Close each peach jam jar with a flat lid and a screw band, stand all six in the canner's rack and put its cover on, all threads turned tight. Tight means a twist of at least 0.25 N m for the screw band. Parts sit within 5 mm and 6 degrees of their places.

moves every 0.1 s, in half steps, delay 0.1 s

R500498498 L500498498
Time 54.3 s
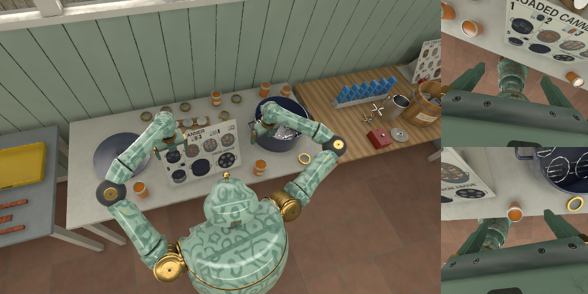C560 R568761414499600500590501543110e629713376 L462737378500600499590500543110e423696318

R508500502
R517500508e508516500
R537502518e519534496
R559504529e526544491
R579512540
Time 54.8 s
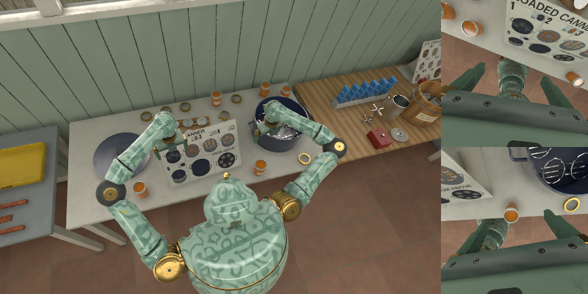C560 R573762417499600500590501543110e631716376 L462737378500600499590500543110e423696318

R590524546
R587540543
R570552535 L500500500
R546556524
R526554514
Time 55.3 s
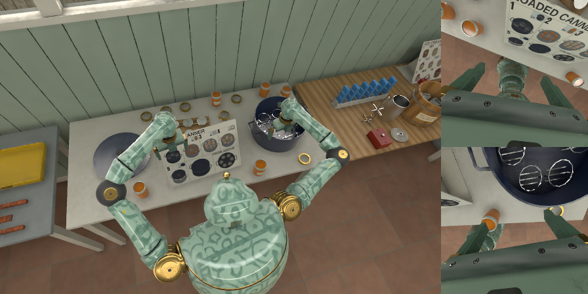C560 R594771427499600499590501543110e637726372 L462737378500600499590500543110e423696318

R511542506
R506528501502500500500
R502514500
hold
R498500500
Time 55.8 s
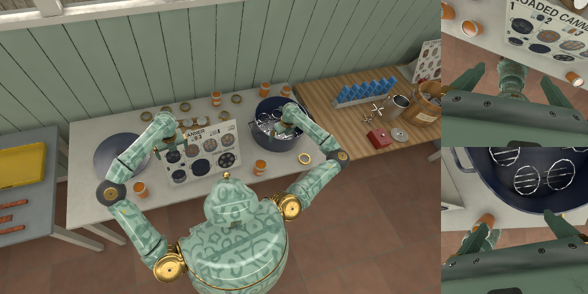C560 R596780428499600500590501543110e639730371 L462737378500600499590500543110e423696318

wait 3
R500498498
hold
hold
R500498498
R498492498 L500492498e503490495
R498478498e500492500 L501478496e511466488
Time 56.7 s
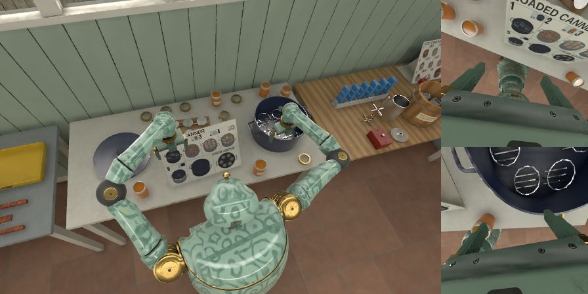C560 R596780428499600500590501543110e639730371 L462737378500600499590500543110e423696318

R498460498e498480500 L501460494502500500500e516448483
R501448496500500502500e498474498 L503444495e518444483
R499448496e498472500 L501446496e516452491
R498456500e496470499 L500454500e514456493
R498460500e496468499 L498460502e511460494
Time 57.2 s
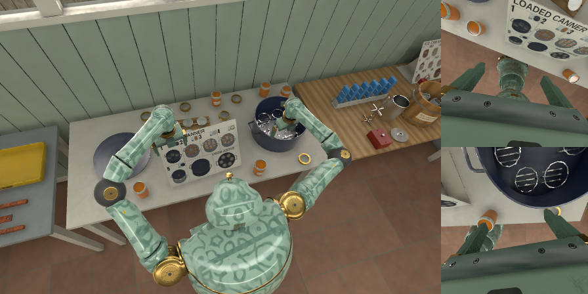C560 R596768428499600500590501543110e638725371 L462726377500600500590500543110e427685315

R500460500e496472501 L500462500e511462496
R498468500e496476501 L500468500e509466498
Re496484501 L500484502498500500500e504478501
L497498503
R500502500 L498502502500500500500
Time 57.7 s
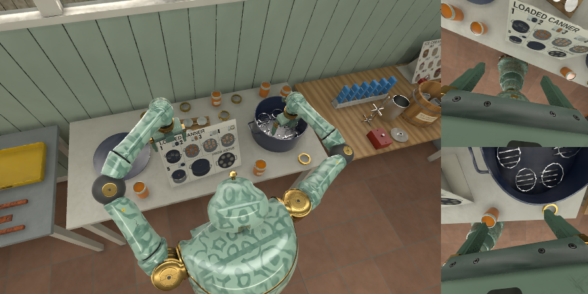C560 R596761428499600500591501542110e637718371 L462719378500600499590500543110e430676314

hold
hold
hold
B501499504
B504496511
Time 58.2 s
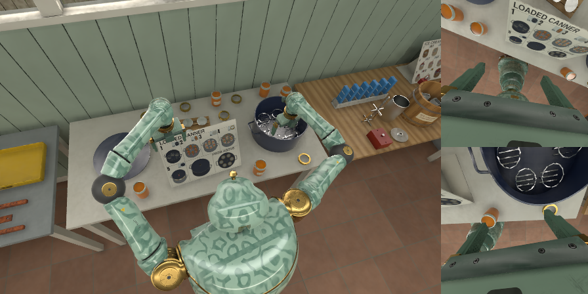C560 R596761428499600500591501543110e637718371 L462719378500600500590500543110e429676314

B508492520
B512488530
B515484540
B518481548
B521479555
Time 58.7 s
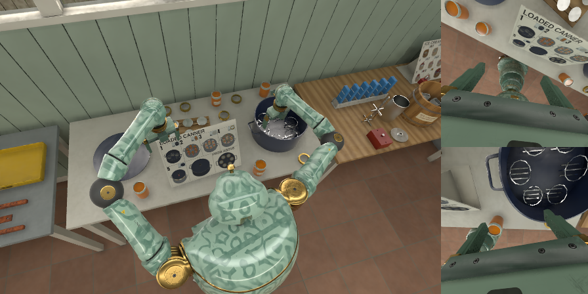C560 R583761441499600500586501552110e631718385 L455719378500600500585500552110e429676312

B523477561
B526475566
B528473571
B529472573
B529472575
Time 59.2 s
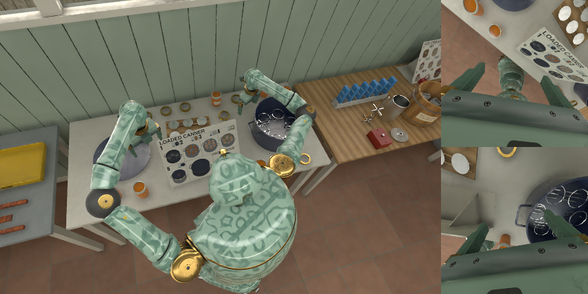C560 R548761466499600500571501570110e609718421 L438719374500600500571500571110e428676304

B529472575
B529472574
B528473571
B526475567
B524477562
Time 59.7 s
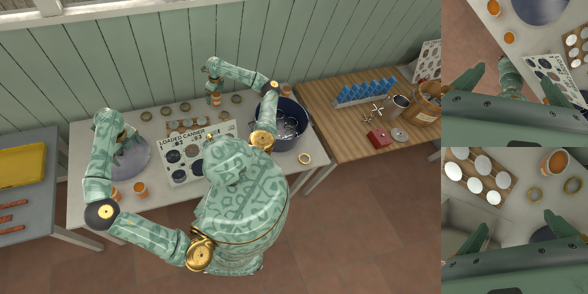C560 R503761483499600500551501586110e573718456 L421719366501600500550500587110e429676295

B521479555
B518481548
B515484540
B512488531
B508492522
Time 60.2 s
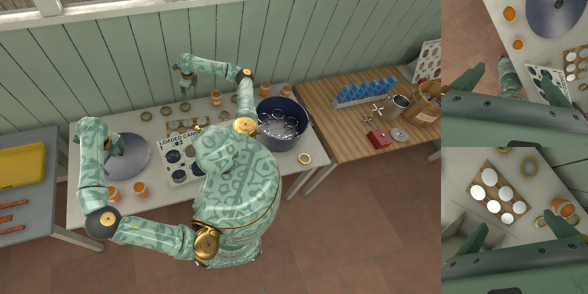C560 R471761488500600500534501594110e542718475 L410719358501600500534500594110e432676290

B504495512
hold
hold
hold
hold
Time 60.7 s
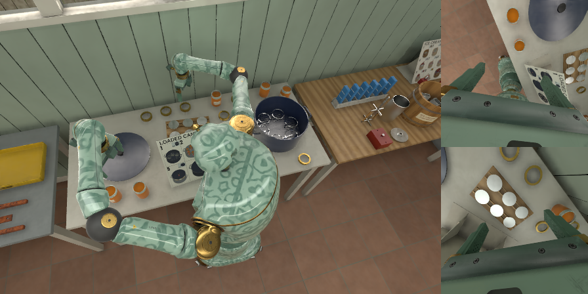C560 R465761488499600500532501595110e535718478 L409719356500600500531500595110e433676288

hold
Re503490501
hold
R500496500e503480501
Re503476501
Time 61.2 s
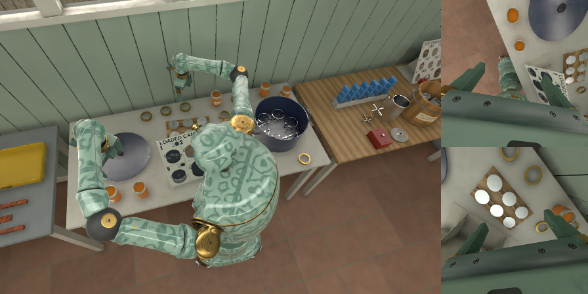C560 R465761487499600499532501595110e535717478 L409719356500600500531500595110e433676288

R501496502e503474501
R503498501e503476498 Le500500500
R503498501502500499500e503476498 Le500500500
Re502478496
Re502474496 Le501498502
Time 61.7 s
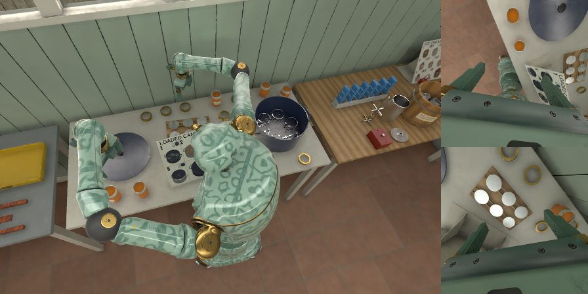C560 R465761488500600500531500595110e536711477 L409719356501600500531500595110e432676288

R503496501e504472495
Re500474496
Re497470495
R501500502500502500500
hold
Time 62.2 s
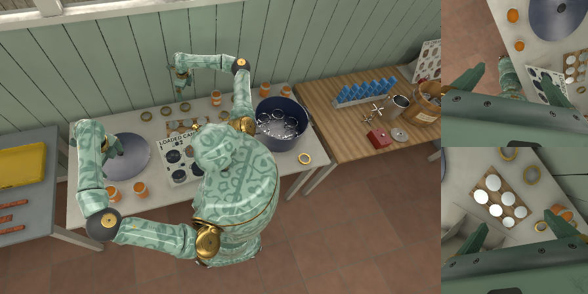C560 R465761488500600499531501595110e536704476 L409719356500600500531500595110e433676288

R502500499e502496499
Re502496499
hold
R502500499500500500465
R501510497
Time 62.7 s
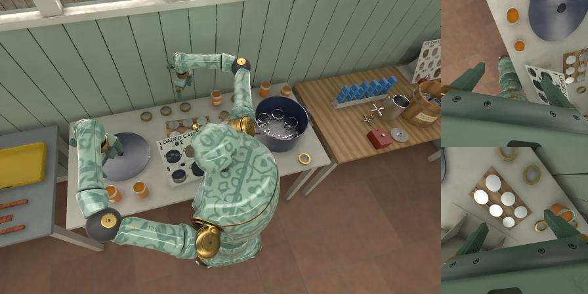C560 R465761488500600500532501595108e536703476 L409719356501600500531500595110e433676288

R500526496e502518503
R500552493e501532506
R501578490e500544507
R501602486e497548507 Le499504498
R500616481e493546504 Le499502498
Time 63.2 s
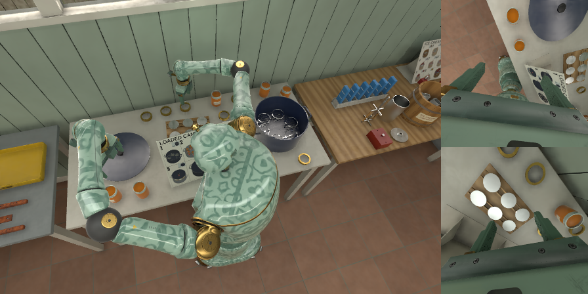C560 R465774486500600500532500595075e536708477 L409719356500600500531500595110e433676288

R500622481499498503500e489538502
R501622483
R501610486
R501596486
R502578487
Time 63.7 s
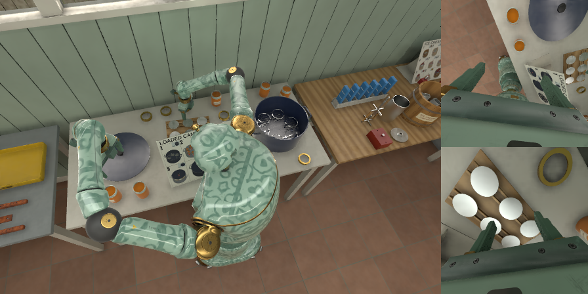C560 R465804482500600500531500595075e531718478 L409719356500600500531500595110e432676288

R501560490
R500542493
R500526496
R501512497
hold
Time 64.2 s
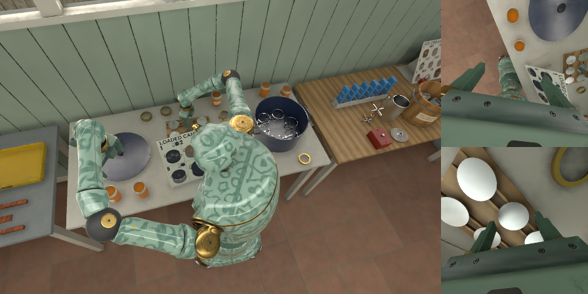C560 R466817480500600500531500595075e526722477 L409719356500600500531500595110e432676288

hold
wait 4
R498500501
hold
R500498500
R502498499
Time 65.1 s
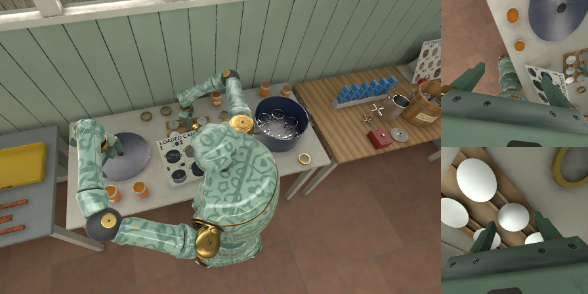C560 R465817480499600500531500595075e526723477 L409719356501600500531500595110e432676288

hold
R501504497
R500512496
R501518497
R501518497
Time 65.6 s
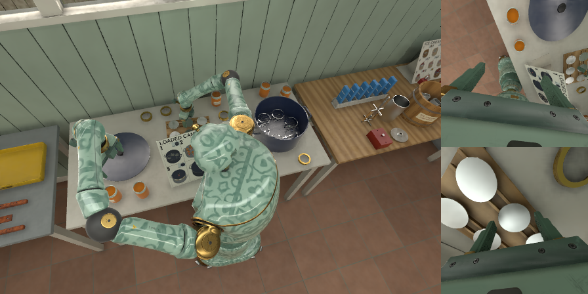C560 R465819480499600500531500595075e525723477 L409719356501600500531500595110e432676288

R501512497
hold
hold
R500500500500502500486
hold
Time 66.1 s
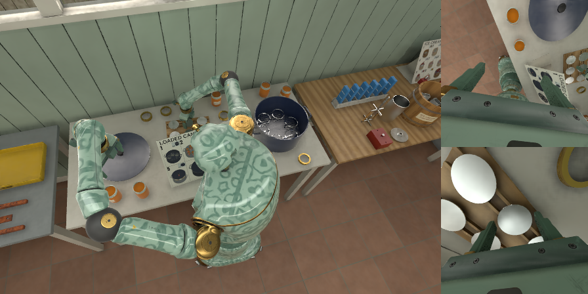C560 R465821480499600500531500595075e524724477 L409719356501600500531500595110e432676288

hold
hold
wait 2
R503484501
R503468501
R505438504
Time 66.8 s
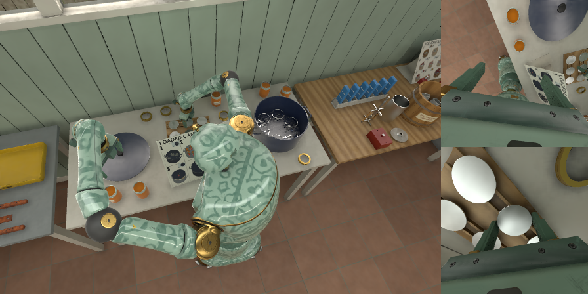C560 R466819480499600500532500595064e524724477 L409719356501600500531500595110e432676288

R508414509
R518396526
R533390543
R550402563
R562422579
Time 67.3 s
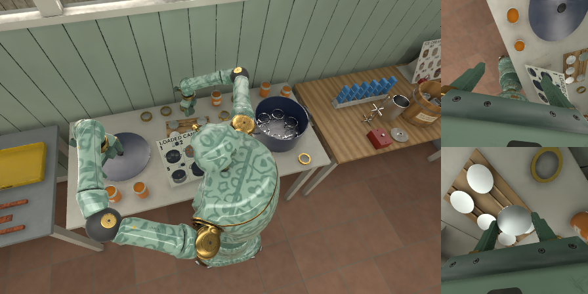C560 R470796486498600500532501595064e537719478 L409719356501600500531500595110e432676288

R572446594
R576466601
R580484604
R579496602
R574504593
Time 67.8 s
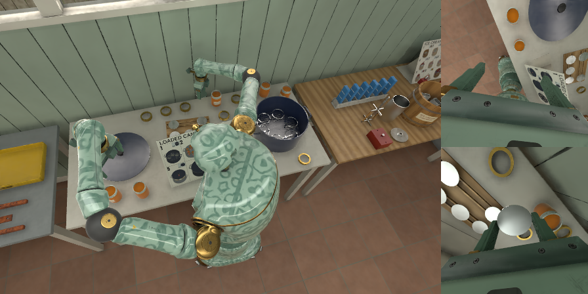C560 R489786510499600499532501595064e551720476 L409719356501600500531500595110e432676288

R565510582
R550516566
R538522550
R523522530
R511518514
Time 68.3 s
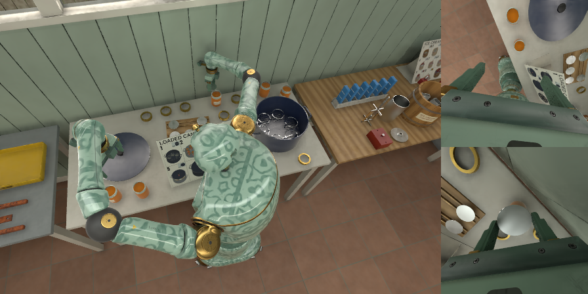C560 R503790528500600499532501595064e551720476 L409719356500600500531500595110e432676288

R502510503
hold
R502500499
hold
hold
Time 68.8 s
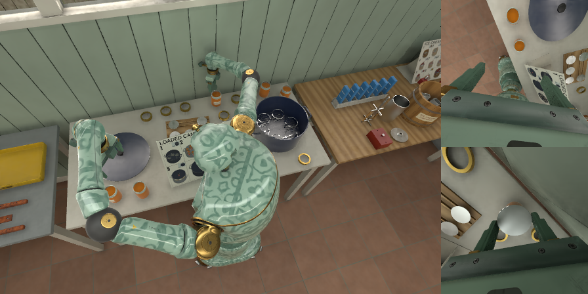C560 R504792528500600500532500595064e550720476 L409719356500600500531500595110e432676288

R507504496
R516510488
R529518482
R534522479
R527526483
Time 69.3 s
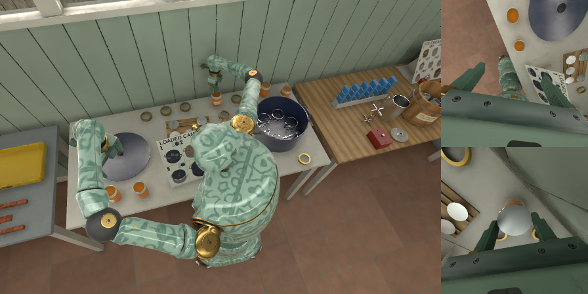C560 R508794526500600500532500595064e554721475 L409719356501600500531500595110e432676288

R515526491
R505522497
R502518499
R499514498
R499510498
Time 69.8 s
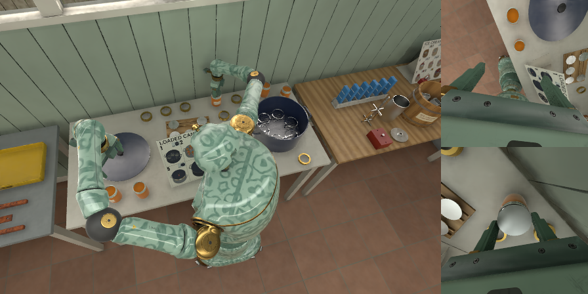C560 R511800524500600500532500595064e557722475 L409719356501600500531500595110e432676288

R500506500
hold
hold
hold
R502498499500498500515
hold
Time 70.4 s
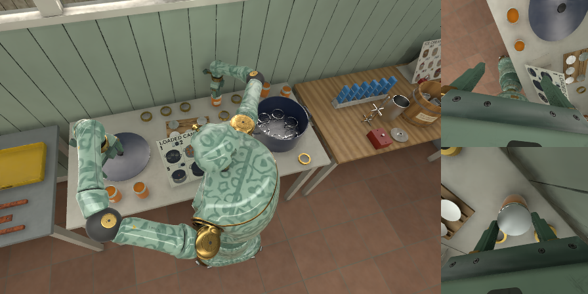C560 R510802524500600500532500595064e556722475 L409719356501600500531500595110e432676288

R500498500500500500500
hold
R500494500
R502482499
R488476496500494500500
R464476491500484500500
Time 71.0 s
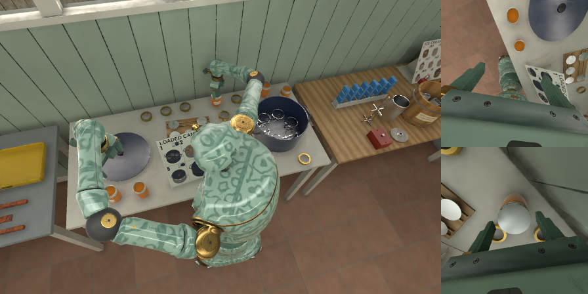C560 R510800524500600500532500595079e557722475 L409719356501600500531500595110e432676288

R430482485500470500500
R403488480500456500500
R384494475500448500500
R376498473500446500500
R375510471501446502500e394496504
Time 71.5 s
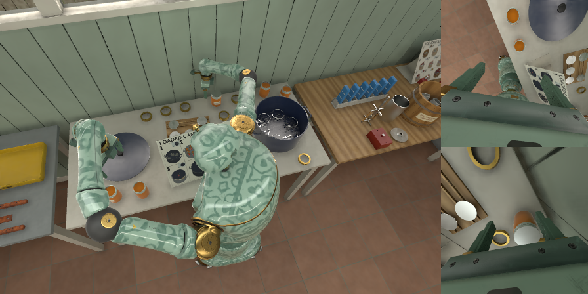C560 R491796521500600499502501600079e544721477 L409719356500600500531500595110e432676288

R378528474501446502500
R397548477501454502506
R423568482500466500500
R450572488501478502500
R475566494501488502500
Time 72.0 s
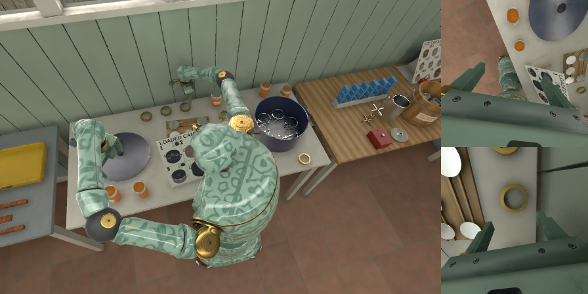C560 R463806515500600499461501592085e517725475 L409719356500600500531500595110e432676288

R490552499
R497536499
R500518500501500502500
R501506502
hold
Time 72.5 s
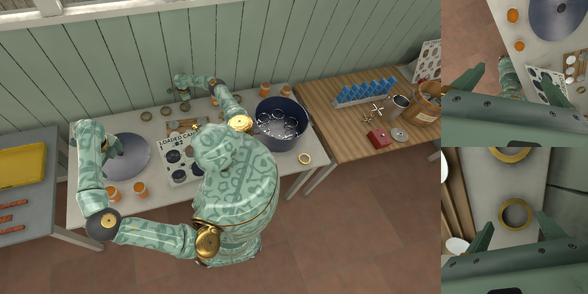C560 R459818514500600499455501589085e509733472 L409719356500600500531500595110e432676288

hold
R500506500
R500516500
R499526498
R501530497
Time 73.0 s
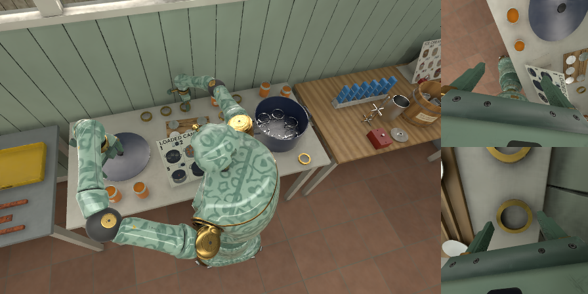C560 R459820514500600499455500589085e508734471 L409719356501600500531500595110e432676288

R502524499
R500516500
hold
hold
hold
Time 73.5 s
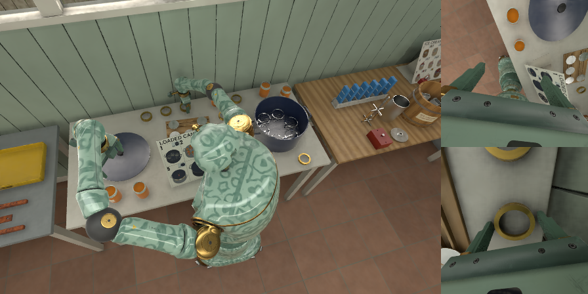C560 R459825514500600499455500589085e506738469 L409719356501600500531500595110e432676288

R502498499500500500460
R502500499500500500460
R502500499500500500460
R500500500500500500490
R500500500500500500490
R500500500500500500490
hold
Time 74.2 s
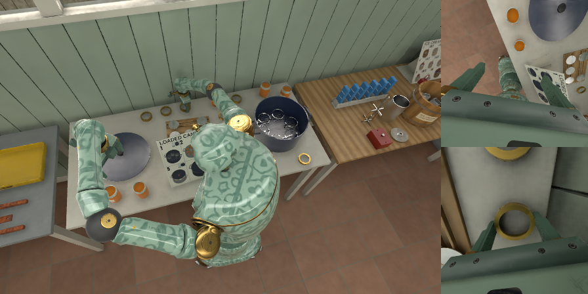C560 R459825514500600499455500589072e506738469 L409719356501600500531500595110e432676288

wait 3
R502488499
R502472499
R504446500e523456519
R507424500500498500500
R518402503500492500500
R533392503500486500500
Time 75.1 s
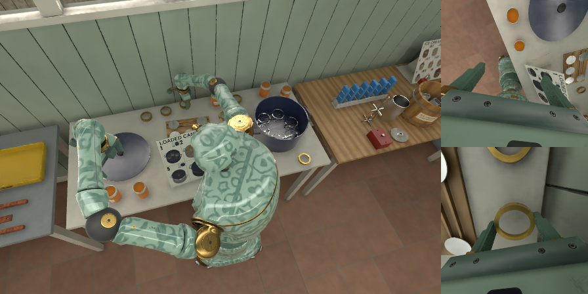C560 R459815514499600500455500589072e511730473 L409719356501600500531500595110e432676288

R554394504499476498500
R573404504499466498500
R593426506499458498500
R608450509499452498500
R616474509499448498500
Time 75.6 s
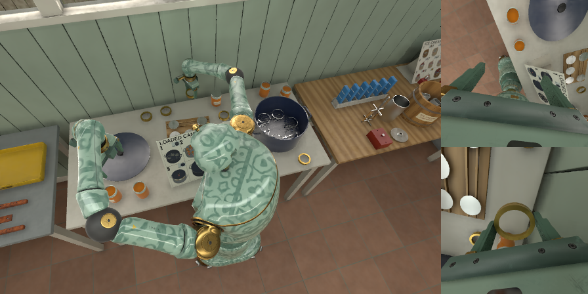C560 R474791515500600500435500576072e533719478 L409719356501600500531500595110e432676288

R615490507500448500500
R605504506500452500500
R590510506500460500500
R568518503499470498500
R549524503499478498500e530510488
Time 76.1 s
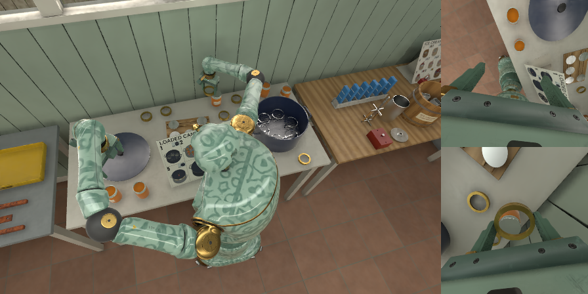C560 R501788517500600500409500542072e558721474 L409719356501600500531500595110e432676288

R527524502499486498500
R513516502
R503508501
R502502499
hold
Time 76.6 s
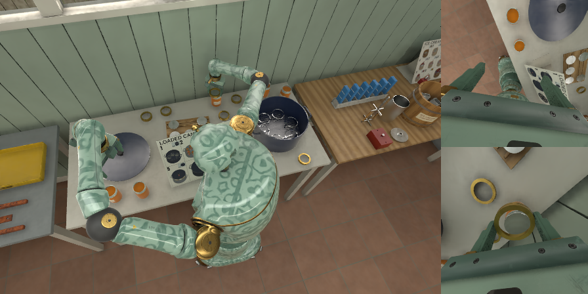C560 R508793517501600499405501532072e562722473 L409719356500600500531500595110e433676288

hold
hold
hold
R501500497
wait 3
R502504508
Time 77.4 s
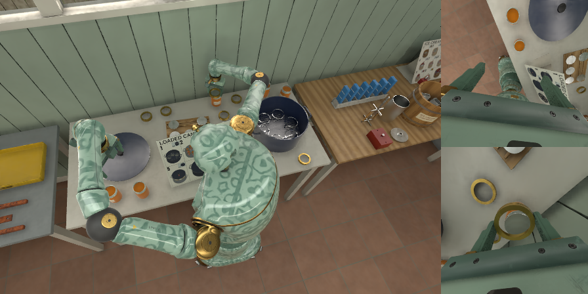C560 R508793517501600499405501532072e562722473 L409719356501600500531500595110e433676288

R506508517
R510514531
R511518538
R508522528
R506524513503500501500
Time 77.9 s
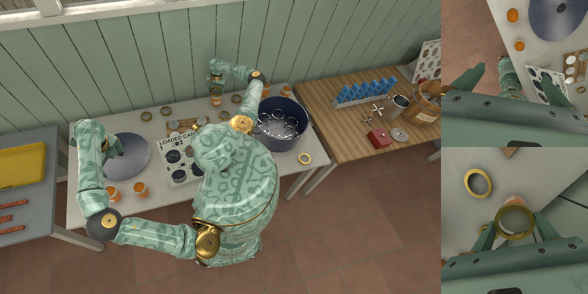C560 R510797523501600499405501532072e558722474 L409719356500600500531500595110e433676288

R502520503
R502516499
R502514499
R502512499
R500506500
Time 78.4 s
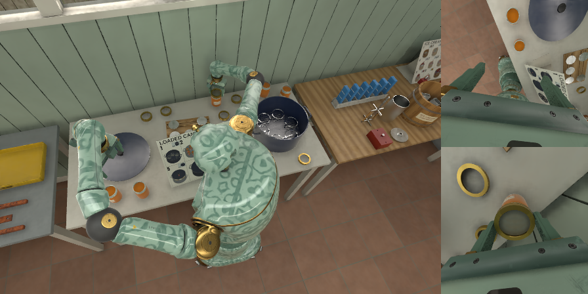C560 R511802524500600500405500532072e556722475 L409719356500600500531500595110e433676288

hold
hold
R500502500500544500500
R500502500500588500500
R500502500500610500500
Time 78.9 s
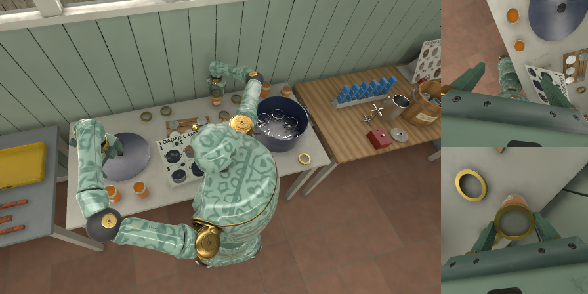C560 R510802524501600500413501550072e556722475 L409719356500600500531500595110e433676288

R500502500500612500500
R502504499500614500500
R502504499500614500500
R502504499500614500500
R502504499498612501500
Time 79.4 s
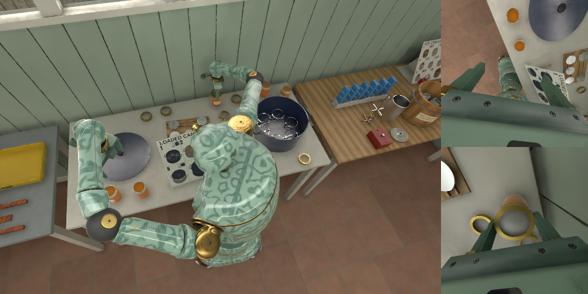C560 R510802524500600500495500600072e556722475 L409719356500600500531500595110e433676288

R502504499498612501500
R502504499500612500500
R502504499497614499500
R502504499497614499500
R502504499497612499500
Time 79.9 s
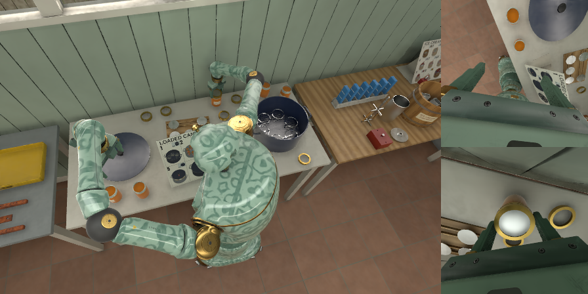C560 R511802525500600501582500558072e556722475 L409719356500600500531500595110e433676288

R502504499498612501500
R502504499500612500500
R502504496500612500500
R502504496498612501500
R501504497498614501500
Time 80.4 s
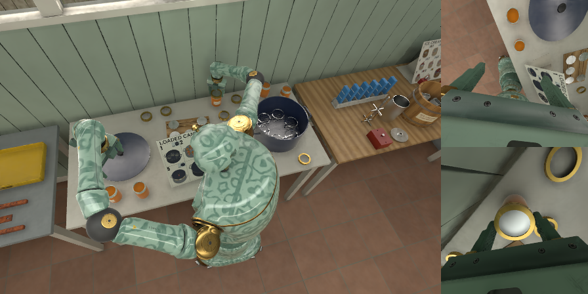C560 R511803524500600501593501463072e556722475 L409719356500600500531500595110e433676288

R501504497497614499500
R501504497497612499500
R501504497498612501500
R501504497497606499511
R501504497499568498500
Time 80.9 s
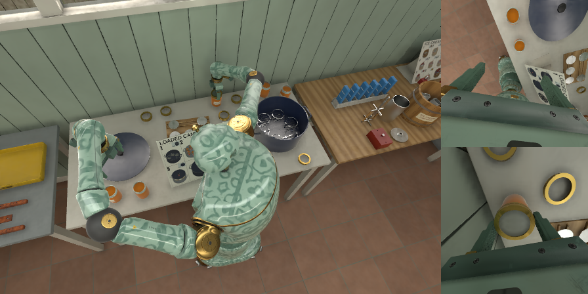C560 R511803525500600501519501402072e556721475 L409719356500600500531500595110e433676288

R500504496499528498500
R499500498
R499498498498498501500
R500498500500486500500
R501498502500472500500
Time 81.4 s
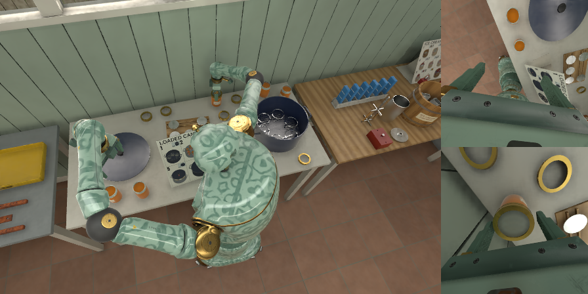C560 R511803524501600500499500400083e555722475 L409719356500600500531500595110e433676288

R500498500501450502500
R500498500501428502500
R500498500500408500500
R500500500500396500500
R500500500501390502500
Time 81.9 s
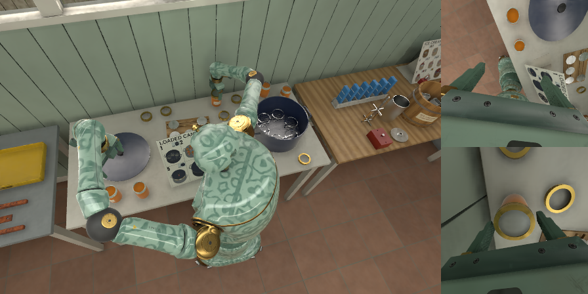C560 R510803524500600501556500417083e555722475 L409719356500600500531500595110e433676288

R502500499501386502500
R502498499500386500500
R502498499502388499500
R500498500501388502500
R500500500501388502500
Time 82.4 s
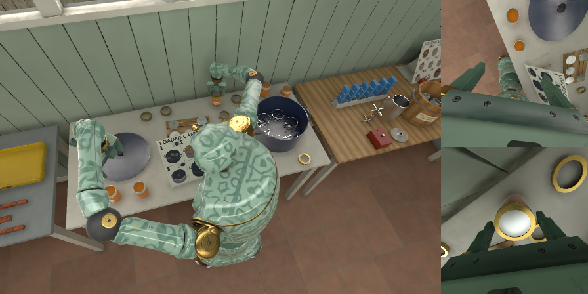C560 R511803524500600501600500504083e556721475 L409719356501600500531500595110e433676288

R500500500500386500500
R502498499502386499500
R502498499502386499500e500502500
R502498499501388502500
R500500500500388500500
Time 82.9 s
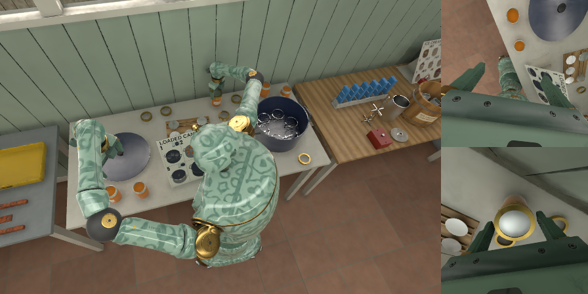C560 R511803524500600500549500587083e556721475 L409719356501600500531500595110e433676288

R500500500500388500500
R499500498500386500500
R500498500501386502500
R502498499501388502500
R502498499501390502500
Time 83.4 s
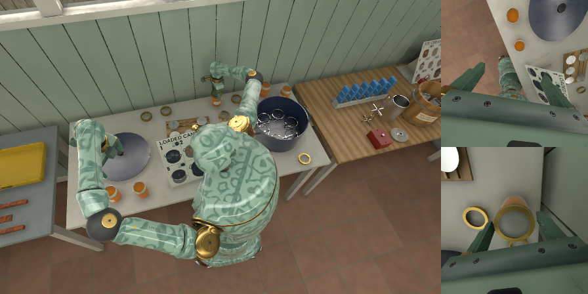C560 R510803525500600500452500588083e555722475 L409719356500600500531500595110e433676288

R502500499503396501500
R500500500503406501500
R500502500500420500500
R500508500500436500500
R502534499500462500500
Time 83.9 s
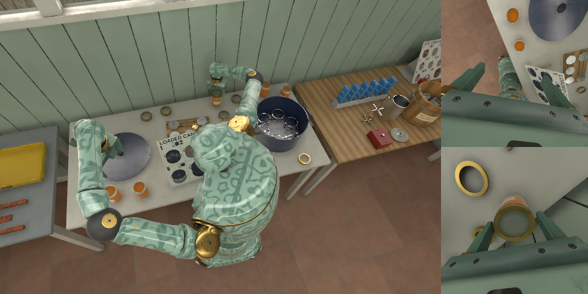C560 R511803525501600500403501522083e555722475 L409719356500600500531500595110e433676288

R502560499500484500500
R500568500e471520506
R500560500e473514505
R500542500e472502508
R501526497501500502460
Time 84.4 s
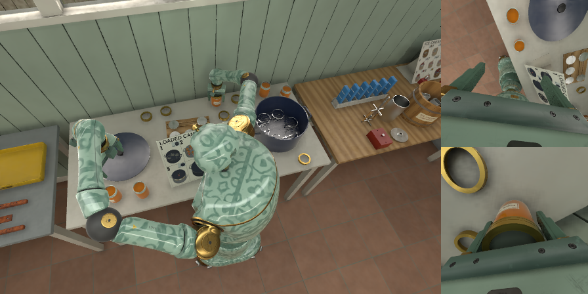C560 R511818524501600499401501510083e549726476 L409719356500600500531500595110e433676288

R500510500502500499460
R503506498501500497460
R503506498499500498490
R502506499500500500490
R502506499501500497490
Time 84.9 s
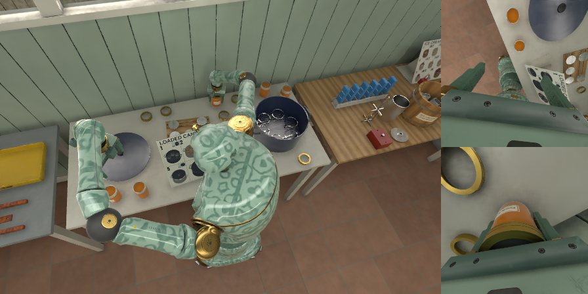C560 R510820524499600499401499511071e547726477 L409719356500600500531500595110e433676288

R502506499501500497500
hold
hold
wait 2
R503508498499524498500
R502514496499568498500
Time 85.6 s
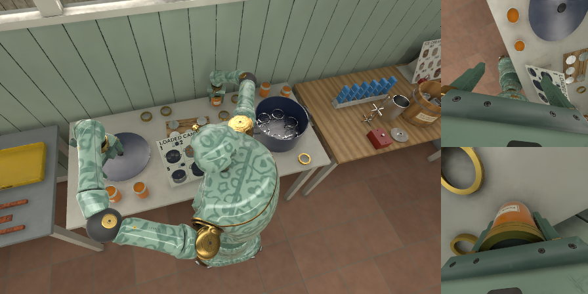C560 R510820524499600500401499511071e547726477 L409719356500600500531500595110e433676288

R502520496498600497500
R501522497498612497500
R502520499499614498500
R501522497497614499500
R501524497497614499500
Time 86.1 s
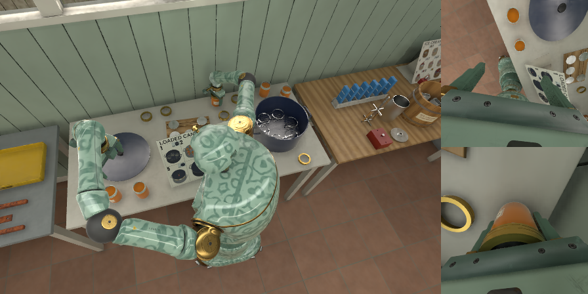C560 R511821524500600500439499579071e546726477 L409719355500600500531500595110e433676288

R501526497497614499500
R501526497497614499500
R501526497496614500500
R501526497497614502500
R501528497498614501500
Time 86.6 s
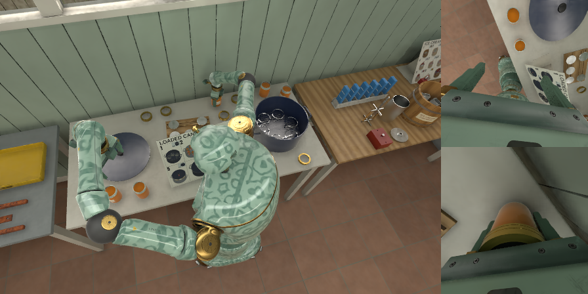C560 R511821525500600501535499594071e546726477 L409719355500600500531500595110e432676288

R502528496497612499500
R501526494496614500500
R500528496497614502500
R500528496498614501500
R500528496498614501500
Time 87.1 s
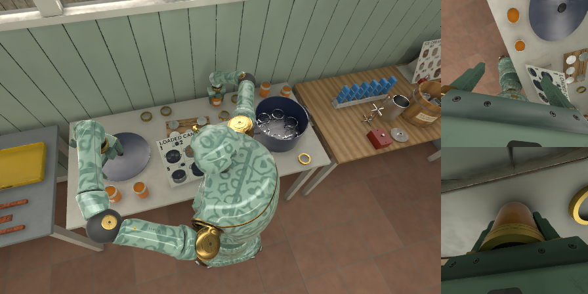C560 R511821525500600501598500519071e546726477 L409719355500600500531500595110e433676288

R500528496498612501500
R501528497498600501500
R501526497498578501500
R501528497498560501500
R501528497500554500500
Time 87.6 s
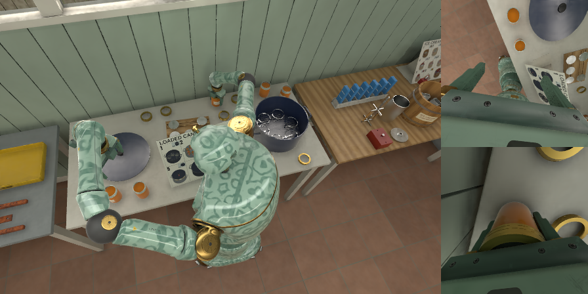C560 R511821524500600501576500435071e546727477 L409719355500600500531500595110e433676288

R501528497500546500500
R501528497500534500500
R501530497500524500500
R501530497500520500500
R500504504500496500500
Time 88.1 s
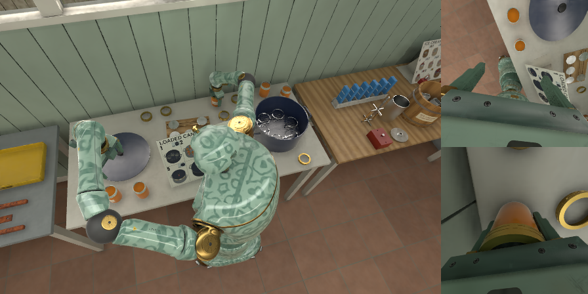C560 R511821524500600501550501414071e546727477 L409719355500600500531500595110e433676288

hold
hold
hold
hold
R500500500 Le495508499
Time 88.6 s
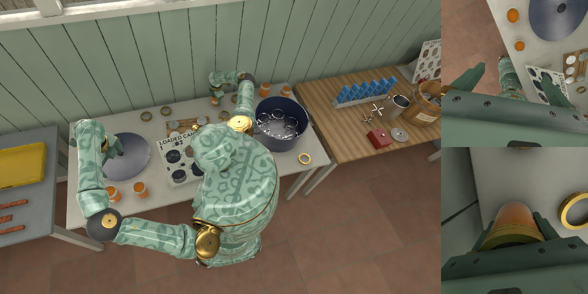C560 R510821525500600501552501415070e546727477 L409719356500600500531500595110e433676288

hold
hold
hold
hold
R502500499500500500514
hold
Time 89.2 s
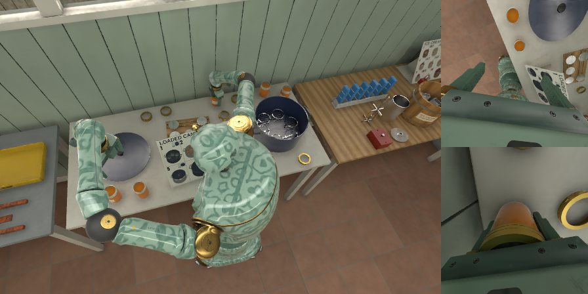C560 R510821525500600501552500415070e546726477 L409719356500600500531500595110e432677288

hold
hold
R502494499
R502482499
R502460499
R501430497
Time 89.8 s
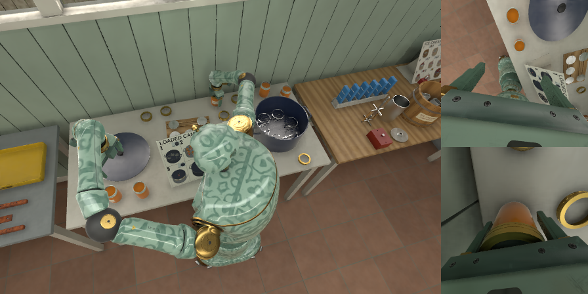C560 R511820525501600501552500415084e547726477 L409719356501600500531500595110e432677288

R502414499
R502412499
R500426500500498500500
R497442499
R485460488499484498500
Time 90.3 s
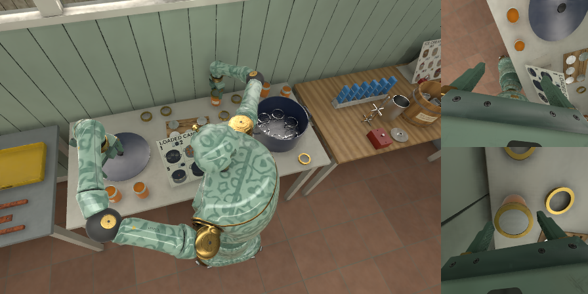C560 R511800525500600501552501415084e557722475 L409719356501600500531500595110e432677288

R463476471499464498500
R437486452500438500500
R415490435500418500500
R404494423500404500491
R397496420500398500500
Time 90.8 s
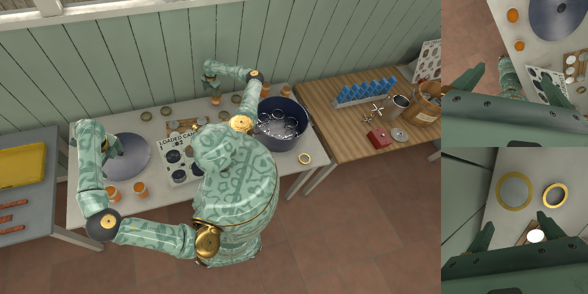C560 R499794516500600501582501442084e555721475 L409719356500600500531500595110e432677288

R397498420500396500500
R397498420498396501500
R399504419498396501500e423498508
R399510419500398500500e415500503
R398520422500400500500e409506497
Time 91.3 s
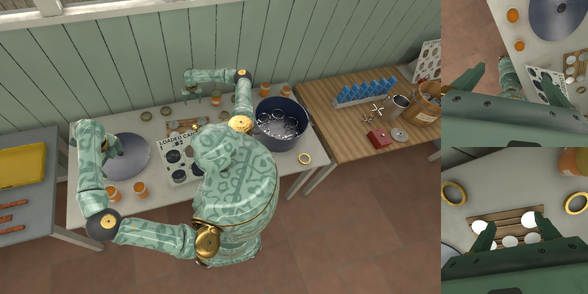C560 R471794496500600500595500532075e539722478 L409719356500600500531500595110e432677288

R404538423500404500500
R415552435499414503500
R434564446499432503500
R457570465501456502500
R476566480500476500500
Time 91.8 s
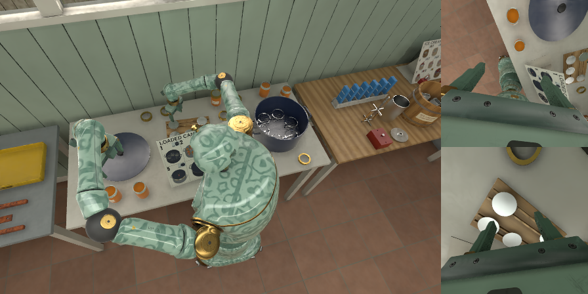C560 R448805478500600500543500590075e516727475 L409719356500600500531500595110e432677288

R489552493500488500500
R497534499
R500518500
hold
hold
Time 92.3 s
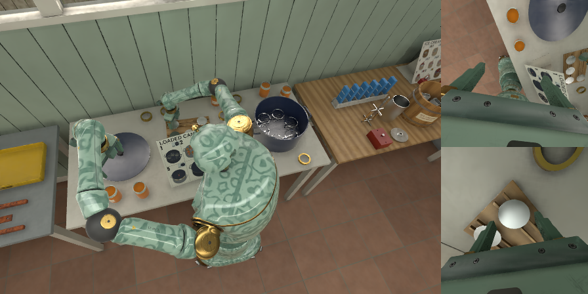C560 R444817476500600500532500595075e510733472 L409719356500600500531500595110e432677288

hold
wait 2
R503498501
hold
R503498501
hold
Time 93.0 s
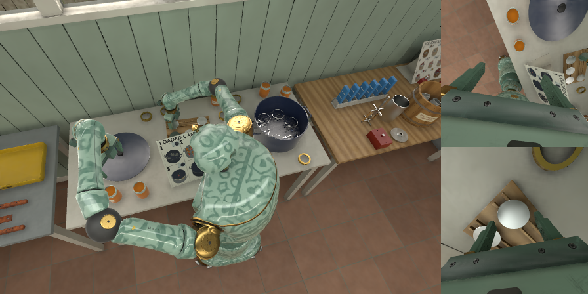C560 R445817476500600500532500595075e510733473 L409719356501600500531500595110e432677288

hold
R496508500
R491516501
R493520500
R497516499
R500508500
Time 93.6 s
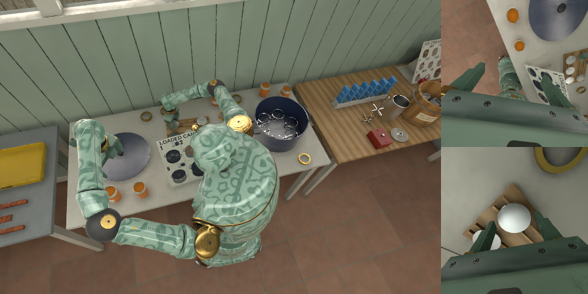C560 R443820476500600500532500595075e508735472 L409719356501600500531500595110e432677288

hold
hold
R502500499499500503486
hold
R502498499500500500500
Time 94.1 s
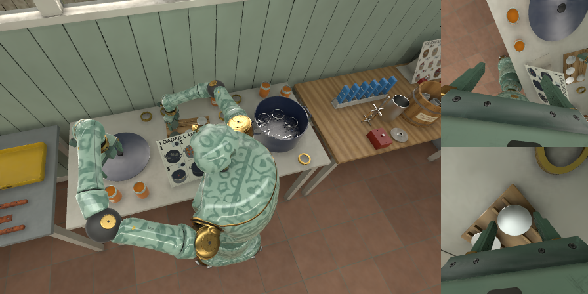C560 R443821476499600500532500595065e508735472 L409719356501600500531500595110e432677288

hold
hold
hold
hold
R500486500 L491500494
R500470500 L477500486
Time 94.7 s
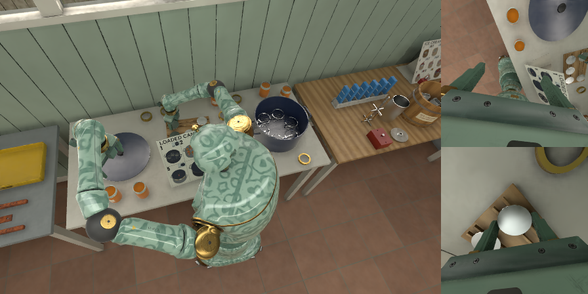C560 R443821476500600500532500595064e508735472 L409719356501600500531500595110e432677288

R501442497 L454500474
R499418494 L434502465
R497396483e511450510 L413510454
R491384470 L401522450
R485386448 L400540448
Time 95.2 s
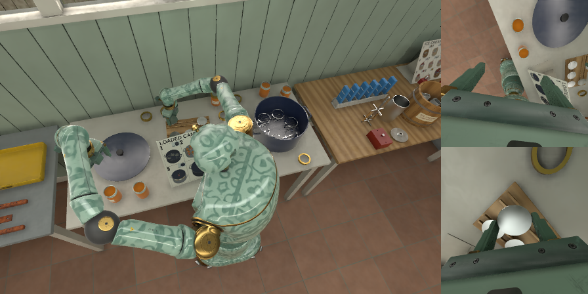C560 R443805474499600500532500595064e512728474 L395720349501600500531500595110e429681287

R478400429 L406556450
R471418410501500497500 L417576457
R467436396 L431594465
R465458385 L451608474
R464474379 L466614483
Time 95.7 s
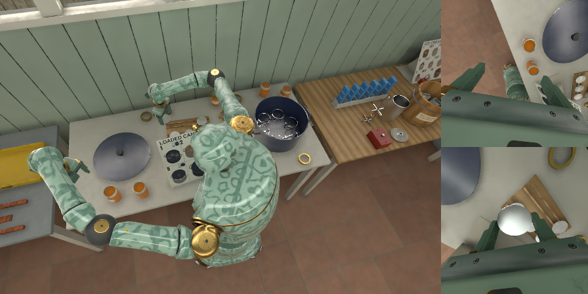C560 R436781455499600500532500595064e505717472 L373736338501600500531499595110e423695288

R463488378 L483616492
R463496378 L492614495
R463498378 L497604499
R463498378 L500590500
R462498380 L503572501
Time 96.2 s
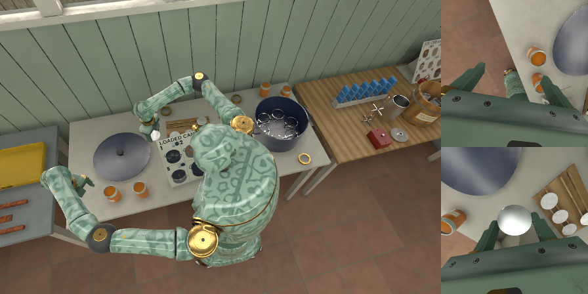C560 R426778424500600500532500595064e486714461 L368765335501600500531500595110e420711285

R462500380 L503556501
R461502379 L501536502
R463506378 L500522500
R462510380 L500510500
R465518385
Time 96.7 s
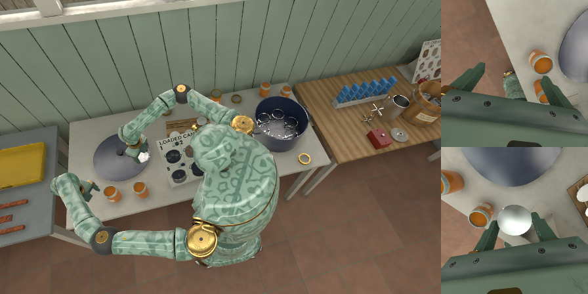C560 R415778393500600500532500595064e468713439 L368779335501600500531500595110e419718284

R468528398
R474536415
R481540442 L503498501
R487542463
R492534484
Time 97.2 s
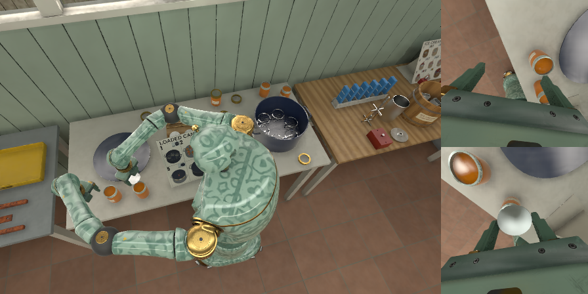C560 R407786369500600500532500595064e459719417 L368779335500600500531500595110e419719284

R497524495
R500512500
hold
hold
hold
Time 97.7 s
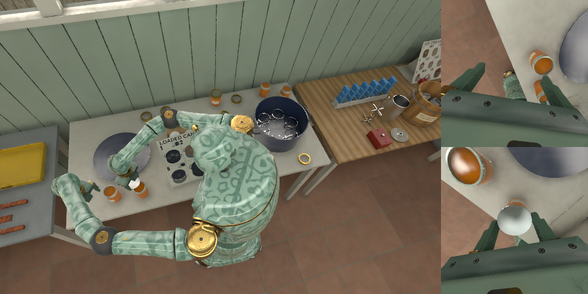C560 R406792366500600500532500595064e458723414 L368779335500600500531500595110e419719284

hold
R511508498
R520518495
R525528492
R521534492
R513532494
R506524499
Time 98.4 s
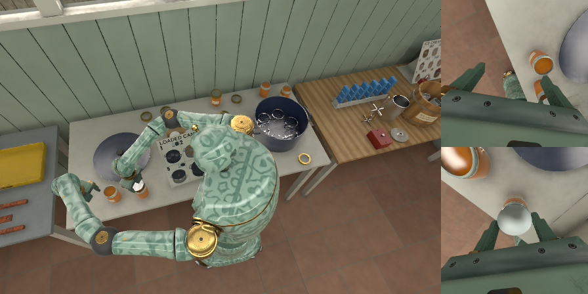C560 R410797365499600500532500595064e458725415 L368779335500600500531500595110e419719284

R502516499
R502512499
R502506499
hold
hold
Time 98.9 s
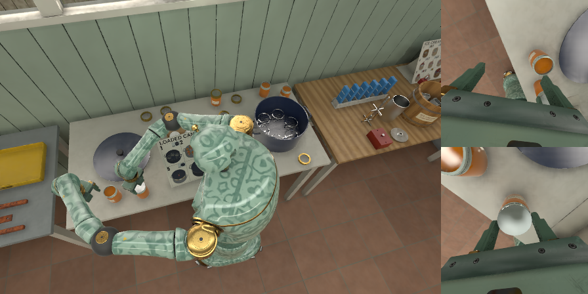C560 R411801365500600500532500595064e459728415 L368779335500600500531500595110e419719284

R500500500500500500515
hold
hold
hold
R503492501
R503480501
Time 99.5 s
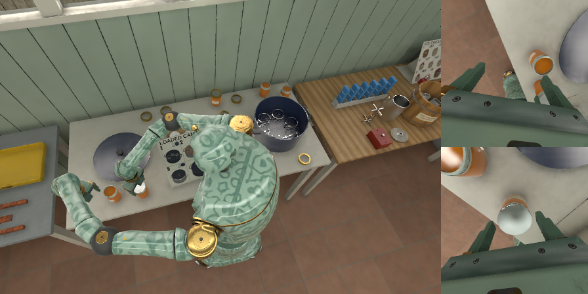C560 R411802365500600500532500595079e459728415 L368779335500600500531500595110e419719284

R500454500500500500496e499464506
R502424499
R503398501
R503380501
R503372505
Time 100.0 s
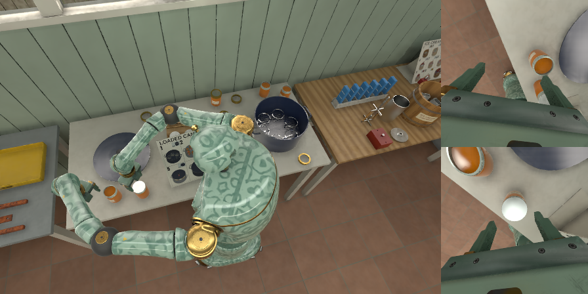C560 R411784365499600500532500595075e459718417 L368779335500600500531500595110e419719284

R505368511
R514380534
R527398563
R539428594
R546462613
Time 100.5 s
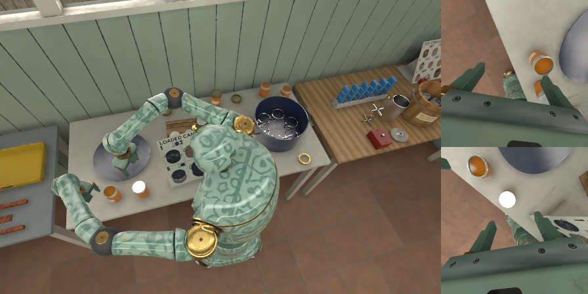C560 R414754374499600500532501595075e463699423 L368779335500600500531500595110e419719284

R549486622
R548496625
R548498625
R551500626
R551500626
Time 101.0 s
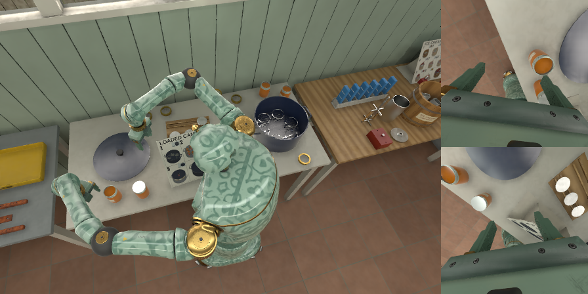C560 R427751404499600499532501595075e479696449 L368779335500600500531500595110e419719284

R551500626
R551500626
R550500627
R549512622
R546534617
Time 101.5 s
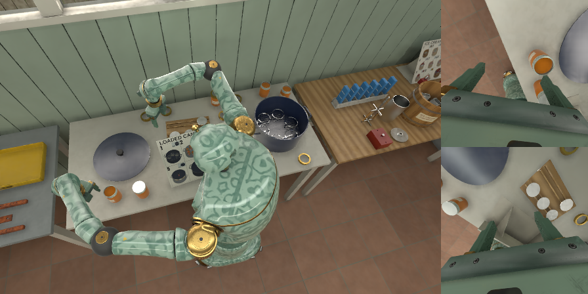C560 R440751436499600499532501595075e502701468 L368779335500600500531500595110e419719284

R538566596
R527598568
R516620537
R507630515
R502632503
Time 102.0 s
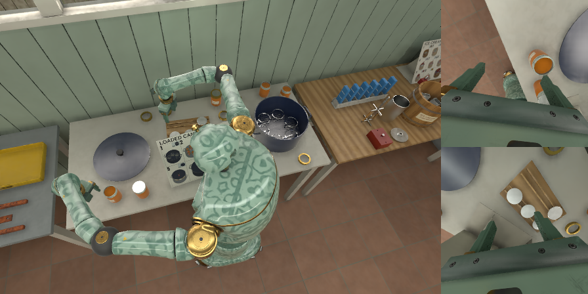C560 R447773455500600500532500595075e516713475 L368779335500600500531500595110e419719284

R501632497
R501624497499500503500
R501612497
R500596500
R501578497
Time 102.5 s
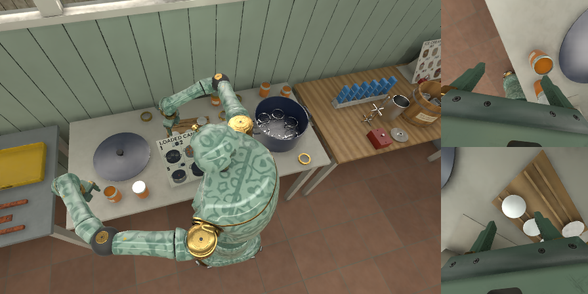C560 R447805455500600500532500595075e513727474 L368779335500600500531500595110e419719284

R501556497
R502536499
R500520500
R500508500
hold
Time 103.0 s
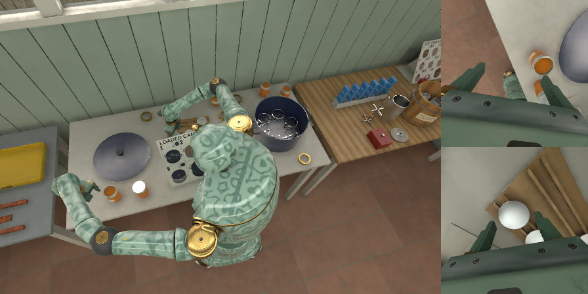C560 R447816455500600500532500595075e511733473 L368779335500600500531500595110e419719284

hold
R500510500
R497520499
R497524499
R500518500
hold
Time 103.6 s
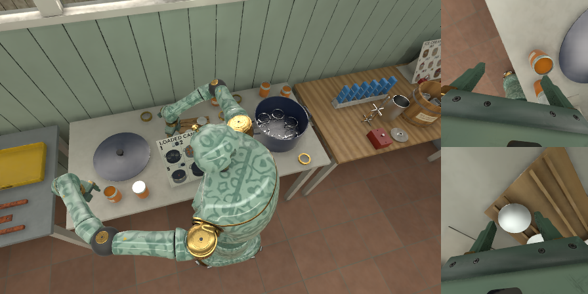C560 R447820455500600500532500595075e510735472 L368779335500600500531500595110e419719284

R502502499
hold
R502500499500500500486
hold
hold
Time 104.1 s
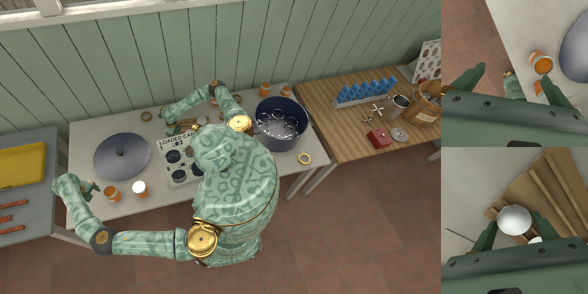C560 R447821455500600500532500595065e510735472 L368779335500600500531500595110e419719284

R500498500
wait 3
R502488499
R502472499
R500444500
R501420502
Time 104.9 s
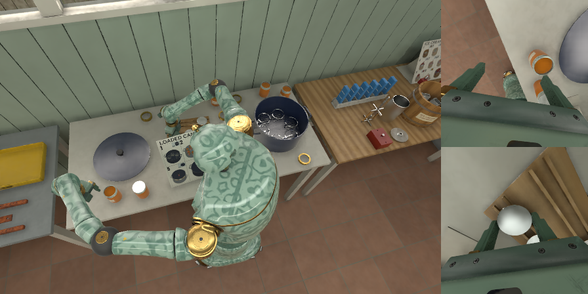C560 R447818455499600500532500595064e510734473 L368779335500600500531500595110e419719284

R501398502
R502388499
R502390499e511450507
R502404499
R501422502
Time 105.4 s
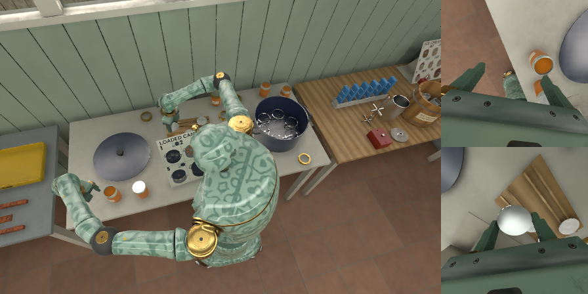C560 R447794455499600500532501595064e515724475 L368779335500600500531500595110e419719284

R501440502
R500458500
R500474500
R500488500
hold
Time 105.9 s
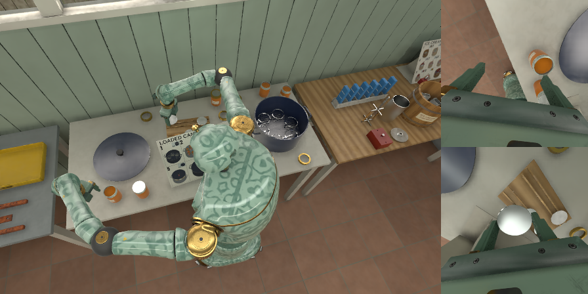C560 R447780455499600500532501595064e516718475 L368779335500600500531500595110e419719284

hold
hold
B502501501
B504502503
B507504504
B510506506
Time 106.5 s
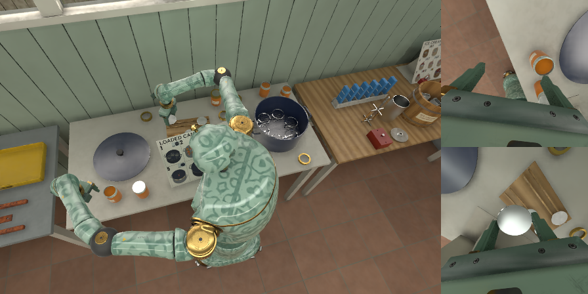C560 R445779454499600499532501595064e514718475 L367779334500600500530500595110e418719284

B513508508
B516509509
B518510510
B520512512
B522513513
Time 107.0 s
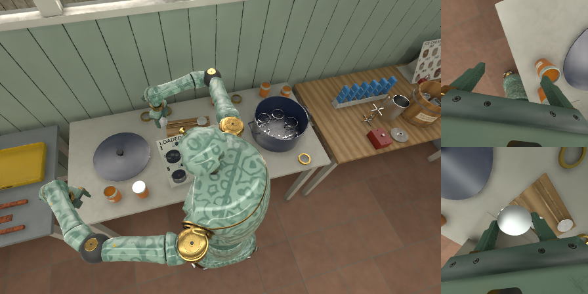C560 R433779450499600499529501596064e502718473 L358779327500600500527500596110e412719279

R501498497 B523513514
B524514515
B525515515
B525515514
B525514514
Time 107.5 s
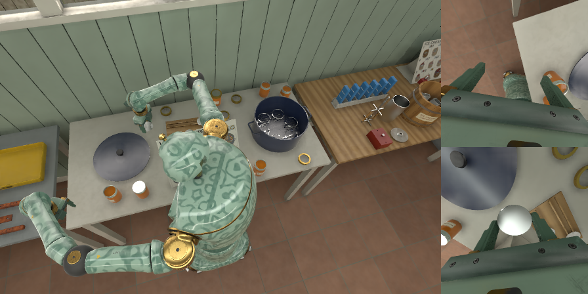C560 R413779441499600499524501597064e482718468 L345779315500600500522500597110e402719269

B524514514
B523513514
B521512513
B520511512
B518511510
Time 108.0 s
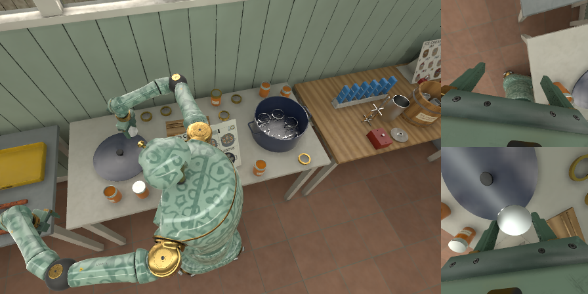C560 R395779432500600499519501598064e462718462 L333779303500600500518500598110e391719260

B515509509
B512507507
B510505506
B507504504
hold
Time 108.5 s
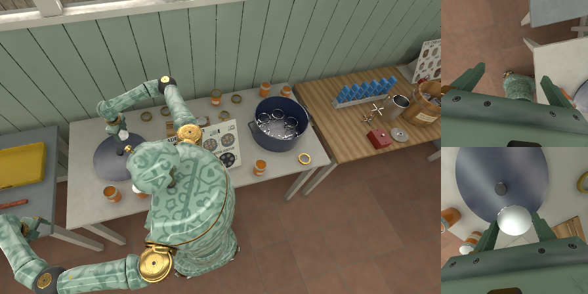C560 R385779427499600499516501599064e450718458 L326779296500600500515500599110e385719254

hold
hold
hold
hold
hold
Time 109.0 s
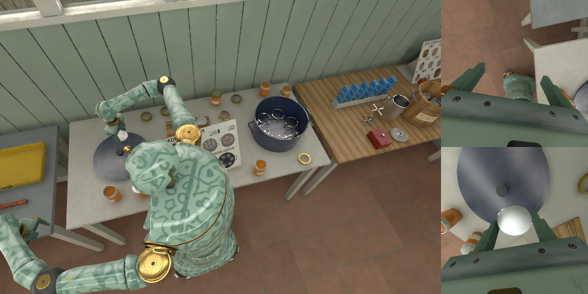C560 R384779426499600499516501599064e448718458 L326779295500600500515500599110e385719253

hold
R501498497
R499500487
R494500470
R489500442
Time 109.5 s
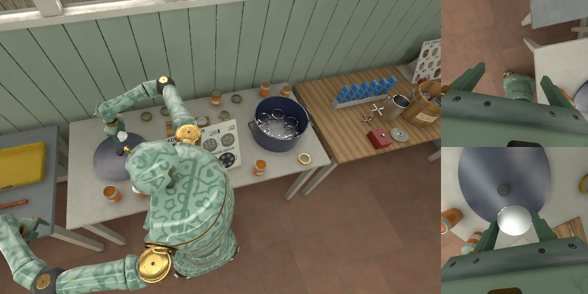C560 R384779425499600499516501599064e448718458 L326779295500600500515500599110e385719253

R485498415
R480498392
R477498380
R476500372
R476502372
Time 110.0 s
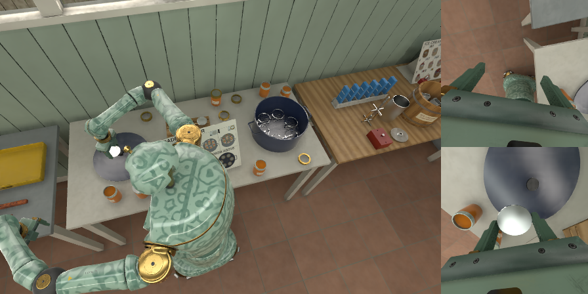C560 R378779399500600500516500599064e433716449 L326779295500600500515500599110e385719253

R477508373
R478514375
R479522388
R482530406
R488538432
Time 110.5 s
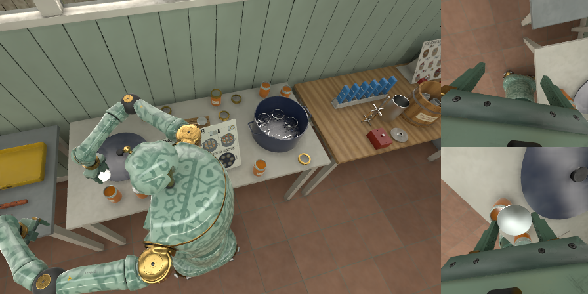C560 R372783368500600500516500599064e414716428 L326779295500600500515500599110e385719253

R493540455
R495534478
R497522493
R499510498
hold
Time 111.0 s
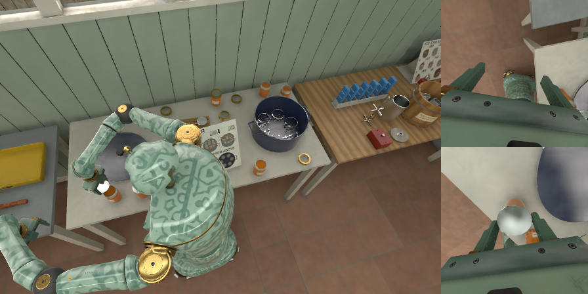C560 R370791360500600499516501599064e409721419 L326779295500600500515500599110e385719253

hold
hold
R507506497
R516512496
R523520493
R527526491
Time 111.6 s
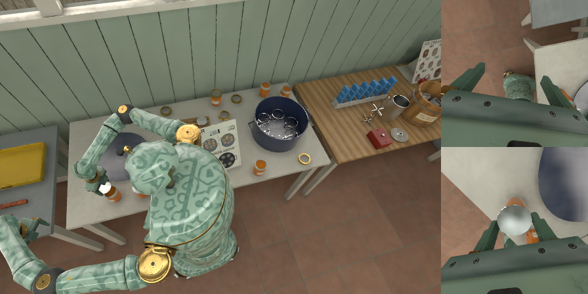C560 R372793359499600499516501599064e409722419 L326779295500600500515500599110e385719253

R520526492
R510524498
R504520499
R502516499
R502512499
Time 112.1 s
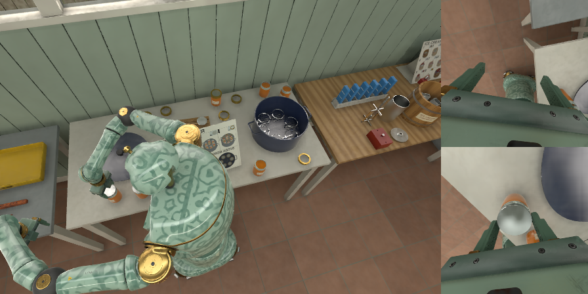C560 R375800358499600499516501599064e409726419 L326779295500600500515500599110e385719253

R500510500
hold
hold
hold
R500502500500500500515
hold
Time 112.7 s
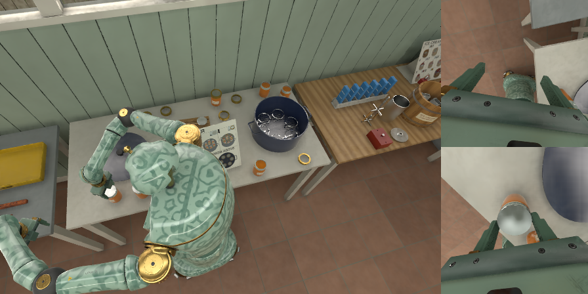C560 R375801358500600500516500599065e409727418 L326779295500600500515500599110e385719253

hold
hold
R503492501
R503482501
R503476514500498500500
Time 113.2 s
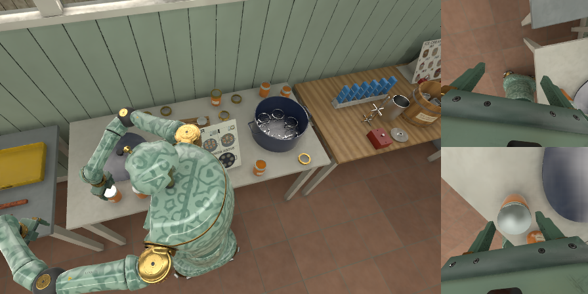C560 R375801358500600500516500599080e409727418 L326779295500600500515500599110e385719253

R505478535500494500500
R512484566500488500500
R516490597500484500500
R519492617500482500500
R520494625500480500500
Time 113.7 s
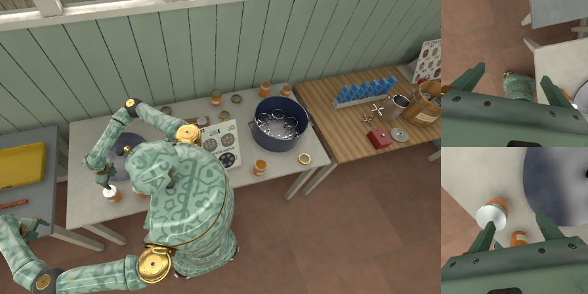C560 R378797374499600499507501600080e415724430 L326779295500600500515500599110e385719253

R521498627500478500506
R521500632499478498500
R521500632502478499500
R521500632502478499500
R522500629500478500500
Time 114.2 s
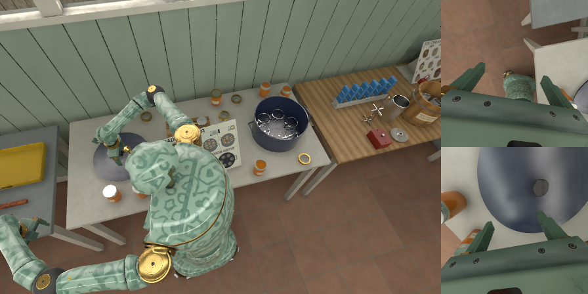C560 R383796408499600499487501599086e436725451 L326779295500600500515500599110e385719253

R519498628500480500500
R520498630502480499500
R520500630502478499500
R520500630500478500500
R522500629501478502500
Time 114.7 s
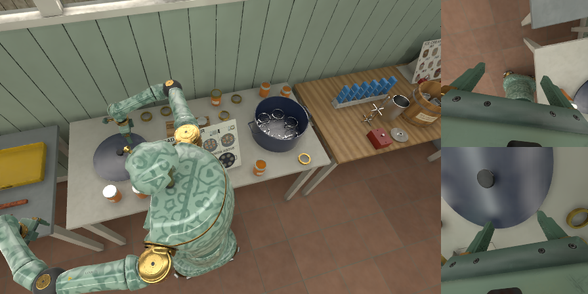C560 R389796441500600499468501595086e455725460 L326779295500600500515500599110e385719253

R520504630503478501500
R520508630503478501500
R519518626500478500500
R518532624501480502500e493506499
R516546608503482501500
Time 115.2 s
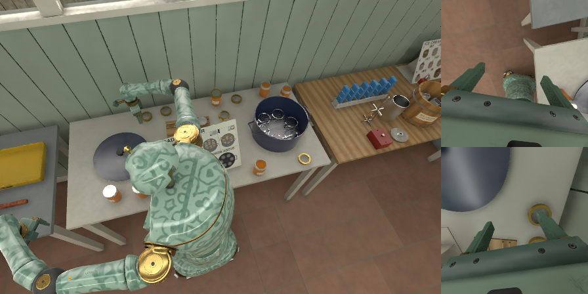C560 R395799475500600498450502587086e463726462 L326779295500600500515500599110e385719253

R512560588503486501500
R509568561503490501500
R503564535503494501500
R500550515
R499536503
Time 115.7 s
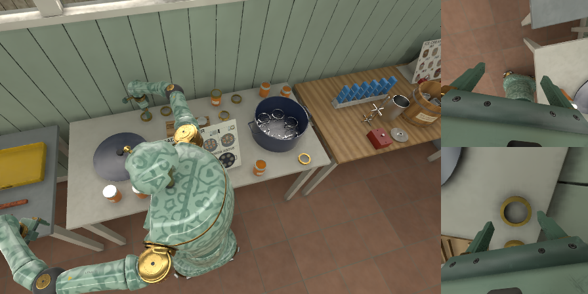C560 R398814493500600498442502581086e456732460 L326779295500600500515500599110e385719253

R499520498
R500508500
hold
hold
hold
hold
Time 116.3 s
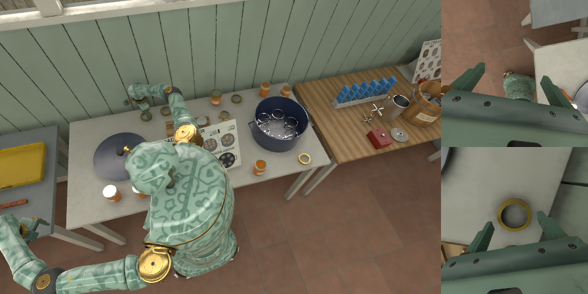C560 R398818493500600499442501581086e454735459 L326779295500600500515500599110e385719253

hold
R499498498
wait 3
R502508499
R502516499
R502524499
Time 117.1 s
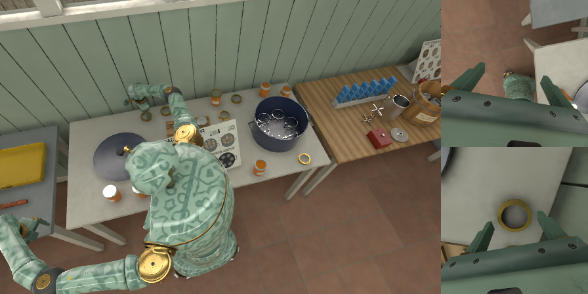C560 R398818493500600499442501581086e454735458 L326779295500600500515500599110e385719253

R499528498
R502524499
R500516500
hold
hold
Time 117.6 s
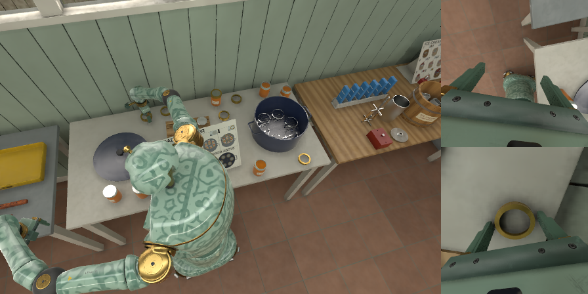C560 R398824493500600499442501581086e452739457 L326779295500600500515500599110e385719253

hold
R502498499500500500460
R502498499500500500460
R502498499500500500460
R500500500500500500490
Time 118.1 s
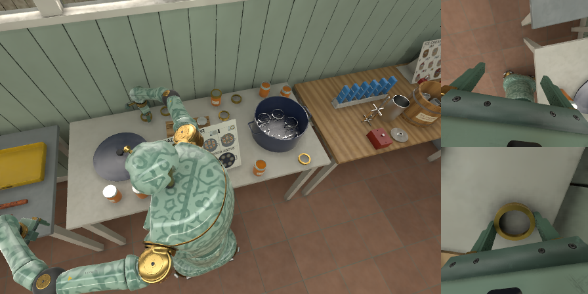C560 R398824493500600499442501581072e452739457 L326779295500600500515500599110e385719253

R500500500500500500490
R500498500500500500490
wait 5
R502486499
R502468499500498500500
R500438496500496500500
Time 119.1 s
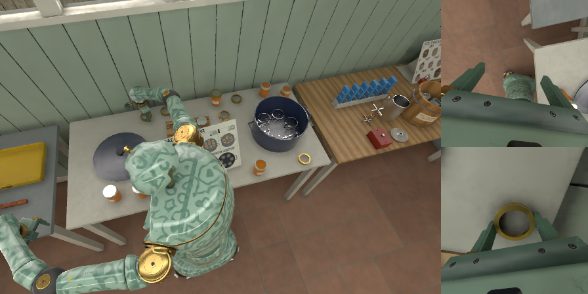C560 R398824493500600499442501581071e452739457 L326779295500600500515500599110e385719253

R499414487500490500500
R497394471500476500500
R496388452498458501500
R492398426500436500500
R490418405499418498500e525468507
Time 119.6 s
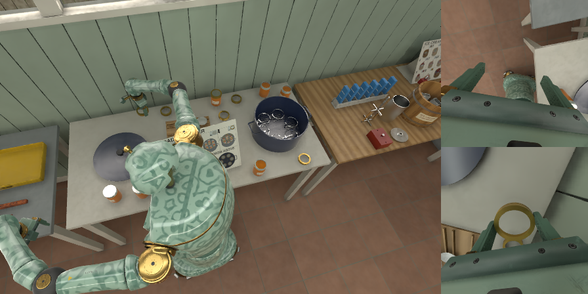C560 R397802487500600500429500570071e461728462 L326779295500600500515500599110e385719253

R487440387499404498500
R485460377499396498500
R484478370499392498500
R484490369499390498500
R484496369497388499500
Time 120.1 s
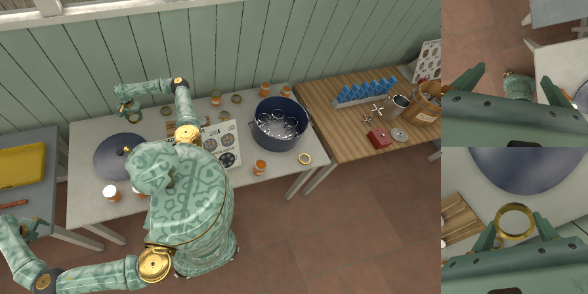C560 R393788459500600500400501494071e463724463 L326779295500600500515500599110e385719253

R484498369498390501500
R484500369498390501500e442506480
R484500369500390500500
R484498369500390500500
R484498369498390501500
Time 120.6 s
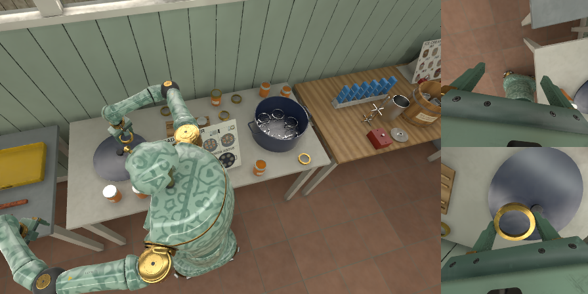C560 R387787425501600501451501413071e450726458 L326779295500600500515500599110e385719253

R484498369498390501500
R483498371498392501500
R483500373500392500500
R484502375500394500500
R486506385498404501500
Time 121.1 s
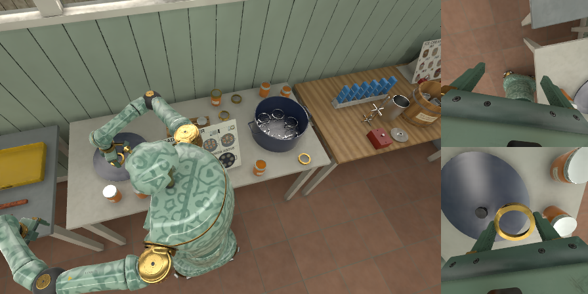C560 R382788392500600501546501411071e429731445 L326779295500600500515500599110e385719253

R487510399498416501500
R490516422498434501500
R491520441499450503500
R495522467499472503500
R500518485500488500500
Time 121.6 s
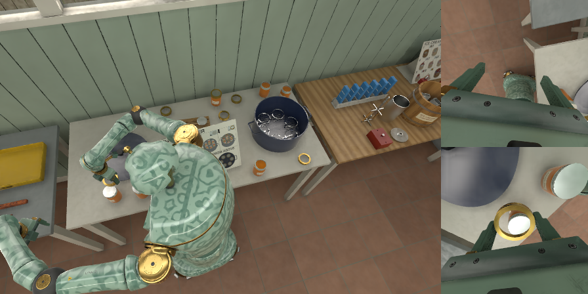C560 R379791368500600501592500462071e416738428 L326779295500600500515500599110e385719253

R501510497500496500500
hold
hold
R502500499
Re499490503
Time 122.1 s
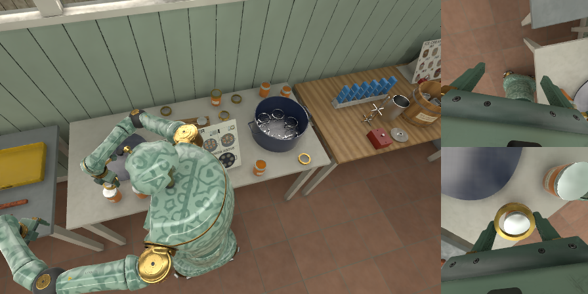C560 R378794366500600501594501467071e416741426 L326779295500600500515500599110e385719253

Re493464505
Re488438507
Re486424503
R501498502e488420498
Re490418491
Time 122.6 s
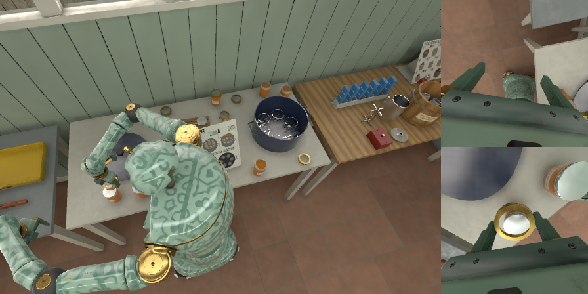C560 R378794366499600501594501467071e414730427 L326779295500600500515500599110e385719253

R503498501e489418483
R503500501e491418478
Re492422471
R501498502e494426464
R501498504502500499500e497436465
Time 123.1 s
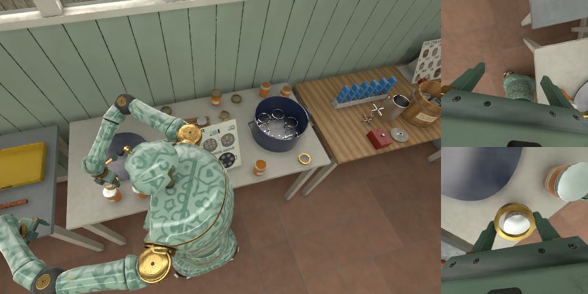C560 R378794366499600500594501467071e411709422 L326779295500600500515500599110e385719253

Re499460477
hold
hold
hold
R499498498
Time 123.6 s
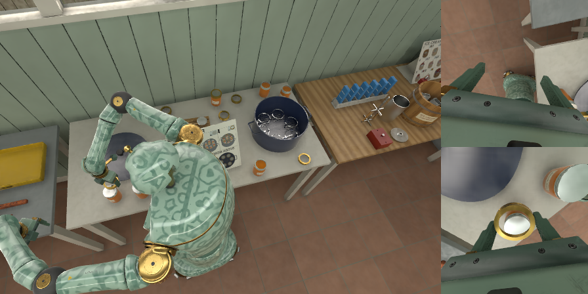C560 R378794366500600501595501467071e411700417 L326779295500600500515500599110e385719253

R498502490
R494508481e490522491
R489516468e485534484
R485522463e483542479
R488524470e487540484
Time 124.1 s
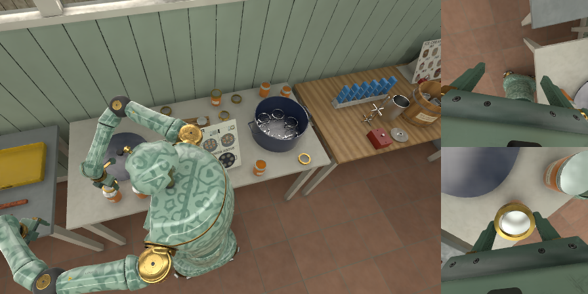C560 R377796361500600501595500467071e409704415 L326779295500600500515500599110e385719253

R496524484e491540495
R500522494e497530503
R500518500498500501500e500522506
R502514499e500522506
R502512499e500524506
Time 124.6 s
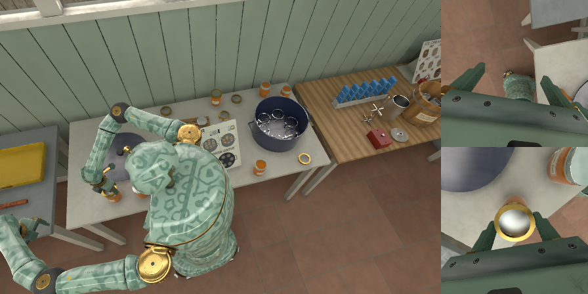C560 R375802358500600501595501467072e407713413 L326779295500600500515500599110e385719253

R502508499
hold
hold
hold
R503504501500546500500
R503506501500590500500
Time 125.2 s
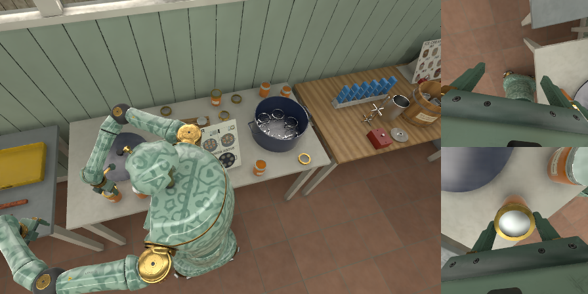C560 R375803358500600501594501467071e407716414 L326779295500600500515500599110e385719253

R503506501500612500500e495478483
R503506501502614499500
R501506502502614499500
R501506502502614499500
R501506502502616499500e497490488
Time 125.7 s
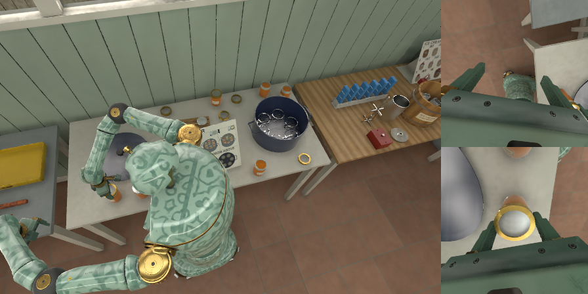C560 R375803358500600500532500405071e406710411 L326779295500600500515500599110e385719253

R501506502502614499500e498500494
R501506502501614502500
R501506502501614502500e499502498
R501506502502616499500
R501506502499616498500e499510503
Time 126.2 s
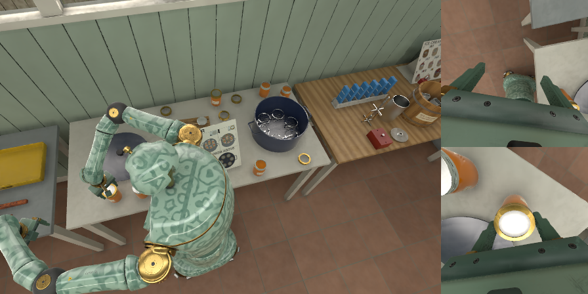C560 R375803358500600500437500423071e406708409 L326779295500600500515500599110e385719253

R501506502500614500500e500508504
R501506502500614500500e499510503
R501506502500614500500e500504500
R501506502500614500500e500502500
R501506502500616500500e501504502
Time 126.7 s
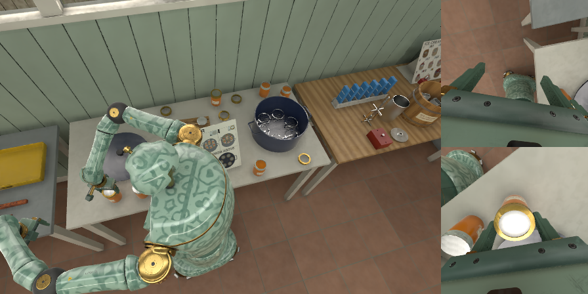C560 R375803358500600499401500514071e406709410 L326779295500600500515500599110e385719253

R501506504500616500500
R501506504500614500500e499500498
R501506504500614500500e498506501
R501506504499614498500e499508503
R501506504500614500500e499510503
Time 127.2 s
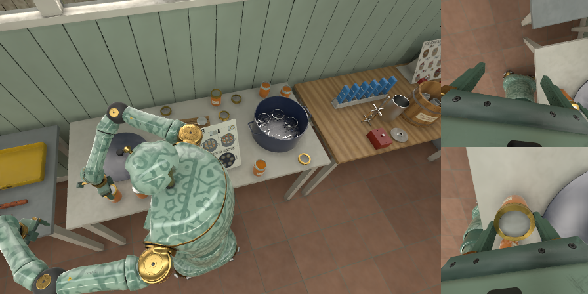C560 R375804358499600499460501591071e406708409 L326779295500600500515500599110e385719253

R501506504500614500500
R503506503500614500500e500504500
R503506503500614500500e499504498
R503504503499614498500e499510503
R503506503499614498500
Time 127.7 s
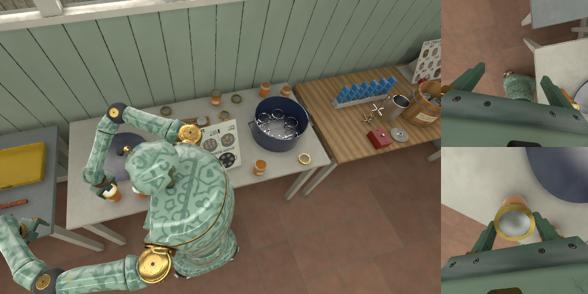C560 R375804358498600500557501582071e406708409 L326779295500600500515500599110e385719253

R503506501500608500512
R503504501502570499500
R503502501500528500500
hold
R503500501500498500500
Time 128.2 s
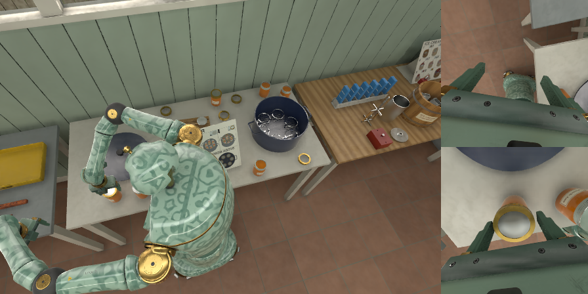C560 R375805358499600500597500525083e406706407 L326779295500600500515500599110e385719253

R502500499500486500500
R501502497500470500500
R500506500500450500500
R500510500500432500500
R502512499500412500500
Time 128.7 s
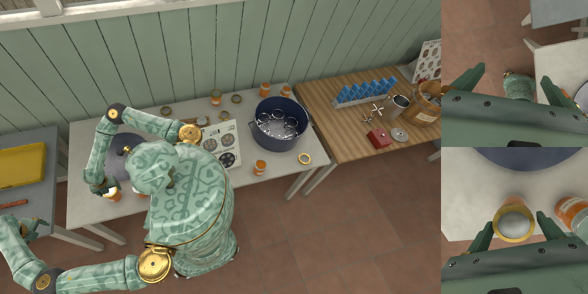C560 R375805358499600500590501544083e406708408 L326779295500600500515500599110e385719253

R500512500500398500500
R500514500500392500500
R500514500498390501500
R501514497498390501500
R502514499500388500500
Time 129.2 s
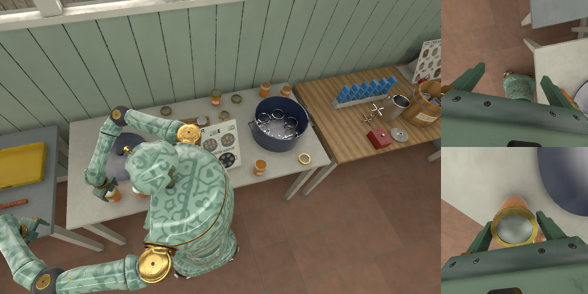C560 R375809358500600499523501597083e406718412 L326779295500600500515500599110e385719253

R501514497500388500500
R501514497500388500500e503526503
R500514500500390500500e503524503
R500514500498390501500e504526505
R502516499498390501500
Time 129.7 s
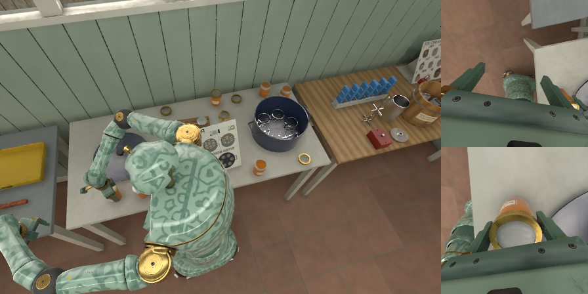C560 R375813358501600499430501571083e407726414 L326779295500600500515500599110e385719253

R502514499499390503500
R502514499501390502500
R500512500501392502500
R499512498500400500500
R500512500500410500500
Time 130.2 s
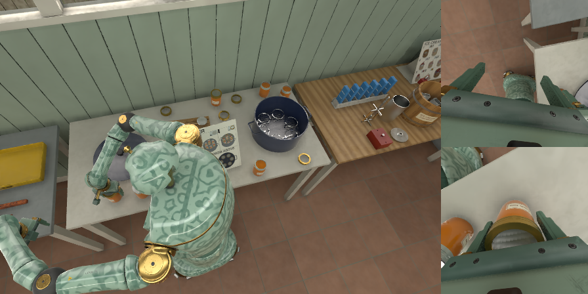C560 R375817358501600500402501481083e408733415 L326779295500600500515500599110e385719253

R502510499500424500500
R503508501499438503500
R502508499498452501500
R500508500500462500500e499504498
R500506500500464500500e499502496
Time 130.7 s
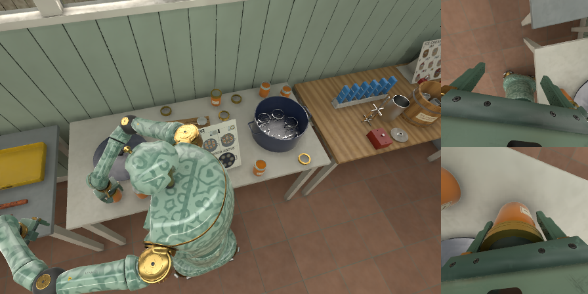C560 R375820358501600500434501425083e409738415 L326779295500600500515500599110e385719253

R500506500501466502500
R502504499501472502500
R502504499500482500460
R502502499500490500460
R500500500500496500460
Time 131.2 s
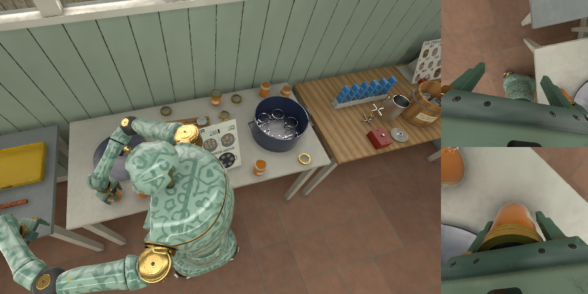C560 R375821358501600501456501410071e409739414 L326779295500600500515500599110e385719253

R502500499500500500490
R502500499500502500490
R502500499500500500490
hold
hold
hold
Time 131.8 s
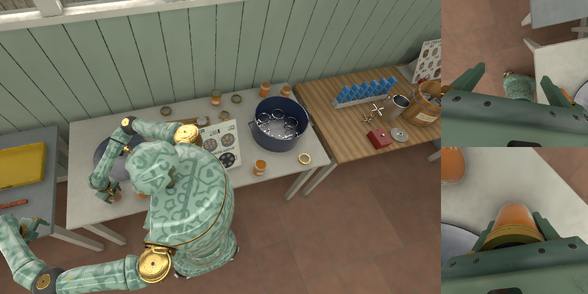C560 R375821358501600500457500410071e410739415 L326779295500600500515500599110e385719253

hold
R500504500502524499500
R500508500502566499500
R500514500502598499500
R500520500499610498500
R502524499499610498500
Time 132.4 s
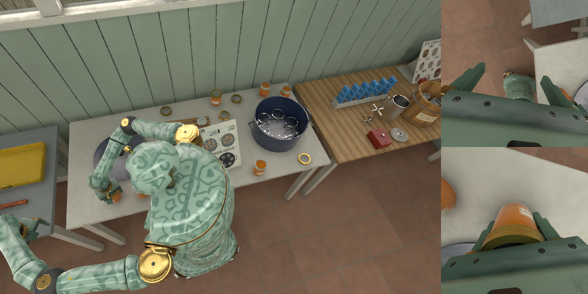C560 R375821358500600500420500440071e409738414 L326779295500600500515500599110e385719253

R503526501499610498500
R503526501499610498500
R503528501499612498500
R503528501499612498500
R505528502499612498500
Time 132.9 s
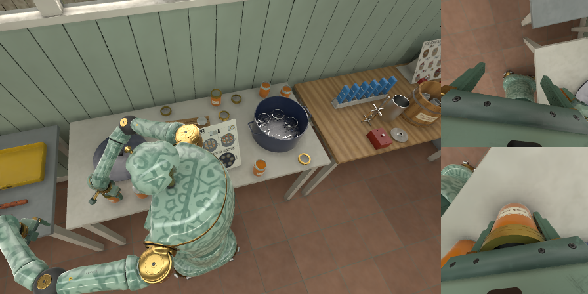C560 R375822358499600500406500534071e408737414 L326779295500600500515500599110e385719253

R505528502499612498500
R505528502499612498500
R504528500497598499500
R506528500497578499500
R506530500497562499500
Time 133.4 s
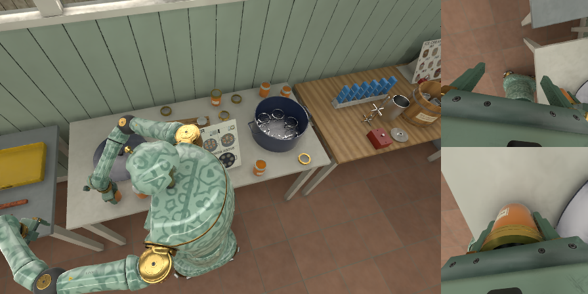C560 R374822358499600500471500596071e408734413 L326779295500600500515500599110e385719253

R506530500497556499500
R506530500497556499500
R506530500497556499500
R504530500498548501500
R504530500498534501500
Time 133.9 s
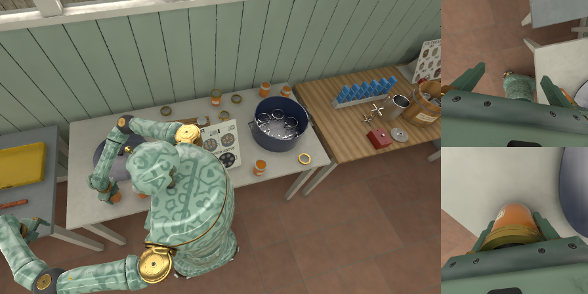C560 R375822358499600500519500598071e407733412 L326779295500600500515500599110e385719253

R504528500498524501500
R498500501500498500500
hold
hold
hold
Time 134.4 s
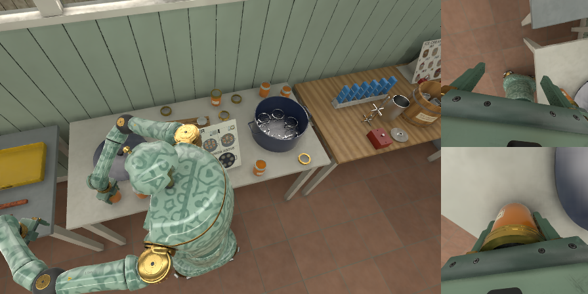C560 R374822358499600500525500597071e407733412 L326779295500600500515500599110e385719253

hold
R502502499500500500513
hold
R502500499
R502490499
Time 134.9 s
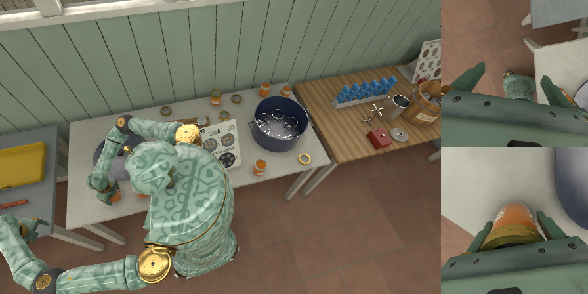C560 R374822358500600500525500597084e407733412 L326779295500600500515500599110e385719253

R500476500
R500446500
R501418502
R501402502
R501398504
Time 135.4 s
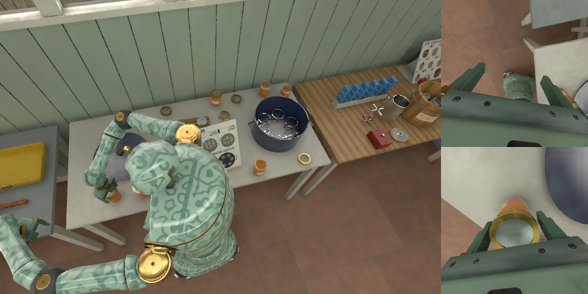C560 R374809358499600500525500597084e407726414 L326779295500600500515500599110e385719253

R507406517
R516422539502496499500
R527444573502492499500
R537460604499488498500
R542474621499486498500
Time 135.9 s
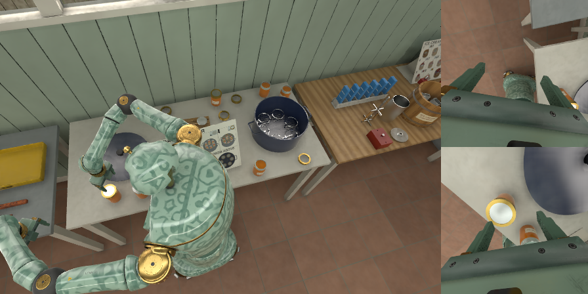C560 R378789369499600500521500598084e412712424 L326779295500600500515500599110e385719253

R544484625501484497500
R545492627502484499500
R546498626502486499500
R546500626502486499500
R545500627501484497500
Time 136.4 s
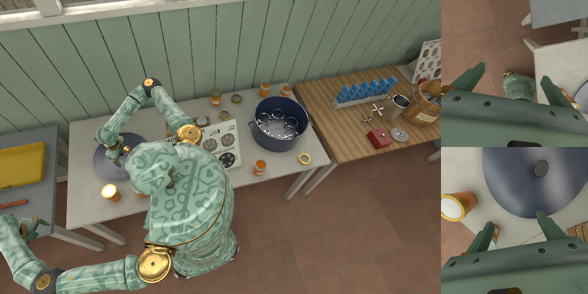C560 R390786400499600499508501600084e434712449 L326779295500600500515500599110e385719253

R545500627501484497500
R545500627502486499500
R546500626502486499500
R547500628502486499500
R545500628502484499500
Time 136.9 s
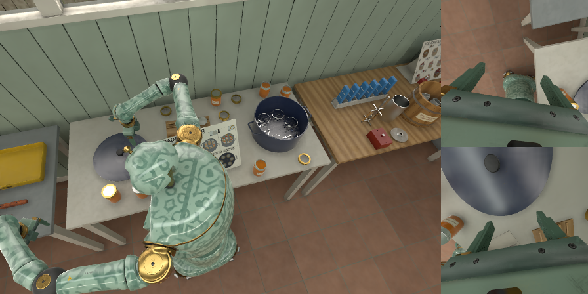C560 R401786432499600499495501600084e462717462 L326779295500600500515500599110e385719253

R545500628502484499500
R545500628502486499500
R545500627502486499500
R545502627502486499500
R545506628502486499500
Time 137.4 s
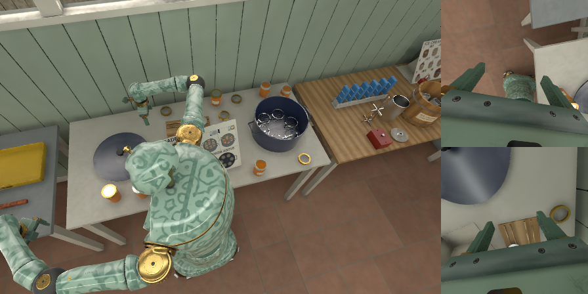C560 R413786464500600499481501598084e483721464 L326779295500600500515500599110e385719253

R545518627501486502500
R545532622501486502500
R541552613502486499500
R537572602502488499500
R529586577503490501500
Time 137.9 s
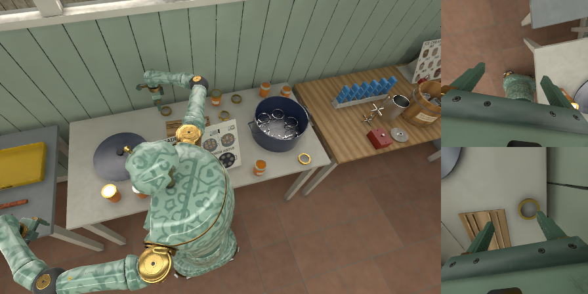C560 R424795495500600498469501595084e487722464 L326779295500600500515500599110e385719253

R521590552
R512582530504498500500e458508502
R507568517e461510499
R501548508503498501500
R505534502
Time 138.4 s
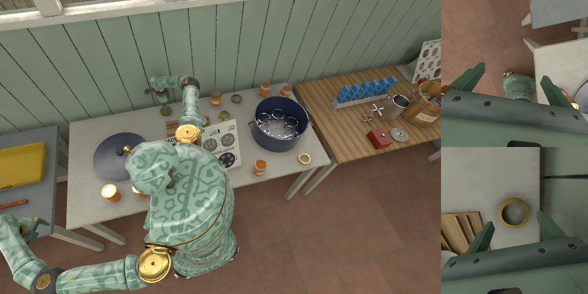C560 R428815505500600499466500594084e476724464 L326779295500600500515500599110e385719253

R502516499
hold
R500500500
hold
hold
R501504497
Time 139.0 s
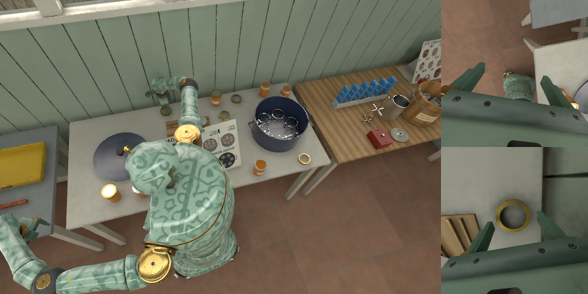C560 R428818505499600500465500594084e474726464 L326779295500600500515500599110e385719253

R502512495
R502524495
R501530497
R500526500
R500518500
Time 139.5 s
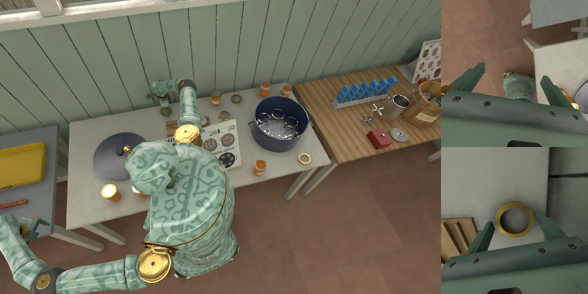C560 R428823504499600500465500594084e472727464 L326779295500600500515500599110e385719253

hold
R502502499
R502500499500500500460
R502500499500500500460
R502500499500500500490
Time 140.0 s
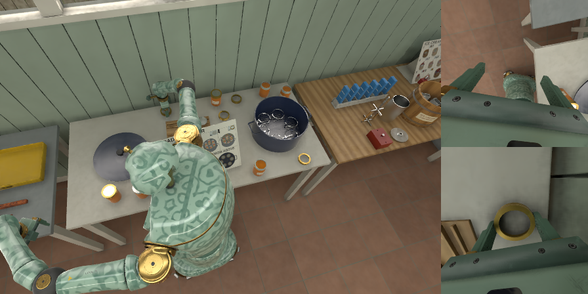C560 R428825504499600500465500594071e471728463 L326779295500600500515500599110e385719253

R502500499500500500490
R502500499500500500490
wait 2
R500486500
R501468502
R501438502
R500412500
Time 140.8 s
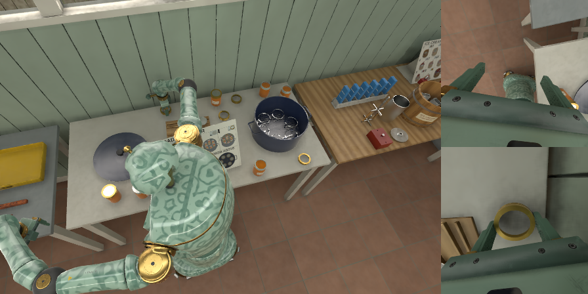C560 R428821504499600500465500594071e473727464 L326779295500600500515500599110e385719253

R500388500
R502376499
R503382501
R503396501
R500416500
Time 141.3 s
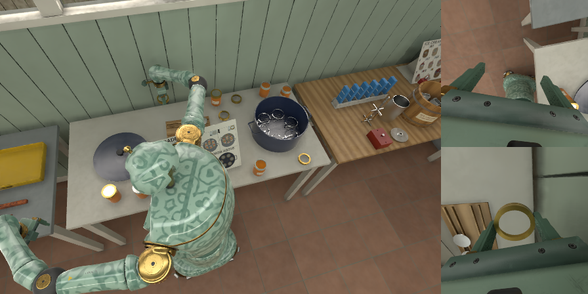C560 R428792504499600500465499594071e486722464 L326779295500600500515500599110e385719253

R500434500
R500454500
R500472500
R500486500
hold
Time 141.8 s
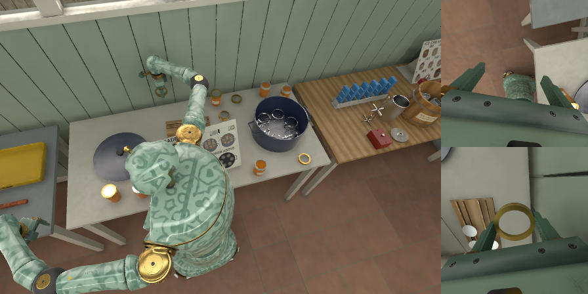C560 R428779504499600500465500594071e488721464 L326779295500600500515500599110e385719253

hold
R501500497
hold
hold
hold
B495497495
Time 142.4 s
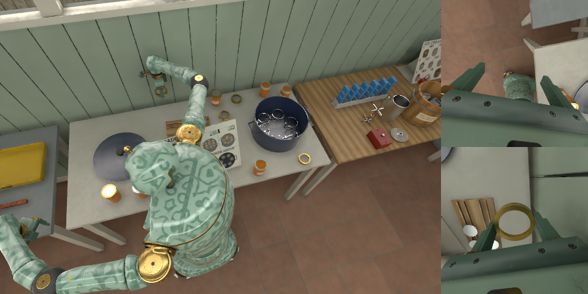C560 R428779504499600500465500594071e487721464 L326779295500600500515500599110e385719253

B486493485
B477489474
L508494503 B468485465
B461481458
B456479453
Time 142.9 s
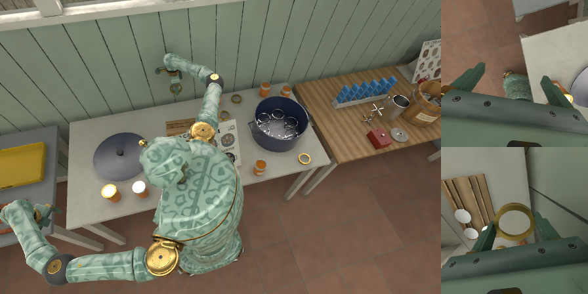C560 R454779512499600500473500596071e506721467 L335780312501600500523500597110e390719263

B454479450
B454479450
B457480453
B462482459
B469485467
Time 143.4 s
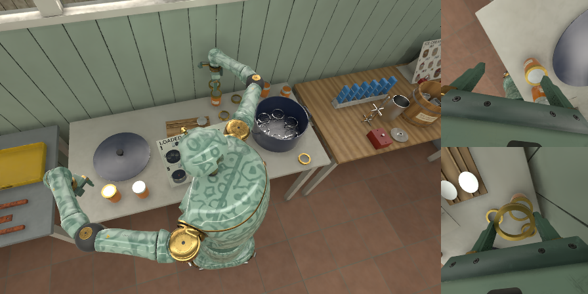C560 R512779521499600500490500600071e555721467 L360779344500600500539500592110e405719287

B478489477
B488494487
hold
hold
hold
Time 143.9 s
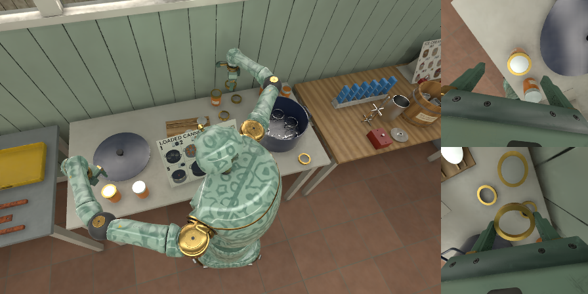C560 R532779522499600500496500600071e576721465 L370779354500600500544500590110e413719296

hold
hold
hold
R499496498
R502484499
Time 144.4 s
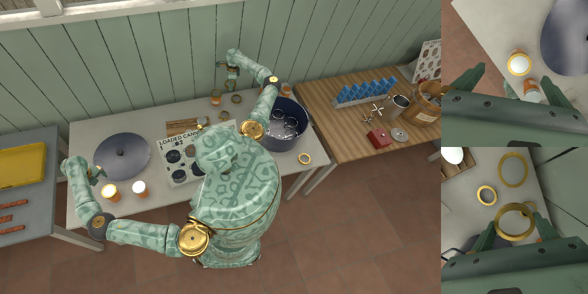C560 R531779522499600500496500600071e576721465 L370780354500600500544500590110e413719296

R500468497500498500500
R495442491500494500500
R486418480500486500500
R472404461500472500500
R457404439500456500500
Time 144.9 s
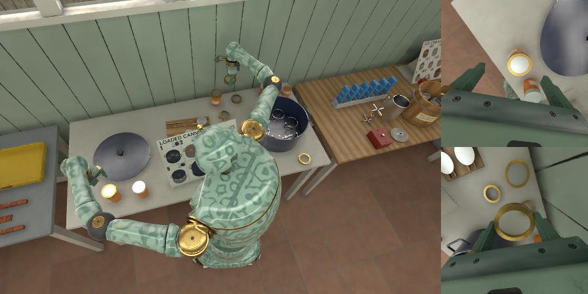C560 R529766519499600500489500599071e576720465 L370779354500600500544500590110e413719296

R443420420499442498500
R432440406499432498500
R425464398499426498500
R424480394499422498500
R423492392499420498500
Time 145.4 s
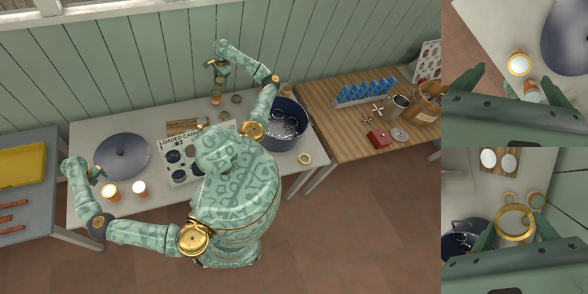C560 R513750497499600501438499578071e574718466 L370779354500600500544500590110e413719296

R422496391497420500500
R422500391497422500500
R422500391497422500500e442482515 Le500498500
R420500389497420500500
R420498389498420501500
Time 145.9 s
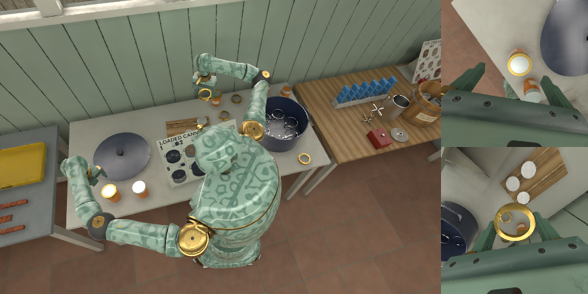C560 R492749470500600500402500519071e562715470 L370779354500600500544500590110e413719296

R423500389498420501500
R423500389498420501500
R422500391497422500500
R422500391497420500500
R422500391498420501500
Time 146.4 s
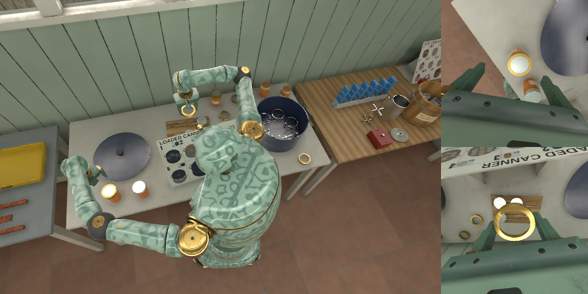C560 R472749443501600500413501451071e538711471 L370779354500600500544500590110e413719296

R422500391498422501500
R423500389498422501500
R422500388498420501500
R420500389498420501500
R422502391498422501500
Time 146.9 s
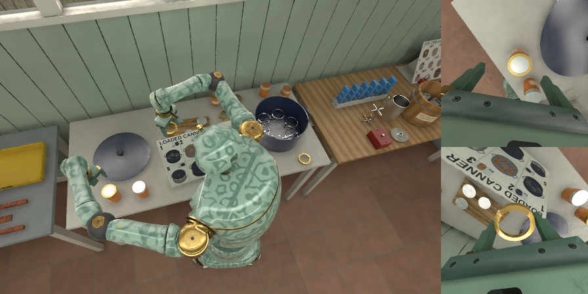C560 R451749416502600500466501406071e506712461 L370779354500600500544500590110e413719296

R423504392498422501500
R423508392498422501500e406522406
R423520392497422503500e418528402
R426536395498424504500
R432558403498430504500
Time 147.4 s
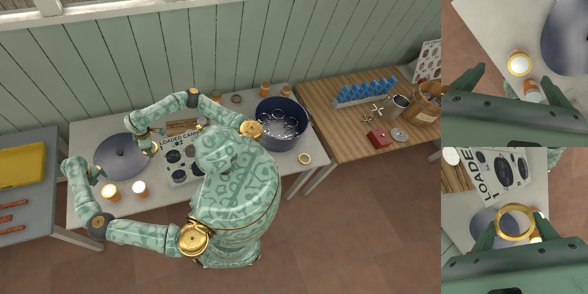C560 R430752389502600500534500406071e481716439 L370779354500600500544500590110e413719296

R441578414500440503500e457574405
R452598433500452503500e475582420
R465608449500464503500
R479608468497478503500
R489600481498486501500
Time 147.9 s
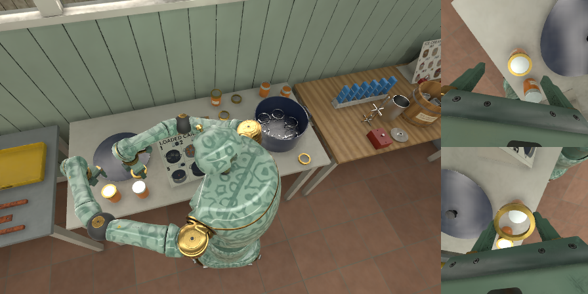C560 R418775372502600501571500429071e471735416 L370780354500600500544500590110e413719296

R494586490
R498568494500498503500
R500546497
R503528500
hold
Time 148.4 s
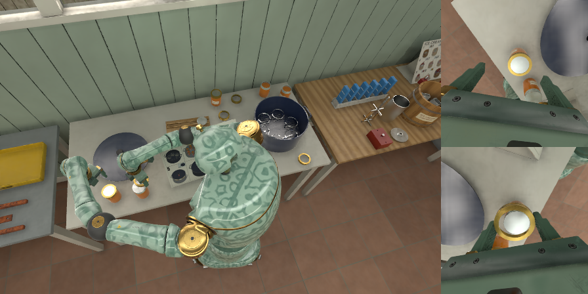C560 R416793370501600501574500432071e474750410 L370779354500600500544500590110e413719296

R502504499
hold
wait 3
R503498500
hold
hold
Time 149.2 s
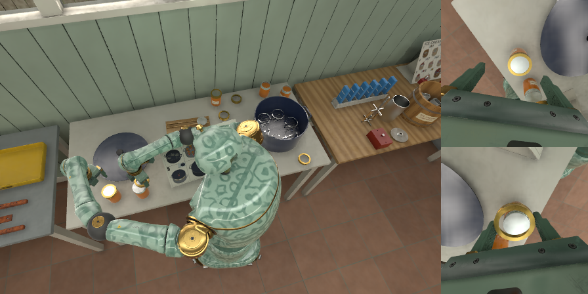C560 R417794370500600501574500432071e474751410 L370780354500600500544500590110e413719296

hold
R495504494
R488510486
R481518477
R474522475
R481524480
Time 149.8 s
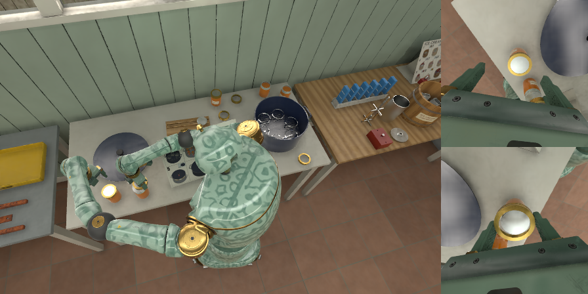C560 R414797367501600501573499432071e473751406 L370780354500600500544500590110e413719296

R489524491
R497522497
R500516500
R502512499
R500510500
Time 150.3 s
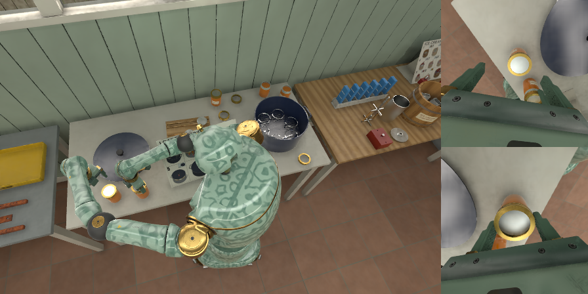C560 R411803365501600501574500432071e473752400 L370779354500600500544500590110e413719296

R500506500
hold
hold
R502502499500546500500
R502504499499594498500
R502504499499618498500
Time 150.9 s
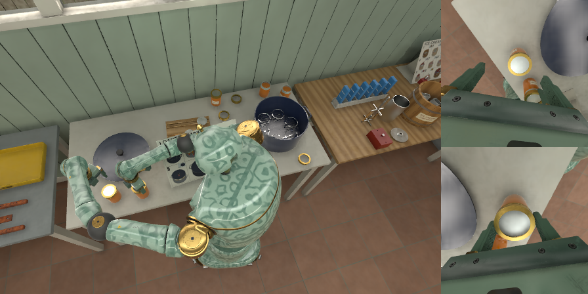C560 R411803365500600501566501425071e473752400 L370779354500600500544500590110e413719296

R502504499499620498500
R500504500499618498500
R500504500499618498500
R500504500499620498500
R500504500497620500500
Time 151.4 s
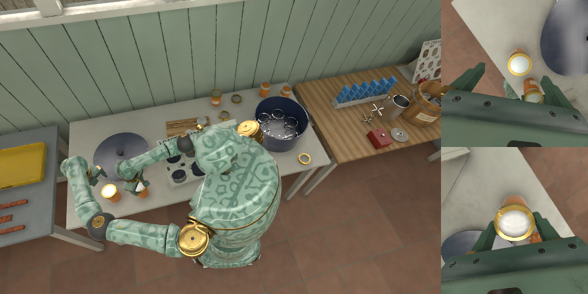C560 R411804365501600500468501405071e473752400 L370779354500600500544500590110e413719296

R500504500498620501500
R500504500500618500500
R500504500499620498500
R500504500499620498500
R500504500499620498500
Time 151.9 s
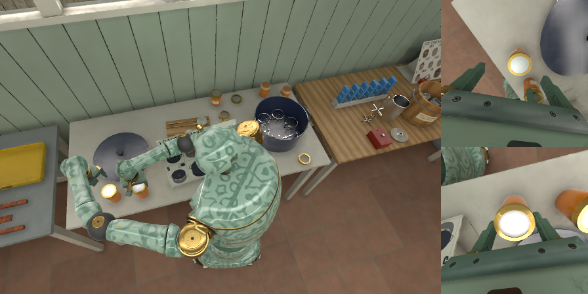C560 R411804365500600499402500482071e473752400 L370779354500600500544500590110e413719296

R501504502499620498500
R501504502499618498500
R503504503499618498500
R503504503499620498500
R503504503497620497500
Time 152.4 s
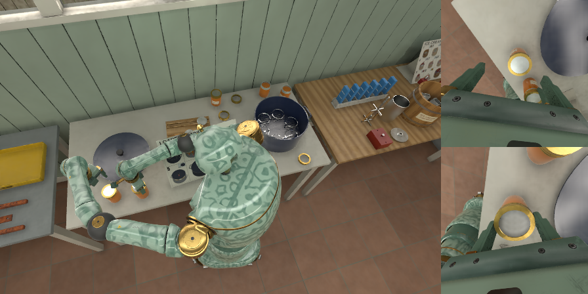C560 R411804365499600500436499577071e474753401 L370779354500600500544500590110e413719296

R503504503497620497500
R503504503499618498500
R503504500499618498500
R503504500499620498500
R503504500499620498500
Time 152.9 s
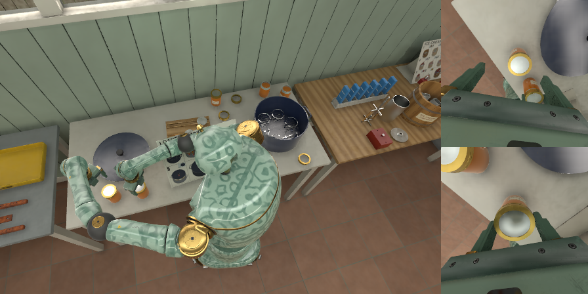C560 R411804365499600501536500593071e474753401 L370779354500600500544500590110e413719296

R504504502499620498500
R504504502499618498500
R503504500499612498512
R504504499499574498500
hold
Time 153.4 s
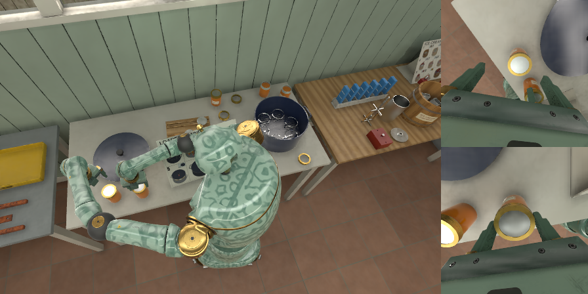C560 R411805365500600501599500516081e473753400 L370779354500600500544500590110e413719296

hold
R500498500500498500500
R500500500500486500500
R500502500501472502500
R502506499501454502500
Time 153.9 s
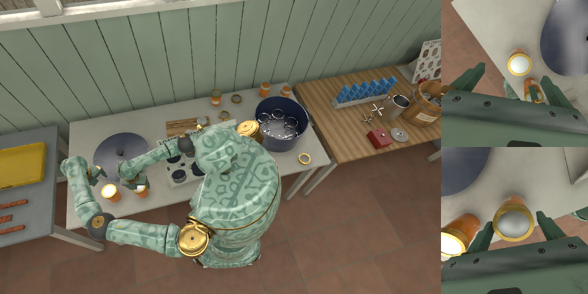C560 R411805365500600501600500507083e474753400 L370779354500600500544500590110e413719296

R502508499500436500500
R502510499500416500500
R500512500500402500500
R500512500501396502500
R500512500498394501500
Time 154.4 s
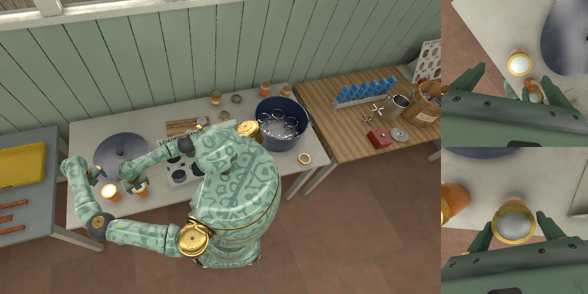C560 R411808365500600501577500564083e474754400 L370779354500600500544500590110e413719296

R502512499498392501500
R500514500501392502500
R500514500501392502500
R502512499501394502500
R502512499501394502500
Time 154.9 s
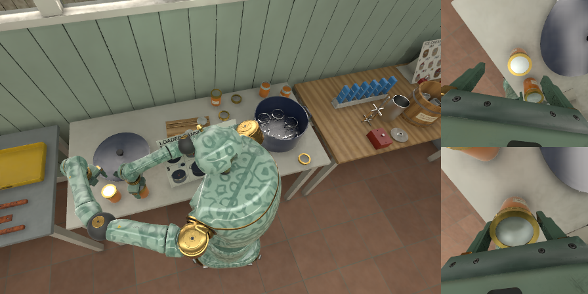C560 R411811365499600500491500600083e475755399 L370779354500600500544500590110e413719296

R502512499501392502500
R500512500500392500500
R500512500500392500500
R500512500501394502500
R502514499500394503500
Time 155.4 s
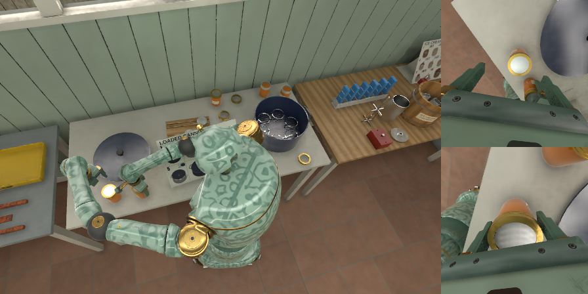C560 R411815365500600499413500549083e475756398 L370779354500600500544500590110e413719296

R502514499498396501500
R501512502501398502500
R500510500501408502500
R502508499501418502500e497494500
R500508500500434500500
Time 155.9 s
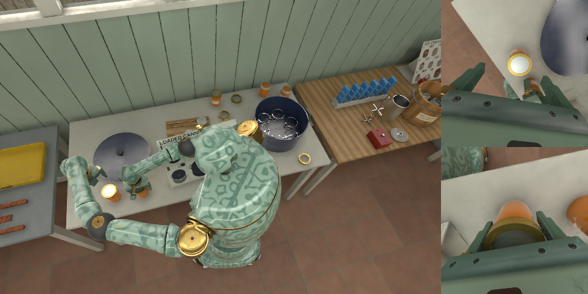C560 R411818365501600499408500461083e475756397 L370780354500600500544500590110e413719296

R501508502500448500500
R502506499498458501500
R502506499500464503500
R500506500500466500500
R500506500500466500500
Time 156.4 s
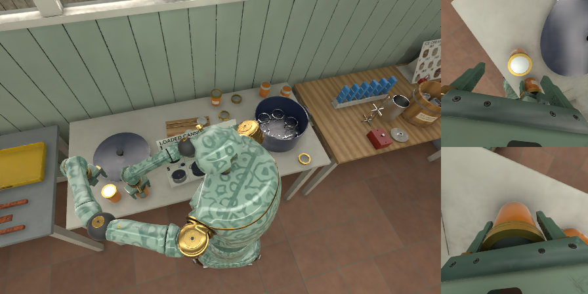C560 R411820365500600499436500423083e475756397 L370780354500600500544500590110e413719296

R500504500500474500500
R502504499500482500460
R502500499500490500460
R502498499501496502460
R500498500500500500490
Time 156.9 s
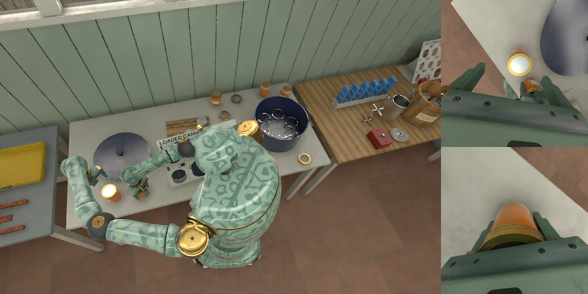C560 R411822365501600500453500412071e475756396 L370779354500600500544500590110e413719296

R500498500500502500490
R500498500500500500490
hold
hold
hold
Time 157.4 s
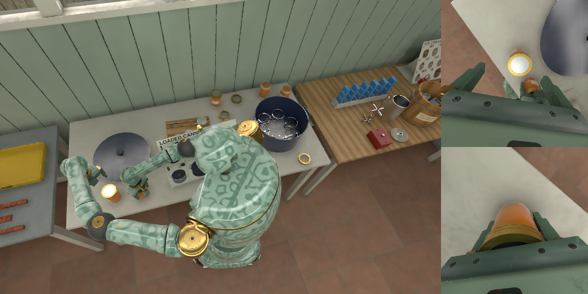C560 R411822365501600500453500412071e475756396 L370779354500600500544500590110e413719296

hold
R502502499500522500500
R502508499500562500500
R502512499500592500500
R503518500499602498500
R503524500499602498500
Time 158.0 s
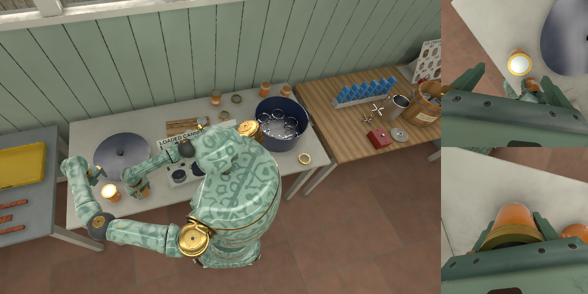C560 R411822365500600500419500441071e475756395 L370779354500600500544500590110e413719296

R503526500499602498500
R503528500499604498500
R503528500499604498500
R503530500499604498500
R503530500499602498500
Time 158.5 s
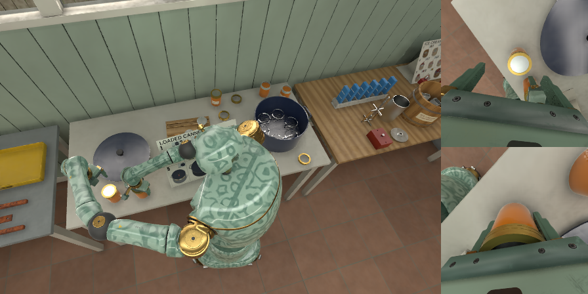C560 R411822365500600500404500528071e475757394 L370779354500600500544500590110e413719296

R504530499497602500500
R506528501497604500500
R506528501499604498500
R504528499499604498500
R504528499497592500500
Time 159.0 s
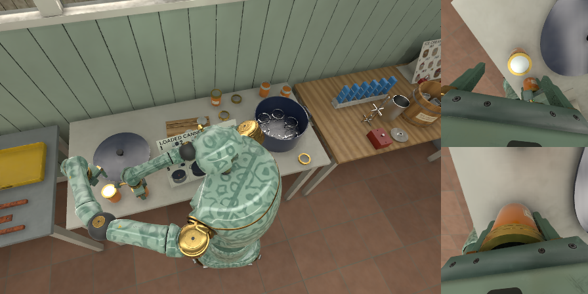C560 R411822365499600501464499593071e476759393 L370779354500600500544500590110e413719296

R504530499497574500500
R504530499497560500500
R504528499497556500500
R504530499497556500500
R504530499497558500500
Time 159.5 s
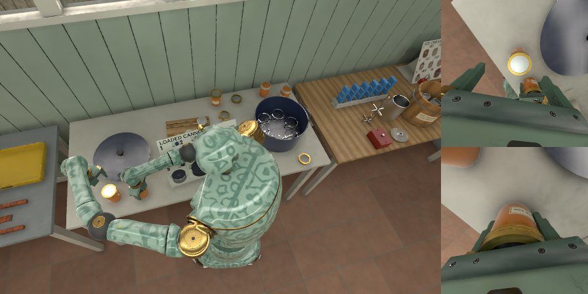C560 R411823365499600501522499597071e477759391 L370779354500600500544500590110e413719296

R506530498497550500500
R506530498498536501500
R504532499498524501500
R497502500500500500500
hold
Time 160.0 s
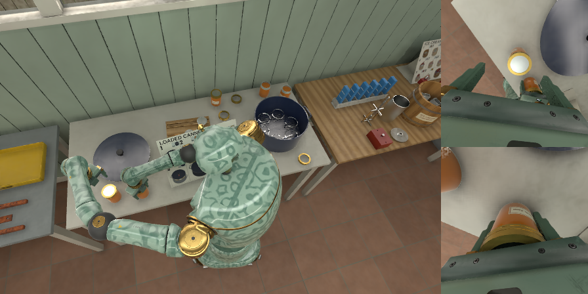C560 R411823365500600501551499586070e477760391 L370779354500600500544500590110e413719296

hold
hold
R503502500
R500500500
hold
hold
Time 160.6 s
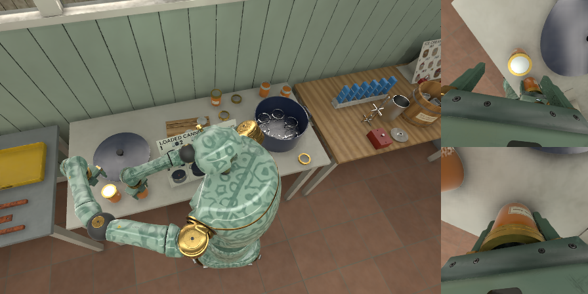C560 R410823365500600501548499588070e477759390 L370779354500600500544500590110e413719296

hold
hold
R500500500500500500514
hold
hold
hold
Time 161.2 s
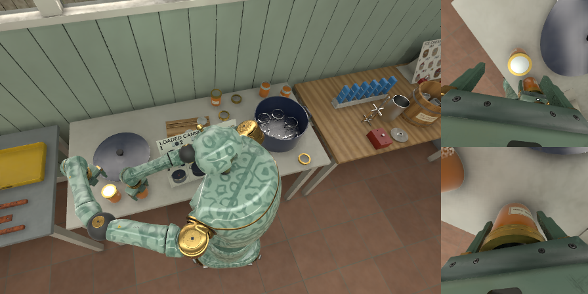C560 R410822365500600501548499588084e477759390 L370779354500600500544500590110e413719296

R503494500
R504486502
R504468502
R503444500
R502420499
R503400500e487476519
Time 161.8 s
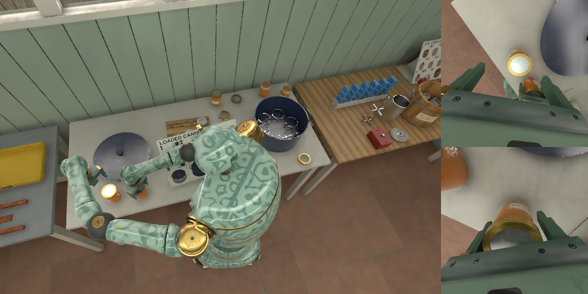C560 R410816365500600501548499588084e477760392 L370779354500600500544500590110e413719296

R503390500e476456531
R503388500e470434538
R503396500e471426534
R503406500e475426529
R503422500e480434522
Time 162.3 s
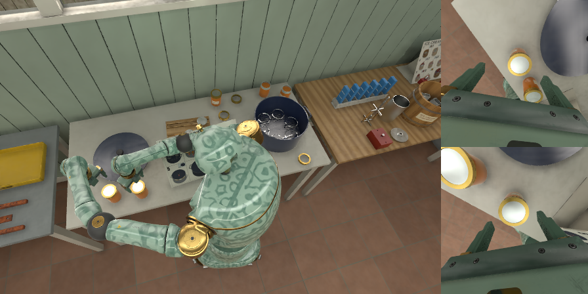C560 R410789365499600501548500588084e472748400 L370779354500600500544500590110e413719296

R503436500e485448513
R501452502
R503468500
R503484500502500499500
R500492500
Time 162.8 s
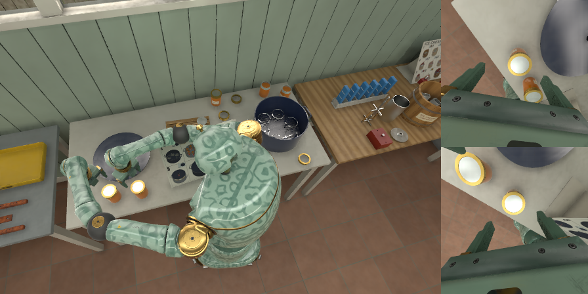C560 R410774365500600500548500588084e468736404 L370779354500600500544500590110e413719296

hold
hold
hold
R502500499e498484510
Re498464520
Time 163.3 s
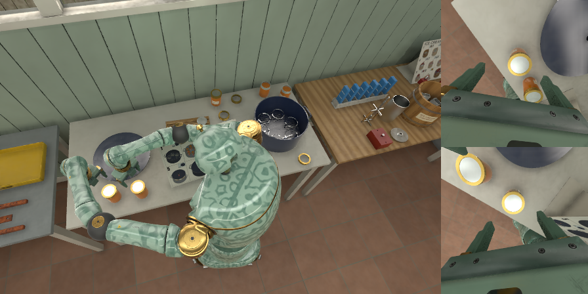C560 R410773365500600501548499588084e468735403 L370779354500600500544500590110e413719296

R501500502e496444524
R503500500e497436521
Re499436514
R501500502e499436508
Re500436500
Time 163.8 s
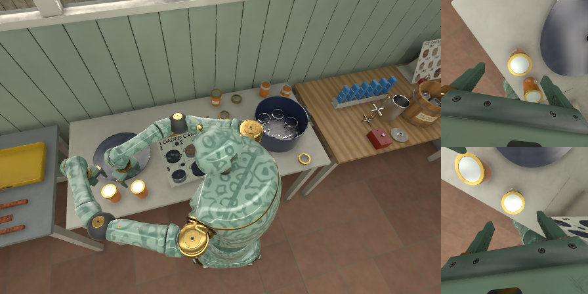C560 R410773365500600501548499588084e467722408 L370779354500600500544500590110e413719296

R503500500e503436495
R503498500e503436485
R503500500e504438476
R501500502500500497500e507442468
Re507446465
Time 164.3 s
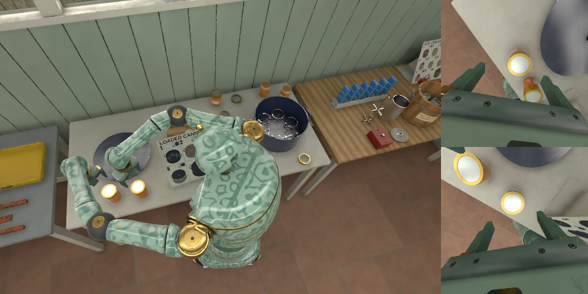C560 R410773365500600501548499588084e468706405 L370779354500600500544500590110e413719296

R501498502500500500500e509454467 Le500498500
Re508460472
hold
hold
hold
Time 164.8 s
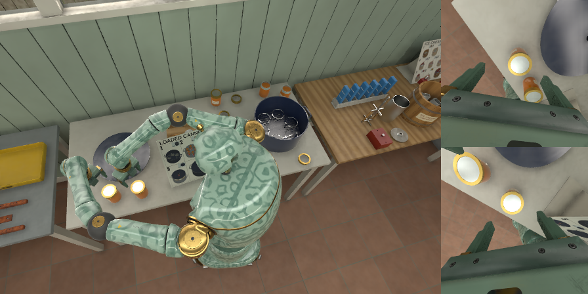C560 R411773365500600501548499588084e470696399 L370779354500600500544500590110e413718296

hold
R502484499500500500491
R503466500e502498514
R505438506e506492529
R513420518500498500500e509488545
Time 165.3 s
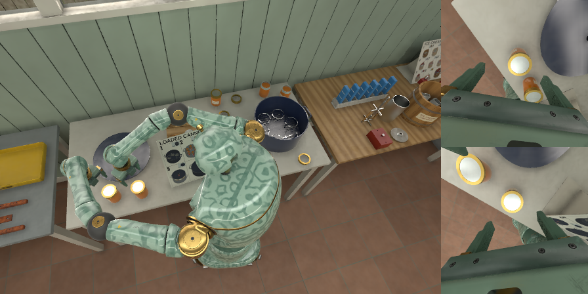C560 R411769365500600501548499588084e470696400 L370780354500600500544500590110e413718296

R528412547500496500500e522472570
R547420575500494500500e534462591
R561448598502492499500
R568474610500492497500
R572494612500492497500
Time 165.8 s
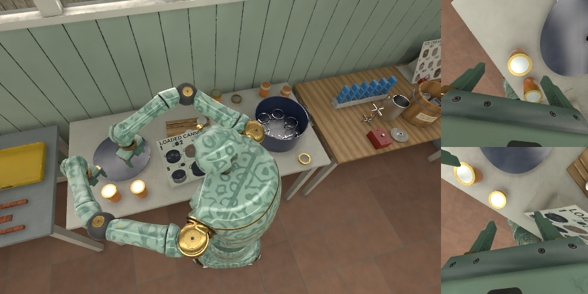C560 R421751382499600501544500590075e478688420 L370779354500600500544500590110e413718296

R572498614500490497500
R572500614500490497500
R573500616500492497500
R574498613502492499500
R574498613502490499500
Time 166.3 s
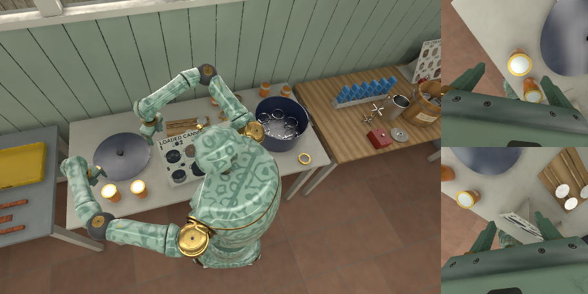C560 R439751411499600500537500593075e497688447 L370780354500600500544500590110e413718296

R572500614500490497500
R572500614500492497500
R571502613500492497500
R572506612502490499500
R569526607502490499500
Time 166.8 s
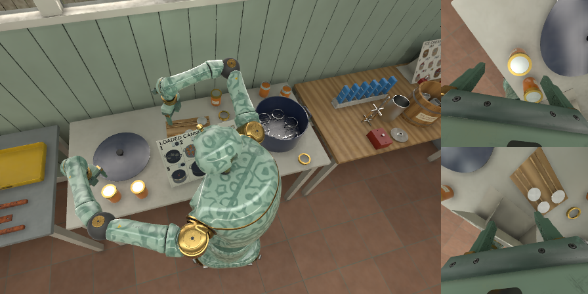C560 R457751440499600500529500596075e522693464 L370780354500600500544500590110e413718296

R562550596502492499500
R546584571500494497500
R529612544
R514628520
R505632506
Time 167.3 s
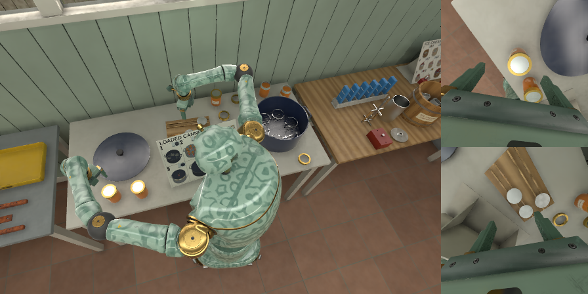C560 R469770459500600501524499597075e539707470 L370779354500600500544500590110e413718296

R502632499
R500630497e480544501
R500620497500500503500e482540500
R500606497e480538498
R502588499
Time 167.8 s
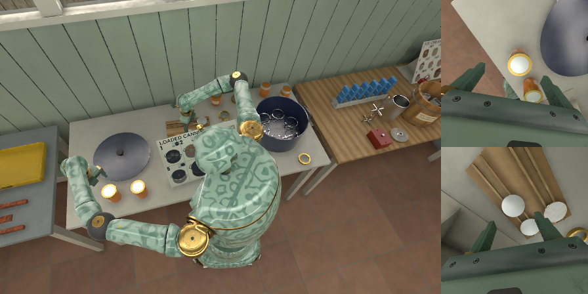C560 R470803459500600501524499597075e535719471 L370780354500600500544500590110e413718296

R502568499
R502546499
R500528497
hold
hold
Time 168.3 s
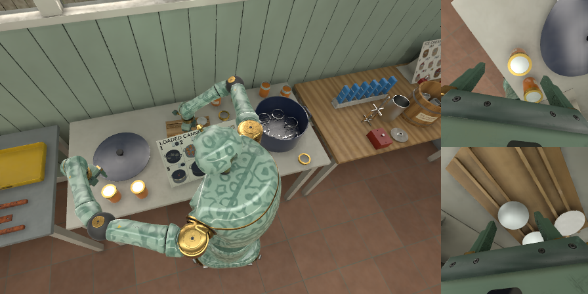C560 R470816459500600501524499597075e531726470 L370779354500600500544500590110e413718296

hold
hold
hold
R500500500
R499500498
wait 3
R500510500
R500520500
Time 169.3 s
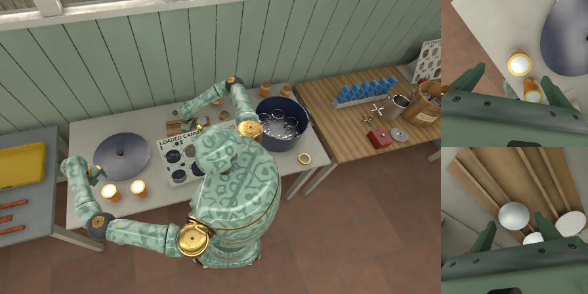C560 R469816459500600501524499597075e531726470 L370779354500600500544500590110e413719296

R500522500
R499516498
R502510499
hold
hold
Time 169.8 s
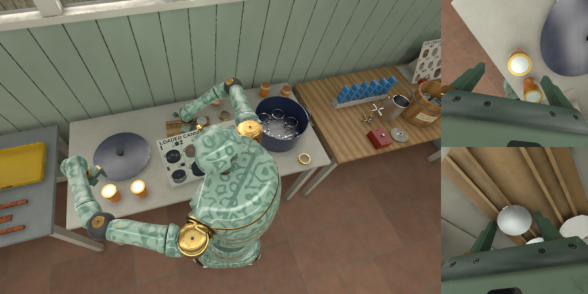C560 R469821459500600501524499597075e529729470 L370780354500600500544500590110e413719296

R500498500500500500486
hold
hold
hold
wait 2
R500486500 L513500494
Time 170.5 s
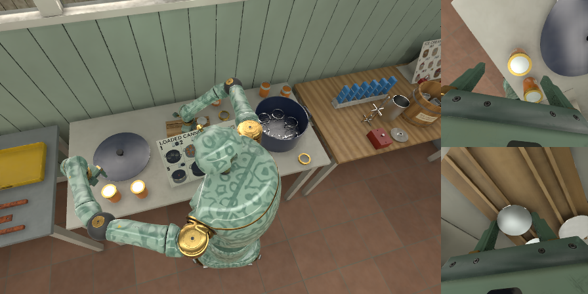C560 R469821459500600501524499597065e529729470 L370779354500600500544500590110e413719296

R500470500 L528500487
R495442504 L552498472
R486418509 L576498460
R477398516 L597498450
R473388520 L609500446
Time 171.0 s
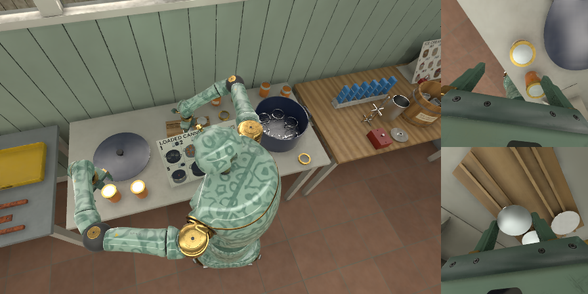C560 R468810460499600501524499597065e532724471 L380780349500600500544500590110e412717285

R471394522 L603498448
R474404519e489456496 L594500453
R479424515 L576500463
R483440511 L561500470
R489460509 L540500479
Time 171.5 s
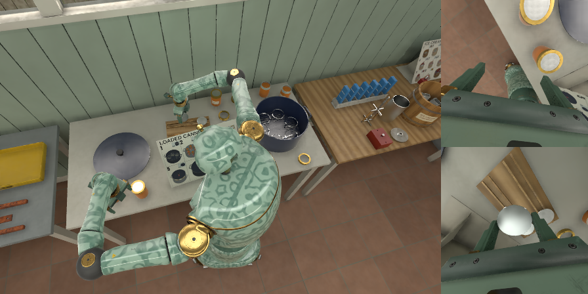C560 R461785465499600501524499597064e531713470 L404779337499600501544500590110e415714266

R494474505 L525500487
R497488503
hold
hold
hold
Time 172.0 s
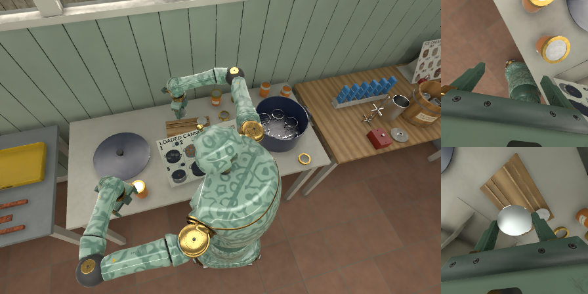C560 R459779466500600501524499597064e530711470 L410780334500600500544500590110e416713262

L502498499 B497498498
B490494492
B479487483
B469481475
B462477470
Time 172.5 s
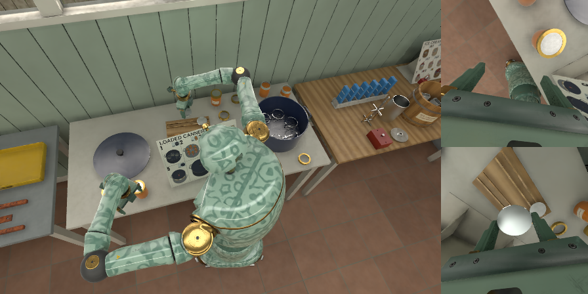C560 R470779469500600501527499596064e538711470 L416780338501600500547499588110e419713266

B458476467
B459476467
B464479471
B471483477
B482489486
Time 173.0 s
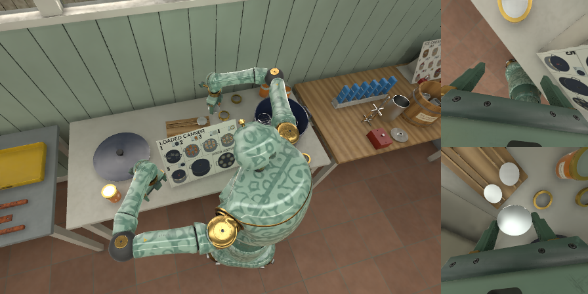C560 R509779476499600501537500593064e576711470 L442779352500600500557500582110e436713280

B493494493
B497491494
B496482489
B493471482
B490462475
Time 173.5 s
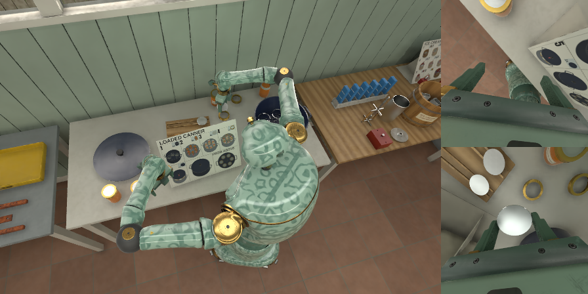C560 R521779481500600501541499591064e590711471 L449780360501600500560499580110e442713287

B489457472
B488456471
B489458473
B490461475
B492468480
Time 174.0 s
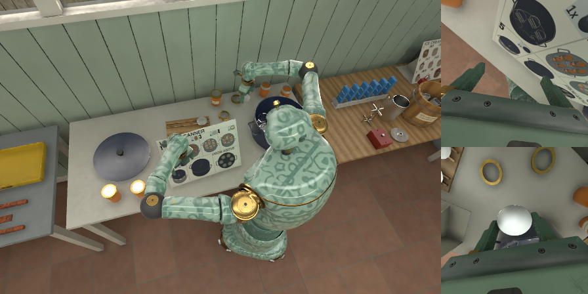C560 R555779499500600501550500587064e620711482 L471779385501600500567500574110e455713313

B494478486
B497490493
hold
hold
hold
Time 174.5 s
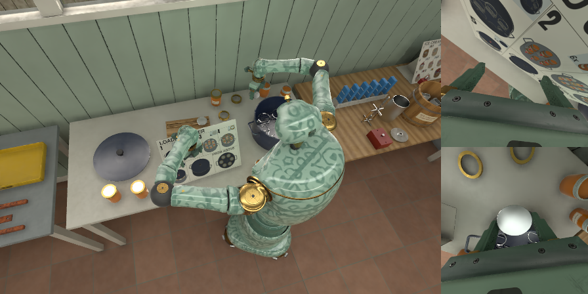C560 R566779504500600501553499585064e634711486 L478780393501600500570500572110e462713324

L503498502
hold
hold
R510498506
R526500519
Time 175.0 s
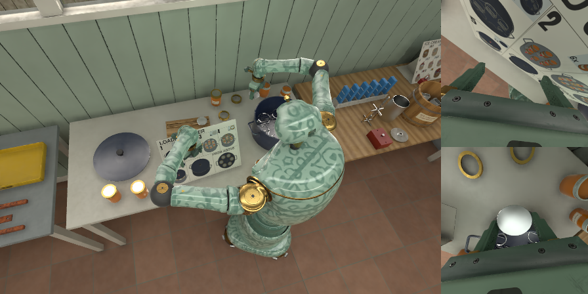C560 R566779504500600501553499585064e634711486 L478780393501600500570500572110e462713324

R550498536
R571498552
R589498565
R601500573
R605502578
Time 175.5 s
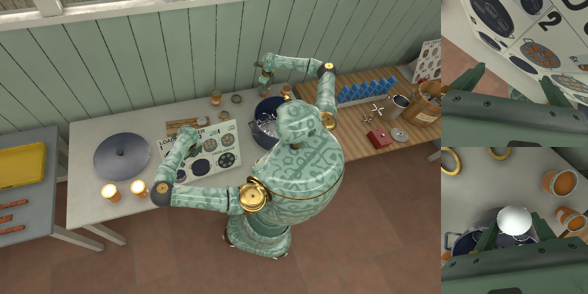C560 R583779516500600500553500585064e645714484 L478780393501600500570500572110e462713324

R605504578
R605508578
R601514575
R590524568e510506495
R577532558
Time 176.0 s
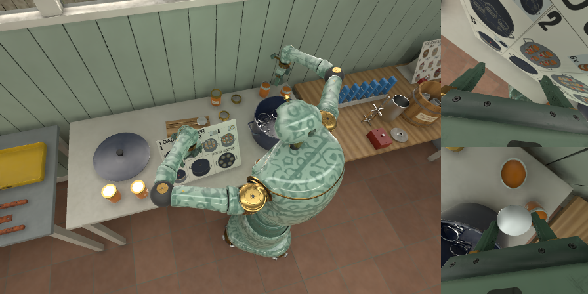C560 R610782536500600500553500585064e655717481 L478779393501600500570500572110e462713324

R556538542
R537540528
R518534513
R506524506502500501500
hold
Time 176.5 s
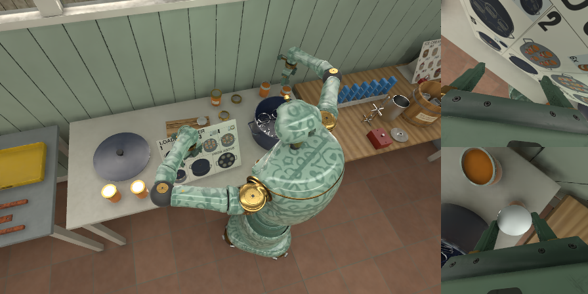C560 R621791544500600500553499585064e654720481 L478780394501600500570500572110e462713324

R500502500
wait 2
R509504494
R516510486
R527516479
R531520477
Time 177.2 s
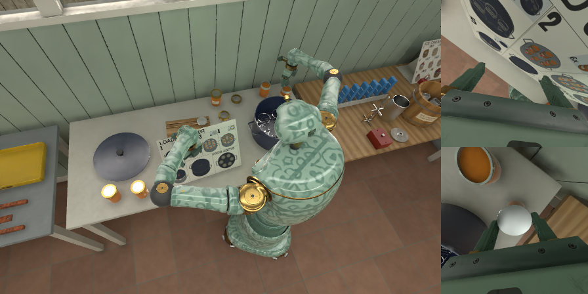C560 R623793543500600501553499585064e655721480 L478780393501600500570500572110e462713324

R525524483
R514526490
R505522496
R501518498
R501514498
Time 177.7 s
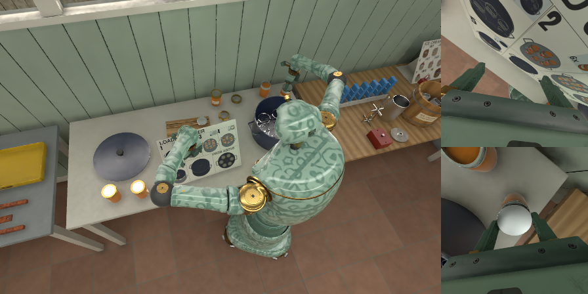C560 R628799539500600501553499585064e660722478 L478780393501600500570500572110e462713324

R501510498
R500504500
hold
R500500500
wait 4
R503502499
hold
hold
R501502498500500500515
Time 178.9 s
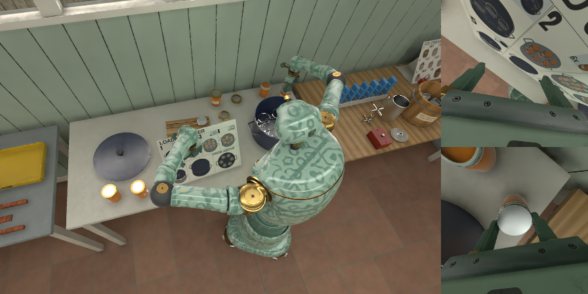C560 R628801539500600501553499585064e659723478 L478780393501600500570500572110e462713324

hold
hold
hold
R500492500
R500480500
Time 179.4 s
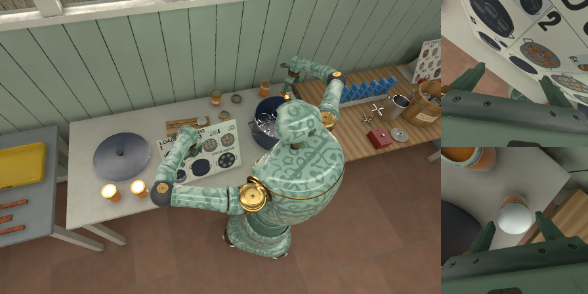C560 R628802539500600501553499585079e660723478 L478780393501600500570500572110e462713324

R494458499500498500506
R484436492500492500500
R458426481500482500500
R428432469500470500500
R402446460498462499500e476480511
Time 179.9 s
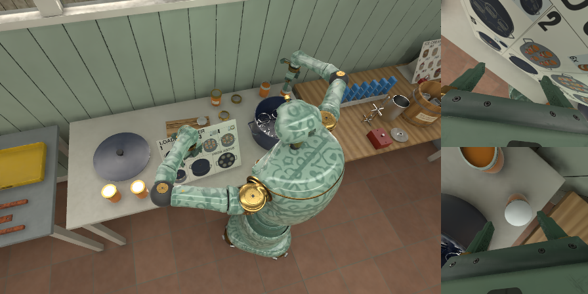C560 R624790538500600501547499588085e662721477 L478779393501600500570500572110e462713324

R391462455498456499500e459480519
R386476452498454499500
R385488449500452500500
R385496449500452500500
R384498451500452500500
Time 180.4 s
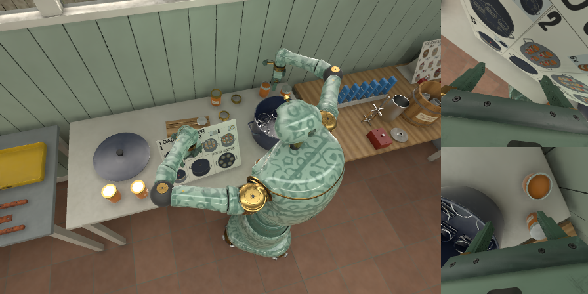C560 R596781527500600501511499599085e652717482 L478779393501600500570500572110e462713324

R384500451499454502500
R384498451499454502500e414492517
R386500452500454500500
R386500452500452500500
R386506452499452502500
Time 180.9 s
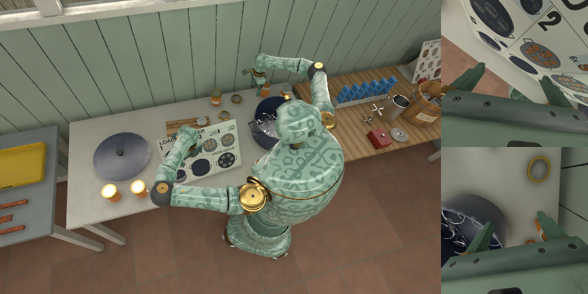C560 R566781515500600501469499595085e631715486 L478780393500600500570500572110e462713324

R387516450499454502500
R390530453501456503500
R397548457501458503500
R410568463501464503500
R425586469502470501500e419550471
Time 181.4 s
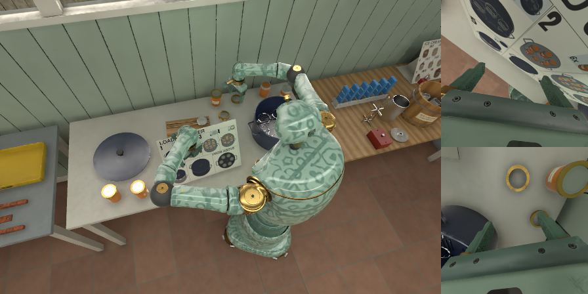C560 R537787503500600499433500574085e605721484 L478780393500600500570500572110e462713324

R444594477502478501500e435552468
R464592487501486503500e454552471
R481580493501492503500
R494564499
R497548501
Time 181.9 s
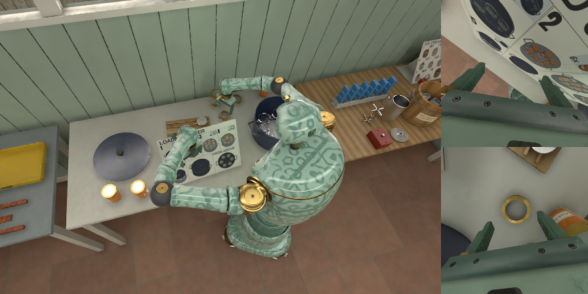C560 R523810497500600499420500560085e589734477 L478780393501600500570500572110e462713324

R502534501502500501500
R500520500
R502508501
hold
hold
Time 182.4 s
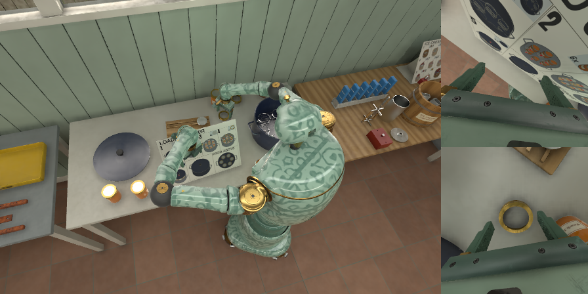C560 R523818497499600500420500560085e587739474 L478780393501600500570500572110e462713324

hold
hold
hold
R502498501
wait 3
R501506503
R502514504
R501526503
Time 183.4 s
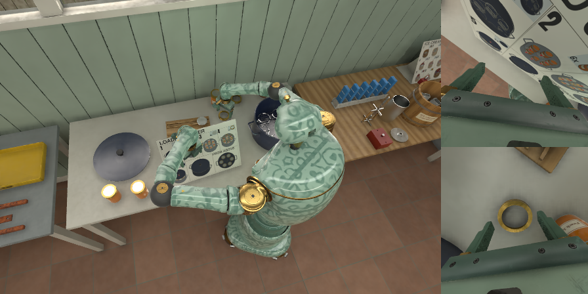C560 R523819498499600500420499560085e587739474 L478780393501600500570500572110e462713324

R500532500
R500528500
R500516500
hold
hold
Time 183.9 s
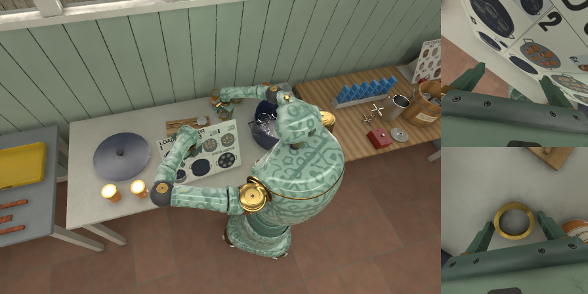C560 R523825499499600500420500560085e585743472 L478780393501600500570500572110e462713324

hold
R500498500500500500460
R500498500500500500460
R501500498500500500460
R501500498500500500490
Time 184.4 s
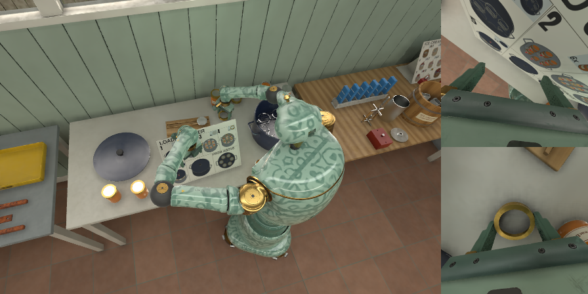C560 R523825499499600500420500560072e585743472 L478780393501600500570500572110e462713324

R501498498500500500490
R500498500500500500490
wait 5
R503488499
R503472499
R504444500
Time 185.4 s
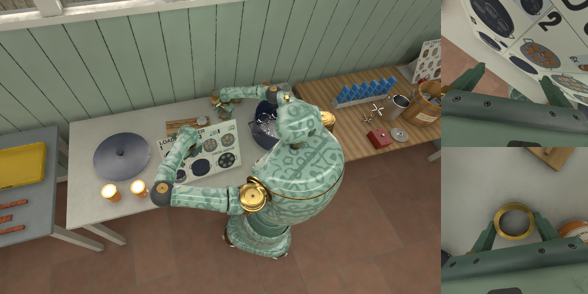C560 R523824499499600500420500560072e585743472 L478780393501600500570500572110e462713324

R508420503500498500500
R517398506500494500500e537438535
R534390510498488499500e550432536
R553392517498482499500e565436536
R572402524498476499500
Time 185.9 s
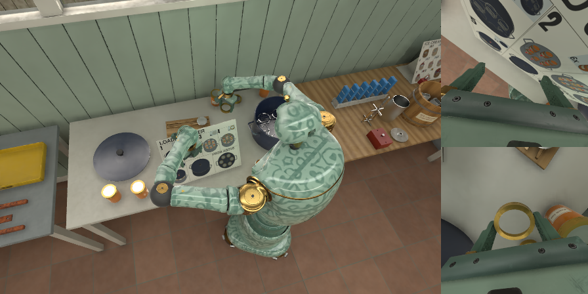C560 R527804500499600500418499557072e594730480 L478780393501600500570500572110e462713324

R591422529499470497500
R604440534499464497500
R613460538498462499500
R618476538498460499500
R619488539500458500500
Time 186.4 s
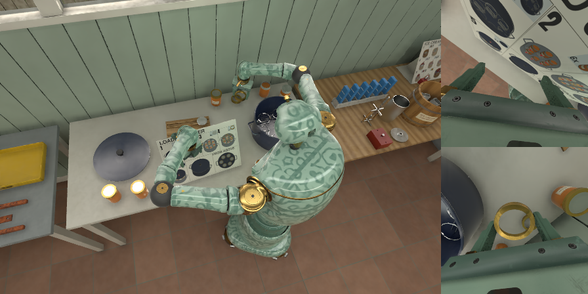C560 R549785507499600500405499532072e618721486 L478780393501600500570500572110e462713324

R621496541501458498500
R621500541499460497500
R619500539498460499500e590498481
R618500538500460500500
R619500539500460500500
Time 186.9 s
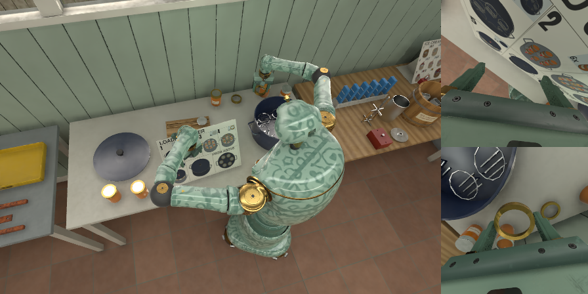C560 R580784517499600499400499496072e644722484 L478780393501600500570500572110e462713324

R619502539501458498500
R617502540500460500500
R615506539500460500500
R611512537500462500500
R600518532503466499500
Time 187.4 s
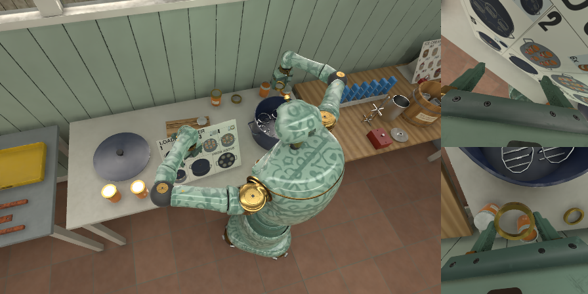C560 R611784527499600499408499460072e662722477 L478780393501600500570500572110e462713324

R586524528503470499500
R564530522500478500500
R543532515500484500500
R524526508
R511518502
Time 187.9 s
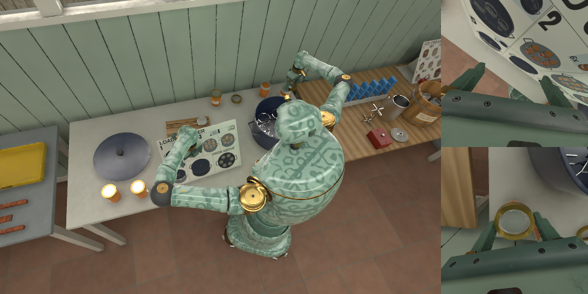C560 R631791533500600499420499439072e667723474 L478779393501600500570500572110e462713324

R503508499
R500504500500498500500
hold
hold
R499498497
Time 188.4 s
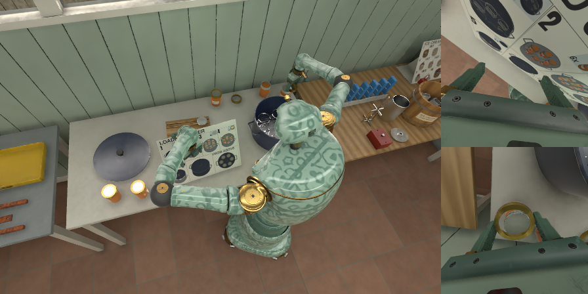C560 R632794534500600499422499438072e667724474 L478780393501600500570500572110e462713324

hold
R498500503
R491504511
R484510518
R477516526
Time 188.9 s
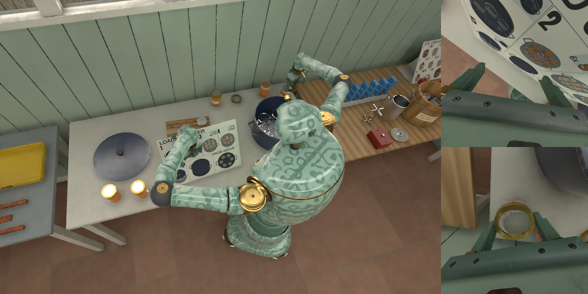C560 R631794535500600499422499438072e666724475 L478779393501600500570500572110e462713324

R480522525
R488524516
R496522507e487498506
R499518502e493498503
R500512500
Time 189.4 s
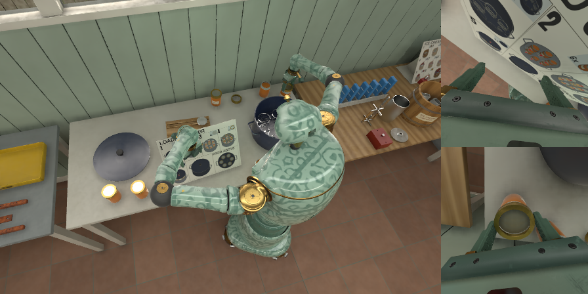C560 R628800540500600499422499438072e659726478 L478779393501600500570500572110e462713324

R501512498
R500508500
hold
hold
hold
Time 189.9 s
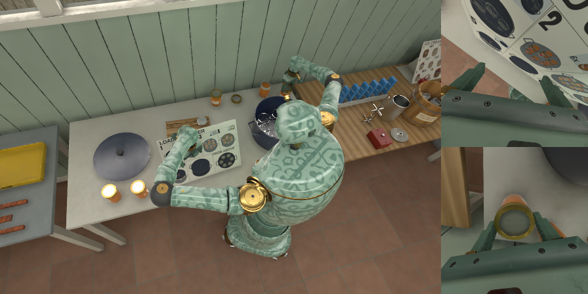C560 R628802540500600499422500438072e658727479 L478779393501600500570500572110e462713324

R500502500499546502500
R500502500500590500500
R501502498500612500500
R501502498499612502500
R500502500499612502500
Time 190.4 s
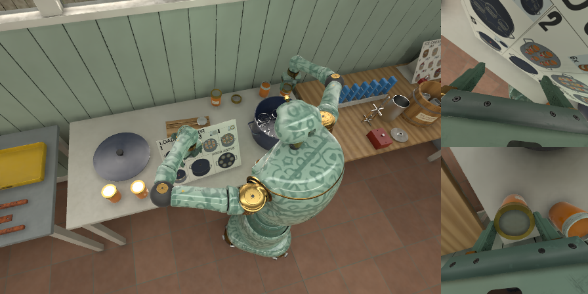C560 R628802540500600500400500494072e659727479 L478780393501600500570500572110e462713324

R500502500497612501500
R500502500497614501500e496494502
R502502501500614500500
R502502501500614500500
R503502499500612500500
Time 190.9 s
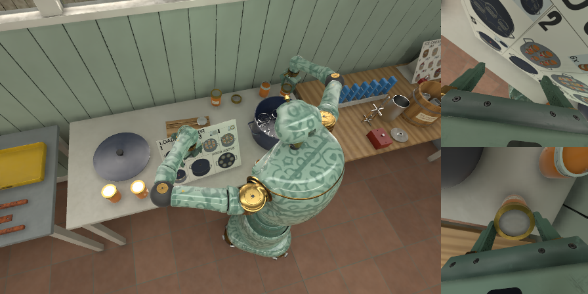C560 R628802540499600500442499581072e658726479 L478779393501600500570500572110e462713324

R503502499500612500500
R503502499498612499500
R503502499498612499500
R503502499498612499500e497494501
R503502499499612502500
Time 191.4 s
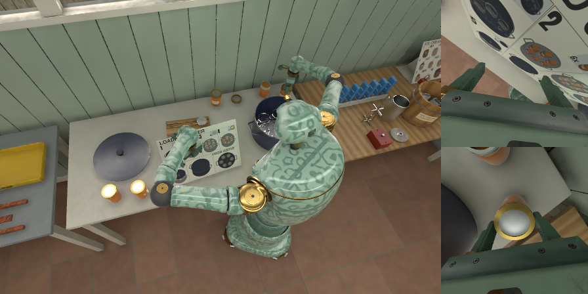C560 R628803540500600501538499593072e659726479 L478780393501600500570500572110e462713324

R504502498499612502500
R504502498497612501500
R504502498497612501500
R502502497498612499500e496494502
R502502497498612499500
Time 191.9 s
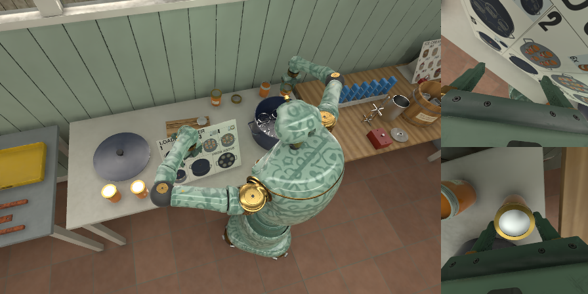C560 R628803540500600501599499517072e658725479 L478780393501600500570500572110e462713324

R502502497497612501500
R501502498499612502500
R498502499500612500500
R498502499500612500500
R498502499500612500500e497494501
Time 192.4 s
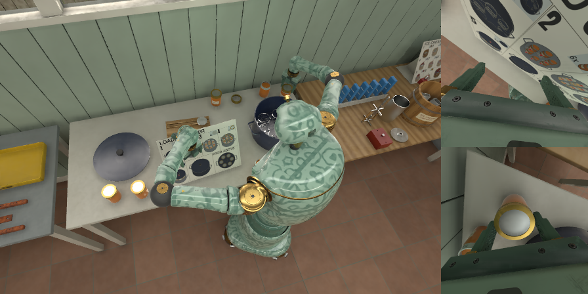C560 R628803540502600500567499426072e658724479 L478779393501600500570500572110e462713324

R498502499499612502500
R496500500500612500500
R498500499500604500511
R500500500500566500500
R503500499500528500500
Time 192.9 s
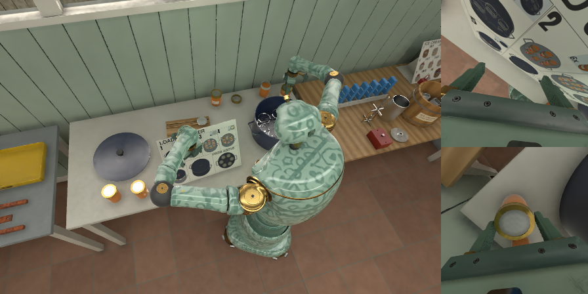C560 R628803540501600499478499402083e657723480 L478780393501600500570500572110e462714324

hold
R500500500500498500500
R500502500500484500500
R498504499500470500500
R501506498500450500500e497498501
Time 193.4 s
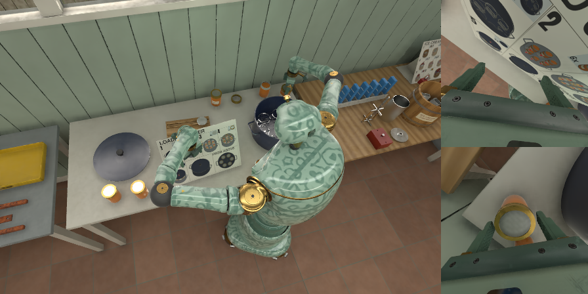C560 R628804540501600499480499402083e657723480 L478779393501600500570500572110e462714324

R500508500502432501500
R500510500502412501500
R501514498500398500500
R501514498500390500500
R500514500500390500500
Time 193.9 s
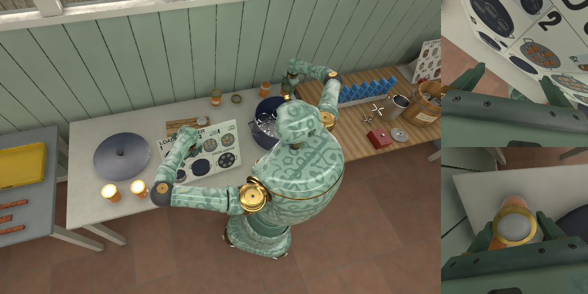C560 R628807540501600500550499414083e656724480 L478780393501600500570500572110e462714324

R500514500502390501500e496506502
R500516500502390501500e496506502
R500516500500388500500e496508500
R498516499500390500500e494508501
R500514500500390500500
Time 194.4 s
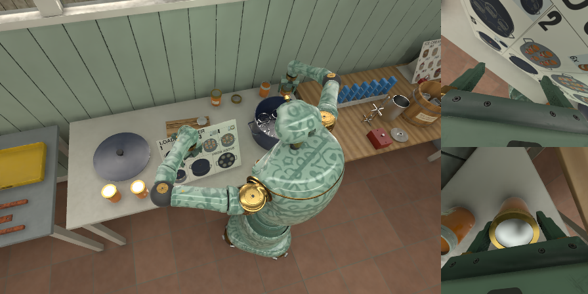C560 R628811540501600500600499495083e655727480 L478779393501600500570500572110e462713324

R501514498502390501500
R501514498502390501500
R501514498502388501500
R500514500500390500500
R500514500500392500500
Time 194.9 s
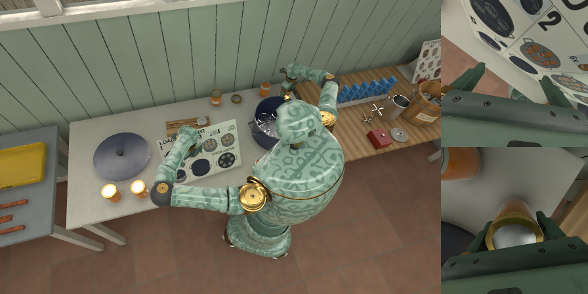C560 R628815540500600501558499581083e655729480 L478779393501600500570500572110e462713324

R500514500502400501500e494504501
R501512498502410501500
R501510498502424501500
R501510498500438500500
R500508500500452500500
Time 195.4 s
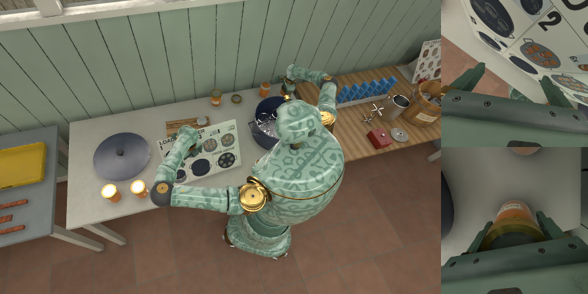C560 R628818540499600500481500598083e654731480 L478779393501600500570500572110e462713324

R500506500502460501500
R500506500502464501500
R500506500500466500500
R501506498501472498500
R501504498501482498460
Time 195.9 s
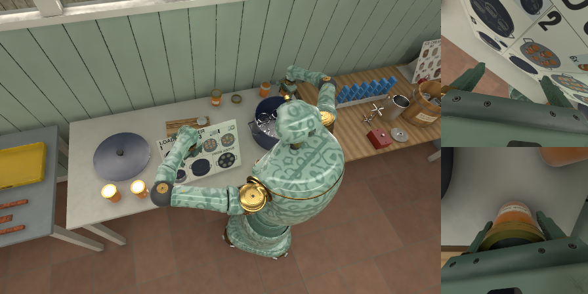C560 R628820540499600500449500586083e653733480 L478779393501600500570500572110e462713324

R500500500500490500460
R500500500499496502460
R500500500502500501490
R500500500502502501490
R500500500500500500490
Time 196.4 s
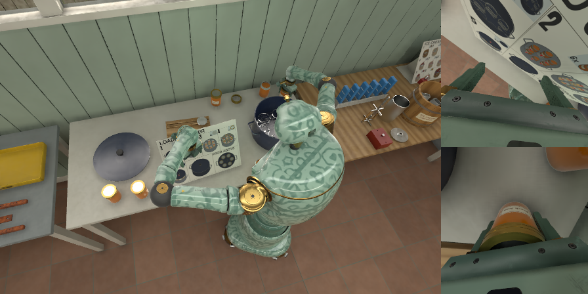C560 R628820540500600500443500582071e653734480 L478780393501600500570500572110e462713324

R500500500500500500500
hold
hold
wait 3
R500502500502508501500
R500506500502544501500
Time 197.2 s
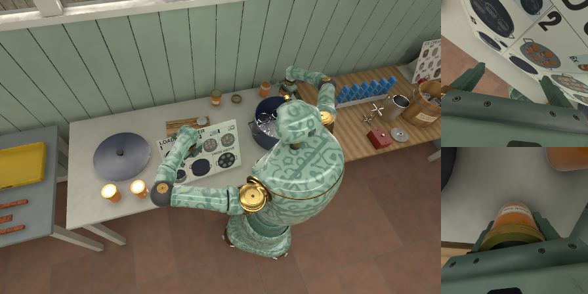C560 R628820540500600500444500583071e652734480 L478780393501600500570500572110e462713324

R500512500500584500500
R500518500499608502500
R500522500499612502500
R501524498498612499500
R501526498498612499500
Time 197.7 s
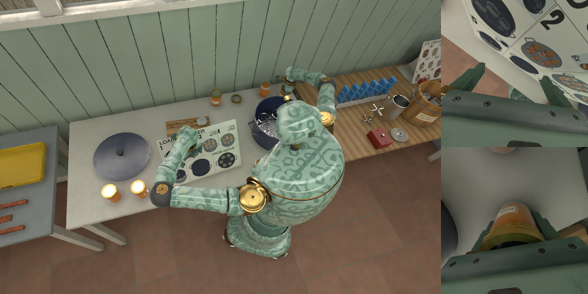C560 R628821540500600501520499598071e652734480 L478779393501600500570500572110e462713324

R501528498499612502500
R501530498499612502500
R501530498497612501500
R501530498497612501500
R500530500498612499500
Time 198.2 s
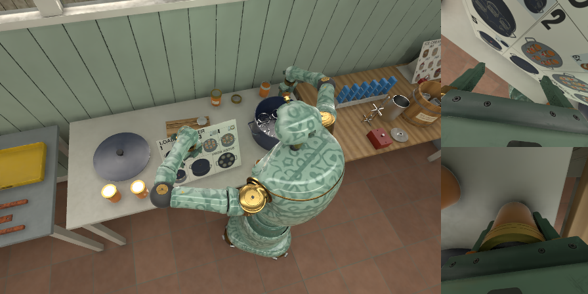C560 R628821540501600501593499536071e651734481 L478780393501600500570499572110e462713324

R501530498498608499500
R501530498497590501500
R501530498497568501500
R500532500498556499500
R500532500498554499500
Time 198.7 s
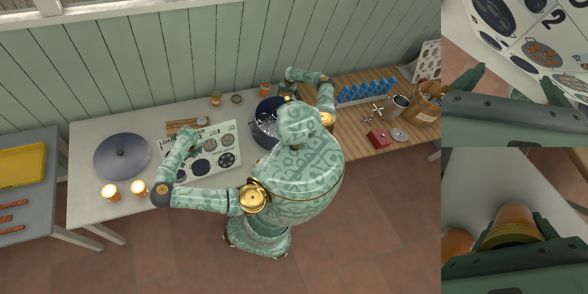C560 R628821540501600501591500458071e651734481 L478780393501600500570499572110e462713324

R501530498497554501500
R501530498497554501500
R501532498498552499500
R501530498498554499500
R501530498497556501500
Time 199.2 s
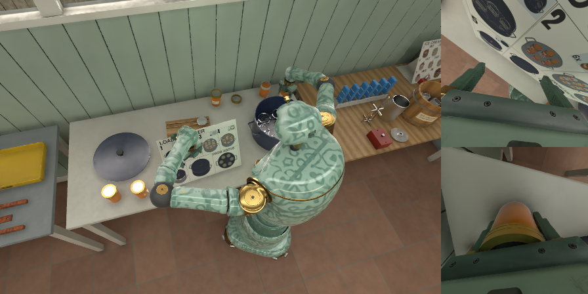C560 R628821540501600501562500421071e650733481 L478779393501600500570499572110e462713324

R501532498498552499500
R502532497498540499500
R502532497497528501500
R502532497498520499500
R502504504500494500500
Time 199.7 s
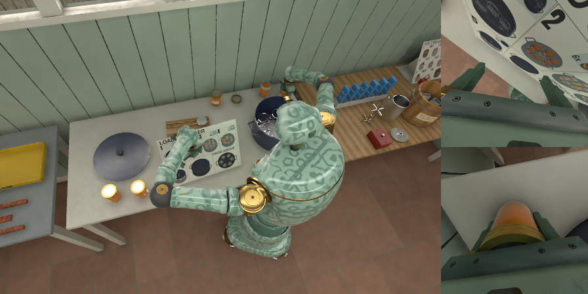C560 R628821540501600500531500405071e650733481 L478779393501600500570499572110e462713324

R502504504500488500500
hold
hold
hold
R500500500
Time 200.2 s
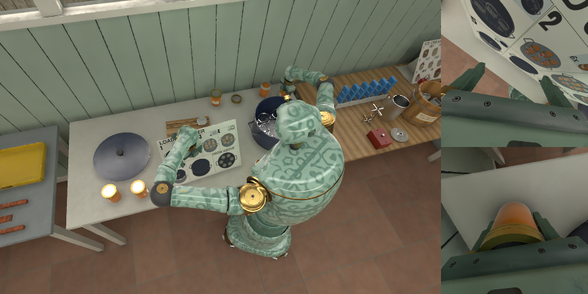C560 R628821541501600500534500406071e650733481 L478779393501600500570500572110e462713324

hold
hold
hold
R500500500500500500513
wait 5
R501498498
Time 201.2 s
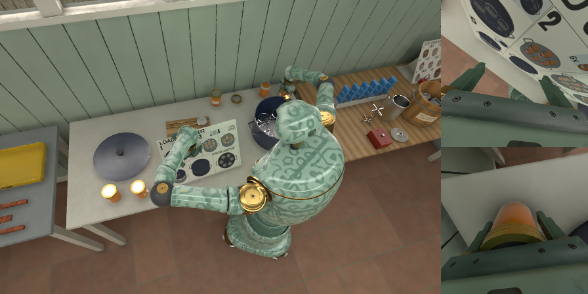C560 R628821541501600500534500406084e650733481 L478779393501600500570500572110e462713324

R501490498
R501476498
R501448498
R501422498
R500398500
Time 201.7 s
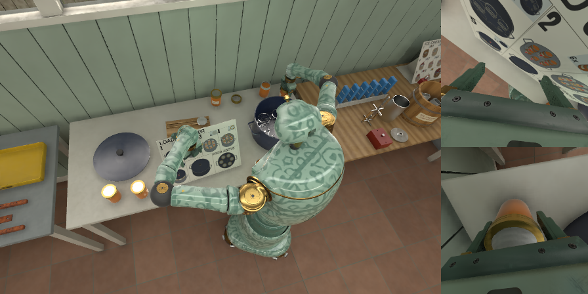C560 R628814541501600501534500406084e653730481 L478779394501600500570500572110e462713324

R500386500
R502390501
R503404499
R503422499
R501438498
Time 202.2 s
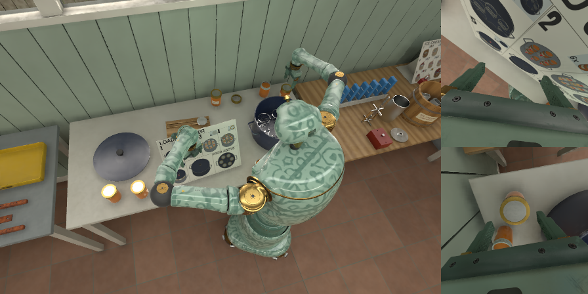C560 R628788541500600501534501406084e660722478 L478779393501600500570500572110e462713324

R501458498
R500474500
R500488500
hold
hold
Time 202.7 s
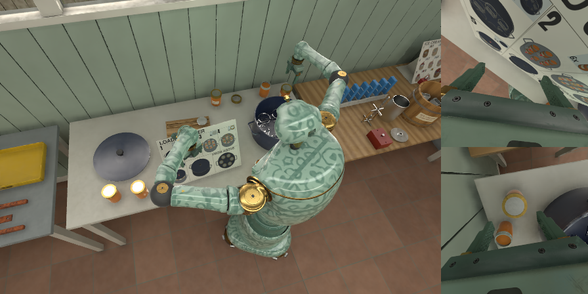C560 R628780541500600500534500406084e661720478 L478779393501600500570500572110e462713324

hold
hold
R498500499
hold
R499500497
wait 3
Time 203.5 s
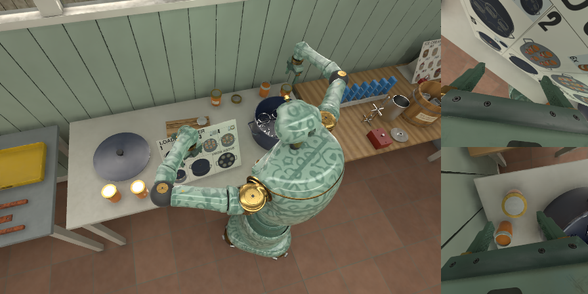C560 R627780541500600500534500406084e661720478 L478779393501600500570500572110e462713324

B500499503
B498498513
B496496528
B494494543
B493492555
B492491565
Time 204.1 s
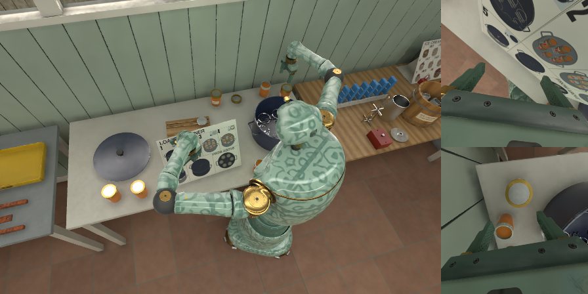C560 R616780543500600500541500409084e654720482 L478779385501600500564500576110e467713314

R500500500 B491489572
B490489576
B489489576
B490489573
B491490567
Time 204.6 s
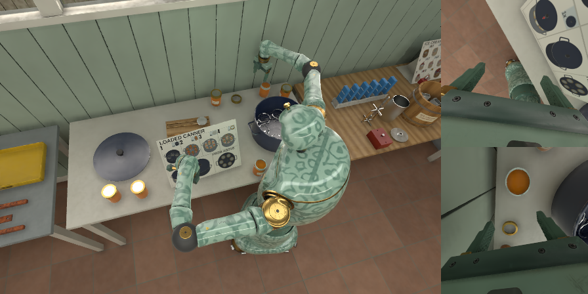C560 R574780543500600500563500422084e627720494 L481779355501600500543500590110e488713284

B493492557
B494493545
B496495532
B497498517
hold
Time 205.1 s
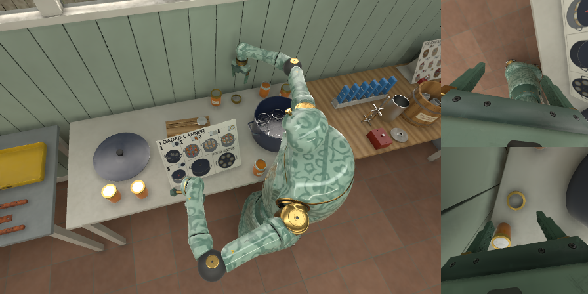C560 R544780536501600500576500435084e605720498 L488780335501600500525500597110e508713266

hold
hold
R491500491500490500491
R480498479500478500500
R460498458500458500500
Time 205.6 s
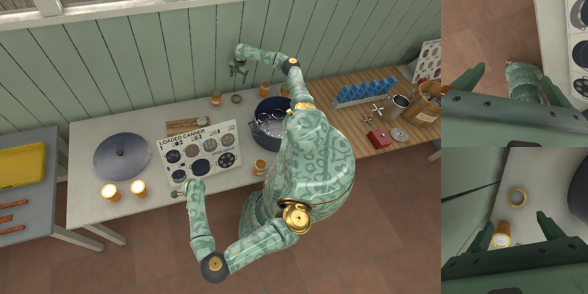C560 R542780535500600500578500438077e604720498 L488779334501600500524500597110e509713265

R443500442500440500500
R423500425500422500500
R413498417500412500500
R408498411500408500500
R410502410500406500500
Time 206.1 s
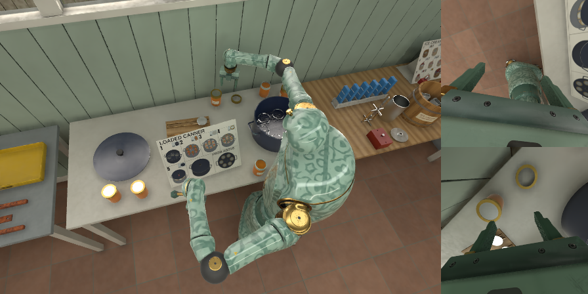C560 R526780520501600501599500490075e594721497 L488779334501600500524500597110e509713265

R411510411501406502500
R412518413499408503500e420510472
R414534414498412501500
R418550421500418500500
R431574432501430502500
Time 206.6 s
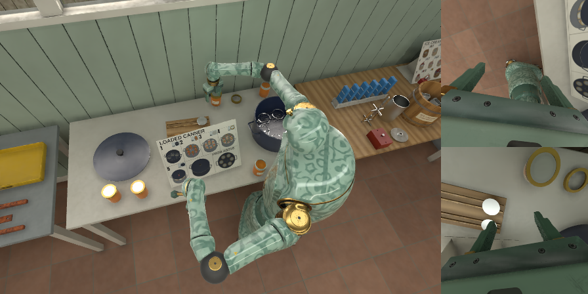C560 R502784497500600500575500567075e573724490 L488779334501600500524500597110e509713265

R444590446499442503500
R463596463499460503500
R476592476501476502500
R490574489501488502500
R495558496501494502500
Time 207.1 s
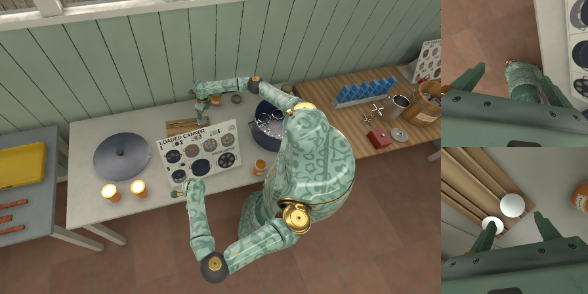C560 R489806485500600500537500593075e559736479 L488780334501600500524500597110e509713265

R498540501
R500528500
R501514502
hold
hold
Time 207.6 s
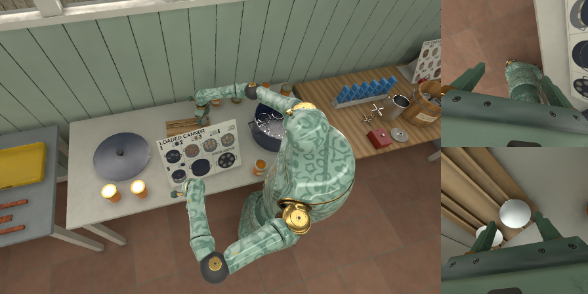C560 R488816484500600500534500594075e557742476 L488780334501600500524500597110e509713265

hold
R497508504
R497518506
R496524505
R499520503
hold
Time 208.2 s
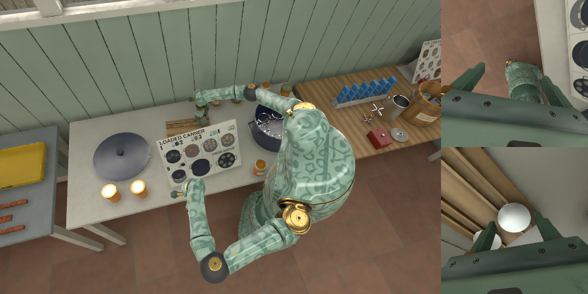C560 R488820485500600500534500594075e555743474 L488780333501600500524500597110e509713265

hold
hold
R500500500500500500487
hold
hold
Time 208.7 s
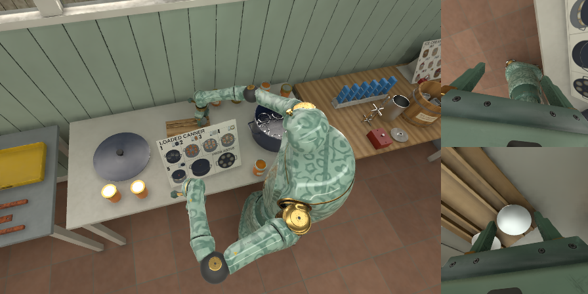C560 R487821485500600500534500594073e555744473 L488780334501600500524500597110e509713265

hold
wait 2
R503484501
R503466501
R505438504
R510414506e521452536
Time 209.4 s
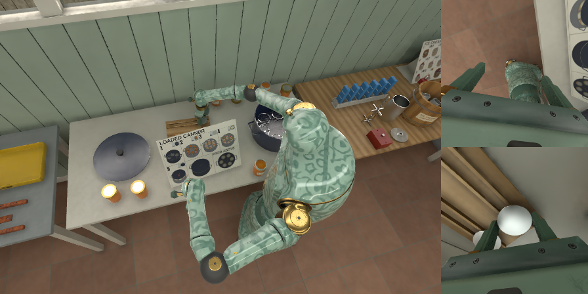C560 R488818485500600500534500594065e556743475 L488780334501600500524500597110e509713265

R530396518
R550390530
R572402546
R589422557
R601448567
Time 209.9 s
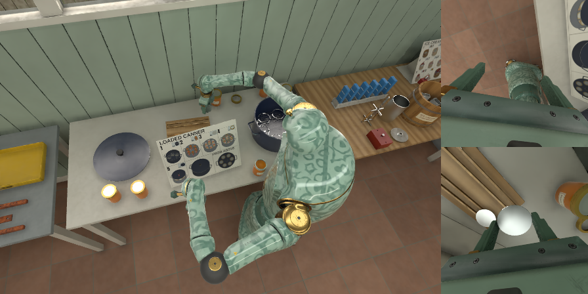C560 R497794491499600501534500594065e568730487 L488779333501600500524500597110e509713265

R607466570
R611482573
R612492572
R612498572
R613500574
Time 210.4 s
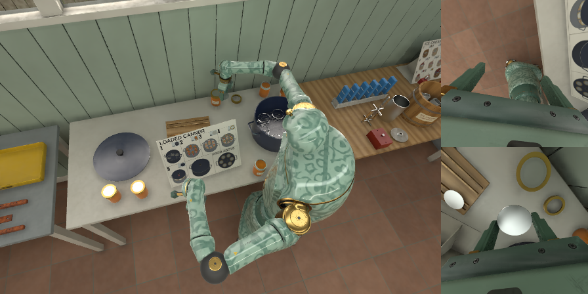C560 R524785509499600500534500594065e595725497 L488780334501600500524500597110e509714265

R612500572
R613500574
R611500573
R611500573
R610500571
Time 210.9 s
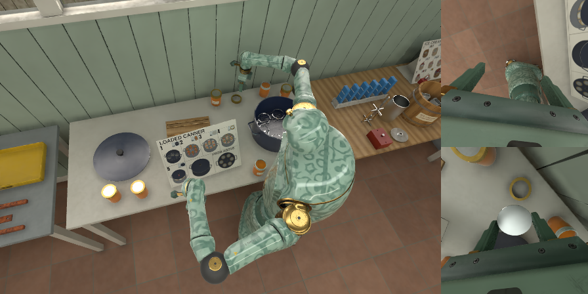C560 R553785528499600500534500594065e618721498 L488779334501600500524500597110e509714265

R609502569
R599506563
R587512558
R567518546
R552522534
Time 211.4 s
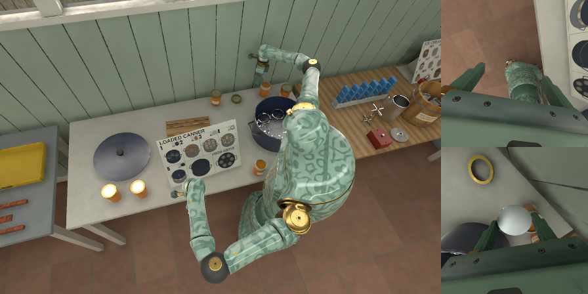C560 R580787544500600500534500594065e630718495 L488779334501600500524500597110e509714265

R530522518
R515518508
R504510503
hold
hold
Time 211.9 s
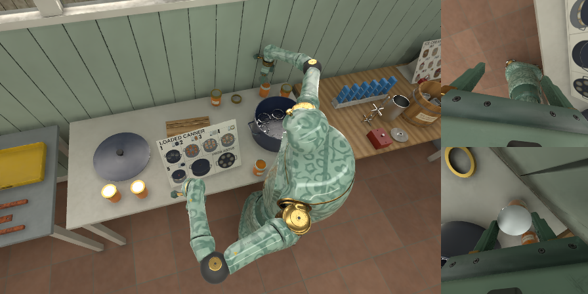C560 R587791549500600500534500594065e630718495 L488780334501600500524500597110e509714265

hold
R500498500501500502500
R502500499e508506498
R507504496
R515508494
R528516492
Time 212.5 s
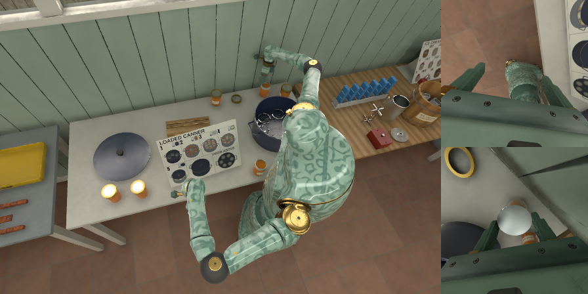C560 R588792549499600500534500594065e631719495 L488780334501600500524500597110e509714265

R534522491
R526524493
R512522496
R504520498
R502516499
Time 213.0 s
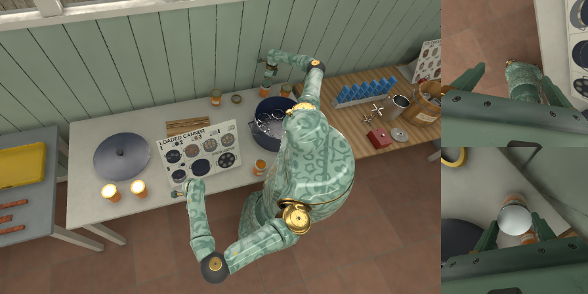C560 R593797548499600500534500594065e634718493 L488779334501600500524500597110e509714265

R500512500
R500510500
hold
hold
hold
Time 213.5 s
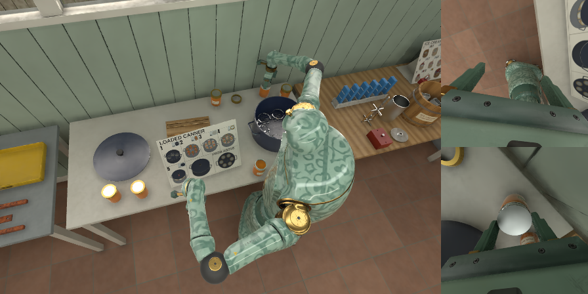C560 R593801548499600500534500594065e633719494 L488780334501600500524500597110e509714265

R500500500500500500514
hold
hold
R502498499
R502492499
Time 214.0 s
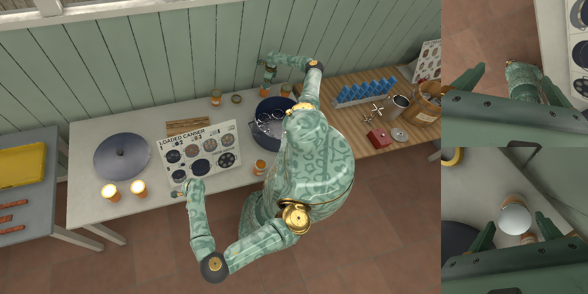C560 R593801548499600500534500594079e633719494 L488779334501600500524500597110e509714265

R502482499
R486476496500494500500
R465478489500482500500
R435482480500466500500
R406488472500452500500
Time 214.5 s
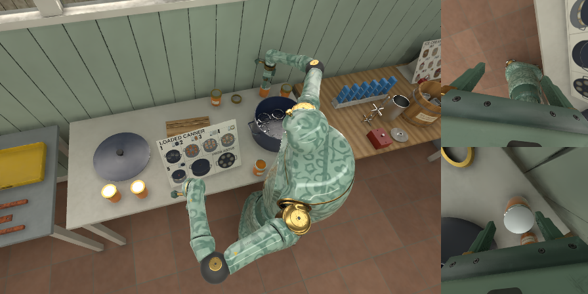C560 R589796546500600500526500597079e633718494 L488779333501600500524500597110e509714265

R388494466500442500500
R379498464500438500500
R379512464501438502500
R385532466501440502500e413518512
R404554471500450500507e412522504
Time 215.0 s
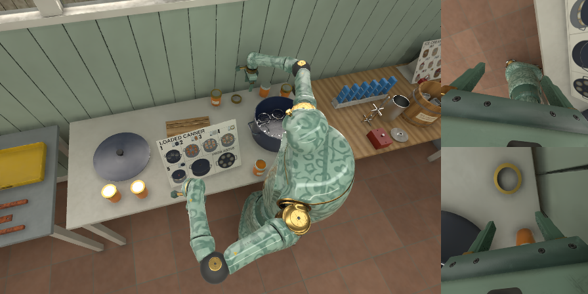C560 R559797538499600500474500596079e618723498 L488779334501600500524500597110e509714265

R428566479501464502500
R460576485500476500500
R481566494501488502500
R492552497501496502500
R497534499
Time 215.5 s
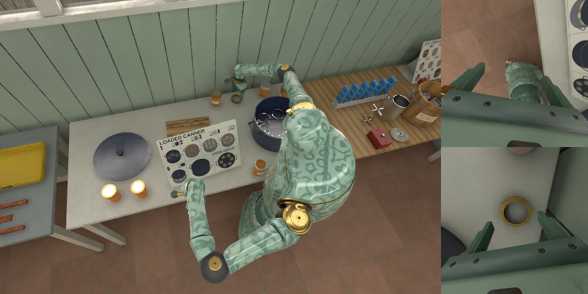C560 R545814534500600499450501587086e600730497 L488780334501600500524500597110e509713265

R500518500
hold
hold
hold
R501508502
R502516504
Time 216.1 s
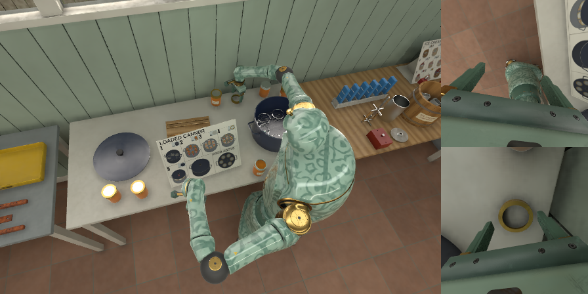C560 R545818534499600500450500587086e598732497 L488779334501600500524500597110e509713265

R501524502
R500528500
R500524500
R500516500
R500506500
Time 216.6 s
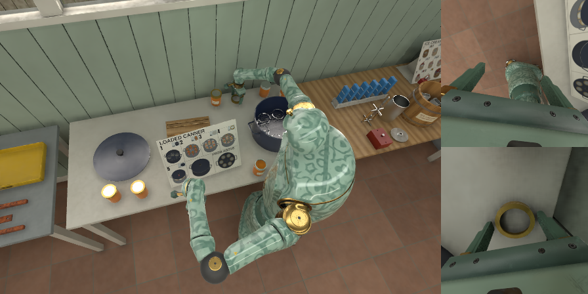C560 R545824535499600500450500587086e596735496 L488780334501600500524500597110e509713265

hold
hold
R502498499500500500460
R502500499500500500460
R502500499500500500460
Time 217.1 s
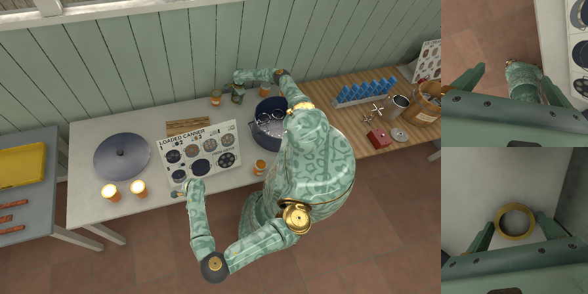C560 R545824535499600500450500587072e595736496 L488780334501600500524500597110e509713265

R500500500500500500490
R500498500500500500490
R500498500500500500490
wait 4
R502486499
R502468499
R505436502500498500500
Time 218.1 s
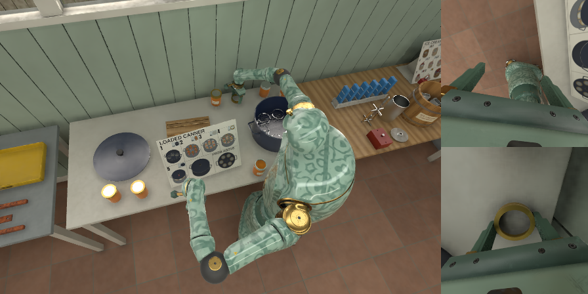C560 R545823535499600500450500587071e596735496 L488780334501600500524500597110e509713265

R510410502500494500500
R524390503500490500500
R541384505500482500500
R568392509499470498500
R592412513499460498500
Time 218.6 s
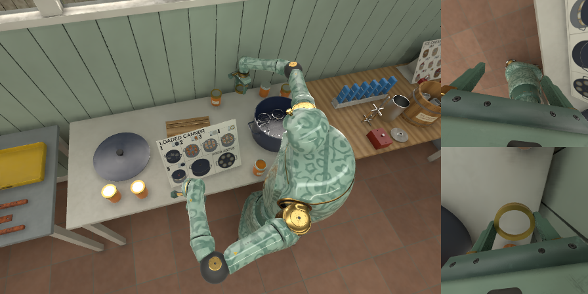C560 R551798535499600501442499581071e608726498 L488780334501600500524500597110e509713265

R612442516500452500500
R624468516500446500500e597482478 Le500502500
R618492515499448498500
R606506512497454499500
R582518509499466498500
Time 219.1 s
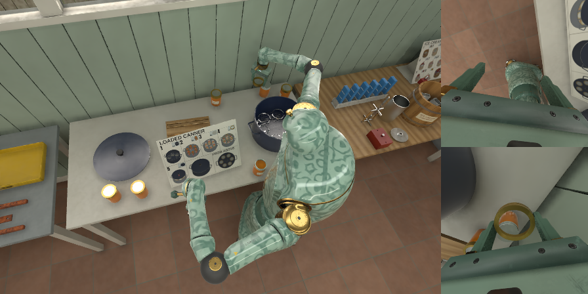C560 R580788539499600500413499549071e632719494 L488779333501600500524500597110e509714265

R560524507500476500500
R534524505500486500500
R515520503500492500500
hold
R502502499
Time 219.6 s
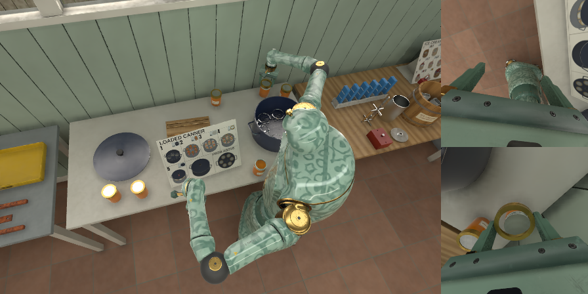C560 R591793540500600499406500534071e639718492 L488779334501600500524500597110e509714265

hold
hold
R503504510
R508508519
R511514530
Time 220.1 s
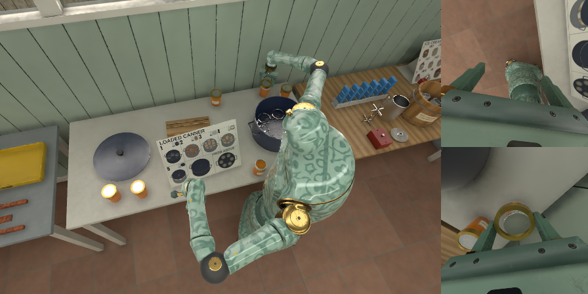C560 R591794541500600499406500534071e639718492 L488779333501600500524500597110e509714265

R512518536
R510522528
R505522513
R502520504
R502516499
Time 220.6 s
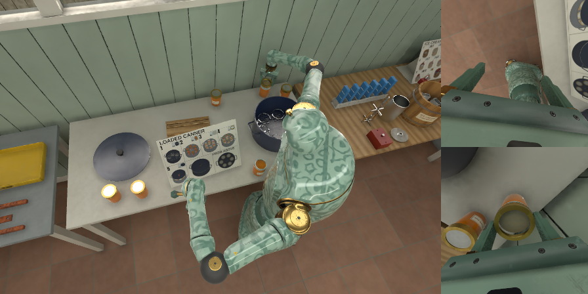C560 R593799547500600499406500534071e634720494 L488779334501600500524500597110e509714265

R500514500
R500510500
R500506500
hold
hold
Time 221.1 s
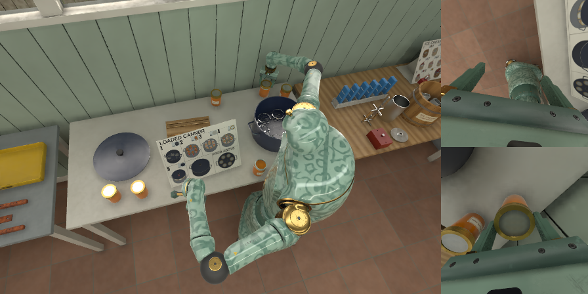C560 R593802547500600500406501534071e632720494 L488779333501600500524500597110e509714265

hold
R502502499501546502500
R502502499501592502500
R502504499500614500500e504500500
R502504499498616501500
R502504499498616501500
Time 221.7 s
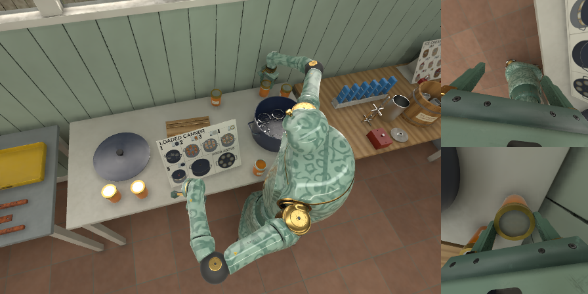C560 R594802548500600500435499576071e633720494 L488779333501600500524500597110e509713265

R502504499497616499500
R502504499497614499500
R501504497499614498500
R501504497497616499500
R501504497497616499500
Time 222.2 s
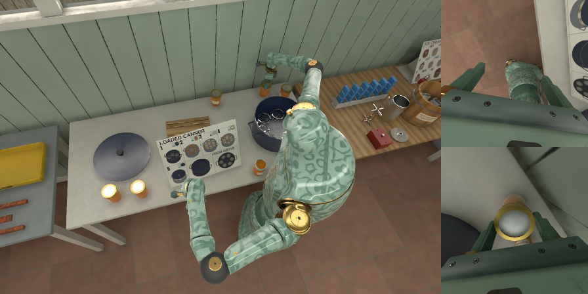C560 R594802548500600501530499595071e632719494 L488780333501600500524500597110e509713265

R501506497497616499500e500502500
R501506497498616501500
R501506497498616501500
R501506497497616499500
R501506497497614499500
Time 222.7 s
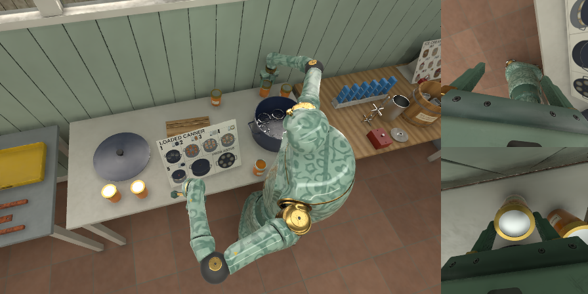C560 R594802548500600501597500522071e632718494 L488779333501600500524500597110e509713265

R501506497497616499500
R500506496497616499500
R500506496497616499500
R500506496497614499500
R500506496497614499500e498502501
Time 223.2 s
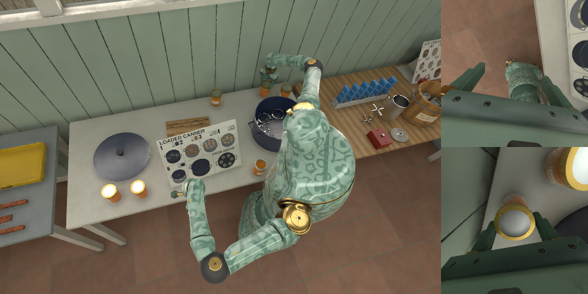C560 R594802548500600501569500428071e631717494 L488780333501600500524500597110e509713265

R500506496497616499500
R500506496497608499512
R500506496497568499500
R500506496497528499500
hold
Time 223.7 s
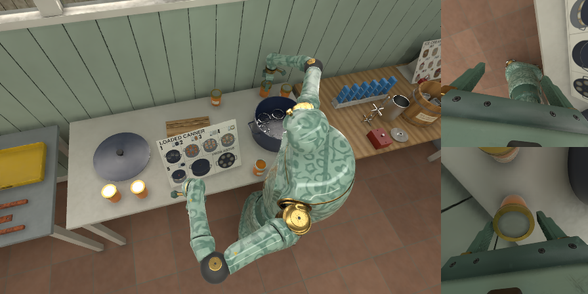C560 R594803547500600500487500401083e631717495 L488780334501600500524500597110e509713265

R500498500500498500500
R501498502500486500500
R501498502500472500500
R500498500500448500500
R500498500500426500500
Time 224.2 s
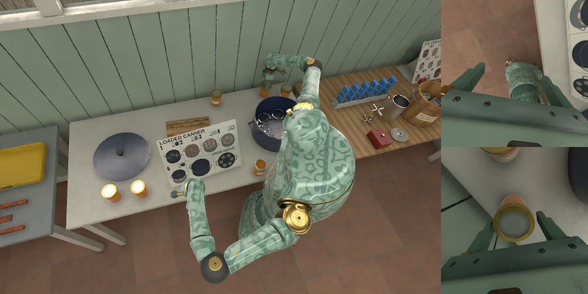C560 R594803547500600500494500400083e630717495 L488779334501600500524500597110e509713265

R500498500501406502500
R500498500501394502500e506506499
R500498500503388501500
R500498500501386502500
R502500499501384502500
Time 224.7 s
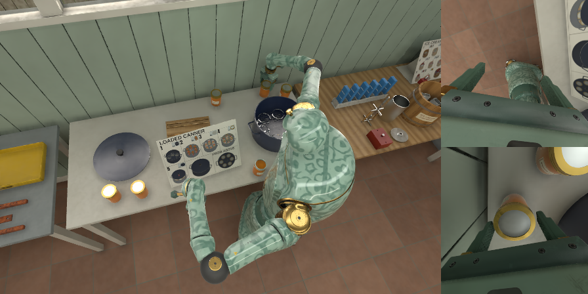C560 R594803547500600500570500428083e631718494 L488779334501600500524500597110e509713265

R500500500501384502500
R500500500502386499500
R500498500502386499500
R500498500501386502500e506506499
R502498499501386502500
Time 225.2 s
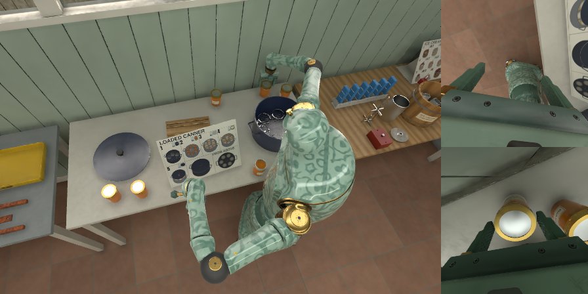C560 R593803547500600501597499523083e631718494 L488779334501600500524500597110e509713265

R502498499501386502500
R502500499500386500500
R501498502500384500500
R498498501503386501500
R500498500503386501500e504506500
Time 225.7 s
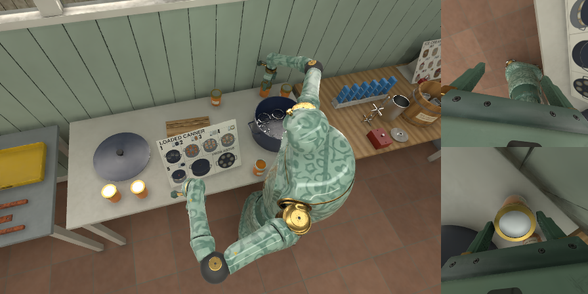C560 R594803547500600500530500595083e632719494 L488780334501600500524500597110e509713265

R502500499501386502500
R500500500500386500500
R500498500502388499500
R500498500503394501500
R502498499501402502500
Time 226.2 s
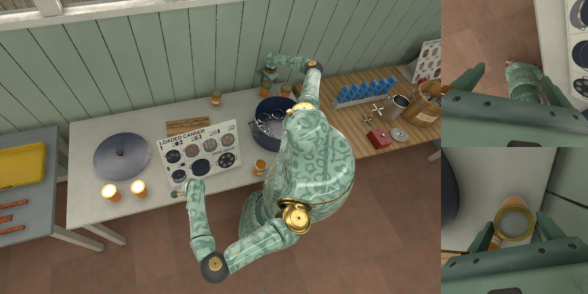C560 R593803547500600500434500575083e632720494 L488779334501600500524500597110e509713265

R502502499500418500500e504508500
R500508500500434500500
R500532500500458500500
R502560499500482500500
R500570500
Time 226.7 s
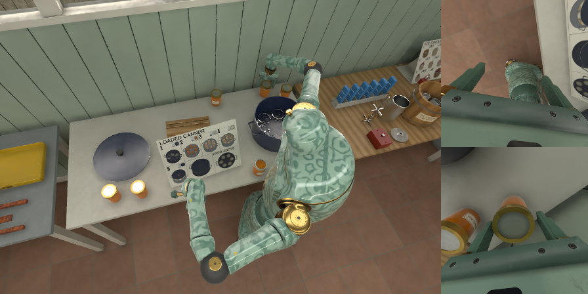C560 R594806547500600499402500518083e631722494 L488779334501600500524500597110e509714265

R500560500
R500542500
R502526499501500502460
R502512499501500502460
R500504500500500500460
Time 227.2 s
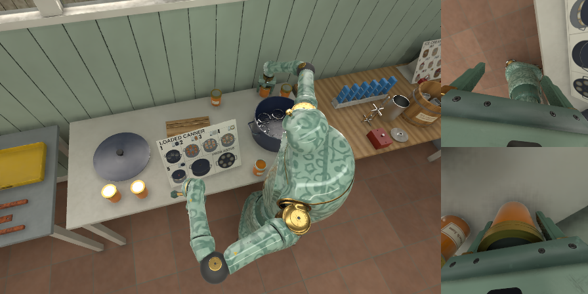C560 R594820547500600499401500516071e624724496 L488779334501600500524500597110e509714265

R500504500500500500490
R500504500502500499490
R500504500500500500490
hold
hold
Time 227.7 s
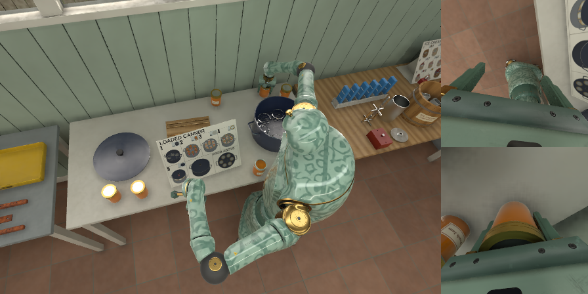C560 R594820547500600500401500516071e624724496 L488780333501600500524500597110e509714265

hold
hold
R502506499500524500500
R501512497499566498500
R501518497497596499500
R499520498497608499500
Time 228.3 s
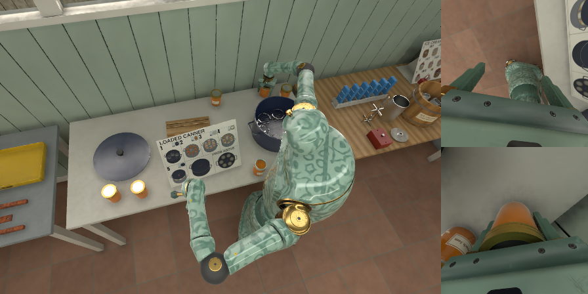C560 R594820547500600500410500544071e623725496 L488780333501600500524500597110e509714265

R499520498498610501500
R499522498498610501500
R501524497498610501500
R501524497498610501500
R501526497498610501500
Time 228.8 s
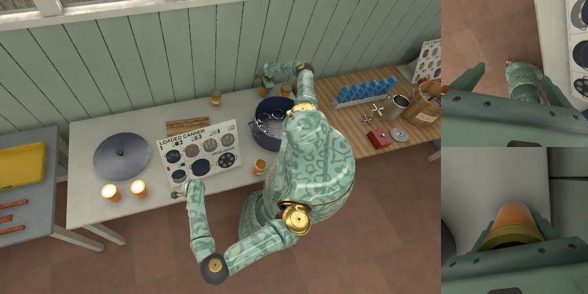C560 R594820548500600501486499599071e623725497 L488780333501600500524499597110e509714265

R499526498498610501500
R501526497498610501500
R501526497498610501500
R501526497498610501500
R501528497498610501500
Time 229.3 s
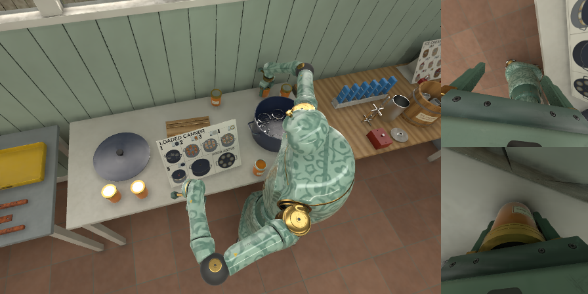C560 R594820548500600501575499566071e622725497 L488780333501600500524499597110e509714265

R500528496498610501500
R500526496498612501500
R500528496498610501500
R501528497498610501500
R501528497498598501500
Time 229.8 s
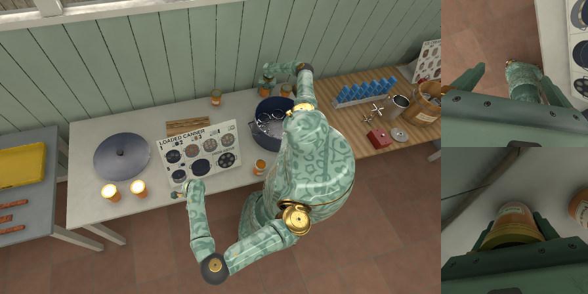C560 R594821548501600501597500474071e622725497 L488780333501600500524499597110e509714265

R501528497498576501500
R500526496498560501500
R500528496498554501500
R500528496497548499500
R500504504500484500500
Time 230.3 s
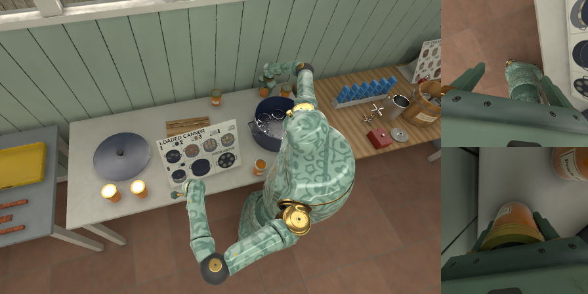C560 R594821548501600501564500424071e622725497 L488780333501600500524499597110e509714265

R500504504500466500500
hold
hold
hold
R500500500
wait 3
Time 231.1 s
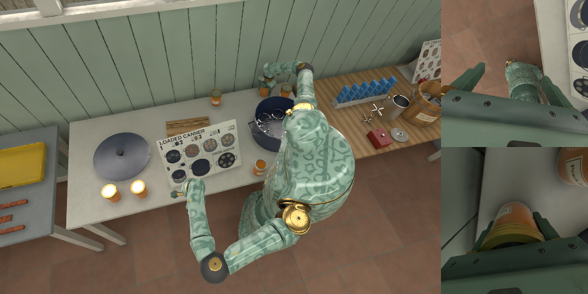C560 R594821548501600501573500431071e623725497 L488779333501600500524500597110e509714265

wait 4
R500500500500500500514
hold
hold
hold
R500498500
R502488499
R502474499
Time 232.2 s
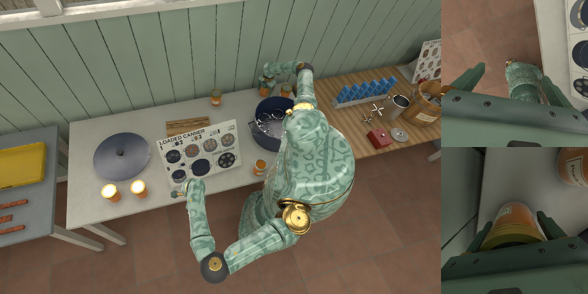C560 R594820548501600501573500431085e623725497 L488779334501600500524500597110e509714265

R500446500
R500422500
R500414500
R502418499
R500434500
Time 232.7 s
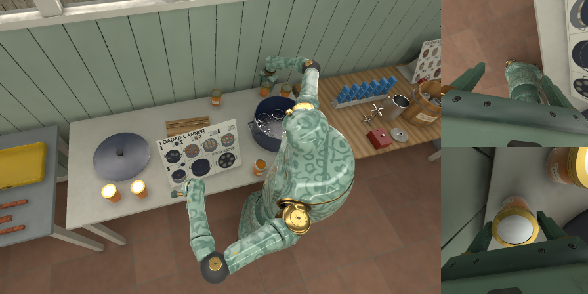C560 R594806548500600501573501431085e630719495 L488779334501600500524500597110e509714265

R495450496498496501500
R478468480498486501500
R458480463499472498500
R434488444499458498500
R417492428500446500491
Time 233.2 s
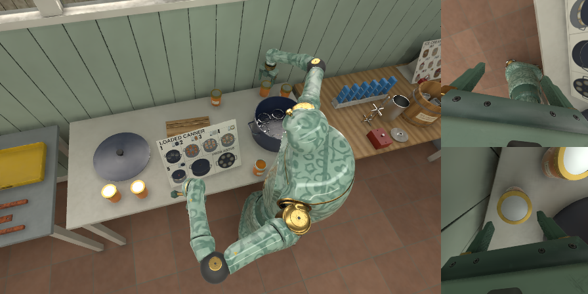C560 R590794545500600501579500439085e634716493 L488779334501600500524500597110e509714265

R406494420500440500500
R404496417500438500500
R402498416498436501500
R402498416498436501500
R402498416498436501500
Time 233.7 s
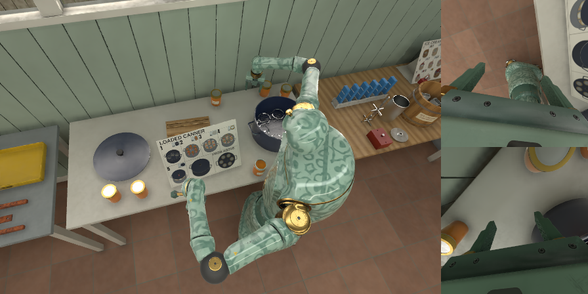C560 R566793525501600501599500487076e628718496 L488779334501600500524500597110e509714265

R401498414499438503500
R402498416501438502500
R403498418500438500500
R402498416500436500500e410526500
R402498416500436500500e404520494
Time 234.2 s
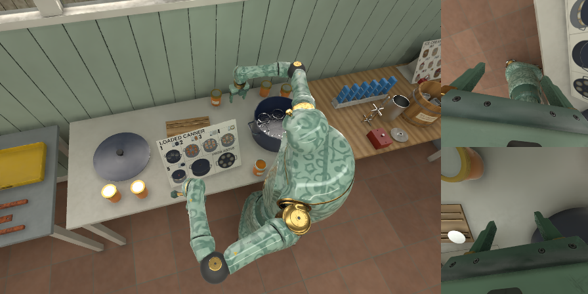C560 R540793504500600501590500543076e610726498 L488779334501600500524500597110e509714265

R402498416501436502500
R404502417499438503500
R402508416499438503500
R403516418500438500500
R406532420500440500500
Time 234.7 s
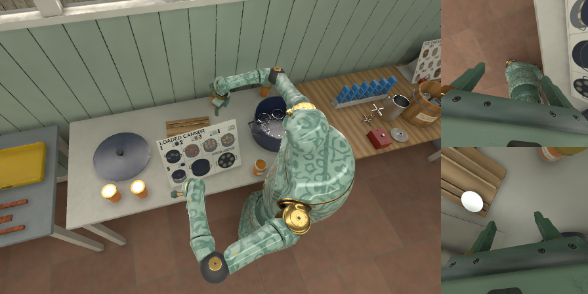C560 R514794482499600500552500585076e584732494 L488779334501600500524500597110e509713265

R414546426501444502500
R433562440499456503500
R453570457499470503500
R471568475501482502500
R485560488501490502500
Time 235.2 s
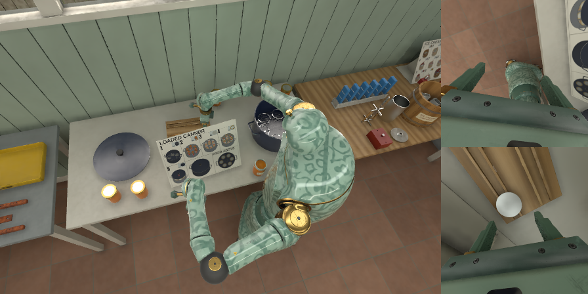C560 R493807465500600500511500599076e563742481 L488780333501600500524500597110e509713265

R495542496
R501526502
R501512502
hold
hold
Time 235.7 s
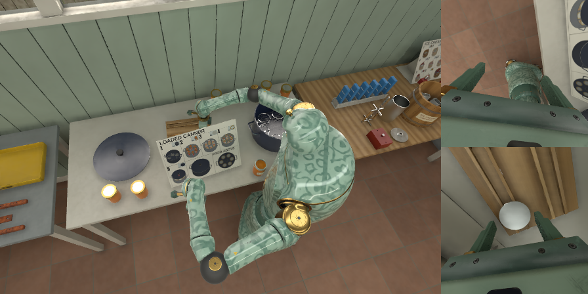C560 R491817464500600500506500600076e560747477 L488779334501600500524500597110e509713265

hold
hold
hold
R503498501
hold
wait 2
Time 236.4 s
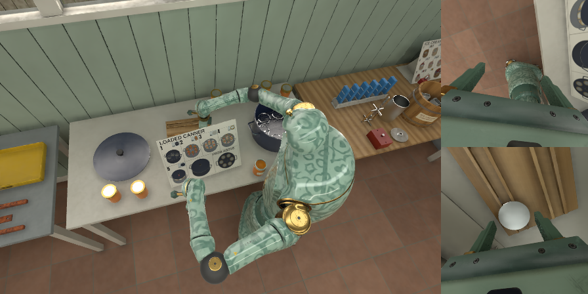C560 R491817464500600500506500600076e561747477 L488780333501600500524500597110e509714265

R500510500
R498520501
R498522501
R500518500
hold
hold
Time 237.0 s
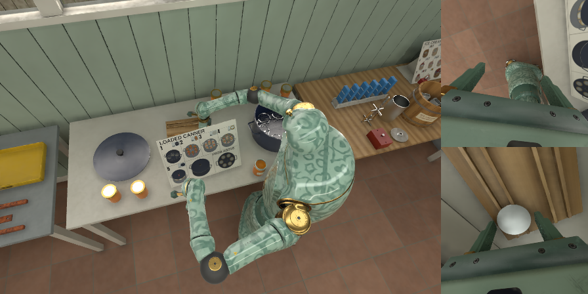C560 R491821464500600500506500600076e560749475 L488780334501600500524500597110e509714265

hold
R500500500501500502486
hold
R502500499500500500500
hold
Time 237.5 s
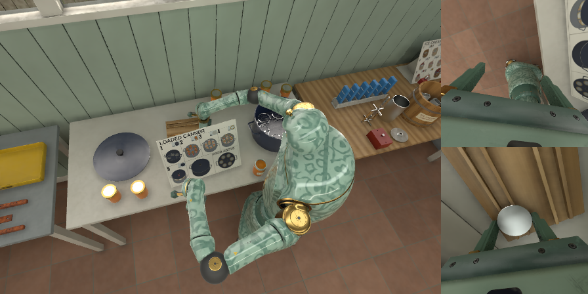C560 R491821464499600500506500600064e560750476 L488780333501600500524500597110e509714265

hold
R500498500
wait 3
R500488500
R500472500
R500444500
R503420501
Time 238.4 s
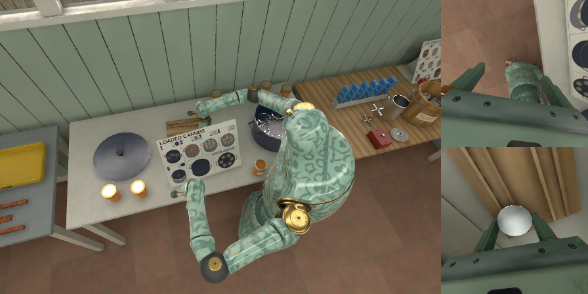C560 R491818464499600500506500600064e560748476 L488780334501600500524500597110e509714265

R503396501
R503386501
R501390502
R501404502
R502422499
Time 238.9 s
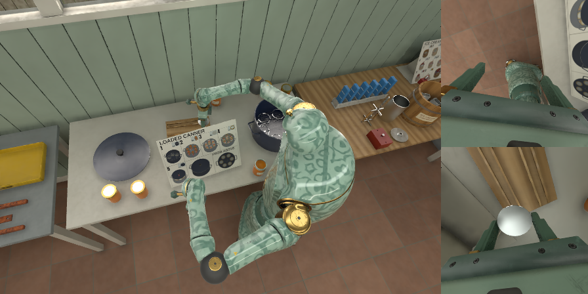C560 R491791464499600500506500600064e561737481 L488780333501600500524500597110e509714265

R502438499
R500458500
R501474502
hold
R502496499
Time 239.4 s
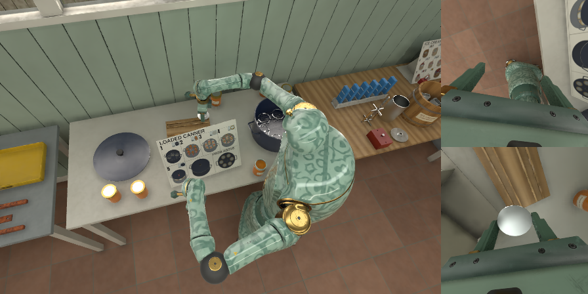C560 R491779464499600500506500600064e561730482 L488780333501600500524500597110e509714265

hold
hold
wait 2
B500501498
B499503492
B499506484
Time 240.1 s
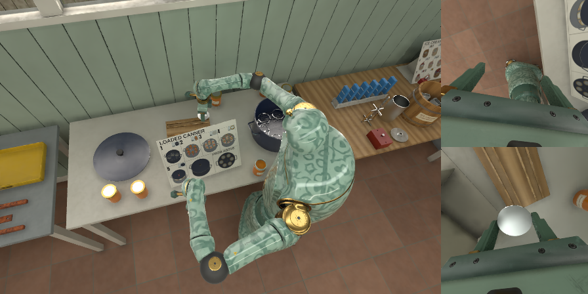C560 R491779464499600500507500600064e561729482 L488780334501600500525500597110e509714265

B498510474
B498514465
B497517457
B497520450
B497523442
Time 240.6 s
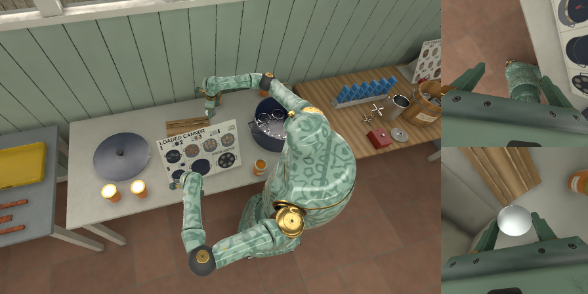C560 R504779471499600500518500598064e573729481 L486780341501600500536500593110e500714270

B497526435
R500498500 B496529429
B496531425
B496532420
B496533417
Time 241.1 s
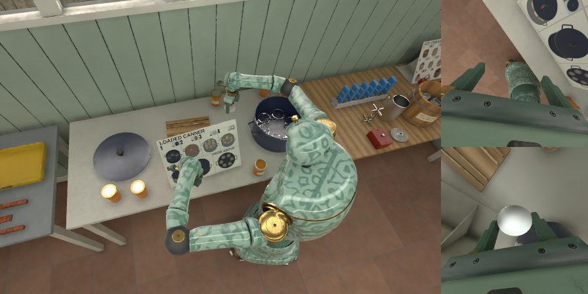C560 R533779479499600500542500591064e601729472 L483779358501600500558500582110e479714284

B496534415
B496534414
B496534414
B496535414
B496534416
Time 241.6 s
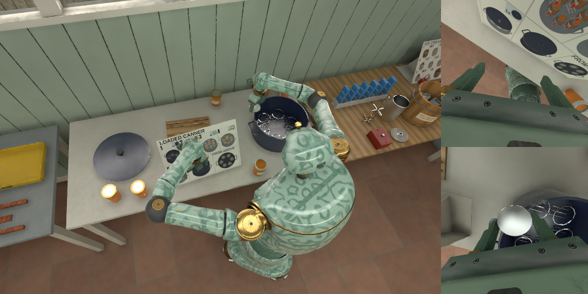C560 R570779479499600500568500574064e632729452 L485779379501600500580500560110e460714310

B496532420
B496530424
B496529428
B497527433
B497524440
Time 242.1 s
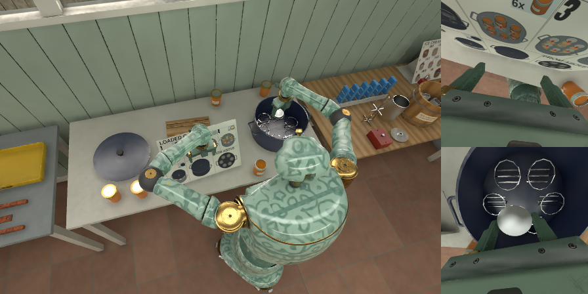C560 R602779469499600501585500552064e655729425 L493779396500600499593500536110e449714337

B497521448
B497518455
B498515463
B498512471
B498508481
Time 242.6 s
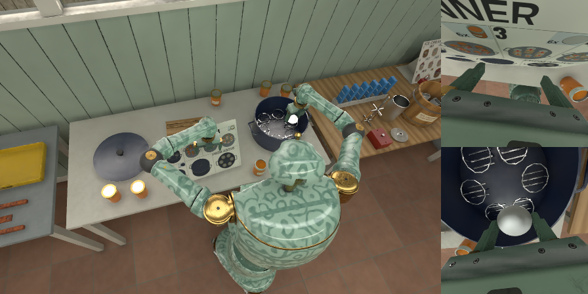C560 R619779459499600501593500537064e665729405 L500779406500600499598500519110e447713356

B499504490
hold
hold
hold
hold
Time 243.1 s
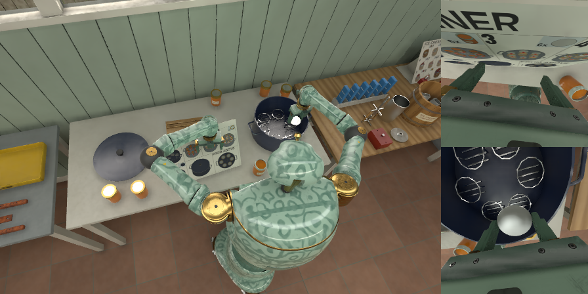C560 R622779457499600501594500535064e666729401 L501780407500600499599500517110e447714360

hold
hold
R491500491
R483498479
R465498460
R448498445
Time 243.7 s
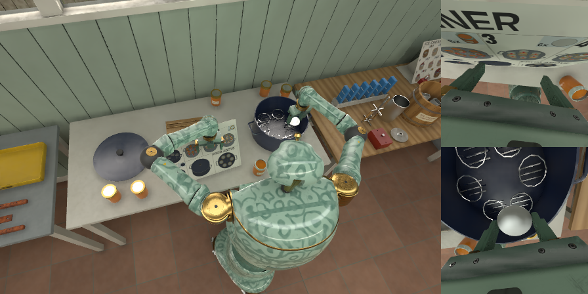C560 R620779455500600501594500535064e666729401 L501780407500600499599500517110e447714360

R431500428
R420500417
R416498411
R416500411
R416502411
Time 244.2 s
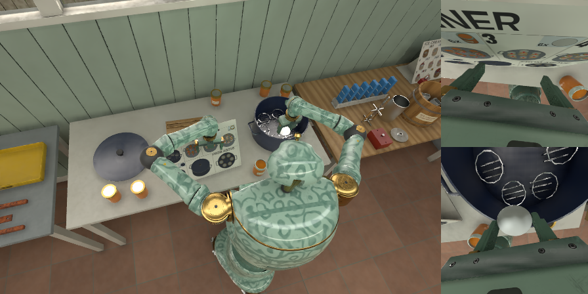C560 R602779438499600501594500535064e664728402 L501780407500600499599500517110e447714360

R416506411498500500500
R418510411e443504522
R420516415e435508522
R431526426e439514518
R442532440e445520512
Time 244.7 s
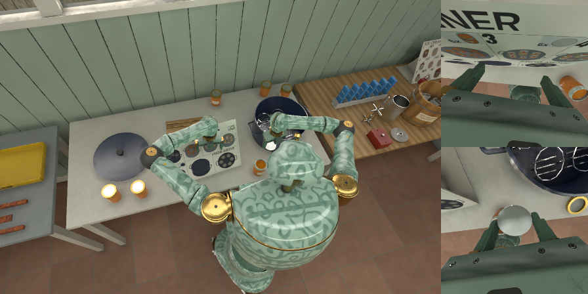C560 R580782415500600501594500534064e651728408 L501780407500600499599500517110e447713360

R459536459
R474536472
R487530485
R496522494
hold
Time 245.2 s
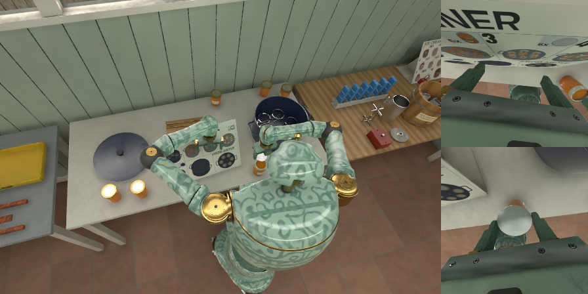C560 R570790405500600501594500534064e642733409 L501780407500600499599500517110e447713360

R500502498
hold
hold
R503504492
R507510484
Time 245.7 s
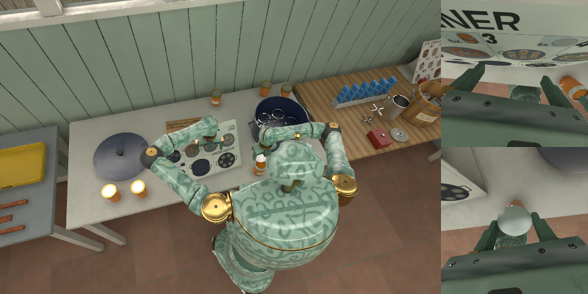C560 R570792405499600501594500535064e642734409 L501780407500600500599500517110e447713360

R508520475
R510526471
R509526477
R505524488
R500520496
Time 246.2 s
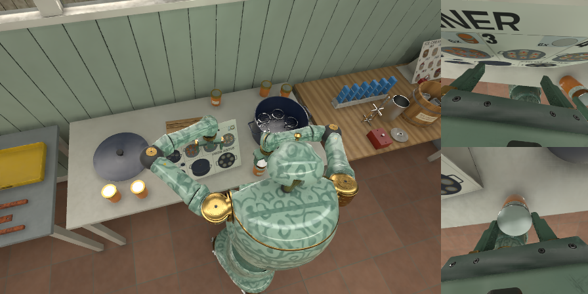C560 R572797400499600501594500535064e643738408 L501780407500600499599500517110e447713360

R500516500
R500512500
R500510500
hold
hold
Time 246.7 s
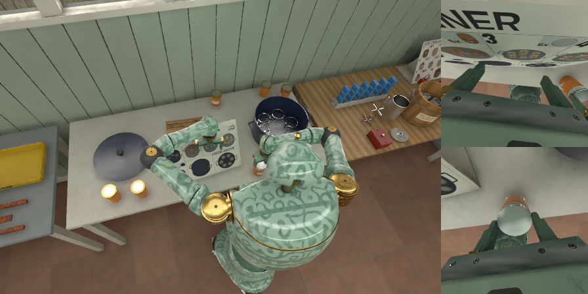C560 R572801400499600501594500535064e643741407 L501780407500600500599500517110e447713360

R500502500500500500515
hold
hold
R500498498
R500496498
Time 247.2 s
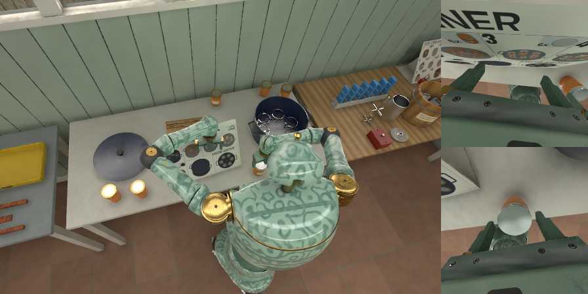C560 R572802400500600501594500534080e643741407 L501780407500600499599500517110e447713360

R500488498
R504480500500498500500
R520478505500490500500e524494496
R541482511500478500500
R571488519500464500500
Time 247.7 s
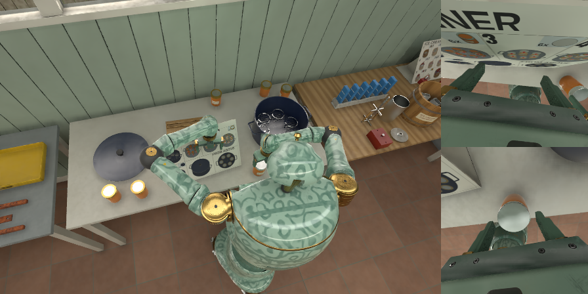C560 R573799400500600501593500537080e645739407 L501780407500600500599500517110e447713360

R594490528500450500500
R610494531500442500500
R616496532500438500500
R619498534500436500500
R619502534500436500500
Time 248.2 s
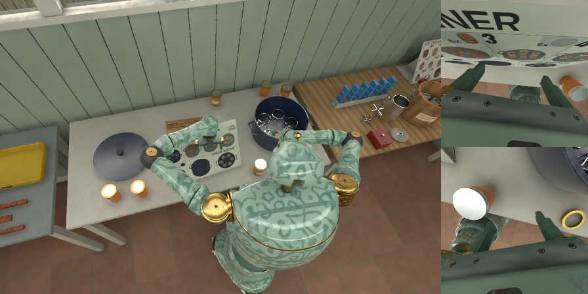C560 R597796407499600500568501573080e669738397 L501780407500600500599500517110e447713360

R619508534502438500500
R617516534502438500506
R612530533502440498500
R602542529502444498500
R582556523500454500500
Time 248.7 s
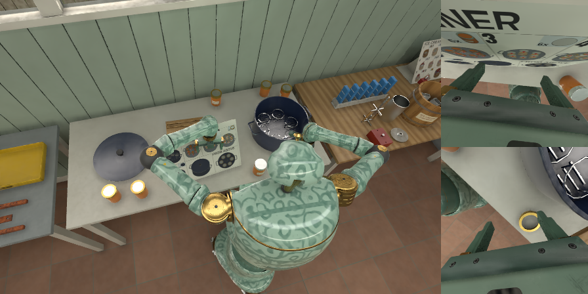C560 R628800415499600500519500598086e690736379 L501779407500600500599500517110e447713360

R561562518500466500500
R537562510502480500500
R518552505502490500500
R506538502
R502524500
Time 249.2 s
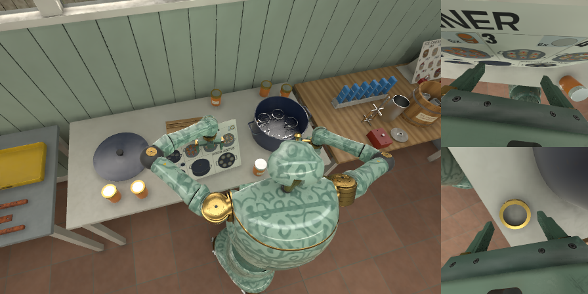C560 R643814419499600499492501600086e693739372 L501780407500600500599500517110e447713360

hold
hold
hold
R498500500500498500500
hold
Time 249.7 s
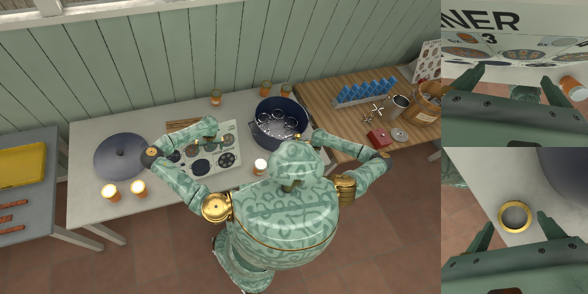C560 R643818419499600499491500600086e693740373 L501779407500600500599500517110e447713360

R502508498
R506516498
R504526498
R500530500
R500524500
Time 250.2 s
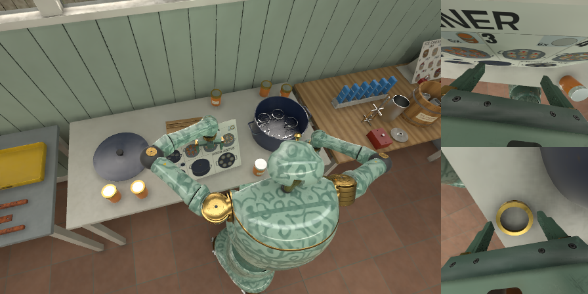C560 R644822419499600499490501600086e692741373 L501779407500600500599500517110e447713360

R500514498
R500506498
hold
R500500500
R500500500500502500460
R500500500500502500460
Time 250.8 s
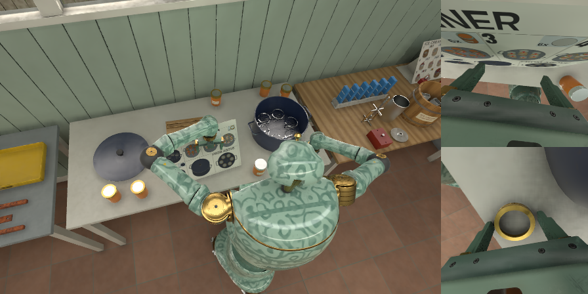C560 R644825419499600499490501600086e691743373 L501780407500600500599500517110e447713360

R500498500500500500460
R500498500500498500490
R500498498502500500490
R500500498502500500490
R500500498500500500500
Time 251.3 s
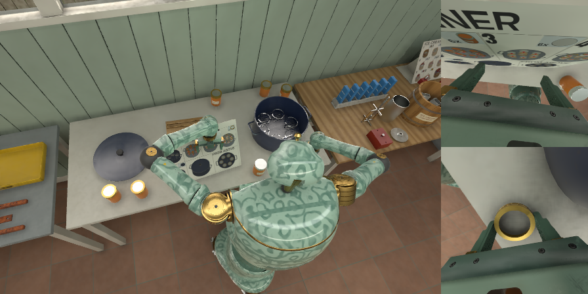C560 R643825419499600500491500600071e691743373 L501780407500600499599500517110e447713360

hold
R500498500
hold
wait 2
R502486500
R502470500
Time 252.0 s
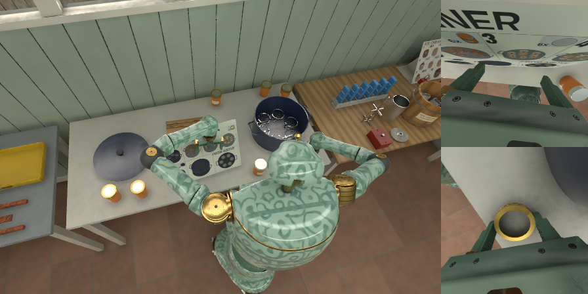C560 R643825419499600500491500600071e691743373 L501780407500600500599500517110e447713360

R498444498500496500500
R494418498500490500500
R486398495500476500500
R473386492500458500500
R457394485500432498500
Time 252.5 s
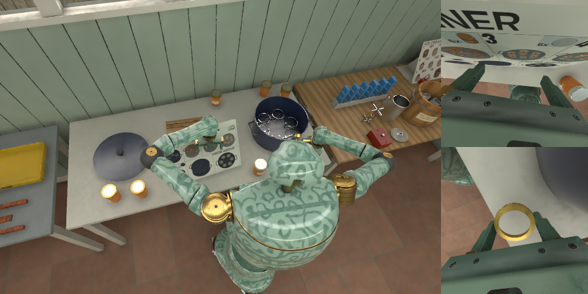C560 R642809419499600500483500599071e694737372 L501780407500600499599500517110e447713360

R441410482500408498500
R433438480498394500500
R429460481498390500500
R428480479500390500500
R428490479502392500500
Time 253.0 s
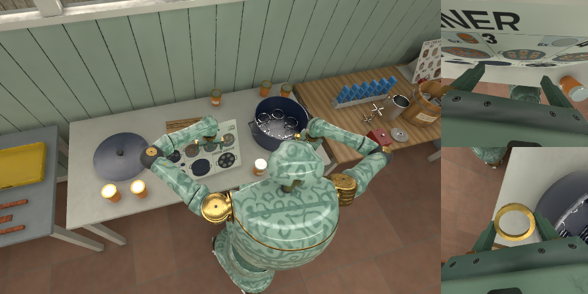C560 R627789415500600499418500557071e689735380 L501780407500600499599500517110e447713360

R430496479502392500500
R428498479500392502500
R430500479500392502500
R430500479500392502500
R430498479502392500500
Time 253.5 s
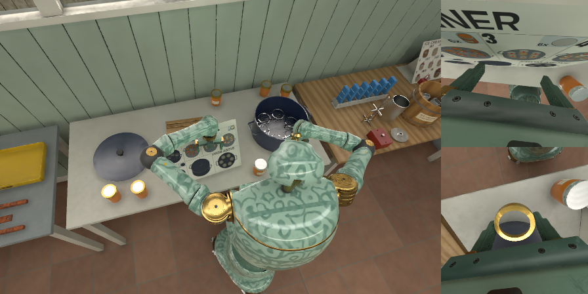C560 R609787410501600499407500463071e677741391 L501780407500600499599500517110e447713360

R429498481502392500500
R429500481500392500500
R433502480500396502500
R439504482500406502500e435538514
R447508484500418502500
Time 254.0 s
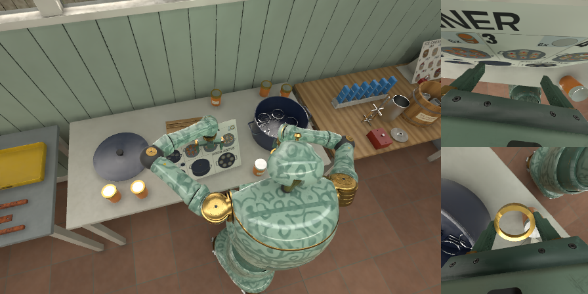C560 R590788405501600500478500402071e659748399 L501780407500600499599500517110e447713360

R455516487500434502500
R467522490502448502500
R480522493502468500500
R492518497502486500500
R498510498
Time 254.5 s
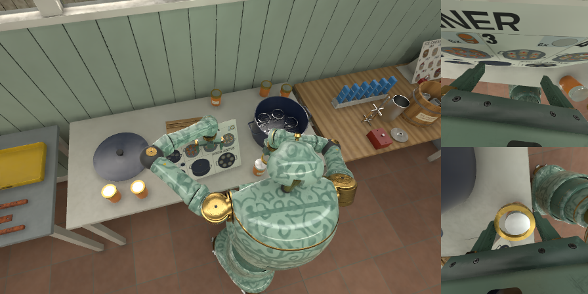C560 R580792402501600501533500406071e648757399 L501779407500600500599500517110e447713360

hold
R500500500500500500500
hold
hold
R492502497
R481508491
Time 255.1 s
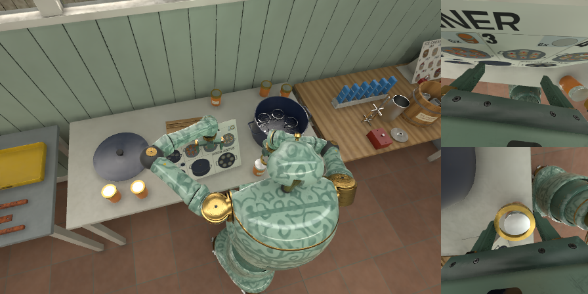C560 R580794402501600501535500406071e648758399 L501780407500600499599500517110e447713360

R471516488
R465522486
R473524490
R487524493
R498520496e497526484
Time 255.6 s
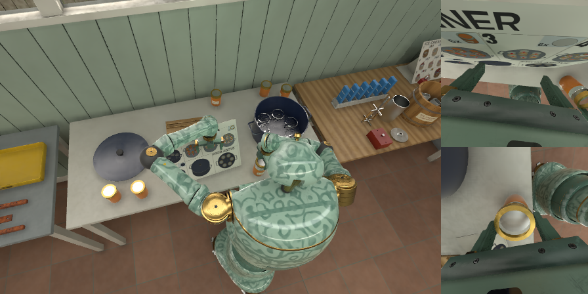C560 R573798400501600501534500406071e641762398 L501780407500600499599500517110e447713360

R500518500
R500514500
R500510500
R500506498
hold
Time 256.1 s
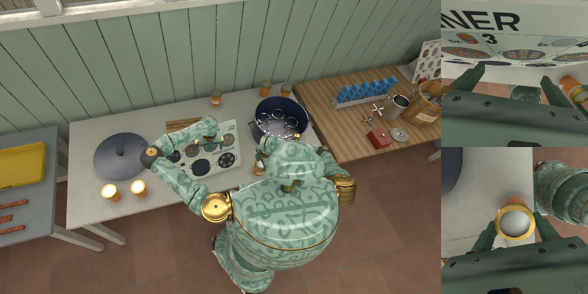C560 R573803400501600501535500406072e641766395 L501780407500600500599500517110e447714360

hold
hold
R502502498498546500500
R502502498498592500500e505482512
R502502498498614500500
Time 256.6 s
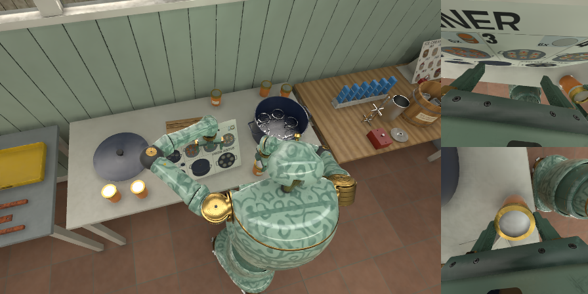C560 R572803400501600501514501401071e641766396 L501780407500600500599500517110e447714360

R500502498498616500500
R500502498498616500500e505478512
R500502498498616500500
R500502498498616500500
R500502498496616500500e505482510
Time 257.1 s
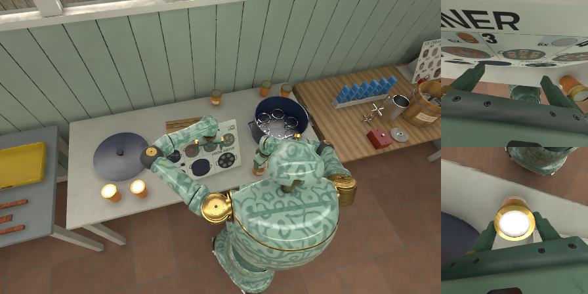C560 R572803399501600501422501438071e642760399 L501779407500600500599500517110e447713360

R500502498498614500500
R500502498498614500500
R500502498498616502500e506486506
R500502500498616500500
R500504500500616500500
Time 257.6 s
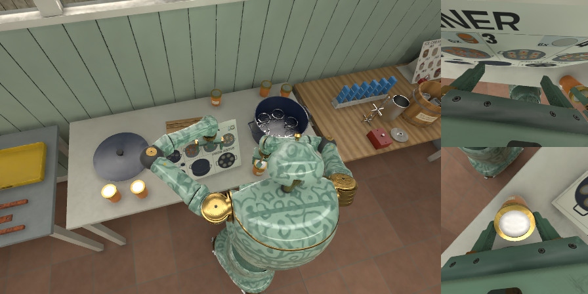C560 R572803399500600499407500535071e643754402 L501780407500600499599500517110e447713360

R500504500500616500500e502486506
R500504500500616500500
R502504500498616500500
R502504500498614500500e502486506
R502504500500614500500
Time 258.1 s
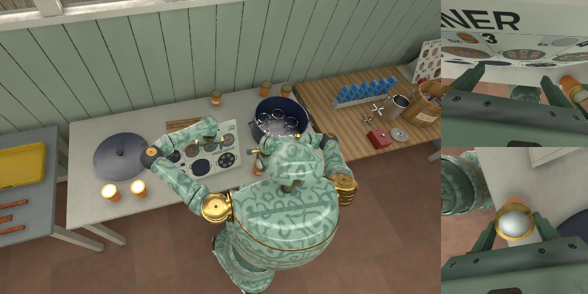C560 R572804400499600500483500599071e644749404 L501780407500600500599500517110e447713360

R502504500498616500500
R502504500498616500500e500488504
R502504500498614500500
R504504500498614500500
R504504500498616500500
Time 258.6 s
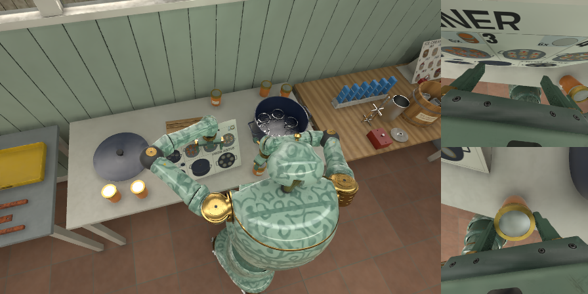C560 R572804400499600501576500565071e644745406 L501779407500600500599500517110e447713360

R504504498498616500500e498488504
R504504498498614500500
R504504498498608498512
R502504498498570498500
R500500500500528500500
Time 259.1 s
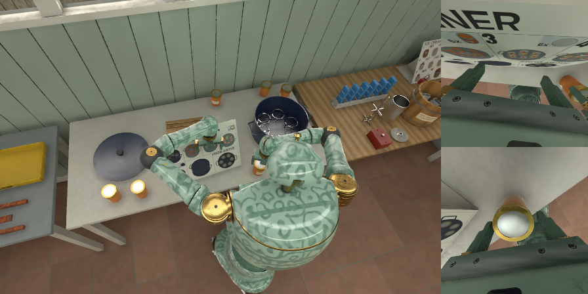C560 R573805400500600501596500472083e643740407 L501780407500600499599500517110e447714360

hold
R500498500500496500500
R500500498500484500500
R500502498500470500500
R500506498500452500500e504518494
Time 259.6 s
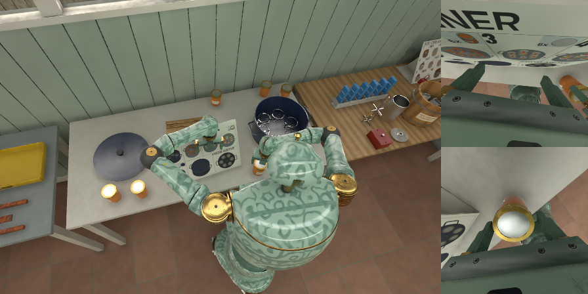C560 R572805400500600501597500474083e643740408 L501779407500600500599500517110e447713360

R500508500500434500500
R500510500500414502500
R500512500502402502500
R500514500502394500500
R500514498502392500500e501526490
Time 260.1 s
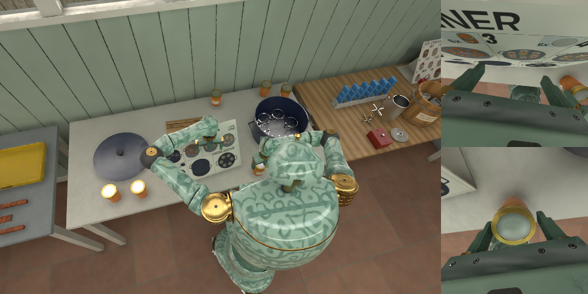C560 R572807400499600501590500543083e644745406 L501780407500600499599500517110e447713360

R498512498500390500500e501528490
R500512500500390500500
R500514500500392500500
R500514498502392502500
R500512498502390502500
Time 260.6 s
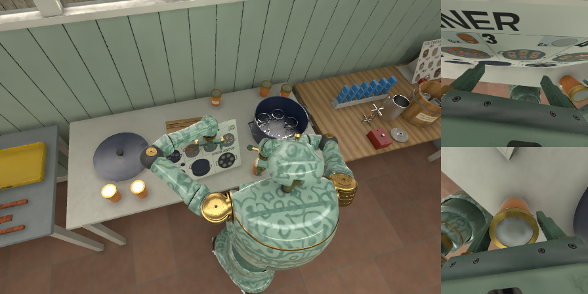C560 R572811400499600499515501599083e644751404 L501779407500600500599500517110e447713360

R500512498500390500500
R500514500500390500500e497522490
R500514500502392500500e499524488
R500514498502390502500
R500512498502390502500
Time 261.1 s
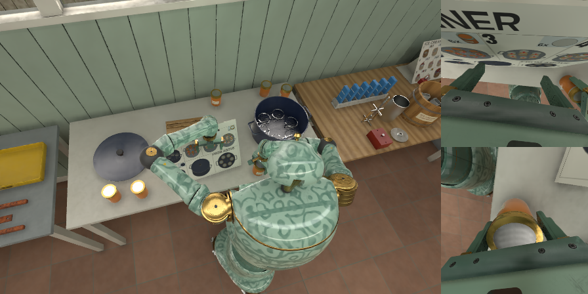C560 R572815400500600499426501567083e644756401 L501779407500600500599500517110e447714360

R500512498500392500500
R500512500502398500500
R500512500502406502500
R500510500500418502500
R500508498500434500500
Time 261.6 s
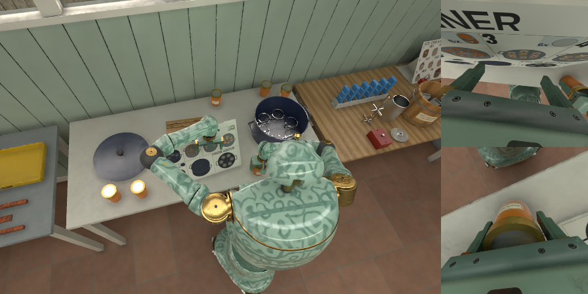C560 R572818400500600499402500482083e643759399 L501780407500600499599500517110e447713360

R500508498500448500500e498512494
R500508500502456500500e499514492
R500506500502462500500
R500504500500464500500
R500506498500466500500
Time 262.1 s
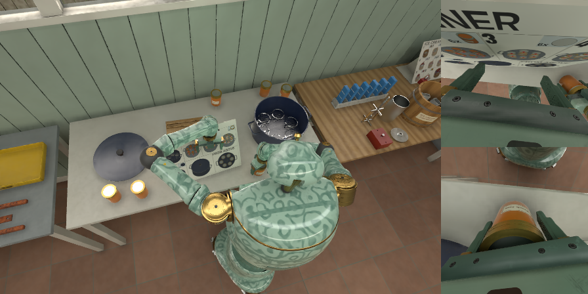C560 R572820400501600500419501442083e643762398 L501779407500600500599500517110e447713360

R500506500500474502500
R500504500500482500460
R502500500500490500460
R500498498500496500460
R500498500500500500490
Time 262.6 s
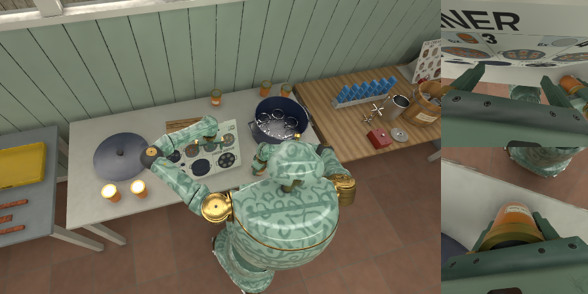C560 R572821400501600499431500428071e643762398 L501780407500600499599500517110e447714360

R500498500500502500490
R500498500500502500490
hold
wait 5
R500502498500522500500
R500508498500562500500
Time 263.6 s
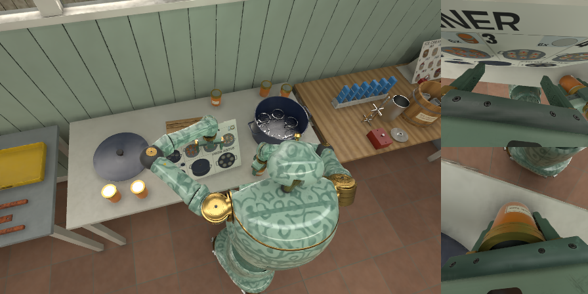C560 R572821400501600499430500429071e643762398 L501780407500600500599500517110e447714360

R500514498500594500500
R500518498500606500500
R502522498498608500500
R502524496496608498500
R502526496496606500500
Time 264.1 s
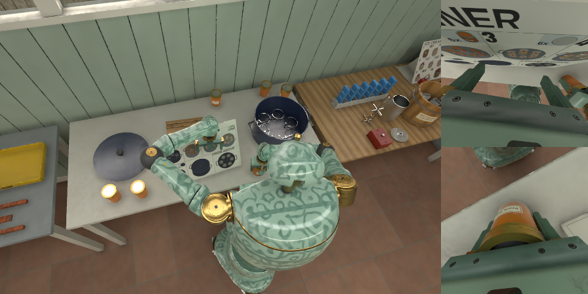C560 R572822400500600500400500505071e643762398 L501779406500600500599500517110e447713360

R500526496496606500500
R500528496496606500500
R500528496496608500500
R500526498498608500500
R500526498498608500500
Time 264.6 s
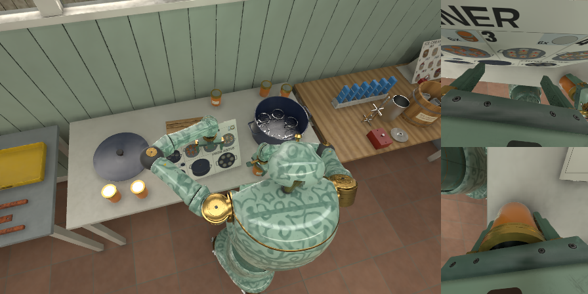C560 R572822400500600500446500584071e643761398 L501779406500600500599500517110e447714360

R500528498498608500500
R500526498498608502500
R500526498498596502500
R500526498498576502500
R500526498498560500500
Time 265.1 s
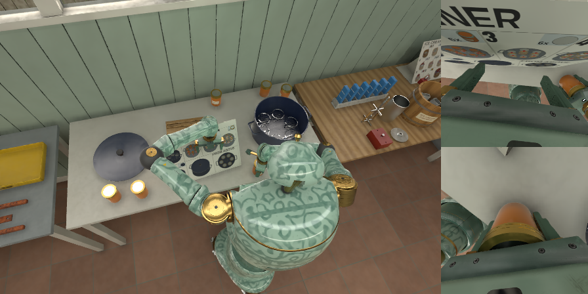C560 R572822400499600501532499595071e644761398 L501779406500600500599500517110e447714360

R500526498498556500500
R500528498498556502500
R502528496498556502500
R502528496498548502500
R502526494500536502500
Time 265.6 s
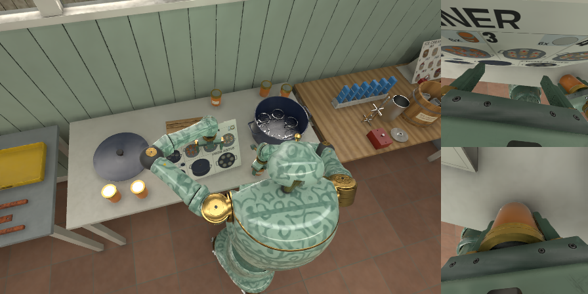C560 R572822400500600501572500570071e643761398 L501779407500600500599500517110e447714360

R502528494500526502500
R502528494500522502500
R502528494500520502500
R500500500500494500500
hold
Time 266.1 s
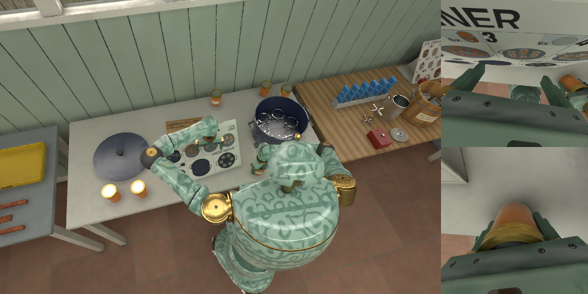C560 R572822400500600501583500555070e643761398 L501779407500600500599500517110e447714360

R498500502
hold
hold
R500500498500500500515
hold
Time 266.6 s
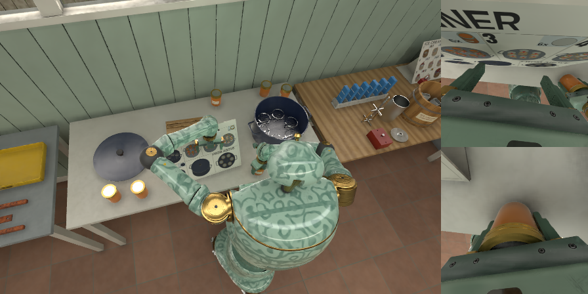C560 R572822401500600501580499560070e643761399 L501779407500600500599500517110e447713360

hold
hold
R500496500
R502486500
R502468500
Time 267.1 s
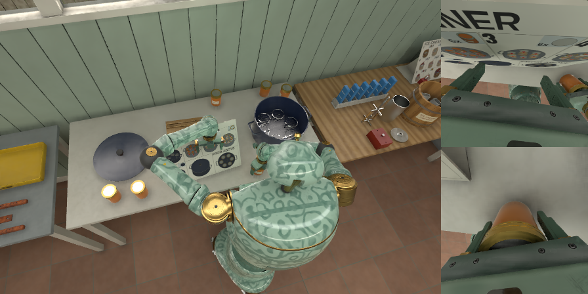C560 R572821400500600501580499560085e643761399 L501779407500600500599500517110e447713360

R502448498
R500438498
R500440498
R500452498
R500470500
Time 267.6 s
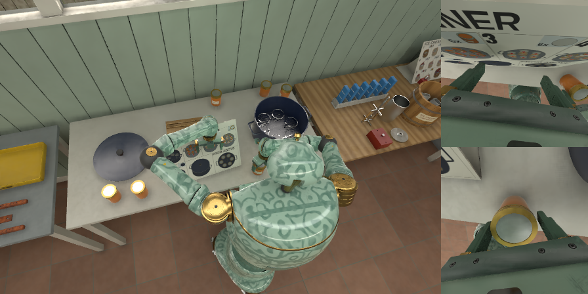C560 R572808400500600501580500560085e644753403 L501779407500600500599500517110e447713360

R500484500
R500492500
hold
hold
R500500498500500500460
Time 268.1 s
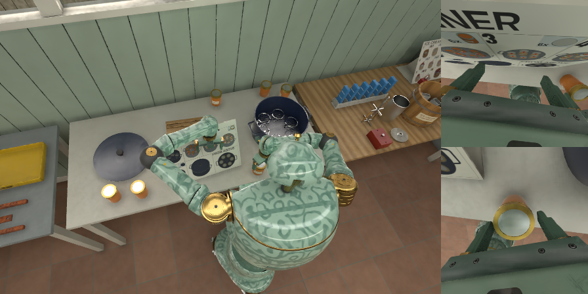C560 R572805400500600501580500560085e643749404 L501779407500600500599500517110e447713360

R500500498500500500460
R502500500500500500460
R502500500500500500490
R500500500500500500490
R500500500500500500490
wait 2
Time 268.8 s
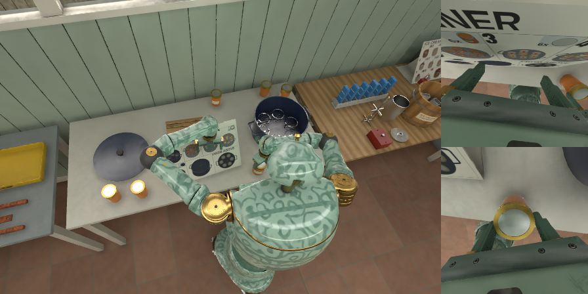C560 R572805400500600501580500560071e643749404 L501779407500600500599500517110e447713360

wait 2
R502488500
R502472500
R502442500e499464512
R502414502e499444518
R509392507e505422520
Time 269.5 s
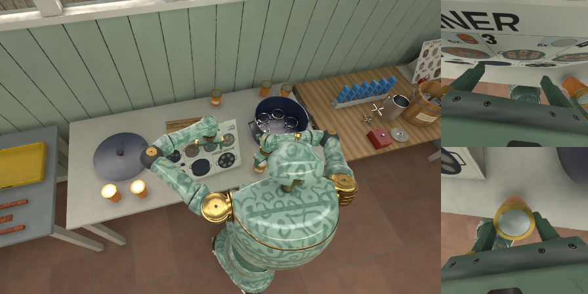C560 R572797401500600501580500560071e643746406 L501779407500600499599500517110e447713360

R517382517e513408517
R530382530e529408508
R543390543e540418497
R558406558e553436486
R569422572e561456480
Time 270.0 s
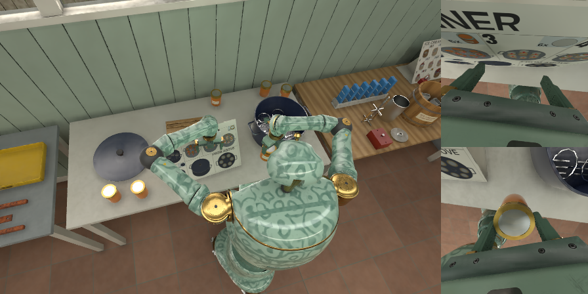C560 R579769408499600500580500560071e649725408 L501779407500600499599500517110e447713360

R578444581e559478478
R584462587
R588478590502500498500
R588488590
R588494590
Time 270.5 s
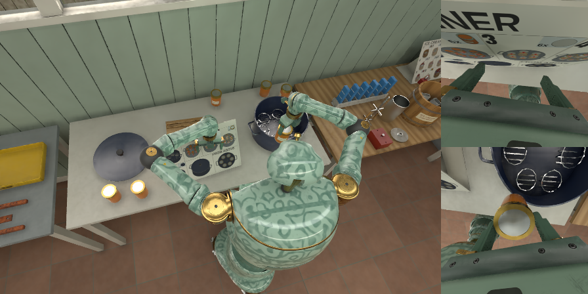C560 R600759429500600500580500560071e664719403 L501779407500600500599500517110e447714360

R584496589
R578498581
R569502570
R556506554
R543510541
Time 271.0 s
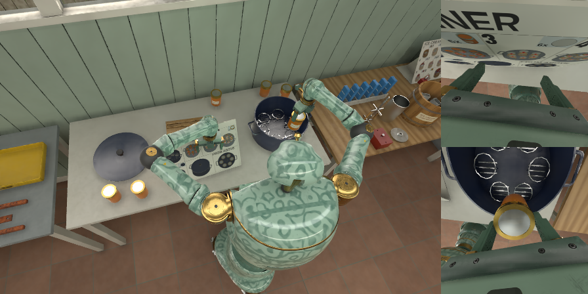C560 R620759450500600500580500560071e669722400 L501780407500600500599500517110e447714360

R526512524e498520500
R513512513
R504506504500500500500
hold
hold
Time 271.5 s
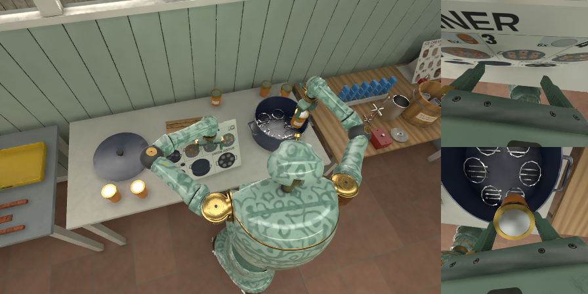C560 R625762454500600500580500560071e668725400 L501780407500600499599500517110e447714360

R502508498
R502524498
R504548498
R506568498500500502500
R508584497
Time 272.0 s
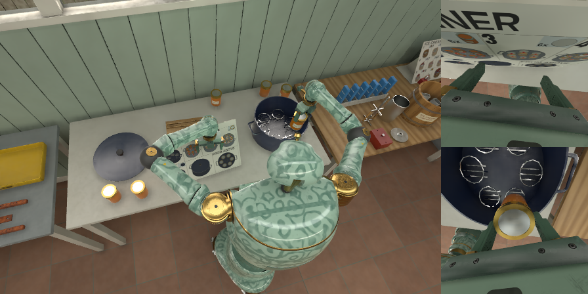C560 R626770454500600501580499560071e669729399 L501780407500600499599500517110e447714360

R506586496
R502574496
R500560498
R500544498
R500534498
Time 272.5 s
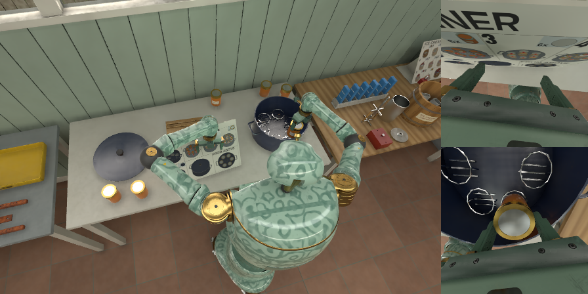C560 R627790454500600501580500560071e669740397 L501780407500600499599500517110e447714360

R500530498
R500534498
R500534498
R498532498
R498524498
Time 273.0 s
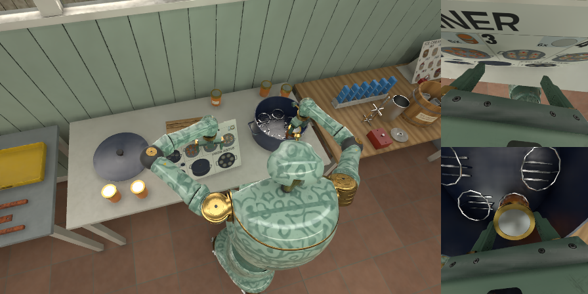C560 R627799454500600501580500560071e669745396 L501780407500600499599500517110e447714360

R500516498
hold
hold
hold
R500498500500500500500
hold
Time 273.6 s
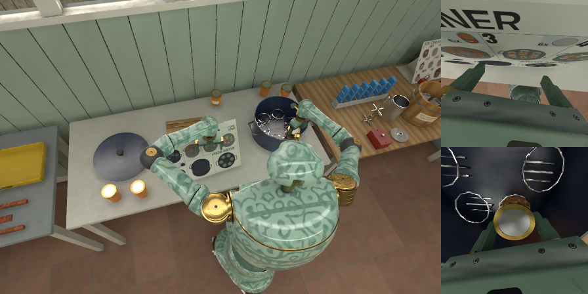C560 R627802454500600501580499560071e668746395 L501780407500600500599500517110e447714360

hold
hold
R500496498
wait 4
R500498500500500500511
hold
hold
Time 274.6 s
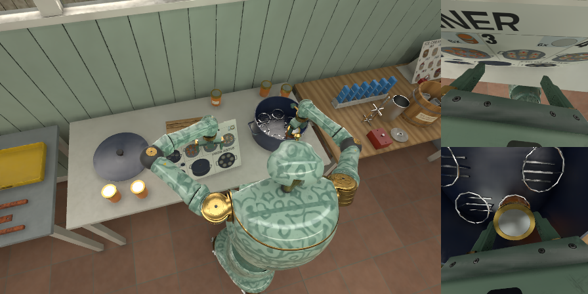C560 R627801454500600501580499560071e668746395 L501779407500600500599500517110e447714360

hold
R502498498 L498494498500500500475
R502492496 L492486495
R502476496 L473480488
R502452498 L446482478
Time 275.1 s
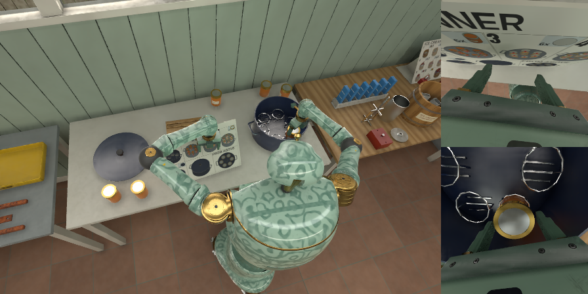C560 R627800454500600501580499560082e668746395 L500778406500600499599500517085e446713359

R502432498 L418488465
R500426498 L397494457
R500434498 L387498453
R500444500 L385500452
R500460500 L387500451
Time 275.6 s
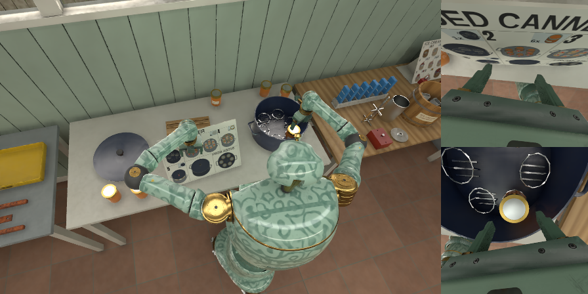C560 R627784454500600501580499560082e670738397 L476776397501600500599499517085e436715340

R500474500 L385500452
R500486498 L385500452498504502500
L383500452498510502500
L383500452500520502500
L383500452500532502500
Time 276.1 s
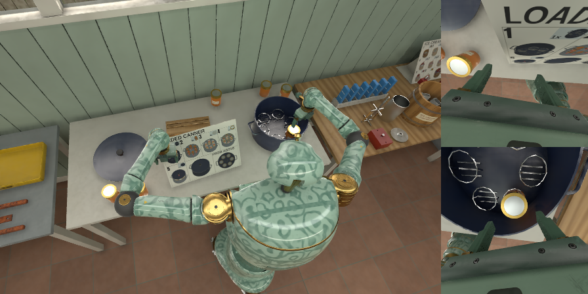C560 R627779454500600501580500560082e670735398 L446776385501600500599499512085e431719316

L383500452498546502500
L385500452498558502500
L385500452500568500500
L383500452500574502500
L383500452500578502500
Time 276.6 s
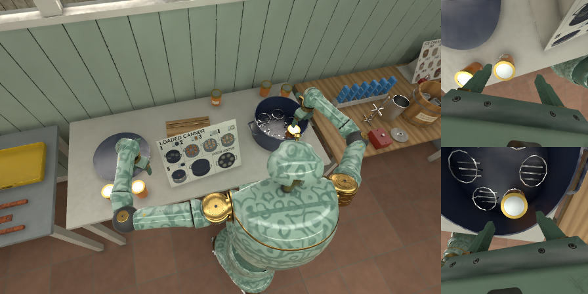C560 R627779454500600501580500560082e670735398 L416776372501600500593499464085e431721303

L385498454500580502500
L387498453500580502500
L389500453500578502500
L397510459500570502500
L416526468500556504500
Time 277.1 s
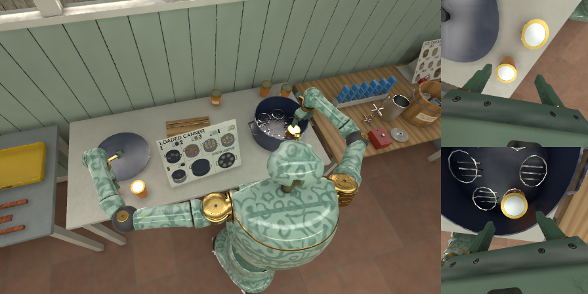C560 R627779454500600501580500560082e670735398 L387776360501600500548499412085e431721303

L442548478500540504500
L469568488500522504500
L488574497
L496566502
L500548502
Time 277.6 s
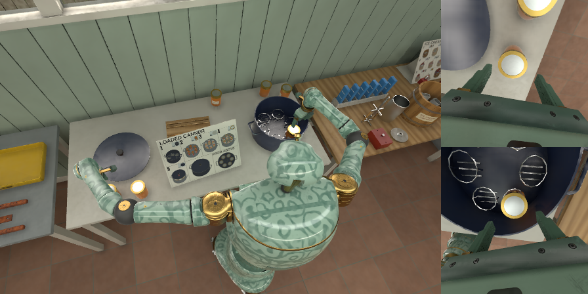C560 R627779454500600501580500560082e670735398 L376791356500600500526500403085e431722310

L500532500
L500516500
hold
hold
hold
hold
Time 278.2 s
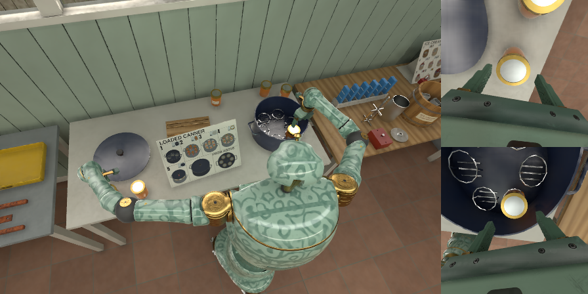C560 R627779454500600501580500560082e670735398 L376797357499600500526500403085e431723312

L496506500
L492516501
L492528499
L496532498
L500526500
L500516500
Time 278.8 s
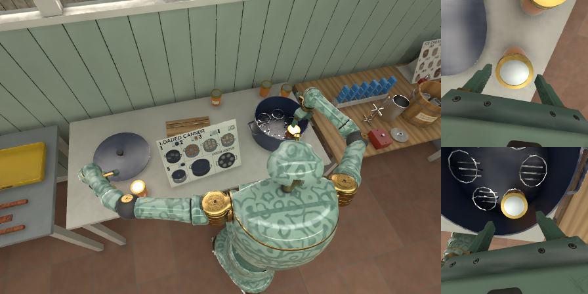C560 R627779454500600501580500560082e670735398 L375802357500600500526500403085e431725315

R502498500
hold
hold
L502500498500500500460
L502500498500500500460
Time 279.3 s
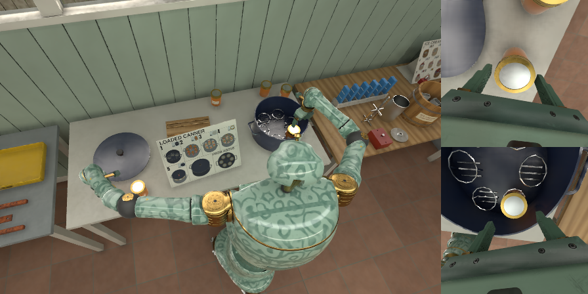C560 R627779454500600501580500560082e670735398 L375804357499600500526500403085e431726316

L500500498500500500460
L500500500500500500490
L500500500500500500490
L500500500500502500490
hold
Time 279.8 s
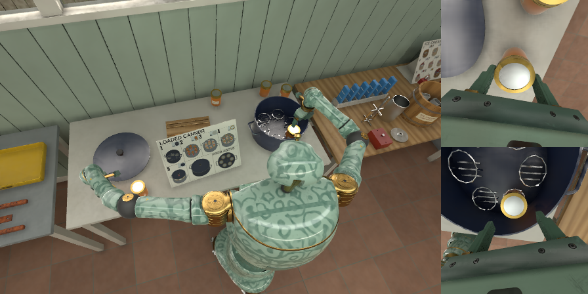C560 R627779454500600501580500560082e670735398 L375804357500600500526500403071e431726316

hold
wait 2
L500486500
L500470500
L500442500
L502412498
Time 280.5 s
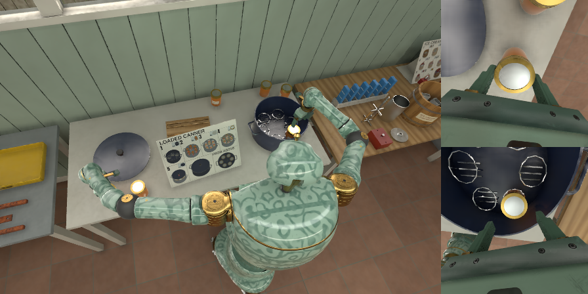C560 R627779454500600501580499560082e670735398 L375801357500600499525500403071e431725315

L502390498
L500380498
L500388500
L500400500
L502420500
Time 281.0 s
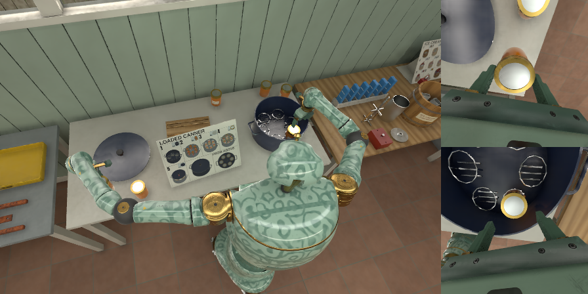C560 R627779454500600501580499560082e670735398 L375774356499600499525500403071e431720310

L502436500
L500456500
L500470500
hold
L502492500
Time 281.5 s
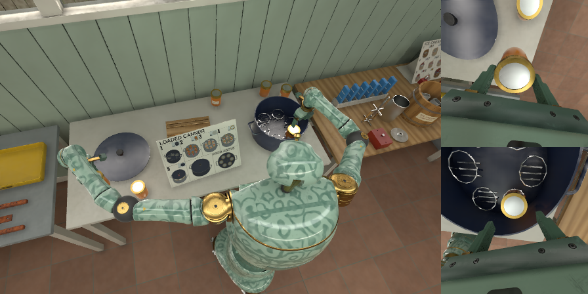C560 R627779454500600501580499560082e670735398 L375761357499600500525500403071e431718311

hold
hold
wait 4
L502494500 B500496500
B502485500
B504470500
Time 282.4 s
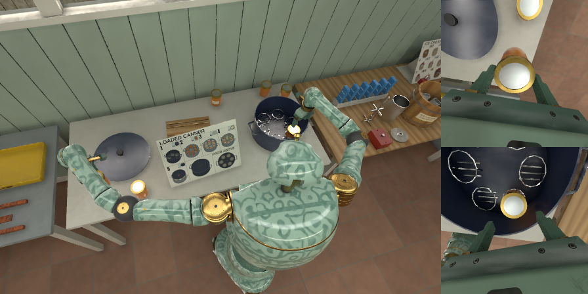C560 R627779454500600501580499560082e671735398 L376762357500600500525500403071e431718311

L510490501 B505456500
B506447500
B506442500
B506444500
B506450501
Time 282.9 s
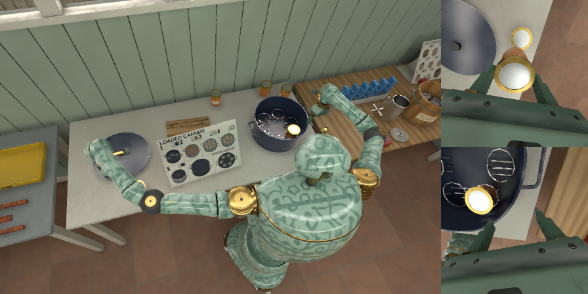C560 R652779461500600501580499560082e692735404 L400761364499600500525500403071e453718318

B504462501
B502476500
hold
hold
hold
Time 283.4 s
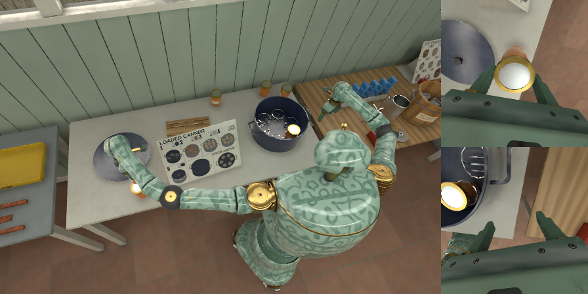C560 R665779465500600501580500560082e708735409 L414761367499600500525500403071e469718322

hold
hold
hold
hold
hold
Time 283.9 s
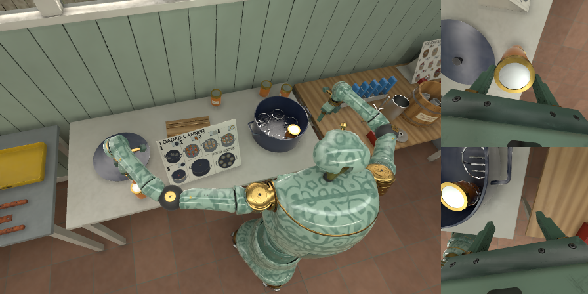C560 R665779465500600501580499560082e708735409 L413761367499600500525500403071e469718322

hold
L506484500
L512470503500502500500
L533458514500508500500
L560454524500516500500
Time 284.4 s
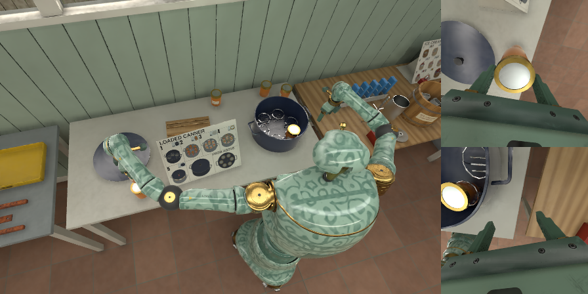C560 R665779465500600501580499560082e708735409 L415758368500600500524500403071e469718322

L586458534500522500500
L605468543502526500500
L615478546502528500500
L619486546500530498500
L619492546500530498500
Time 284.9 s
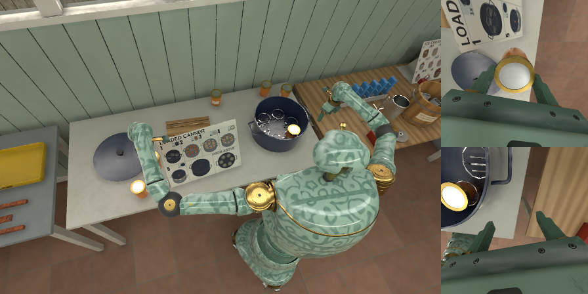C560 R665779465500600501580500560082e708735409 L439750378498600500503500400071e469718316

L619496548500530498500
L619496548500530498500
L619496548500530498500
L619496548500530498500
L619498548500530498500
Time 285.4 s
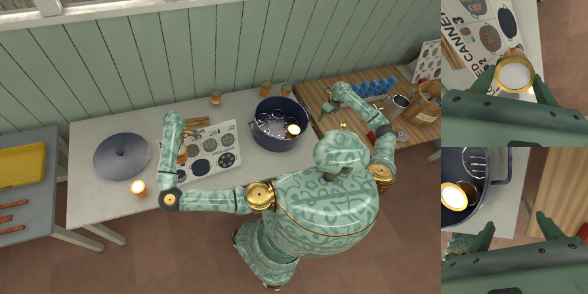C560 R665779465500600501580499560082e708735409 L470750390499600500476500403071e469718320

L621498548500530498500e502486562
Re498496500 L621498548500530500500e507482570
L621496548500530500500e511482581
L619496548500530498500e518486589
L619496548500530498500
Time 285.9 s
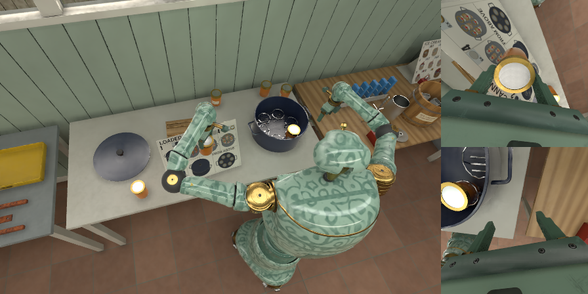C560 R665779465500600501580500560082e708735408 L500750403499600500452499413071e470715337

L621496546500530500500
L621496546502530500500
L621496546502530498500
L619496548500530498500
L619498548500530500500
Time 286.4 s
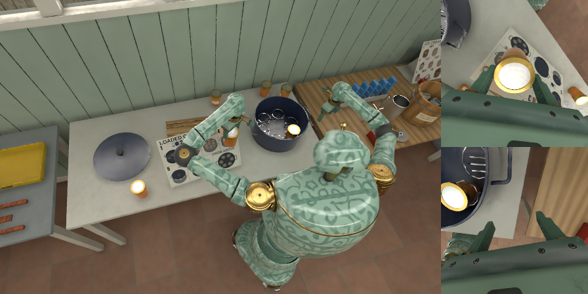C560 R665779465500600501580499560082e708735409 L530750415499600500430500428071e479711362

L619498546500530500500
L621496546500530498500
L621496546502530498500
L621498546502530500500
L619500546500530500500
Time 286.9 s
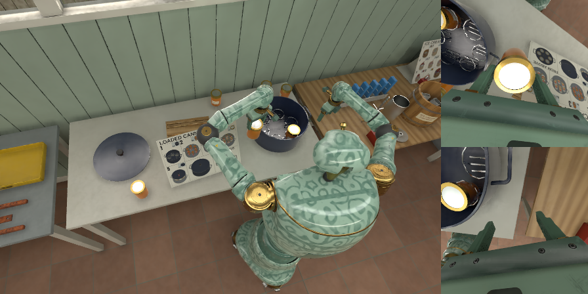C560 R665779465500600501580499560082e708735409 L561750427500600500414500449071e500710385

L619502546500530500500
L617506546502530498500
L613512543502528498500
L601522537502524500500
L584530531502520500500
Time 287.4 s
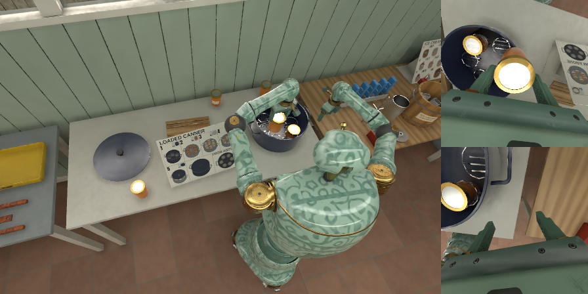C560 R665779465500600501580499560082e708735409 L590752439500600500404500473071e528712399

L562534522502516500500
L541536515500510500500e546540503
L520530507500506500500e526534502
L508520501e508520499
L502508500e500510498
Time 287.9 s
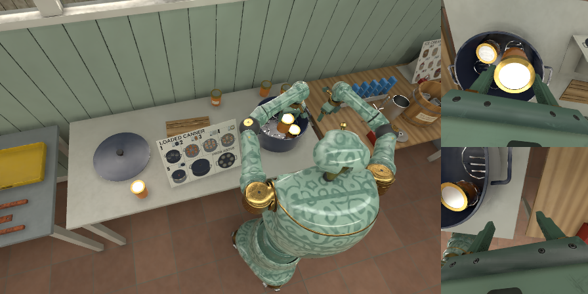C560 R665779465500600501580500560082e708735409 L602761444499600500401499484071e545721402

Le502500500
hold
hold
L500498498
L498508498
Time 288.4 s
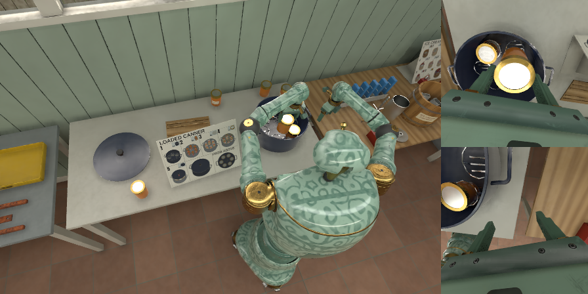C560 R665779465500600501580500560082e708735409 L602762444500600500401500483071e545721402

L498522500
L496546502
L494568502
L494582502
L496582502
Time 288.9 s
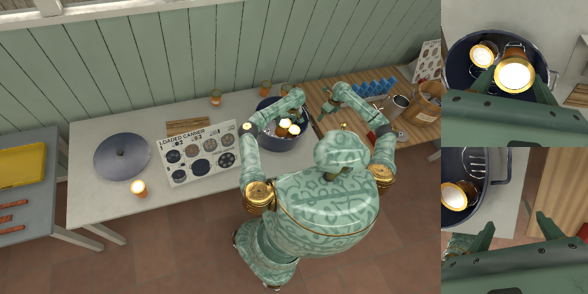C560 R665779465500600501580500560082e708735409 L601774445500600500401500483071e544728402

L498572500
L498560498
L500544498
L500534498
L500532498
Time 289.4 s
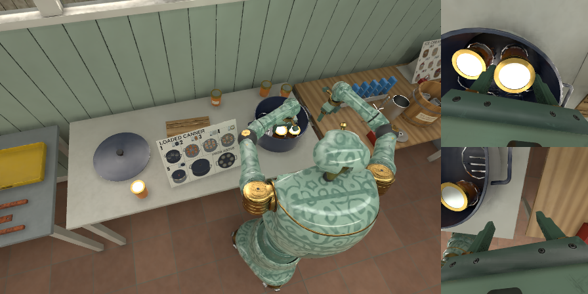C560 R665779465500600501580500560082e708735409 L601791445500600500401500484071e545740400

L500534498
L500534498
L500532498
L500524498
L500514498
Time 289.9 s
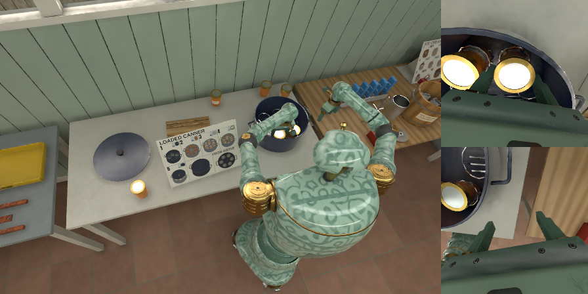C560 R665779465500600501580500560082e708735409 L601800445500600500401500484071e546746398

hold
hold
hold
L500496500
hold
hold
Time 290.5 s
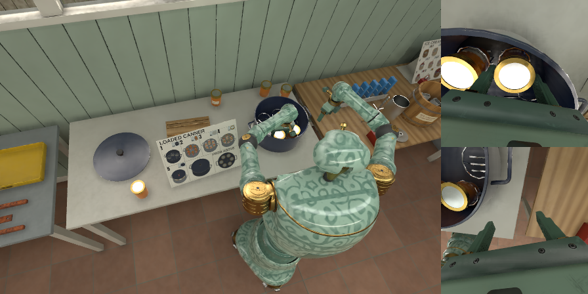C560 R665779465500600501580500560082e708735409 L601801445500600501401500484071e546747398

hold
L500500498500500500511
hold
hold
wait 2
L500490498
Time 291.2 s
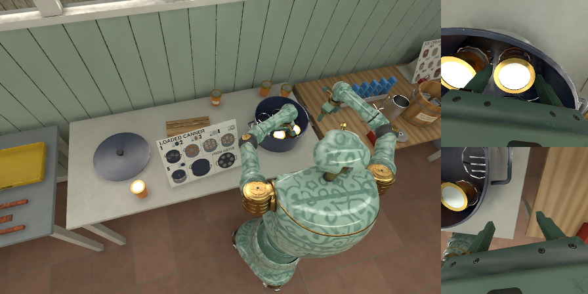C560 R665779465500600501580500560082e708735409 L601801445500600500401500483082e546747398

L500478498
L500452500
L500424500500500500503
L492410495500498500500
L477410487500496500500
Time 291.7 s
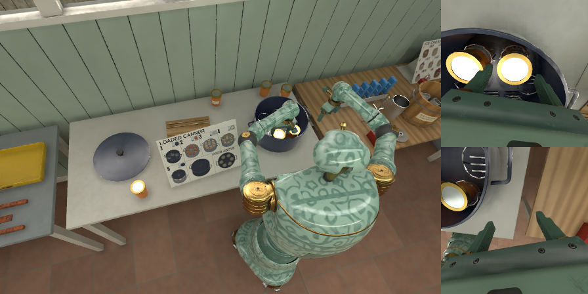C560 R665779465500600501580500560082e708735409 L601792445500600501401500484084e545742399

L448434475500490500500
L417464463498486500500
L391488453498480500500
L380496448498478500500
L378500446498478500500
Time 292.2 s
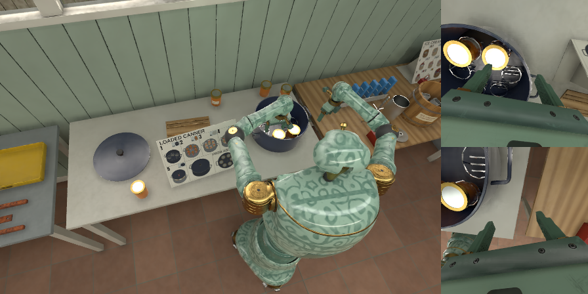C560 R665779465500600501580500560082e708735409 L586778439500600502403500474085e526734398

L378502446498478500500
L378502444498476500500
L376502444496476500500
L376500444496478502500
L376500444498478502500
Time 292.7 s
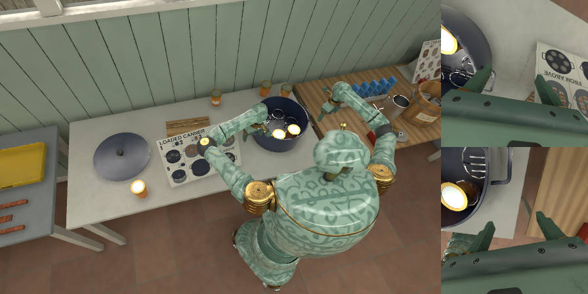C560 R665779465500600501580500560082e708735409 L554778425500600502411501455085e496732382

L378500444498476500500
L376502444498476500500
L376502444498478500500
L376500444498478500500
L378500444498478502500
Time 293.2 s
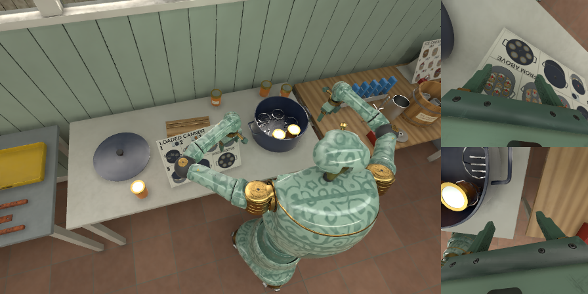C560 R665779465500600501580500560082e708735409 L523778411500600501422501438085e476730356

L378500446498476502500
L378502446498476500500
L378500446500478500500
L380498446500478502500
L380498446500478502500
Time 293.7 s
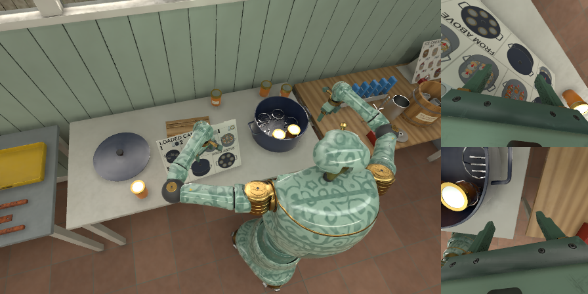C560 R665779465500600501580500560082e708735409 L491778398500600501436501423085e469724328

L380500446500478500500
L380500446498478500500
L380498446498478502500
L380498446500478502500
L380500446500478502500
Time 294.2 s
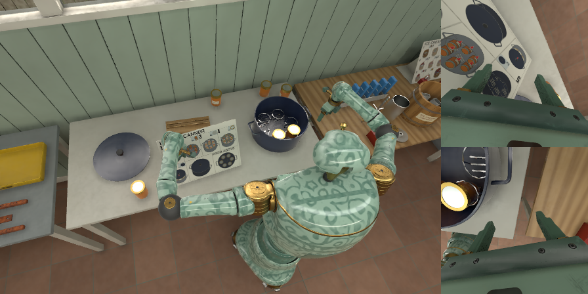C560 R665779465500600501580500560082e708735409 L460778384500600500452500412085e470718312

L380500446500478500500
L380500448500476500500
L382500448500476502500
L391504451500480502500
L399512457500482502500
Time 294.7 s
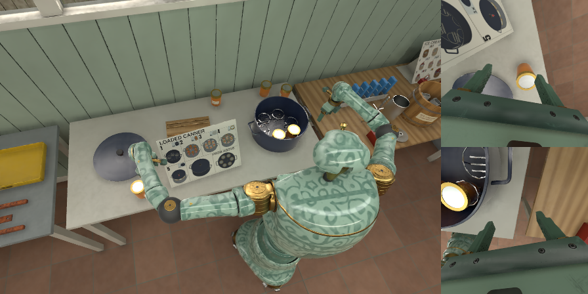C560 R665779465500600501580500560082e708735409 L429778370500600500471500404085e470717311

L426536469498486502500
L455562481498490502500
L480572493
L494568498
L500550502
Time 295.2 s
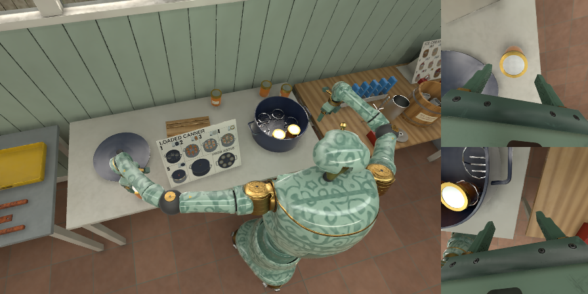C560 R665779465500600501580500560082e708735409 L412789362500600500482500402085e469723319

L502532502
L500516500
L502506500
hold
hold
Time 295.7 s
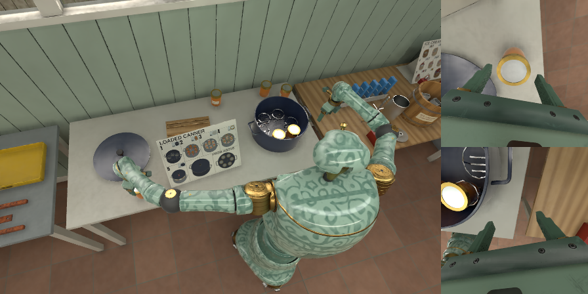C560 R665779465500600501580500560082e708735409 L412797363500600500482500402085e469725321

L494506500
L490514501
L492526503
L496532500
L500528500
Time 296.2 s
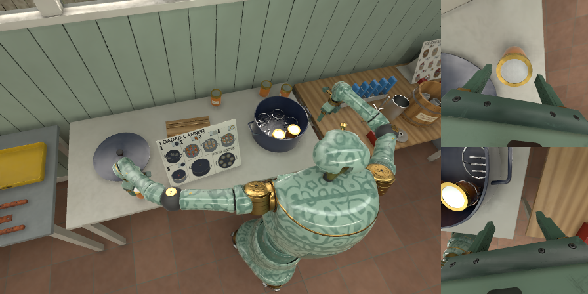C560 R665779465500600501580500560082e708735409 L410800363500600500482500402085e469727324

L500518498
hold
hold
hold
L500500500500500500460
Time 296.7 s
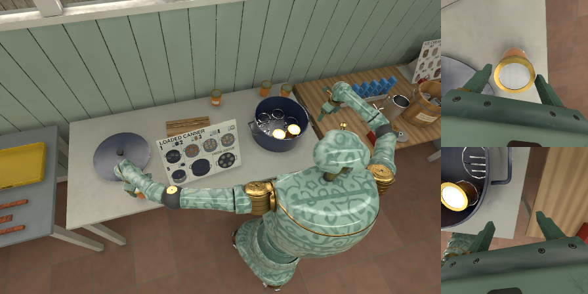C560 R665779465500600501580500560082e708735409 L410804363500600500482500402085e469729326

L500500500500500500460
L500500500500500500460
L500498500500500500490
L500498500500500500490
L500500500500500500490
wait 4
L500486500
L500468500
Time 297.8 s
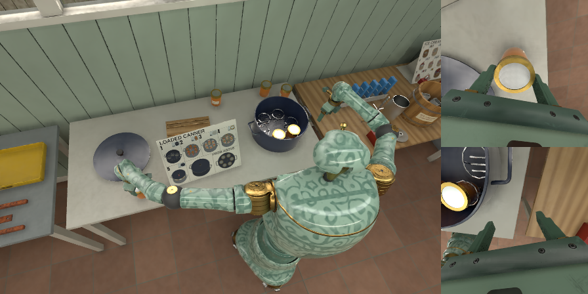C560 R665779465500600501580500560082e708735409 L410804363500600500482500402071e469729326

L500438498
L504408498
L510384499
L520376501502500500500
L538378503
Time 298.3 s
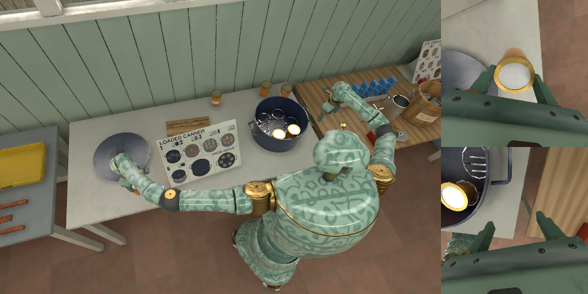C560 R665779465500600501580499560082e708735409 L411787363499600499482499402071e469723320

L556382504
L579398507500498500500e508478445
L597414510e512484445
L613438511
L621458512
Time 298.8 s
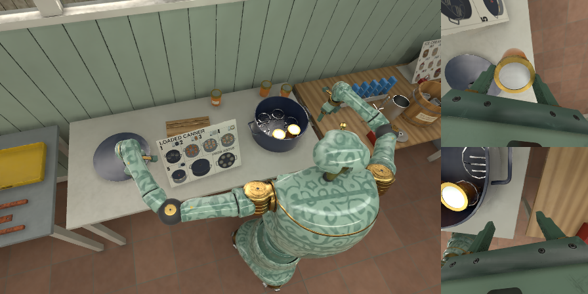C560 R665779465500600501580500560082e708735409 L427760365498600500483500402071e471716307

L627476514500498496500
L631488513
L633494513502498498500e509490479
L633496513e503498492
L631496517500498498500e498494506
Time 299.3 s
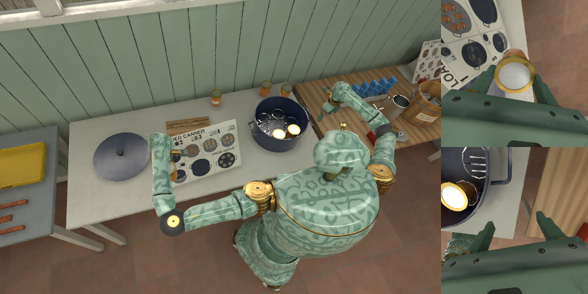C560 R665779465500600501580500560082e708735409 L459754368498600500484500401071e474711298

L632498519e491500523
L632500527
L629496536
L625498544500498498500
L622498554
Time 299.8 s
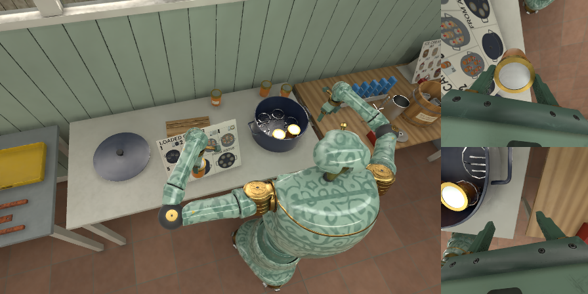C560 R665779465500600501580499560082e708735409 L492754374498600500485500401071e471713306

L619500564e494564659
L613498573502498498500e513536660
L606496581502498498500e526498647
L598494586e539478636
L590496590e548478625
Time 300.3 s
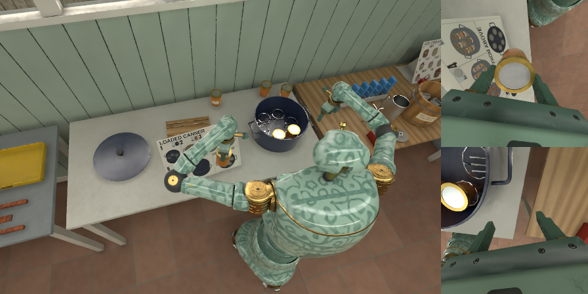C560 R665779465500600501580499560082e708735409 L521755391499600500487500401071e472723344

L587496597500498500500e560492622
L587498598e570500616
L587496598502498498500e577498603
L587496597e582498591
L586496595502498498500e590500584
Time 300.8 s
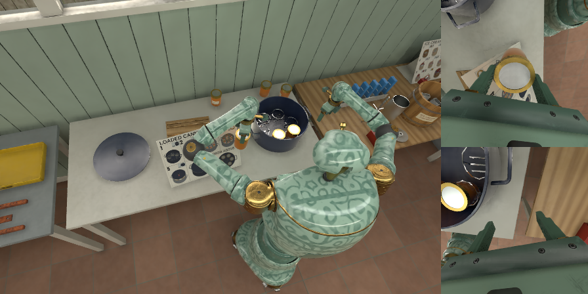C560 R665779465500600501580499560082e708735409 L544754416499600499488499401071e488720375

L584498595
L585498599
L585500597502498500500
L582502593
L576506585
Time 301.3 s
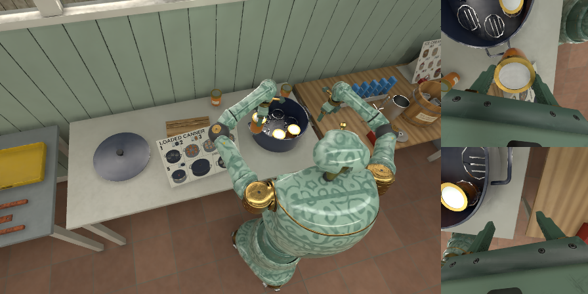C560 R665779465500600501580499560082e708735409 L566755441499600499489499401071e514719395

L565514574
L548522557502498498500
L535526542
L518524523
L507518510
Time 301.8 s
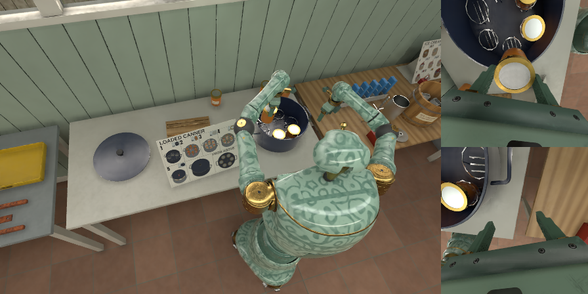C560 R665779465500600501580500560082e708735409 L581759459499600500490500400071e540721402

L500510502500500500500
hold
hold
hold
hold
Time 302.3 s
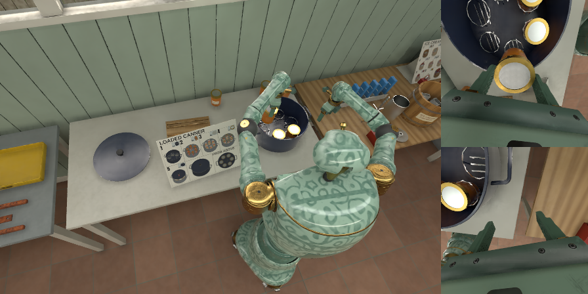C560 R665779465500600501580500560082e708735409 L582762460499600500490500400071e543723402

hold
L498496498
L498496496
Le500508500
hold
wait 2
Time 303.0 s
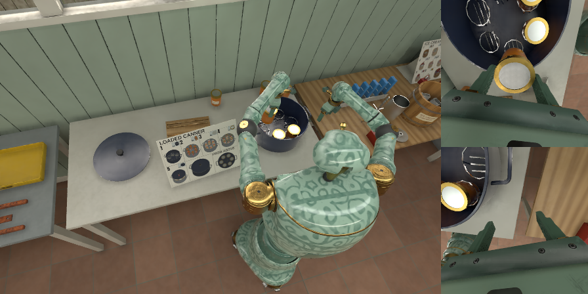C560 R665779465500600501580500560082e708735409 L582762460499600500490500400071e542724402

L500506498
L500522500
L498546500
L498568500
L498580498
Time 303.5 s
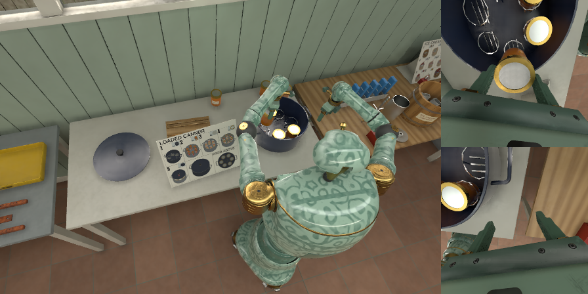C560 R665779465500600501580500560082e708735409 L582769460499600500490500400071e542727402

L498582498
L498572498
L500558498
L500542498
L500534498
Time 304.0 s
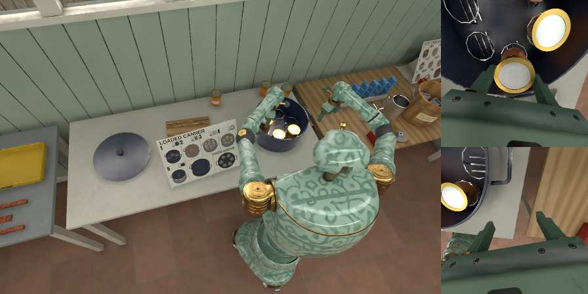C560 R665779465500600501580500560082e708735409 L582789460500600500490500400071e543739400

L500532498
L500532498
L500534498
L500532498
L500524500
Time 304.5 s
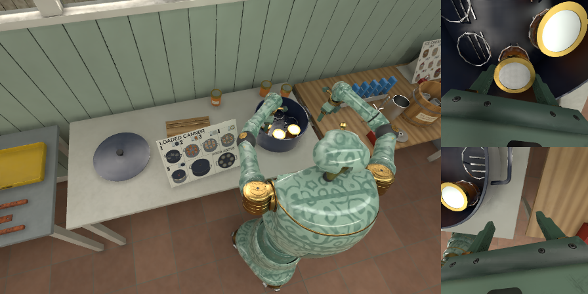C560 R665779465500600501580500560082e708735409 L582798460499600500490500400071e544744399

L502514498
L500504498
hold
hold
L500496500
hold
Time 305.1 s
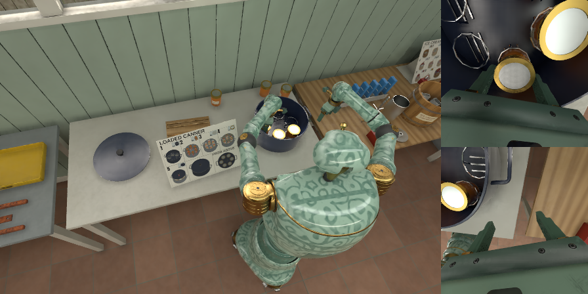C560 R665779465500600501580500560082e708735409 L582801460500600500490500400071e545745398

hold
hold
L500498498500500500511
hold
hold
hold
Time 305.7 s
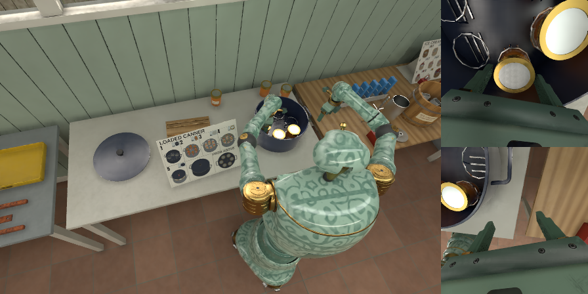C560 R665779465500600501580500560082e708735409 L582801460500600500490500400082e545745398

hold
L500494498
L500484498
L498464500
L498444500
L500432498
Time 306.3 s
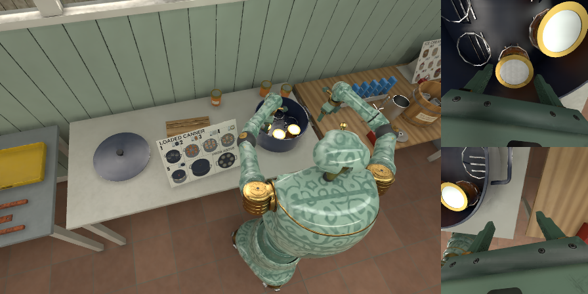C560 R665779465500600501580500560082e708735409 L582796460500600500490500400082e544744399

L502430498
L502440498500500500500
L500452500
L500466500
L500478498
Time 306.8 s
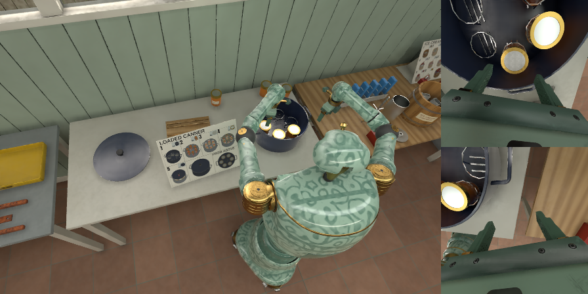C560 R665779465500600501580500560082e708735409 L582781461500600500490500400082e542737400

L500488498
hold
hold
hold
B501501498
B503504492
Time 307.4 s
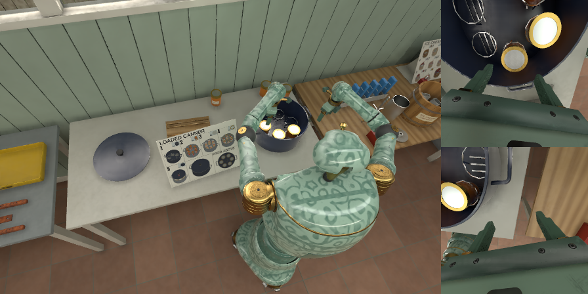C560 R665779465500600501580500560082e708735409 L582779460500600500490500400082e542735401

B506510483
B510516472
B514521461
B517525453
B520530446
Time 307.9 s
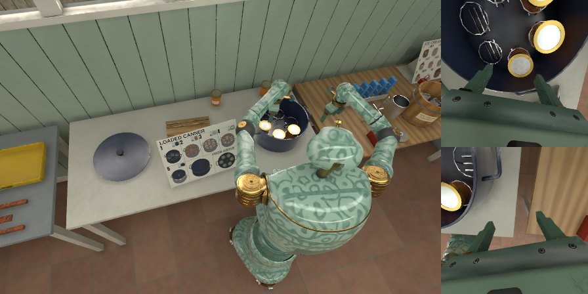C560 R671779463500600501585499552082e709735404 L587779466500600500481500402082e542735409

B523533440
B524534437
L500498500 B525535435
B524535436
B523533439
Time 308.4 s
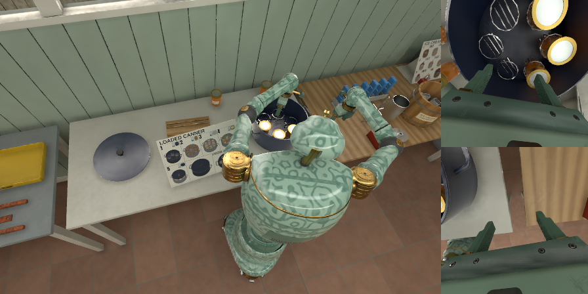C560 R683779456500600501595500532082e707735390 L602779477499600500460500408082e545735431

B522531443
B519528449
B516524457
B512518466
B509513477
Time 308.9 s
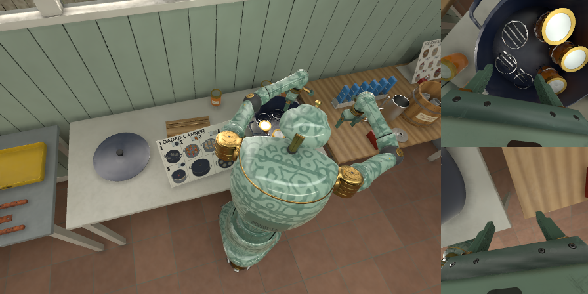C560 R691779448500600501599500515082e703735379 L616779484499600500444500417082e552735449

B505507487
hold
hold
hold
hold
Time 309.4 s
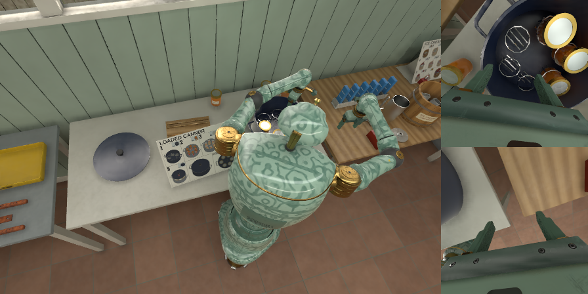C560 R693779446500600501599500511082e702735376 L619779485499600500441500419082e555735454

hold
Le498490504
Le493476507
Le491466511
Le492462510
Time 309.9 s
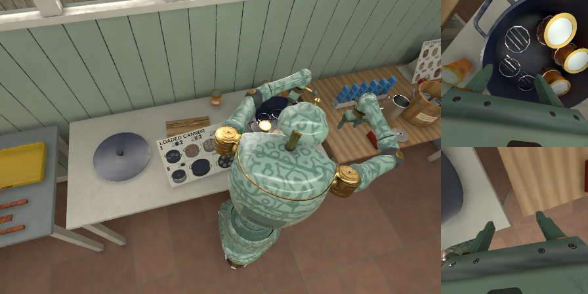C560 R693779447500600501599500511082e702735376 L619779485499600500441500419082e554733454

Le496462508
L502496499e498460504
Le497468502
hold
L497498499
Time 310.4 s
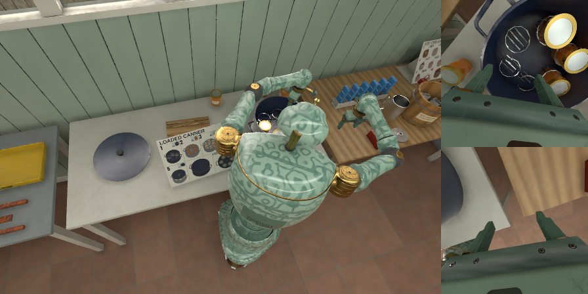C560 R693779447500600501599500511082e702735376 L619779485499600500441500419082e553723456

hold
hold
L499498498500500500503
L488500503
L472500509
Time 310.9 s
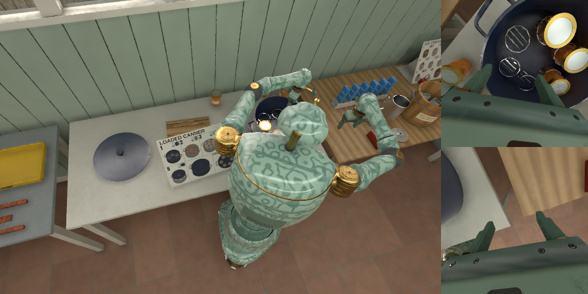C560 R693779447500600501599500511082e702735376 L619779485499600500441500419085e552723456

L445498518
L422498527500498500500
L398500535500496500500
L384500540
L377498540498498501500
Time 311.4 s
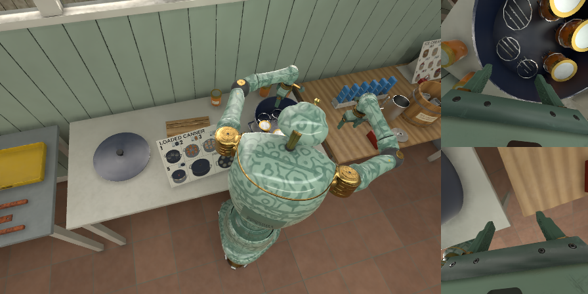C560 R693779447500600501599500511082e702735376 L600779492500600501443500418085e537723461

L376498541498498501500
L376500541500496500500
L377500543
L378500542498498501500
L377498540498498501500e422496485
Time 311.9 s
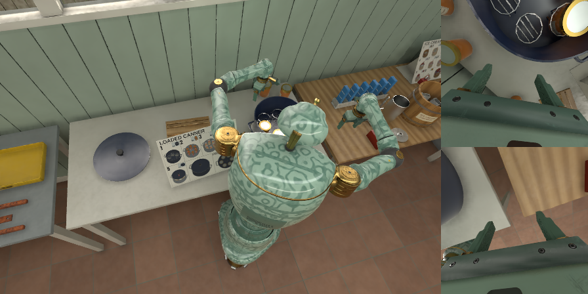C560 R693779447500600501599500511082e702735376 L568779503500600501444501417085e510724463

L379498539500496500500
L378500542
L380504541
L380508541499496503500
L382518539
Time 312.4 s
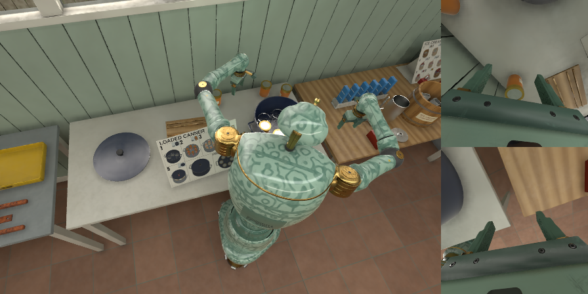C560 R693779447500600501599500511082e702735376 L537780514500600500446500416085e492725458

L385528537
L402540533500498500500
L422550527
L451554517
L472550509503498501500
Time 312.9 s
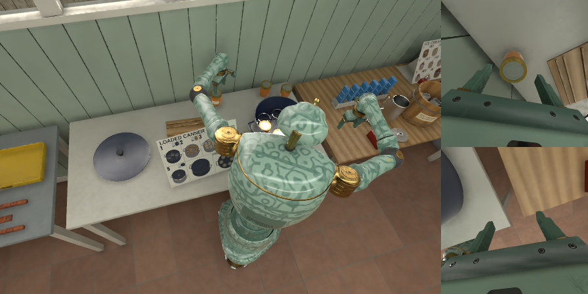C560 R693779447500600501599500511082e702735376 L512789522500600499448499415085e486729455

L489538505
L497524502
L500512500
hold
hold
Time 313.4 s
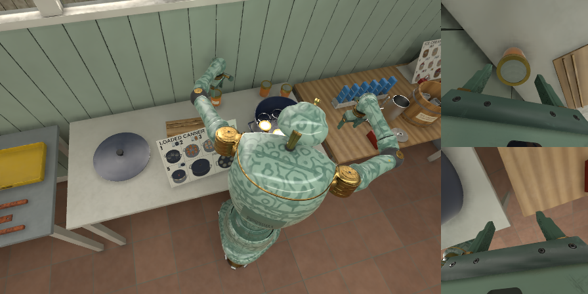C560 R693779447500600501599500511082e702735376 L509797523500600500449500414085e487733455

hold
hold
L502498499
L503498501
L503498501
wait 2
L494506502
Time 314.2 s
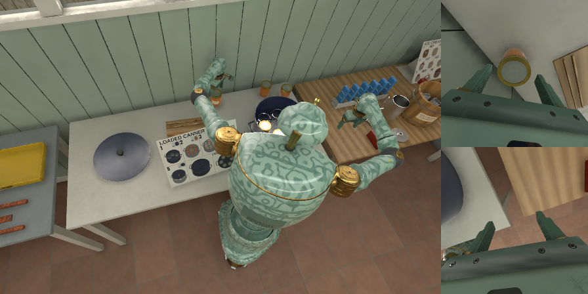C560 R693779447500600501599500511082e702735376 L510797523500600500449500414085e487733455

L489514505
L491526504
L494532502
L497530499
L500518500
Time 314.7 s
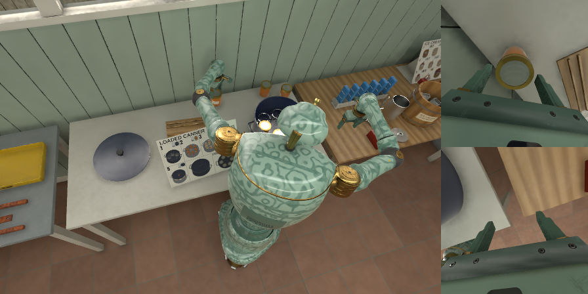C560 R693779447500600501599500511082e702735376 L508803524500600500449500414085e489736455

L500508500
L499502498
hold
L499498498500500500460
L500498500500500500460
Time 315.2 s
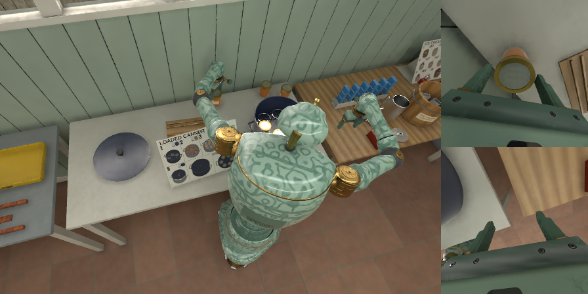C560 R693779447500600501599500511082e702735376 L508804524500600500449500414085e489737455

L500498500500500500460
L500498500500500500490
L500498500500500500490
L500498500500500500490
hold
hold
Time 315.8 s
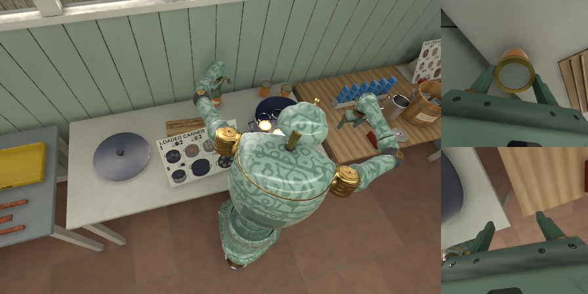C560 R693779447500600501599500511082e702735376 L508804524500600500449499414071e490737455

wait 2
L501486497e493488500
L501470497e490480500
L502442499e486472497
L503414498e484464498
L513392494e482454498
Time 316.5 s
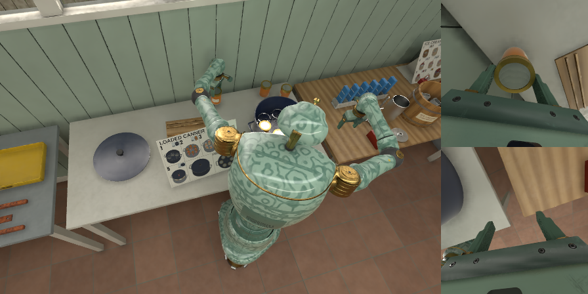C560 R693779447500600501599500511082e702735376 L508797524499600500449499414071e488734455

L522382490
L538382481
L553388471
L573404462
L589422456
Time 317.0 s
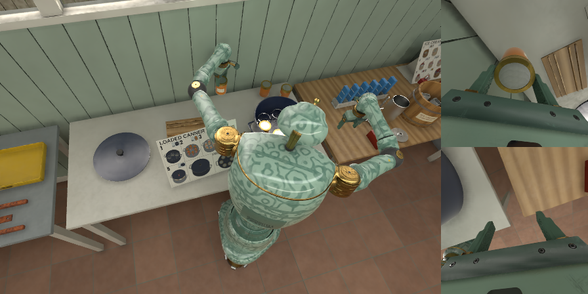C560 R693779447500600501599500511082e702735376 L517769520499600500449499414071e485722455

L602442450
L607460447
L610476442
L613486442
L615494441
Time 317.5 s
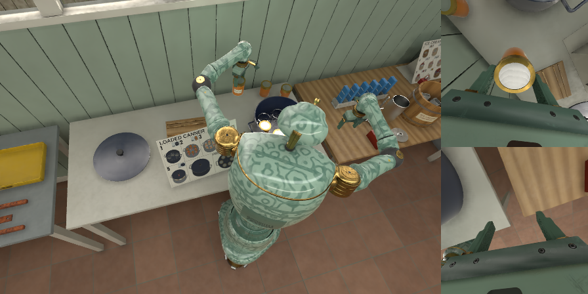C560 R693779447500600501599500511082e702735376 L544759506499600500449499414071e490715457

L613496442e553484514
L610496442e561480514
L607494444
L598498448
L584500457502500499500
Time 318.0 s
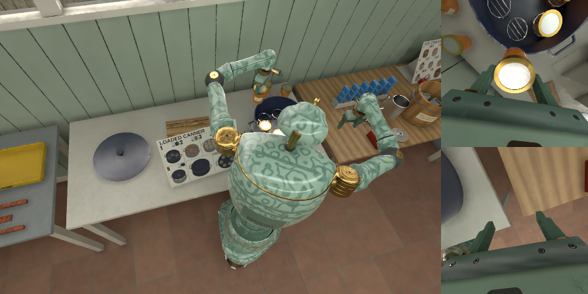C560 R693779447500600501599500511082e702735376 L572759492499600500449499414071e505711461

L566506465
L550508473
L529512483
L513510491
L502504496
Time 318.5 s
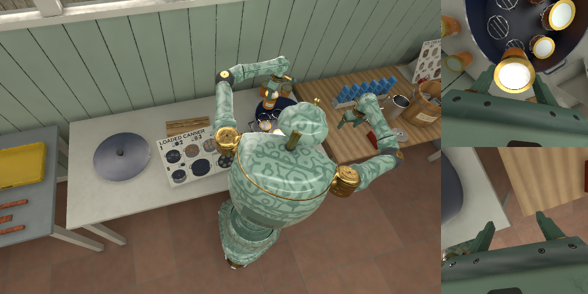C560 R693779447500600501599500511082e702735376 L586762485499600500449500414071e517711463

hold
L499496498
hold
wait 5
L496508498
L496524498
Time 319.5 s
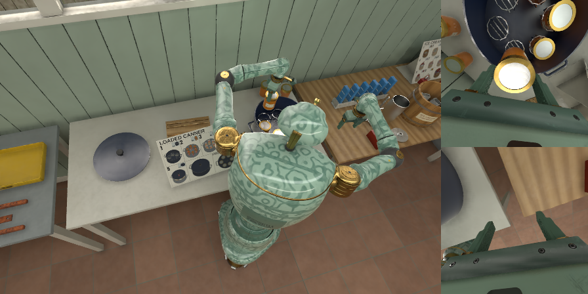C560 R693779447500600501599500511082e702735376 L586762485500600500449500414071e517712463

L496548498
L497566499
L496580501
L494584499
L496574498
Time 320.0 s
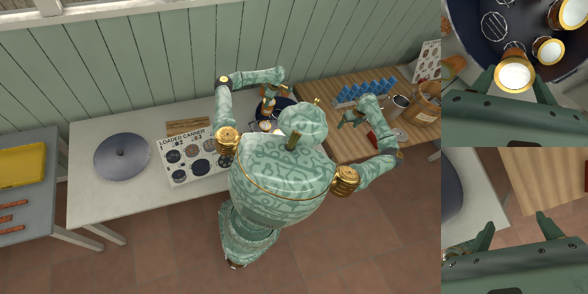C560 R693779447500600501599500511082e702735376 L585779485500600500449500414071e516720463

L499558498
L501542497
L501534497
L499532498
L499532498
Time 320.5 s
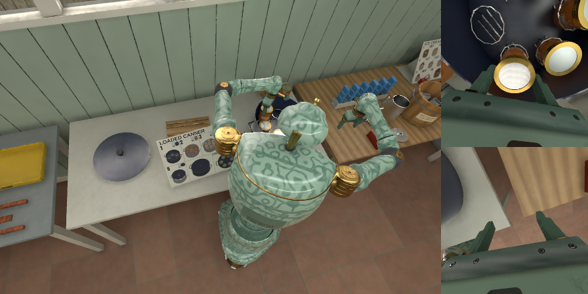C560 R693779447500600501599500511082e702735376 L585793485500600500449500414071e516730463

L499534498
L499532498
L499524498
L499514498
hold
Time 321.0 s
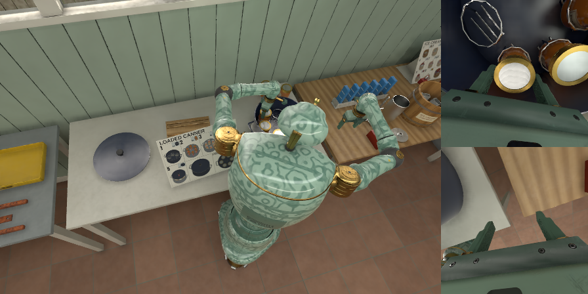C560 R693779447500600501599500511082e702735376 L585801485500600500449500414071e517735462

hold
hold
L500496500
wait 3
L499500498500500500511
hold
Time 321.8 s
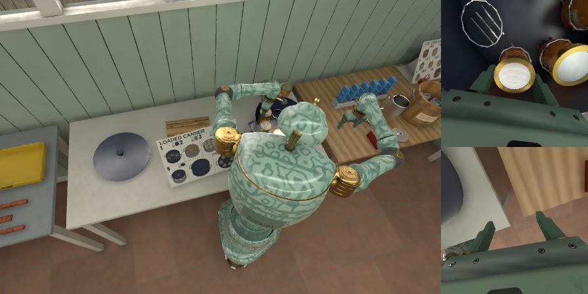C560 R693779447500600501599500511082e702735376 L585801485500600500449500414075e517735462

hold
L500494500
L499484498
L499464498
L499444498
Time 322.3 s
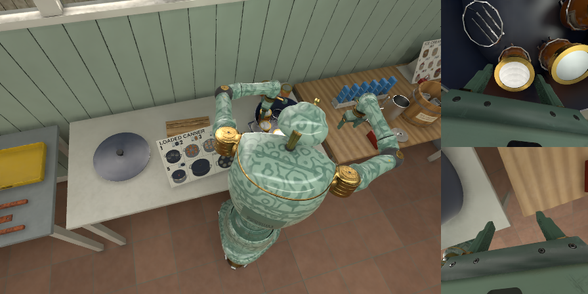C560 R693779447500600501599500511082e702735376 L585799485500600500449500414082e517735462

L502432499
L501430497
L499438498
L499450498
L500466500
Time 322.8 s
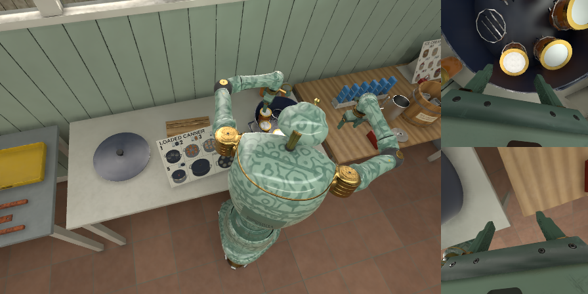C560 R693779447500600501599500511082e702735376 L585783485500600500449500414082e516726463

L500478500
L500488500
hold
hold
hold
B501499499
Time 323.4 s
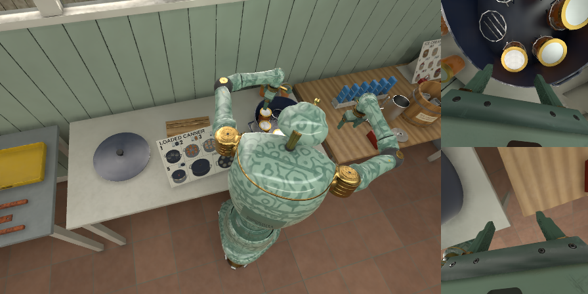C560 R693779447500600501599500511082e702735376 L585779485500600500449500414082e516723463

B503497496
B506494490
B510490484
B513486478
B516483474
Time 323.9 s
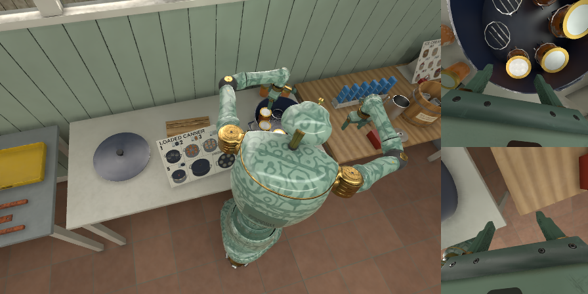C560 R700779444501600501600499508082e706735374 L593779486500600500446500416082e522723466

B519480470
B521478466
B522477464
B522476463
B522476464
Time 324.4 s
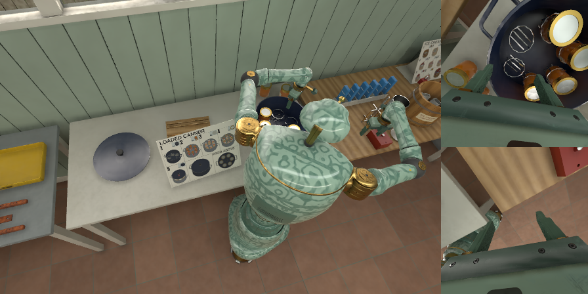C560 R725779434500600501600500496082e721735364 L624779488499600500436500423082e549723476

B522477465
B521478467
B519480470
B516483474
L497498497 B513487479
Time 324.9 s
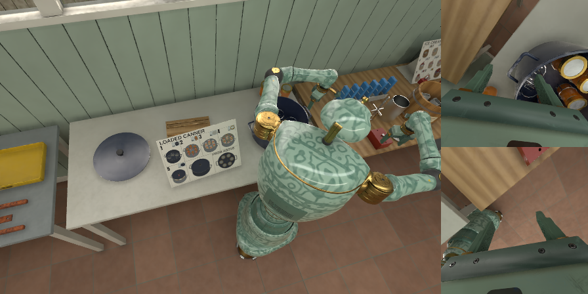C560 R749779420500600501599500485082e737735351 L654779486499600500428500431082e580723483

B509491485
B505494491
hold
hold
hold
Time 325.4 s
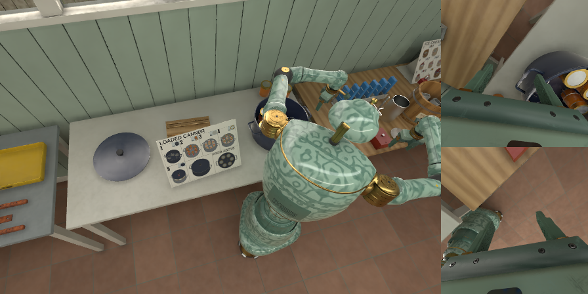C560 R756779415500600501598500481082e742735345 L664779484499600500425500434082e592723484

hold
hold
hold
hold
L489498507500500500503
L479498517500498500500
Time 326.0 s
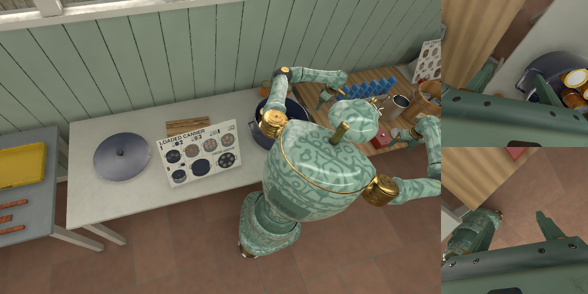C560 R755779415501600501598500481082e742735345 L664779485500600500425500434082e592723484

L460500532500496500500
L443500547500494500500
L425500563500492500500
L415498573500490500500
L408498578500490500500
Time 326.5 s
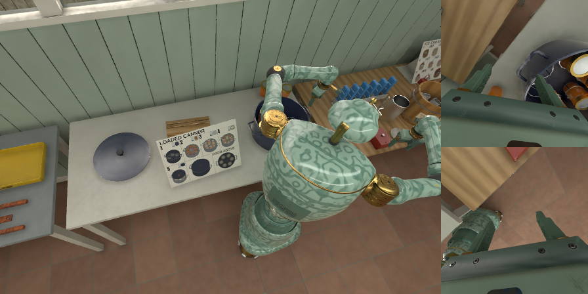C560 R755779415501600501598500481082e742735345 L652779494500600500428500431085e580723487

L406498578500490500500
L407500577500490500500
L410500577500490500500
L408500578502490501500
L408502578502490501500
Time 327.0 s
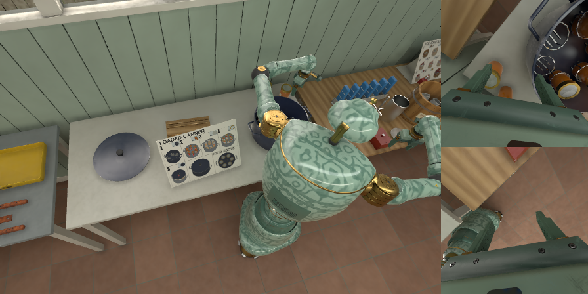C560 R755779415501600501598500481082e742735345 L629779515500600500434500425085e562724486

L410504577500490500500
L408510575500492500500
L411520575502492501500
L417530570502492501500
L432542558502492501500
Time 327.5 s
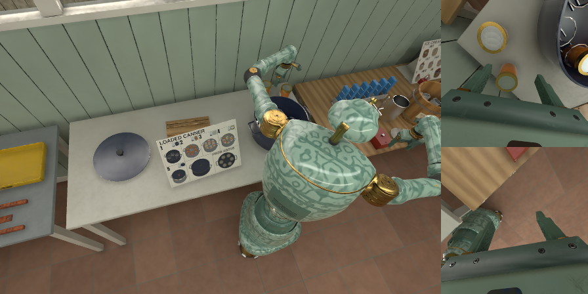C560 R755779415501600501598500481082e742735345 L605782535500600500441500420085e553726485

L447548545502494501500
L467550530502496501500
L482546516
L492534507
L496522502
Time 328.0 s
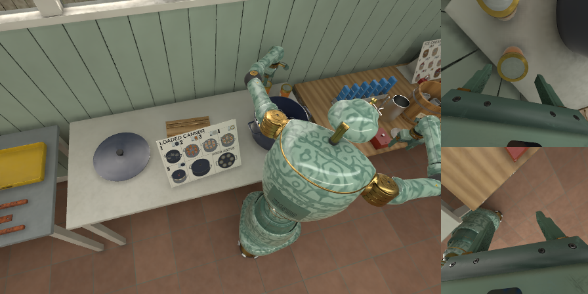C560 R755779415501600501598500481082e742735345 L593794546500600499444499417085e555731485

L500510500
hold
hold
hold
hold
L496506502
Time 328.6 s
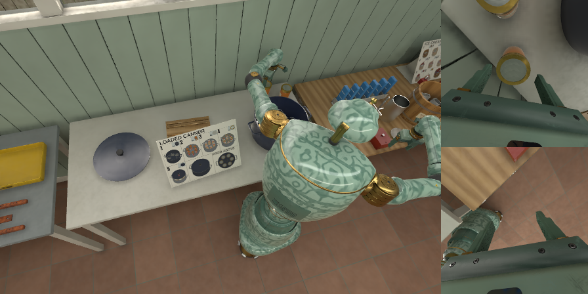C560 R755779415501600501598500481082e742735345 L593797546499600500444500417085e556733485

L495516503
L498526503
L499532502e510506500
L500528500
L498516499
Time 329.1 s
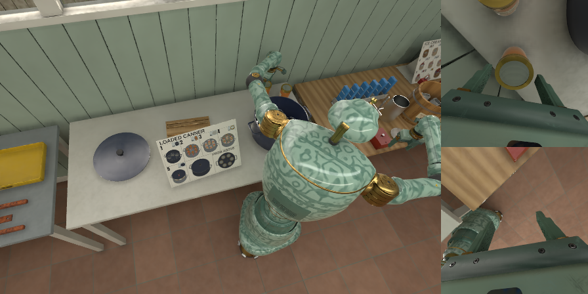C560 R755779415501600501598500481082e742735345 L592803547499600500444499417085e557734485

L498506499
hold
hold
L500500500500500500460
L500500500500500500460
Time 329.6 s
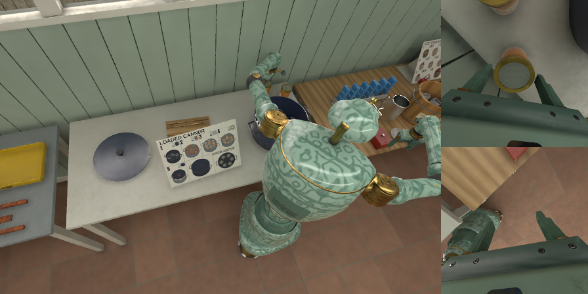C560 R755779415501600501598500481082e742735345 L592804547499600500444500417085e558735485

L500500500500500500460
L500500497500500500490
L500500497500500500490
L498500499500500500490
hold
hold
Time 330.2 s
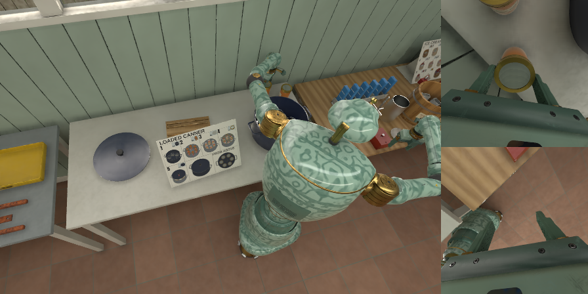C560 R755779415501600501598500481082e742735345 L592804547499600500444499417072e558735485

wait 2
L500486500
L501468498
L501434498501498498500
L501404493501494498500
L505380484501486498500
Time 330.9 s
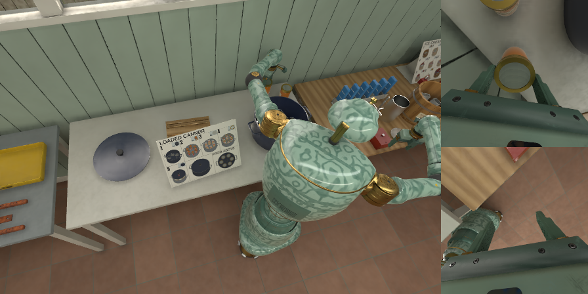C560 R755779415501600500598500481082e742735345 L592796547499600500445500416072e556732485

L509372469500476500500
L515378451500458500500
L523390432498442499500
L530408409500424497500
L535428393500410497500
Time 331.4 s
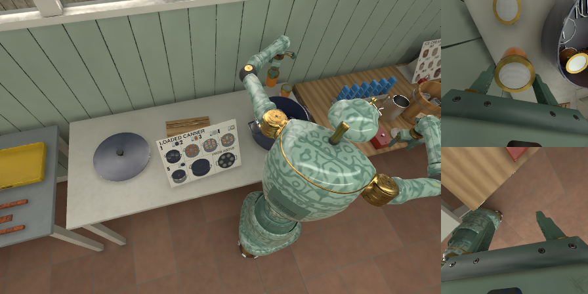C560 R755779415501600500598500481082e742735345 L596767535499600500478500403072e547720483

L536452383498402499500e462462483
L539470378498398499500
L536486386498404499500
L533496396498414499500
L527504417497430498500
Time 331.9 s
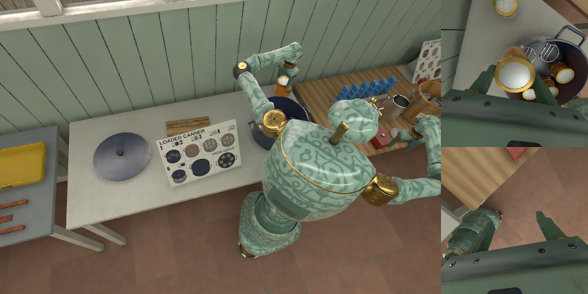C560 R755779415501600501598500481082e742735345 L605759506500600501559501419072e538712479

L521508435498446499500
L512512459498466499500
L507512478498482499500
hold
L500500497500498500500
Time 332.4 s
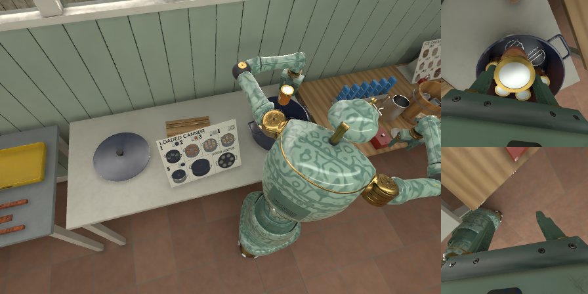C560 R755779415501600501598500481082e742735345 L609762494500600499583499445072e538711479

hold
hold
L500506497
L500522497
L498548496
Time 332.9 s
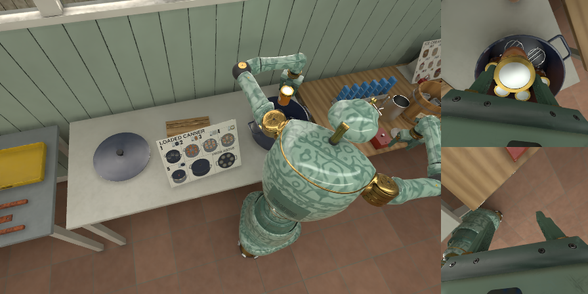C560 R755779415501600501598500481082e742735345 L609763494500600500583500445072e538711479

L497568495
L497580495
L497582495
L497572498
L497558498
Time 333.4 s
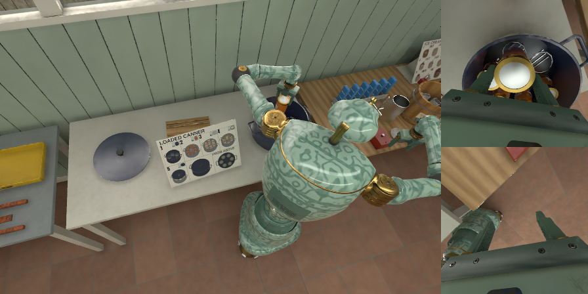C560 R755779415501600501598500481082e742735345 L608783493500600499583500445072e538718479

L498542499
L498534499
L500532500
L498534499
L500534497
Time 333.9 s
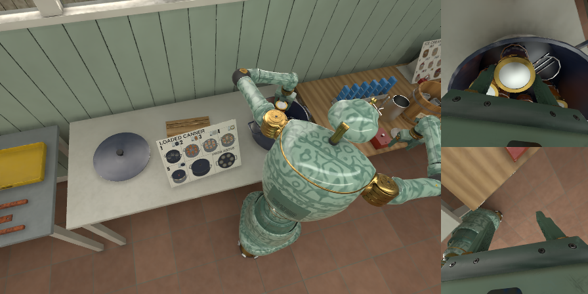C560 R755779415501600501598500481082e742735345 L608794493500600500583499445072e538723480

L500530497
L500524497
L498514499
L498504499e506496502
L498502499
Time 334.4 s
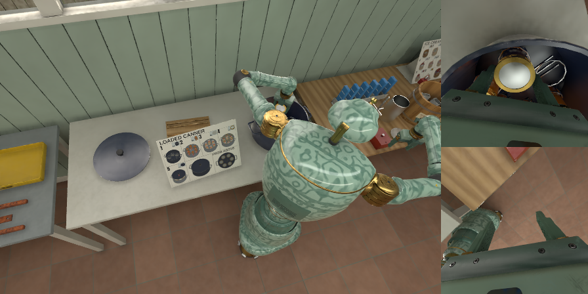C560 R755779415501600501598500481082e742735345 L608801493500600500583499445072e540725480

hold
hold
L498496499
hold
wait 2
L500500500500500500510
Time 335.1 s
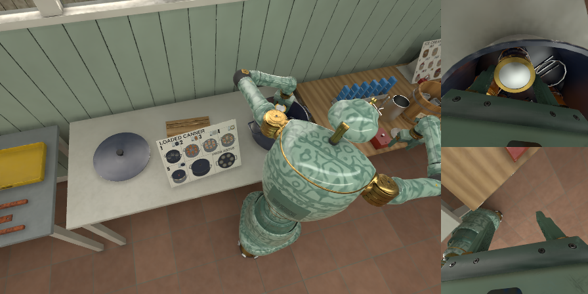C560 R755779415501600501598500481082e742735345 L608801493500600500583499445072e540725480

hold
hold
L498498499
L500494497
L500484497
L500466497
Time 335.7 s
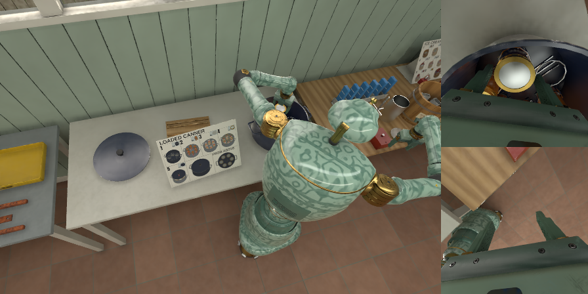C560 R755779415501600501598500481082e742735345 L608801493500600499583499445082e540724480

L498438499
L502414507500500500503
L509402525
L521410552
L533434582
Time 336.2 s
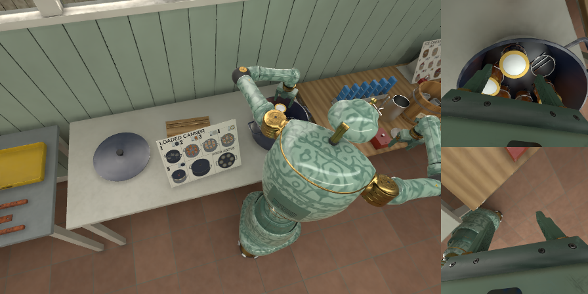C560 R755779415501600501598500481082e742735345 L609784495501600500583499445085e538719480

L543460605499500502500
L547482615
L546504617
L542528612
L538550598
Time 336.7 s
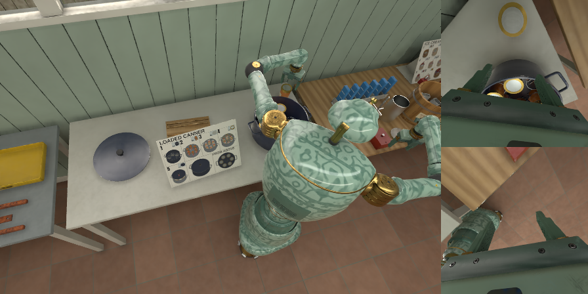C560 R755779415501600501598499481082e742735345 L619775521500600498583499445085e557716486

L529570573
L519576548
L509570525
L503556512e522522497
L501540506
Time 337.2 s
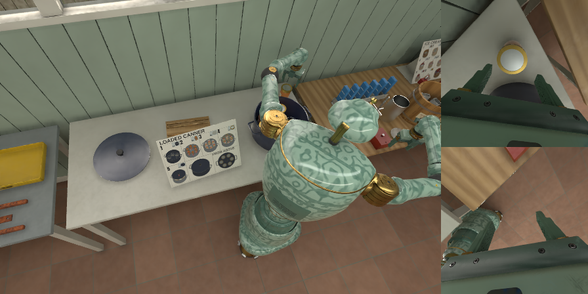C560 R755779415501600501598499481082e742735345 L626791538500600498583499445085e577726487

L500522503
hold
L498502499
hold
hold
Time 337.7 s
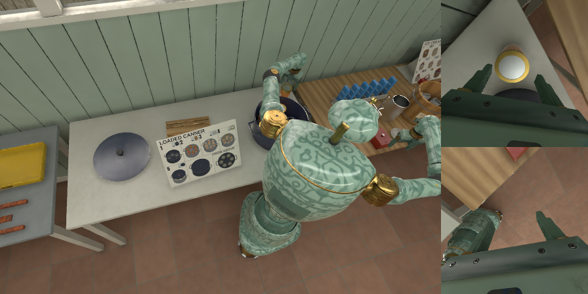C560 R755779415501600501598500481082e742735345 L626797539500600499583499445085e578728486

L498508503
L495516506
L493528505
L496532502
L500528500
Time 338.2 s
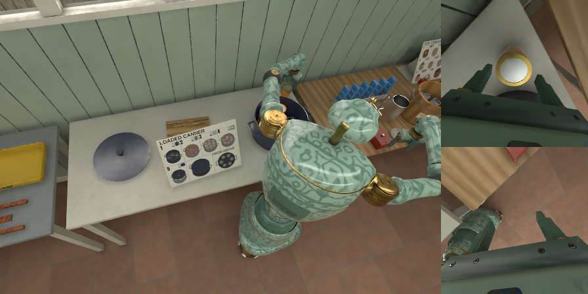C560 R755779415501600501598500481082e742735345 L626800540500600499583499445085e579730486

L500516500
L500508500
hold
hold
L498498499500500500460
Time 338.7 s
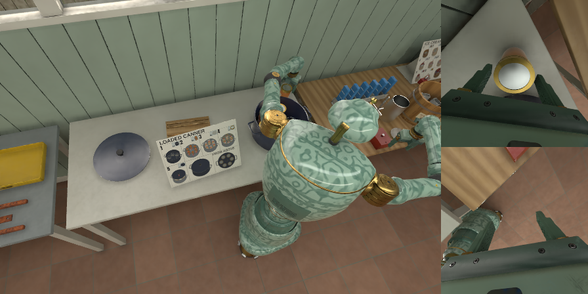C560 R755779415501600501598500481082e742735345 L626804540500600499583499445085e581733486

L498498499500500500460
L498498499500500500460
L501498498500500500490
L501498498500500500490
L500498500500500500490
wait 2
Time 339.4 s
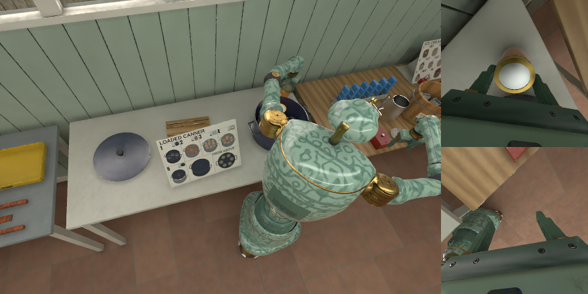C560 R755779415501600501598500481082e742735345 L625804540500600499583499445071e581733486

hold
hold
L500486497
L500470497
L498440499
L498414496
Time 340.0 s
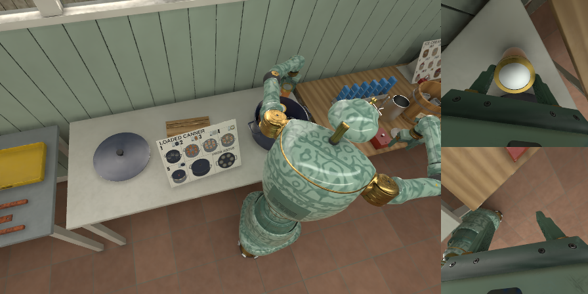C560 R755779415501600500598500481082e742735345 L626801540500600499583499445071e580731486

L501390486500502500500
L501380476500504500500
L503380457500508500500e459436501
L503388438500510500500e450440496
L501404417500514500500e448446495
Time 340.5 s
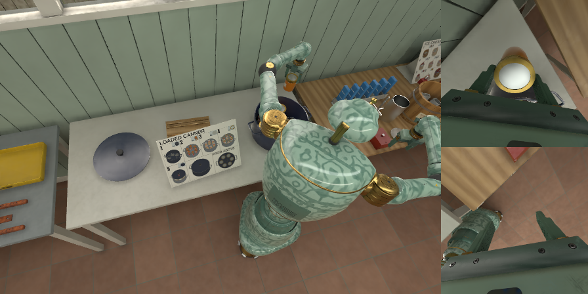C560 R755779415500600500598500481082e742735345 L626774533500600500581500442071e572718487

L504422401500516500500
L505444387497518500500
L505462380497520500500
L505478377499520502500
L507488378500520500500
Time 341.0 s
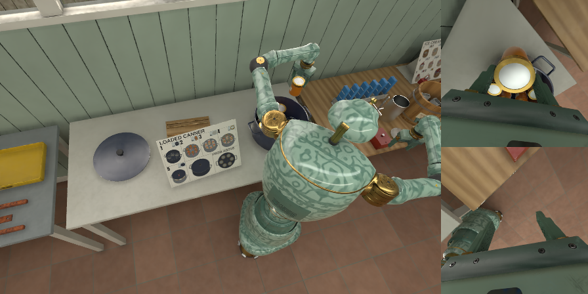C560 R755779415501600501598500481082e742735345 L627759507500600500571500430071e559708485

L506496388498518499500
L505500402497516500500
L502506423497512500500
L501510440500510500500
L501512463500506500500
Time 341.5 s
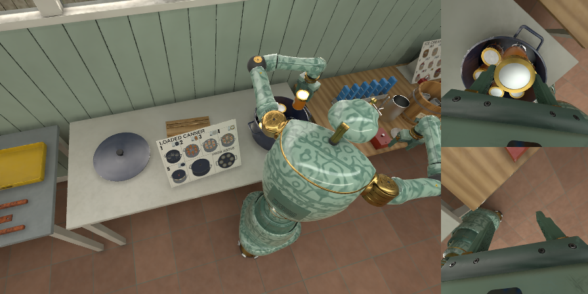C560 R755779415501600501598500481082e742735345 L628760482500600500561500421071e556706484

L500510480
L501506493
hold
hold
hold
L498508499
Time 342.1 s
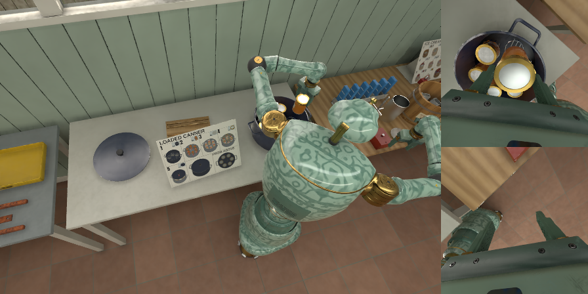C560 R755779415501600501598500481082e742735345 L628762478500600500560500420071e556707484

L497522498
L494546495
L492568494
L494582495
L495584496
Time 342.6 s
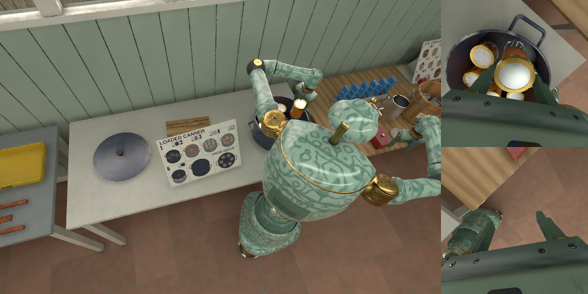C560 R755779415501600501598500481082e742735345 L627774478500600500560500420071e556712485

L495574496
L497560498
L498542499
L498534499
L498532499
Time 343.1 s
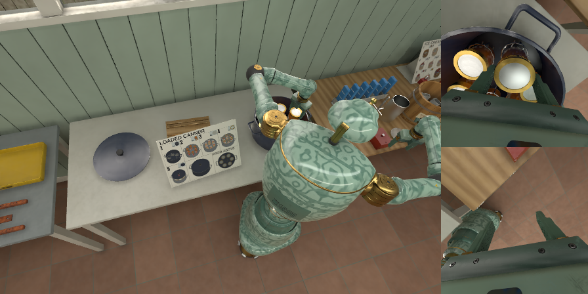C560 R755779415501600501598500481082e742735345 L627791478500600500560500420071e556721486

L498534499
L498534499
L498532499
L498524499
L500514497
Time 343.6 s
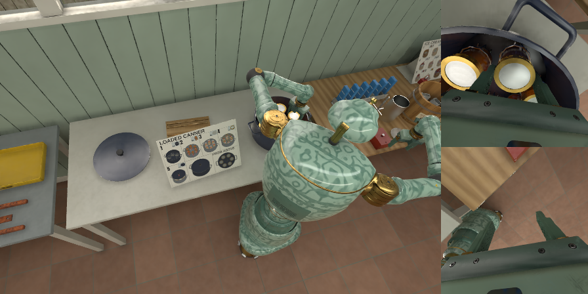C560 R755779415501600501598500481082e742735345 L627800478500600500560500420071e557726486

L500504497
hold
L497504498
hold
L498496499
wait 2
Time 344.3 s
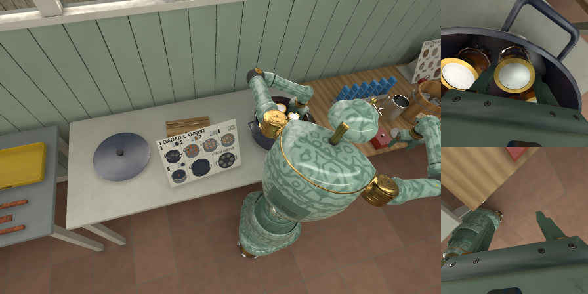C560 R755779415501600501598500481082e742735345 L627801478500600500560500420071e557727486

hold
L498498499500500500511
hold
L500500500
L500500500
hold
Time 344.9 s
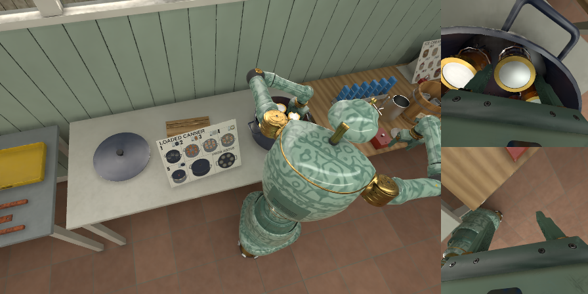C560 R755779415501600501598500481082e742735345 L627801478500600500560500420082e557727486

L497490498
L497480498
L498452496
L498422499
L490400515
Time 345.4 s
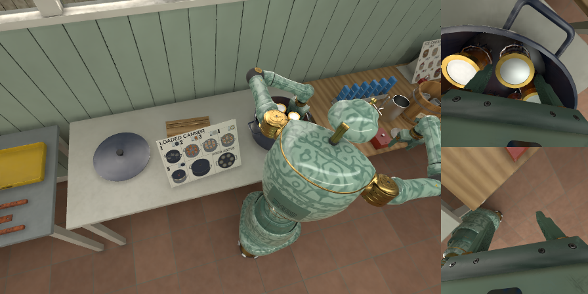C560 R755779415501600501598500481082e742735345 L627797477500600500560500420082e557725486

L482392536
L466406562
L454428588
L443454605
L441472611
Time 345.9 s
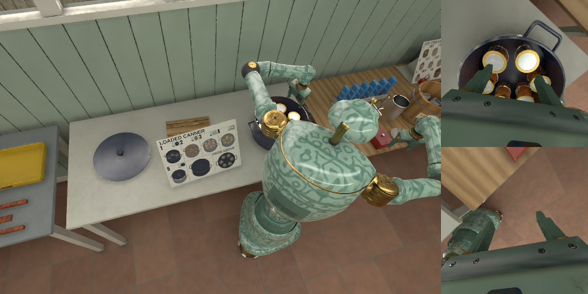C560 R755779415501600501598500481082e742735345 L621773489500600500560500420082e548715483

L444484604
L450492593
L457498578
L466498562
L477500543
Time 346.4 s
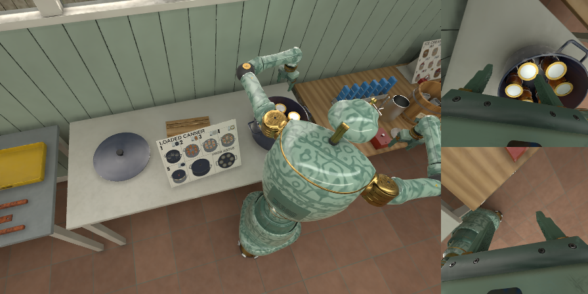C560 R755779415501600501598500481082e742735345 L608769514500600499560499420082e543716482

L486500527
L493500512
L496498505
hold
hold
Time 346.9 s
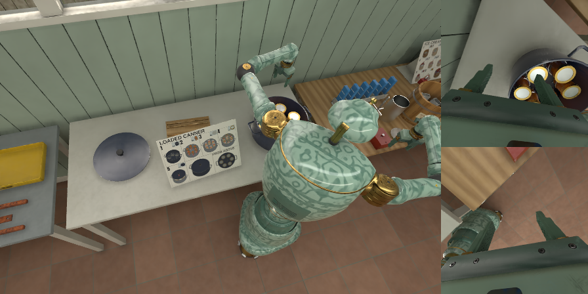C560 R755779415501600501598500481082e742735345 L604769521500600500560500420082e543716482

hold
B497503505
B491509517
B483516531
B476522544
B470527555
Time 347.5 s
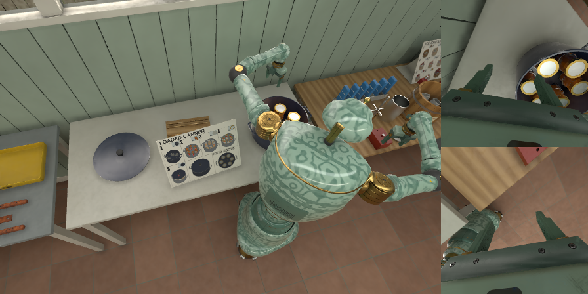C560 R745780423500600501599500487082e738735351 L588769520499600500564500424082e533716478

B465530562
B463533566
B463533566
B465531563
B468528556
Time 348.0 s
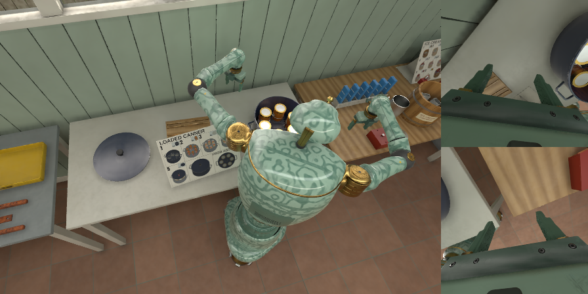C560 R703779447501600501600499509082e713735374 L528769506500600500580500440082e486716453

B474524546
B481518534
B489510520
B495506510
B496508512
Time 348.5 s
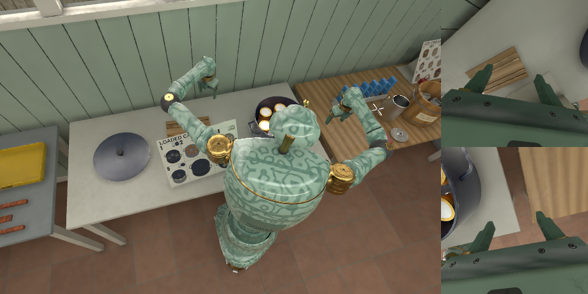C560 R677779455501600501598499522082e694735386 L496769491500600500587500451082e457716431

B494516524
B489525538
B485533550
B483539559
B481542564
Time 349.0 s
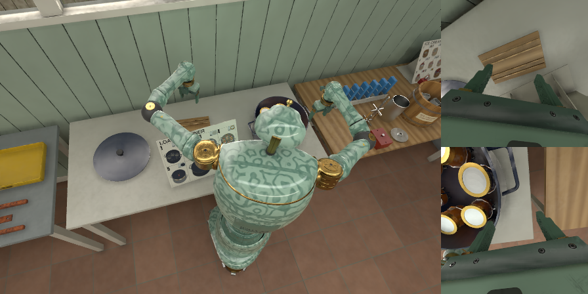C560 R650779466500600501594500534082e678735397 L466769479500600500593500462082e438716417

B480544566
B480544565
B482540560
B484535553
B487528543
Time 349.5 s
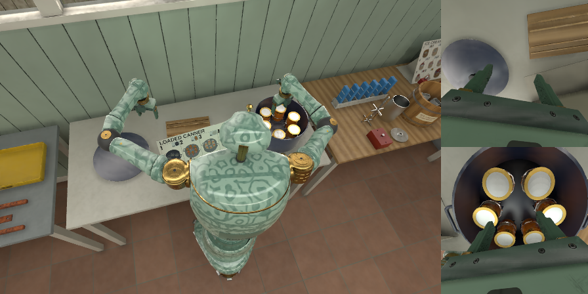C560 R597779476500600501584499554082e640735416 L414769448500600500599500484082e401716381

B491520530
B496511516
hold
hold
hold
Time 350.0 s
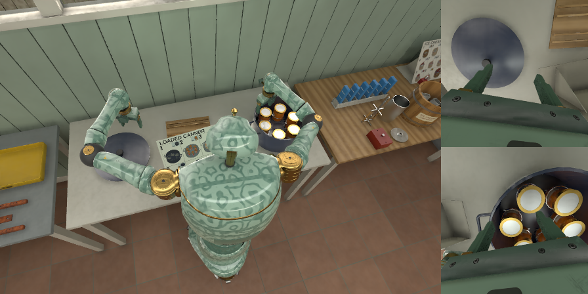C560 R579779477500600501580499560082e623735421 L399769435500600500600500491082e389716363

hold
hold
hold
hold
hold
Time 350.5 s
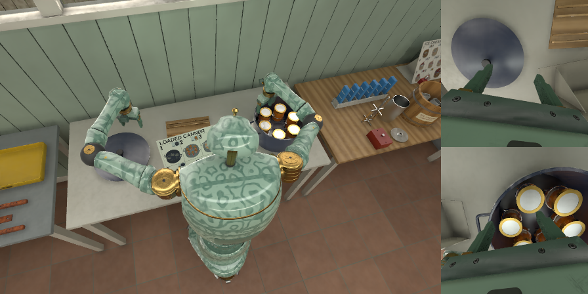C560 R580779477500600501580500560082e623735421 L400769435500600500600500491082e389716364

hold
L490500493500500500473
L475502484
L452508469
L431516456
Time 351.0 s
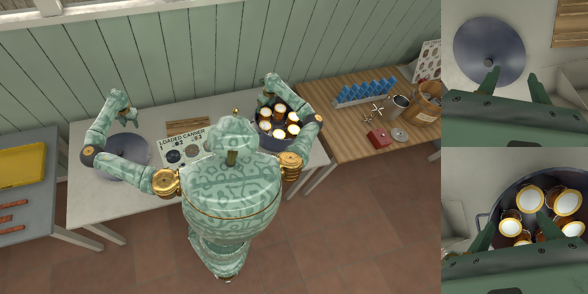C560 R580779477500600501580500560082e623735421 L396769433500600500600500491055e388717362

L419538449
L417562449
L427586455
L444600466
L465600478
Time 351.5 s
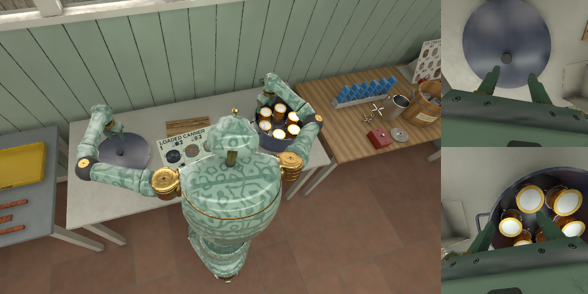C560 R580779477500600501580500560082e623735421 L377785422501600500600499491055e385722351

L479592487
L492576493
L496560496
L500540498
L502526500
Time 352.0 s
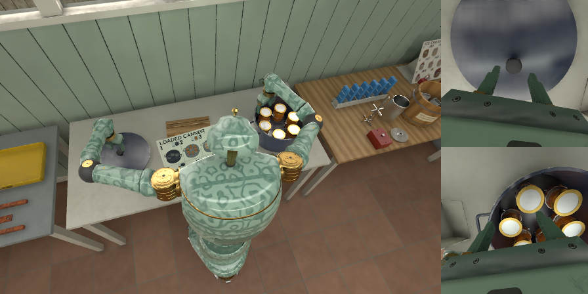C560 R580779477500600501580500560082e623735421 L372805419500600499600500491055e385728351

L502514500
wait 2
L500498500
L500500500
L500508498
L498518496
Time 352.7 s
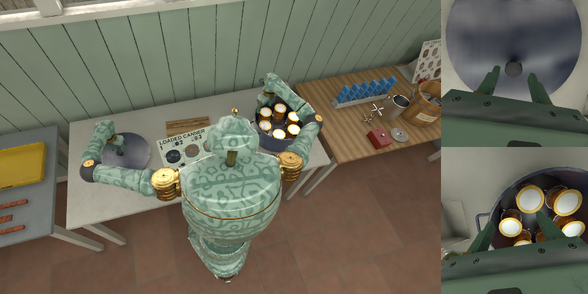C560 R580779477500600501580500560082e623735421 L373808419500600500600500491055e386729352

L498528496
L498532498
L500528500e503504512
L500518500
L500506500
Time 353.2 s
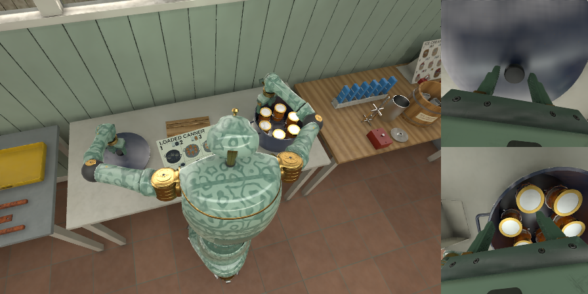C560 R580779477500600501580500560082e623735421 L372815418500600500600500491055e386731353

L500502498
hold
L500500500500500500460
L500498500500500500460
L502498498500500500460
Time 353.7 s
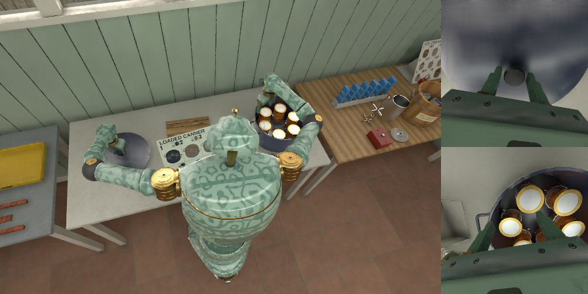C560 R580779477500600501580500560082e623735421 L372816419500600500600500491037e386731354

L502498498500500500490
L502498498500500500490
L500498500500500500490
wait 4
L500486500
L500472498
L500446500
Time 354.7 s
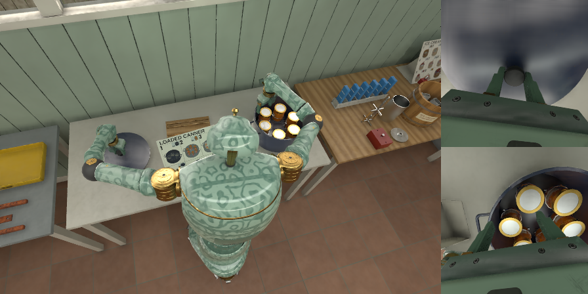C560 R580779477500600501580500560082e623735421 L372815418500600499600500491037e386731354

L502420500
L502396500
L502382498
L502376502
L504376504
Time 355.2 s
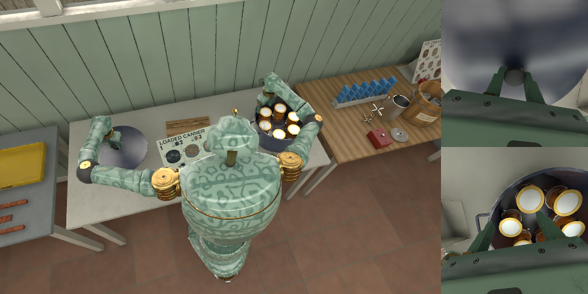C560 R580779477500600501580500560082e623735421 L372795418500600500600500491037e385725348

L507376508
L511376511
L515376517e504462526
L522380523
L530386534
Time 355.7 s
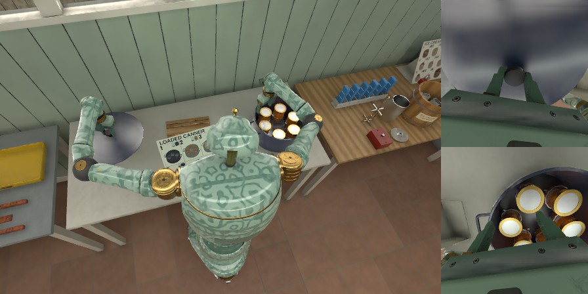C560 R580779477500600501580499560082e623735421 L374764421500600500600500491037e385717350

L537396544
L541418549
L545440551
L541464547
L535478540
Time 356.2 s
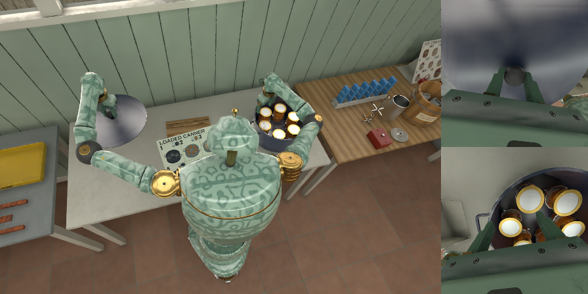C560 R580779477500600501580499560082e623735421 L383741432500600499600500491037e390707363

L524490527
L517494515
L508494505
hold
hold
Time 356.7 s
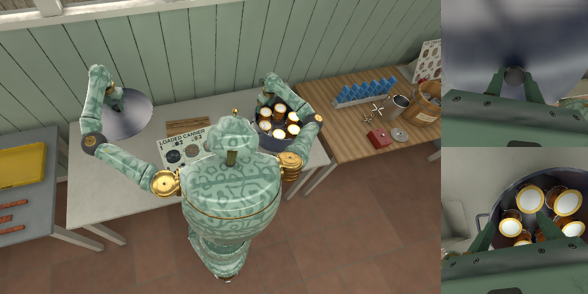C560 R580779477500600501580500560082e623735421 L389739438500600499600500491037e393705369

hold
B500497497
B501490487
B502479473
B503467458
B503456446
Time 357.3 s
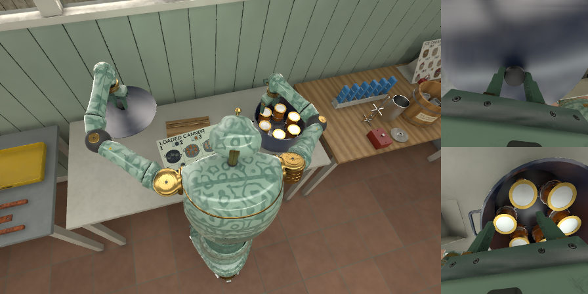C560 R588779476501600501582499557082e631735418 L396739444501600500599499487037e398705375

B503448436
L504494497 B503442428
B502439424
B502438423
B503440425
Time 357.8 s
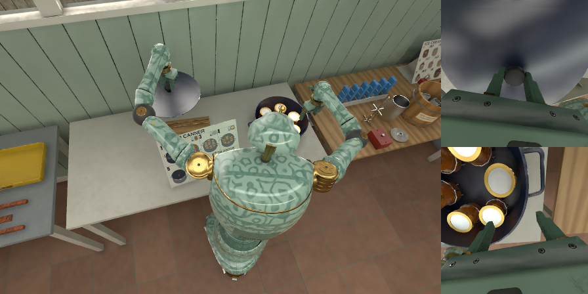C560 R648779462500600501593499537082e675735396 L454739476500600499594500465037e439705408

B503444430
B503450438
B503459449
B502469462
B501481476
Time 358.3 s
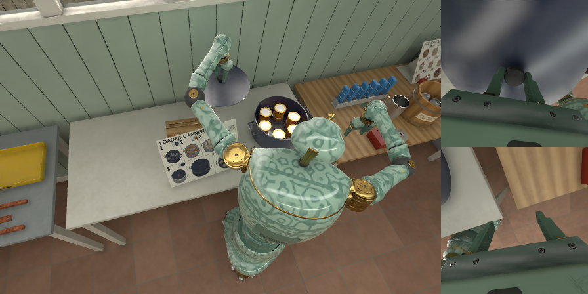C560 R703780433500600501599500514082e713735363 L518739492499600499583500444037e487705430

hold
hold
hold
hold
hold
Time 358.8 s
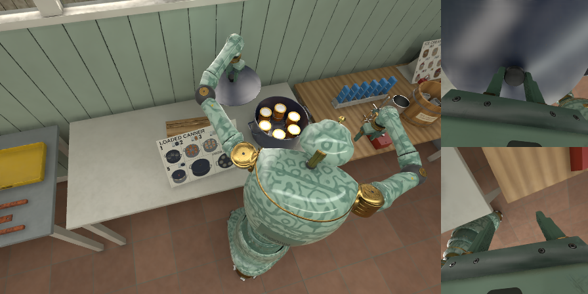C560 R711779427500600501600499510082e719735356 L528739494500600499580500440037e496705433

L513494494
L523496491
L547496484
L570494475
L595494468
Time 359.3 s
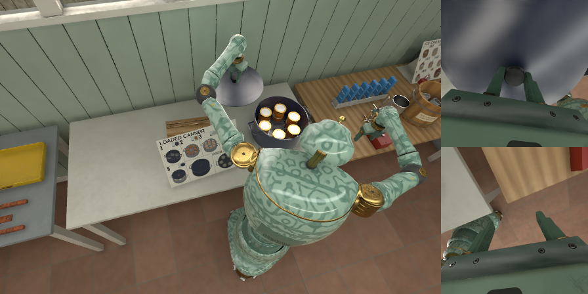C560 R711779427500600501600499510082e719735356 L533739492500600500580500441037e497704433

L608496463
L613496462
L616494462
L616496463
L614500461
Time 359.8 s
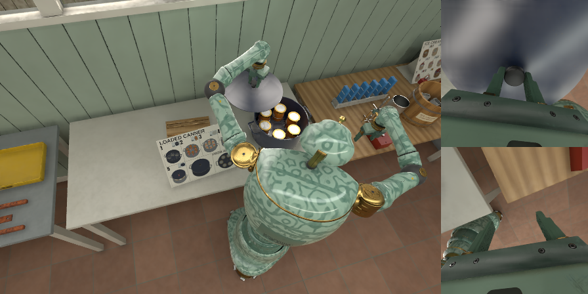C560 R711779427500600501600499510082e719735356 L560739483499600499580500441037e507700437

L613510462
L611520463
L605538465
L596556466
L579574473
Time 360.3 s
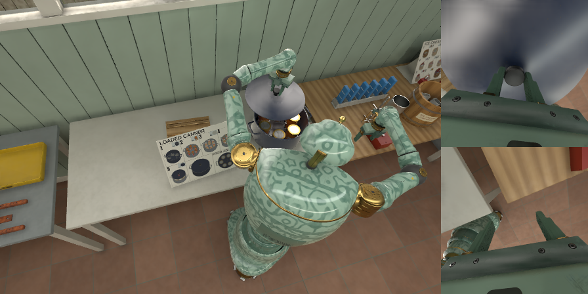C560 R711779427500600501600499510082e719735356 L590744474499600499580500440037e525699442

L561586479
L540586487
L523578491
L511564495
L503550498
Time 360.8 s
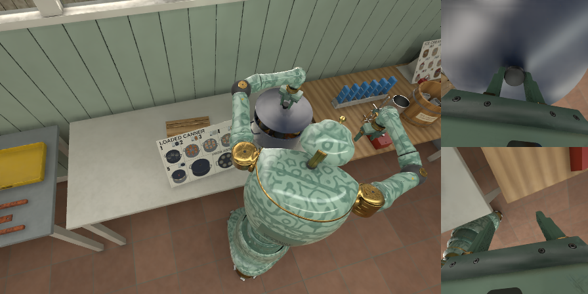C560 R711779427500600501600500510082e719735356 L604766469500600499580500440037e536710446

L500532500
L499520498
L499508498
hold
hold
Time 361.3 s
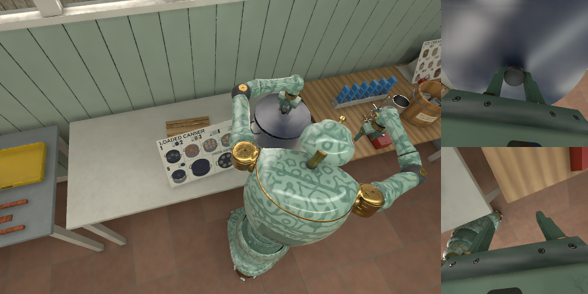C560 R711779427500600501600500510082e719735356 L605775469500600499580500440037e536715446

L499496498
hold
L499502498
L497508500
L497510500
L499510498
L499510498
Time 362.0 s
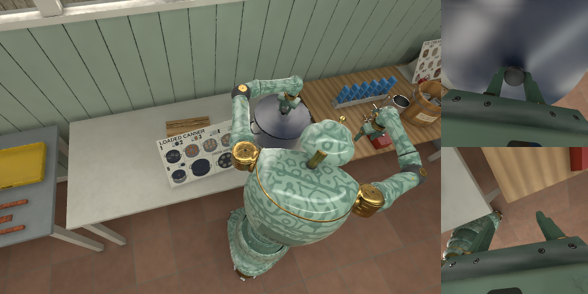C560 R711779427500600501600500510082e719735356 L605777469500600499580500440037e536716446

L499510498
L499508498
L499506498
L499502498
hold
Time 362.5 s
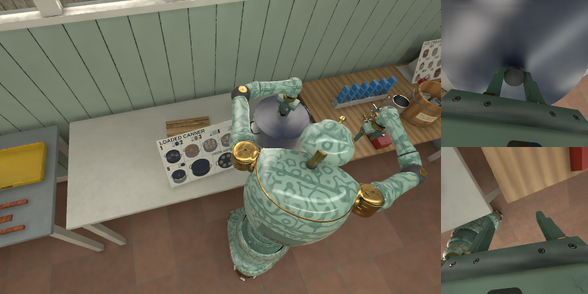C560 R711779427500600501600500510082e719735356 L605780469500600499580500440037e536718446

hold
L499500498
L499502498
hold
hold
L500496500
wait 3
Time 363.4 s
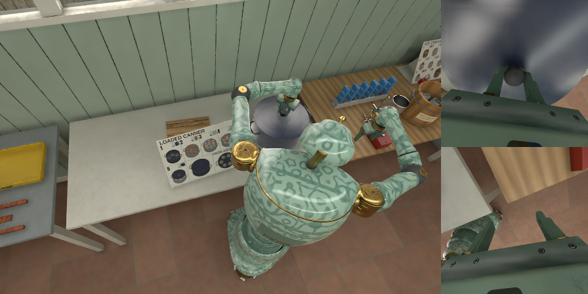C560 R711779427500600501600500510082e719735356 L605780469500600499580500440037e536718446

L499500498500500500518
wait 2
L499498498
hold
L500494497
L500486497
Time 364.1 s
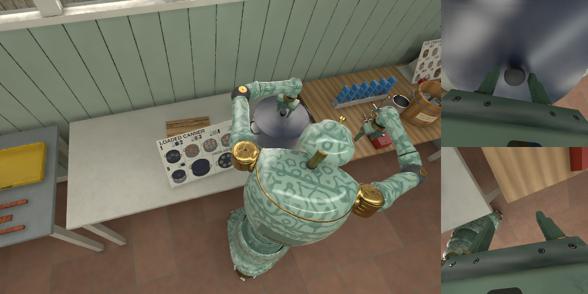C560 R711779427500600501600500510082e719735356 L605780469500600499580500440055e536718446

L500464497
L499438498
L500420500
L500418500
L500428497
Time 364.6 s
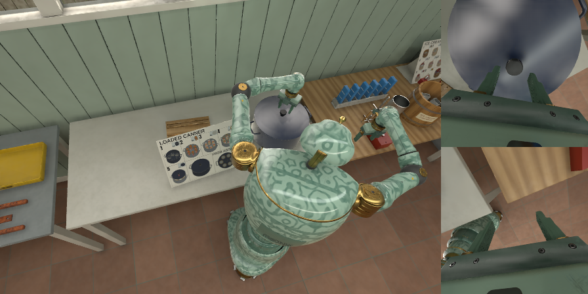C560 R711779427500600501600500510082e719735356 L605769469500600499580500440055e536712446

L500440497
L500458500
L500474500
L499486498
L499494498
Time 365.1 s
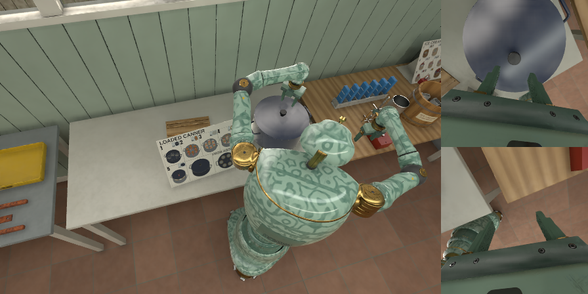C560 R711779427500600501600500510082e719735356 L605756469500600499580500440055e537704445

hold
hold
hold
hold
hold
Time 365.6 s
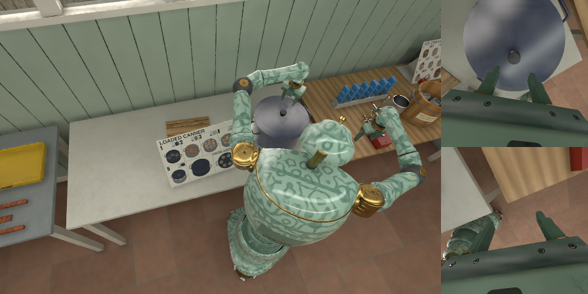C560 R711779427500600501600500510082e719735356 L605755469500600499580500440055e537704444

hold
hold
hold
hold
hold
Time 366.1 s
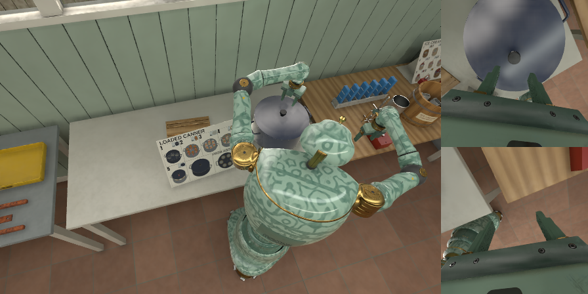C560 R711779427500600501600500510082e719735356 L605755469500600499580500440055e537704444

done
